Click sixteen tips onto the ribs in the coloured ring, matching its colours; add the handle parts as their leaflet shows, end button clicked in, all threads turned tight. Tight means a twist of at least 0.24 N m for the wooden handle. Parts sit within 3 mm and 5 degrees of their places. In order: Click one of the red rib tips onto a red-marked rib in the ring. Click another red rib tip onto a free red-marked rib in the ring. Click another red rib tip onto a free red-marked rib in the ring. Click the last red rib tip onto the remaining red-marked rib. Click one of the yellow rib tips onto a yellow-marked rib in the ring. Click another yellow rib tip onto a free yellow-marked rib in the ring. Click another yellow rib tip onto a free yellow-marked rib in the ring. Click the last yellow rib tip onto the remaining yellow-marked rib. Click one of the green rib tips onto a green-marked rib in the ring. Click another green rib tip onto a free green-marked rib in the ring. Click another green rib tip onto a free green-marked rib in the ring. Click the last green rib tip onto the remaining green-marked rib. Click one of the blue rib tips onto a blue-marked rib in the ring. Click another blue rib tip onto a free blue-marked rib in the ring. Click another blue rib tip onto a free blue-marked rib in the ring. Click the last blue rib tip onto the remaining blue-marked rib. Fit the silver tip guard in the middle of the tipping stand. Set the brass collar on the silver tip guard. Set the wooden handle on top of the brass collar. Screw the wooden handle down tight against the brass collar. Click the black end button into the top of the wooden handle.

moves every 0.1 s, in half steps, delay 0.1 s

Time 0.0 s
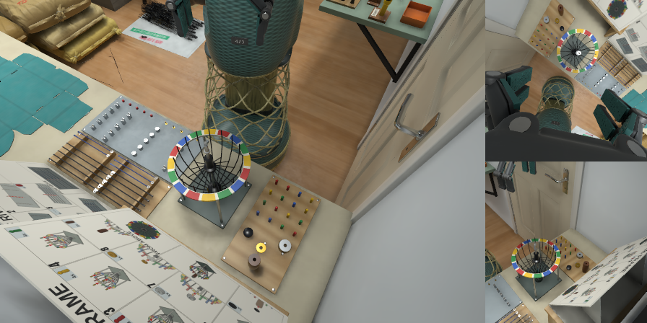C560 R490565354500600500401500517112e411508445

hold
B505500504
B518500512
B534501523
R502506488 B544501530
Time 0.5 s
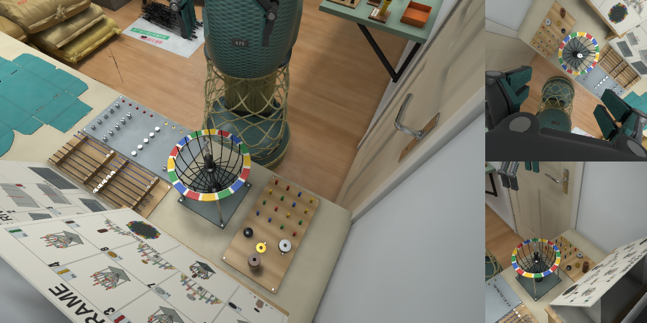C560 R495565347500600499401500513112e412508434

B547501531
B541501528
R500496506 B528501520
R498498506 B513500508
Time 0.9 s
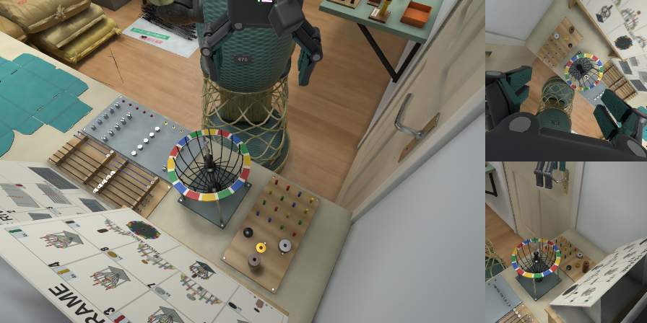C560 R506566328500600501400500505112e417508410

hold
hold
hold
hold
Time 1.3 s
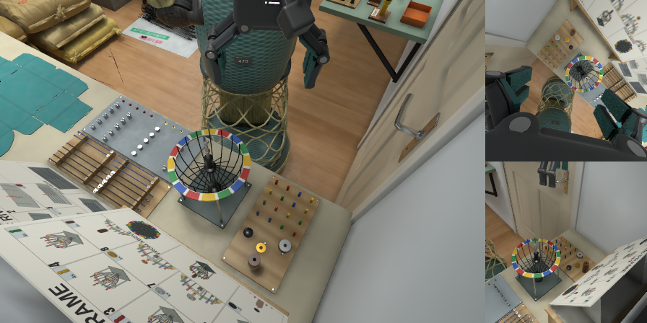C560 R506565328500600500400500505112e417508409

hold
hold
hold
hold
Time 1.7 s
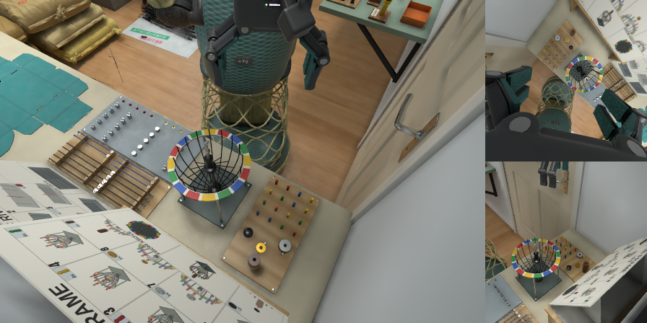C560 R506565328500600500400500505112e417508409

R508528494498500501500
R517556486496500501500
R525580480494500500500e513510477
R528592477492500500460e516512473
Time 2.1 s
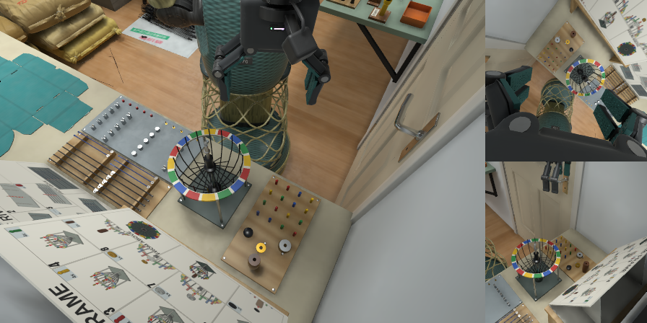C560 R510579325500600497400500505112e419509406

R528596477489502501460e520514473
R529598477489502501460
R530598475490500499460
R528596475490500499460e530514469
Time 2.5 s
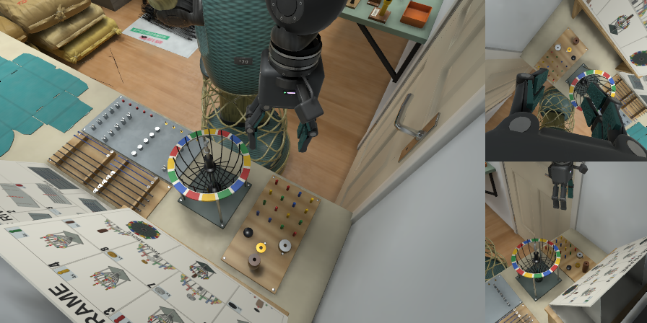C560 R516597320499600490400500506058e425512400

R528598477490500499461e535518466
R530596475490500499500e541518468
R530598475489500501500e545520467
R528596475489500501500e549520466
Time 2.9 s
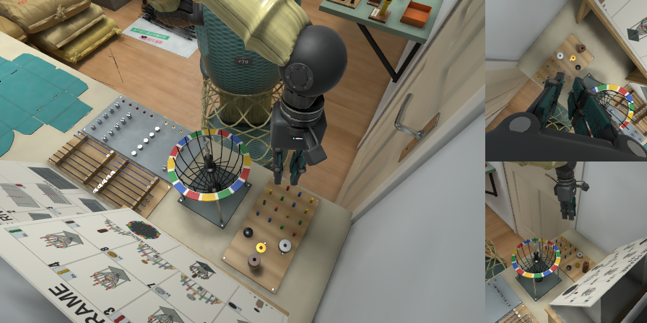C560 R522619315499599483400500506019e434516392

R528598477490502499500e553522468
R528596475490502499500e557524469
R528598477490500499500e561526468
R528598477490500499500e565528471
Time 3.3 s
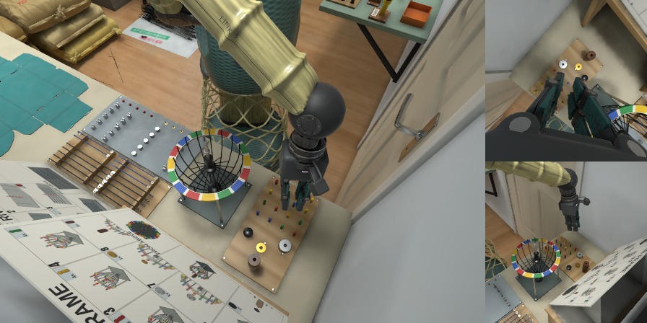C560 R528643309498597476400500507019e446522385

R526598476489500501500e569530472
R526598476489500501500e574534474
R527598479490502499500e578536475
R525596480490502499500e577536479
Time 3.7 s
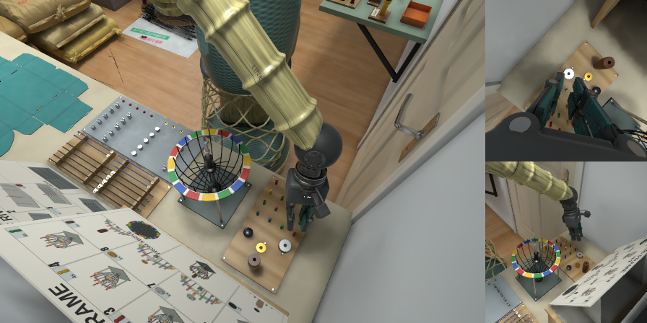C560 R533662305498596471400500507019e461529379

R517580486492500500500e569530485
R511560491494500500500e554522493
R506530495496500501500e530512498
R501508498e510504501
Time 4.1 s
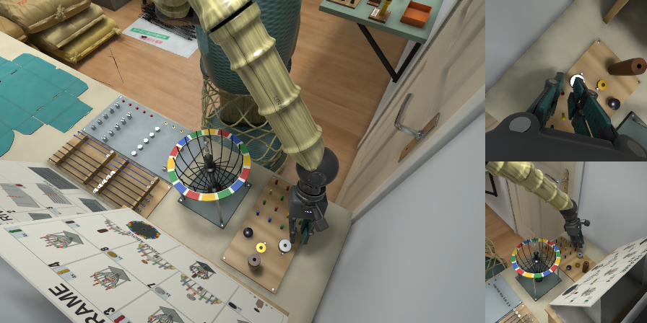C560 R536675303497594466400500507019e472535376

Re501498502
hold
R500504500
R500520500
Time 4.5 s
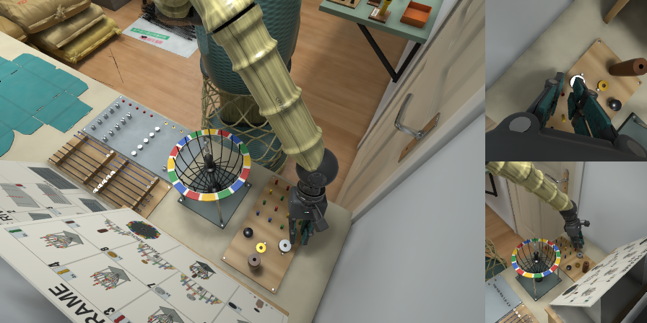C560 R536675303497594466400500507019e473535376

R498536499
R499538498
R500530500e513516491
R500516500e506510493
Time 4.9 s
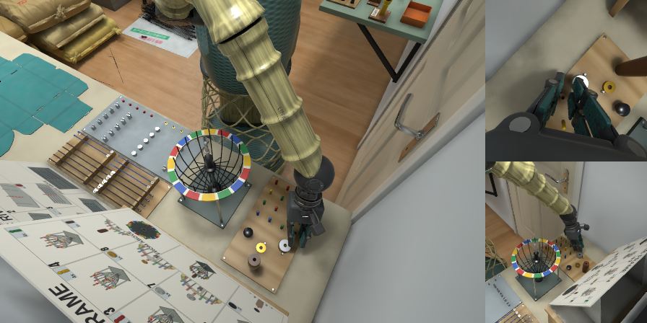C560 R536683303497594466400500507019e476538374

R500506500e502502499
R500500500
hold
R500498500500500500481
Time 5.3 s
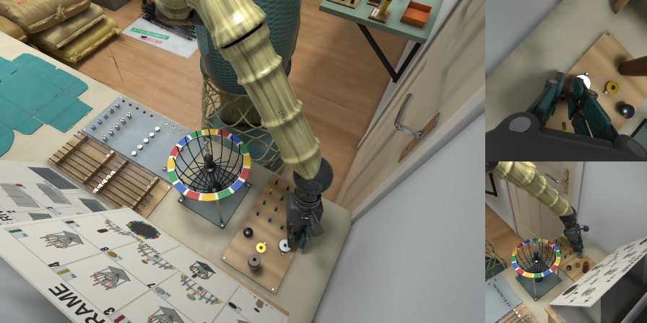C560 R536683303497594466400500507019e477539374

hold
R500500500
hold
R500496500
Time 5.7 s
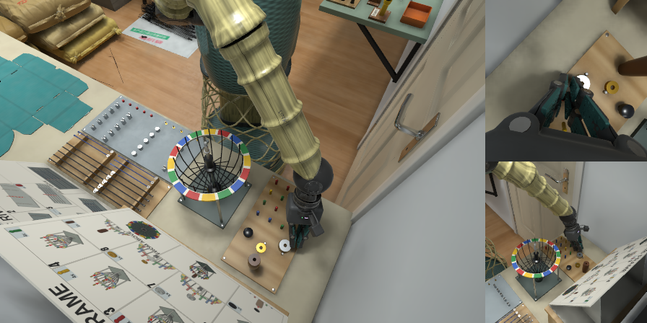C560 R536683303497594466400500507007e477539374

R500480500
R498458501
R487438502e460468515
R474426503e443462519
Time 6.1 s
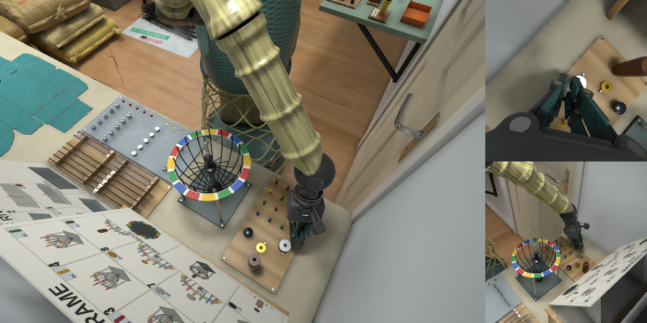C560 R535675303497594466400500507007e472534376

R458418500e431456524
R449414502e423454528
R441416504e420456531
R438420505500500500500e421458535
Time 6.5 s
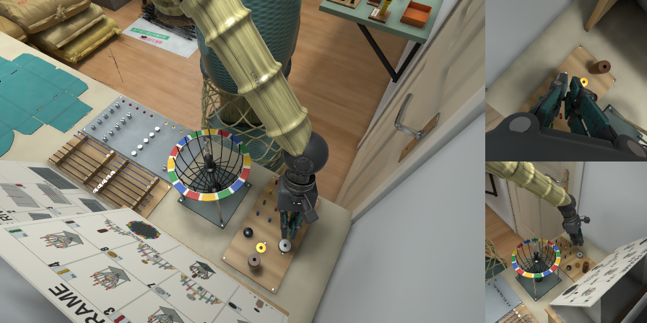C560 R524657303498594466400500507007e456524383

R433422508e419462537
R431424509e418466539
R429428508e417470541
R426430510e419472543
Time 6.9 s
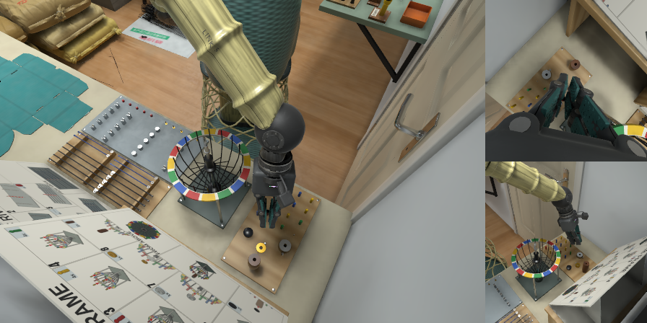C560 R507639305498594466400500507007e438516392

R423436513e418476545
R418438516e418478547
R415446519e417482549
R412454522e418486551
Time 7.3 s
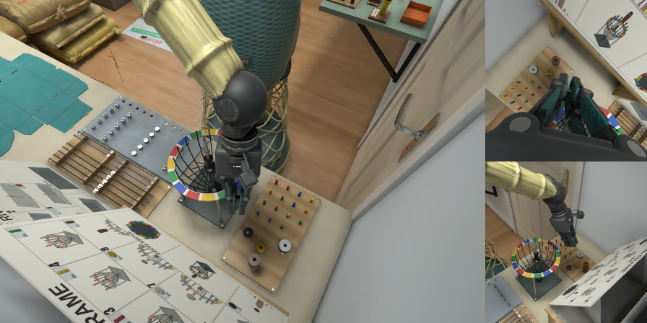C560 R491627308498594466400500507007e420511402

R409470528e420492552
R410486530e426496547
R428504527e444498536
R450516523e467500522
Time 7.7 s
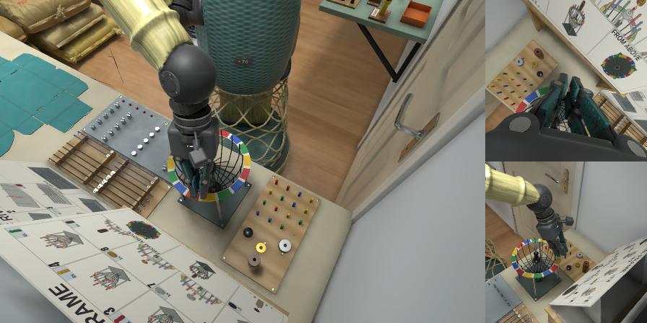C560 R473624315498594466400501507007e404510412

R478514512
R494506505
hold
hold
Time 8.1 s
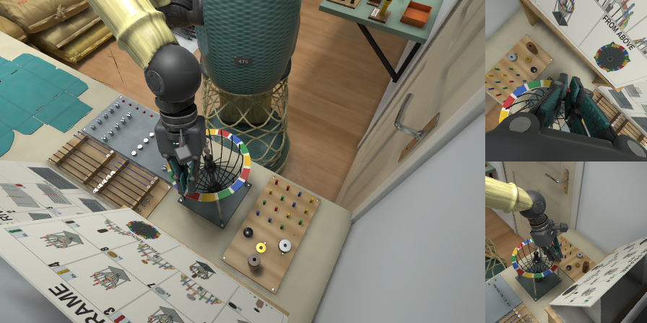C560 R470626316498594466400500507007e402510414

R500512500
R500522500
R502522499
R502516501
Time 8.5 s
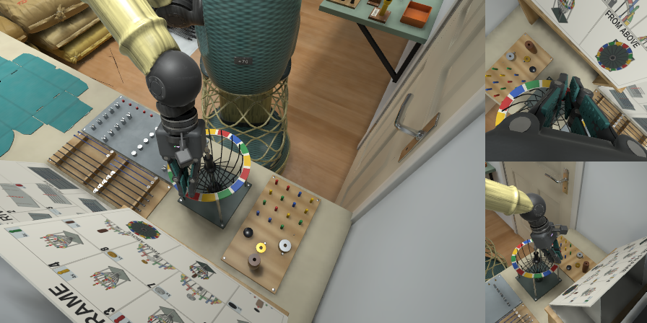C560 R470629316498594466400500507007e404511412

R501516502
R500518500
R501518498e503506488
R501518498e501506490
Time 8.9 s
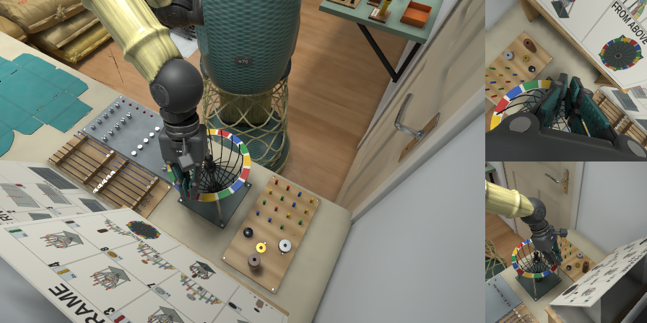C560 R470633316497594466400500507007e405511410

R501518498e505504491
R499520498
R499520498
R499516498
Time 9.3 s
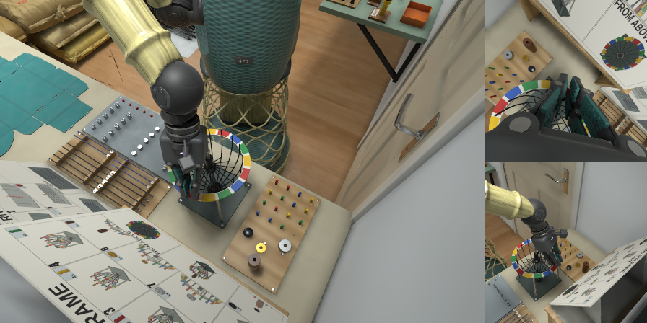C560 R470633316498594466400500507007e405512410

R500504500
R499494502
R499490502
hold
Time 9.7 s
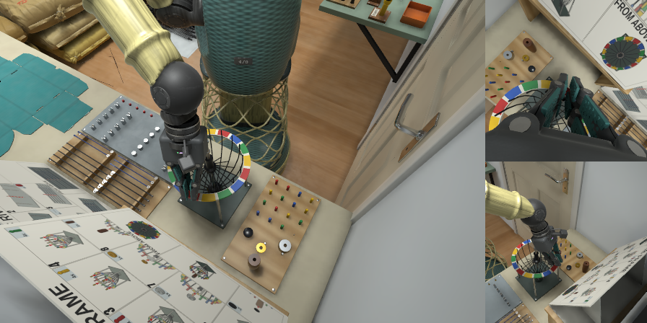C560 R470633316498594466400500507007e405511411

hold
R500490500500500500511
hold
hold
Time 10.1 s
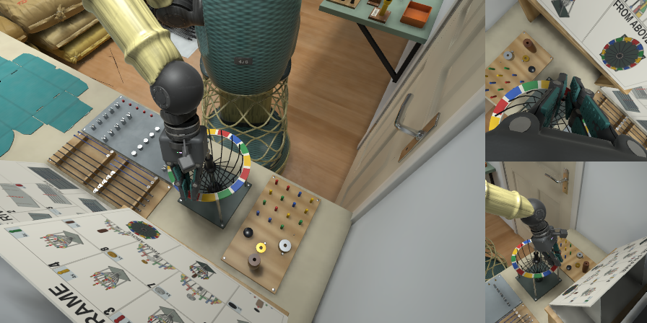C560 R470632316498594466400500507019e405511411

hold
R504488501
R508464502500502500500e497494512
R529448502500506500500e513488512
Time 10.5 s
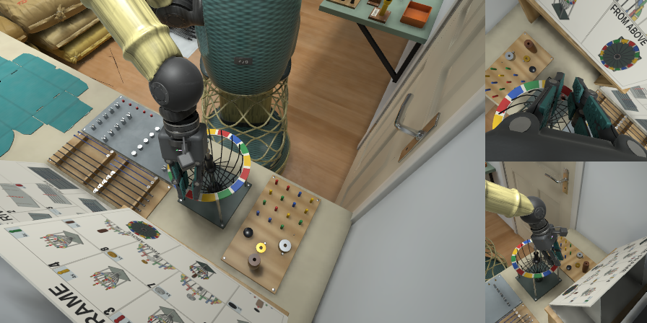C560 R471628316498594466400500508018e404510413

R562448503500510500500e546482505
R588464505501512502500e576478497
R600486513501514502500e593480489
R599510518500514500500e598484485
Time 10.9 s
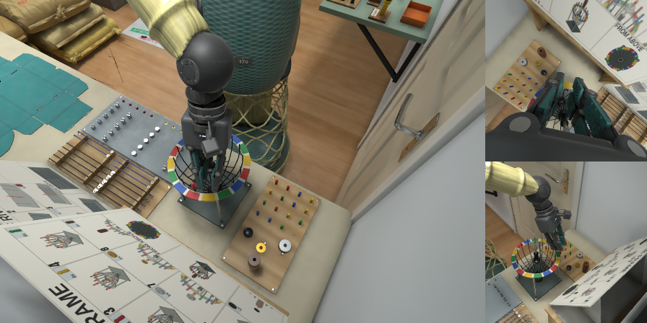C560 R490621318493594467402499518019e418506412

R595530524501514498500e600488485
R590544526499512498500e603494484
R583554528498512499500e600500485
R575562530500512500500
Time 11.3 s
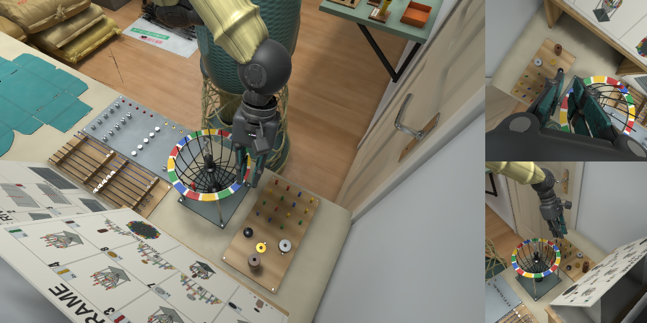C560 R509631324490594467404500528019e441504409

R566570532500512500500
R561576532500512500500
R557580533501514498500e598520485
R551582532501514498500e592526483
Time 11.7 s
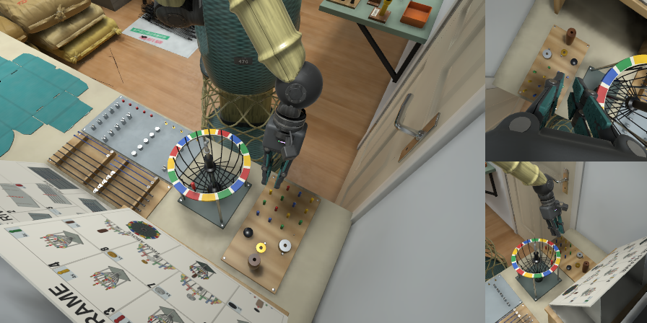C560 R521645330487594468407499536019e464507406

R544586529501512498500e578532475
R542588529500512500500e549544452
R536590527500512500500e538552442
R527582522500510500500e530550446
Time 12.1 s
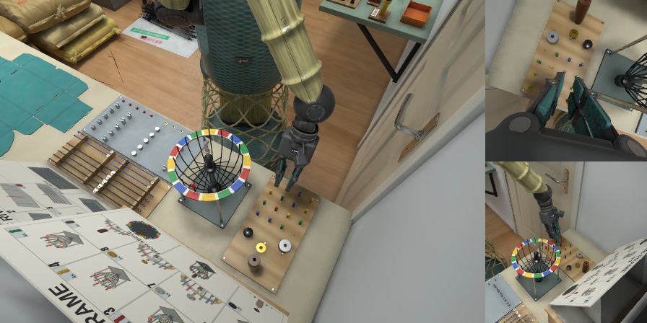C560 R530665336484594470411499545019e477516397

R520566518500508500500e518544453
R513540512499506498500e506530466
R505518506
R499502502500500500500
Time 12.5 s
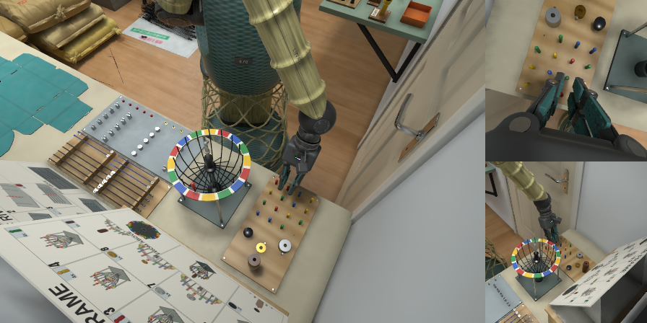C560 R533675339483594470413500549018e480523390

hold
hold
R500520500e495516480
R500540500e492532462
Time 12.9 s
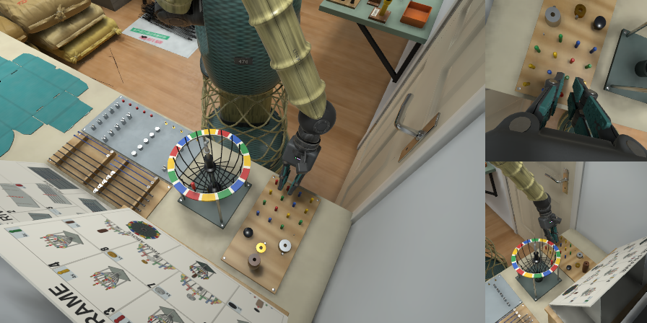C560 R533676339483594470413500549019e480524389

R500542500e494534463
R502530501e494526471
R501516502e488518478
Re484512483
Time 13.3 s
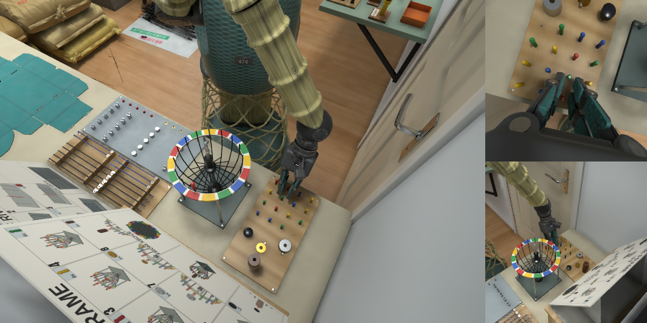C560 R533683339483594470413500549018e478530382

hold
hold
hold
R500500500500500500481
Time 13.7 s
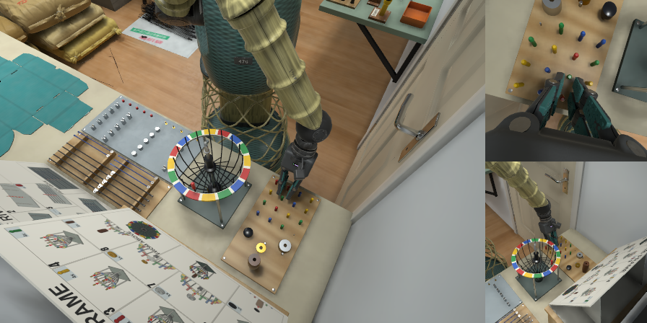C560 R533683339483594470413500549018e477531381

R500500500
hold
hold
R500490500
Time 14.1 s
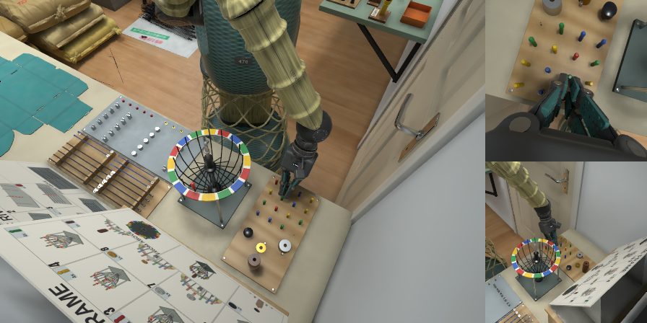C560 R533683339483594470413500549007e477531381

R500470500
R496446501e463474514
R492426500e447466518
R485414496e437460523
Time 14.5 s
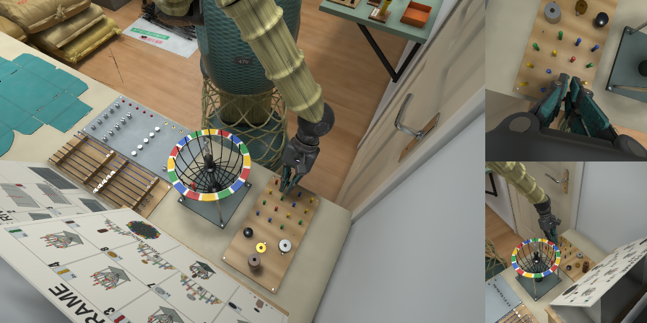C560 R532673339483594470413500549007e470526384

R479406494e431458530
R471402492e426460533
R465404490e423462534
R458408488e422466533
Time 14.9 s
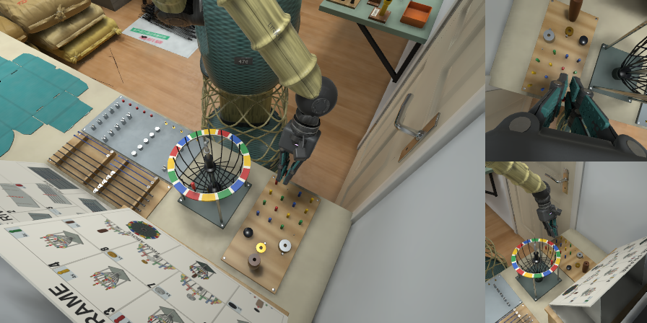C560 R526652337483594470413500549007e454517391

R453412489e422470533
R446416486e420476533
R438422484e419480535
R428432481e420486533
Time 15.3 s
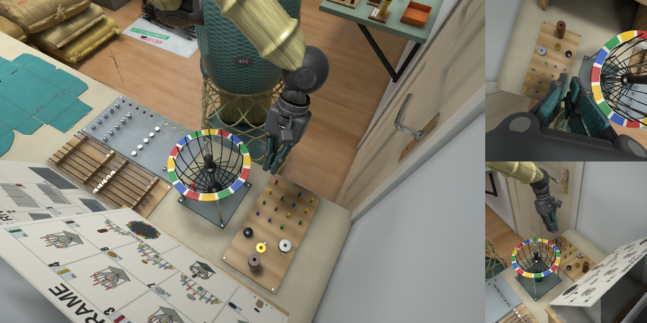C560 R514633334484594470413500549007e436511398

R421444479e418490530
R425466478e429498523
R437488482e446504513
R458502488
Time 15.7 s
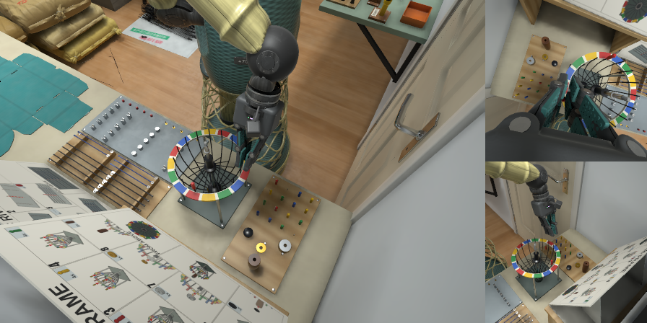C560 R498626330484594470413500549007e420511403

R481502494
hold
hold
hold
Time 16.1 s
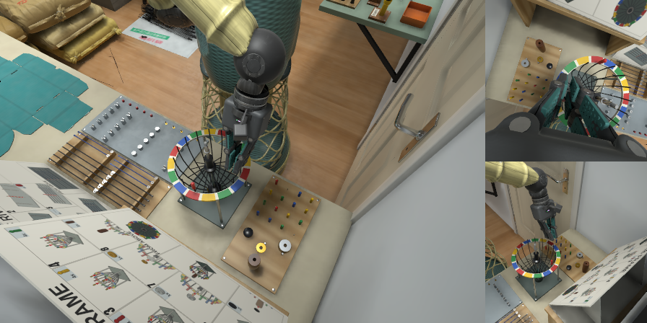C560 R496626329483594470413500549007e419511404

R502510501
R502518499
R502520499
R502516501
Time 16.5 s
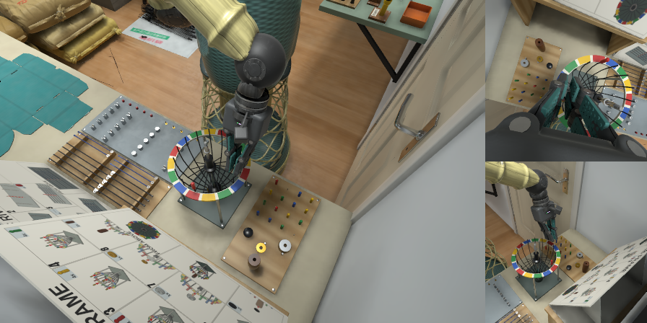C560 R496629329483594470413500549007e420511403

R499514502
R500516500
R501518498
R500518500e501508488
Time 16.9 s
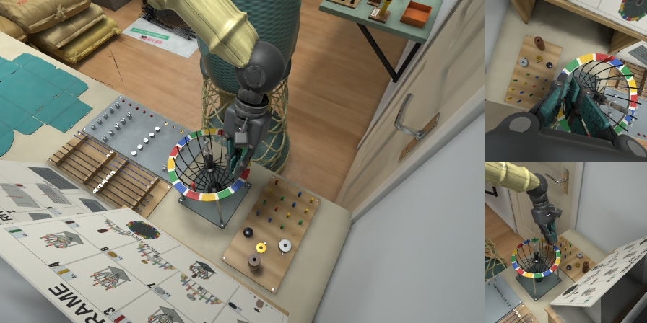C560 R496632329483594470413500549007e421512401

R501516498
R501518498
hold
R501516498
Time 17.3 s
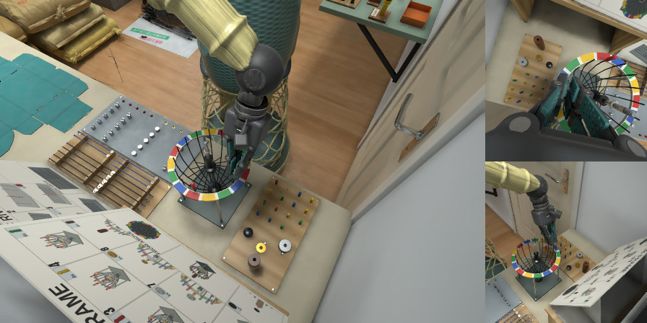C560 R496633329483594470413500549007e421512400

R501504498
R500492500
R502490501
hold
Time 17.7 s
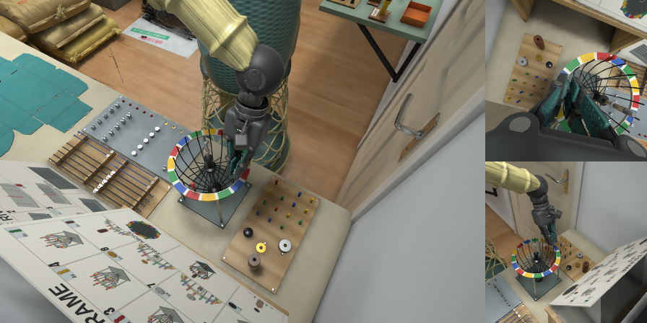C560 R496633329483594470413499549007e421512401

R502490501
hold
R502490501501500498511
hold
hold
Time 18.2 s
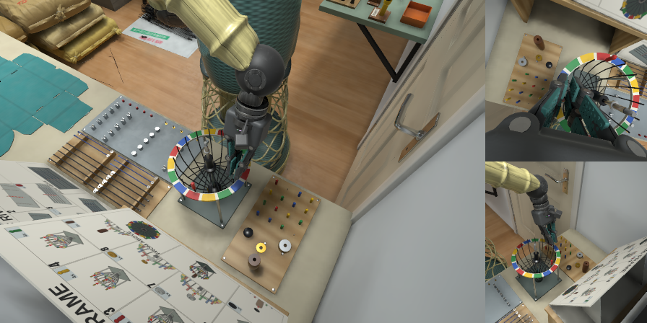C560 R496632329483594470413500549012e421512401

hold
R500498500
R507478498
R520460495e505494506
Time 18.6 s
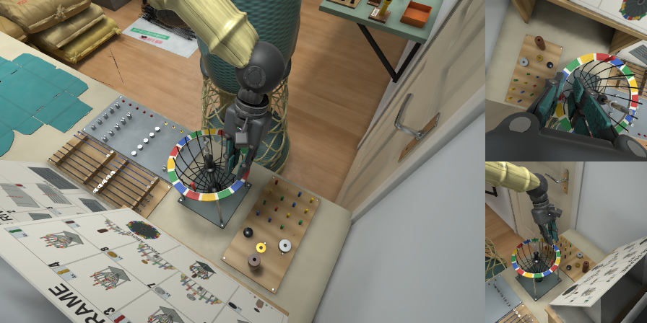C560 R496631329484594471413500549019e421511402

R550474487e533500487
R575506480e564510466
R577546479e578522454
R564574481e577528450
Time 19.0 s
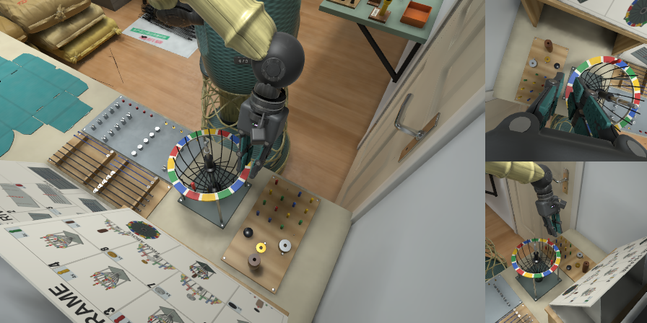C560 R508628326483594471413500549019e432513396

R548588487e570532452
R539596488e564536452
R532600491e560538453
R525600493e556540456
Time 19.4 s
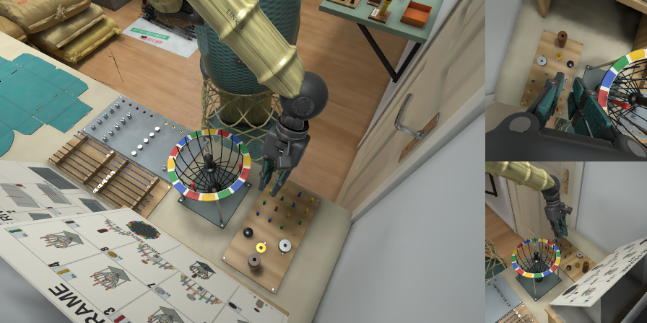C560 R518647323483594471413499549019e446521386

R518602497e555542460
R513600498e552542463
R509584498e542536469
R504560499e531528478
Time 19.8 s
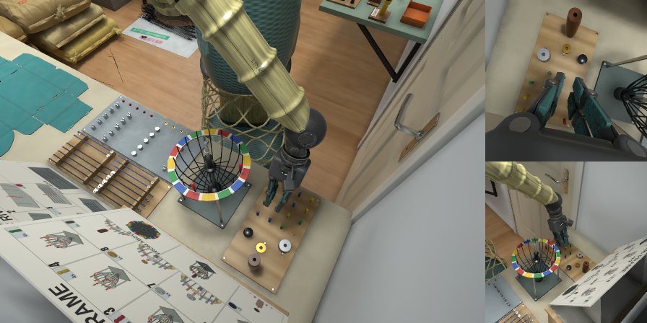C560 R522671322483594471413499549019e457530377

R502530501e515514490
Re505506497
R500500500
hold
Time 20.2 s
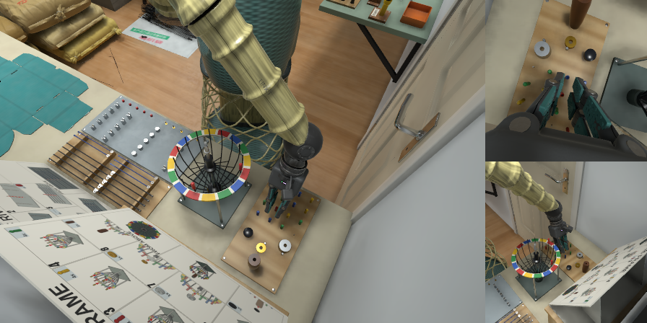C560 R522675322483594471413500549019e460532376

R500504500
R502520501
R502536501e518518487
R502538501e517520486
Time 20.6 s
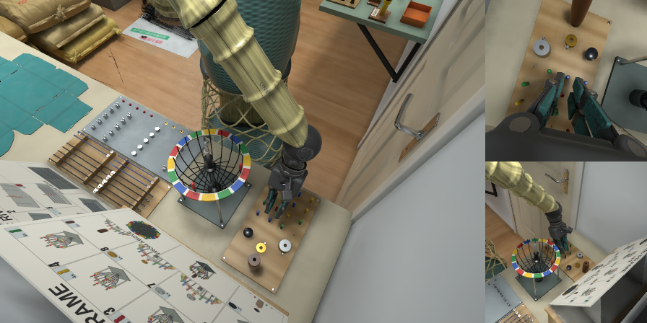C560 R523679322484594471413500549019e462534375

R500530500e514516489
R499516502e510508495
R500506500e505502497
Re501500498
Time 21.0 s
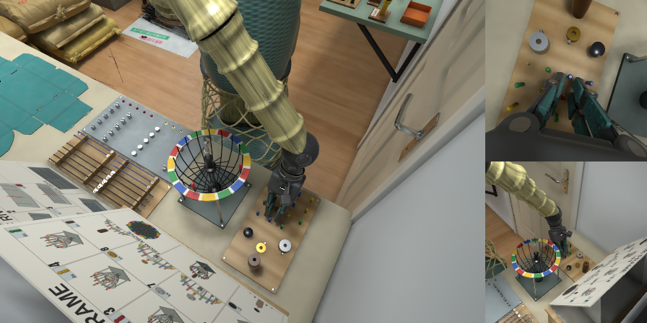C560 R522683322483594471413500549019e464536373

hold
hold
R500498500500500500481
hold
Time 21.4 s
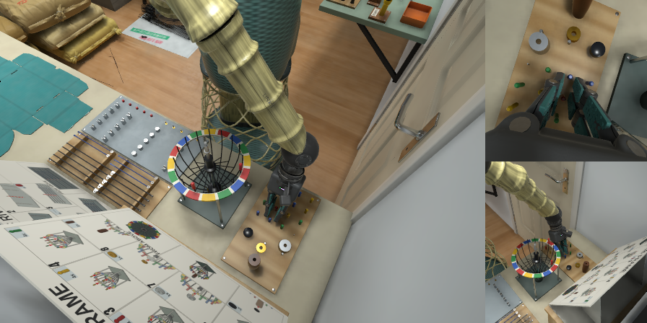C560 R522683322483594471413500549018e464536373

hold
hold
R502496501
R501478502
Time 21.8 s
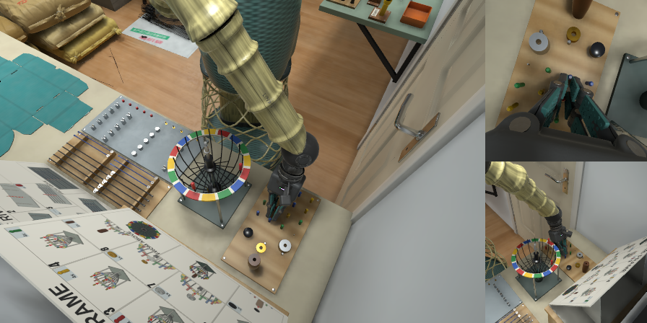C560 R522683322483594471413500549007e464536373

R499454502500498500500e477478516
R497428503500492500500e457466525
R490412505500486500500e443458531
R486400513500482500500e430452540
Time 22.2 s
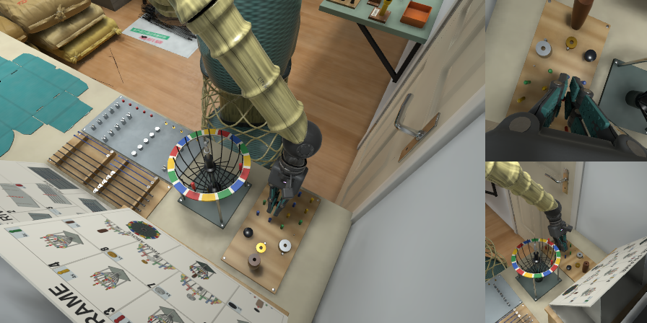C560 R522669323485594469410500543007e455528379

R482396518500482500500e425452545
R477394522500482500500e420454547
R472398525502482501500e415460548
R464402531502482501500e410464553
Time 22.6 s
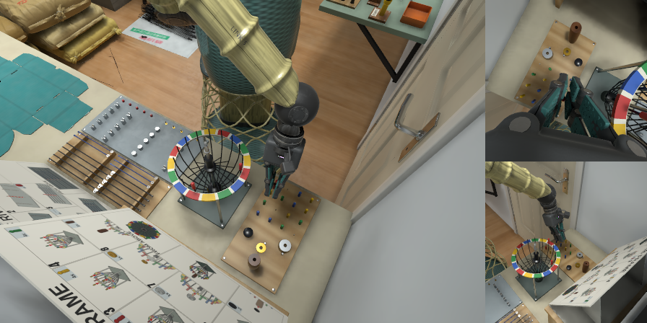C560 R517646327490594467405501531007e438518389

R455404533499480502500e405470556
R448410537499480502500e400476558
R439418538502482501500e395484559
R429426538502482501500e387492561
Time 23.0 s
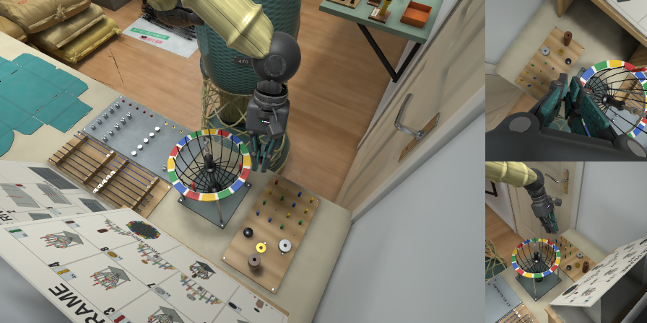C560 R506627335495594466401500516007e416513402

R419436537502480501500e382502562
R409450534502480501500e378514560
R402464530502482501500e375528557
R396486522501482502500e379540552
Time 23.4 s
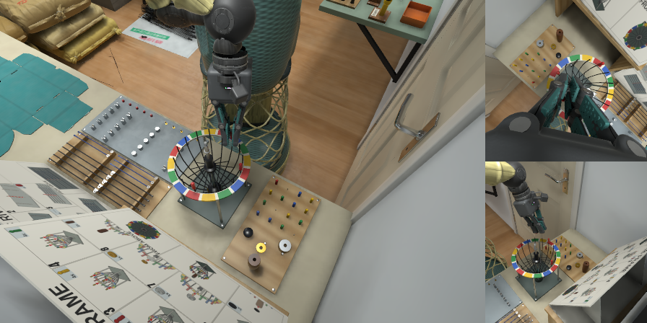C560 R487615342500594466400501501007e389515416

R392504512501480502500e380552548
R394526505499480502500e387562538
R402542499500482500500e400566527
R424550495502486501500e427556514
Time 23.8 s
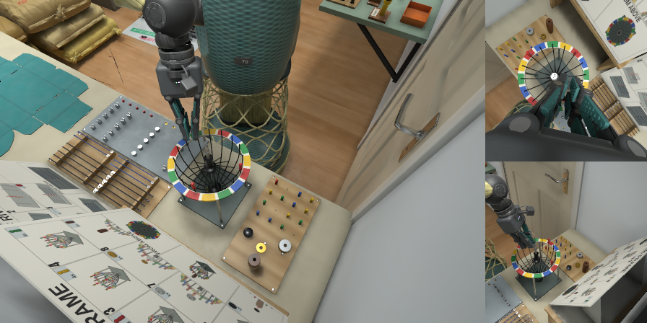C560 R465619344505594466401501486007e365528425

R452546494501490502500e455540504
R478528496499494502500
hold
hold
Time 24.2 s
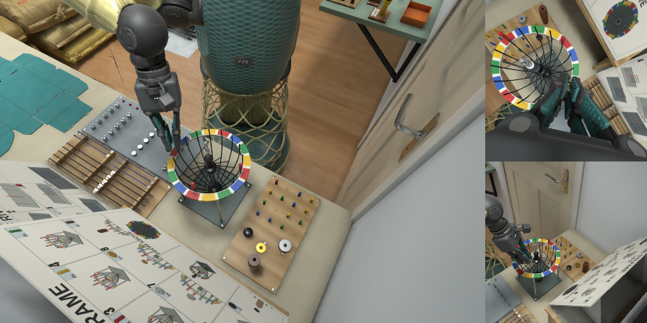C560 R458625344507594466402500481007e358534425

hold
hold
hold
R502512501
R502524499
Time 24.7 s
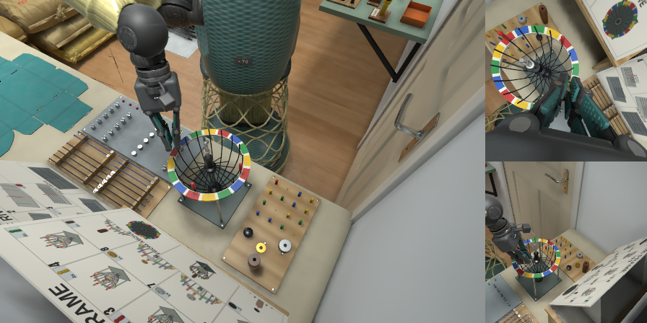C560 R458626344507594466402500481007e359534425

R502524499
R502518501
R501514502
R502518501
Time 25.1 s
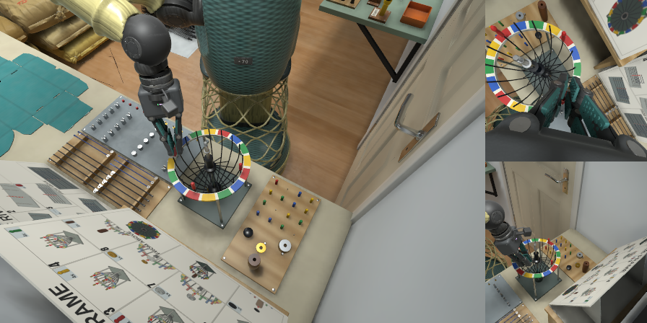C560 R458631344506594467402500481007e360534423

R501520498
R501518498
R501516496
R501520496e500508487
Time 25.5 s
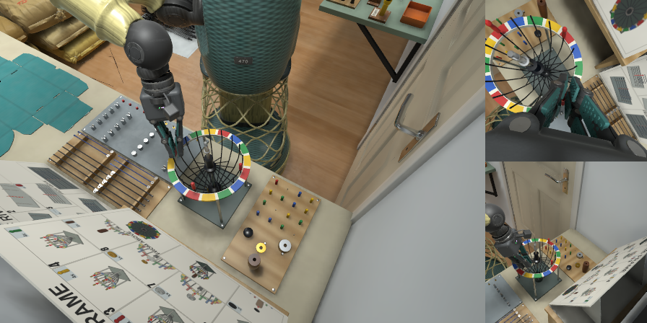C560 R458633344506594466402500481008e360534422

R501520496e497510489
R501518496
R501506498
R500494500
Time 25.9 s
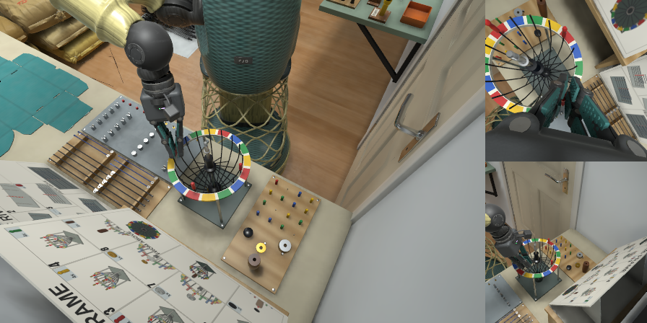C560 R458633344506594467402500481007e360535422

R500492500
hold
hold
R502492501499500502511
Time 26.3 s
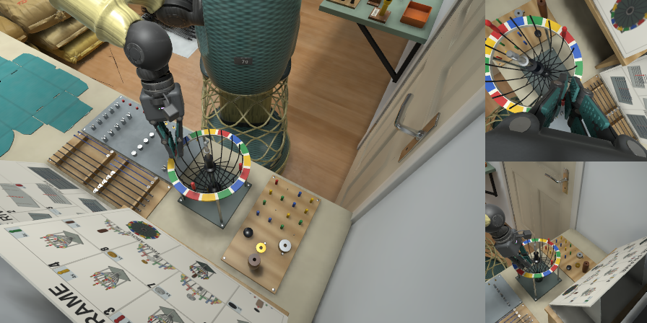C560 R458633344507594467402500481007e359535422

hold
R502494501500500500500
hold
R502486501
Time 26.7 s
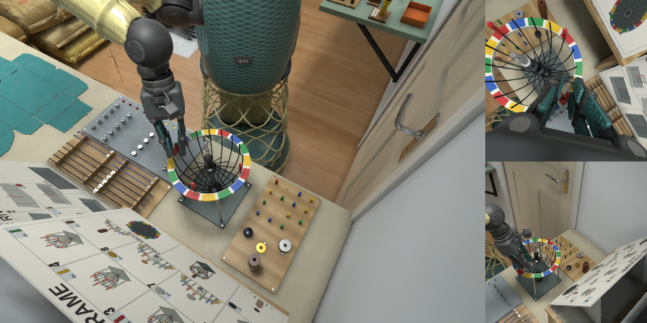C560 R459632344506594466402500481019e360534422

R506460502e498496514
R524440509500498500500e508484515
R549436516500496500500e527468506
R574446519500494500500e550458492
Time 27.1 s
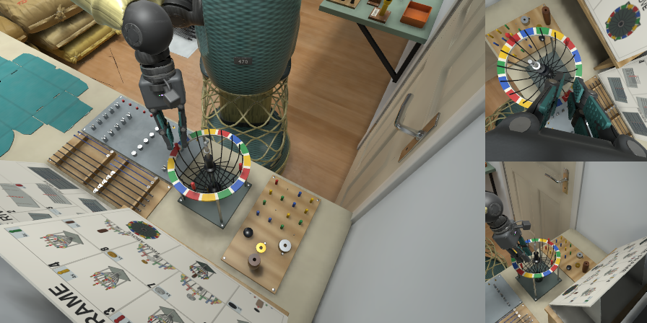C560 R464621345507594466402500480019e362530425

R590462520e567454478
R599484518500496500500e577458466
R602502515500494500500e585462458
R601520511e589468451
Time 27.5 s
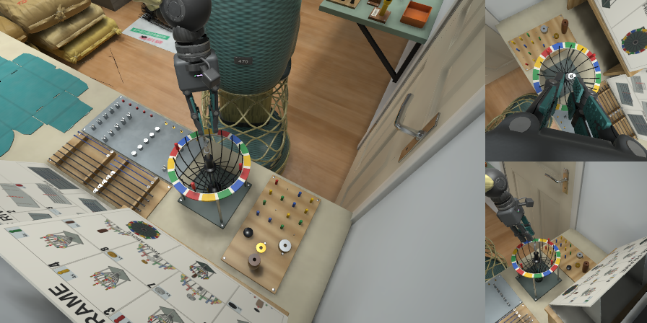C560 R484616349508594466403499477019e379521418

R598532508501496498500e591474445
R593546502501494498500e591484443
R585558500501494498500e592492441
R576570497501494498500e588500440
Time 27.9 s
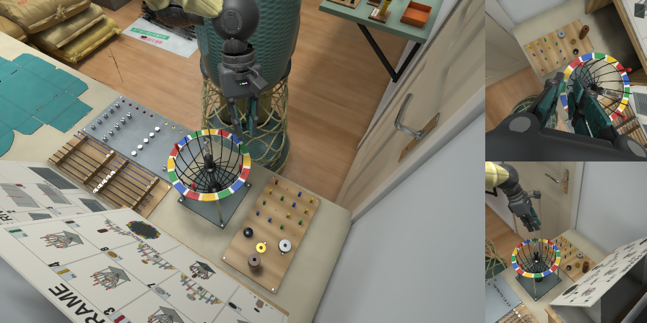C560 R506627350509594467404500473019e399516406

R569578493e588506440
R560584493500494500500e586514442
R555590491500494500500e584520441
R547592489499494498500e579524444
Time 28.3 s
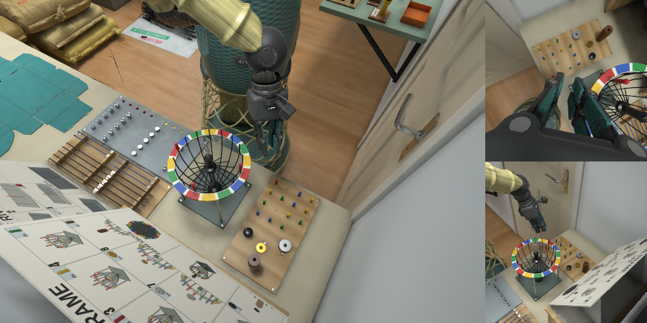C560 R519646348510594468405499469019e419518393

R539596486e574530445
R529600486500496500500e571536443
R523600486500494500500e564542444
R517592486e554542451
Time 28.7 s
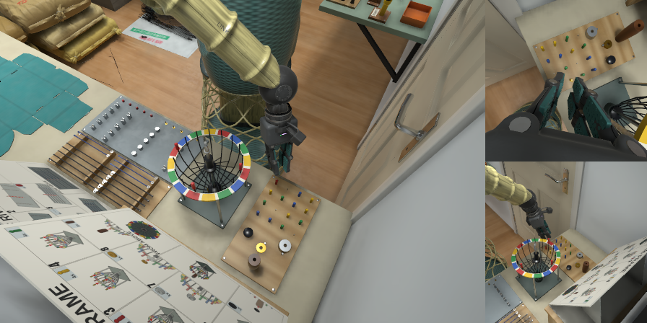C560 R525664346511594468406499466019e434526381

R511574491499496498500e540536462
R506546495e524524476
R501518498
hold
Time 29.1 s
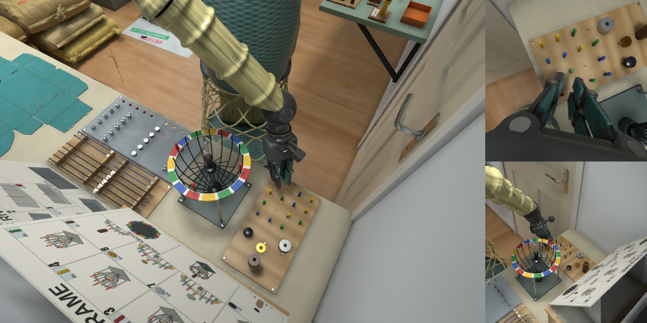C560 R527675344512594468406500465019e440531376

R500500500
hold
R500512500
R500530500
R502540501
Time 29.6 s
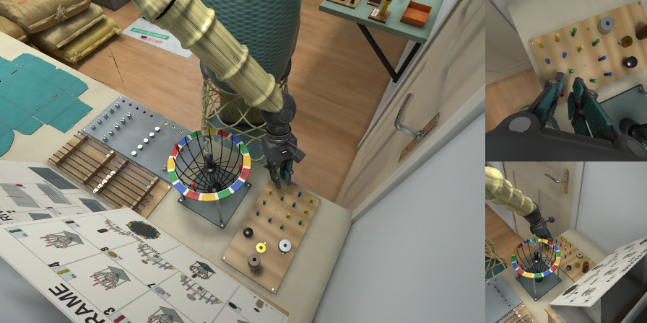C560 R527677344512594468406500465019e442533374

R502536501
R500522500
R500510500
R500504500
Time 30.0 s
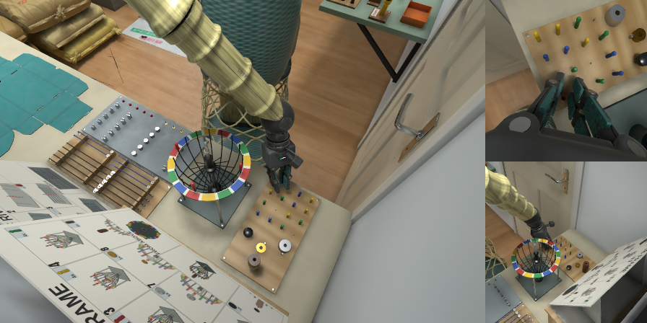C560 R527683344512594468406500465019e444536372

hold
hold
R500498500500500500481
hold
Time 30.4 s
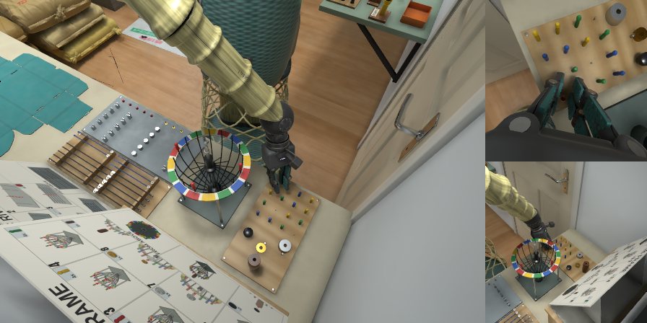C560 R527683344512594468406500465019e444536372

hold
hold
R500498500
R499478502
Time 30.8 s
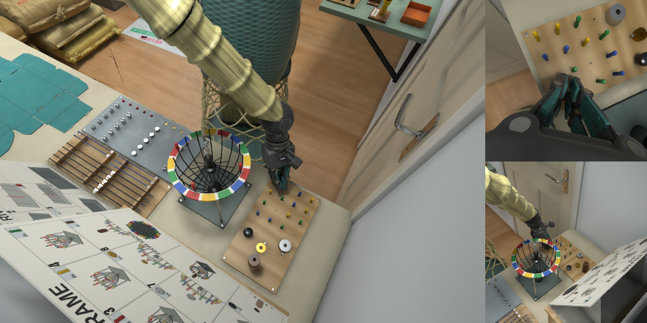C560 R527683344512594468406500465007e444536372

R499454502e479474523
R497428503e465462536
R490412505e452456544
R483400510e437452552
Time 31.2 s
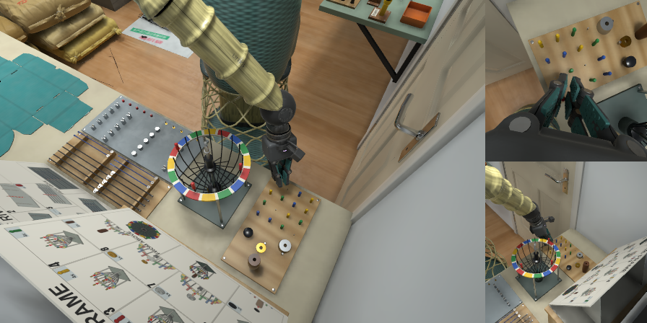C560 R526666345512594468406500465008e437528379

R473396513e426456555
R466396517e416462559
R459400519e412470558
R450406521e410476559
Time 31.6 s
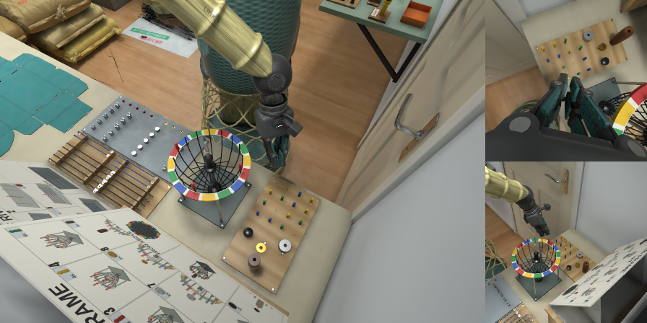C560 R519647348513594468406500465007e420519392

R444408521e404482564
R435416525e400490565
R424424524e395498567
R410444522501500502500e394510565
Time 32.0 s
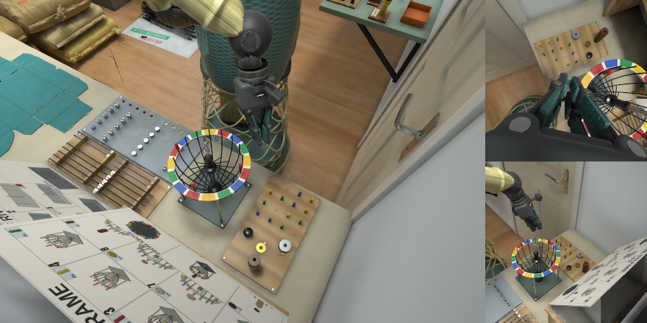C560 R505628353513594467407501464007e398517406

R405466518e395522559
R416492511
R436512506
R466514503
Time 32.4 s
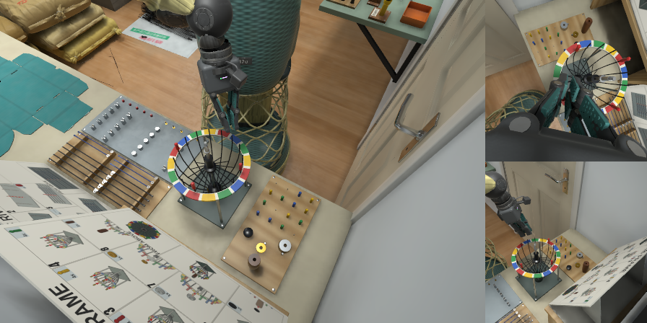C560 R487625356513594468407500464007e379521417

hold
hold
hold
R501510498
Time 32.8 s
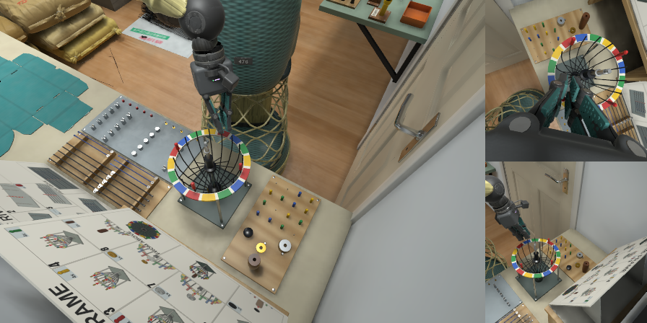C560 R486626357512594468407500464007e378521417

R501520498
R502522499
R502516501e501506488
R500514500
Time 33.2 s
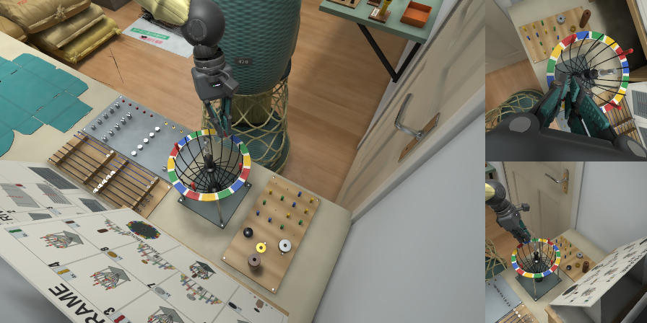C560 R486630356512594468406500465007e380522415

R500518500
R501520498
R501518498
R501516498
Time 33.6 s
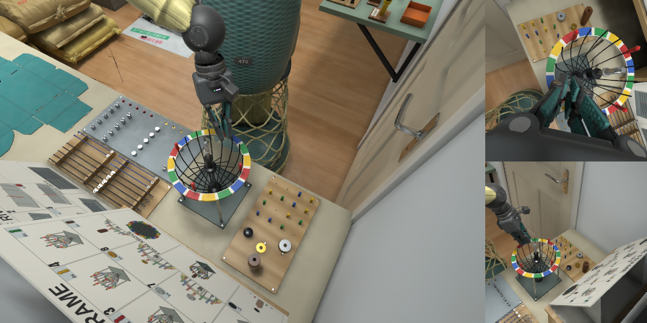C560 R486633356512594468407500464007e380522413

R501520496
R501520496
R501518496
R501506498
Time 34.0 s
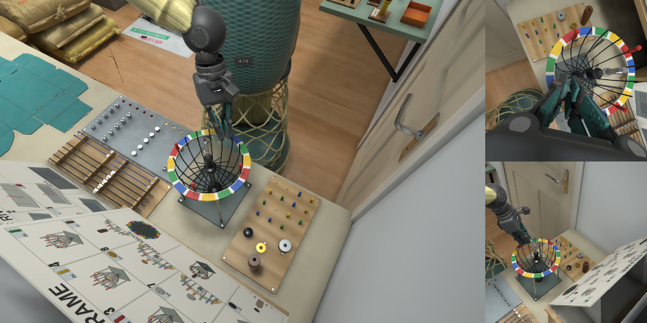C560 R486633356512594468407500464007e381522413

R500494500
R500492500
R500490500
hold
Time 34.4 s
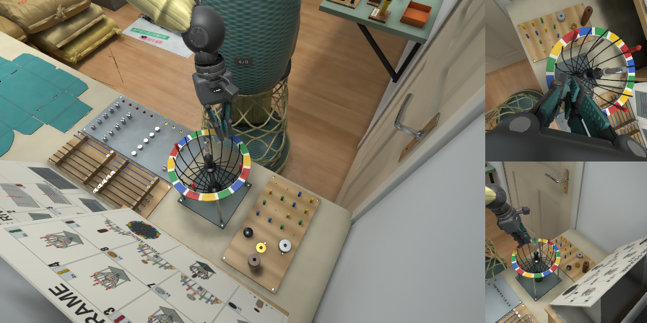C560 R486633356512594468407500464007e381522414

hold
R500492500500500500511
hold
R500492500
hold
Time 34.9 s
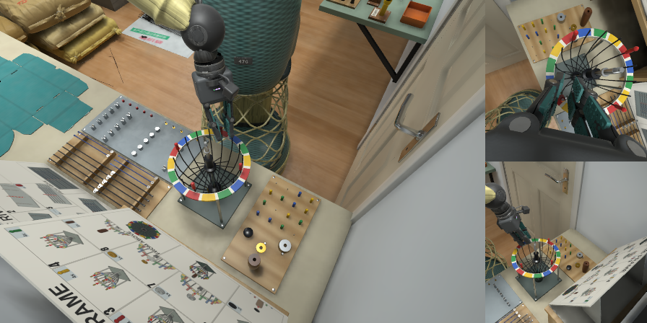C560 R486632356512594468407500464019e380522414

R506486500e498502501
R515460498e498496508
R538452490e524486497
R571464477e565476471
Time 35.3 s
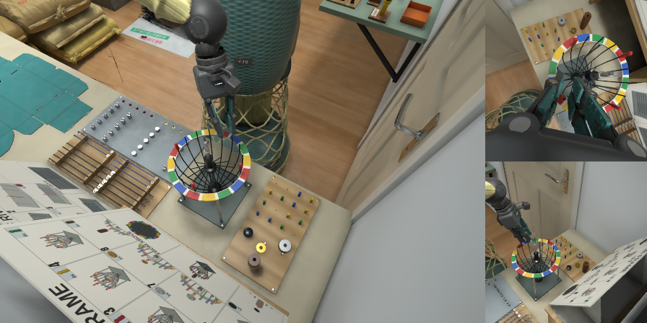C560 R490625355512594468407500464019e382521415

R595492465e594478448
R601522461e606486435
R595542461e607496431
R590554462e605506433
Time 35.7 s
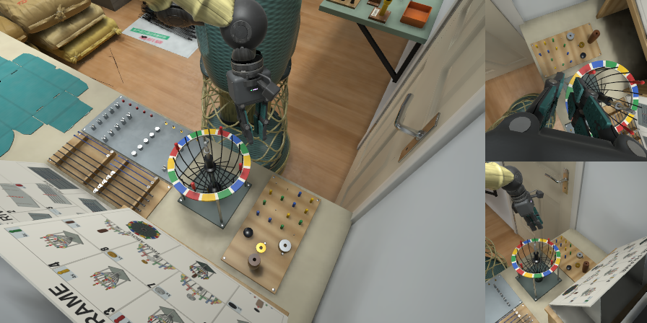C560 R510628347511594469406500465019e404517402

R586562462e602514436
R583568464e601520438
R580572463e601524440
R575574465e595530444
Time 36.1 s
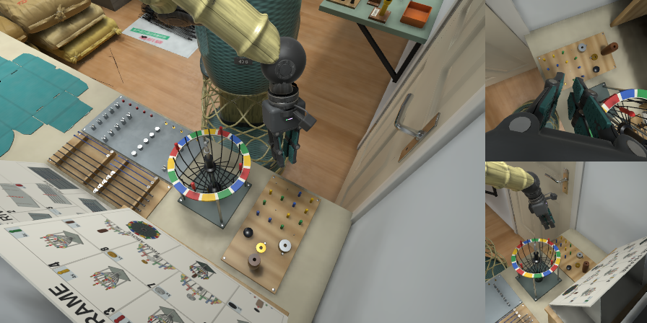C560 R528642339511594469406500465019e426521388

R572580467e595536446
R570582468e592542450
R567584470e589546453
R564588473e588550455
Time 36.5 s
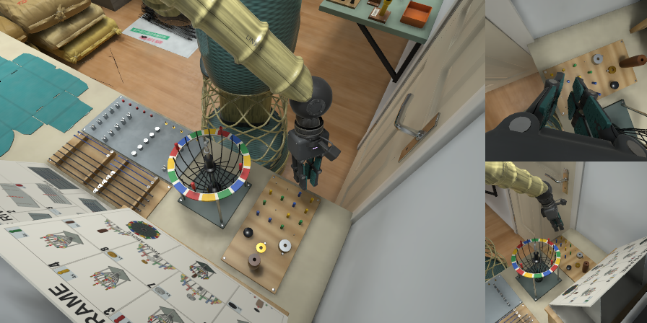C560 R544659332511594469406500465019e446530376

R552584478e578548462
R538572484e560540472
R521548492e538526484
R507520498
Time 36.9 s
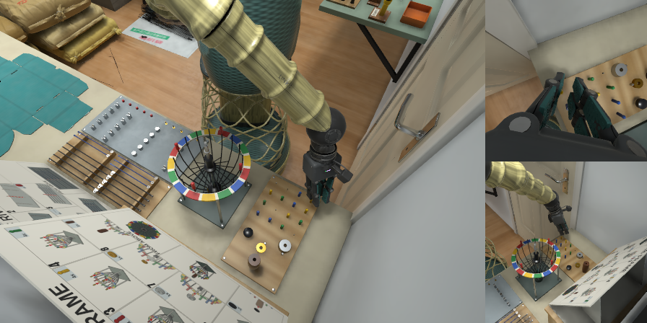C560 R553675328512594468406500465019e460539370

hold
hold
hold
R500520500
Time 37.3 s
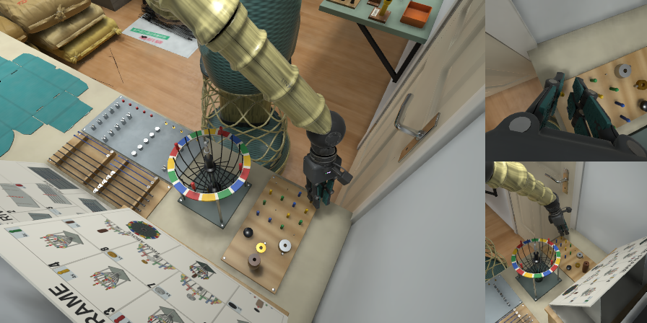C560 R553675329512594468407500464019e460539370

R500540500
R500542500
R498530499e509516490
R499516502
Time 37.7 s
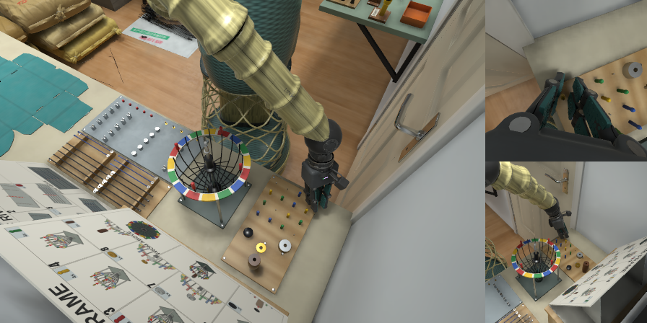C560 R553683329512594468407500464019e464543368

hold
hold
R500500500500500500481
hold
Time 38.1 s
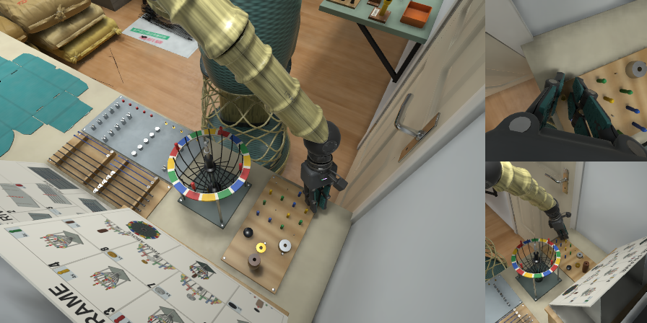C560 R553683329512594468407500464015e464543368

hold
hold
R500496500
R500478500
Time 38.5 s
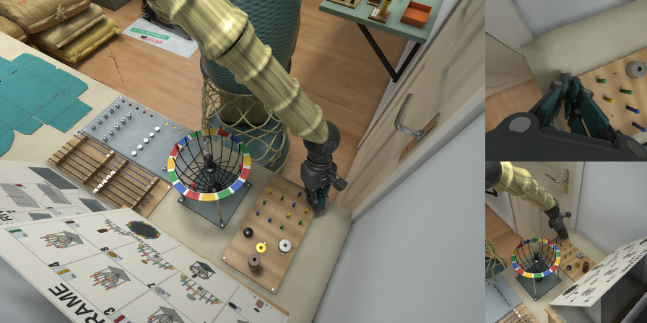C560 R553683329512594468407500464007e464543368

R496456499
R485434496e456470516
R471420492e434468518
R454416485e421466521
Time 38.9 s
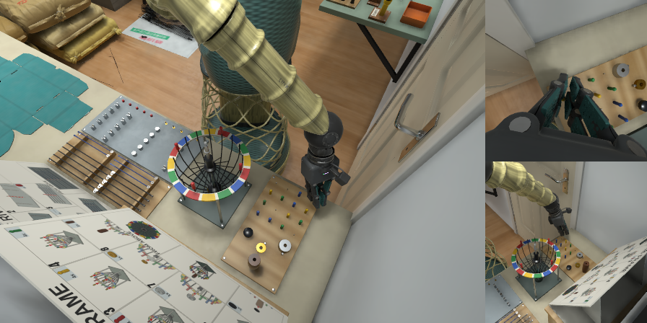C560 R548668327512594468407500464007e455537371

R443412481e412466522
R435416481e408472523
R431422480e409478528
R429426477e408482530
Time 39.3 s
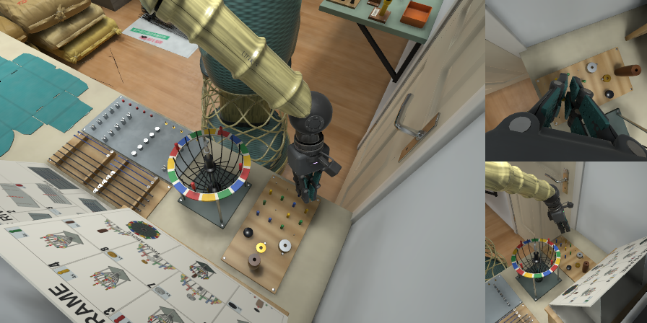C560 R534650323512594468407500464007e435530377

R427426479e410484530
R423430480e410488530
R418432480e409490534
R416436482e410494536
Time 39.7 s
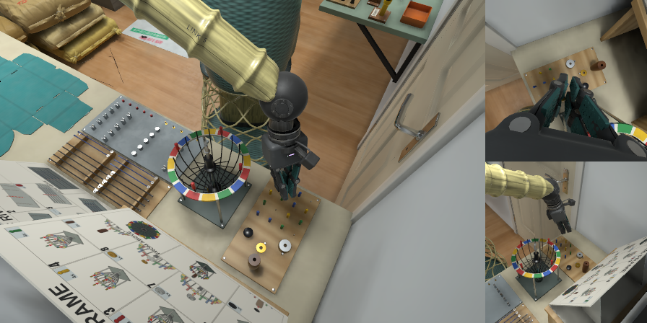C560 R517635319513594468407500464007e415528384

R413442483e414498538
R409448484e414502539
R406454487e413508541
R401468490e415514540
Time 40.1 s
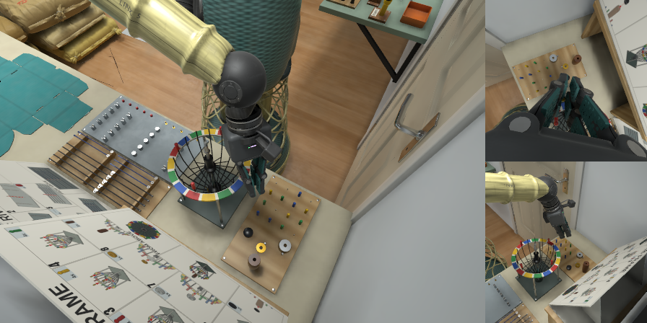C560 R496624316513594468407500464007e396528393

R402484494e418516539
R418504497e435518529
R442518500e455516518
R471516500
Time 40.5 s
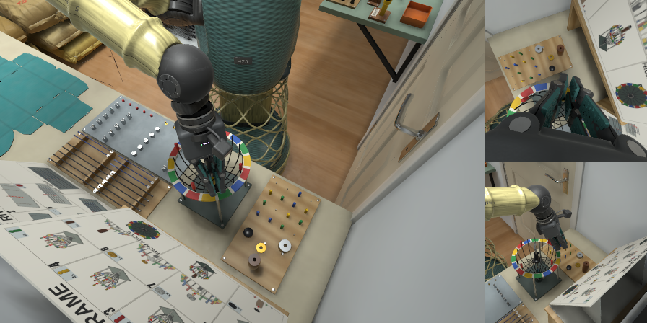C560 R481625315513594468407500464007e381532399

hold
hold
hold
R499512502
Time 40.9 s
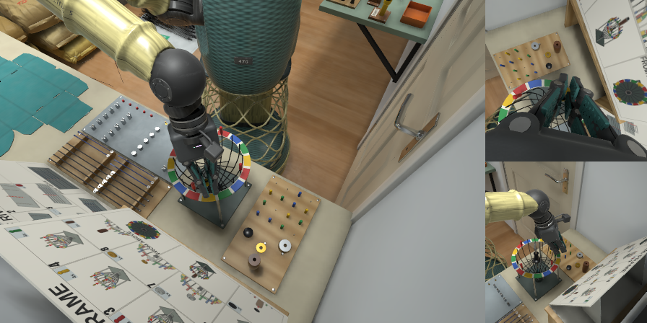C560 R480626315512594468406500465007e380532400

R499522502
R499522502
R500518500
R500516500
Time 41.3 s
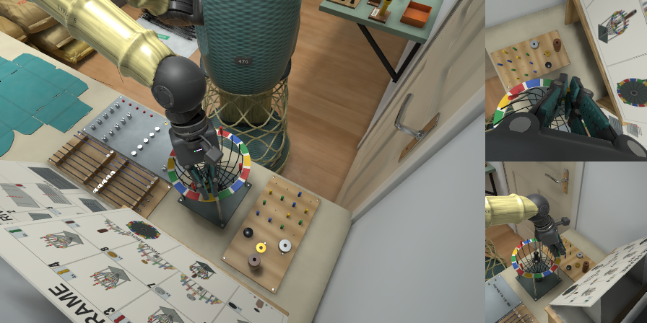C560 R480630315512594468407500465007e381533398

R502516501
R502518499
R502518499e501510490
R501516498
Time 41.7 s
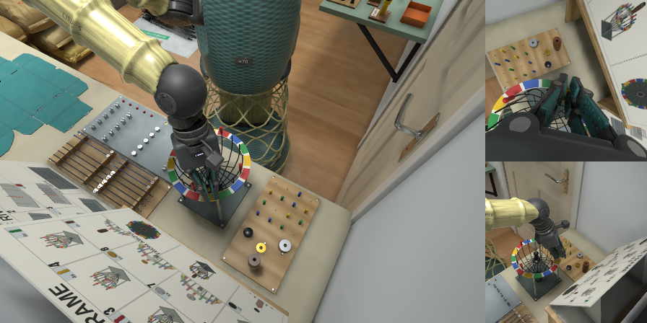C560 R480633315512594468406500465007e381534397

R501520498
hold
R502518499
R502506499
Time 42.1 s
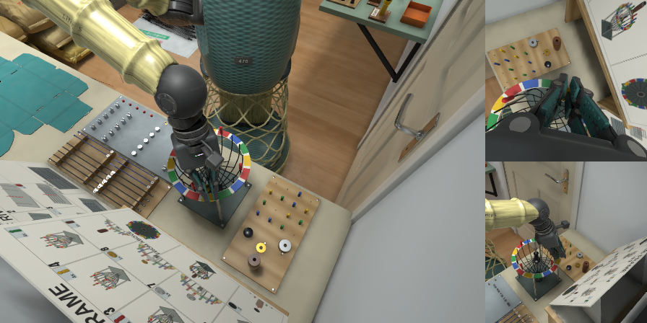C560 R480633315512594468406500465007e381534397

R502494501
R500492500
hold
R502492501
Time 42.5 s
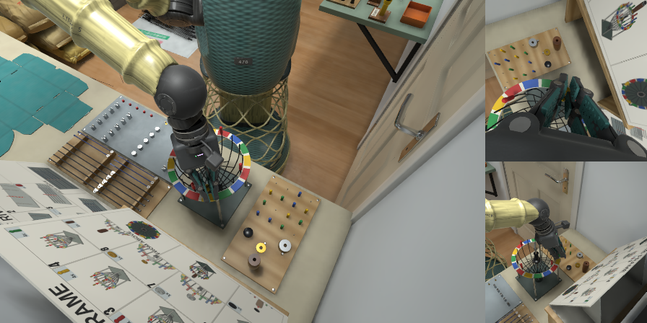C560 R480633315512594468406500465007e381534397

hold
R502492501500500500511
hold
hold
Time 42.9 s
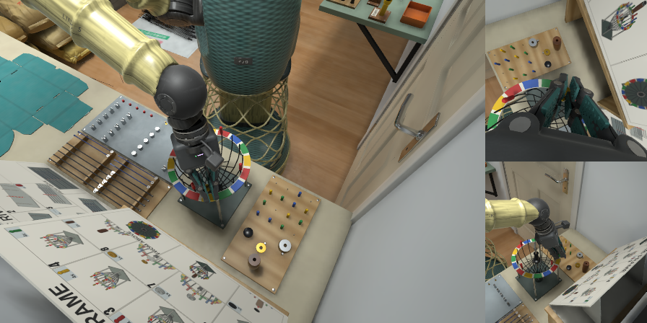C560 R480632315512594468407500465018e381534398

hold
R502498501
R508476500
R521456498e512488503
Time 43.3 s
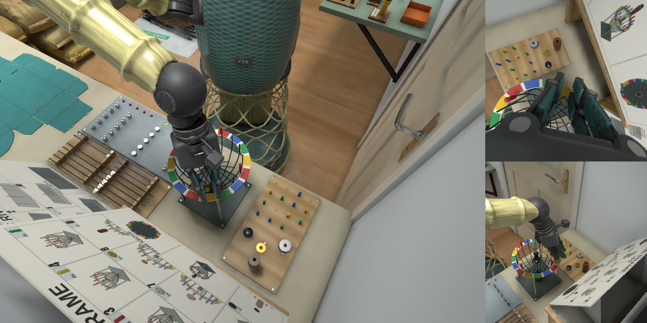C560 R481628315512594468406500465019e382533398

R555462497e537484486
R586488498e570482468
R601516498e585484458
R601534502e588490455
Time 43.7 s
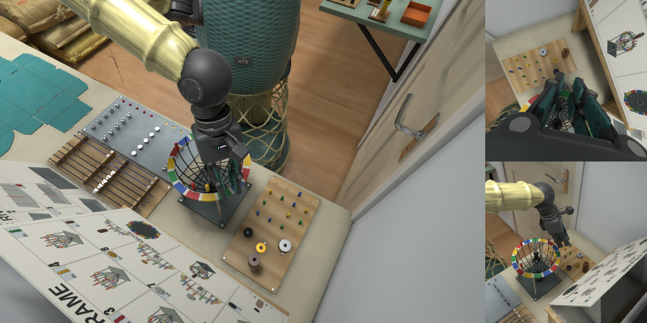C560 R499628315512594469406500465019e394529393

R594548505e588496455
R590558505e586502456
R586564506e586508456
R583568509e587512459
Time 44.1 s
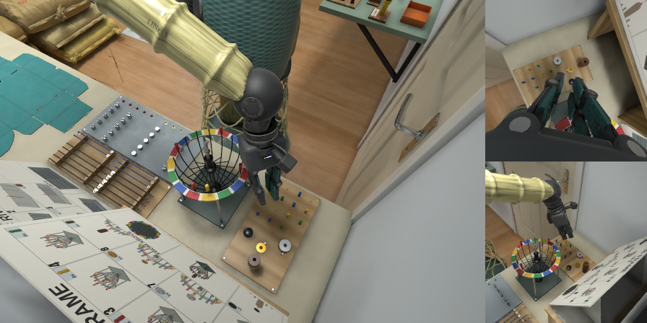C560 R516638316512594469406500465019e414529383

R579570508e588516461
R577572508e588520463
R574576509e588524463
R570578510e587526467
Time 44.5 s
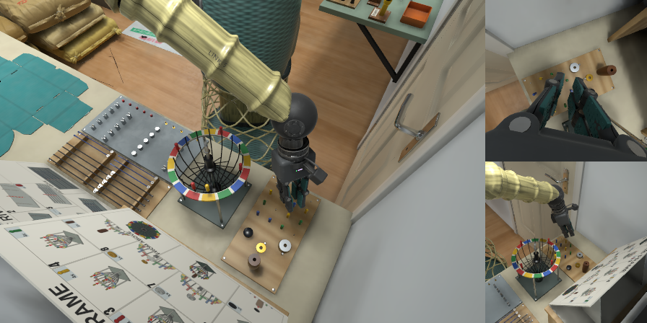C560 R535656318512594469406500465019e433534374

R566582509e586530469
R562582510e581534472
R545572509e565532477
R529556508e546524484
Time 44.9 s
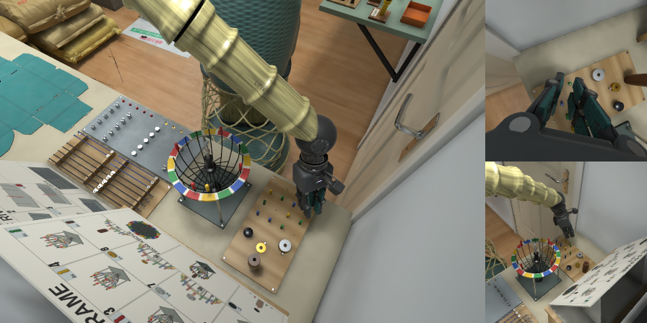C560 R546671319512594469406500465019e451541368

R511530505e523512492
Re507504498
R500500500
hold
R500502500
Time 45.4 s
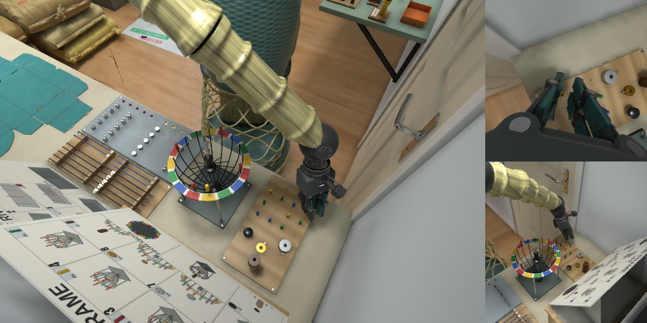C560 R548675320512594468406500465019e454542367

R498520499
R498538499
R500540500e516518488
R500530500e511516491
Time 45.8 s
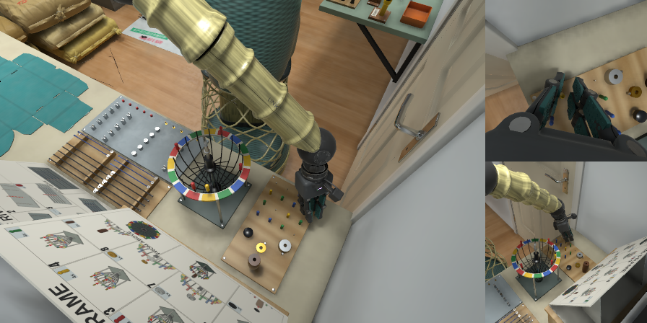C560 R547681320512594469407500465019e457545365

R500516500e507508496
R500506500e502504499
Re501500498
R499500502500500500481
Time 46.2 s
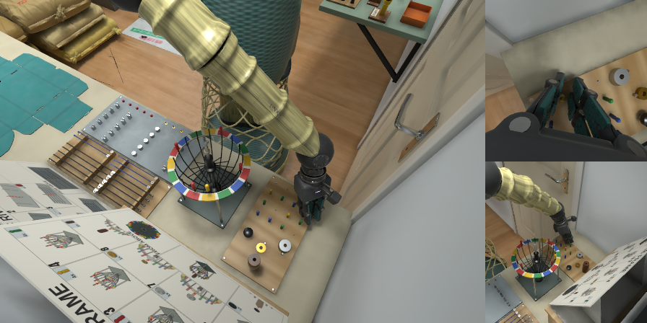C560 R547683320512594468407500465019e457546365

hold
hold
hold
R500496500
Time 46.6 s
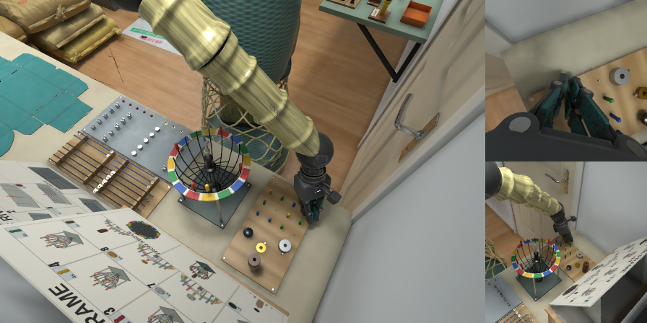C560 R547684320512594468407500464007e458546365

R500478500
R498454499500502500500
R489430501500510500500e472464523
R479416502500520500500e466454532
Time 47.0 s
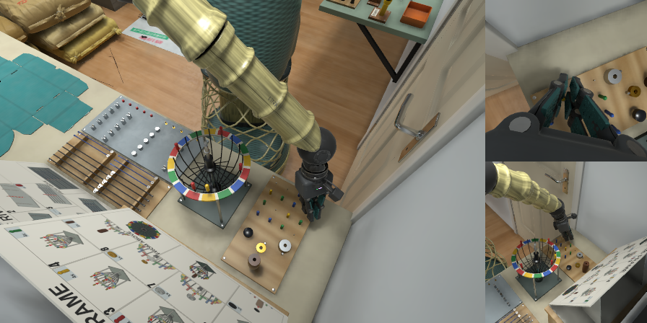C560 R546675320511594468405500468007e454541368

R465408500500524500500e459448540
R451406498500526500500e452446544
R440408499500528500500e445448545
R433412501501528502500e443450546
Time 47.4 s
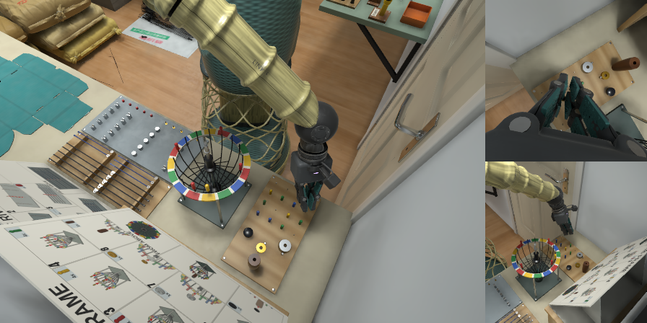C560 R536655320505594466401501486007e444529377

R427418500501526502500e442454550
R423422500500526500500e439458551
R418426503500528500500e439460553
R413430506499528502500e439462553
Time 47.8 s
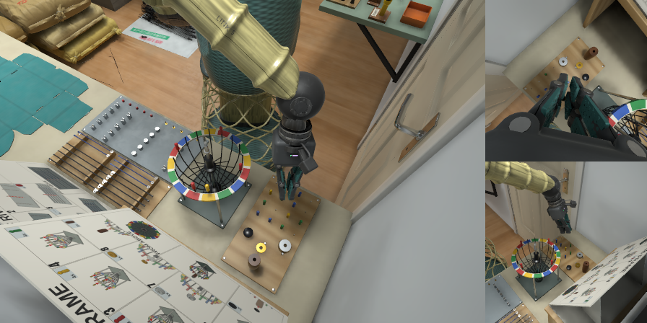C560 R520637320499594466400501506007e430520389

R410436507501526502500e439468553
R408442509501526502500e438472555
R403446511500528500500e438474557
R400454515500528500500e439476559
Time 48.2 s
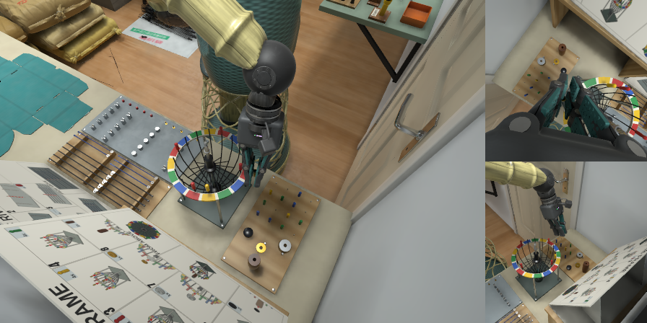C560 R500624323492594467403501526007e416514401

R397462518501528502500e440482557
R396472520501526502500e442486558
R395484524501526502500e442488556
R394496529499528502500e445492555
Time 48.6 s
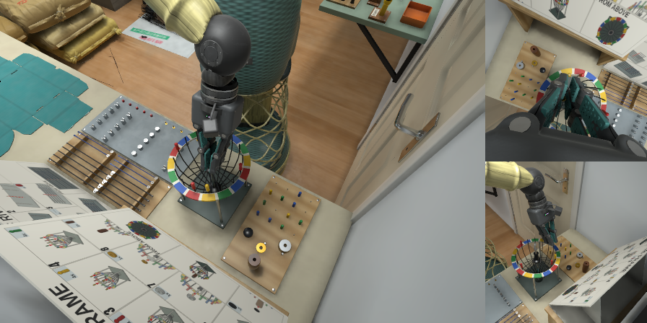C560 R478618327486594469410501544007e403510413

R394512534499528502500e448496551
R402526536501526502500e456498543
R425534528501522502500e471500527
R448536520500516500500
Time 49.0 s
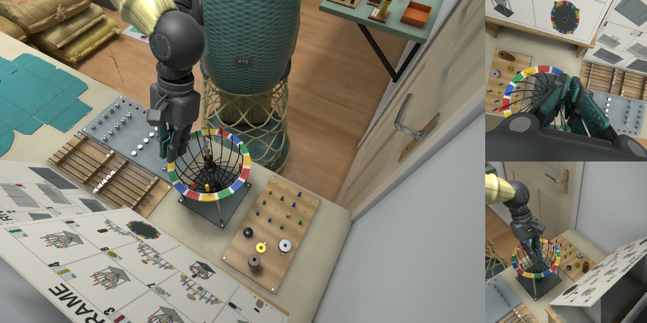C560 R458622334480594473420500560007e393510423

R474526511500510500500
hold
hold
hold
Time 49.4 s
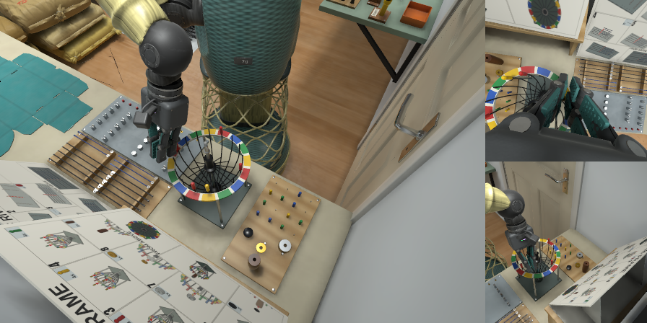C560 R454626336479594473423500563007e392510423

R499512502
R501522504
R501522502
R502516501
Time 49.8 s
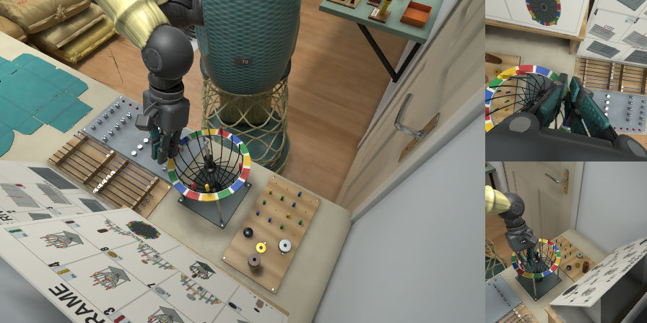C560 R454629336479594474423500563007e393510422

R500516500
R500518500e502504486
R500520500e502506486
R500518500e503504488
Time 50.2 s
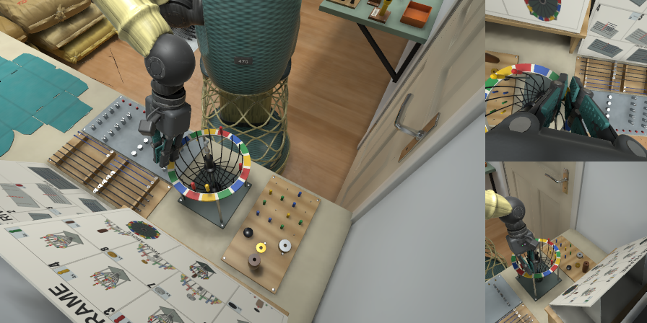C560 R454633336479594474423500563007e394511419

R500514500e505504491
R499518498e505504489
Re505506491
hold
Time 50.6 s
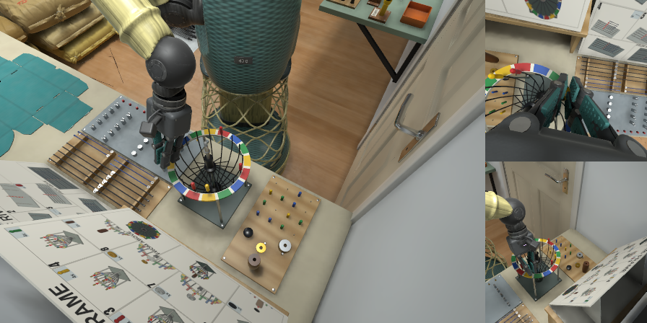C560 R454633336479594474423500563007e394511419

R500504500499500502500
R500494500
R500492500
hold
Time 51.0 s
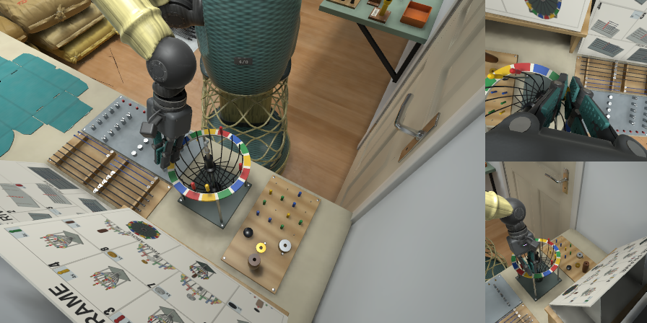C560 R454633336478594474423500563007e394511420

hold
R500492500500500500511
hold
hold
hold
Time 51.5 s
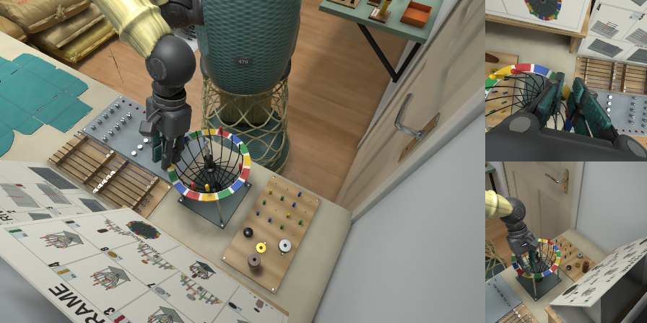C560 R454632336478594474423500563019e394511420

R504486499
R509460498500504500500e498494514
R526442489500510500500e517488507
R552442471500516500500e551484488
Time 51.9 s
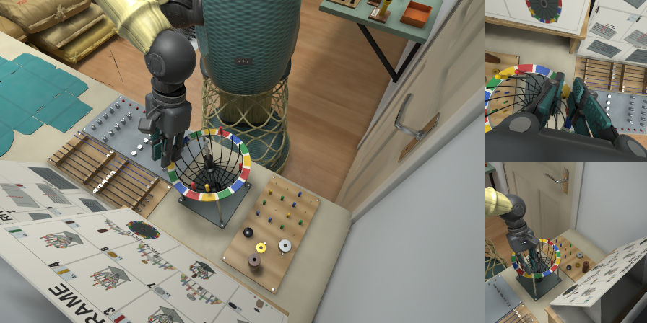C560 R456626336478594474424500565019e395509422

R578456460500520500500e580484467
R591472458500520500500e594488455
R595490461500520500500e601494448
R596506463500520500500e604502445
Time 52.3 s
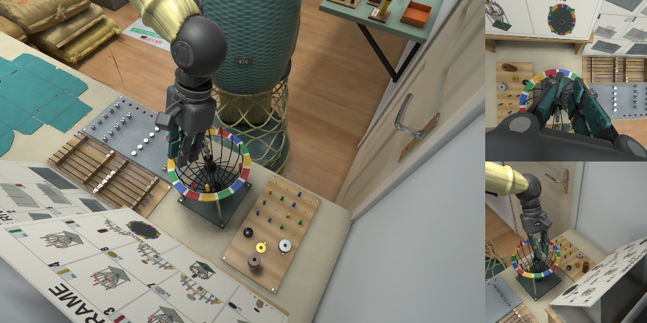C560 R472618328474594478434500575019e414506413

R599520466500522500500e605508445
R598532472498522499500e603514447
R592544479498520499500e598520449
R586554483498520499500e596526451
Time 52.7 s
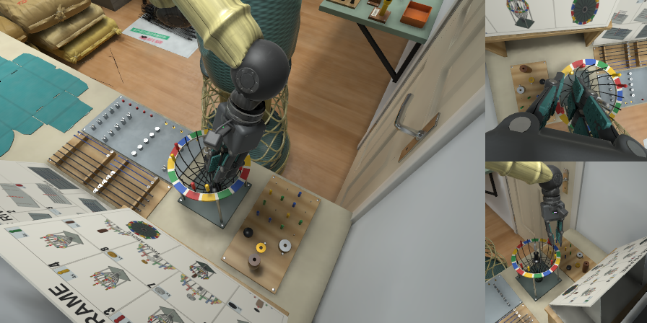C560 R493623321471594482447499585019e437509401

R581562486500520500500e593530452
R578570491500520500500e588534455
R572578496499520498500e585538458
R565582498499520498500e580542461
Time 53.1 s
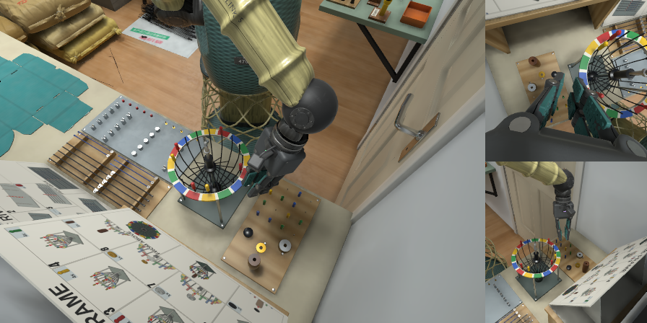C560 R513640318468594488463499593019e457517391

R556586500498520499500e574546461
R551590502498520499500e571550462
R546594505500522500500e567552463
R540596505501522498500e563554464
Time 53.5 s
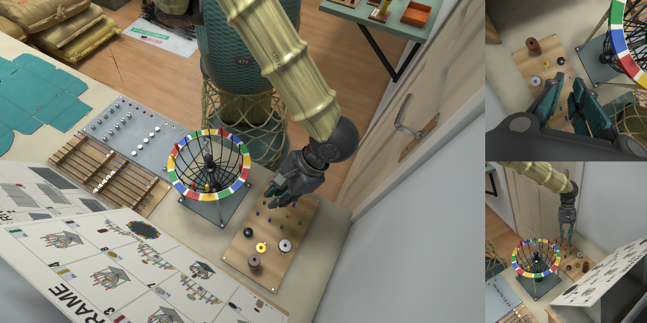C560 R523656318466594492476500597019e473528383

R532588505499518498500e553550469
R520570504498514499500e538542478
R512546503500510500500e523528484
Re508510494
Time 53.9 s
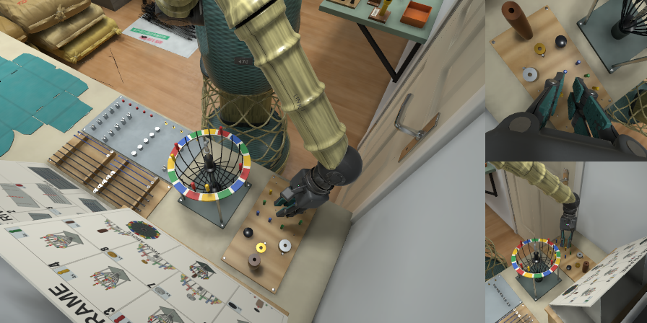C560 R529674319466594497489500599019e482537377

R500502500
hold
hold
R499520502
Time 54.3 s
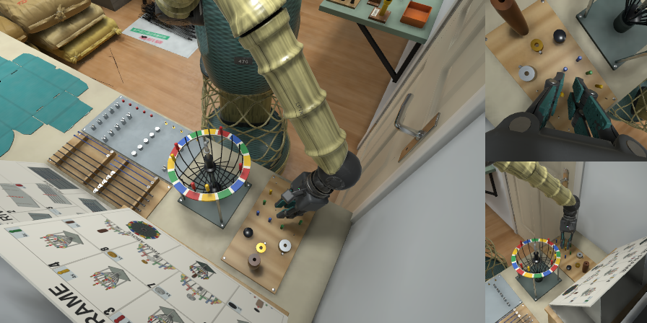C560 R529675319466594497490499600019e482538377

R499538502
R500540500e508522486
R500528500e503516488
R499514502
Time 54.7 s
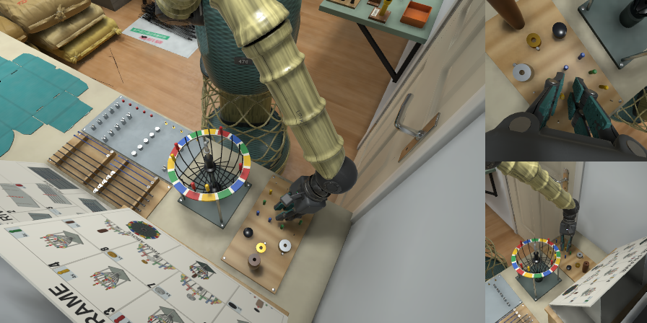C560 R529682319466594497490499599019e484542374

R499506502
R500502500
R500502500498500499481
R500500500
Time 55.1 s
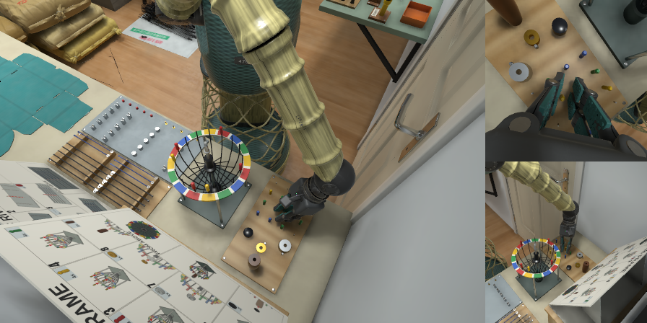C560 R529683320466594497490500599019e485542374

R500498500500500500500
hold
R500496500
R500480500
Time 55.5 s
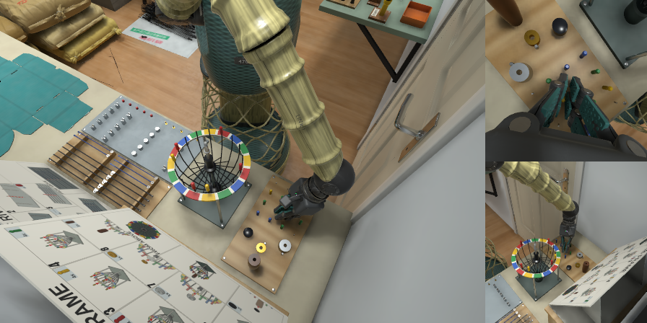C560 R529683319466594497490500599007e485542375

R499458502
R494434505500498500500e473462521
R490416507e463452527
R485406510500498500500e457446533
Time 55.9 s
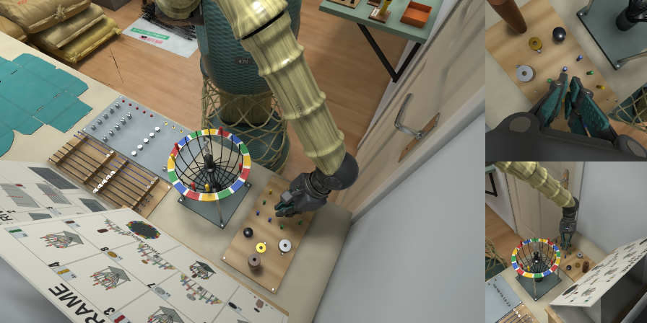C560 R528673320466594496489500599007e480534379

R477402514502496501500e455442541
R472402519502496501500e452442544
R465404521500496500500e447442547
R459406526e442444550
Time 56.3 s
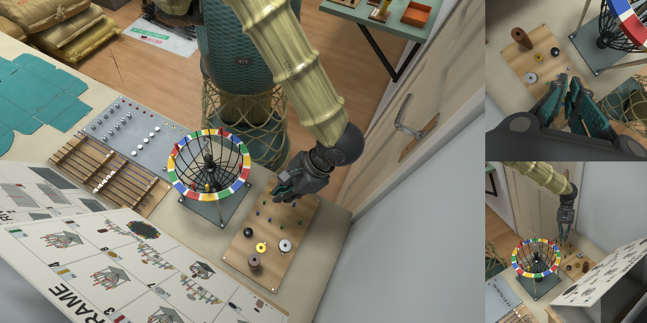C560 R522649324467594495486501599007e469521389

R452410530502498501500e439446551
R446418534502496501500e437450552
R439426537e434454556
R429438542501498502500e431458557
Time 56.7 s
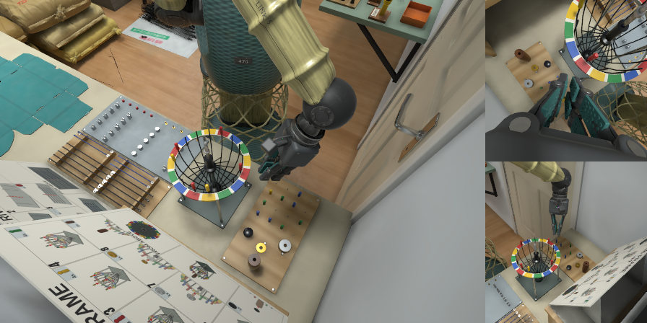C560 R512633330467594494483501599007e455509401

R425452545501498502500e430462555
R434478541e442474542
R449500531502498501500
R473508515
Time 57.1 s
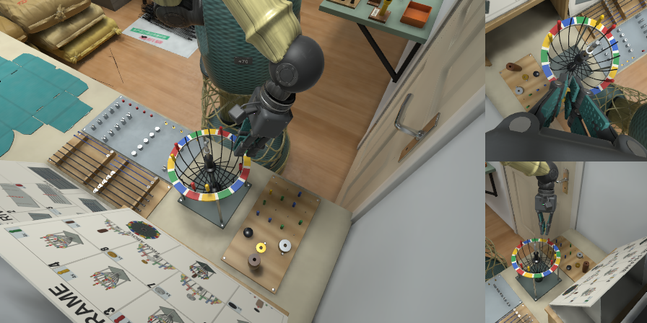C560 R497625340467594494482500598007e442503410

hold
hold
hold
R500510500
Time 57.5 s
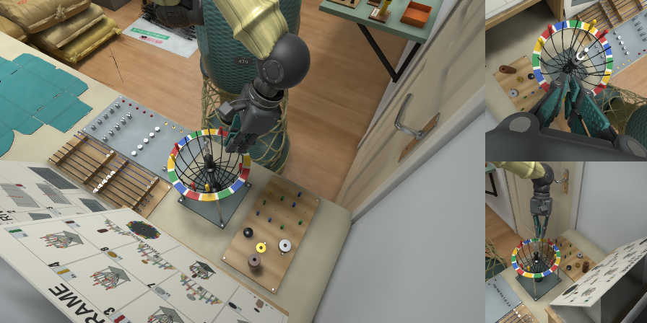C560 R496626340466594494481500598007e442503411

R500520500
R502522501
R502518501
R499516502
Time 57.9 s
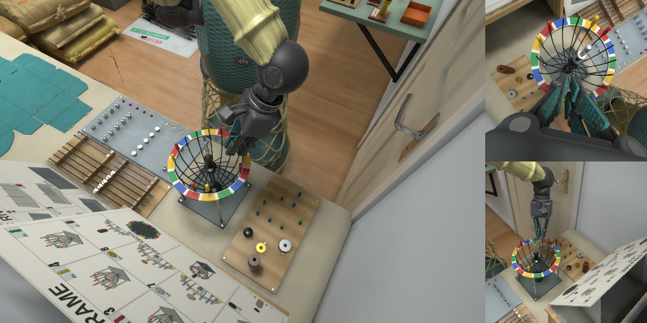C560 R496629340466594494482500598007e444504409

R500516500e501506490
R502520501e501506488
R500520500e503506488
R499516502e504504493
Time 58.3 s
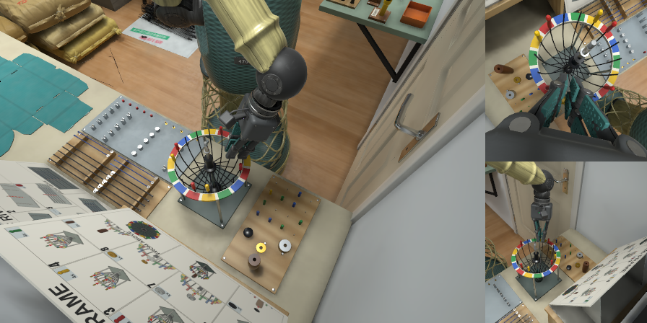C560 R495633340466594494482500598007e444505408

R499518502e504506493
Re504506493
hold
R499504502
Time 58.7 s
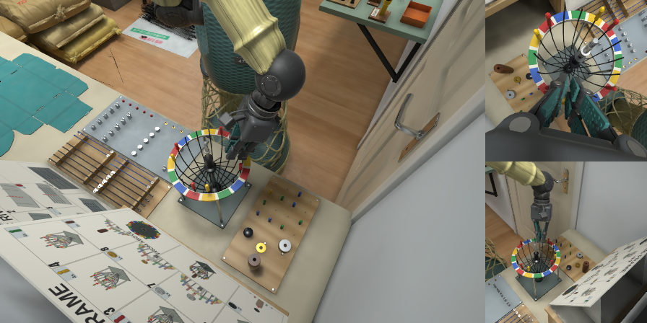C560 R495633340467594494482500598007e444505407

R501494502
R501492502
hold
hold
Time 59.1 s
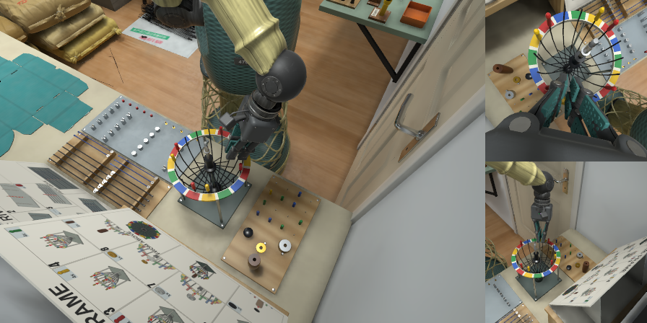C560 R496633340466594494482500598007e445505408

R501492502500500500511
hold
hold
hold
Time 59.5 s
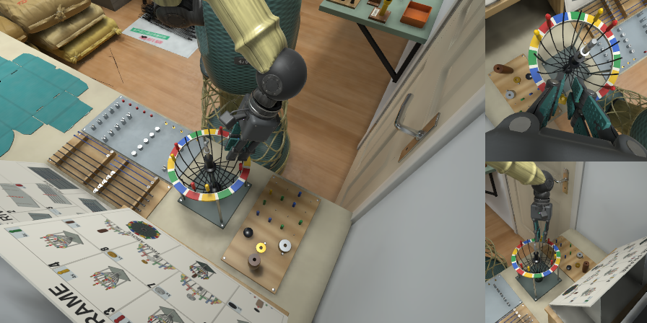C560 R496632340466594494482500598019e444505409

R504488499
R513462500e493494510
R535460502e508496507
R565482500500502500500e543504494
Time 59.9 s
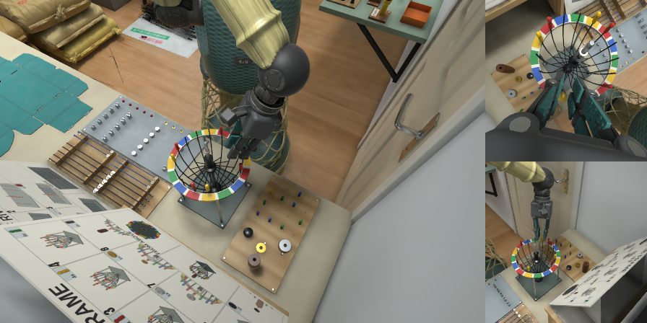C560 R499626340467594494482500598019e444504410

R580520496500504500500e567516476
R574558496500506500500e574528461
R553584497500504500500e568534453
R535596495500504500500e562538451
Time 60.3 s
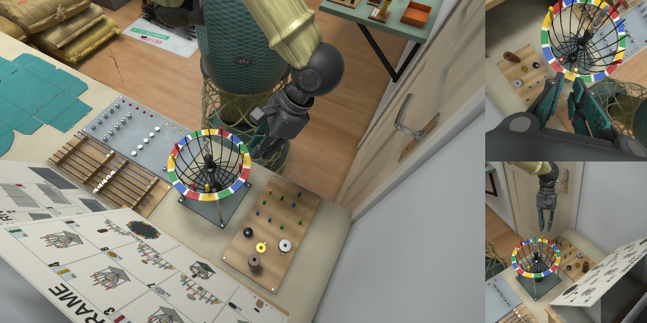C560 R513634340466594495485500599019e459509403

R522602496500504500500e553540453
R513604498e548544456
R507604498499504498500e546544457
R503602497e544546457
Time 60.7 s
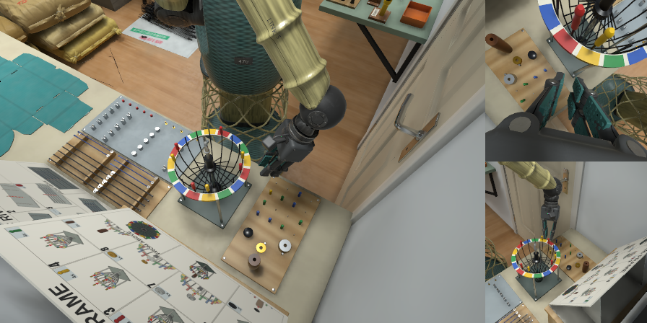C560 R517656339466594496487499599019e471518393

R499592498498504499500e538542461
R498574499
R498546499
R500518500
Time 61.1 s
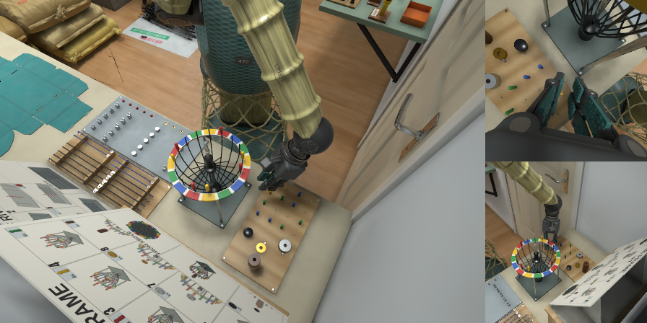C560 R517675339466594496490500599019e478526386

hold
hold
hold
R501518498
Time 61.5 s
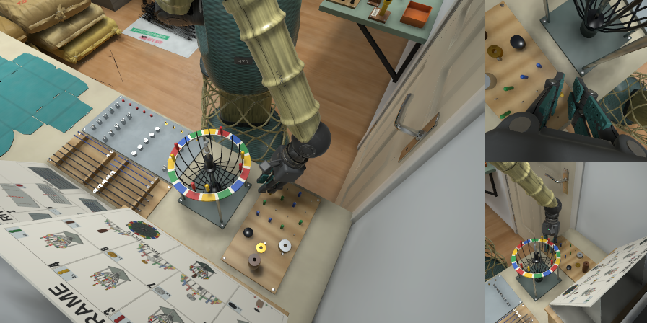C560 R517675339466594496490500599019e478526386

R501536498
R502540501e512524481
R502530501e506520485
R500516500e505512491
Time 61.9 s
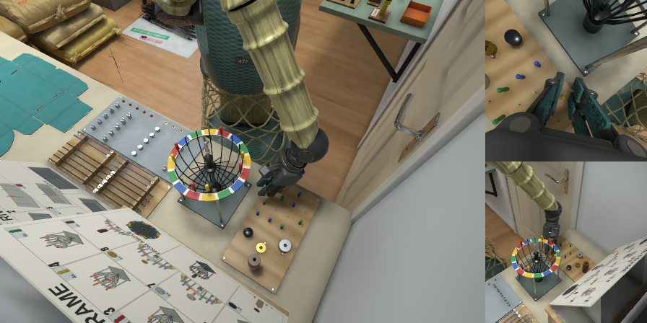C560 R517682338466594496490500599019e481530383

R500506500e502504499
hold
hold
R500498500500500500481
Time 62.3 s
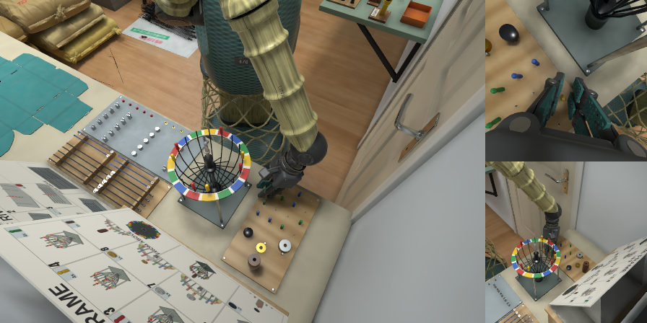C560 R517683338466594496490500599019e481531383

hold
hold
hold
R500496500
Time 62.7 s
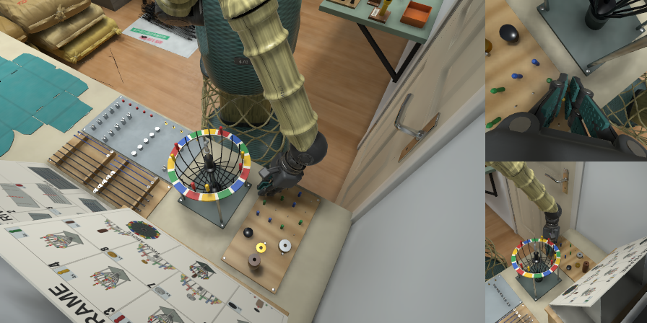C560 R517683338466594496490500599007e481531383

R500478500
R499454502500498500500
R502428509500492500500e468458530
R504412516502484501500e458448538
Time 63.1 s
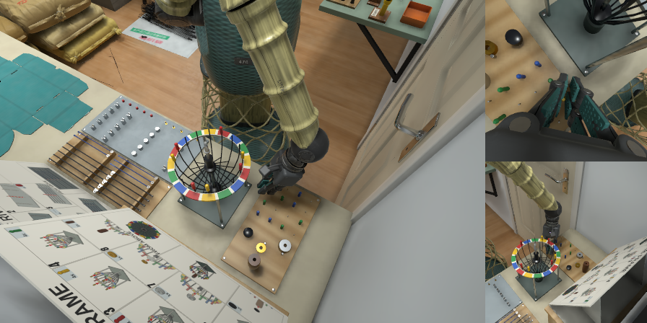C560 R517676339466594496488500599007e477525387

R503400520502480501500e451442548
R497396524502478501500e445442555
R492392529500476500500e437442559
R484396533500476500500e433446560
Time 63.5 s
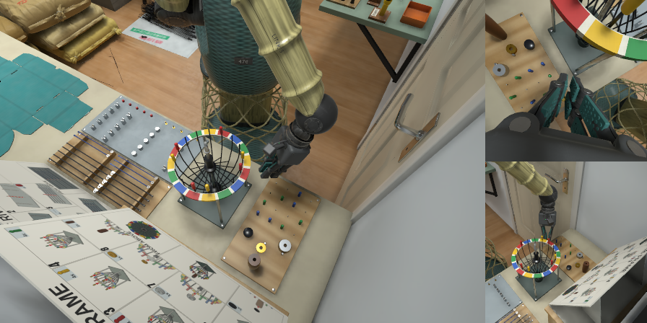C560 R517651344468594490470500596007e466512399

R473402536502476501500e424450561
R459408540502478501500e415456563
R443416540502476501500e402460563
R426428539501476502500e392468562
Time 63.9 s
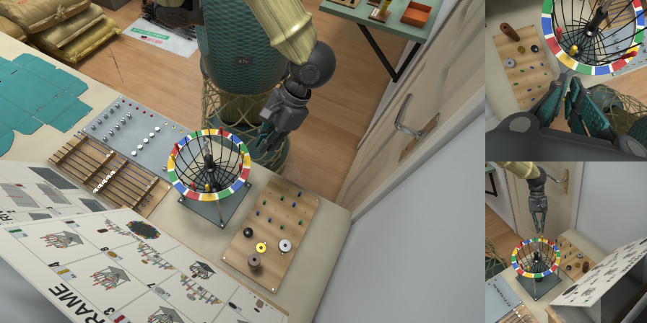C560 R511633351470594485456500590007e447502413

R414444531499476502500e386478556
R403460524499474502500e381490553
R394478515502474501500e378500546
R393496509502476501500e380514532
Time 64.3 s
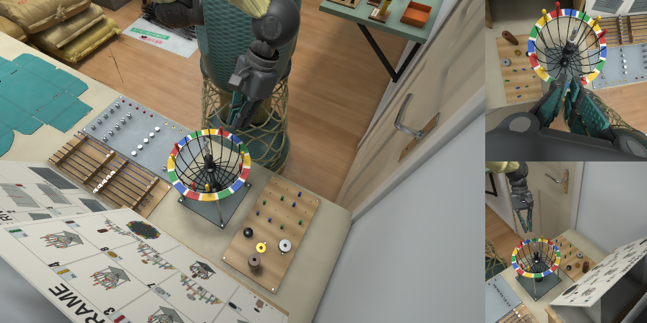C560 R488622358474594478437501578007e421499425

R414514502501480502500e384532499
R440524499499484502500e409538482
R470520497e454522487
R492506500
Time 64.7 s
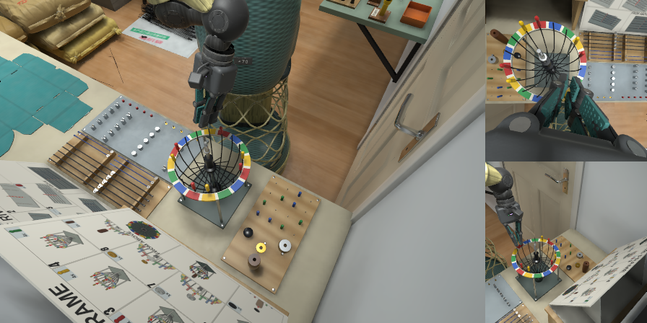C560 R474625358477594475429501570007e401505424

hold
hold
hold
R500502500500498500500
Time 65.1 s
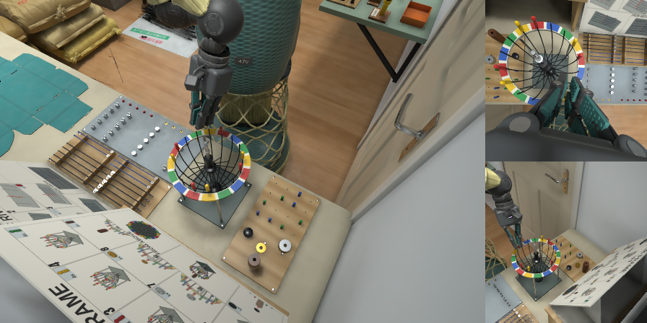C560 R474625358476594475429500570007e402505424

R502506501
R500518500
R500524500
R500520500
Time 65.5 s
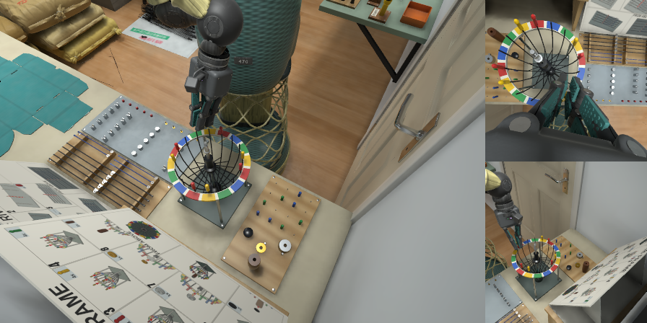C560 R474628358476594475428500569007e403506423

R502514501
R500514500
R499520498e504506485
R499520498
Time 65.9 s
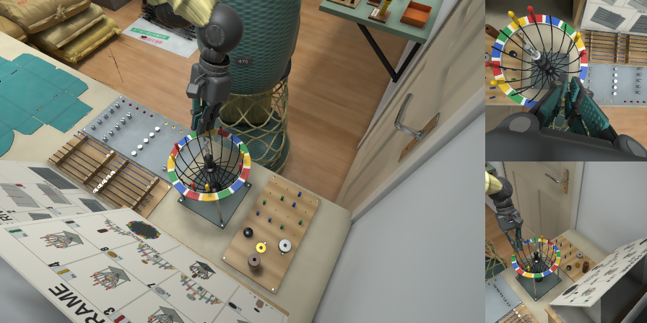C560 R474632358476594475428500569007e404506421

R499518498
R497520497
R497522497
hold
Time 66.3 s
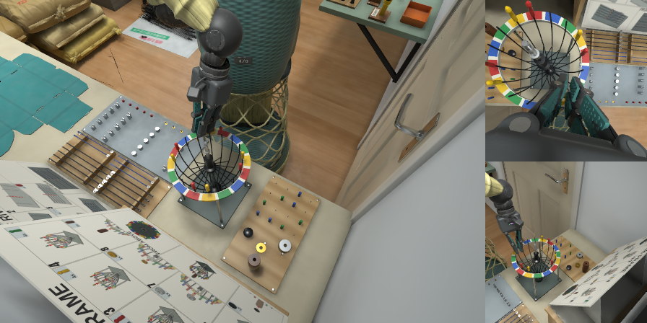C560 R474633358477594475428500569008e404506420

R499512498
R498500499
R500494500
R500492500
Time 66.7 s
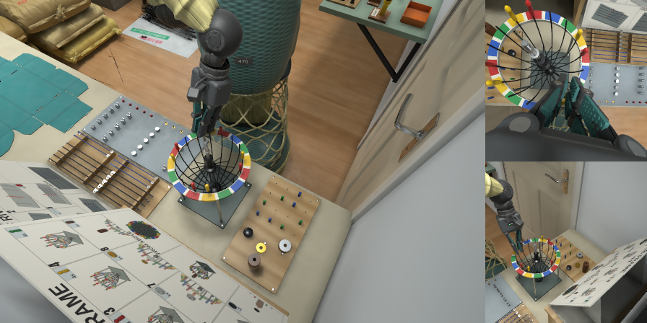C560 R474633358477594476428500569007e405506421

hold
hold
R500492500500500500511
hold
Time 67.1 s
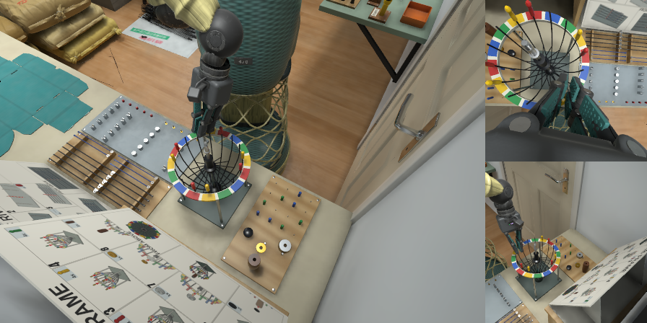C560 R474633358476594475428500569008e405506421

hold
hold
R504486499e493502502
R511460497500496500500e486500513
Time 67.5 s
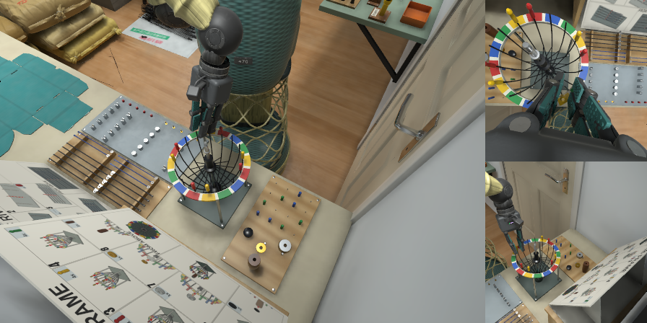C560 R475631358476594475428500569019e404506421

R533444487500490500500e498498508
R565448471500484500500e527498485
R590470455500480500500e553500459
R599496447500480500500e567508442
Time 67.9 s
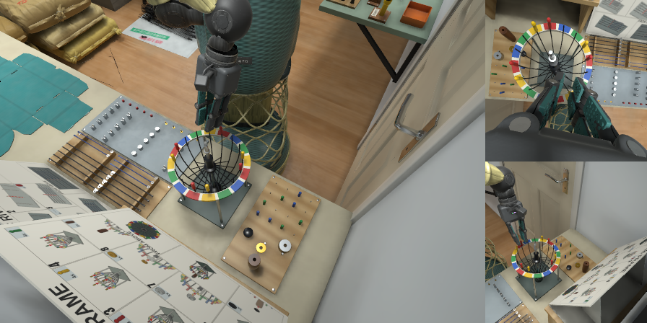C560 R484621354479594473422500563019e409505419

R595518446500480500500e572516431
R590534443500480500500e573524428
R586546442500478500500e569528426
R581554442499478498500e567534428
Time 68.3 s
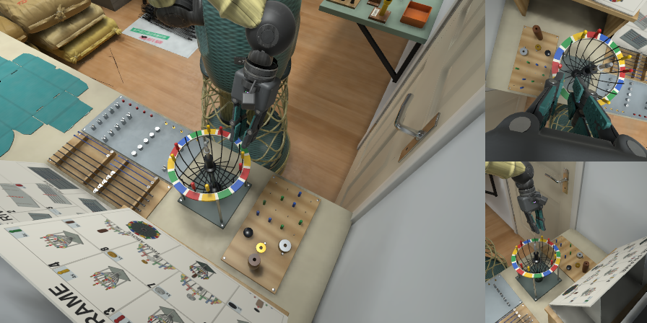C560 R506627340483594471413499549019e425510403

R577560443499478498500e564538429
R574568445498478499500e562546429
R570572445498480499500e559550432
R566578446499480498500e556554435
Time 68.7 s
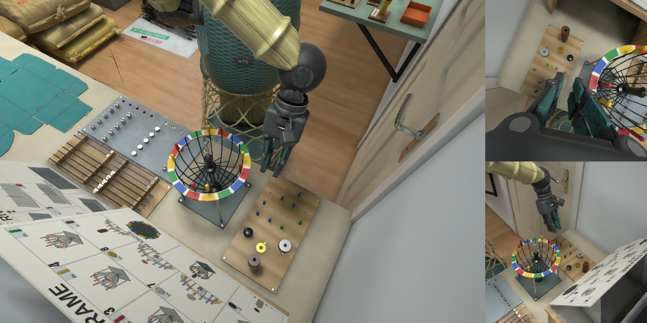C560 R521639330487594469407499536019e439520388

R561580449499478498500e553556438
R556584452498478499500e551560440
R551590452498478499500
R546594455501478498500
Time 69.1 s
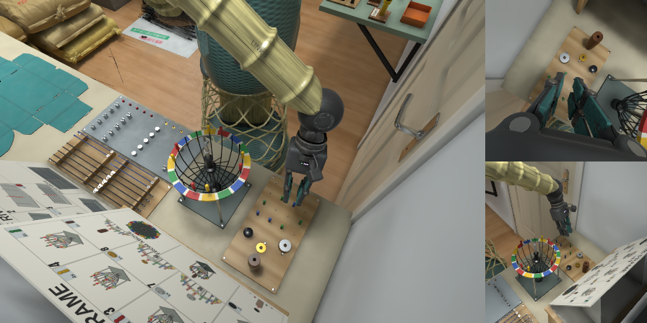C560 R534656319492594467402499521019e450533374

R535586464501480498500e535562452
R522574473498484499500e525552464
R513550485498490499500e515534477
R506522495
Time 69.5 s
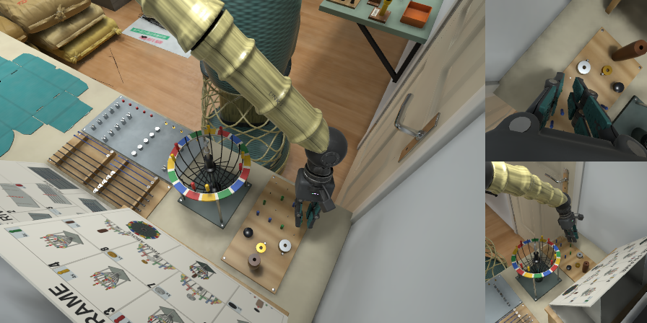C560 R541673312496594467400499508019e456544366

hold
hold
hold
R498522499
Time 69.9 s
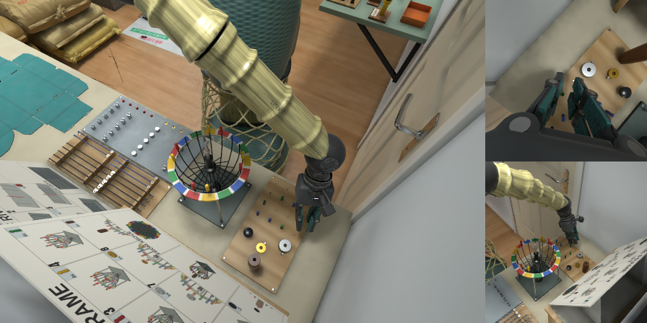C560 R541675311497594466400500508019e457544366

R498540499
R500544500
R501530498e507516490
R500516500
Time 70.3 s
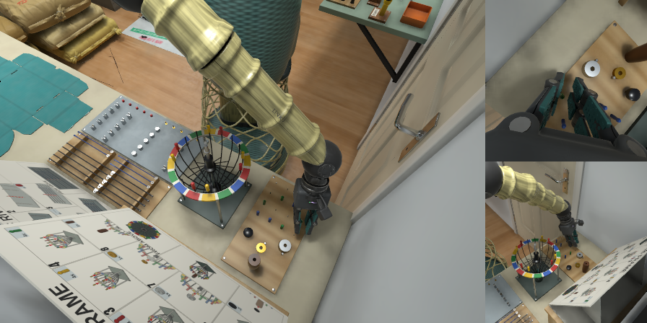C560 R541683311497594466400500508019e460548364

R500508500
hold
hold
R498498501500500500481
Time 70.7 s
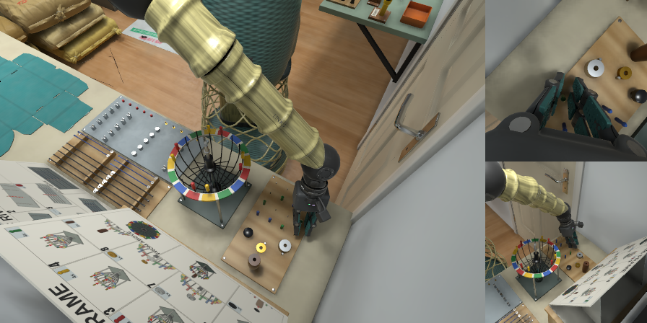C560 R541684311497594466400500508019e460548364

hold
R500500500
hold
R500496500
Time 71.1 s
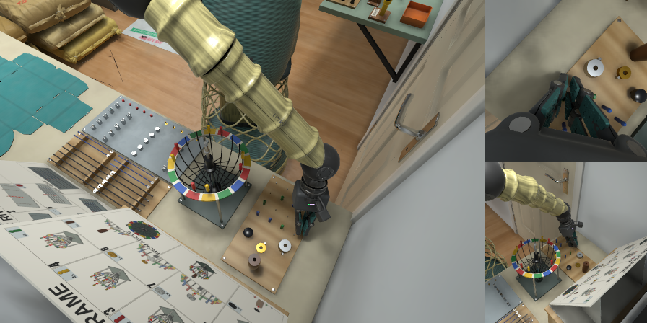C560 R541684311497594466400500508007e460548364

R500478500
R498458501
R489438503e466470517
R479426502e452464521
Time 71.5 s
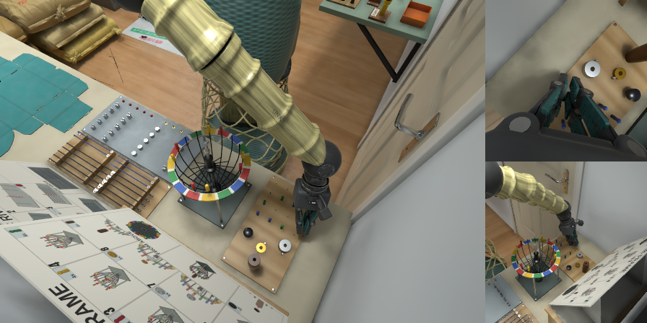C560 R540678311497594466400500508007e456544366

R464416502e440456528
R455414506e432454532
R448414508500500500500e429456536
R442416506e427458537
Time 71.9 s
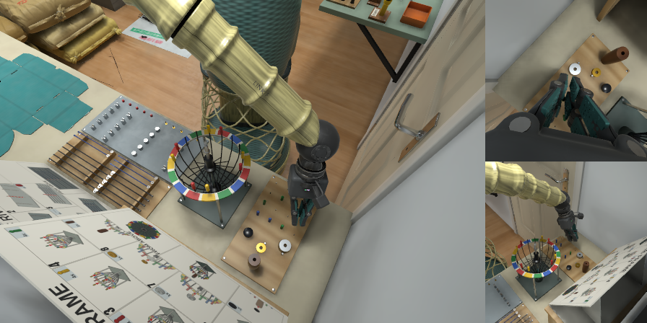C560 R530657312498594466400500507007e442534373

R440418506e424464538
R438422507e424468540
R434426506e423472542
R427428506e421474544
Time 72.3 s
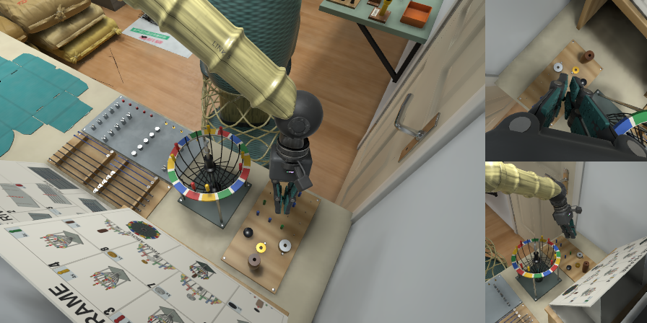C560 R519642314498594466400500507007e425527382

R423434507e418478545
R419440508e418484547
R414454508e418490547
R412466508e418496545
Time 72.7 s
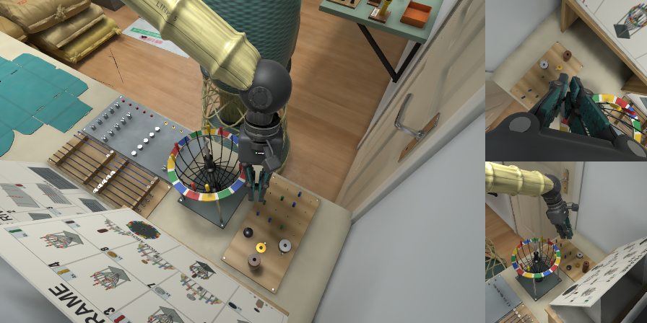C560 R502628315498594466400500507007e407523393

R425486507e434502533
R444500507e452506521
R470506504
hold
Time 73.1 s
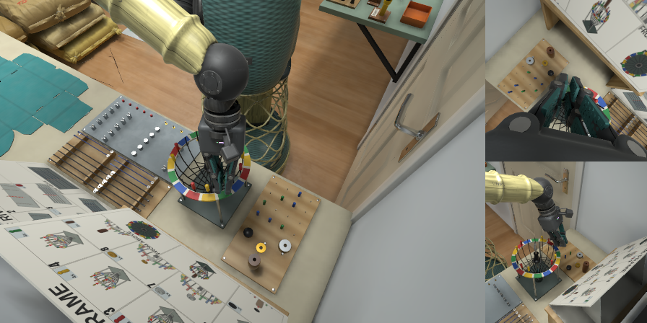C560 R487626317498594466400500507007e396524398

hold
hold
hold
hold
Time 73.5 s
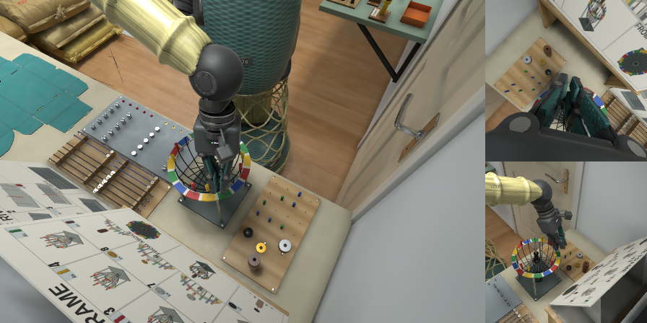C560 R486626317497594466400500508007e396524398

R502510501
R502520501
R500522500
R500516500
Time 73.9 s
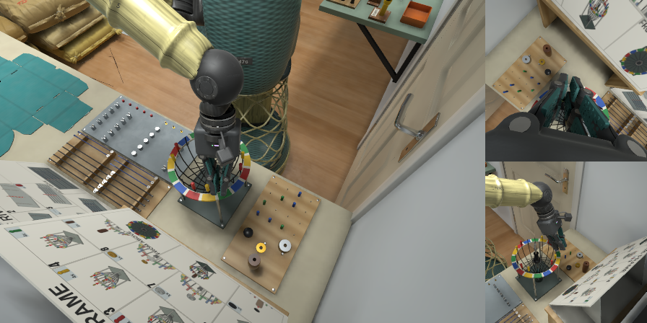C560 R486629317497594466400500508007e397524397

R499516502
R500518500
R500518500
R501518498e499508489
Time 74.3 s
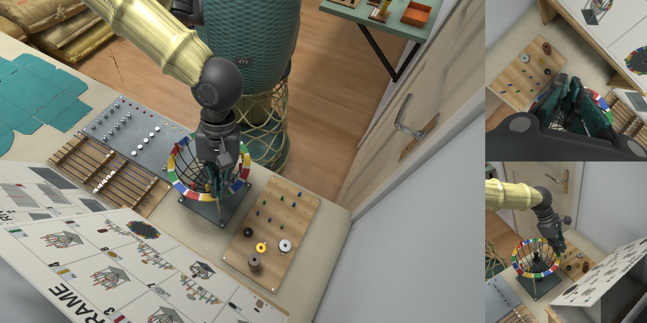C560 R486633317497594466400500508007e398525396

R501516498
R501518498
hold
R501516498
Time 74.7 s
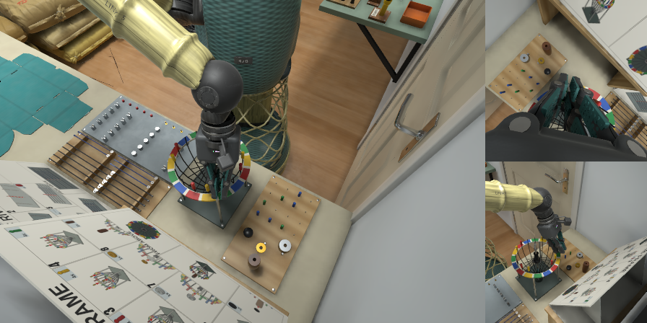C560 R486633317497594466400500507007e398525395

R501504498
R500494500
R500492500
hold
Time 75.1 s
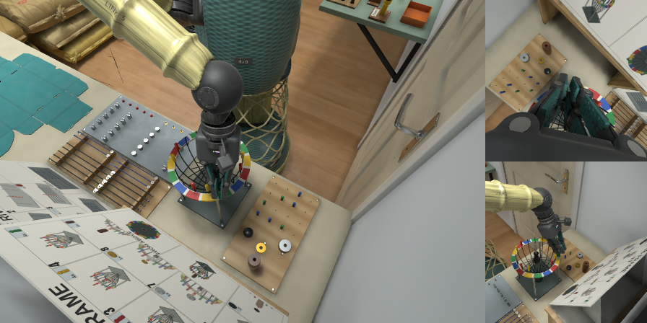C560 R486633317497594466400500508007e398525395

hold
R502492501500500500512
hold
hold
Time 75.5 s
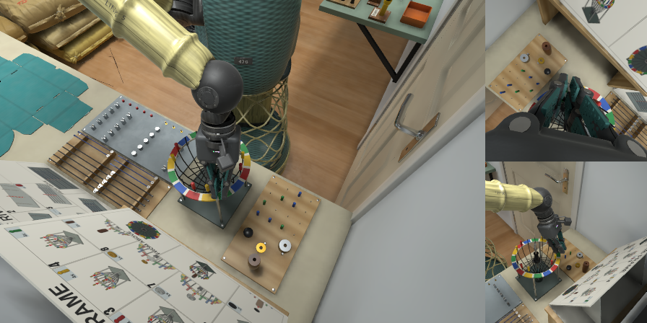C560 R487632317498594466400500508019e398525396

hold
R502488499
R509466498e500496508
R533462495e517494499
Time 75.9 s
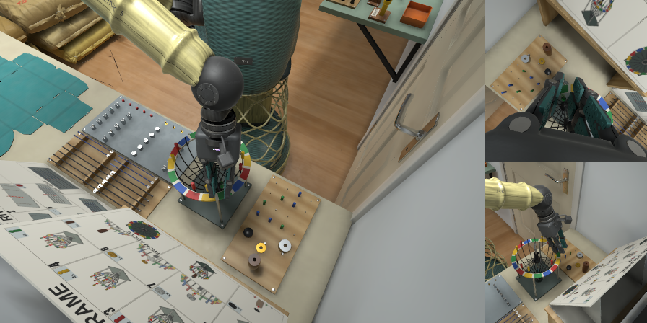C560 R488627317498594466400500508019e398524397

R564480487e550494479
R583508480e574498461
R583538480e579508452
R575558484e577516450
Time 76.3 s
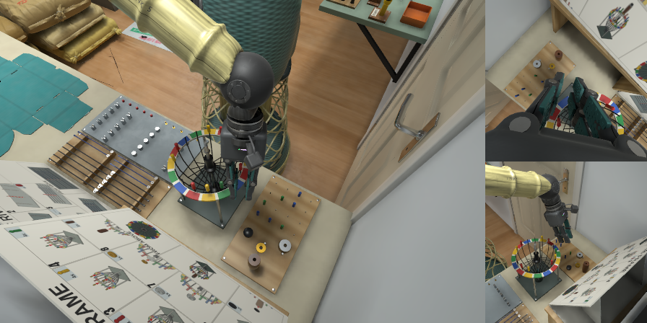C560 R505631313497594466400500508019e411524389

R567572484e575522451
R562578487e570526454
R556580487e567530455
R549584489e563534456
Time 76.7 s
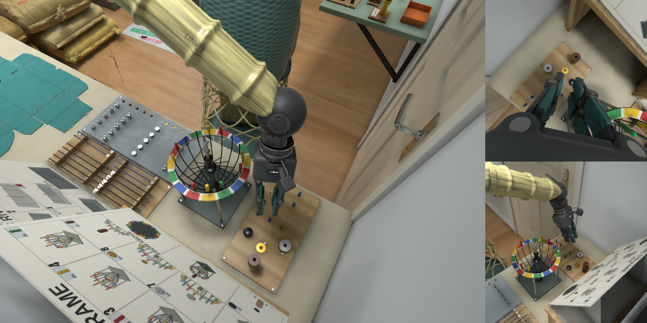C560 R516646310497594467400499508019e427530379

R545588490e560538457
R538590492e557540460
R533590493e555540462
R524582495e547538468
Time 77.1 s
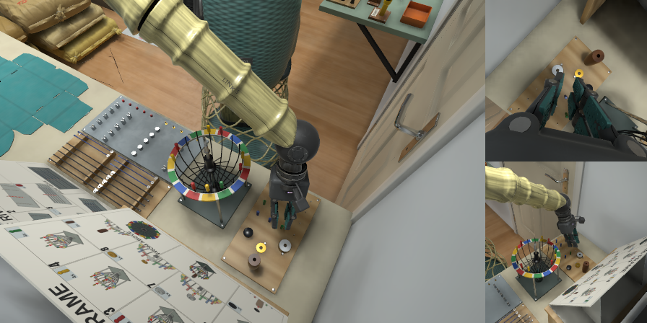C560 R525665308497594466400500508019e440538370

R516566496e534532477
R508542500e518520487
R502516501
hold
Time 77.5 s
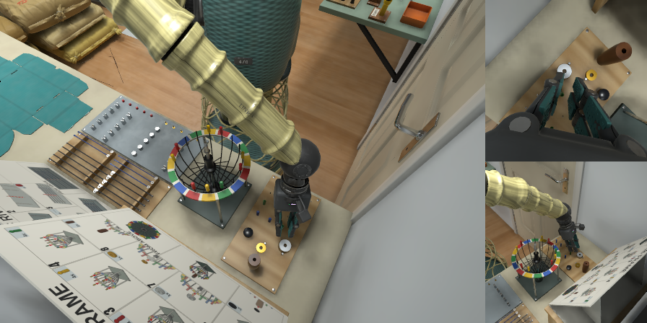C560 R527675308497594466400500508019e445543366

hold
hold
R500520500
R500540500
R502542501e515520486
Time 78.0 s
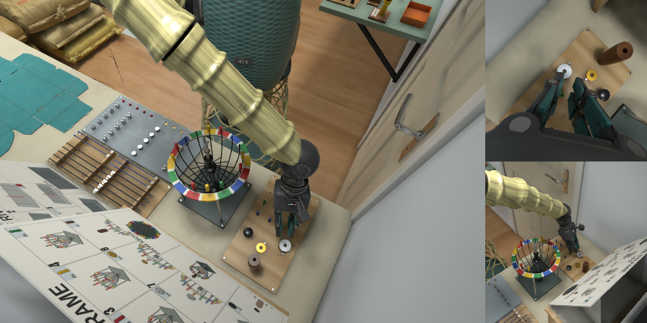C560 R527678308497594466400500508019e447545365

R502528501e507516490
R499516502
hold
R500500500
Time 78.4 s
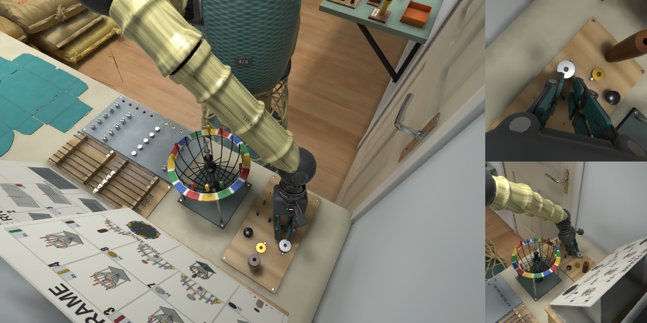C560 R527683308497594466400500508019e448547364

R500500500500500500480
hold
hold
hold
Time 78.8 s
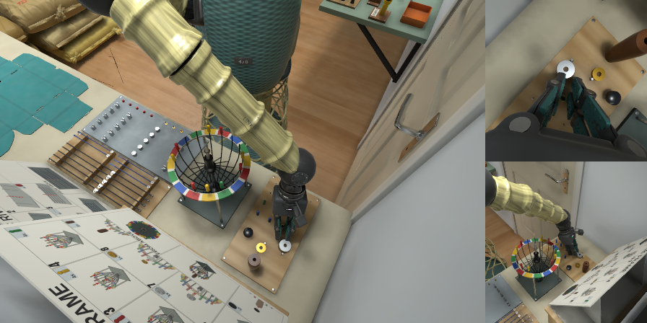C560 R527683308497594466400500508007e448547364

R500496500
R500478500
R499458502
R491436502e471468521
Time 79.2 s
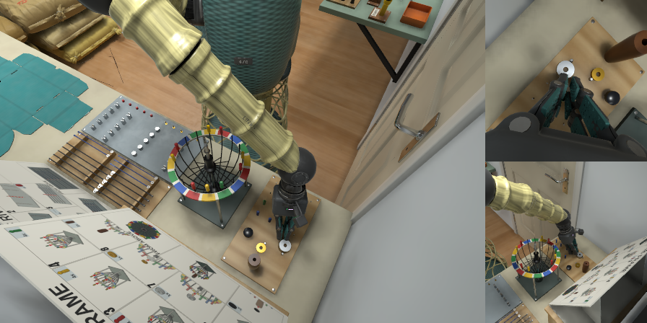C560 R527680308497594466400500508007e447545365

R483420501e455464526
R470410502e442458533
R460408503e437458538
R453408503e432460541
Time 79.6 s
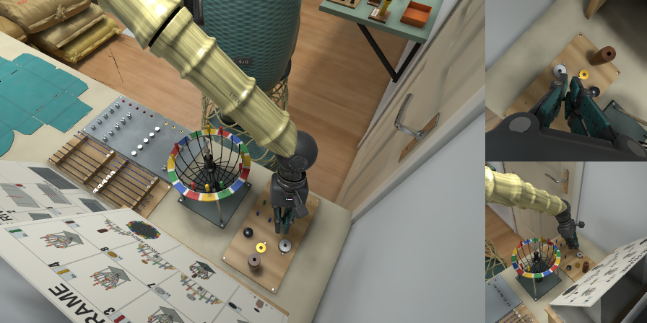C560 R522663308498594466400500508007e435536372

R446412505e431462543
R443414504e429464544
R440416507e428470546
R436420511e425474549
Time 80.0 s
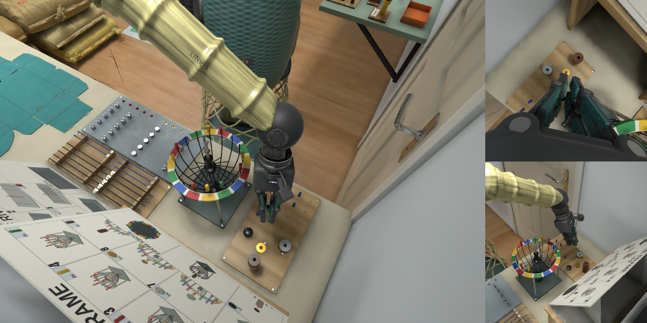C560 R510644309498594466400500507007e420528382

R432424512e425478551
R426428512e422480552
R422434517e422484554
R417442522e421490556
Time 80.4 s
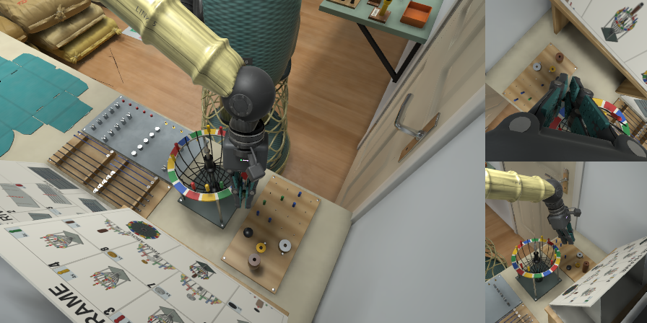C560 R495627312498594466400500507007e402524394

R414452525e419496558
R408470530e416502559
R405486535e416508559
R407506540e419516556
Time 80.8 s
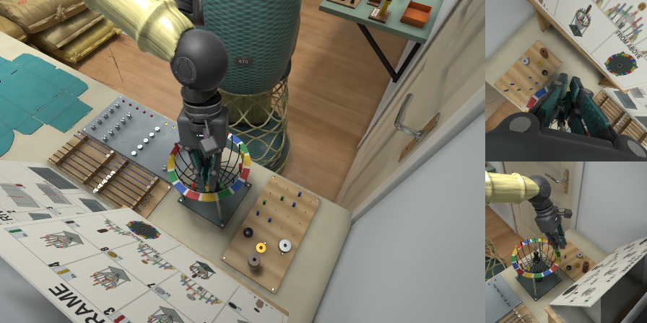C560 R476619318498594466400501507007e384524407

R415524540e426520547
R438534534e446518534
R459536526e465516519
R482522513
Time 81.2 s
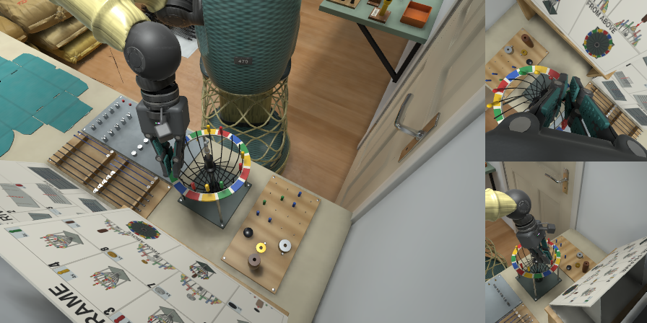C560 R460624326498594466400501507007e371528415

R494506505
hold
hold
R500512500
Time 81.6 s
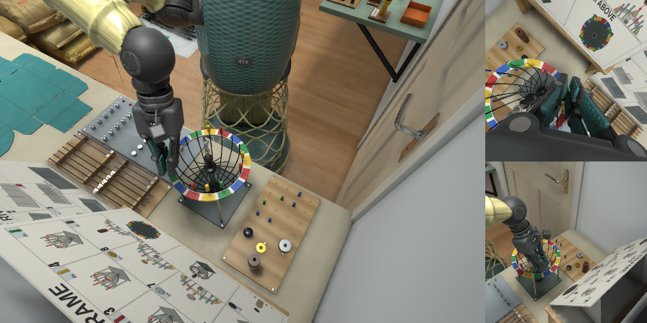C560 R458625327497594466400500508007e370529415

R500522500
R500522500
R502516501
R502516501
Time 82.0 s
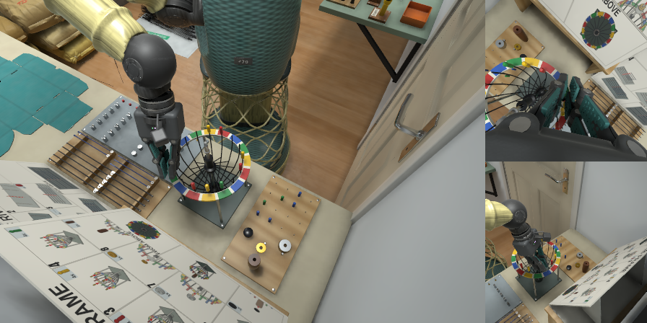C560 R458629327497594466400500508007e371529414

R500516500
R500518500
R501518498e499508489
R501516498
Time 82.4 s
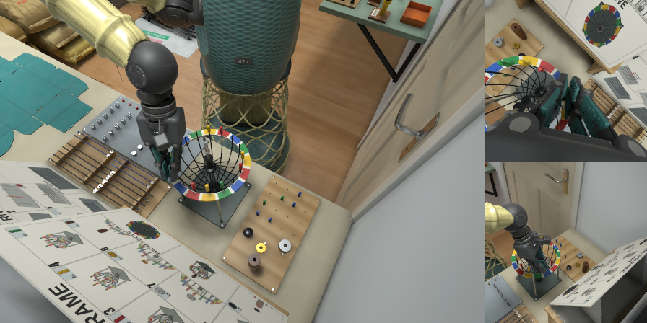C560 R458633327498594466400500508007e371530412

R499518498
R499518498
R499516498
R500504500
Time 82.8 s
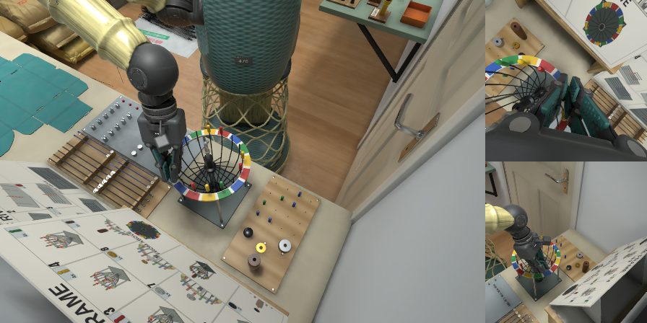C560 R458633327498594466400500508007e371530412

R500492500
R500490500
hold
hold
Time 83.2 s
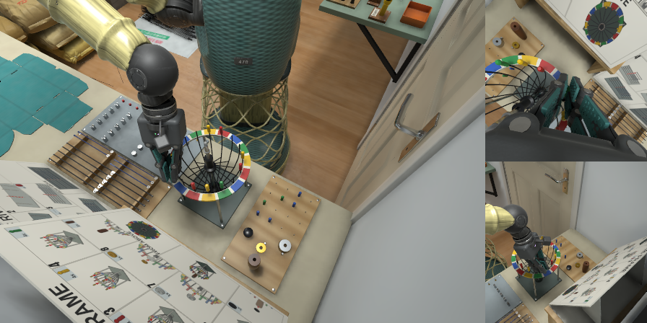C560 R458633327498594466400500508007e371530413

R500490500499498502512
hold
R499492502500500500500
hold
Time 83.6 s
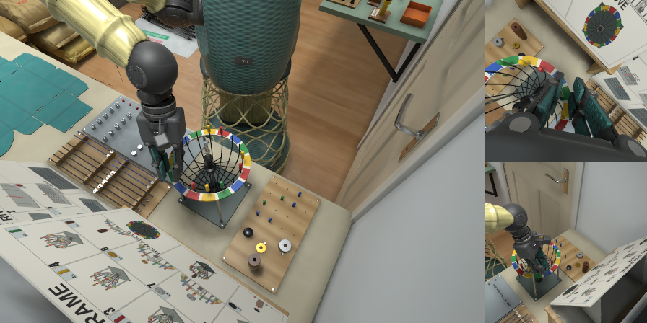C560 R458632327498594466400500507019e371530413

R504486499
R513458500e505490510
R537440496500502500500e524478503
R567442492500506500500e554466485
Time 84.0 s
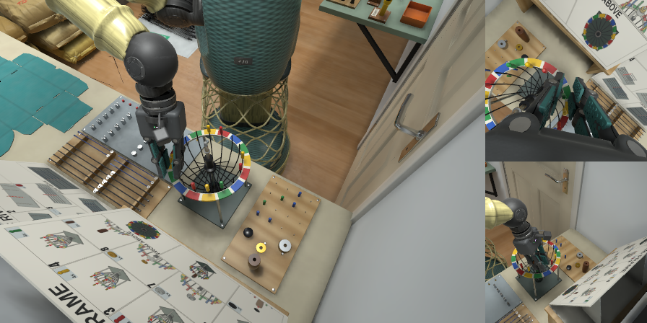C560 R461624327498594466400500508019e373527414

R595458488499506502500e580462469
R610476488499506502500e595466459
R611494491500504500500e598472456
R610512494501504498500e599478452
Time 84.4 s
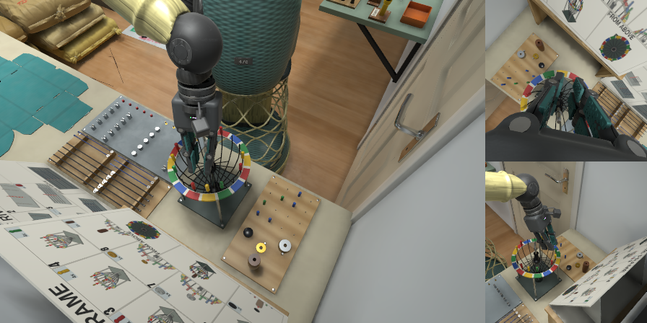C560 R486619324495594466401499512019e393520406

R607530498499506498500e599486452
R602544500498506499500e601494452
R595558503500504500500e599502452
R586570506501504498500e595508453
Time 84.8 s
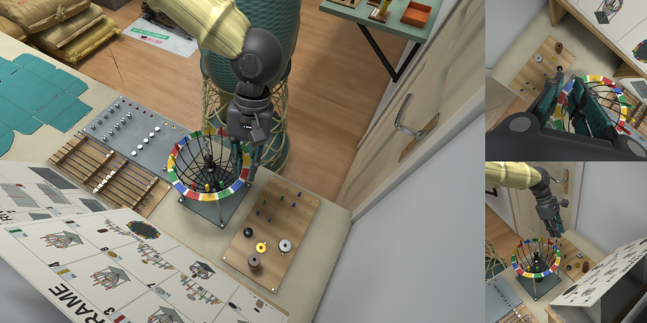C560 R505627324494594467401499516019e415518395

R574582509499504498500e592512456
R566590511498504499500e588518457
R555596512500504500500e585524458
R546600513501506498500e580528461
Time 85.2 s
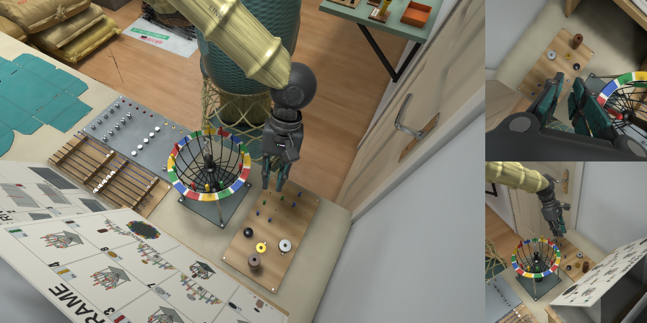C560 R521649327492594467402499520019e435521386

R537604515e578532462
R531606515498504499500e578536462
R523598513500504500500
R516580509500504500500
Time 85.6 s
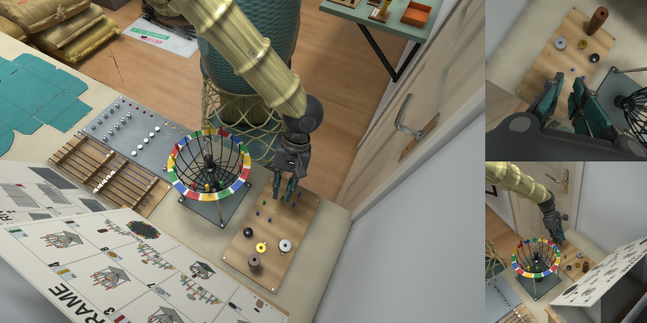C560 R527668329491594467403499523019e452529378

R509550505
hold
R501502502
hold
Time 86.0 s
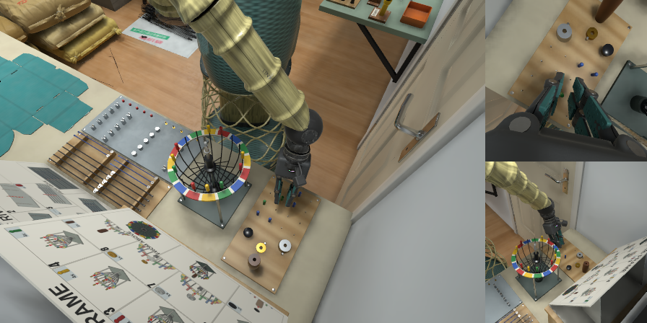C560 R528675330491594467403499524019e457531376

hold
R500518500e501512490
R500538500e511522482
R500542500
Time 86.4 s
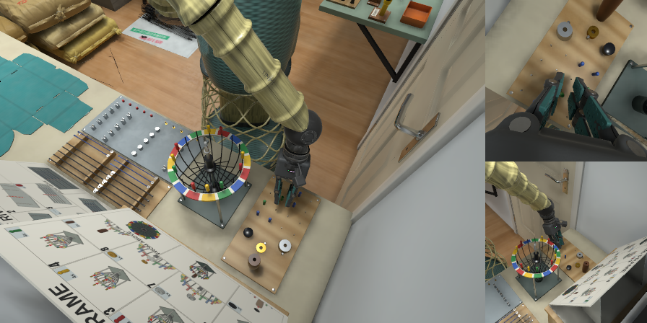C560 R528679330491594467403500524019e459534374

R501530502
R499516502
hold
hold
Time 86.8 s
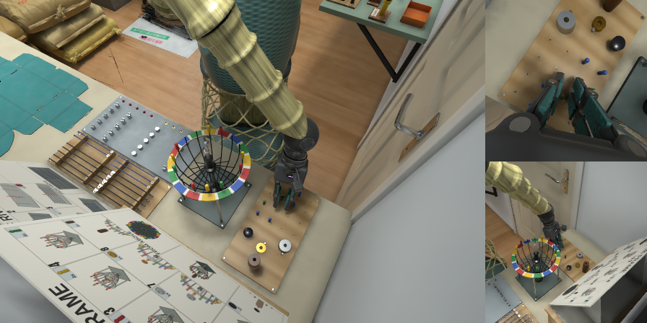C560 R528683330491594467403499524019e461536373

R502498501501500498480
hold
R500500500
hold
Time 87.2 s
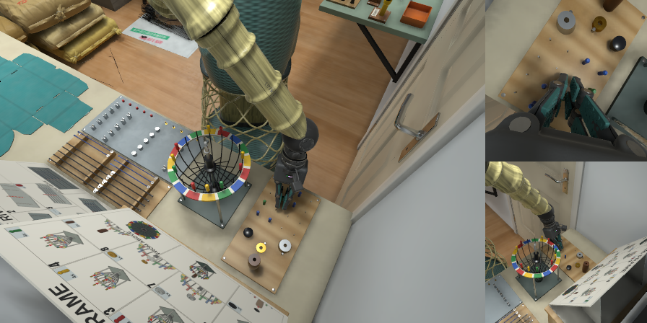C560 R529683330492594467403500524008e461536373

R500498500
R499480502
R499456502500502500500e483478516
R497434503500512500500e474468524
R493418504499522502500e472462531
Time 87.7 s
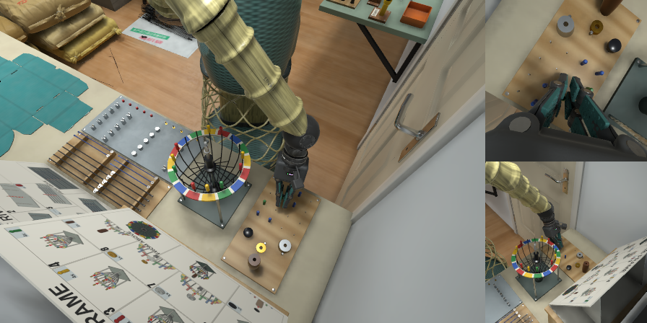C560 R528677331492594467403500526007e457531376

R488406507499526502500e467454541
R482402513500528500500e466452546
R474400517500530500500e461450549
R465402519502530501500e458454550
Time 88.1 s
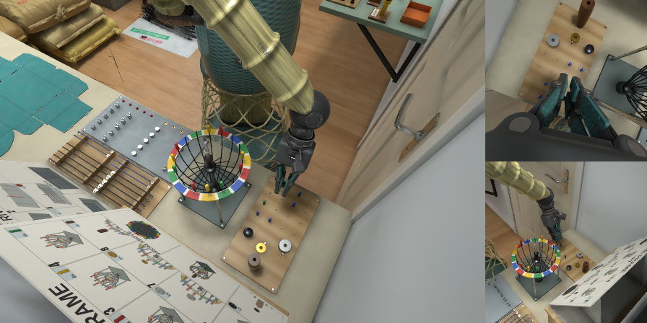C560 R525657333485594469410501544007e450521386

R459404519502530501500e455454554
R452410523500528500500e454456557
R444416528499528502500e450460558
R435424531501530502500
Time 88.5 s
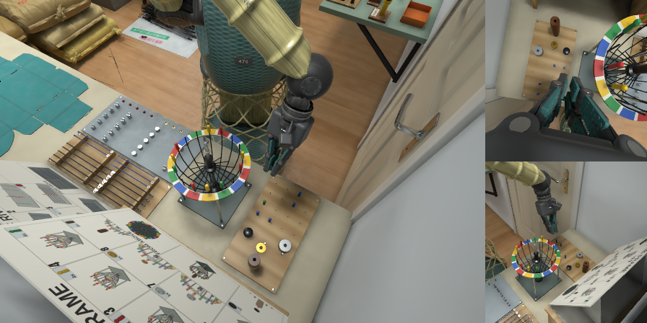C560 R516636337479594473422501562007e439511399

R423440534502530501500
R419458535502528501500e443472554
R427480529501524502500e453484539
R442502521499518502500e470492525
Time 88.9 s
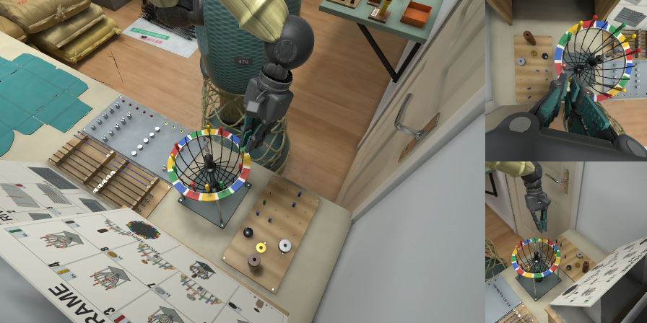C560 R500625345474594478436500577007e427505410

R470508510499510502500
R491504504
hold
hold
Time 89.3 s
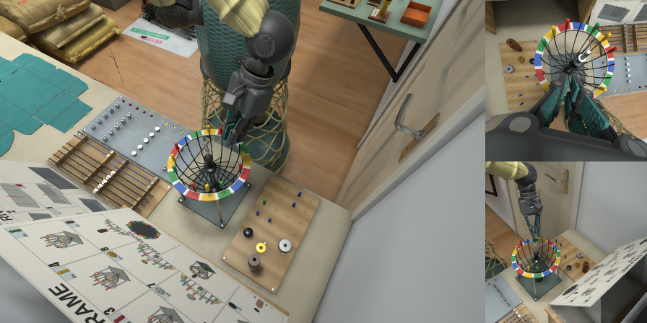C560 R494626347472594480441500581007e425505412

R500510500
R500522500
R502522501
R500516500
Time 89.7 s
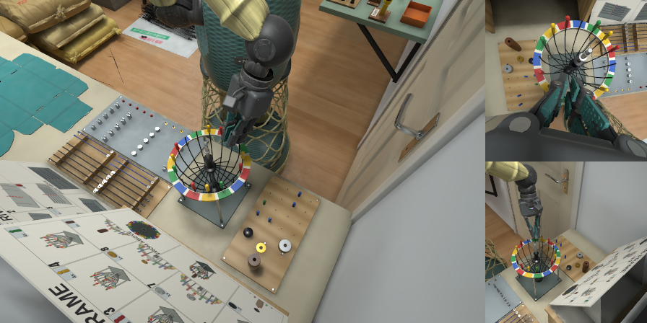C560 R494629347472594480441500581007e427505410

R500514500
R500518500e502508486
R501520498e502508486
R499518498
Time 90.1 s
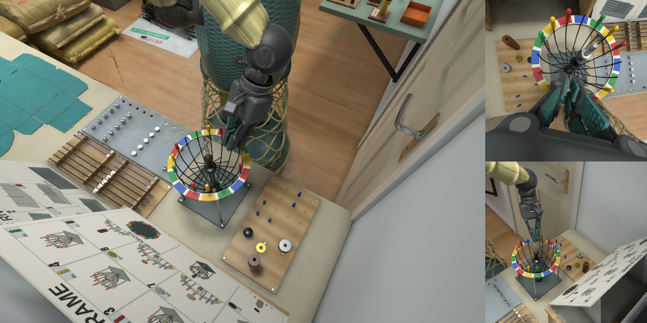C560 R494632347472594480441500581008e428506408

R498518499
R498522499
R497520497
R499512498
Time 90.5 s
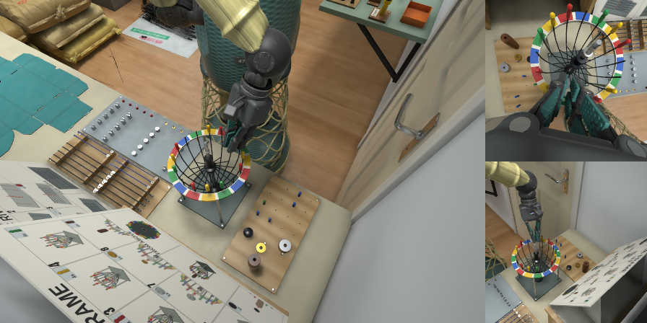C560 R494634347473594480441500581008e428506408

R500500500
R500488500
R500486500
hold
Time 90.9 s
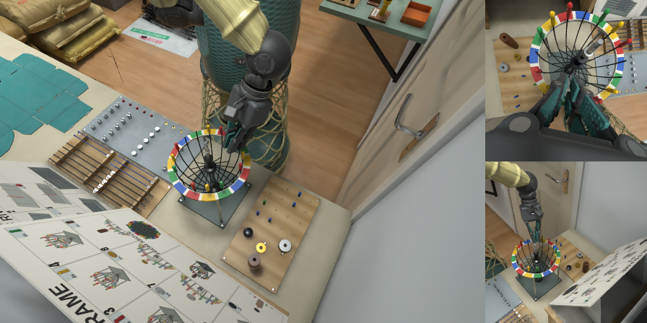C560 R494634347472594480441500581007e429506408

hold
R502486501500500500511
hold
hold
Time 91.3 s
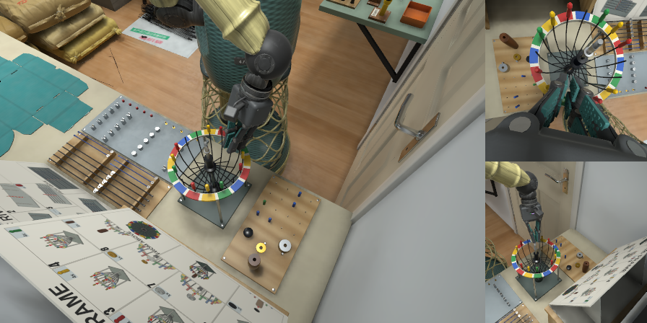C560 R494632347472594480441500581019e428506409

hold
R505488497500502500500
R512460495500506500500e496496507
R536456485500512500500e518498497
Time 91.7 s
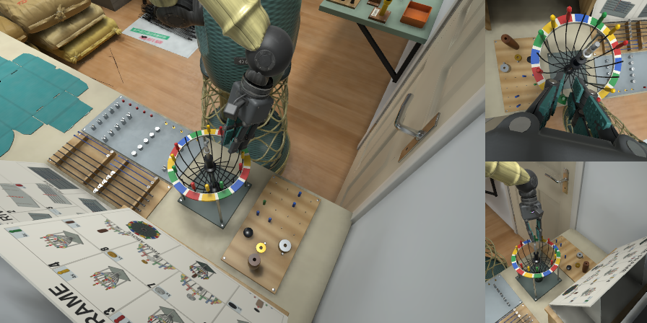C560 R495630346472594480442500582018e428505410

R567478470500518500500e563506477
R585514458500522500500e594518456
R581550457500524500500e600530444
R559580463500524500500e593540439
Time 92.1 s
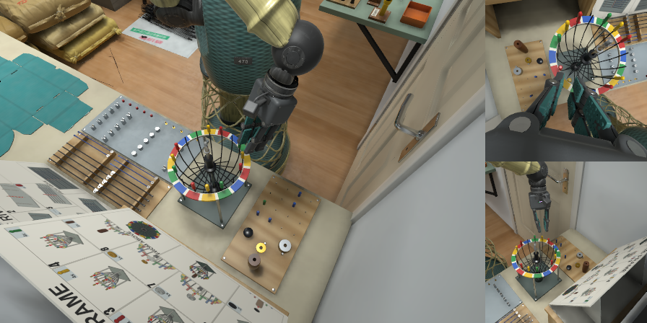C560 R509628340469594484454500589018e445509402

R539596467500524500500e580546440
R525604472498522499500e567548442
R509608478498522499500e555548447
R495608482499522498500e546548451
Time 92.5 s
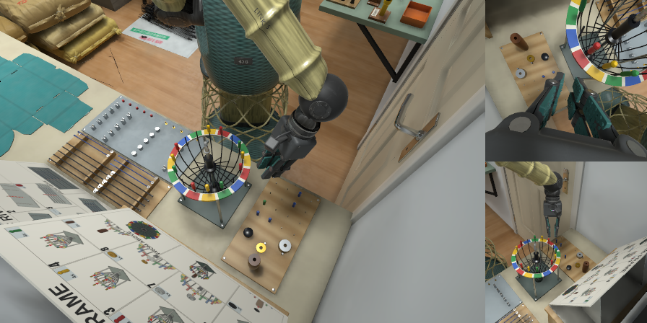C560 R517648333467594490470499596018e460519389

R484608485499524498500e537550452
R480598490498522499500e529546458
R481578494500516500500
R484548497500510500500
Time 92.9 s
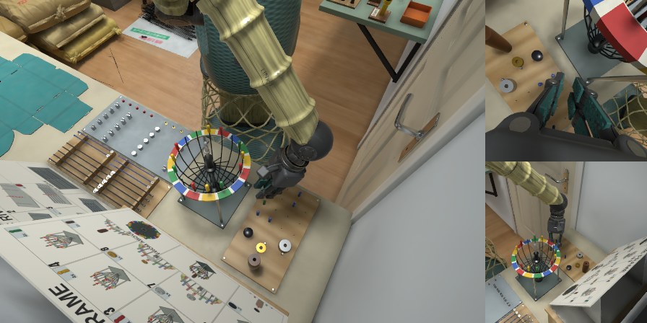C560 R514671330466594496487499599018e467529380

R492520500
hold
hold
hold
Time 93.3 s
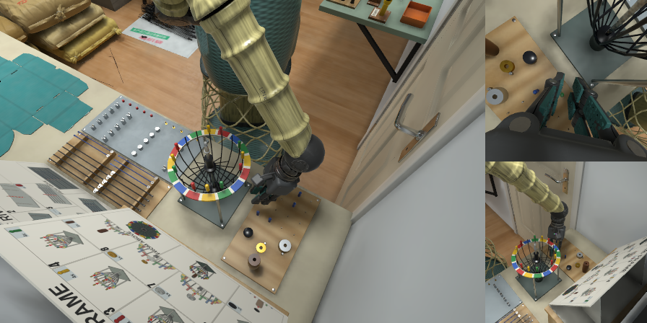C560 R512675330466594497490500599018e468530379

R500518500
R500538500e511520484
R502540501e511522482
R502530499e510516488
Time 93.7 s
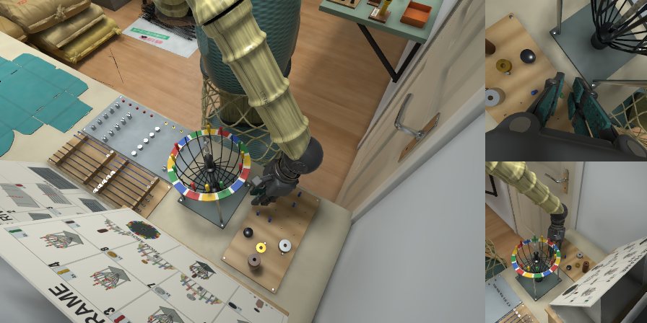C560 R512680330466594497490499599018e470534376

R500516500
hold
R500500500
R500500500498500499481
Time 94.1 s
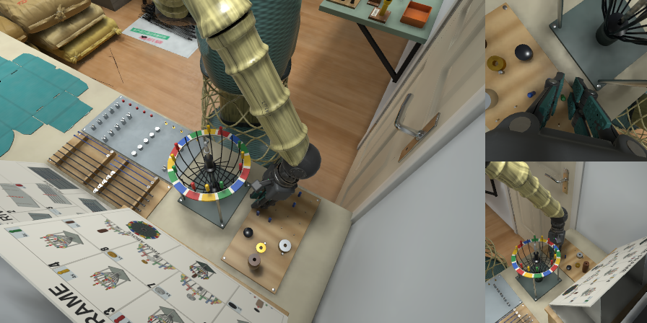C560 R512683330466594497490500599018e471535376

hold
R502500501500500500500
hold
R500496500
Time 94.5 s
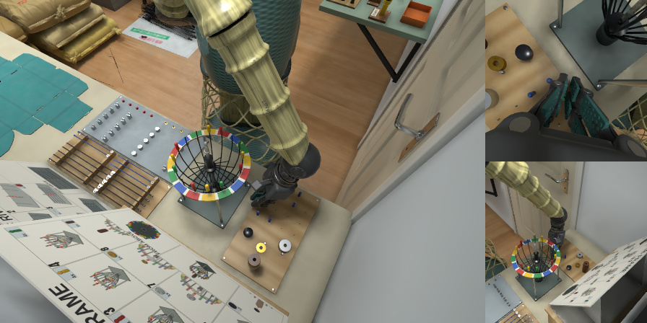C560 R512683330466594497490500599007e471535376

R499476502
R501452502500498500500e478474517
R507428504500490500500e469462527
R510412507500484500500e467454536
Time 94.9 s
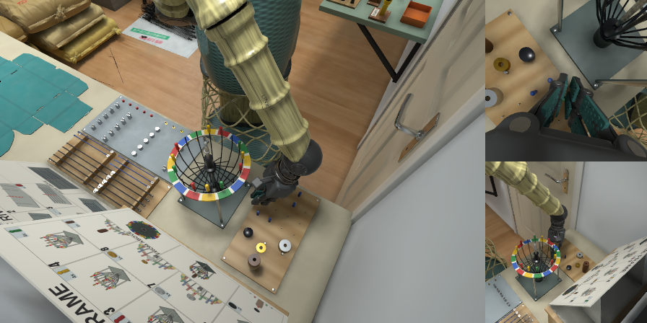C560 R513674330466594495487500599007e467530379

R513398512502480501500e466448546
R514394517502478501500e463448550
R512392522500478500500e458448552
R506394529500480500500e453450553
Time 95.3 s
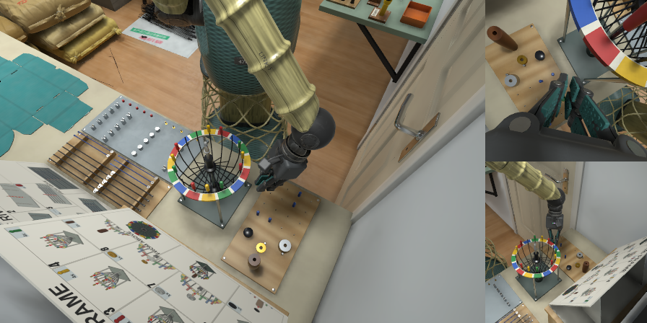C560 R515654333467594491473500596007e459518390

R493396538502478501500e446450557
R476402541502478501500e433452560
R450416544502480501500e418456561
R431432544500480500500e405464562
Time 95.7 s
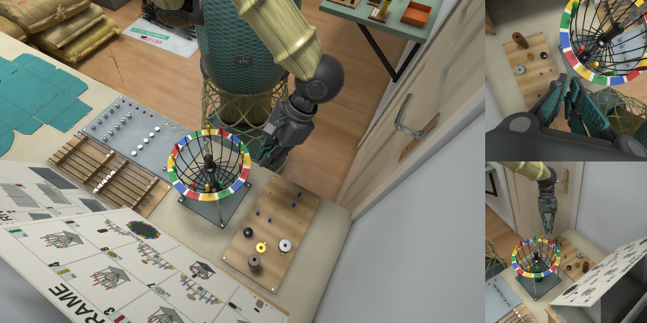C560 R512632341469594485457500590007e444507404

R415448542499478502500e395474559
R405458539501478502500e388482557
R398472535502480501500e384492554
R394484529502480501500e382500553
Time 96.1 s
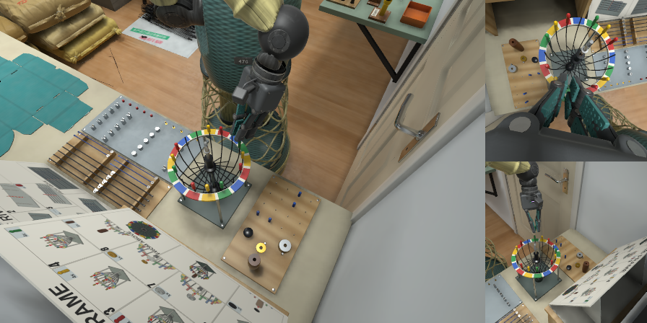C560 R494621350472594480443501582007e420503417

R392498527501480502500e386510548
R397510524501480502500e392518543
R416524517499484502500e417520528
R443532509499488502500e447518512
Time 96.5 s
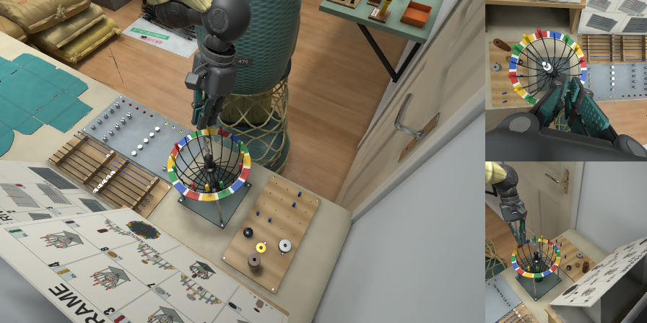C560 R472622356476594476431500572007e397506426

R474524503e477510502
R494508500502498501500e494504500
R500500500
hold
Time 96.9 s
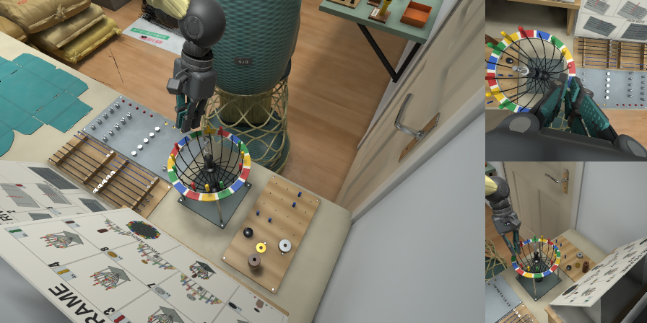C560 R466625356476594476428500570007e394508426

R500502500
R502510501
R502520501
R502520499
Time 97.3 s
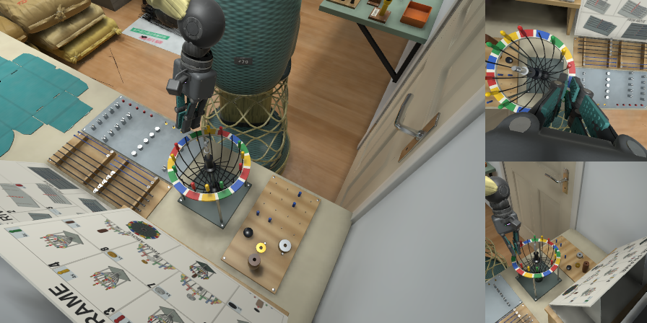C560 R466628357476594476428500570007e395508425

R502516499
R500516500e501504488
R499518502e501504488
R500520500e505502489
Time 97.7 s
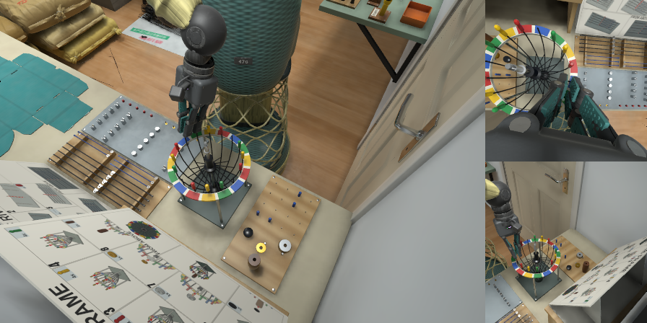C560 R466631356476594476428500570007e396508423

R500518500e505502489
R501516498e505502489
R499518498e505504489
R499518498e505504491
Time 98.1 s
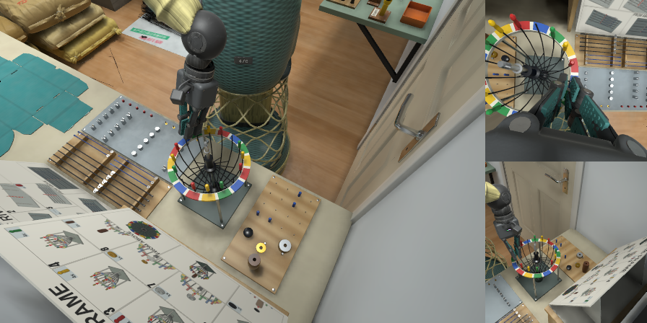C560 R466633357477594476428500570007e397509421

R499514498e506502493
R501504498e504498499
R500494500e503498505
R502492501e500498506
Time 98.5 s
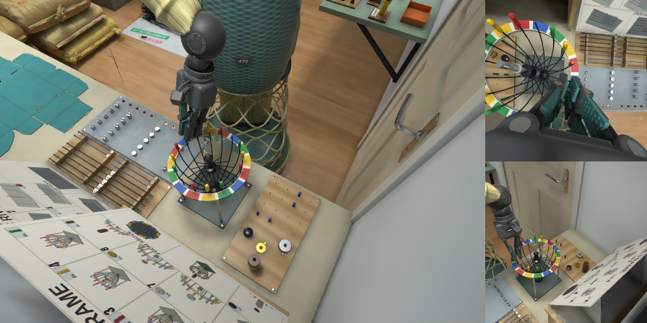C560 R466633357477594476428500570007e397509422

hold
hold
hold
R502492501500500500511
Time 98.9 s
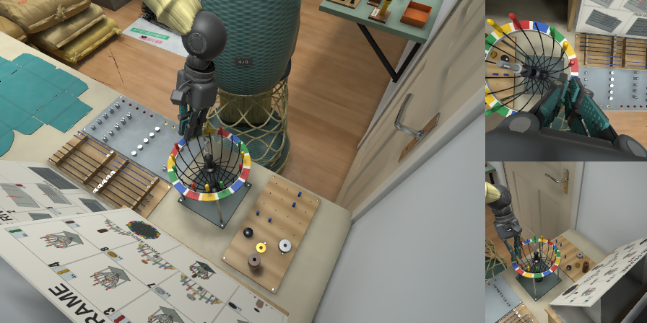C560 R466633357476594476428500570007e397509422

hold
hold
hold
R502488499500498500500
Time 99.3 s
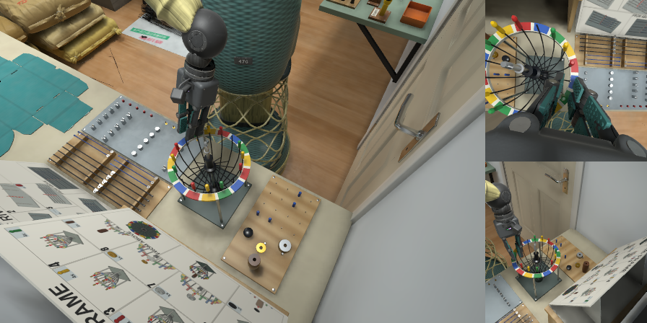C560 R467632357476594476428500570019e397508422

R506462500500494500500
R528446498500486500500e491496518
R558444494500478500500e506496500
R584462485500472500500e529496477
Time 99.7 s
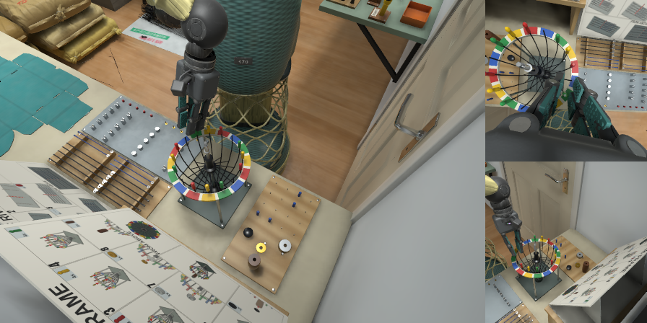C560 R471623356478594474423500564019e396507425

R595484480500470500500e549498460
R600504479500468500500e559502448
R598520477500468500500e562508439
R595532474500468500500e563514435
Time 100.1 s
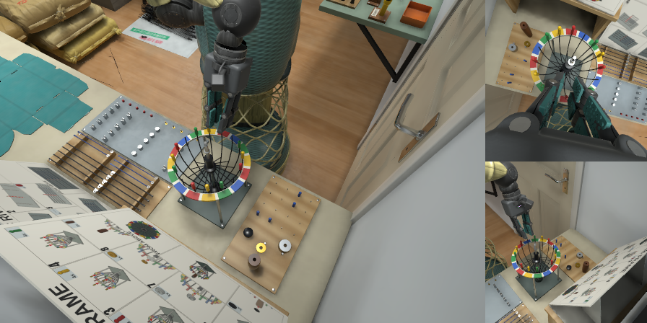C560 R491621352484594470411499545019e408508415

R591542472501468498500e563518433
R589550474501468498500e561524432
R585558473499470498500e561530432
R581562473499470498500e559534434
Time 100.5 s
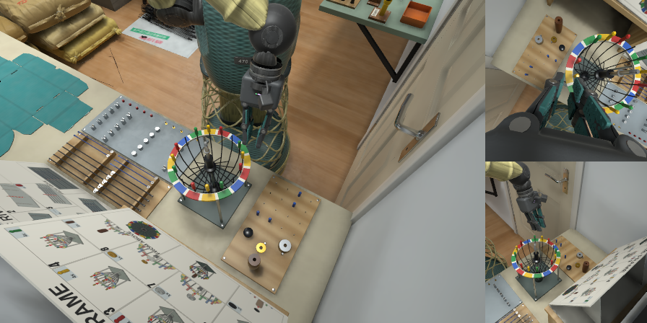C560 R510630346491594467403499523019e422512400

R576566474500468500500e557538433
R572572473500468500500e557544433
R568578474499468498500e554548436
R564580475499470498500e551548440
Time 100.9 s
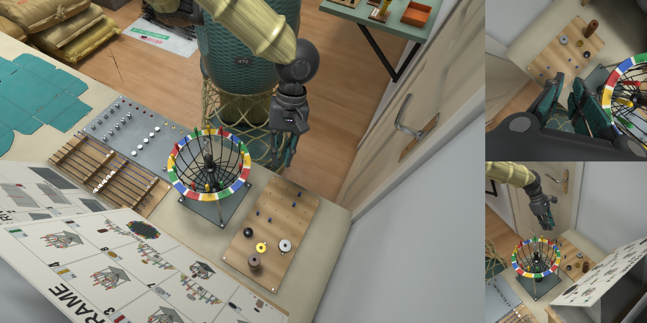C560 R527644340499594466400499501019e435521386

R559584477501470498500e550554442
R554586478501470498500e545556444
R547590482498468499500e543558446
R539584488498472499500e537554452
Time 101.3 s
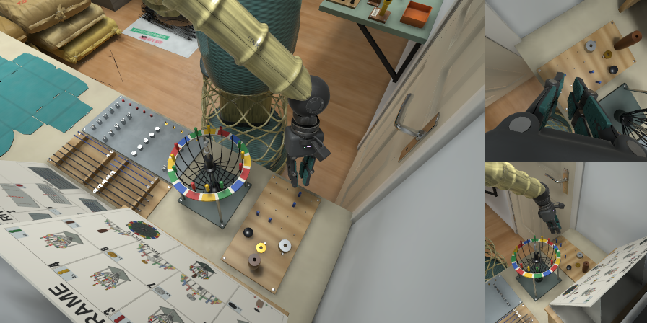C560 R539662335507594467402500478019e445533374

R527570493501478498500
R514544496501486498500
R504520499
R501506502498498499500
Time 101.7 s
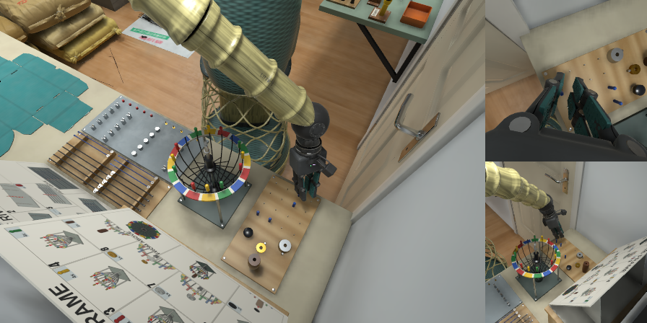C560 R544675334512594469406500465019e449540369

hold
hold
R499520498
R501540498e515522486
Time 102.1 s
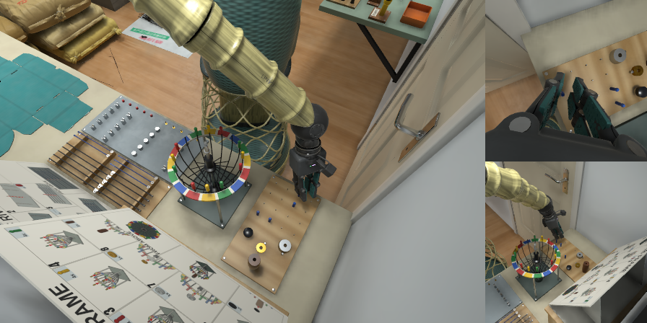C560 R544675334512594468407500464019e450540368

R502542499e515524484
R500530500
R499516502
hold
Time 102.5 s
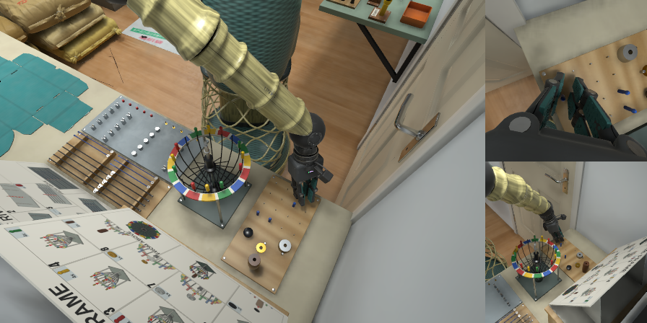C560 R544683334512594468407500464019e453544366

R500502500
R500500500500500500481
hold
hold
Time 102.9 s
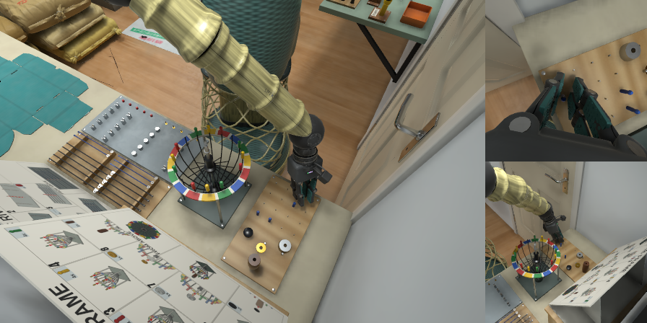C560 R544684334512594468407500464012e453544366

hold
R500496500
R500478500
R498456499500502500500
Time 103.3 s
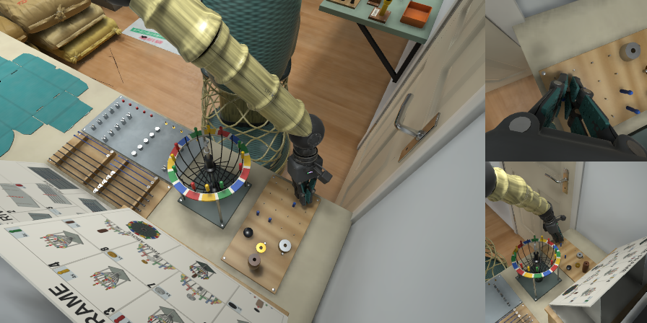C560 R544683334512594468407500464007e453543366

R487432496500506500500e464466523
R476418491500510500500e450462527
R461408483500514500500e439458532
R452408480502516501500e433460537
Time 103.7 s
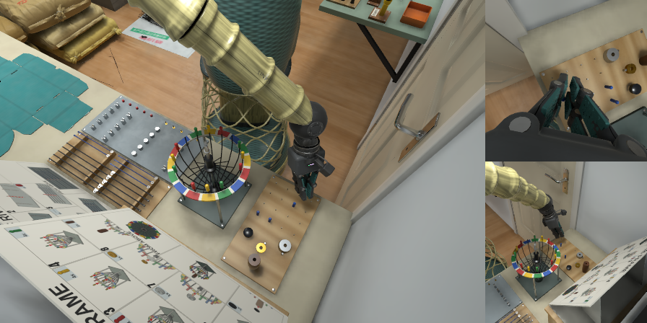C560 R539665332510594467404500471007e443535373

R444408478502516501500e429464538
R438412478500514500500e428466540
R433416479499514502500e428470540
R431418478499514502500e429474542
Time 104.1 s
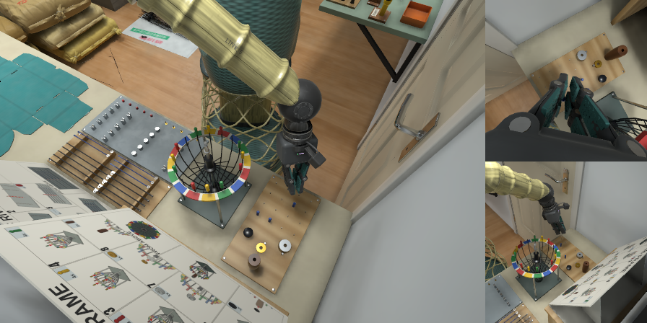C560 R528648327507594467402501480007e427527381

R428422477500516500500e429478544
R423428480500516500500e429482542
R416432482499514502500e427484543
R411438483499514502500e429488544
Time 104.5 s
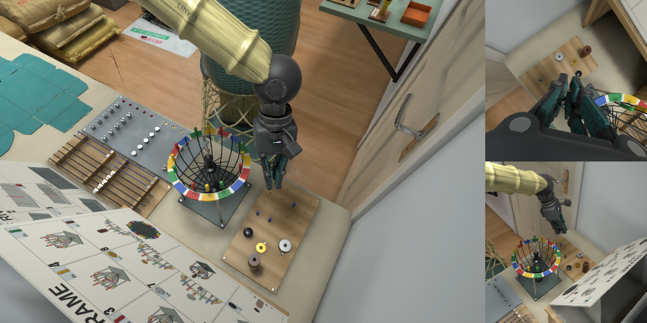C560 R509630322503594466400500493007e410523391

R407448483500516500500e429492544
R401456484500516500500e428496546
R397468489501514502500e431502544
R395480495501514502500e431506544
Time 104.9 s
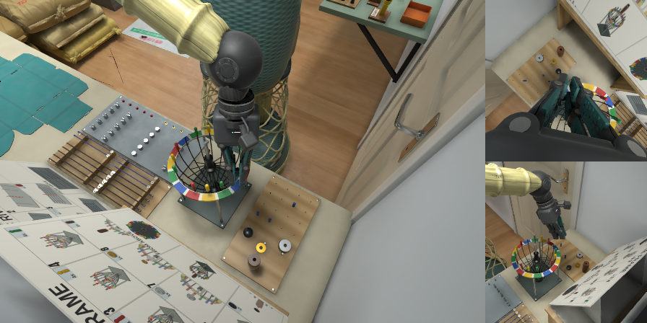C560 R490621320500594466400501502007e394523401

R396502499499514502500e432510541
R397518503499514502500e436514535
R417530505500512500500e451514525
R444532507500510500500e469512514
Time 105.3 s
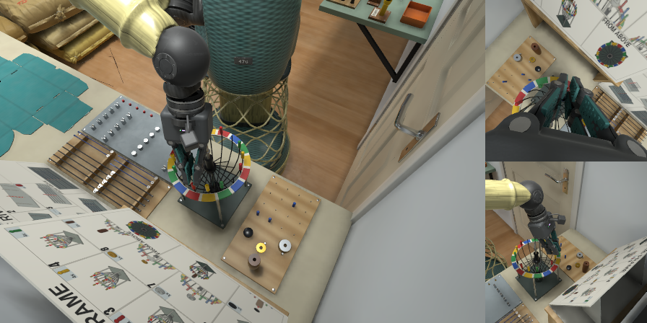C560 R468622320496594466401501512007e380526408

R474520505
R493506502
hold
hold
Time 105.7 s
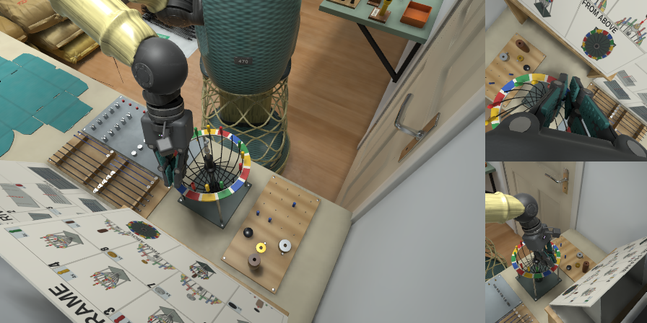C560 R463626321495594466401500516007e378527409

R500512500
R499524502
R499524502
R500518500
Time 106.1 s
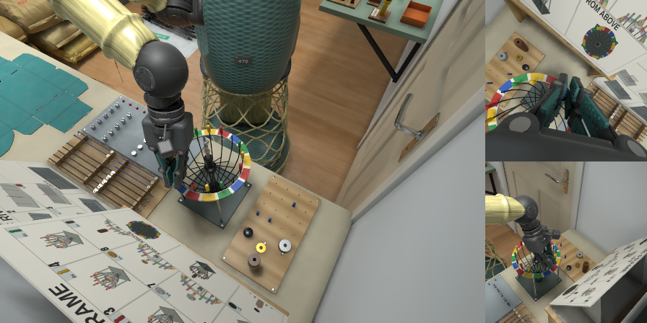C560 R462629321495594466401500516007e378527408

R500516500
R502518501
R500522500e503508488
R498520499e501508490
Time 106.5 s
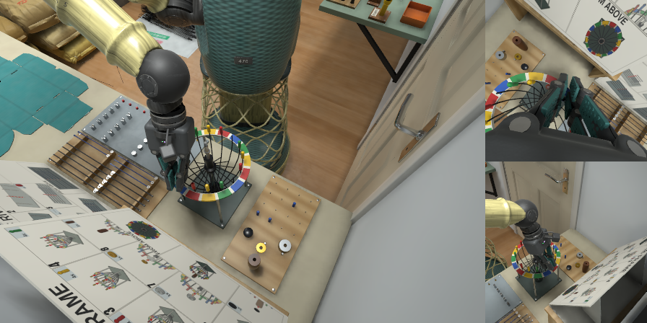C560 R463632321495594466401500516007e379528407

R499516498e502506492
R499518498e503506490
R499520498e503506490
R499518498e504504495
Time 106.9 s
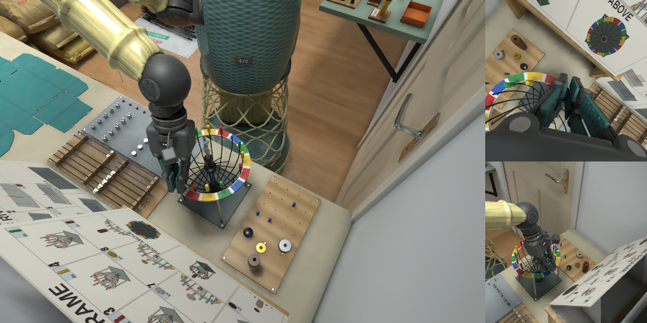C560 R463633321495594466401500516007e379528406

R498508499e502500501
R498496501e501498504
R499494502e499498502
R499494502499500502500
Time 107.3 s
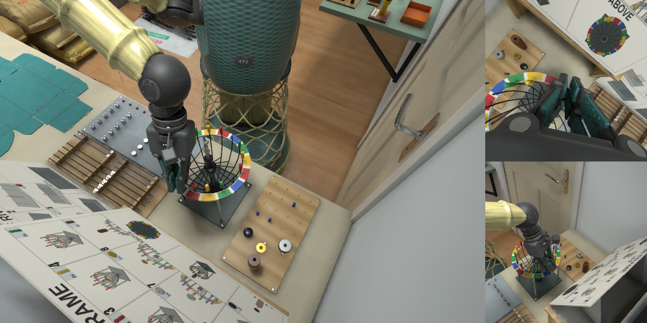C560 R463633321495594466401501516007e379528407

hold
hold
R498502499
R498508499
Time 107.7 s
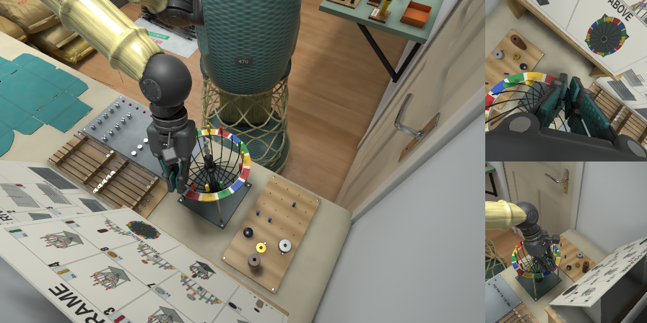C560 R463633321495594466401500516007e379528406

R499514498
R499518498
hold
hold
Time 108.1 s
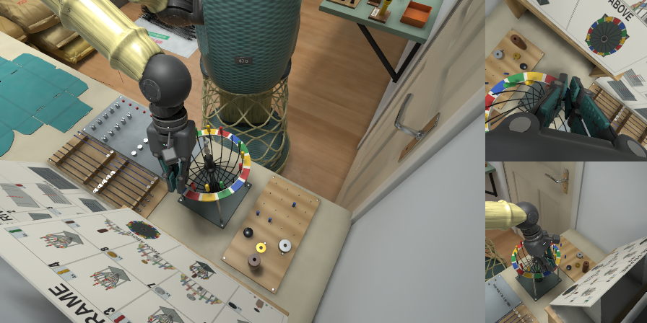C560 R463633321495594466401500516007e379528406

hold
R498506499
R498494499
R498492499
hold
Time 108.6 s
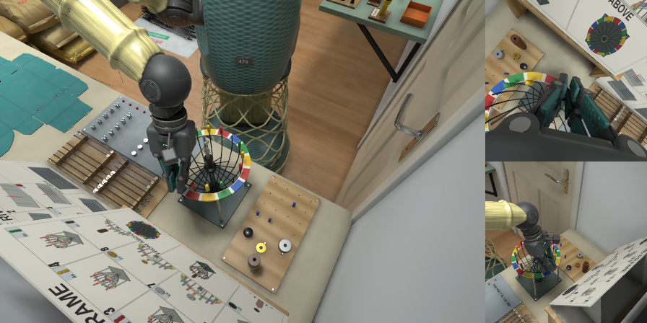C560 R463633321495594467401500516007e379528407

hold
R500492500500500500511
hold
hold
hold
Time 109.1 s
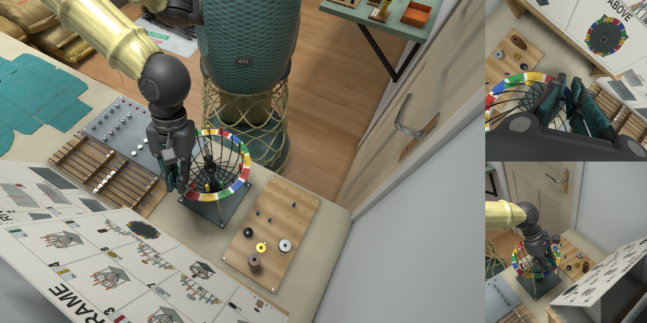C560 R462632321495594467401500516019e379527407

R504484499e497500503
R511458499499498502500e499496510
R533444495499494502500
R568446488500492500500
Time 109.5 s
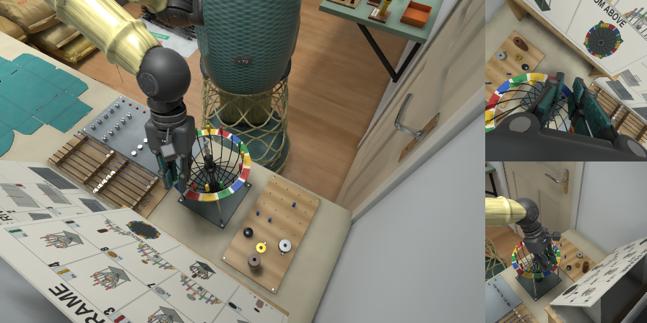C560 R464626320495594466401500515019e380526408

R595466488500490500500e563480468
R609488490500490500500e574486455
R608510494500490500500e579492450
R607526498500488500500e581496451
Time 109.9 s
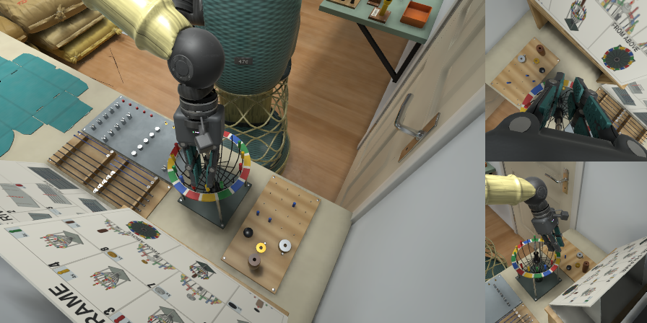C560 R484621318497594466400500508019e396522399

R601540502500488500500e577502451
R596552505499490498500e577508451
R591562508499490498500e577512451
R587568509501488498500e576518453
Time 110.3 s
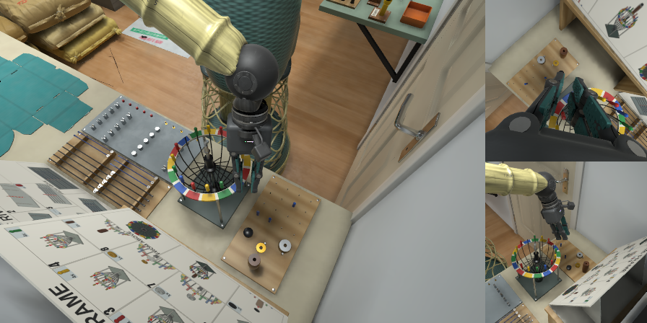C560 R506630318499594466400499500019e413524389

R582576511501488498500e576522453
R575582514498490499500e574526455
R569586514498490499500
R563588514501490498500
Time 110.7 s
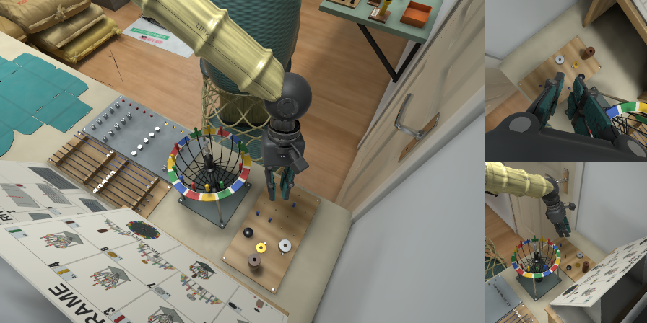C560 R523646321502594466400499492019e430529379

R558592515501490498500e568536459
R552596515500488500500e566542459
R540590512500490500500e558540465
R528574510499492498500e543534473
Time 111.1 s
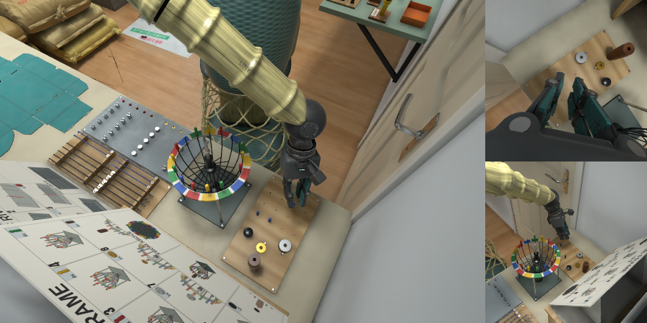C560 R536666324505594467401499484019e445537371

R517548507
R505520504
hold
hold
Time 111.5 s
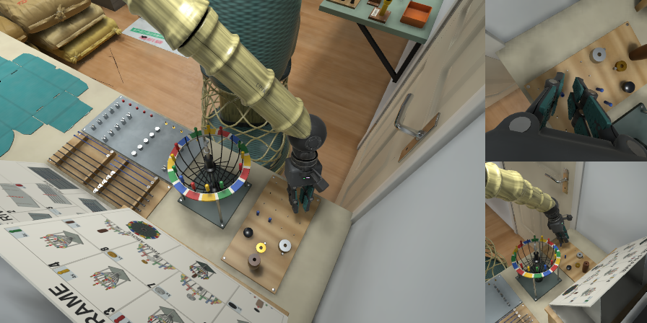C560 R539675325506594466402500482019e449540369

R500500500
R500512500
R500530500
R500538500
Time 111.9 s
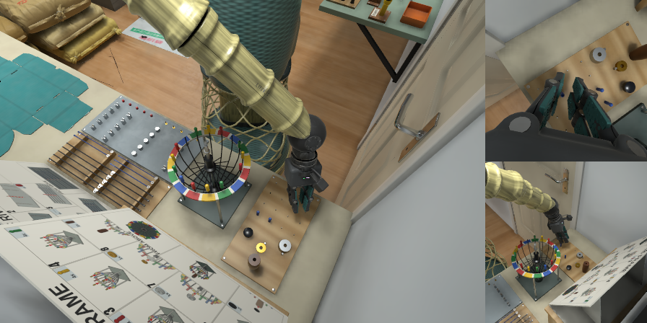C560 R539678325507594466402500481019e450541368

R498534499e510520486
R498522501
R500512500
hold
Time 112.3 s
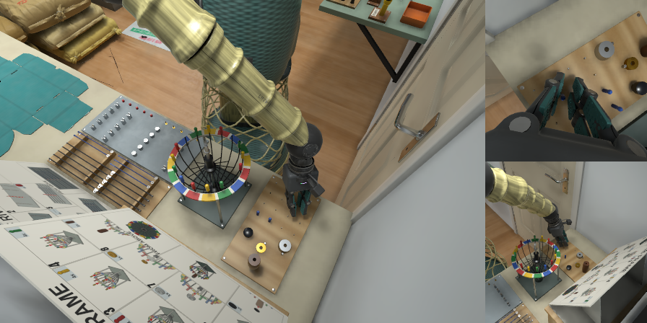C560 R538683325507594466402500482019e452544366

hold
R500498500500500500481
hold
hold
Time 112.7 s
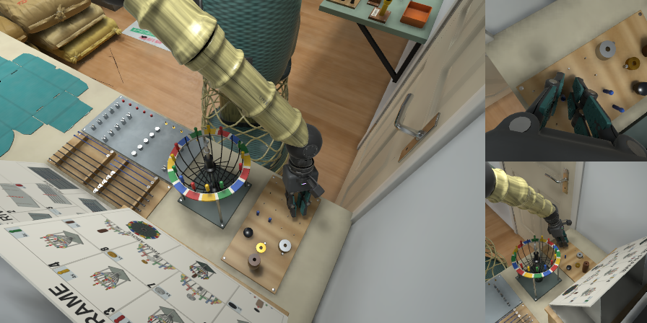C560 R538683325507594466402500482008e452544366

hold
R499496502
R499480502
R498458499
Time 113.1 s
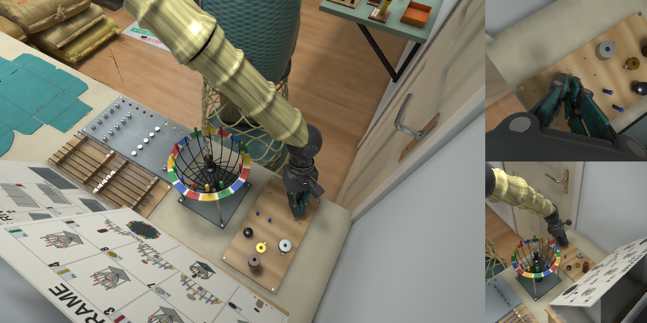C560 R538683325507594466402500482007e451543366

R492434500500498500500e463470520
R481420501502496501500e447466526
R469408499502496501500e432462532
R459404497e423462536
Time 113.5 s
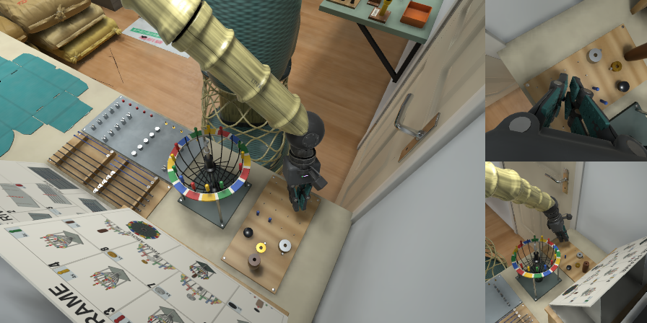C560 R534665325507594467402500480007e441535372

R453404497500496500500e419466537
R447408495e418470539
R443412496500496500500e415476540
R437416496e415480542
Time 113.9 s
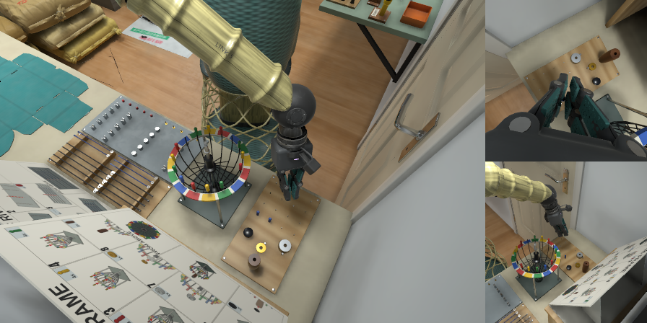C560 R525647324508594467403501477007e423528381

R431422494499496502500e415486542
R426426495e413492541
R421436494502498501500e411498543
R414448494502496501500e412504543
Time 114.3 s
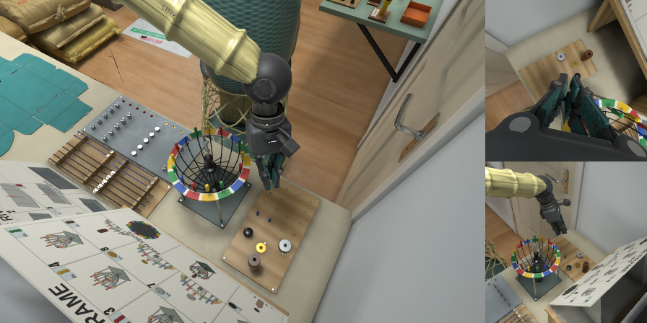C560 R510630323509594467403500475007e403526390

R423474494e426510533
R439494495499498502500e446512522
R468502495
hold
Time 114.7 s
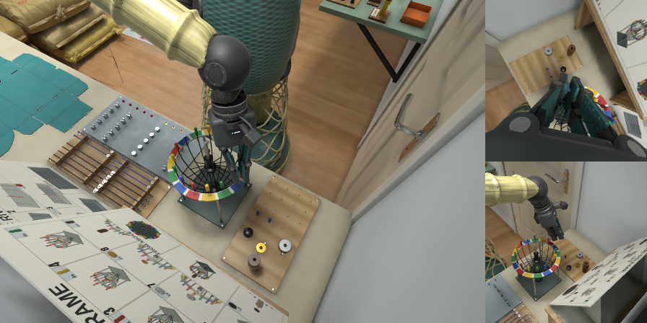C560 R494626322510594467404500473007e391529396

R502500501
hold
R500502500
R500512500
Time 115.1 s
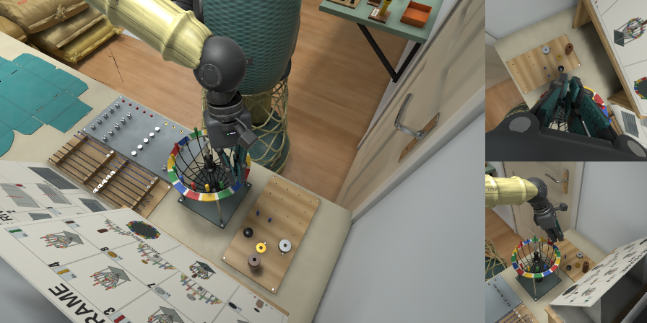C560 R494626322509594467404500473007e391528396

R502520501
R502522501
R502516501
R500516500
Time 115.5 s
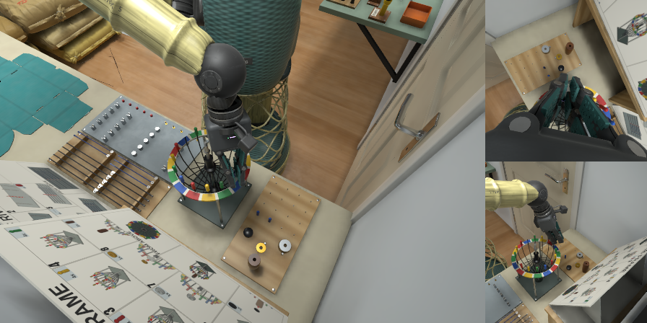C560 R494630322509594467404500473007e392529394

R500516500
R501518498
R502516499e499508489
R502516499
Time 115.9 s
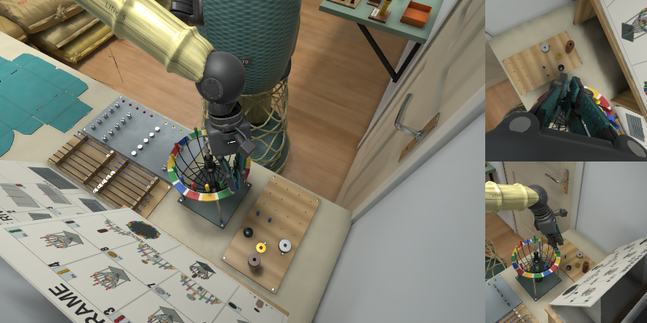C560 R494633322509594467404500473007e393530393

R501520498
hold
R501516498
R501506498
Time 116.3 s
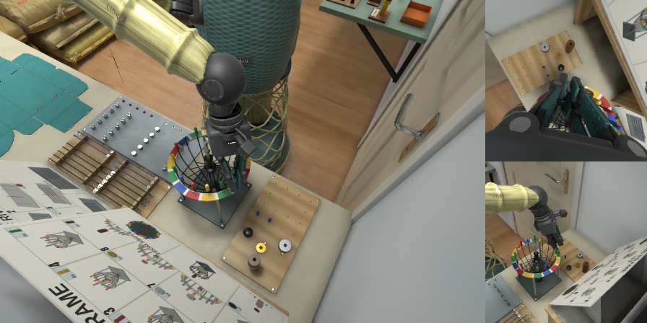C560 R494633322509594467404500473007e392530393

R500496500
R502494501
hold
hold
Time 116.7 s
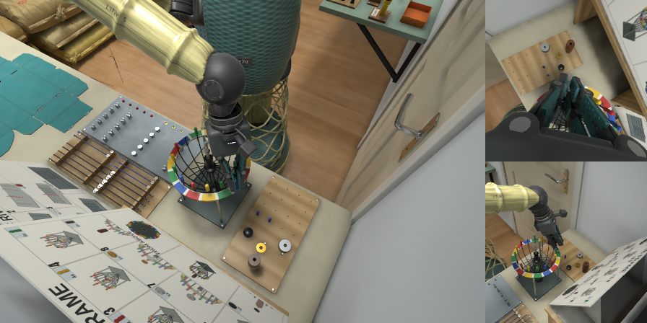C560 R494633322509594467404500473007e393530393

R502494501500500500511
hold
hold
hold
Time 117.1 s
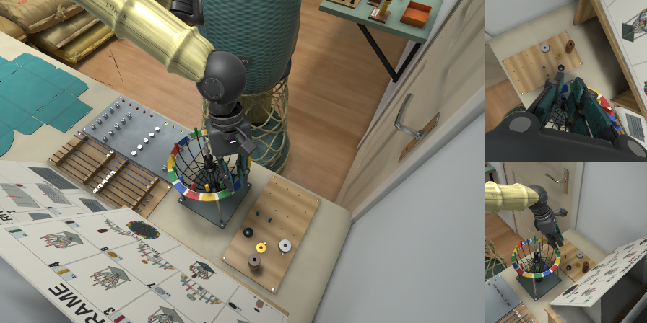C560 R495632322509594467404500473019e393529393

R502488499
R510464495500502500500
R531464486500506500500e526490495
R562490474500510500500e561494470
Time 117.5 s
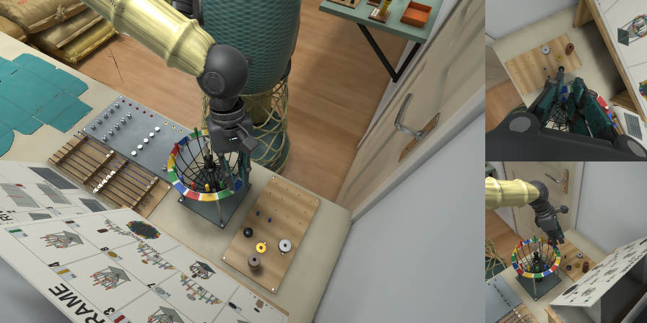C560 R497627321509594467403500475019e395528394

R575530465500512500500e586500454
R571560471500512500500e589506451
R558580479500512500500e583514449
R544588484498512499500e576518453
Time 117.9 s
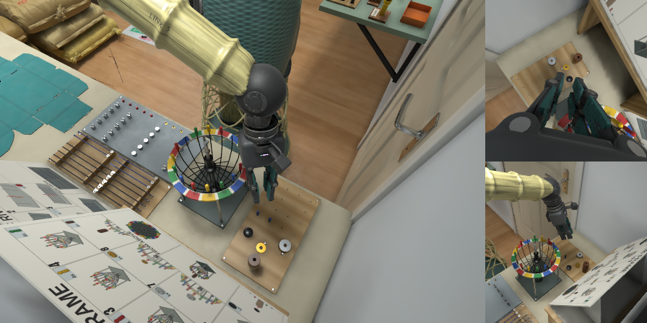C560 R512637315505594467401500484019e413529383

R535596487498512499500e569524457
R527600493498512499500e566528461
R520602497500512500500e561530462
R513602500501512498500e557532462
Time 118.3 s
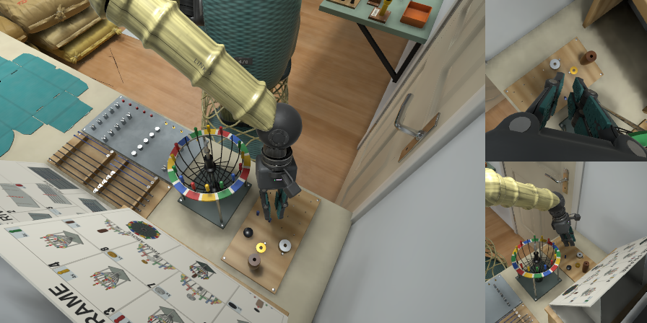C560 R518659312502594466400499493019e428535374

R508592502501510498500e547530468
R501572504498506499500e534524477
R499544504498504499500
R499520504500502500500
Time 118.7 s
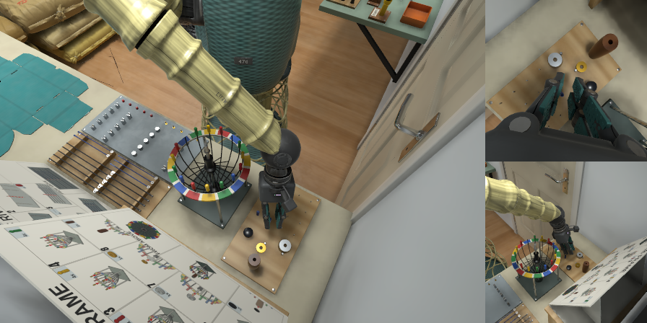C560 R519675313501594466400500498019e436540369

hold
hold
hold
hold
R500518500
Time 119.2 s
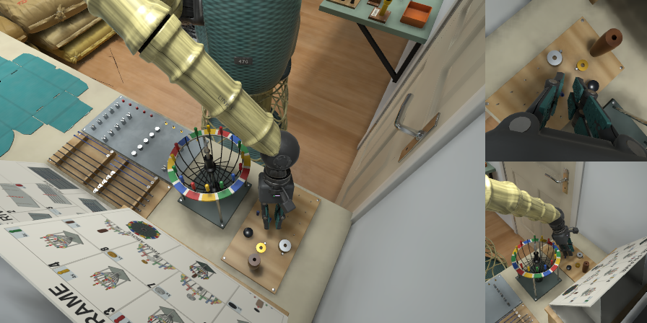C560 R519675313501594466400500498019e436541368

R500538500
R500542500
R500530500e508518488
R499516502
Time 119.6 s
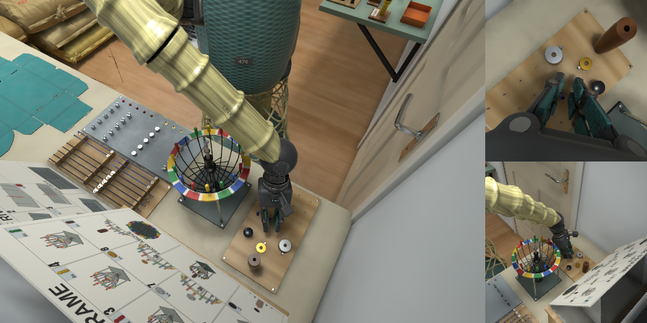C560 R519683313500594466400500498019e439544366

R500506500
hold
R502500501500500500481
hold
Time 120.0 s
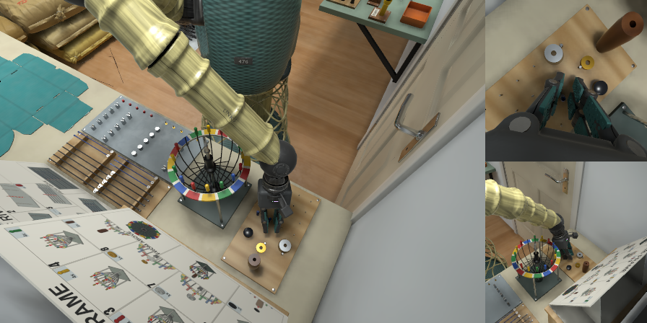C560 R519683313501594466400500498012e439545365

hold
hold
R500496500
R500478500
R499454502500498500500
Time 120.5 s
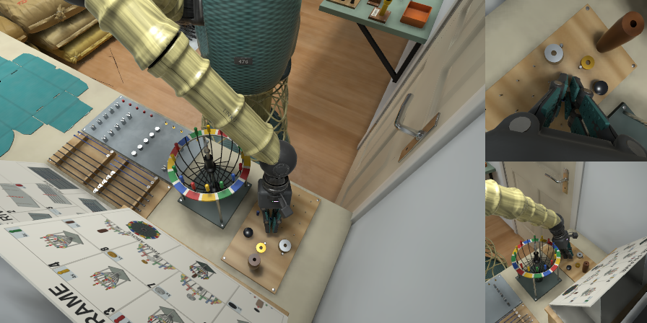C560 R519683313501594466400500498007e439544366

R498430506500492500500e466468525
R497412510500486500500e449464531
R492400514500484500500e439462538
R489396522500482500500e435462544
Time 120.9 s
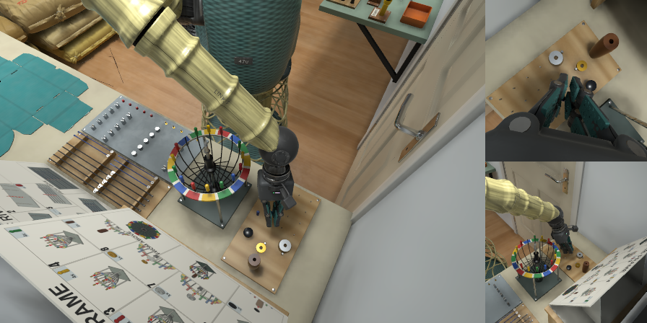C560 R518667314503594466400500491007e429536373

R487396530502480501500e432464547
R482398532502480501500e428468548
R475402536500482500500e425474549
R469406543500482500500e420476554
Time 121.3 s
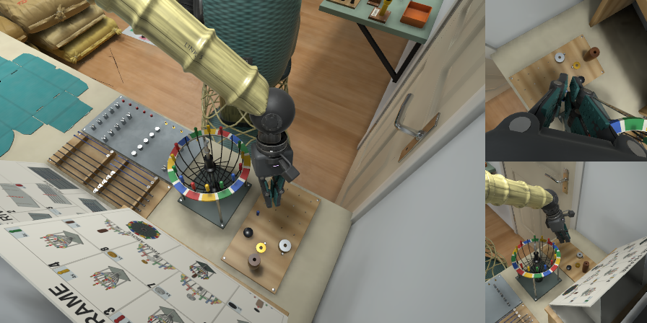C560 R514642322509594466403500475007e414528384

R461410547502480501500e415484555
R453416549502480501500e410490557
R441426552502480501500e404498559
R432436553502480501500e399508560
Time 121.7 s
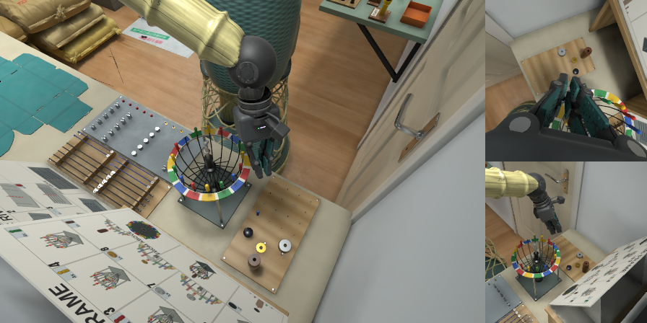C560 R506625331513594468407500463007e394525397

R422450552502482501500e394520563
R414466552500482500500e390532564
R407484548500480500500e388544561
R402502544501480502500e389556559
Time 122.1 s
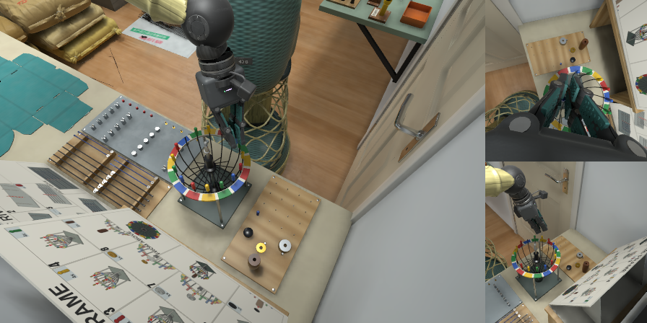C560 R489615343518594470413500450007e370532411

R402524536501480502500e397566553
R408540530501482502500e405572547
R429548521502484501500e428564533
R452546513502488501500e455546518
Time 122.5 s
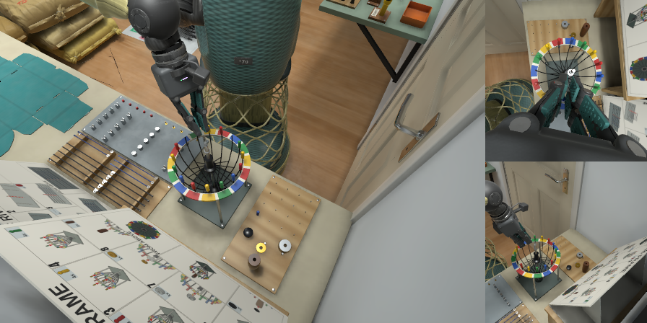C560 R469621350522594473422500438007e350546421

R480528505e477524506
R496510501e496506501
hold
hold
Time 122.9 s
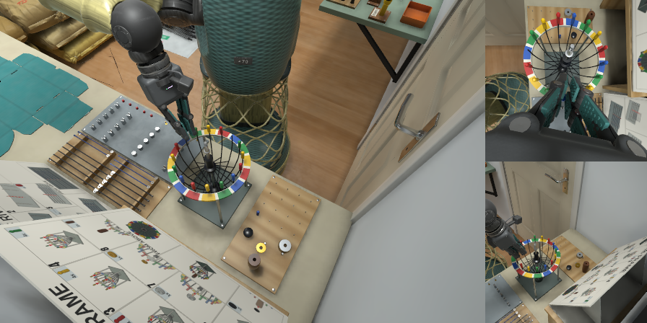C560 R464626351522594474424500435007e348549422

R500512500
R500522500
R502522501
R502516501
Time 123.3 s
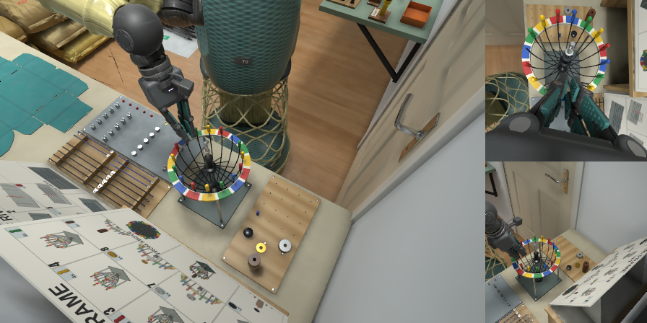C560 R464629351522594474424500435007e348550421

R500516500
R500518500
R500520500
R501516498
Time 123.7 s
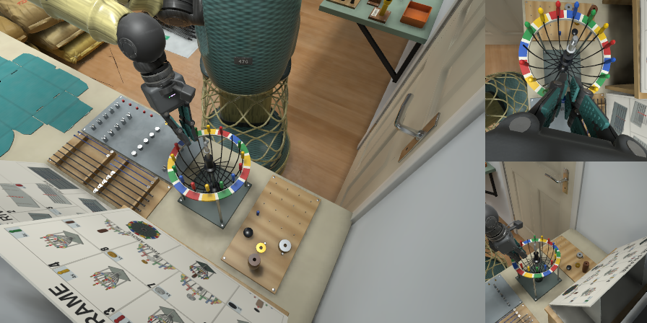C560 R464633351523594474424500435007e348550420

R501516498e498508491
R501520496
R501520496
R501516498
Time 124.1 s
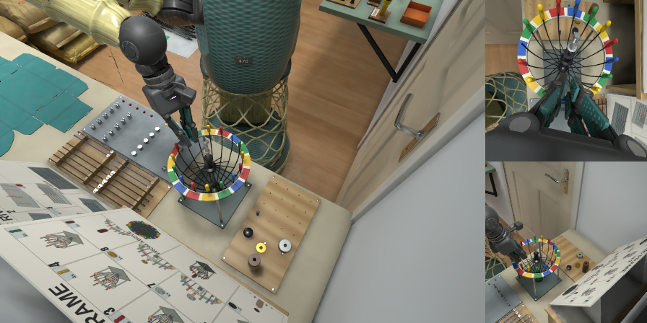C560 R464633351522594474424500435008e348551420

R501506498
R500496500
R500494500
hold
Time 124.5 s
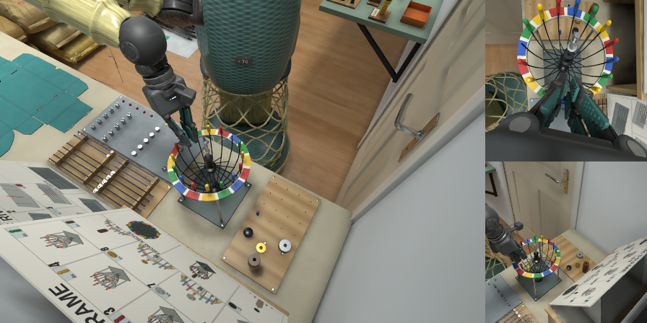C560 R464633351523594474424501435007e348551420

R500494500
hold
R500494500499498502511
hold
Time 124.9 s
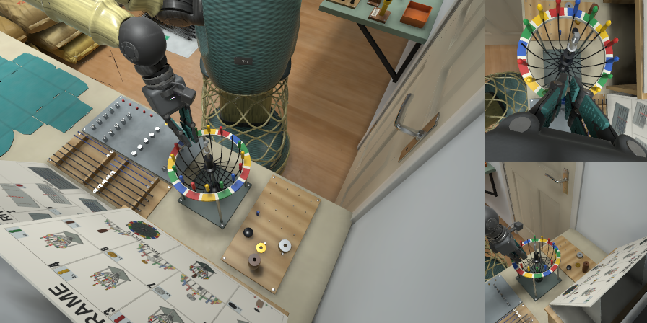C560 R464633351523594474424500435008e348551420

R500494500500500500500
hold
R500496500
R502476499500506500500
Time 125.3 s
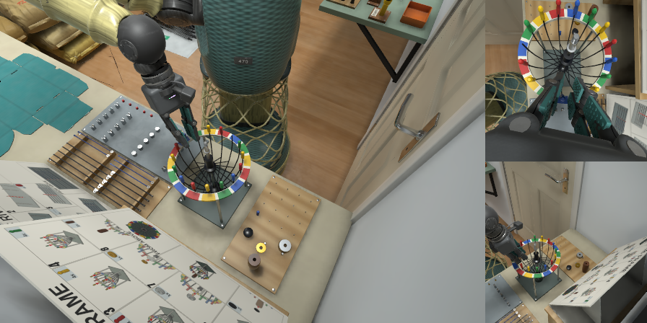C560 R464632351523594474424500435018e347551421

R507452498500514500500e512476510
R517442492499524502500e528458504
R527444485499534502500e547444495
R538450476500536500500e562436487
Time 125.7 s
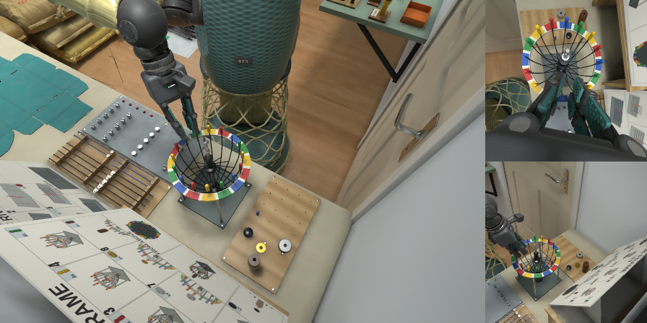C560 R467621349517594471414500449019e353542421

R546460472500536500500e570434481
R549470466500536500500e578436475
R554480466500536500500e586442471
R556488464500536500500e589446467
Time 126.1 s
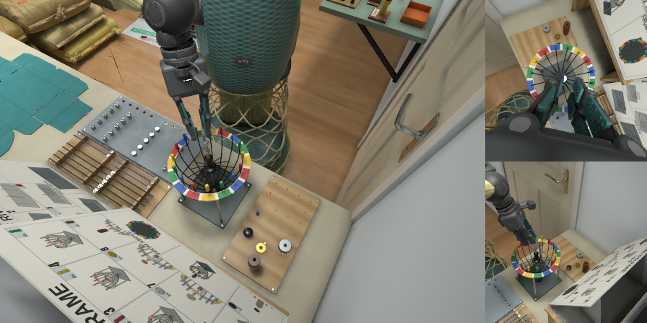C560 R477614342509594468404500474019e370528416

R556496464498536499500e591452466
R554502464498536499500e593458467
R554510464500536500500e597462466
R554516464500536500500e595470465
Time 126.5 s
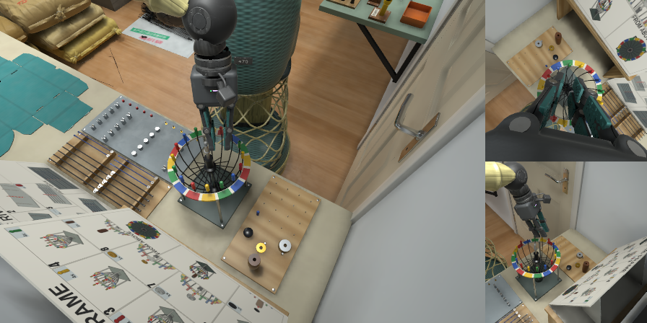C560 R489614335499594466400500501019e391519408

R552524465498536499500e596476463
R547532468498536499500e594484465
R544536469498536499500e593490467
R541542472500536500500e589496465
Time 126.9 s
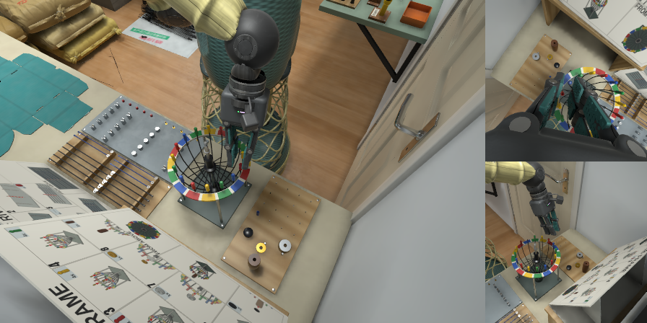C560 R500621327490594467404500528019e412515400

R539548474500536500500e587500465
R532552476498536499500e580504467
R528556481498536499500e578510468
R523560486500536500500e573512469
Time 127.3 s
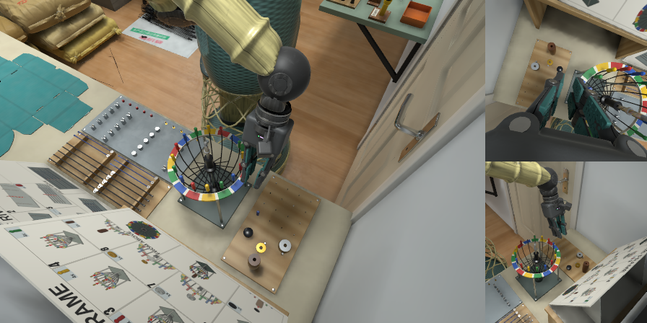C560 R507632322481594471416500554019e430516393

R518562487500534500500e567516470
R514564489498534499500e562518472
R508564494498536499500e558522473
R503564497500536500500e553524474
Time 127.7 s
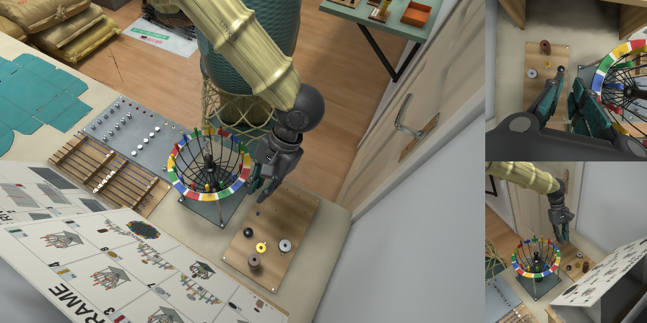C560 R510648319473594478436500577018e444521386

R502566499500536500500e550526473
R498568499500536500500e543528473
R495566503498536499500e541528474
R491564504498536499500e534528475
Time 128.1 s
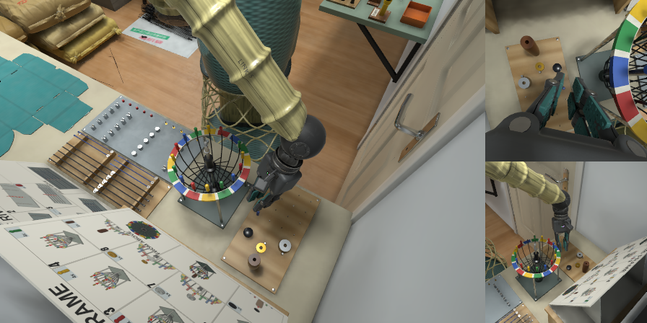C560 R510661319469594485456500590019e454527380

R490562505500536500500e530528475
R490560507500532500500e526528476
R490552507500526500500
R493530504500516500500
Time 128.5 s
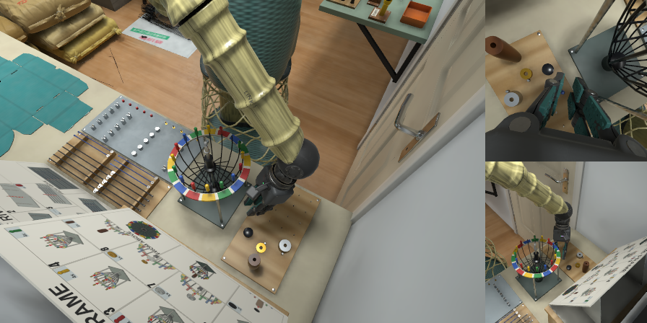C560 R507674321466594493479500598019e460533375

hold
hold
hold
R502520501
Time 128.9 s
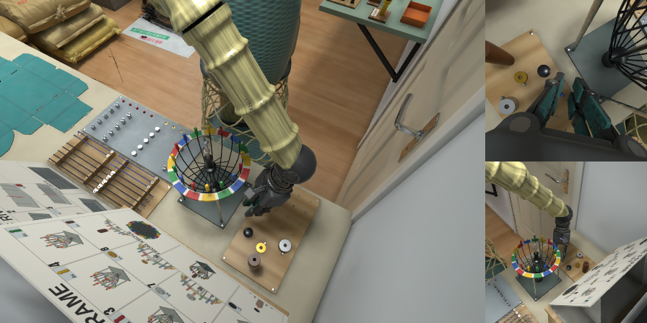C560 R507675321466594494481500598019e460533375

R502538501
R500540500
R499528502e503516488
R499516502
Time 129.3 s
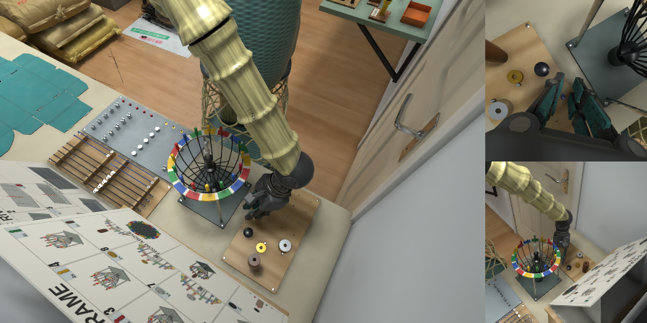C560 R507682321466594494481500598018e463537372

R500506500
hold
R500500500500500500481
hold
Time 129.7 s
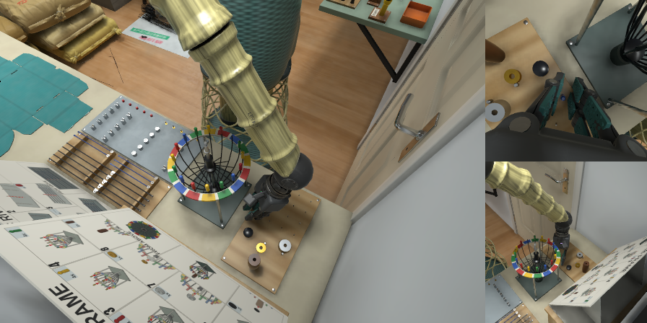C560 R507683321466594494481500598015e463538371

R500500500
hold
R502496501
R500478500
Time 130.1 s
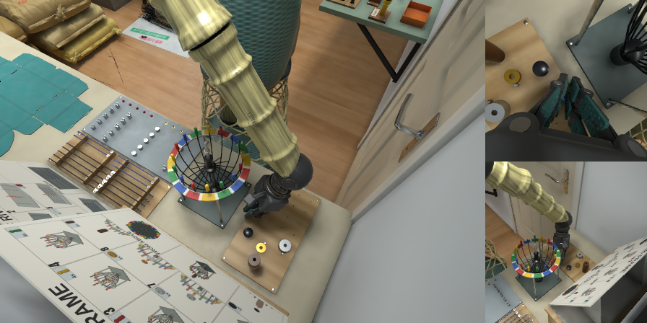C560 R507683321466594494481500598007e463538372

R502458501
R506434502500492500500e476466524
R512418501500486500500e470460531
R518406503500482500500e471456535
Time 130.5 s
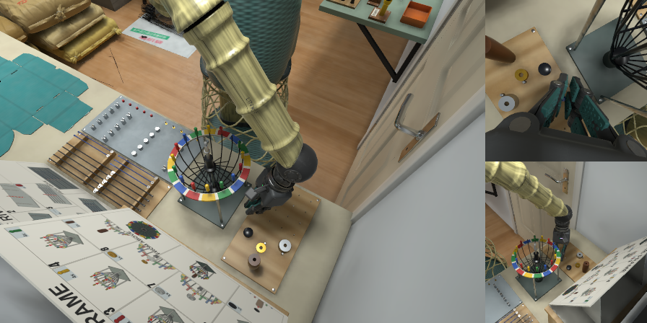C560 R508670321467594492476500597007e459531377

R523402507500482500500e474456540
R521398512500482500500e473454544
R517400522502480501500e470454545
R508404531502480501500e465452548
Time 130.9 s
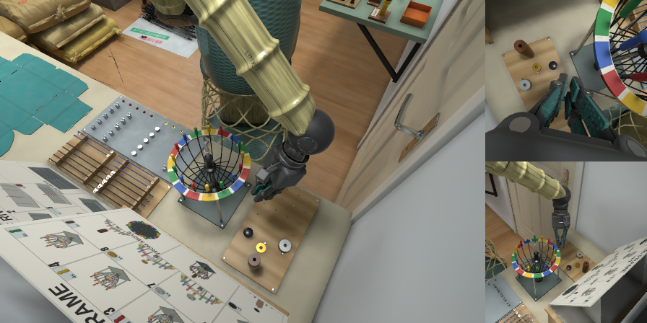C560 R513648324468594487462500592007e453521386

R498408541500482500500e455454554
R484414549500482500500e443454559
R467422557502482501500e434456562
R451438563502482501500e423460563
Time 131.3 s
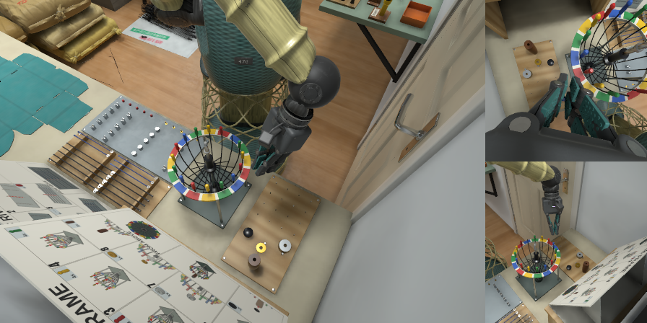C560 R509629334471594482449501586007e441510399

R439454566502484501500e418468561
R430472567502484501500e414476560
R427490564502484501500e416484553
R439510551501486502500e435492537
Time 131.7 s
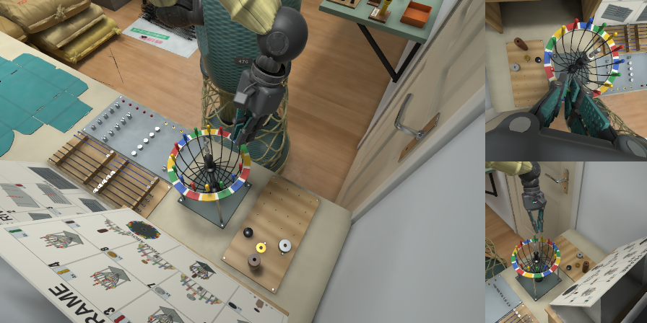C560 R495623348474594479438501579007e423505413

R456520537501490502500e457500521
R478516517e479502506
Re494500500
R500502500500500500500
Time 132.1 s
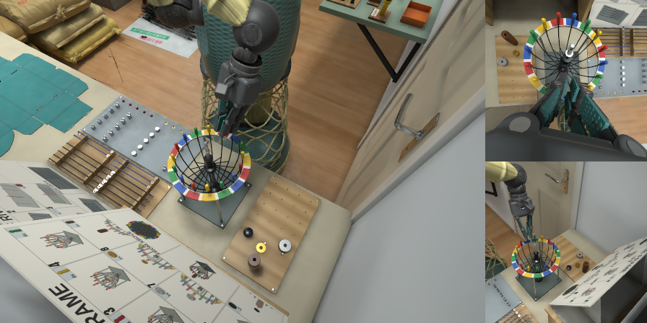C560 R489625353474594478435500576007e417505415

hold
hold
R502510501
R502520501
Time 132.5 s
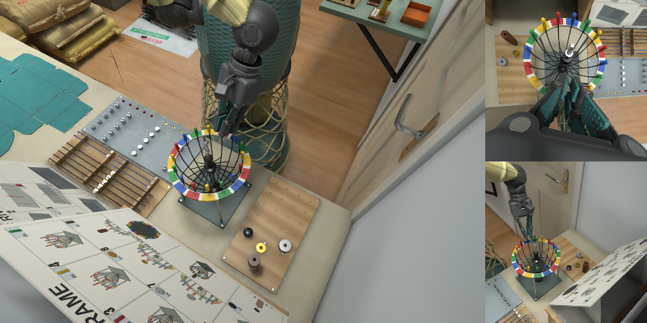C560 R489626353474594478435500576007e418505415

R501522498
R500518500
R500516500
R502516501
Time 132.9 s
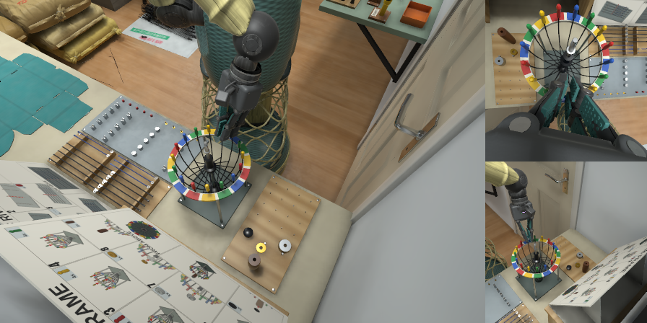C560 R489631353474594478435500576007e420505413

R500516500e501506488
R500516500
R498518499
R498520499
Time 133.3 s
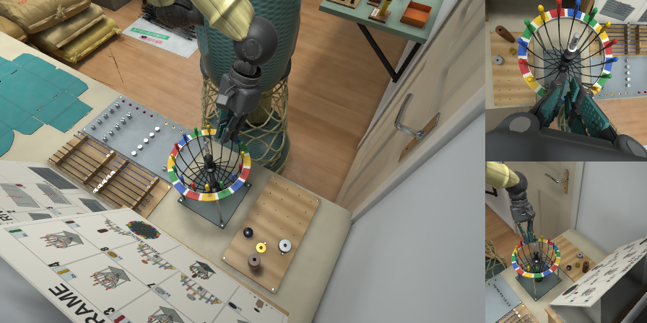C560 R489633353474594478435500576007e420506412

R499520498
R499516498
R500506500
R500494500
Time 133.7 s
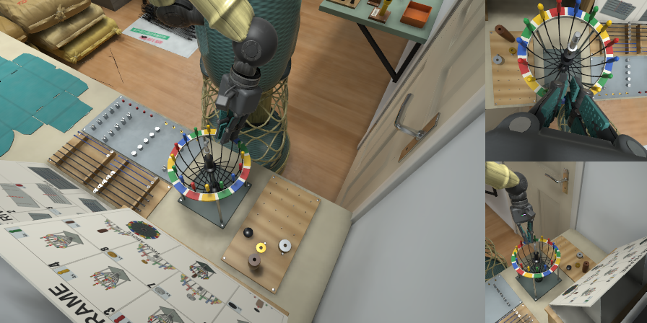C560 R489633353474594478435500576007e420506412

R502492501
hold
hold
R502492501500500500511
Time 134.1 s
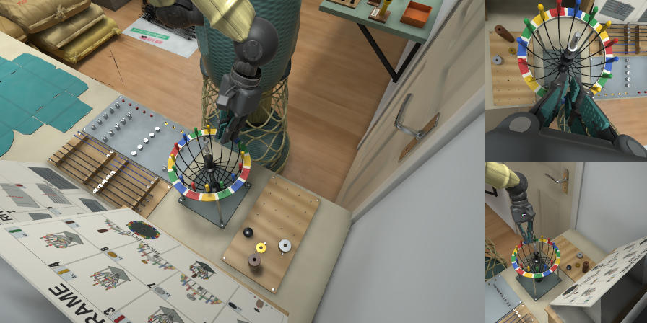C560 R489633353474594478435500576007e421505412

hold
hold
hold
R501488498501500498500
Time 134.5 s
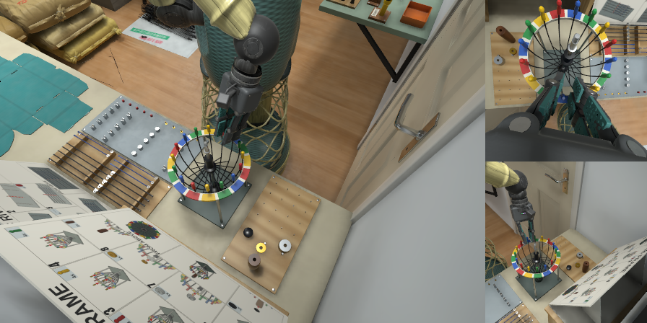C560 R490632353474594478435500576019e421505413

R506464495e477500508
R520450481503498497527
R542454456506498493500
R559474434508498494500e522522452
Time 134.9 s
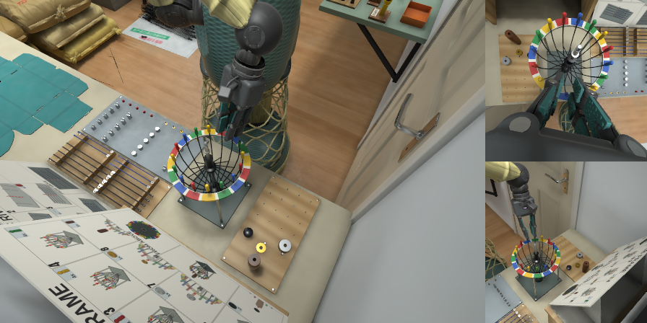C560 R494623348477595480434500575035e418506412

R565498425506498493500e534532433
R564520425507498492500e538538426
R561536426507496492500e541544424
R556550429507496492500e538550426
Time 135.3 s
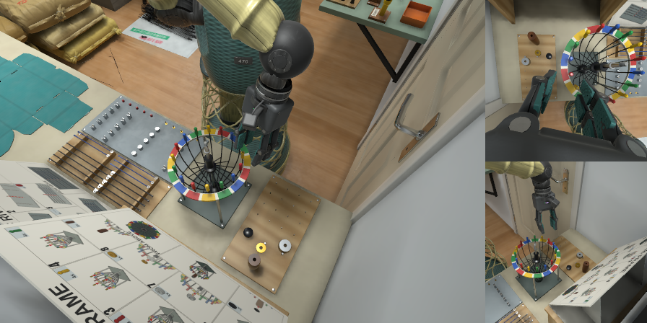C560 R509627330483597486432499574046e426514396

R551560432505498491500e536554427
R546568436505498491500e533558428
R543574439507496492500e531562430
R540578443507496492500e528566433
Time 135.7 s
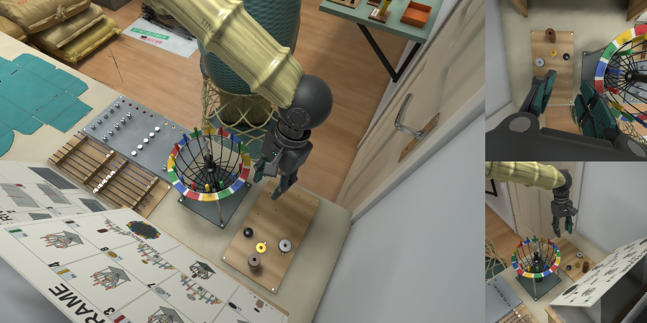C560 R518639318488599490431499573046e434527380

R536582446505498491500e525570436
R531584451505498491500e522570440
R526586453507496492500e519572443
R524590455507496492500e516576444
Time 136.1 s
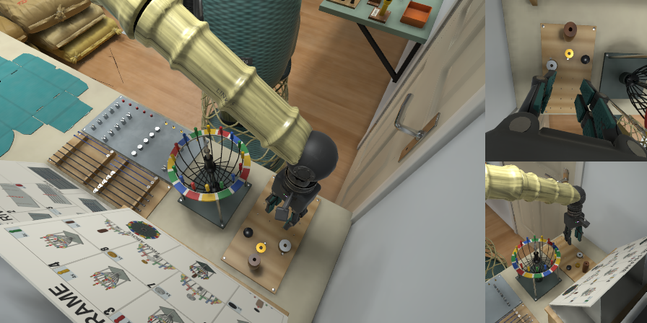C560 R525657307494600495430499571046e439542367

R521594458507498492500e513580448
R516586465504498493500e510572457
R510568474504498495500
R504544485501498496500
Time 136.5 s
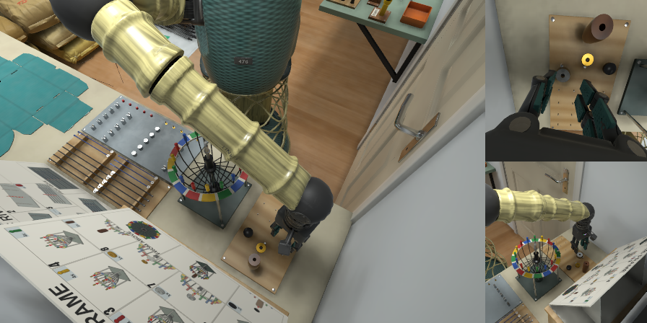C560 R528676299499600500428499570046e442558357

R502520494
hold
hold
hold
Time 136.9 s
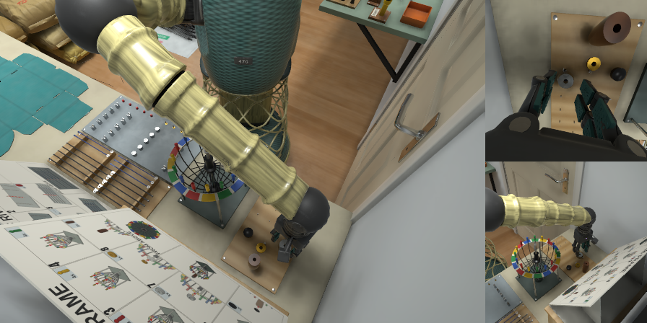C560 R529677298500600500428500569046e442559357

R501524498
R502546499e506528487
R502550501
R500534500
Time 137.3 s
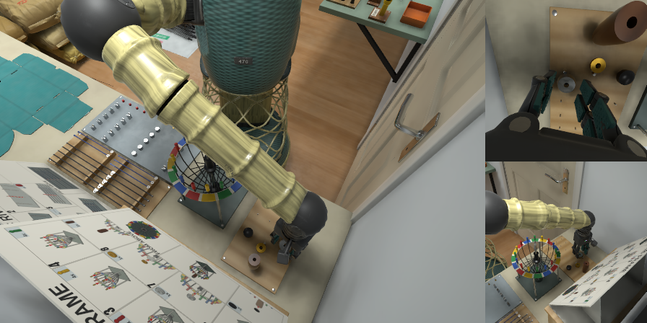C560 R529685298500600500428500569046e443564355

R499518502
hold
hold
R500498500500500500479
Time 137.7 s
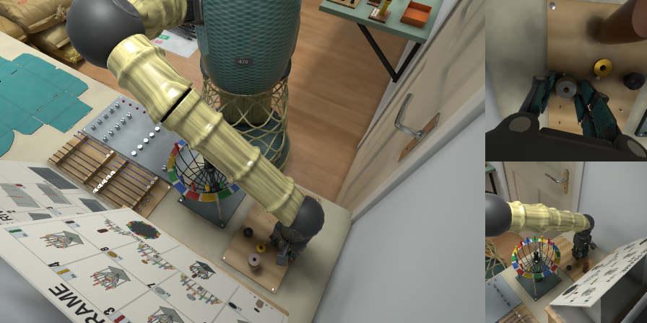C560 R529687298500600500428500569046e444565354

hold
R500500500
hold
R500502500
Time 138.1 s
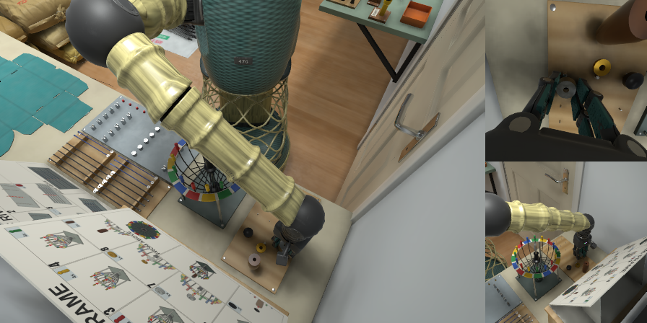C560 R529687298500600500428500569031e444564354

R500482500
R498458501500500500504
R494428507e476464518
R486410513e466454523
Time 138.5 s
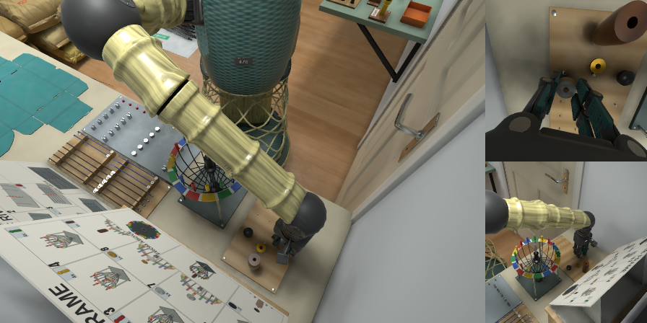C560 R528678299500600499428500569031e442560357

R475402520e459444532
R469402527502498501500e456440537
R461402533e448442541
R456406537e443444546
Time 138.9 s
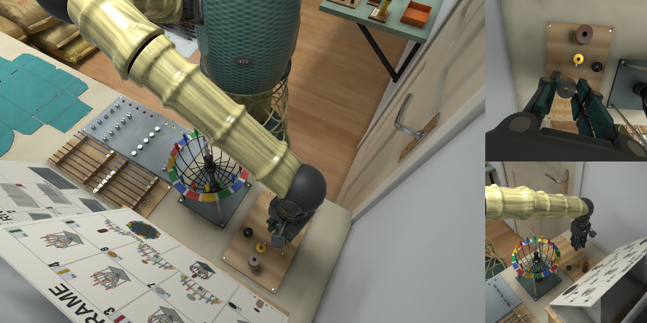C560 R522657304500600499427500569031e432547365

R451408540502498501500e440446549
R448410543e437448551
R445414546e434450556
R440420549e433456558
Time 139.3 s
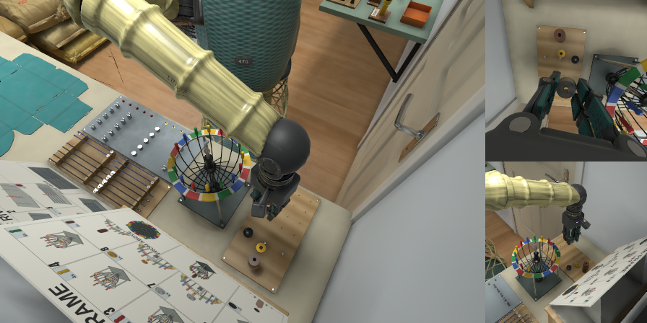C560 R511638313500600500427500568031e418535376

R437424551502498501500e430460561
R435426552e430466561
R432432555e427470564
R429438558e424476568
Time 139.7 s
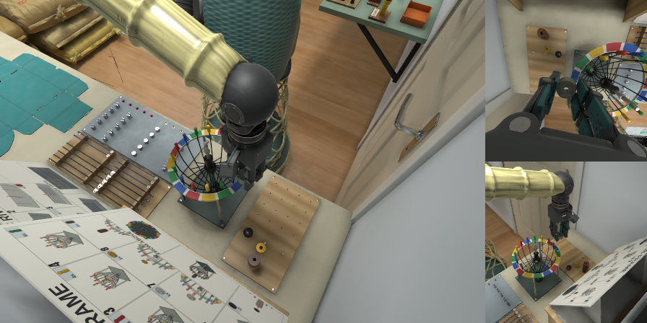C560 R497622324500600500426501568031e402527390

R426448562502498501500e422482569
R423462563e420490566
R435488552e435498552
R450508537501500502500e453506534
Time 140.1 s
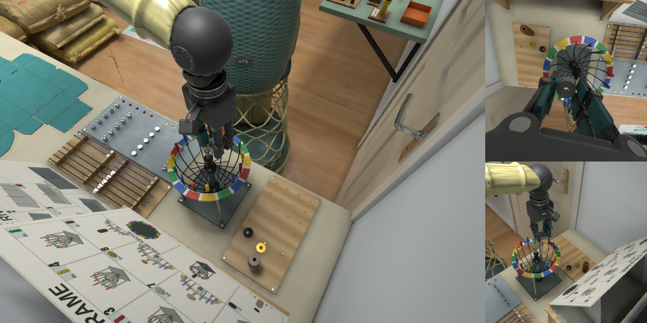C560 R481614337501600500426501567031e386525404

R474512519
R492504506
hold
hold
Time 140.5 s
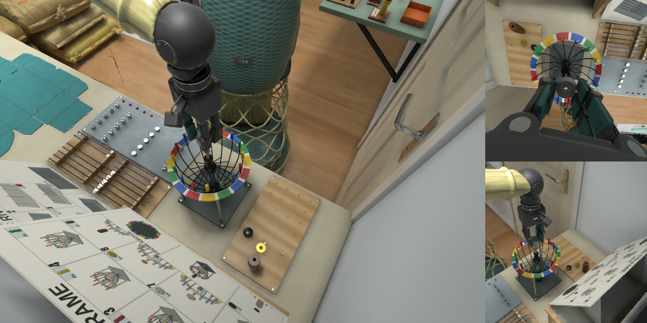C560 R478616340500600500426500567031e383526406

R499506502
R499510502
R500516500
R500520500
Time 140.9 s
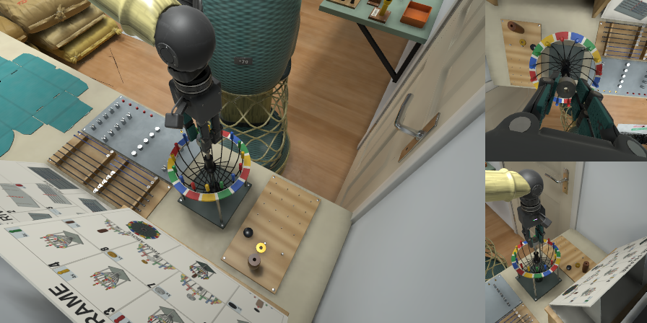C560 R478618340500600500426500567031e383526406

R500522500
R500520500
R502516501
R502512501
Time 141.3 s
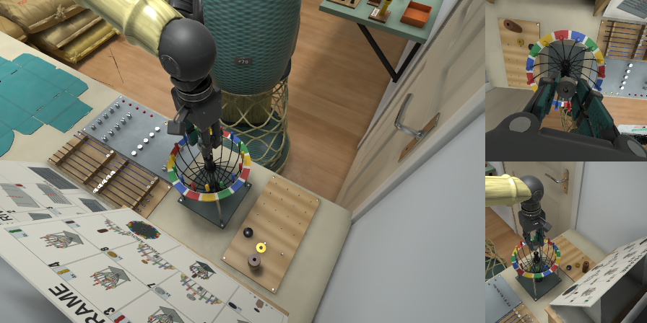C560 R478622340500600500426500567031e384526404

R499508502
hold
hold
R500510500e496508493
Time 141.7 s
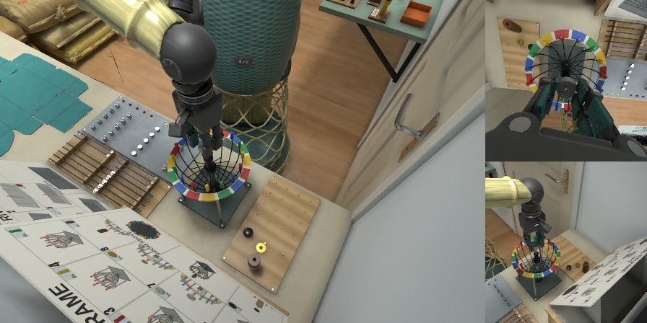C560 R478623340500600500426500567031e384527404

R502518501
R502520501
R502514501
hold
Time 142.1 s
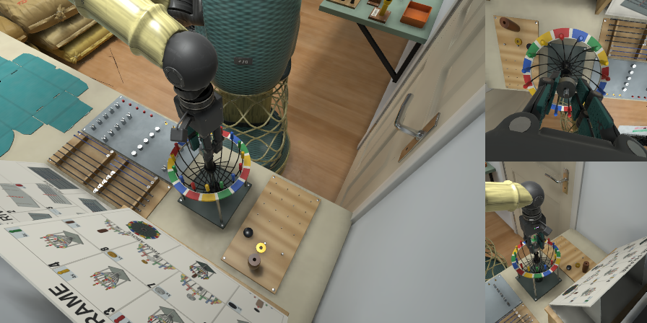C560 R478627340500600500426500567032e384528402

hold
R500502500500500500516
hold
hold
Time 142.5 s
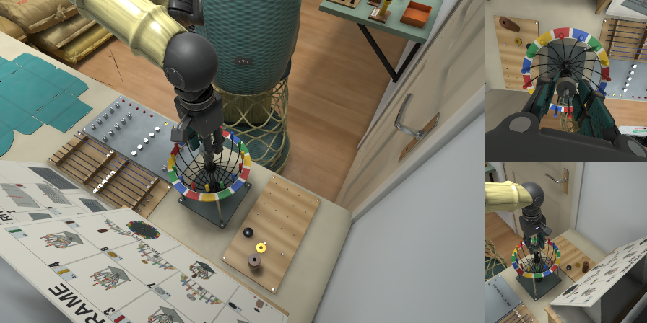C560 R478627340500600500426500567048e384528402

hold
R500494500
R502472501
R507450496500498500488e501490511
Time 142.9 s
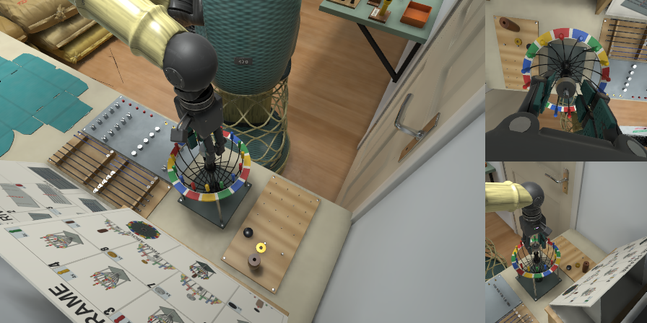C560 R478625340500600500426500567048e384527403

R528444477e521490493
R549454452e546492472
R566486438e566500451
R570516433500498500500e574510438
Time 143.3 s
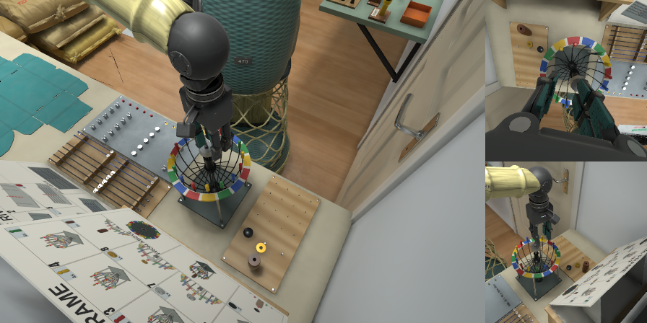C560 R487616331500600500425499566036e392526398

R567540434e571518433
R564552437e569524435
R558564442e564530437
R553572447498498499500e559536440
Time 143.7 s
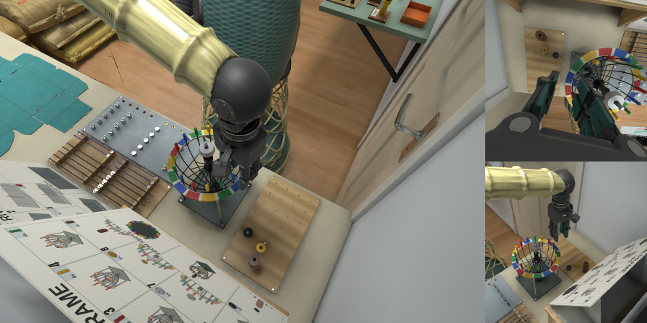C560 R500626318500600501424499565036e408531384

R546580451e554542443
R539586457e547544447
R532594461498498499500e542546450
R525596465e537548452
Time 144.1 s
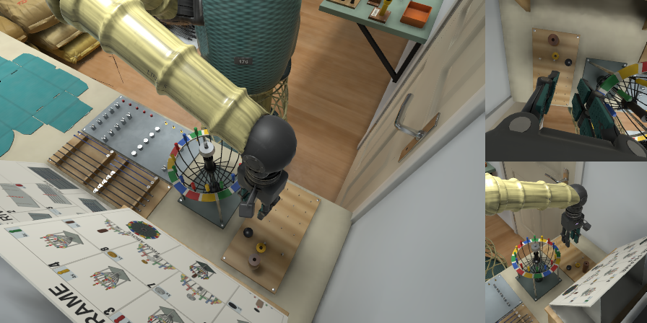C560 R509644308499600501423499564036e419540372

R518598468e531552457
R513598470e526552460
R506600471499498498500e524554461
R504596472e521554462
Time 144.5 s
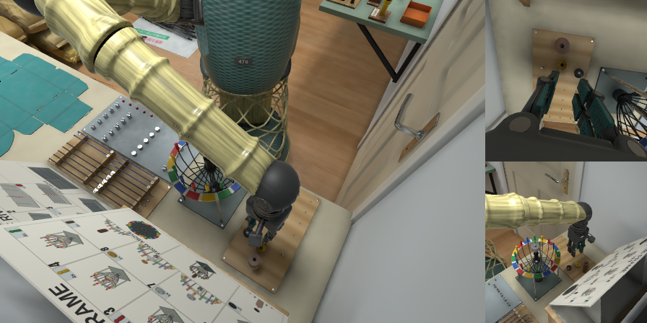C560 R512665301500600501423500564036e425552363

R501582475e517548470
R499558481e512536479
R500532492
R501510498
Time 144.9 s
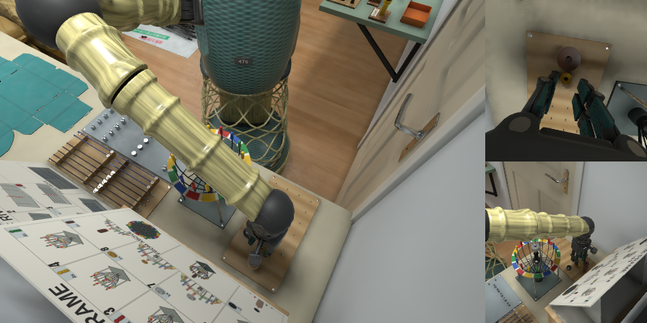C560 R512678297500600500423500563036e428560358

hold
hold
R500522500
R498544499
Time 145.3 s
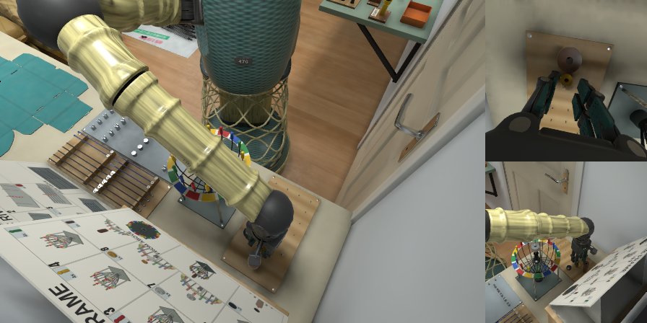C560 R512680297500600500423500563036e428560358

R498546499e506526487
R500532500e503520490
R500516500e504510495
R500506500e503504497
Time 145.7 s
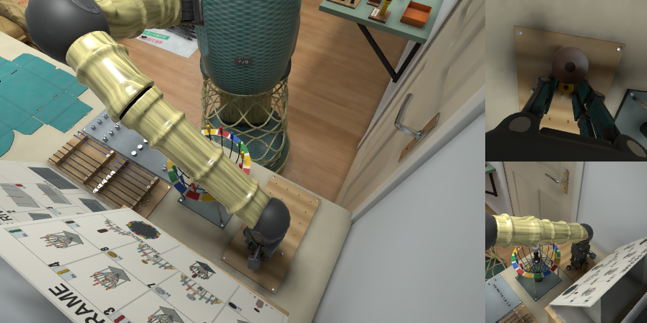C560 R512687297500600500423500563036e429564355

R500502500e501502498
hold
hold
R502500501500500500479
hold
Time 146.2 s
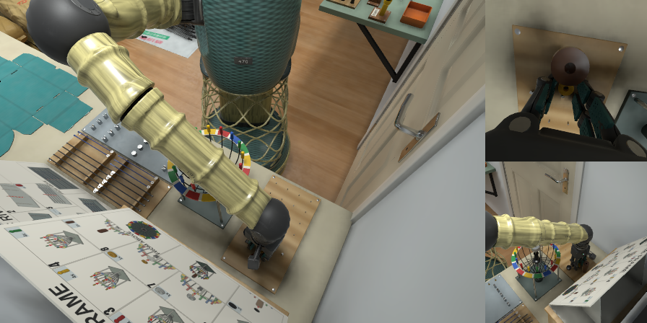C560 R512688297500600500423500563036e429564355

hold
hold
R501496502
R501478502
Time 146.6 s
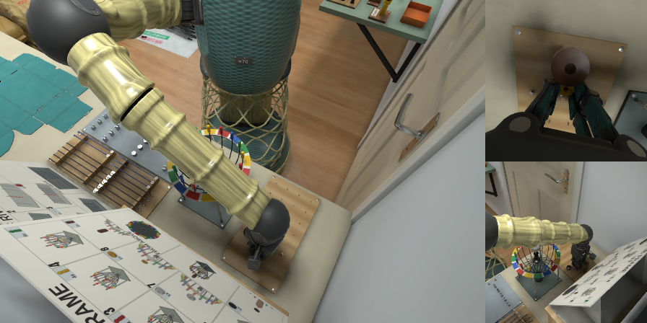C560 R512688297500600500423500563022e429564355

R499454502500496500500
R499428504500488500500e482470518
R496412505500480500500e473466521
R490402512502476501500e467462526
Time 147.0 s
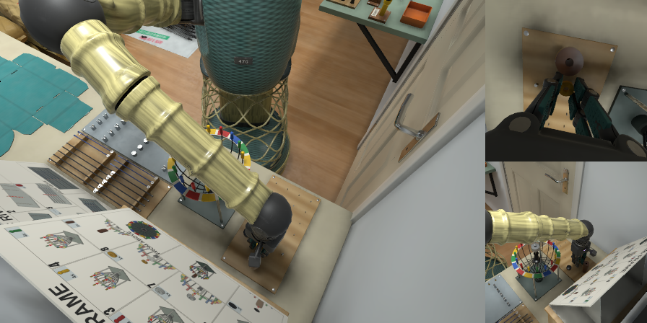C560 R512676298500600500419500559022e426558359

R487398517502474501500e464458531
R483396524500474500500e459458534
R480400527500474500500e456458537
R473402534500472500500e453460539
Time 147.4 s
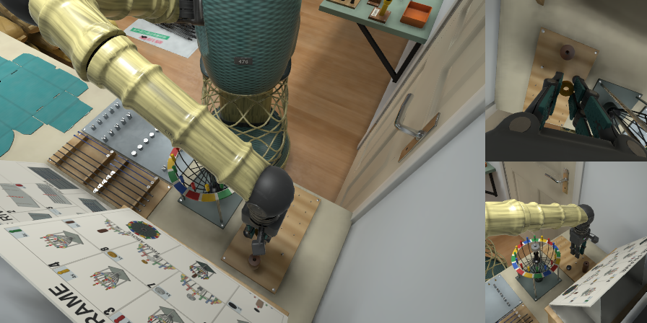C560 R508652302501600500408501540022e417548367

R468406539501472502500e448464541
R464408544501472502500e446466543
R461412547502472501500e445468546
R457418554502472501500e440470549
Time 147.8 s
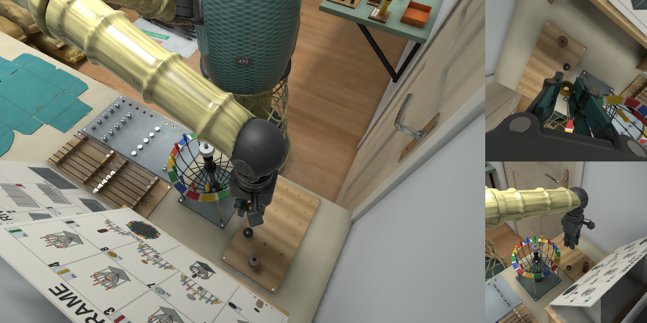C560 R501634310500600499402500522022e405541376

R454424559502472501500e435476552
R448430564502472501500e432480555
R444442569502474501500e428488556
R441458574502474501500e423496557
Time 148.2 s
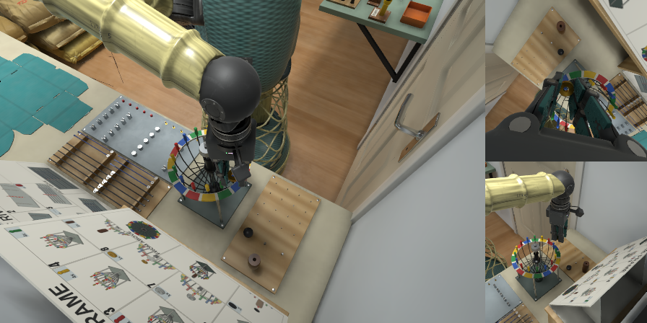C560 R491618323500600500400500501022e390536389

R438476576502474501500e422504554
R448498564501478502500e436510542
R461514547501482502500
R480514525
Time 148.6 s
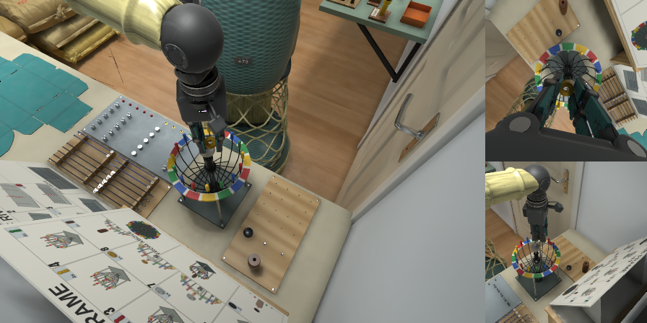C560 R479615338500600499401500484022e376538398

hold
hold
R502502501500500500500
hold
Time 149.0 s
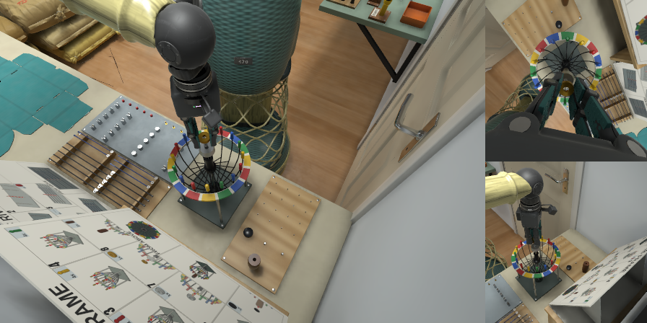C560 R478616340500600500402500481022e375538399

R501508498
R502518499
R502524499
R501522498
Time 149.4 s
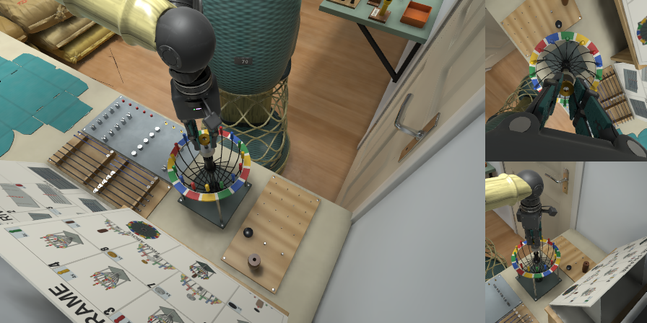C560 R478619340500600500402500481022e375539398

R500522500
R500522500e496512491
R502518501
R500514500
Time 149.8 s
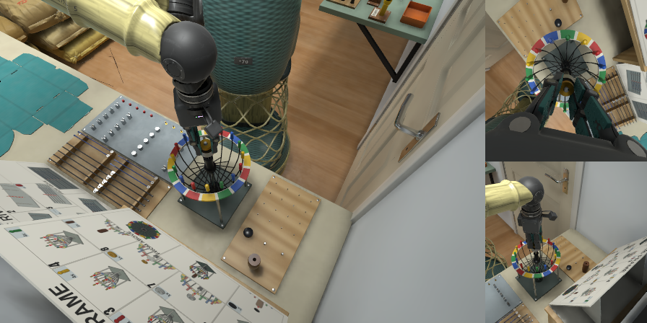C560 R478623340500600500402500481022e375541396

hold
hold
R500504500500500500516
hold
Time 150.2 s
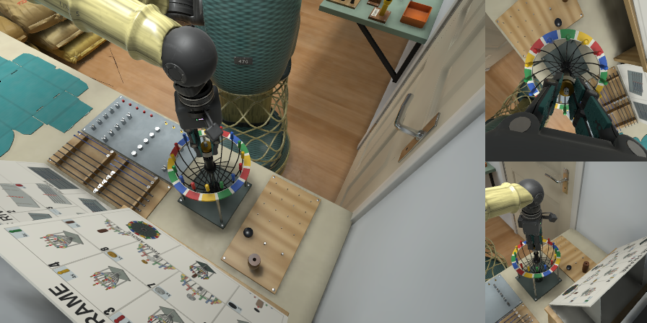C560 R478624340500600500402500481022e375541396

hold
hold
R503486497500498500507
R507464490500494500500
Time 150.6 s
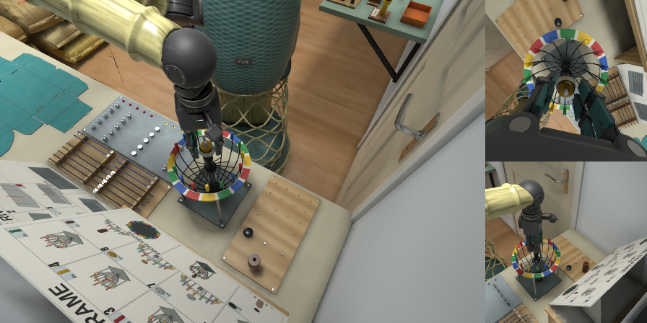C560 R478624339500600500402500481045e375540396

R519456470500486500500
R533470443500478500500e536506463
R544496421500472500500e548520441
R545524417500470500500e554528435
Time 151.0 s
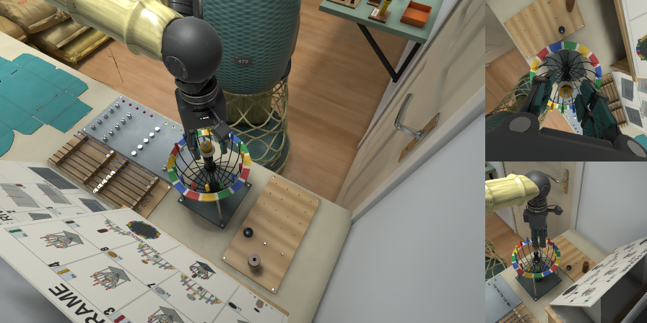C560 R484618328500600500406500466045e382541389

R544542421500470500500e552534436
R543552425500472500500e549540437
R540562426498470499500e547544439
R538566432498470499500e546548443
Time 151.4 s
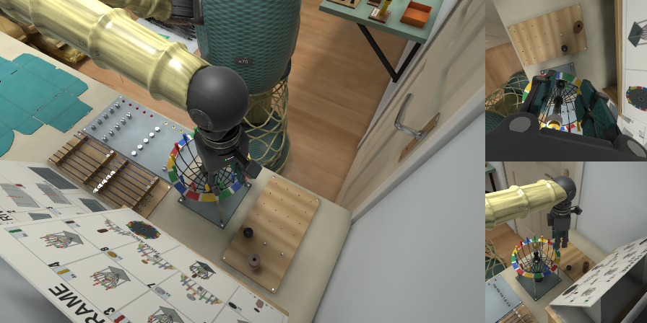C560 R492627314500600501414500449045e393549375

R535568435498470499500e545550446
R535572437498470499500e542554450
R534578439498470499500e541556452
R531580444498472499500e540556455
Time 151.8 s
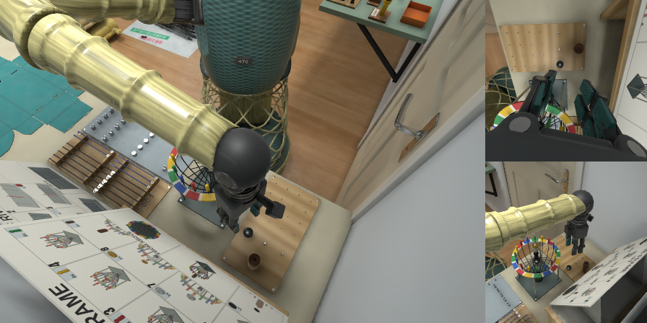C560 R499642300500600501428500431045e403561364

R528582448498472499500e539558459
R526584453498470499500e536560463
R521580462498474499500e528556469
R514566475498480499500
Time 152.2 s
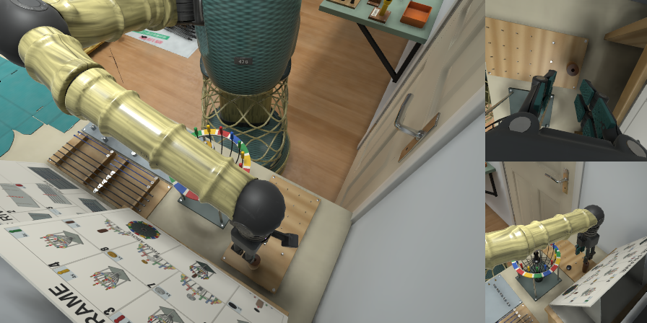C560 R505659289500600501444501417045e411573356

R508542488498486499500
R503520497
hold
hold
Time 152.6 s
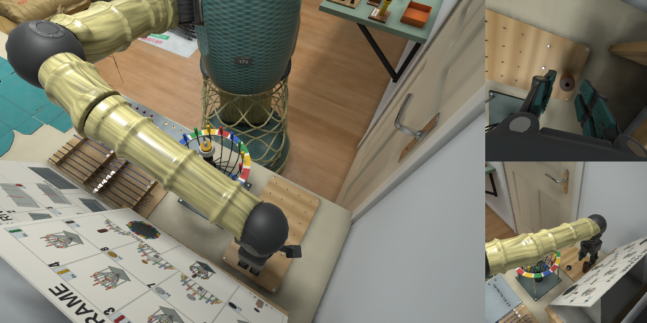C560 R507667286500600500451500413045e413577354

hold
R498516499
R495534496
R497548497e498528491
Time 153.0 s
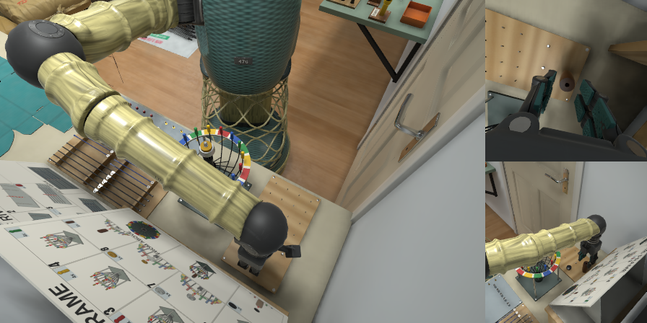C560 R506669286500600500451500413045e413578353

R501550498
R500544500
R499530502
R499516502
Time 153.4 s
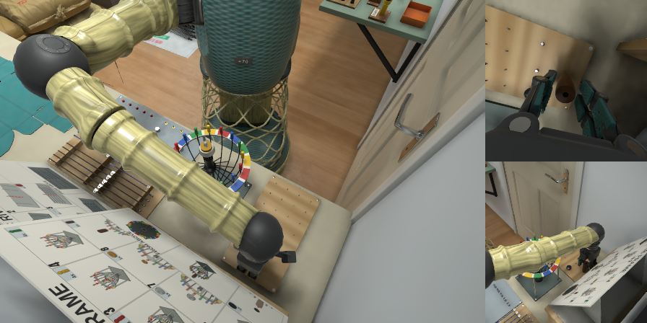C560 R506679286500600500451500413045e413583352

R500506500
hold
R500498500500500500475
hold
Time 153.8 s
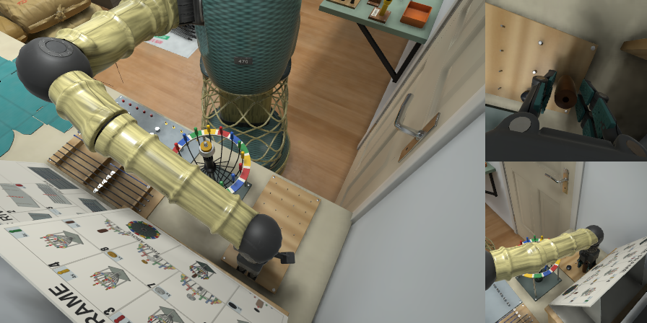C560 R506681286500600500451500413045e413583352

hold
R500500500
R500496500
R500478500500498500492
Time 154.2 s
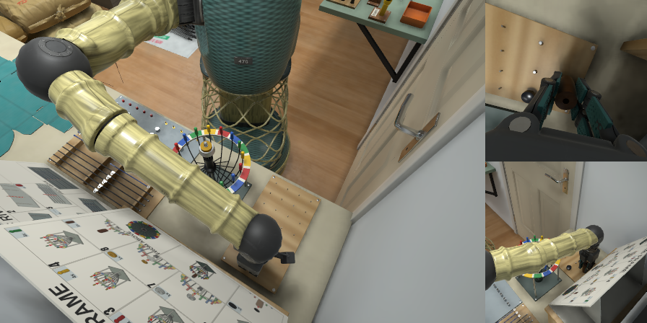C560 R506680286500600500451500413027e413583352

R501456502500494500500e494484507
R505436510500482500500e491476510
R508428515500470500500e490472512
R509424519500464500500e492466514
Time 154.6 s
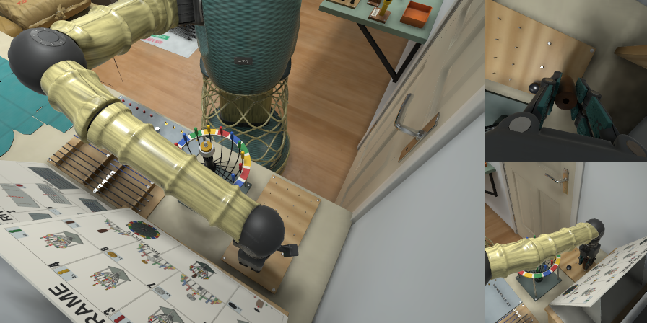C560 R507668288500600500463500407027e412578354

R508426521500462500500e490470514
R506426523500462500500e488474513
R502430523502462501500e488476513
R502432523502462501500e488476513
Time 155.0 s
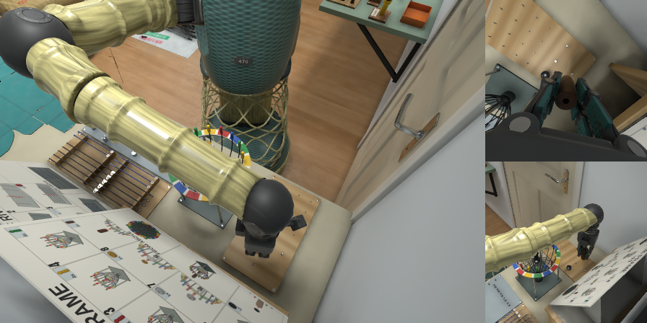C560 R508652292500600500491500400027e409572357

R502432523500462500500e488476513
R500436527500462500500e485478514
R498440529500462500500e488480513
R496438528502462501500e485480514
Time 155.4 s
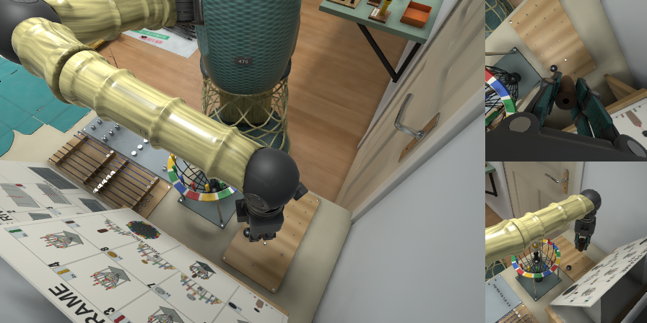C560 R507636299500600500523500403027e406567360

R495440530502462501500e485482514
R495444530500464500500e485482514
R494444529500462500500e483484514
R491446531500462500500e482486513
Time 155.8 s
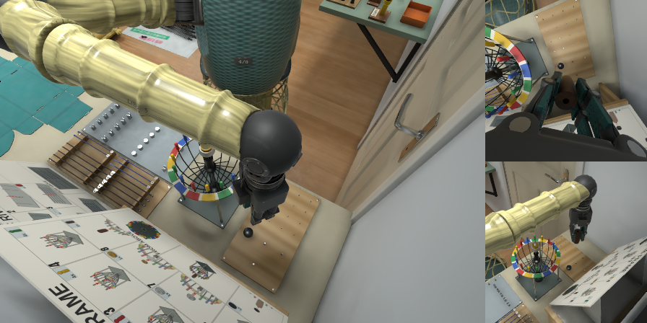C560 R506625304500600500546500411027e402563364

R489448532500462500500e479486515
R486452533502462501500e479488515
R486452533502462501500e479490515
R484456533500464500500e477492516
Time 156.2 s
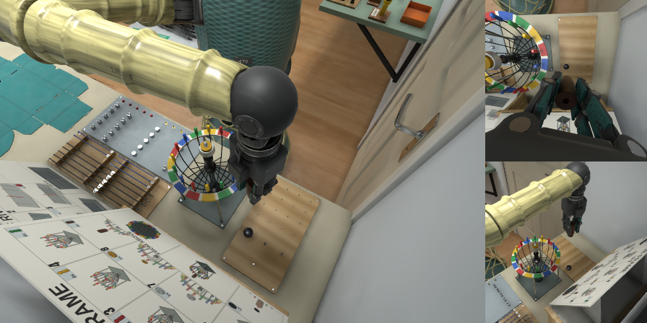C560 R504615311500600500570500429027e397560367

R481458536499462502500e477492516
R479460538501462502500e475494516
R477462537502462501500e472496517
R475468536502462501500e468500518
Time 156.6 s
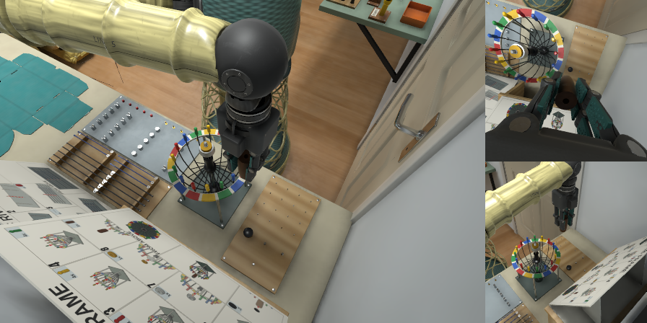C560 R499606319500600500587500451027e391559371

R472472538500462500500e466502517
R470478539500462500500e463504519
R466482538502462501500e463508519
R465490536502464501500e462514516
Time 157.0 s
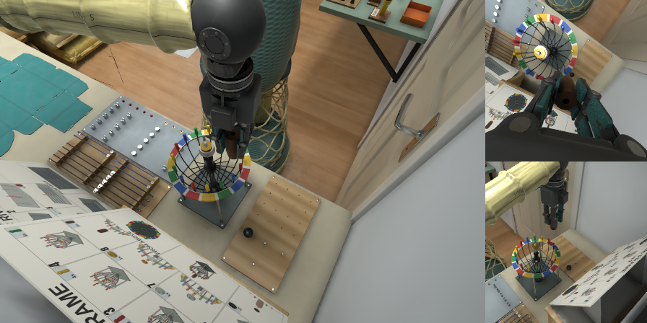C560 R492601328500600500598500478027e383560375

R465496536500464500500e460516517
R463504535500462500500e460520517
R463510533502462501500e460524515
R463520527502462501500e463526514
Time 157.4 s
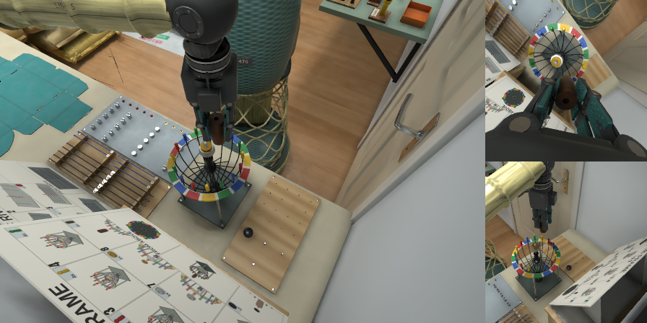C560 R484601335500600500600500506027e374564379

R466526523502462501500e463530512
R473530521500464500500e469534508
R478532517500468500500
R490522507502480501500
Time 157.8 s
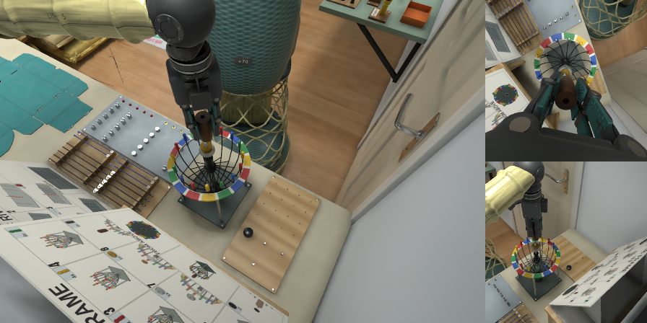C560 R478608340500600500594500533027e367571381

R498506501
hold
hold
R502508499
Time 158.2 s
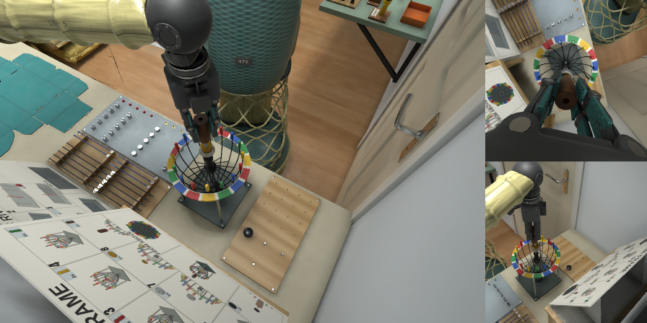C560 R478609340500600501593500536027e367571381

R505516497
R504516499
R502510501
R500508500
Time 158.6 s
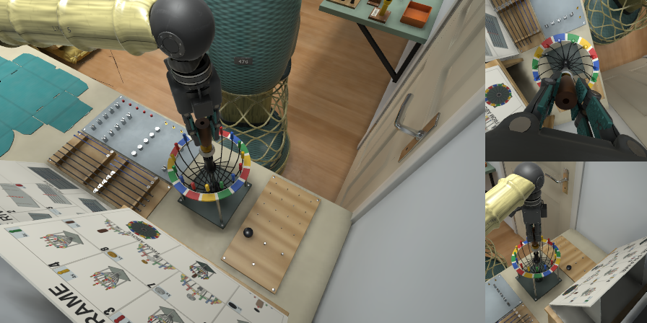C560 R478612340500600501593500536027e367572380

R500508500
R502506501
hold
hold
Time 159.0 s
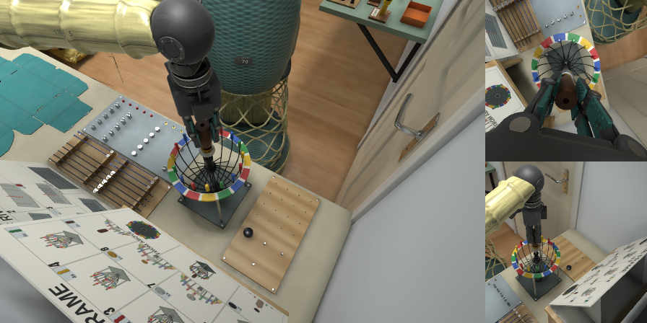C560 R478613339500600500593500536027e367573380

R502504501
R500510500
hold
R502506501500500500500
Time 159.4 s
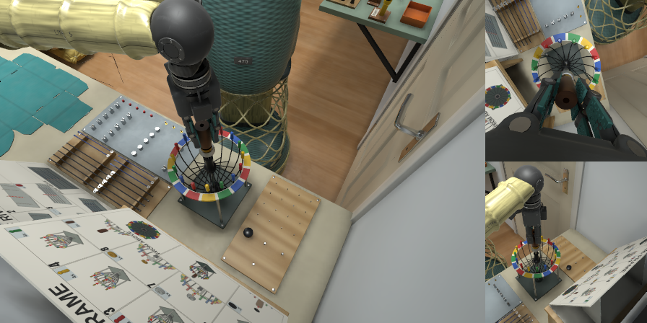C560 R478614340500600500593500536027e366573380

hold
hold
R502506499500544500500e501494502
R502506499500588500500
R502506499500604500500e502470513
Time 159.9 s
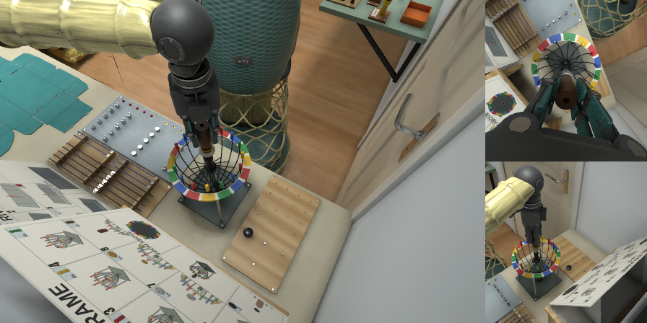C560 R478614340500600500600500505027e366570382

R502506499500606500500
R502506499500606500500e504468516
R502506499500606500500e504472514
R502506499500608500500
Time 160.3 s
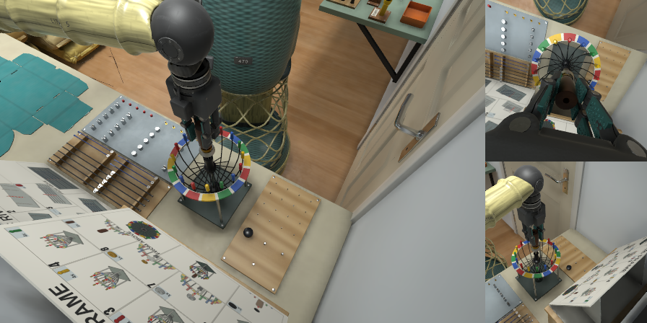C560 R478614340500600500574500433027e367563385

R502506499500608500500e508464517
R502506499500606500500
R502506499500606500500e510464517
R502506499499610502500e512464516
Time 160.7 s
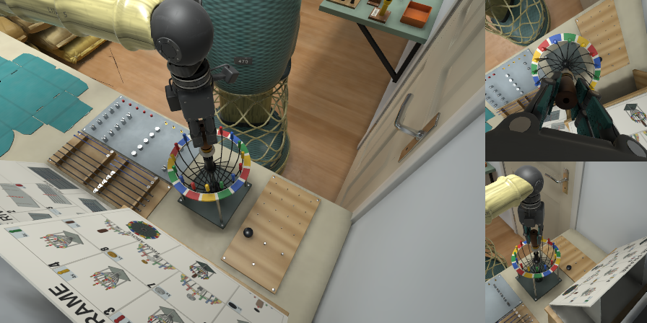C560 R478614340500600500504500400027e368555389

R502506499500610500500
R502506499500612500500e514456523
R502506499500612500500e517456522
R502506499500614500500e519456522
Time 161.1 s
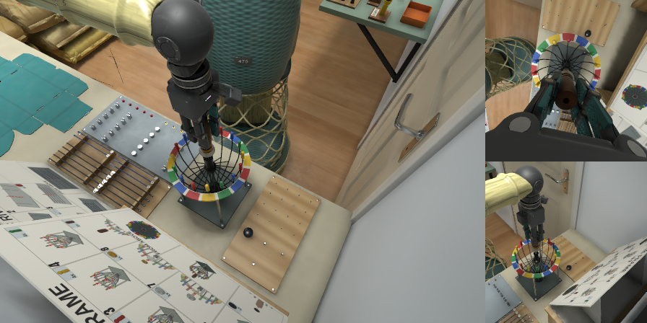C560 R478614340500600500430500429027e371546394

R502506499500614500500
R502504499500614500500e526452526
R502504499500614500500
R502504499500612500500e531450528
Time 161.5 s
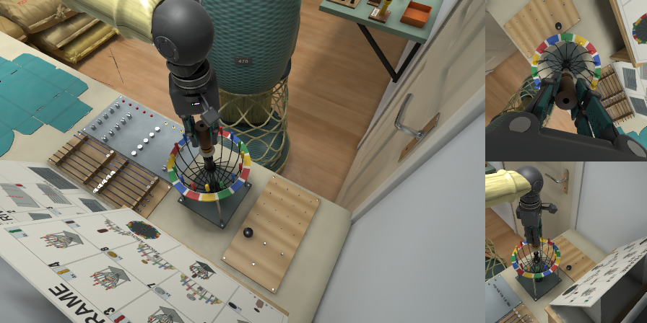C560 R478614340501600500400501504027e376535400

R504504499500612500500e534450527
R502504499500612500500e537448530
R504504499500614500500e544446534
R504504499500614500500
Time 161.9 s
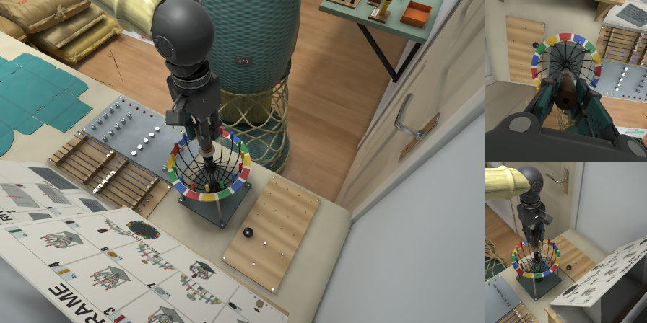C560 R478614340500600500436500577027e383524407

R504504499500612500500e556442537
R502504499499586502500
R502504499500542500500
R502504499500512500500
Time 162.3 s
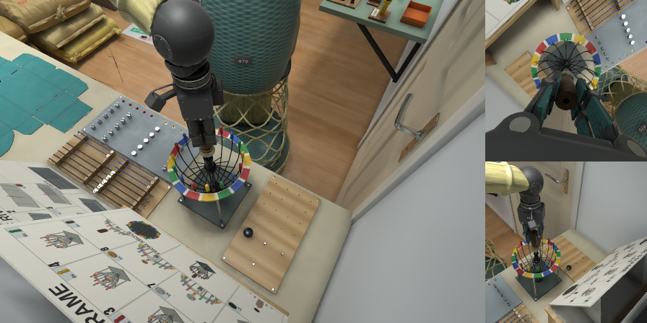C560 R478614340500600500490500600027e392515413

hold
hold
R502504499500500500515
hold
hold
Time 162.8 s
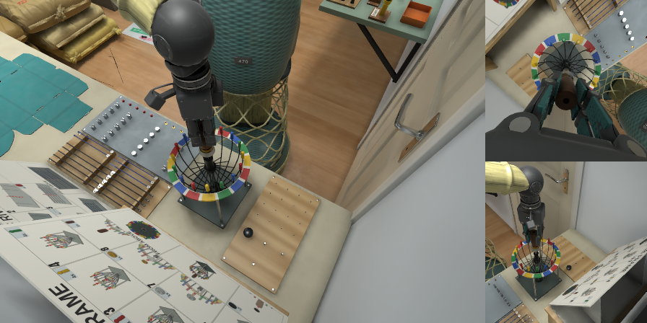C560 R478614340500600500491500600035e393515413

R502500501
R502498501500476500500e482516489
R502500501500434500500
R498502499500406500500e452552465
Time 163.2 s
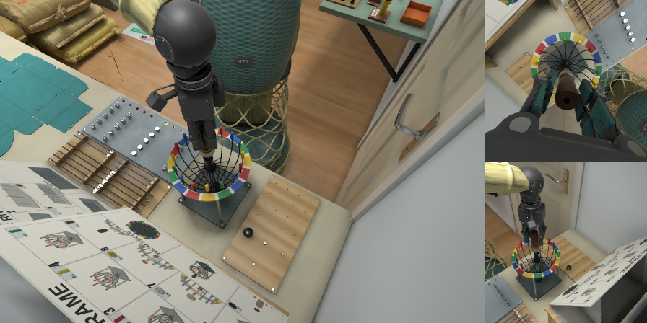C560 R478614340500600500478500597042e389518411

R498500499500398500500
R500500500500394500500e455556462
R502500501500394500500
R500502500502396501500e466552467
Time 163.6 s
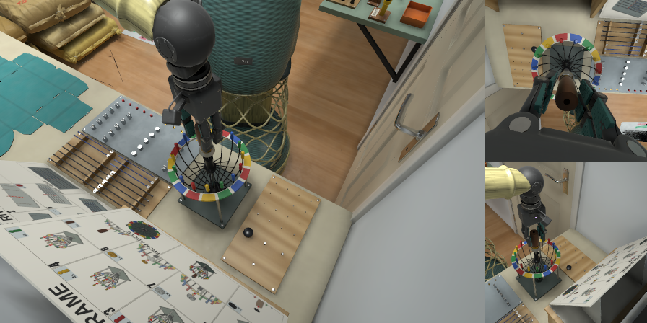C560 R478614340500600500416500554042e380530403

R502500501502396501500e470554468
R502500501500396500500
R500500500500396500500e477546472
R500500500500396500500
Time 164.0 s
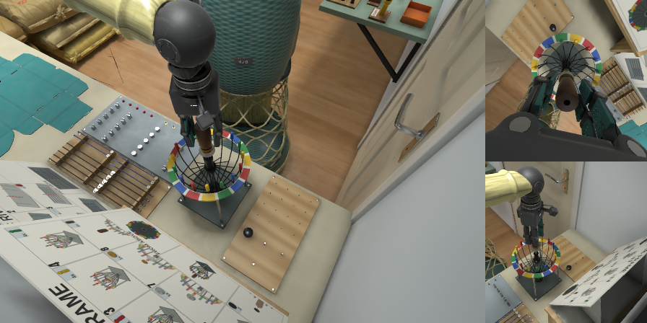C560 R478614339500600500402500479042e374540397

R500500500500396500500e481546474
R502500501500396500500
R502500501500396500500e486544475
R502500501500396500500
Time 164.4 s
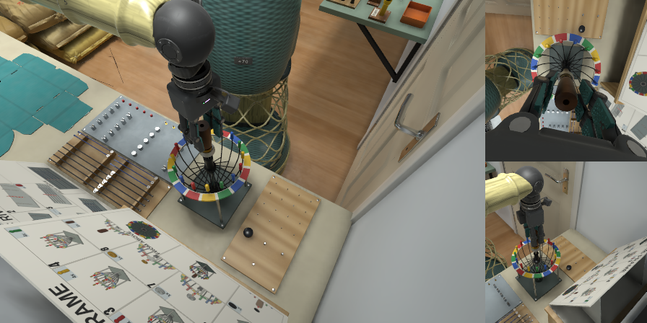C560 R478614339500600500446500416042e370550392

R500502500500396500500e490540478
R500500500502396501500e492542477
R502500501500396500500
R500500500500396500500e493536481
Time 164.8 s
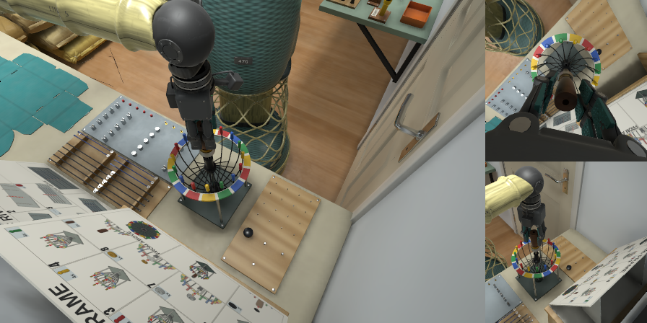C560 R478614339500600500521500402042e368558388

R499500502500396500500
R500502500500396500500e495538480
R502500501500396500500
R502500501500396500500e499536481
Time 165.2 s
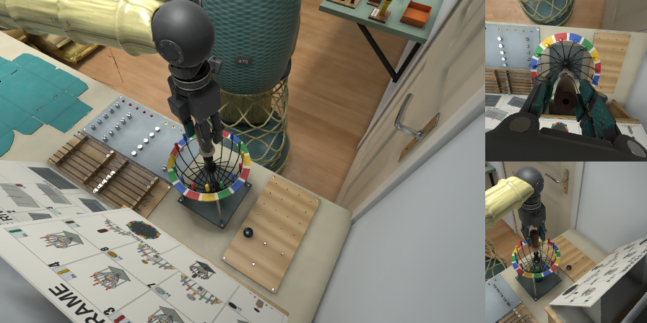C560 R478614339500600500584500446042e367566384

R500500500500396500500
R500502500500396500500e499536483
R502500501500396500500
R502500501500394500500e501534484
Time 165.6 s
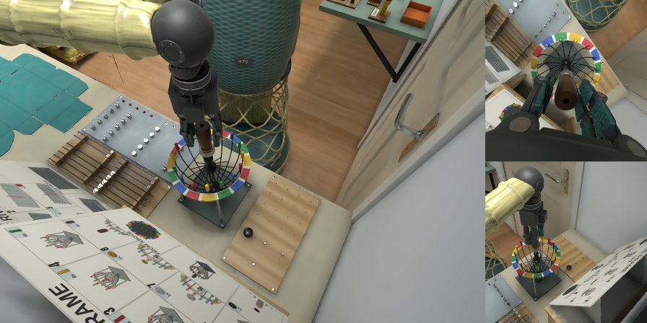C560 R478614340500600500598500521042e366573380

R500500500499396502500
R500500500500420500500e501526488
R502500501500462500500
hold
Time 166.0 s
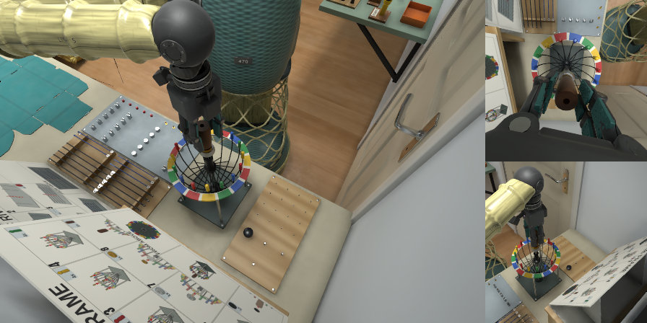C560 R478614339500600500565500576042e366578378

hold
R500498500500500500478
hold
hold
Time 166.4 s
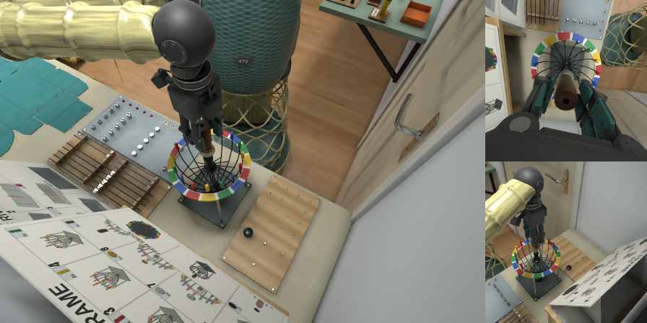C560 R478614340500600500564500577028e366578378

hold
R502500501500508500500
R502500501500544500492e501488504
R502500501500584500500
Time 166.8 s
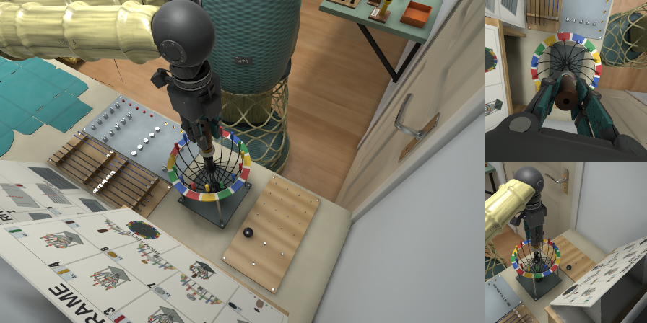C560 R478615340500600500569500573027e366577378

R502500501500602500500e500470515
R502500501500606500500
R502500501500606500500e504468514
R502500501500606500500
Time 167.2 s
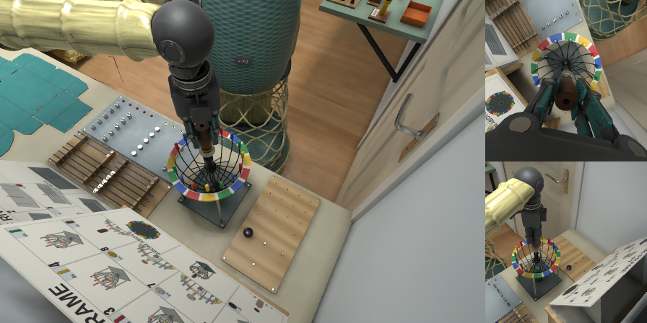C560 R478615339500600500600500506027e366570382

R502500501500604500500e504468514
R502500501500606500500
R502500501500606500500e506468514
R504498499500604500500
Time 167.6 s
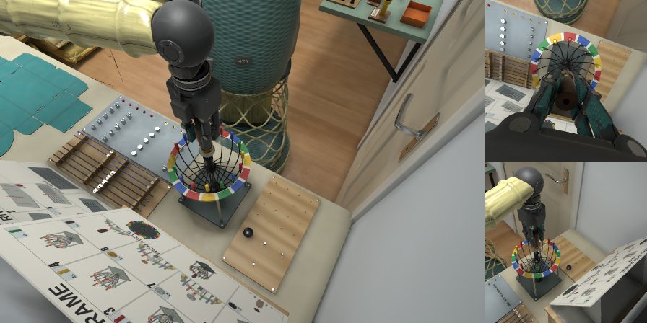C560 R478615340500600500574500433027e367563385

R504498499500604500500e508464517
R504498499500606500500e508466517
R502498499500608500500
R502498499500606500500e511460520
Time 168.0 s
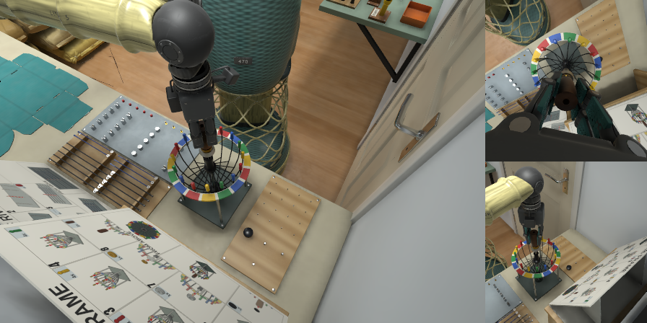C560 R478615340500600500504500400027e369555390

R504498499500606500500
R504498499500608500500e515458521
R504498499500610500500e517458522
R502498499500612500500e518456524
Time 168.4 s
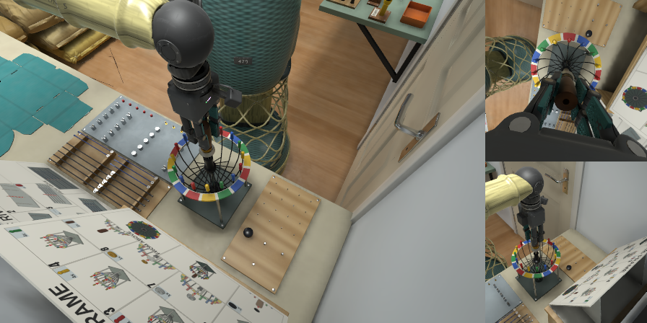C560 R478615340500600500431500427027e371546394

R502498499499612502500e522454525
R502498499499610502500
R502498499500610500500e527448529
R504498499499610502500e530450527
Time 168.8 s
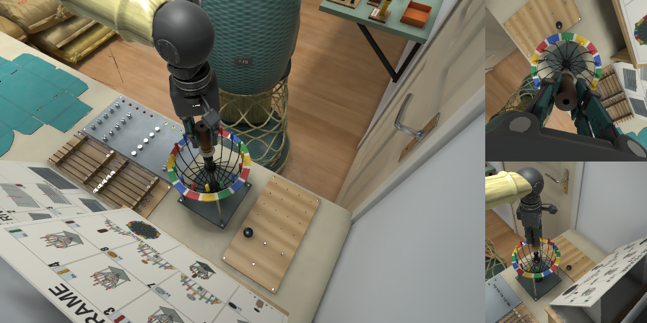C560 R478615340500600501400500502027e376535400

R504498499499612502500
R502498499500612500500e538444534
R504498499499612502500e540446535
R502498499499612502500
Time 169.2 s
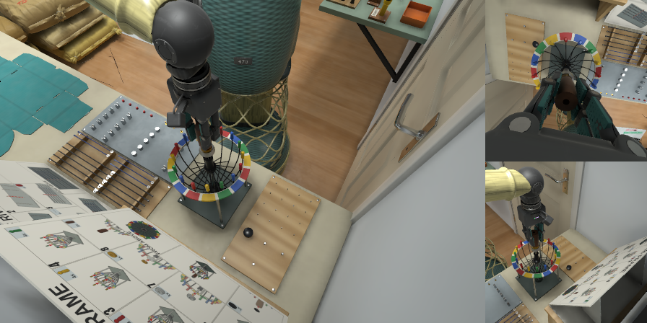C560 R478615340500600501434500575027e384524407

R502498499499594502500e545450532
R504498499499550502500
R502498499500516500500
hold
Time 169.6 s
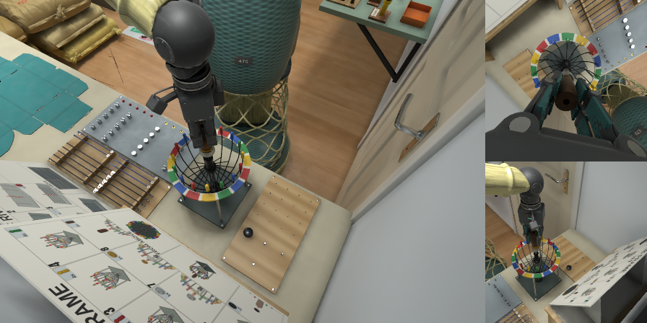C560 R478615340500600500483500598027e390518411

hold
R502498499500498500515
hold
hold
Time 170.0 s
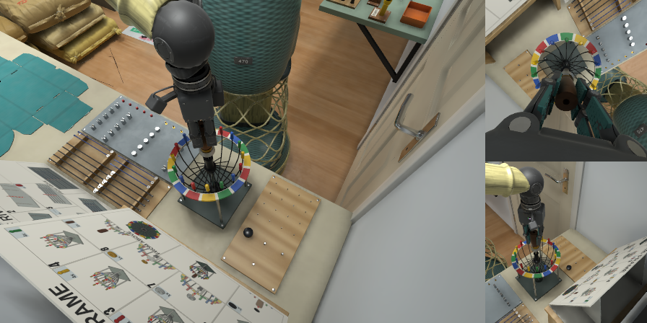C560 R478615339500600500483500599030e390517411

hold
R502500501500482500500
R502500501500442500500e472530481
R500500500500410500500e457548469
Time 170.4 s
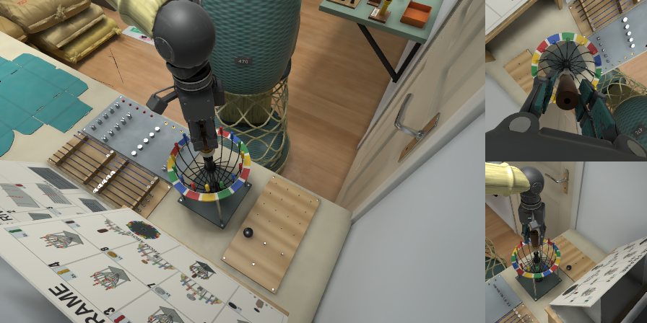C560 R478614339500600500473500596042e388520410

R498500499500398500500
R500500500500396500500e460552465
R504500501500396500500
R500500500500396500500e468552468
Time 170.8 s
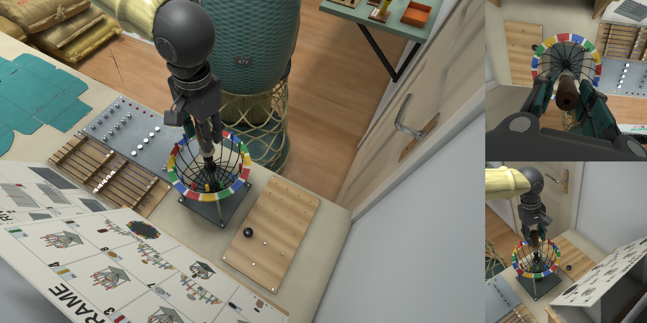C560 R478614340500600500414500550042e379531403

R500500500500396500500e470552468
R500500500500396500500
R502502501502394501500e479548473
R501500502502396501500
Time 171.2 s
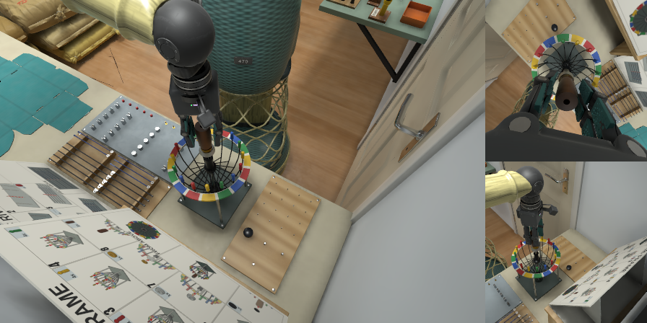C560 R478614339500600500403500475042e373542396

R500500500500396500500e483546474
R500498500500394500500
R500502500500396500500e486544475
R502502501500396500500
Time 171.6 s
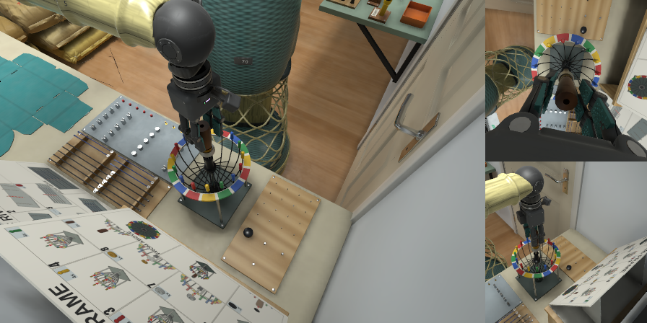C560 R478614339500600500450500413042e370551391

R500500500500396500500e490540478
R502498501500394500500
R502500501500396500500e493540479
R502502501500396500500
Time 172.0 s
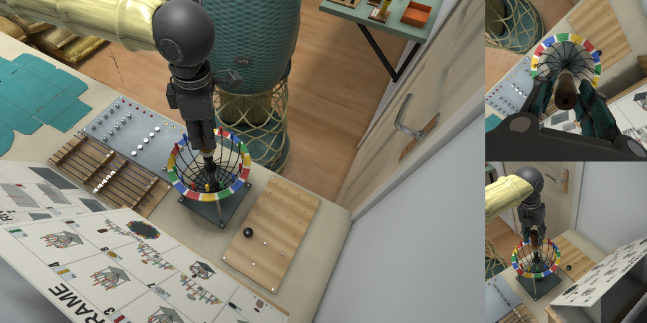C560 R478614339500600500526500403042e368559387

R500502500500396500500e493538481
R500500500500396500500
R500500500500394500500e497536482
R500500500500396500500e497538482
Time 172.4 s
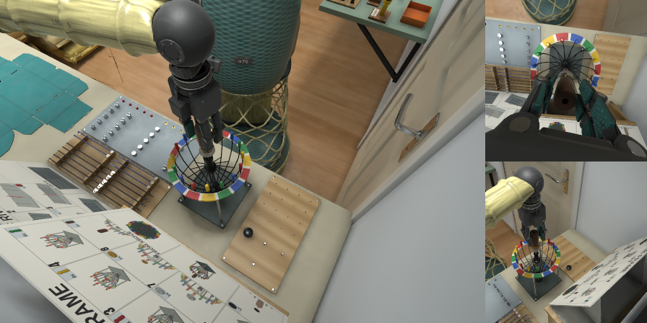C560 R478614339500600500591500458042e367567383

R500500500500396500500
R502500501500412500500e500528485
R502500501499452502500
hold
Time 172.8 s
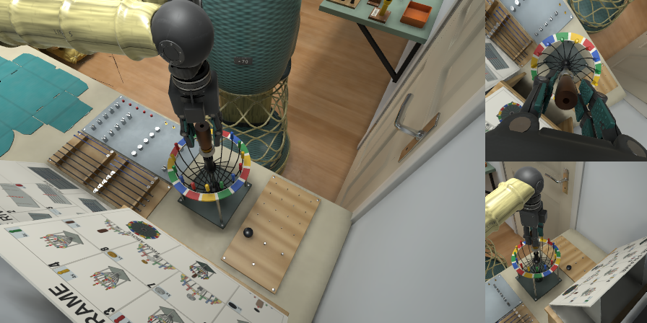C560 R478614340500600500599500516042e366573380

hold
R501498502500500500478
hold
R500500500
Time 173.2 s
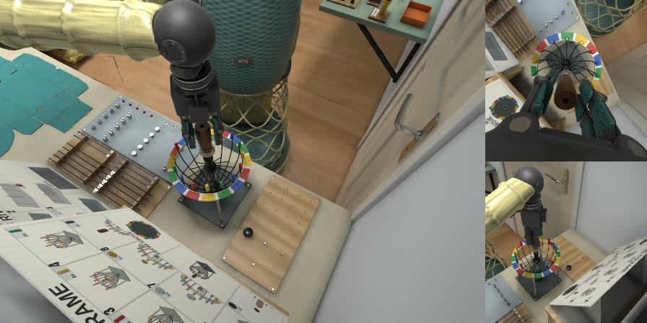C560 R478614340500600500598500518029e366573380

hold
R502500499500504500500
R502500499500536500492
R502500501500578500500e501478511
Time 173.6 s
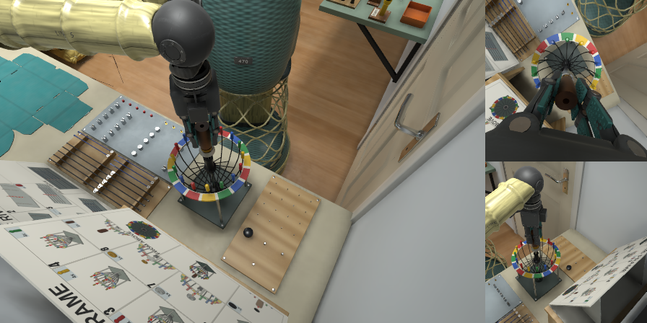C560 R478614340500600500600500507027e366571381

R502500501500602500500
R502500499500606500500e502468515
R502500499500606500500
R502500499500606500500e506466516
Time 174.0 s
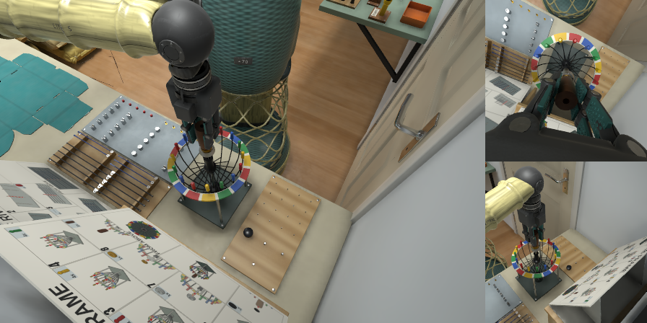C560 R478615340500600500583500444027e367564384

R502500499500606500500
R502500499500606500500e508464517
R502500499500606500500e508464517
R502500499500608500500e510462517
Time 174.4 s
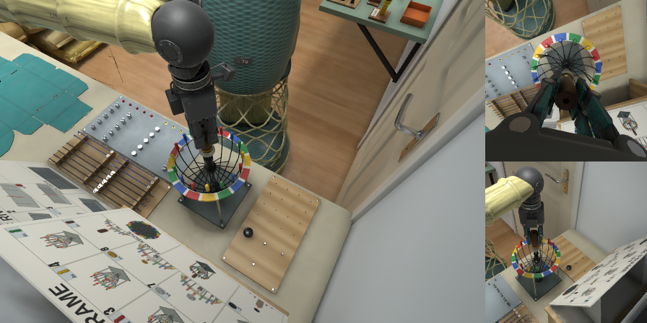C560 R478615340500600500519500402027e368557388

R504500499500608500500e513460520
R504500499500608500500e515458521
R504500499499610502500e517456522
R502500499499612502500
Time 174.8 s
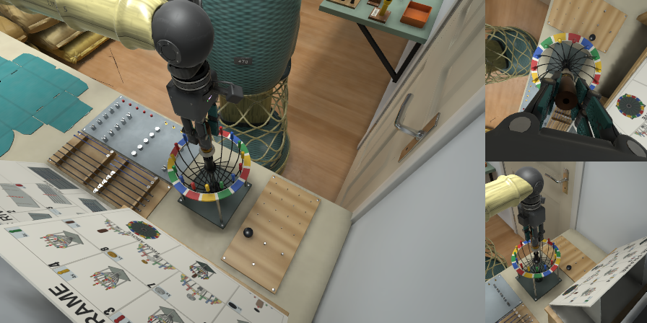C560 R478615340500600500442500419027e371548393

R502500499500612500500e518454524
R502498499500612500500e520454525
R502498499500612500500e523452528
R504498499499610502500e527450529
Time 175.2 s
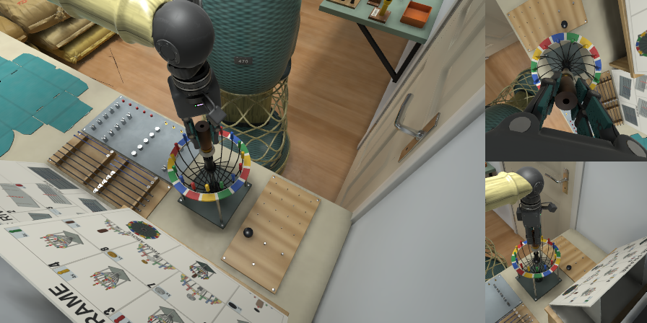C560 R478615340500600501401500488027e375538399

R504498499499612502500
R504498499499612502500e536444533
R502498499499612502500
R502498499499610502500e544444536
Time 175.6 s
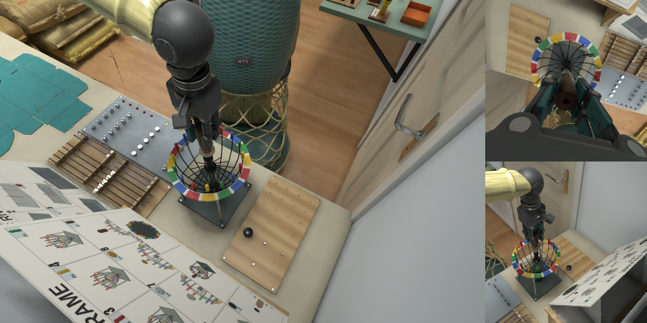C560 R478615340500600501425500566027e382527406

R504498499499612502500e548444535
R504498499499612502500
R504498499499594502500e553448534
R502498499499552502500
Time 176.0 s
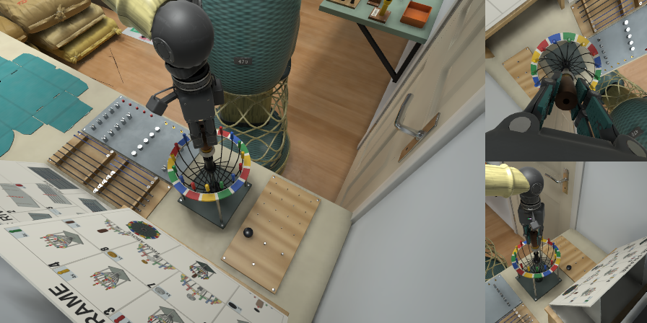C560 R478615340500600500496500600027e392515413

R502498499500516500500
hold
hold
R502498499500500500515
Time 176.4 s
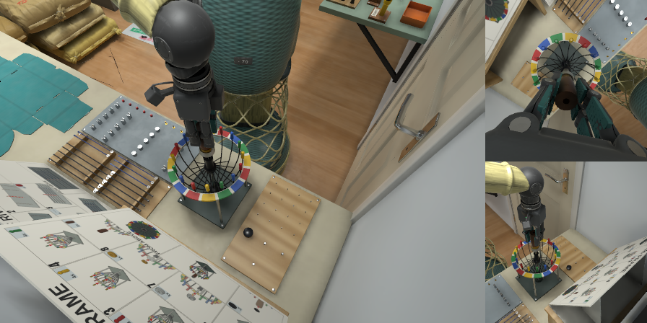C560 R478615340500600500511500599027e393514414

hold
hold
hold
R502500501500482500500
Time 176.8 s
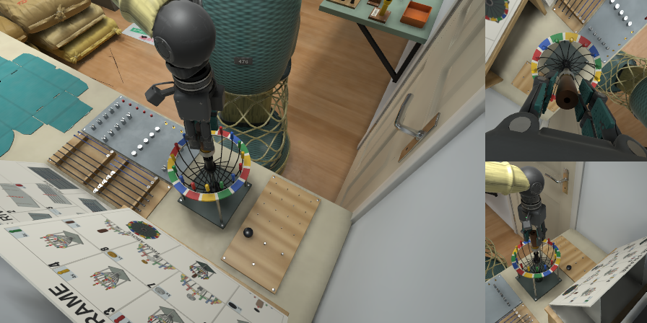C560 R478614339500600500511500599042e394514414

R502500501500442500500e469530478
R500500500500410500500e451548467
R498502499500398500500e448554464
R500500500500394500500
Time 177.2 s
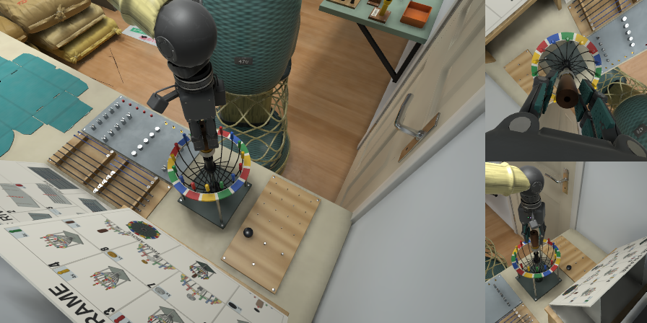C560 R478614339500600500464500593042e385523408

R502500501500396500500e460554465
R502500501500396500500
R498502499502396501500e466554465
R500500500502396501500
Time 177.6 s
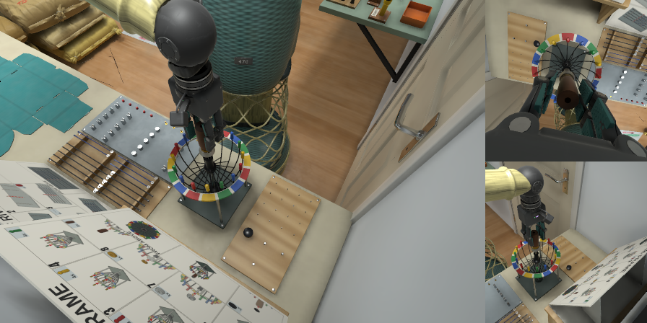C560 R478614339500600500409500540042e377534401

R502500501500394500500e473550469
R502500501500396500500
R500500500500396500500e481546474
R500500500500394500500
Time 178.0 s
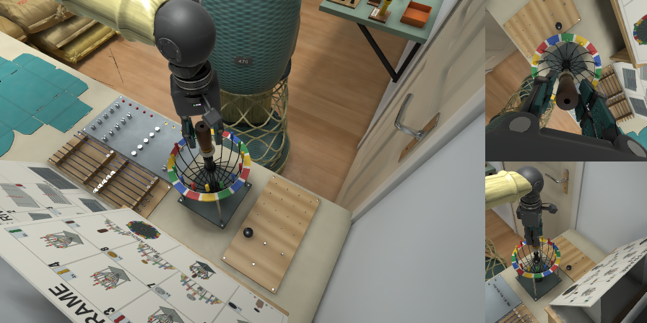C560 R478614339500600500411500455042e372544395

R502502501502396501500e484546475
R502500501502396501500
R500500500500396500500e488542478
R500500500500396500500
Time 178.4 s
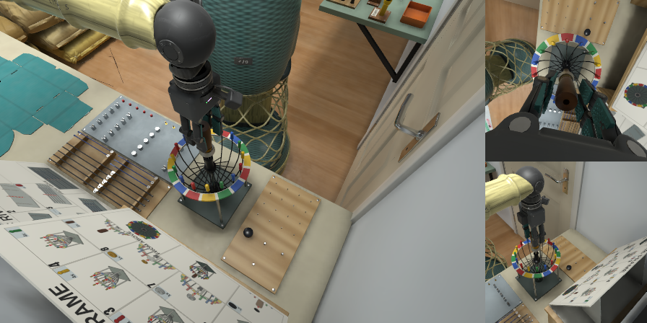C560 R478614339500600500460500408042e369553390

R499500502500396500500e490540478
R502500501500396500500
R502502501500396500500e493540479
R500500500500396500500
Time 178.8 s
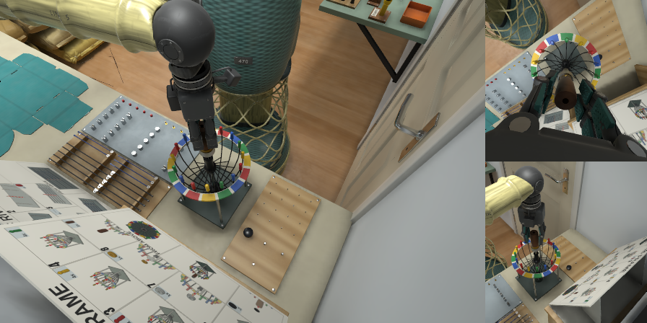C560 R478614339500600500537500407042e367561386

R500500500500396500500e494536484
R502500501500396500500
R502500501500396500500e499536481
R500500500500396500500
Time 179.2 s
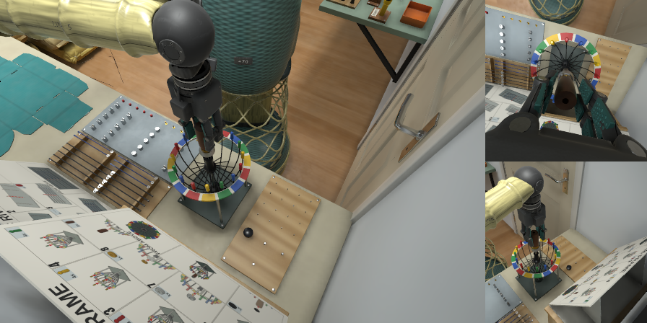C560 R478614339500600500591500460042e366569382

R500500500500396500500e499536483
R500500500499394502500
R502500501500396500500e503532484
R502500501502412501500
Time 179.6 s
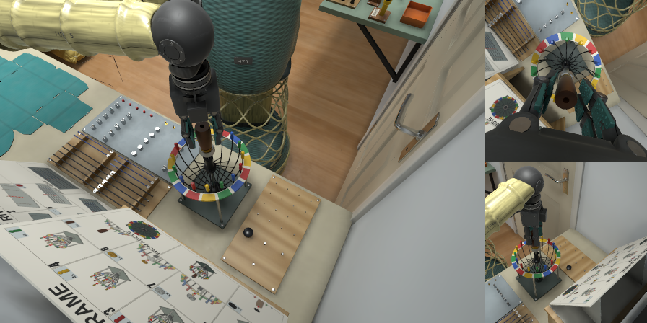C560 R478614339500600500593500536042e366576379

R500502500500452500500
R500500500500486500500
hold
R502500501
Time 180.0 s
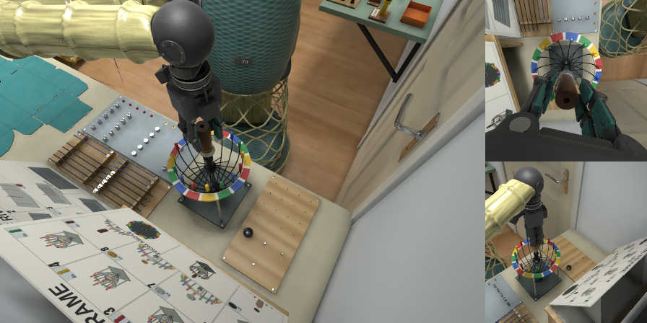C560 R478614339500600500578500563042e366577378

R502500501500500500478
hold
hold
hold
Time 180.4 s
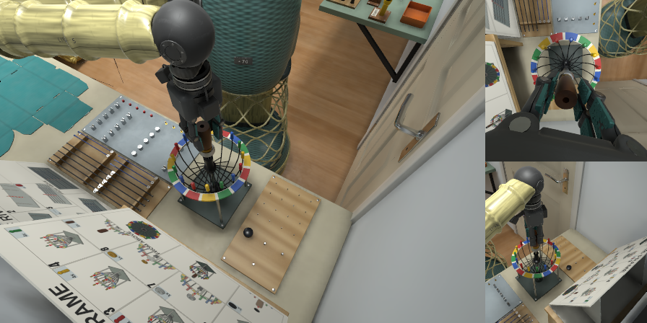C560 R478614340500600500578500563027e366577378

R502500501500504500500
R502500501500536500500e501494502
R502500501500576500492
R502500501500600500500e500472513
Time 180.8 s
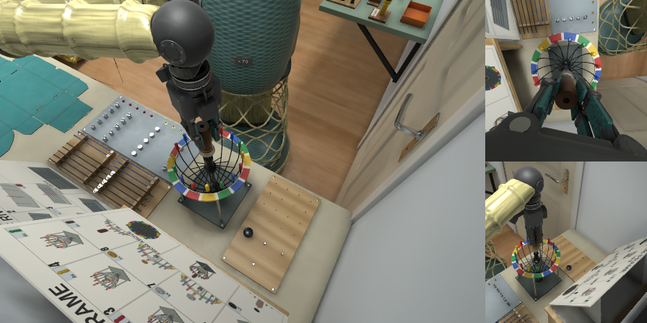C560 R478614339500600500588500547027e366575380

R502500501500606500500
R502500501500606500500e502468513
R502500501500606500500
R502500501500606500500e504466516
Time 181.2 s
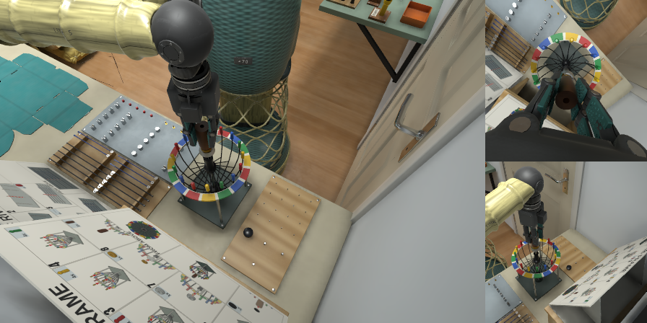C560 R478615340500600500596500471027e366568383

R504500501500606500500e506468514
R504500499500604500500
R504500499500604500500e508464515
R502500499500606500500
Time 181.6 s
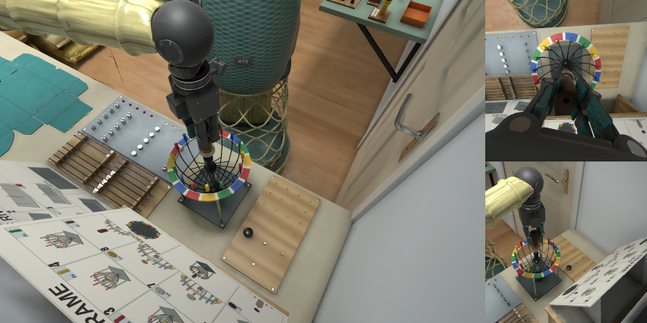C560 R478615340500600500547500412027e367560386

R502500499500606500500e510464517
R502498499500606500500e510466517
R502498499500608500500
R504498499500610500500e515458521
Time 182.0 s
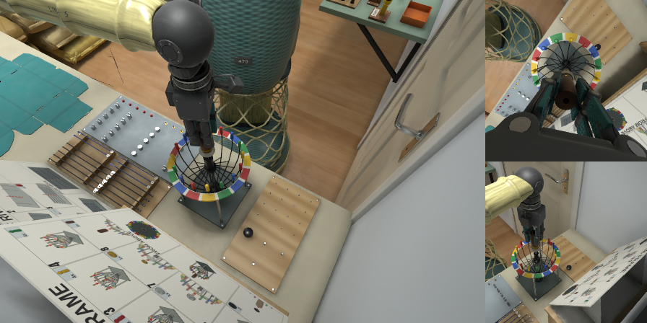C560 R478615340500600500469500405027e369552391

R504498499500610500500
R502498499500610500500e519456522
R502498499499612502500e519456522
R502498499499612502500
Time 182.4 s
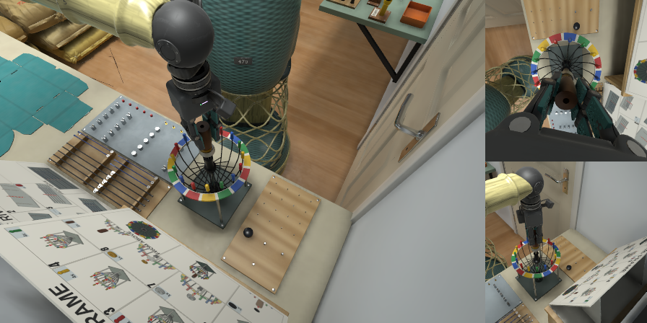C560 R478615340500600500409500458027e373543396

R502498499500612500500e525450528
R504498499499612502500e527450529
R502498499499610502500
R504498499499612502500e536444533
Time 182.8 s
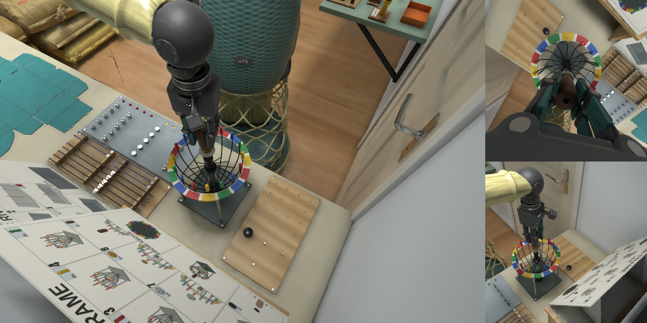C560 R478615340500600501408500539027e379532402

R504498499499612502500
R502498499499610502500e544444536
R504498499499610502500
R502498499499598502500e547450532
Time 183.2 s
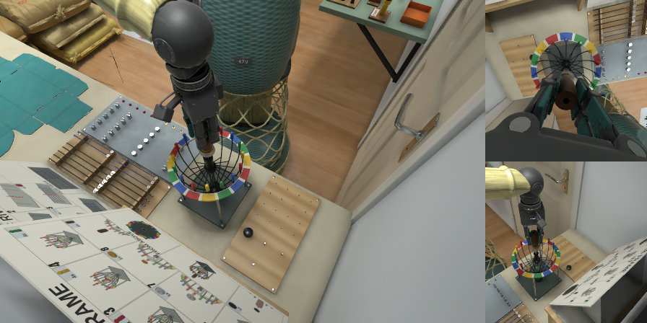C560 R478615340500600500467500594027e388520410

R502498499499556502500
hold
hold
R502498499500500500515
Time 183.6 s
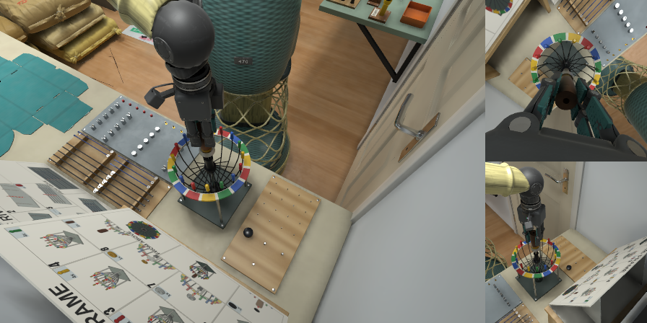C560 R478615340500600500502500600027e391517412

hold
hold
hold
R502500501500496500500
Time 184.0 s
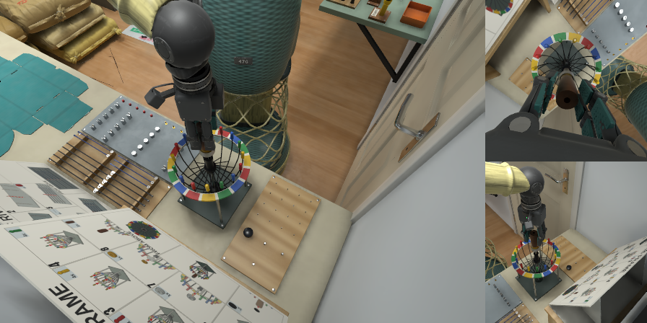C560 R478615339500600500502500600042e391516412

R502500501500468500500
R502500501500426500500e465536475
R498500499500402500500e452552465
R498500499500396500500e454554464
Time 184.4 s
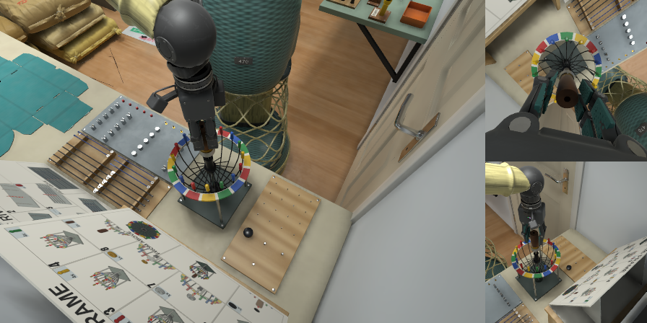C560 R478614339500600500466500594042e385523408

R500500500500396500500e460552465
R502500501500396500500e466552467
R502500501500396500500e470552468
R500502500500396500500
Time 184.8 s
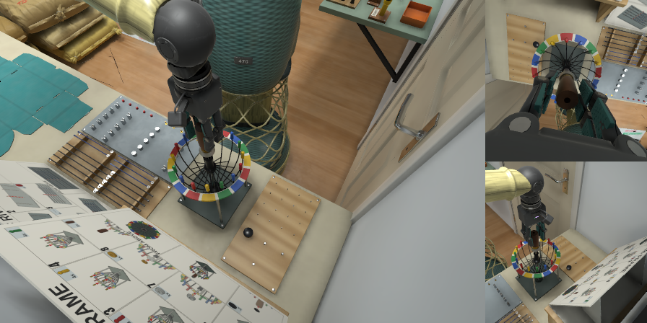C560 R478614339500600500410500543042e377534401

R500500500500396500500e475548472
R502500501500396500500
R500500500502396501500e481546472
R500500500500396500500
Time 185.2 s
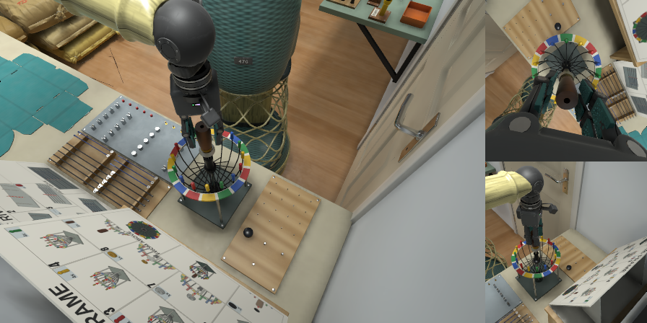C560 R478614339500600500406500467042e372544395

R502500501500396500500e484544475
R501500502500396500500
R500502500500396500500e488542478
R500500500500394500500e490542478
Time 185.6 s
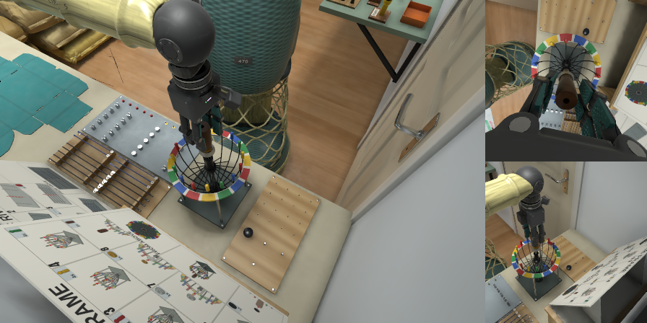C560 R478614339500600500456500410042e369553390

R502500501500394500500e492540479
R502500501500396500500e493538479
R502500501500396500500
R500500500499396502500e495536482
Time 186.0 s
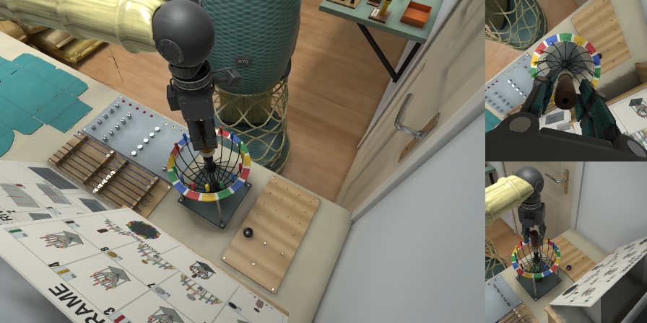C560 R478614340500600500533500406042e367561386

R500500500499396502500
R500500500500396500500e497536482
R502500501500396500500
R500502500500396500500e499536483
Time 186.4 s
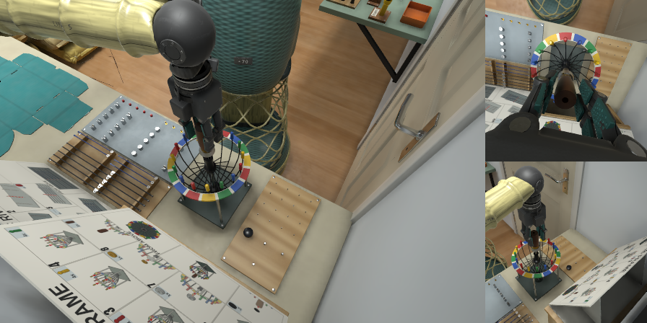C560 R478614339500600500590500457042e366569382

R502500501502428501500
R500500500502470501500
hold
R502500501500500500500
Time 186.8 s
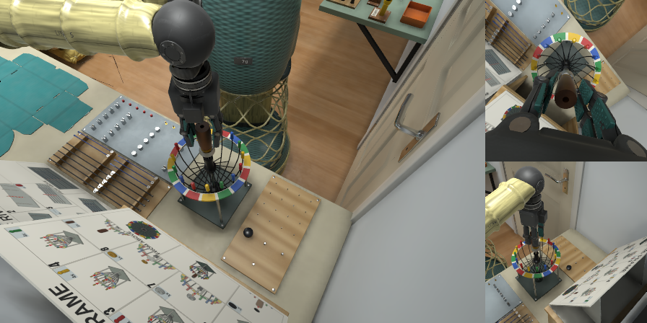C560 R478614339500600500600500498042e366572381

R502500501500500500478
hold
R500500500
hold
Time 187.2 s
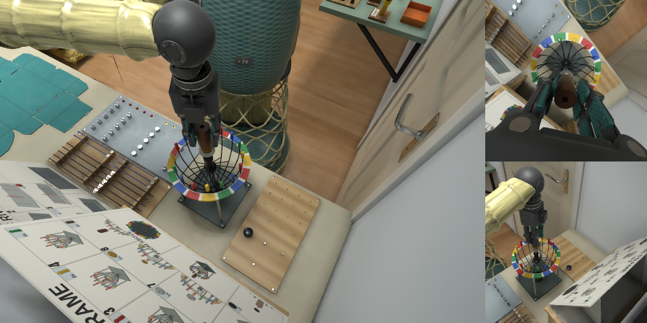C560 R478614340500600500600500498027e366572381

R502500501500514500500
R502500501500552500492e500486506
R502500501500588500500
R502500501500604500500e504468516
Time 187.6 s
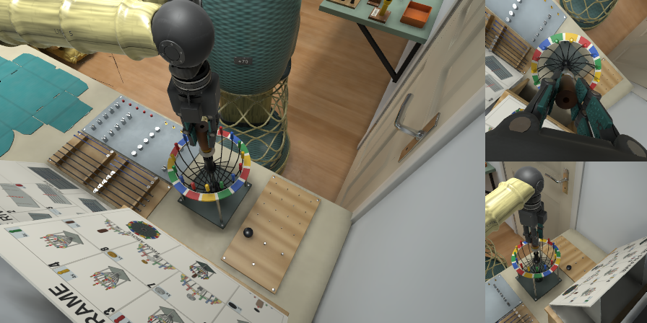C560 R478614340500600500596500473027e366568382

R502500499500606500500
R502500499500606500500e506466514
R502500499499606502500e506466514
R502500499499606502500
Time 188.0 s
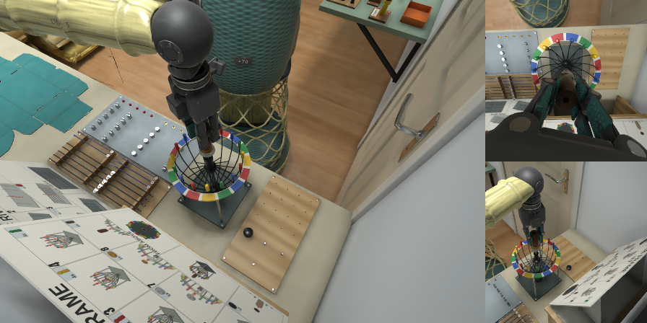C560 R478615340500600500548500412027e367561386

R504500499500604500500e510462517
R502500499500608500500e510464517
R502500499500606500500e511462520
R502500499500606500500e513460520
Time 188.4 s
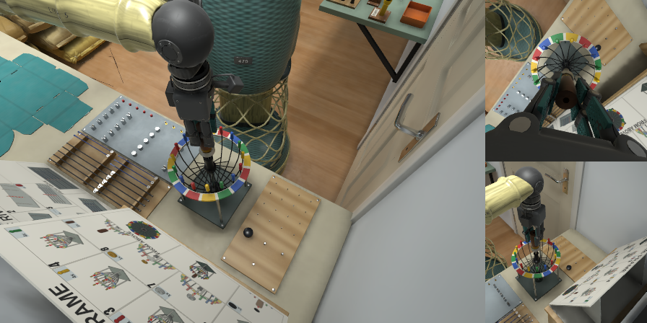C560 R478615340500600500471500404027e369553390

R504500499499610502500e515456521
R504500499499612502500
R502498499500610500500e520454525
R502498499500610500500e520456525
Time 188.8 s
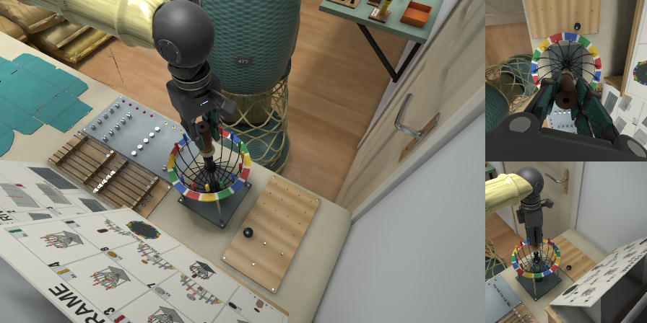C560 R478615340500600500410500456027e372543395

R502498499500612500500e524452526
R502498499499612502500e527450529
R504498499499610502500
R504498499499610502500e535446531
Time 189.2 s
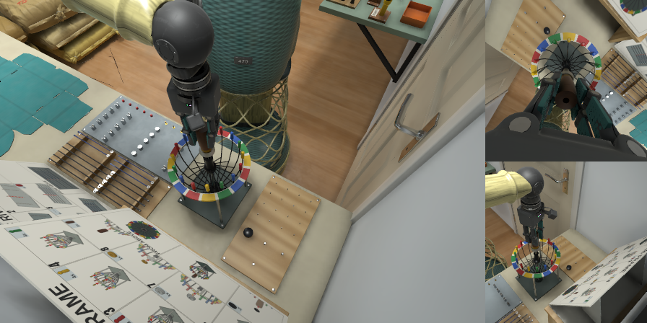C560 R478615340500600501407500537027e378533402

R504498499499610502500
R502498499499598502500e537450530
R502498499499580502500
R502498499500552500500
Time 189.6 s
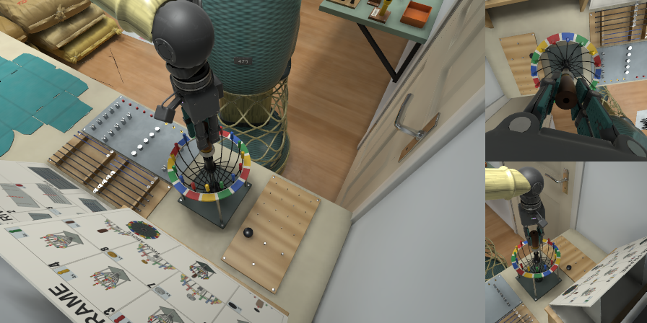C560 R478615340500600500457500590028e385523408

hold
hold
R504498499500504500516
hold
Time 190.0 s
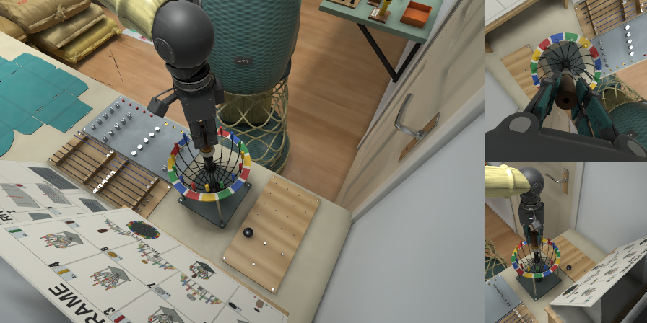C560 R478615340500600501471499596028e386521409

hold
hold
hold
R500482500e496500505
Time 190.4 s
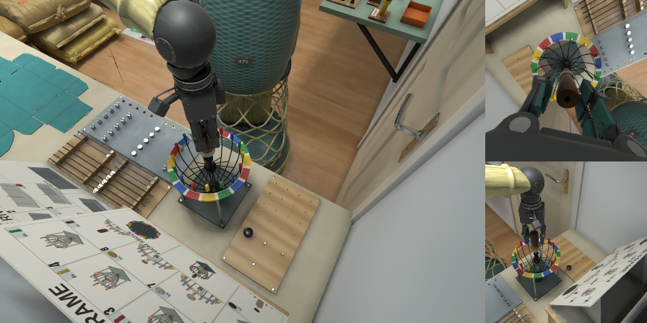C560 R478614339500600501472499596044e387521409

R500458500e496494513
R502442499e499490516
R506438495499498502496e504488514
R519450470499494502500e522494490
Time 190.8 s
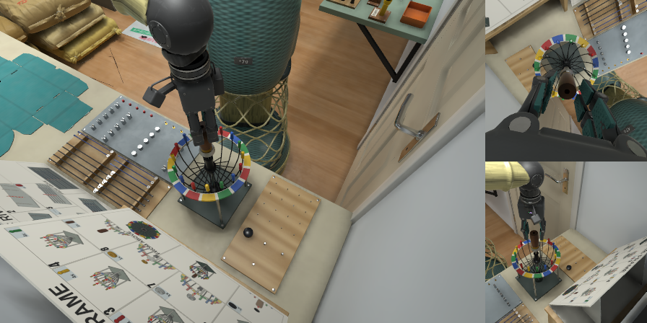C560 R478605339500600500472500596044e387519412

R536470440500490500500e541502460
R547508424500488500500e551512438
R551542425500486500500e554522428
R546566434500488500500e550530429
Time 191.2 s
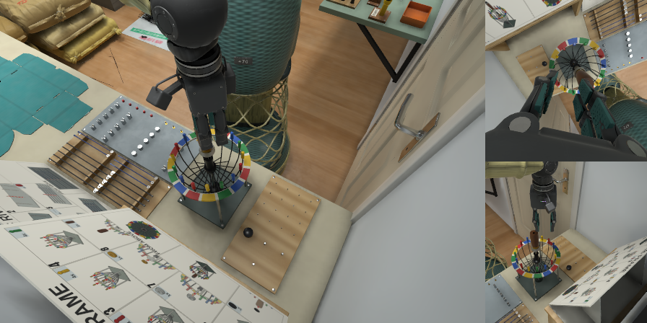C560 R486602326500600500465500594040e397522400

R540578441498488499500e543534431
R536586448498488499500e537538436
R534592456498488499500e534540441
R530596461498490499500e533544443
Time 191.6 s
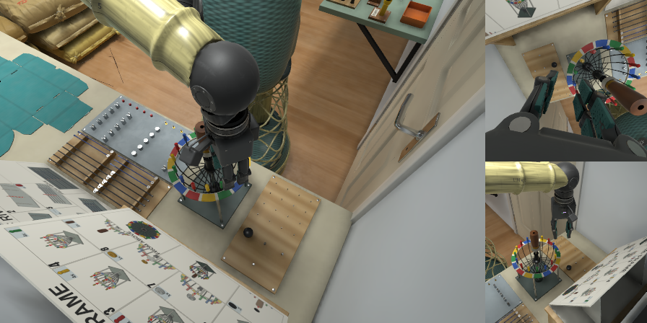C560 R494619314500600501457499590040e406530386

R528598467498490499500e530544446
R525600472498490499500e527544450
R521602477500490500500e527546451
R518604482500490500500e524548455
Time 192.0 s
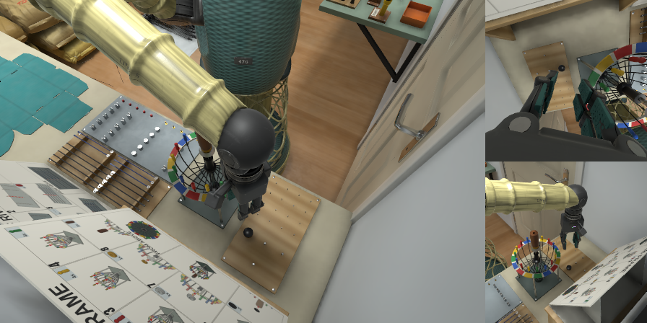C560 R500639307499600500450499587040e412539374

R516606488499490498500e521548458
R512606495499490498500e517546463
R505604504498492499500e514544467
R502590509498494499500e510538474
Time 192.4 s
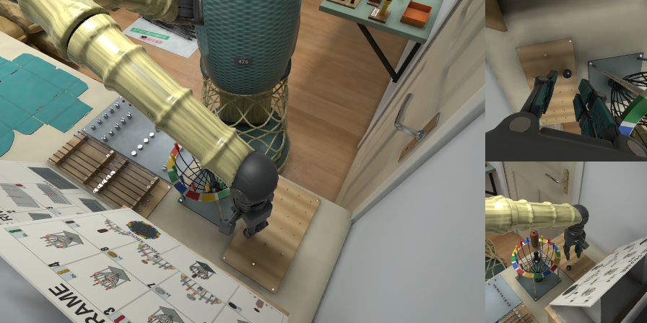C560 R503665306500600501443499583040e417550366

R499568510498496499500e506528481
R497540510500496500500e503516488
hold
R501502502
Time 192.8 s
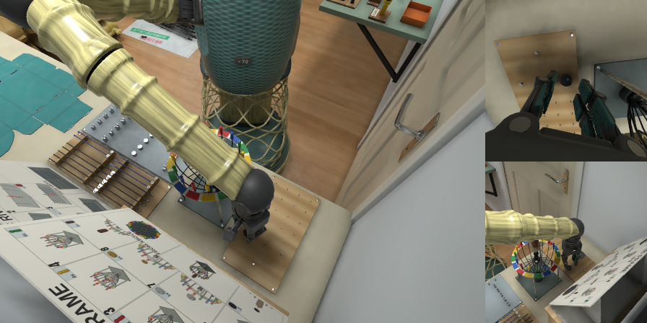C560 R503675307500600500441500581040e418554363

hold
hold
R502516501
R502538501
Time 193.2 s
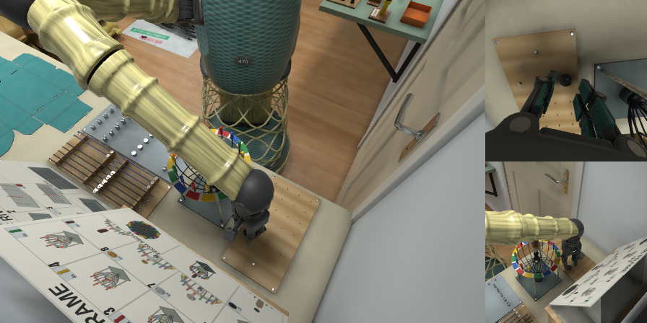C560 R503675307500600500441500581040e418554363

R502548501e511524484
R502540501e506522487
R502524501
hold
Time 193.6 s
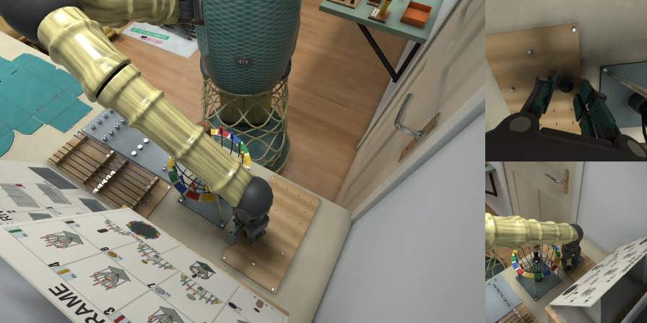C560 R503685307500600500441500581040e420558360

R500502500
R498500499500500500475
hold
hold
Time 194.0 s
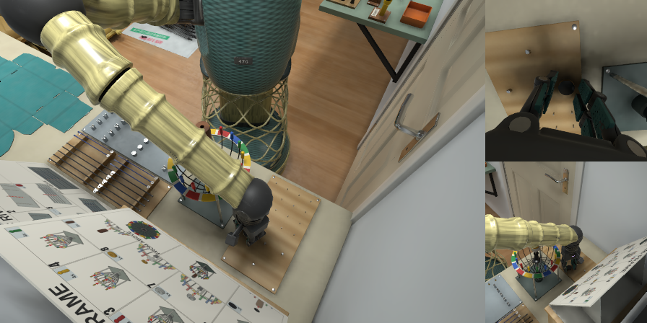C560 R503685307500600500441500581034e420558360

hold
R502498501
R502484501
R499462502
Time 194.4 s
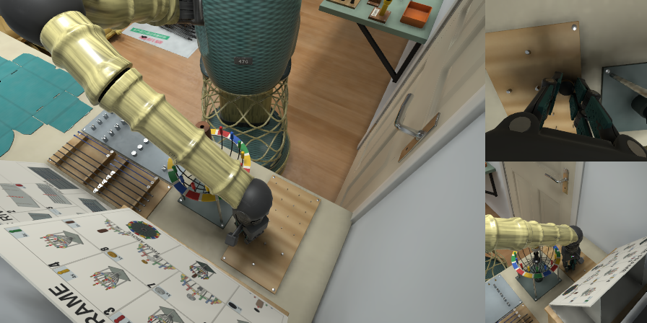C560 R503685307500600500441500581025e420558360

R499434502e484470520
R500414500e480464525
R496400499e478458531
R494394505e477454537
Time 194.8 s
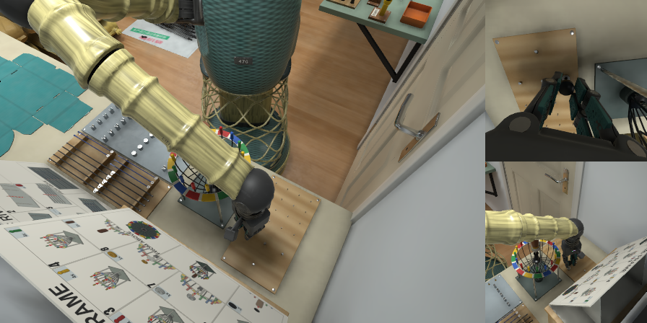C560 R503670307500600500441500581025e416550366

R491390508e476452539
R488390511e476454541
R485394514e471456544
R482394520e470458545
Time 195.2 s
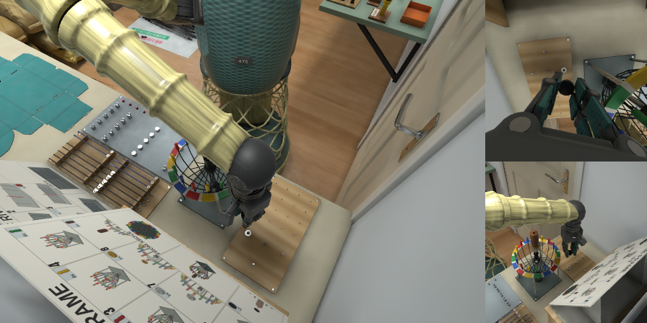C560 R501646309500600500441500581025e410540375

R476396524e468458547
R473396528e467460551
R470400533e464462552
R466404538e461466555
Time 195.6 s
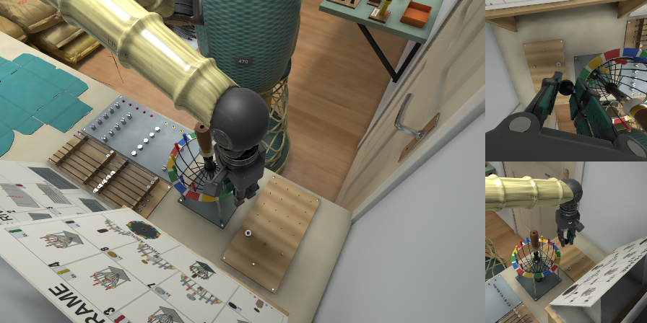C560 R494621315500600500441500581025e402531386

R460408545e456468558
R454414551e452472563
R448424558e446476565
R444438565e439484568
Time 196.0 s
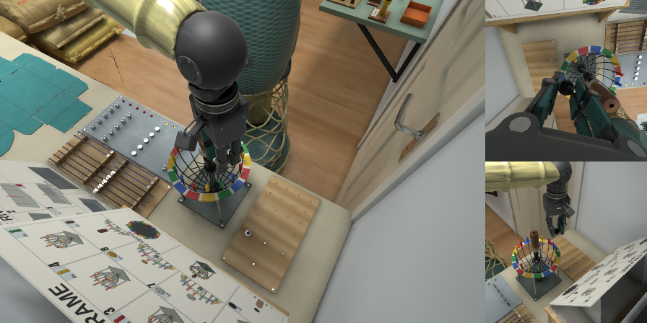C560 R485602326500600500441500581025e392524400

R447464562e441492560
R455490554e452500544
R472504531e470502525
R490504512e489502509
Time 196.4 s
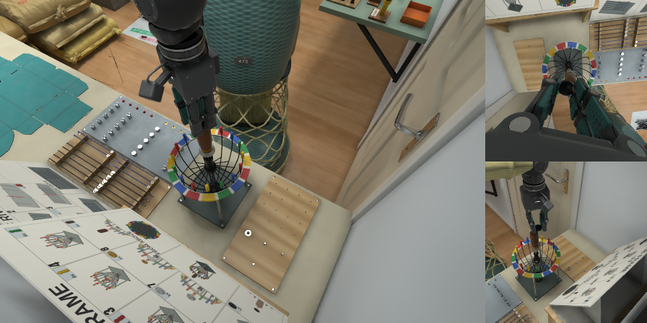C560 R476597337500600500441500581025e381524410

Re498500499
hold
hold
R507508506
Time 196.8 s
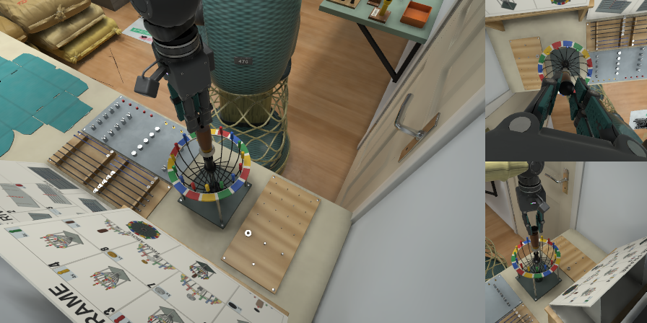C560 R475597338500600500441500581025e381524410

R518518511
R518522511
R508518507
R502514501
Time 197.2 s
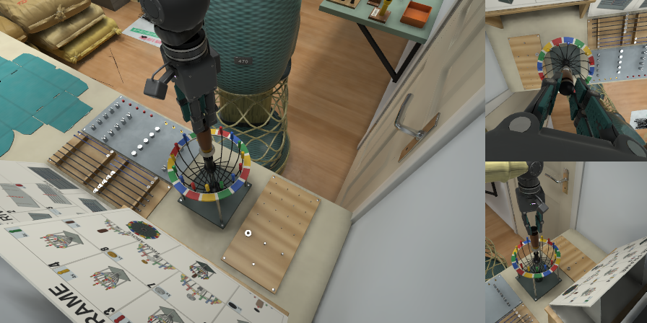C560 R478601340500600500441500581025e382523410

R500514500
hold
R500502500
R500500500
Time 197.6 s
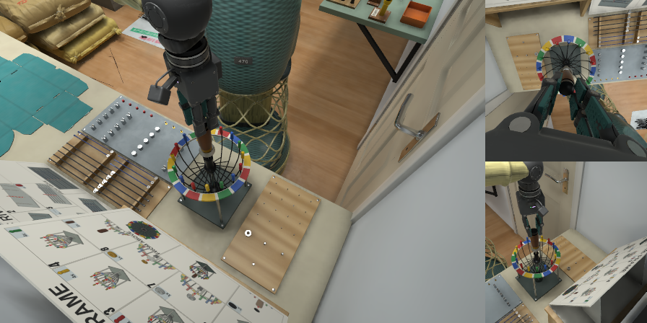C560 R478603340500600500441500581025e382523409

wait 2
R500504500e497506497
R500508500e497508495
R500512500e497506495
R500516500
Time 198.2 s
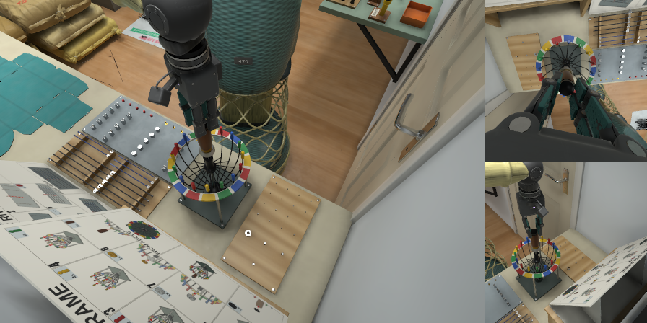C560 R478604340500600500441500581025e382524409

R500522500
R500526500
R500524500
R500514500
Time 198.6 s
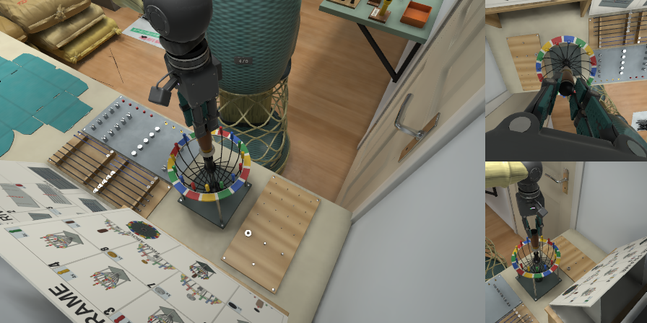C560 R478605340500600500441500581025e382524409

R500506500
R500502500
R500500500500500500500
hold
hold
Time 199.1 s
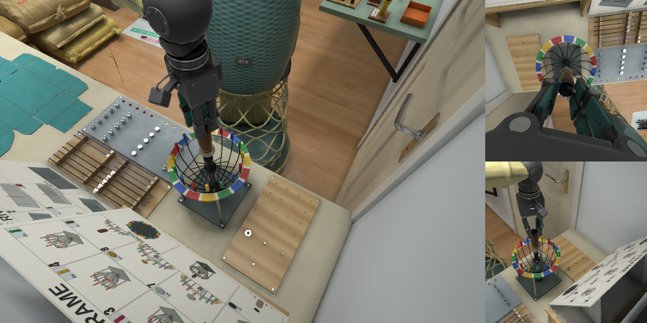C560 R478605340500600500441500581025e382524409

R500498500
R500496500
hold
hold
R500496500500500500525
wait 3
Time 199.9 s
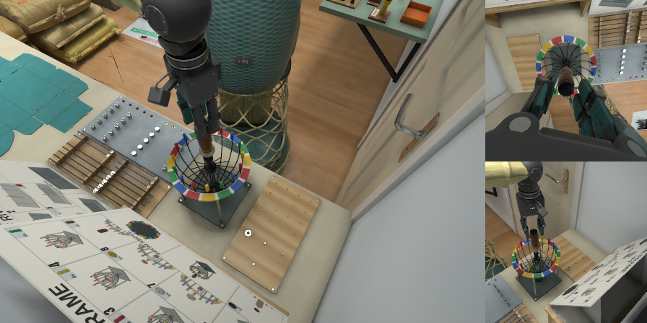C560 R478604340500600500441500581050e382524409

R502488501
R501464502e500494508
R501442511500500500530e499490516
R502434521e499486525
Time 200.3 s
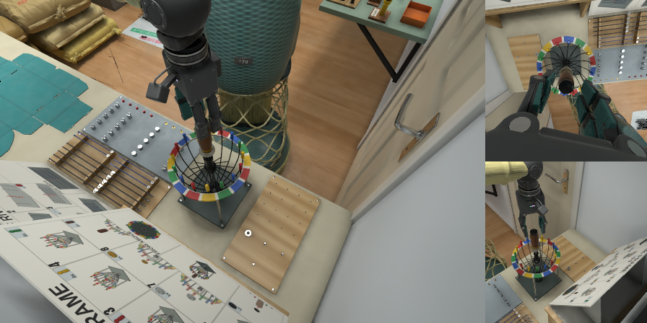C560 R478599340500600500441500581050e382522411

R502428536e496482534
R503424553e493478546
R504430559e493478546
R504442551e496484536
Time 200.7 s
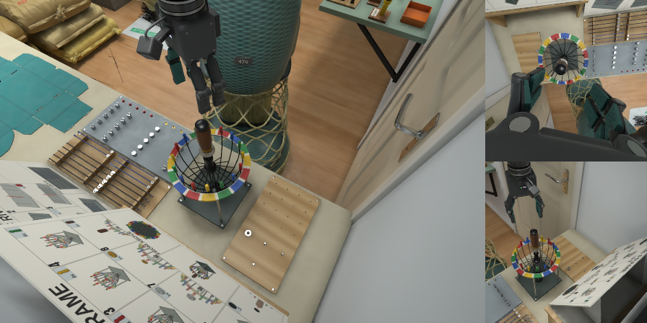C560 R478583349500600500441500581080e380518421

R504464530
R503486511
hold
R500500500
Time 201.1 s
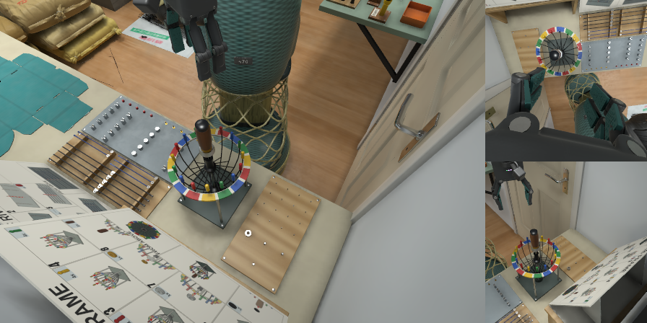C560 R479577354500600500441500581080e380517424

hold
hold
hold
hold
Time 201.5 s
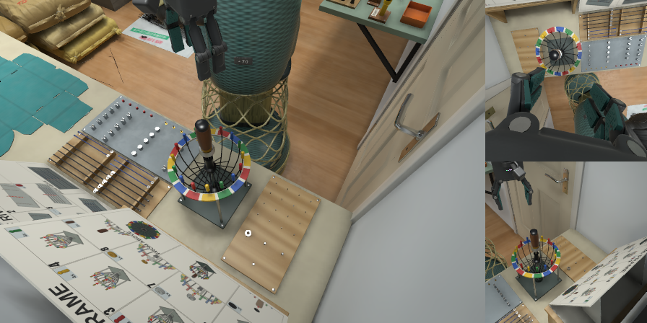C560 R478577354500600500441500581080e380517424

hold
hold
hold
hold
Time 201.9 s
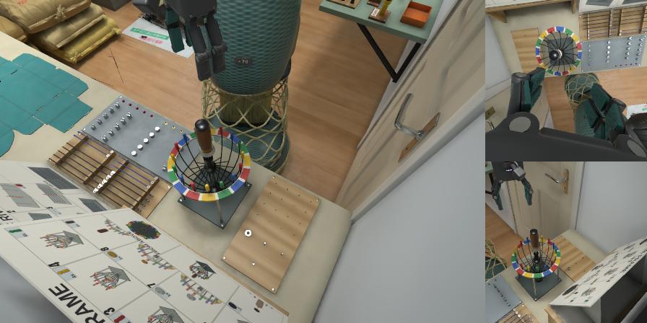C560 R478577354500600500441500581080e380517424

done
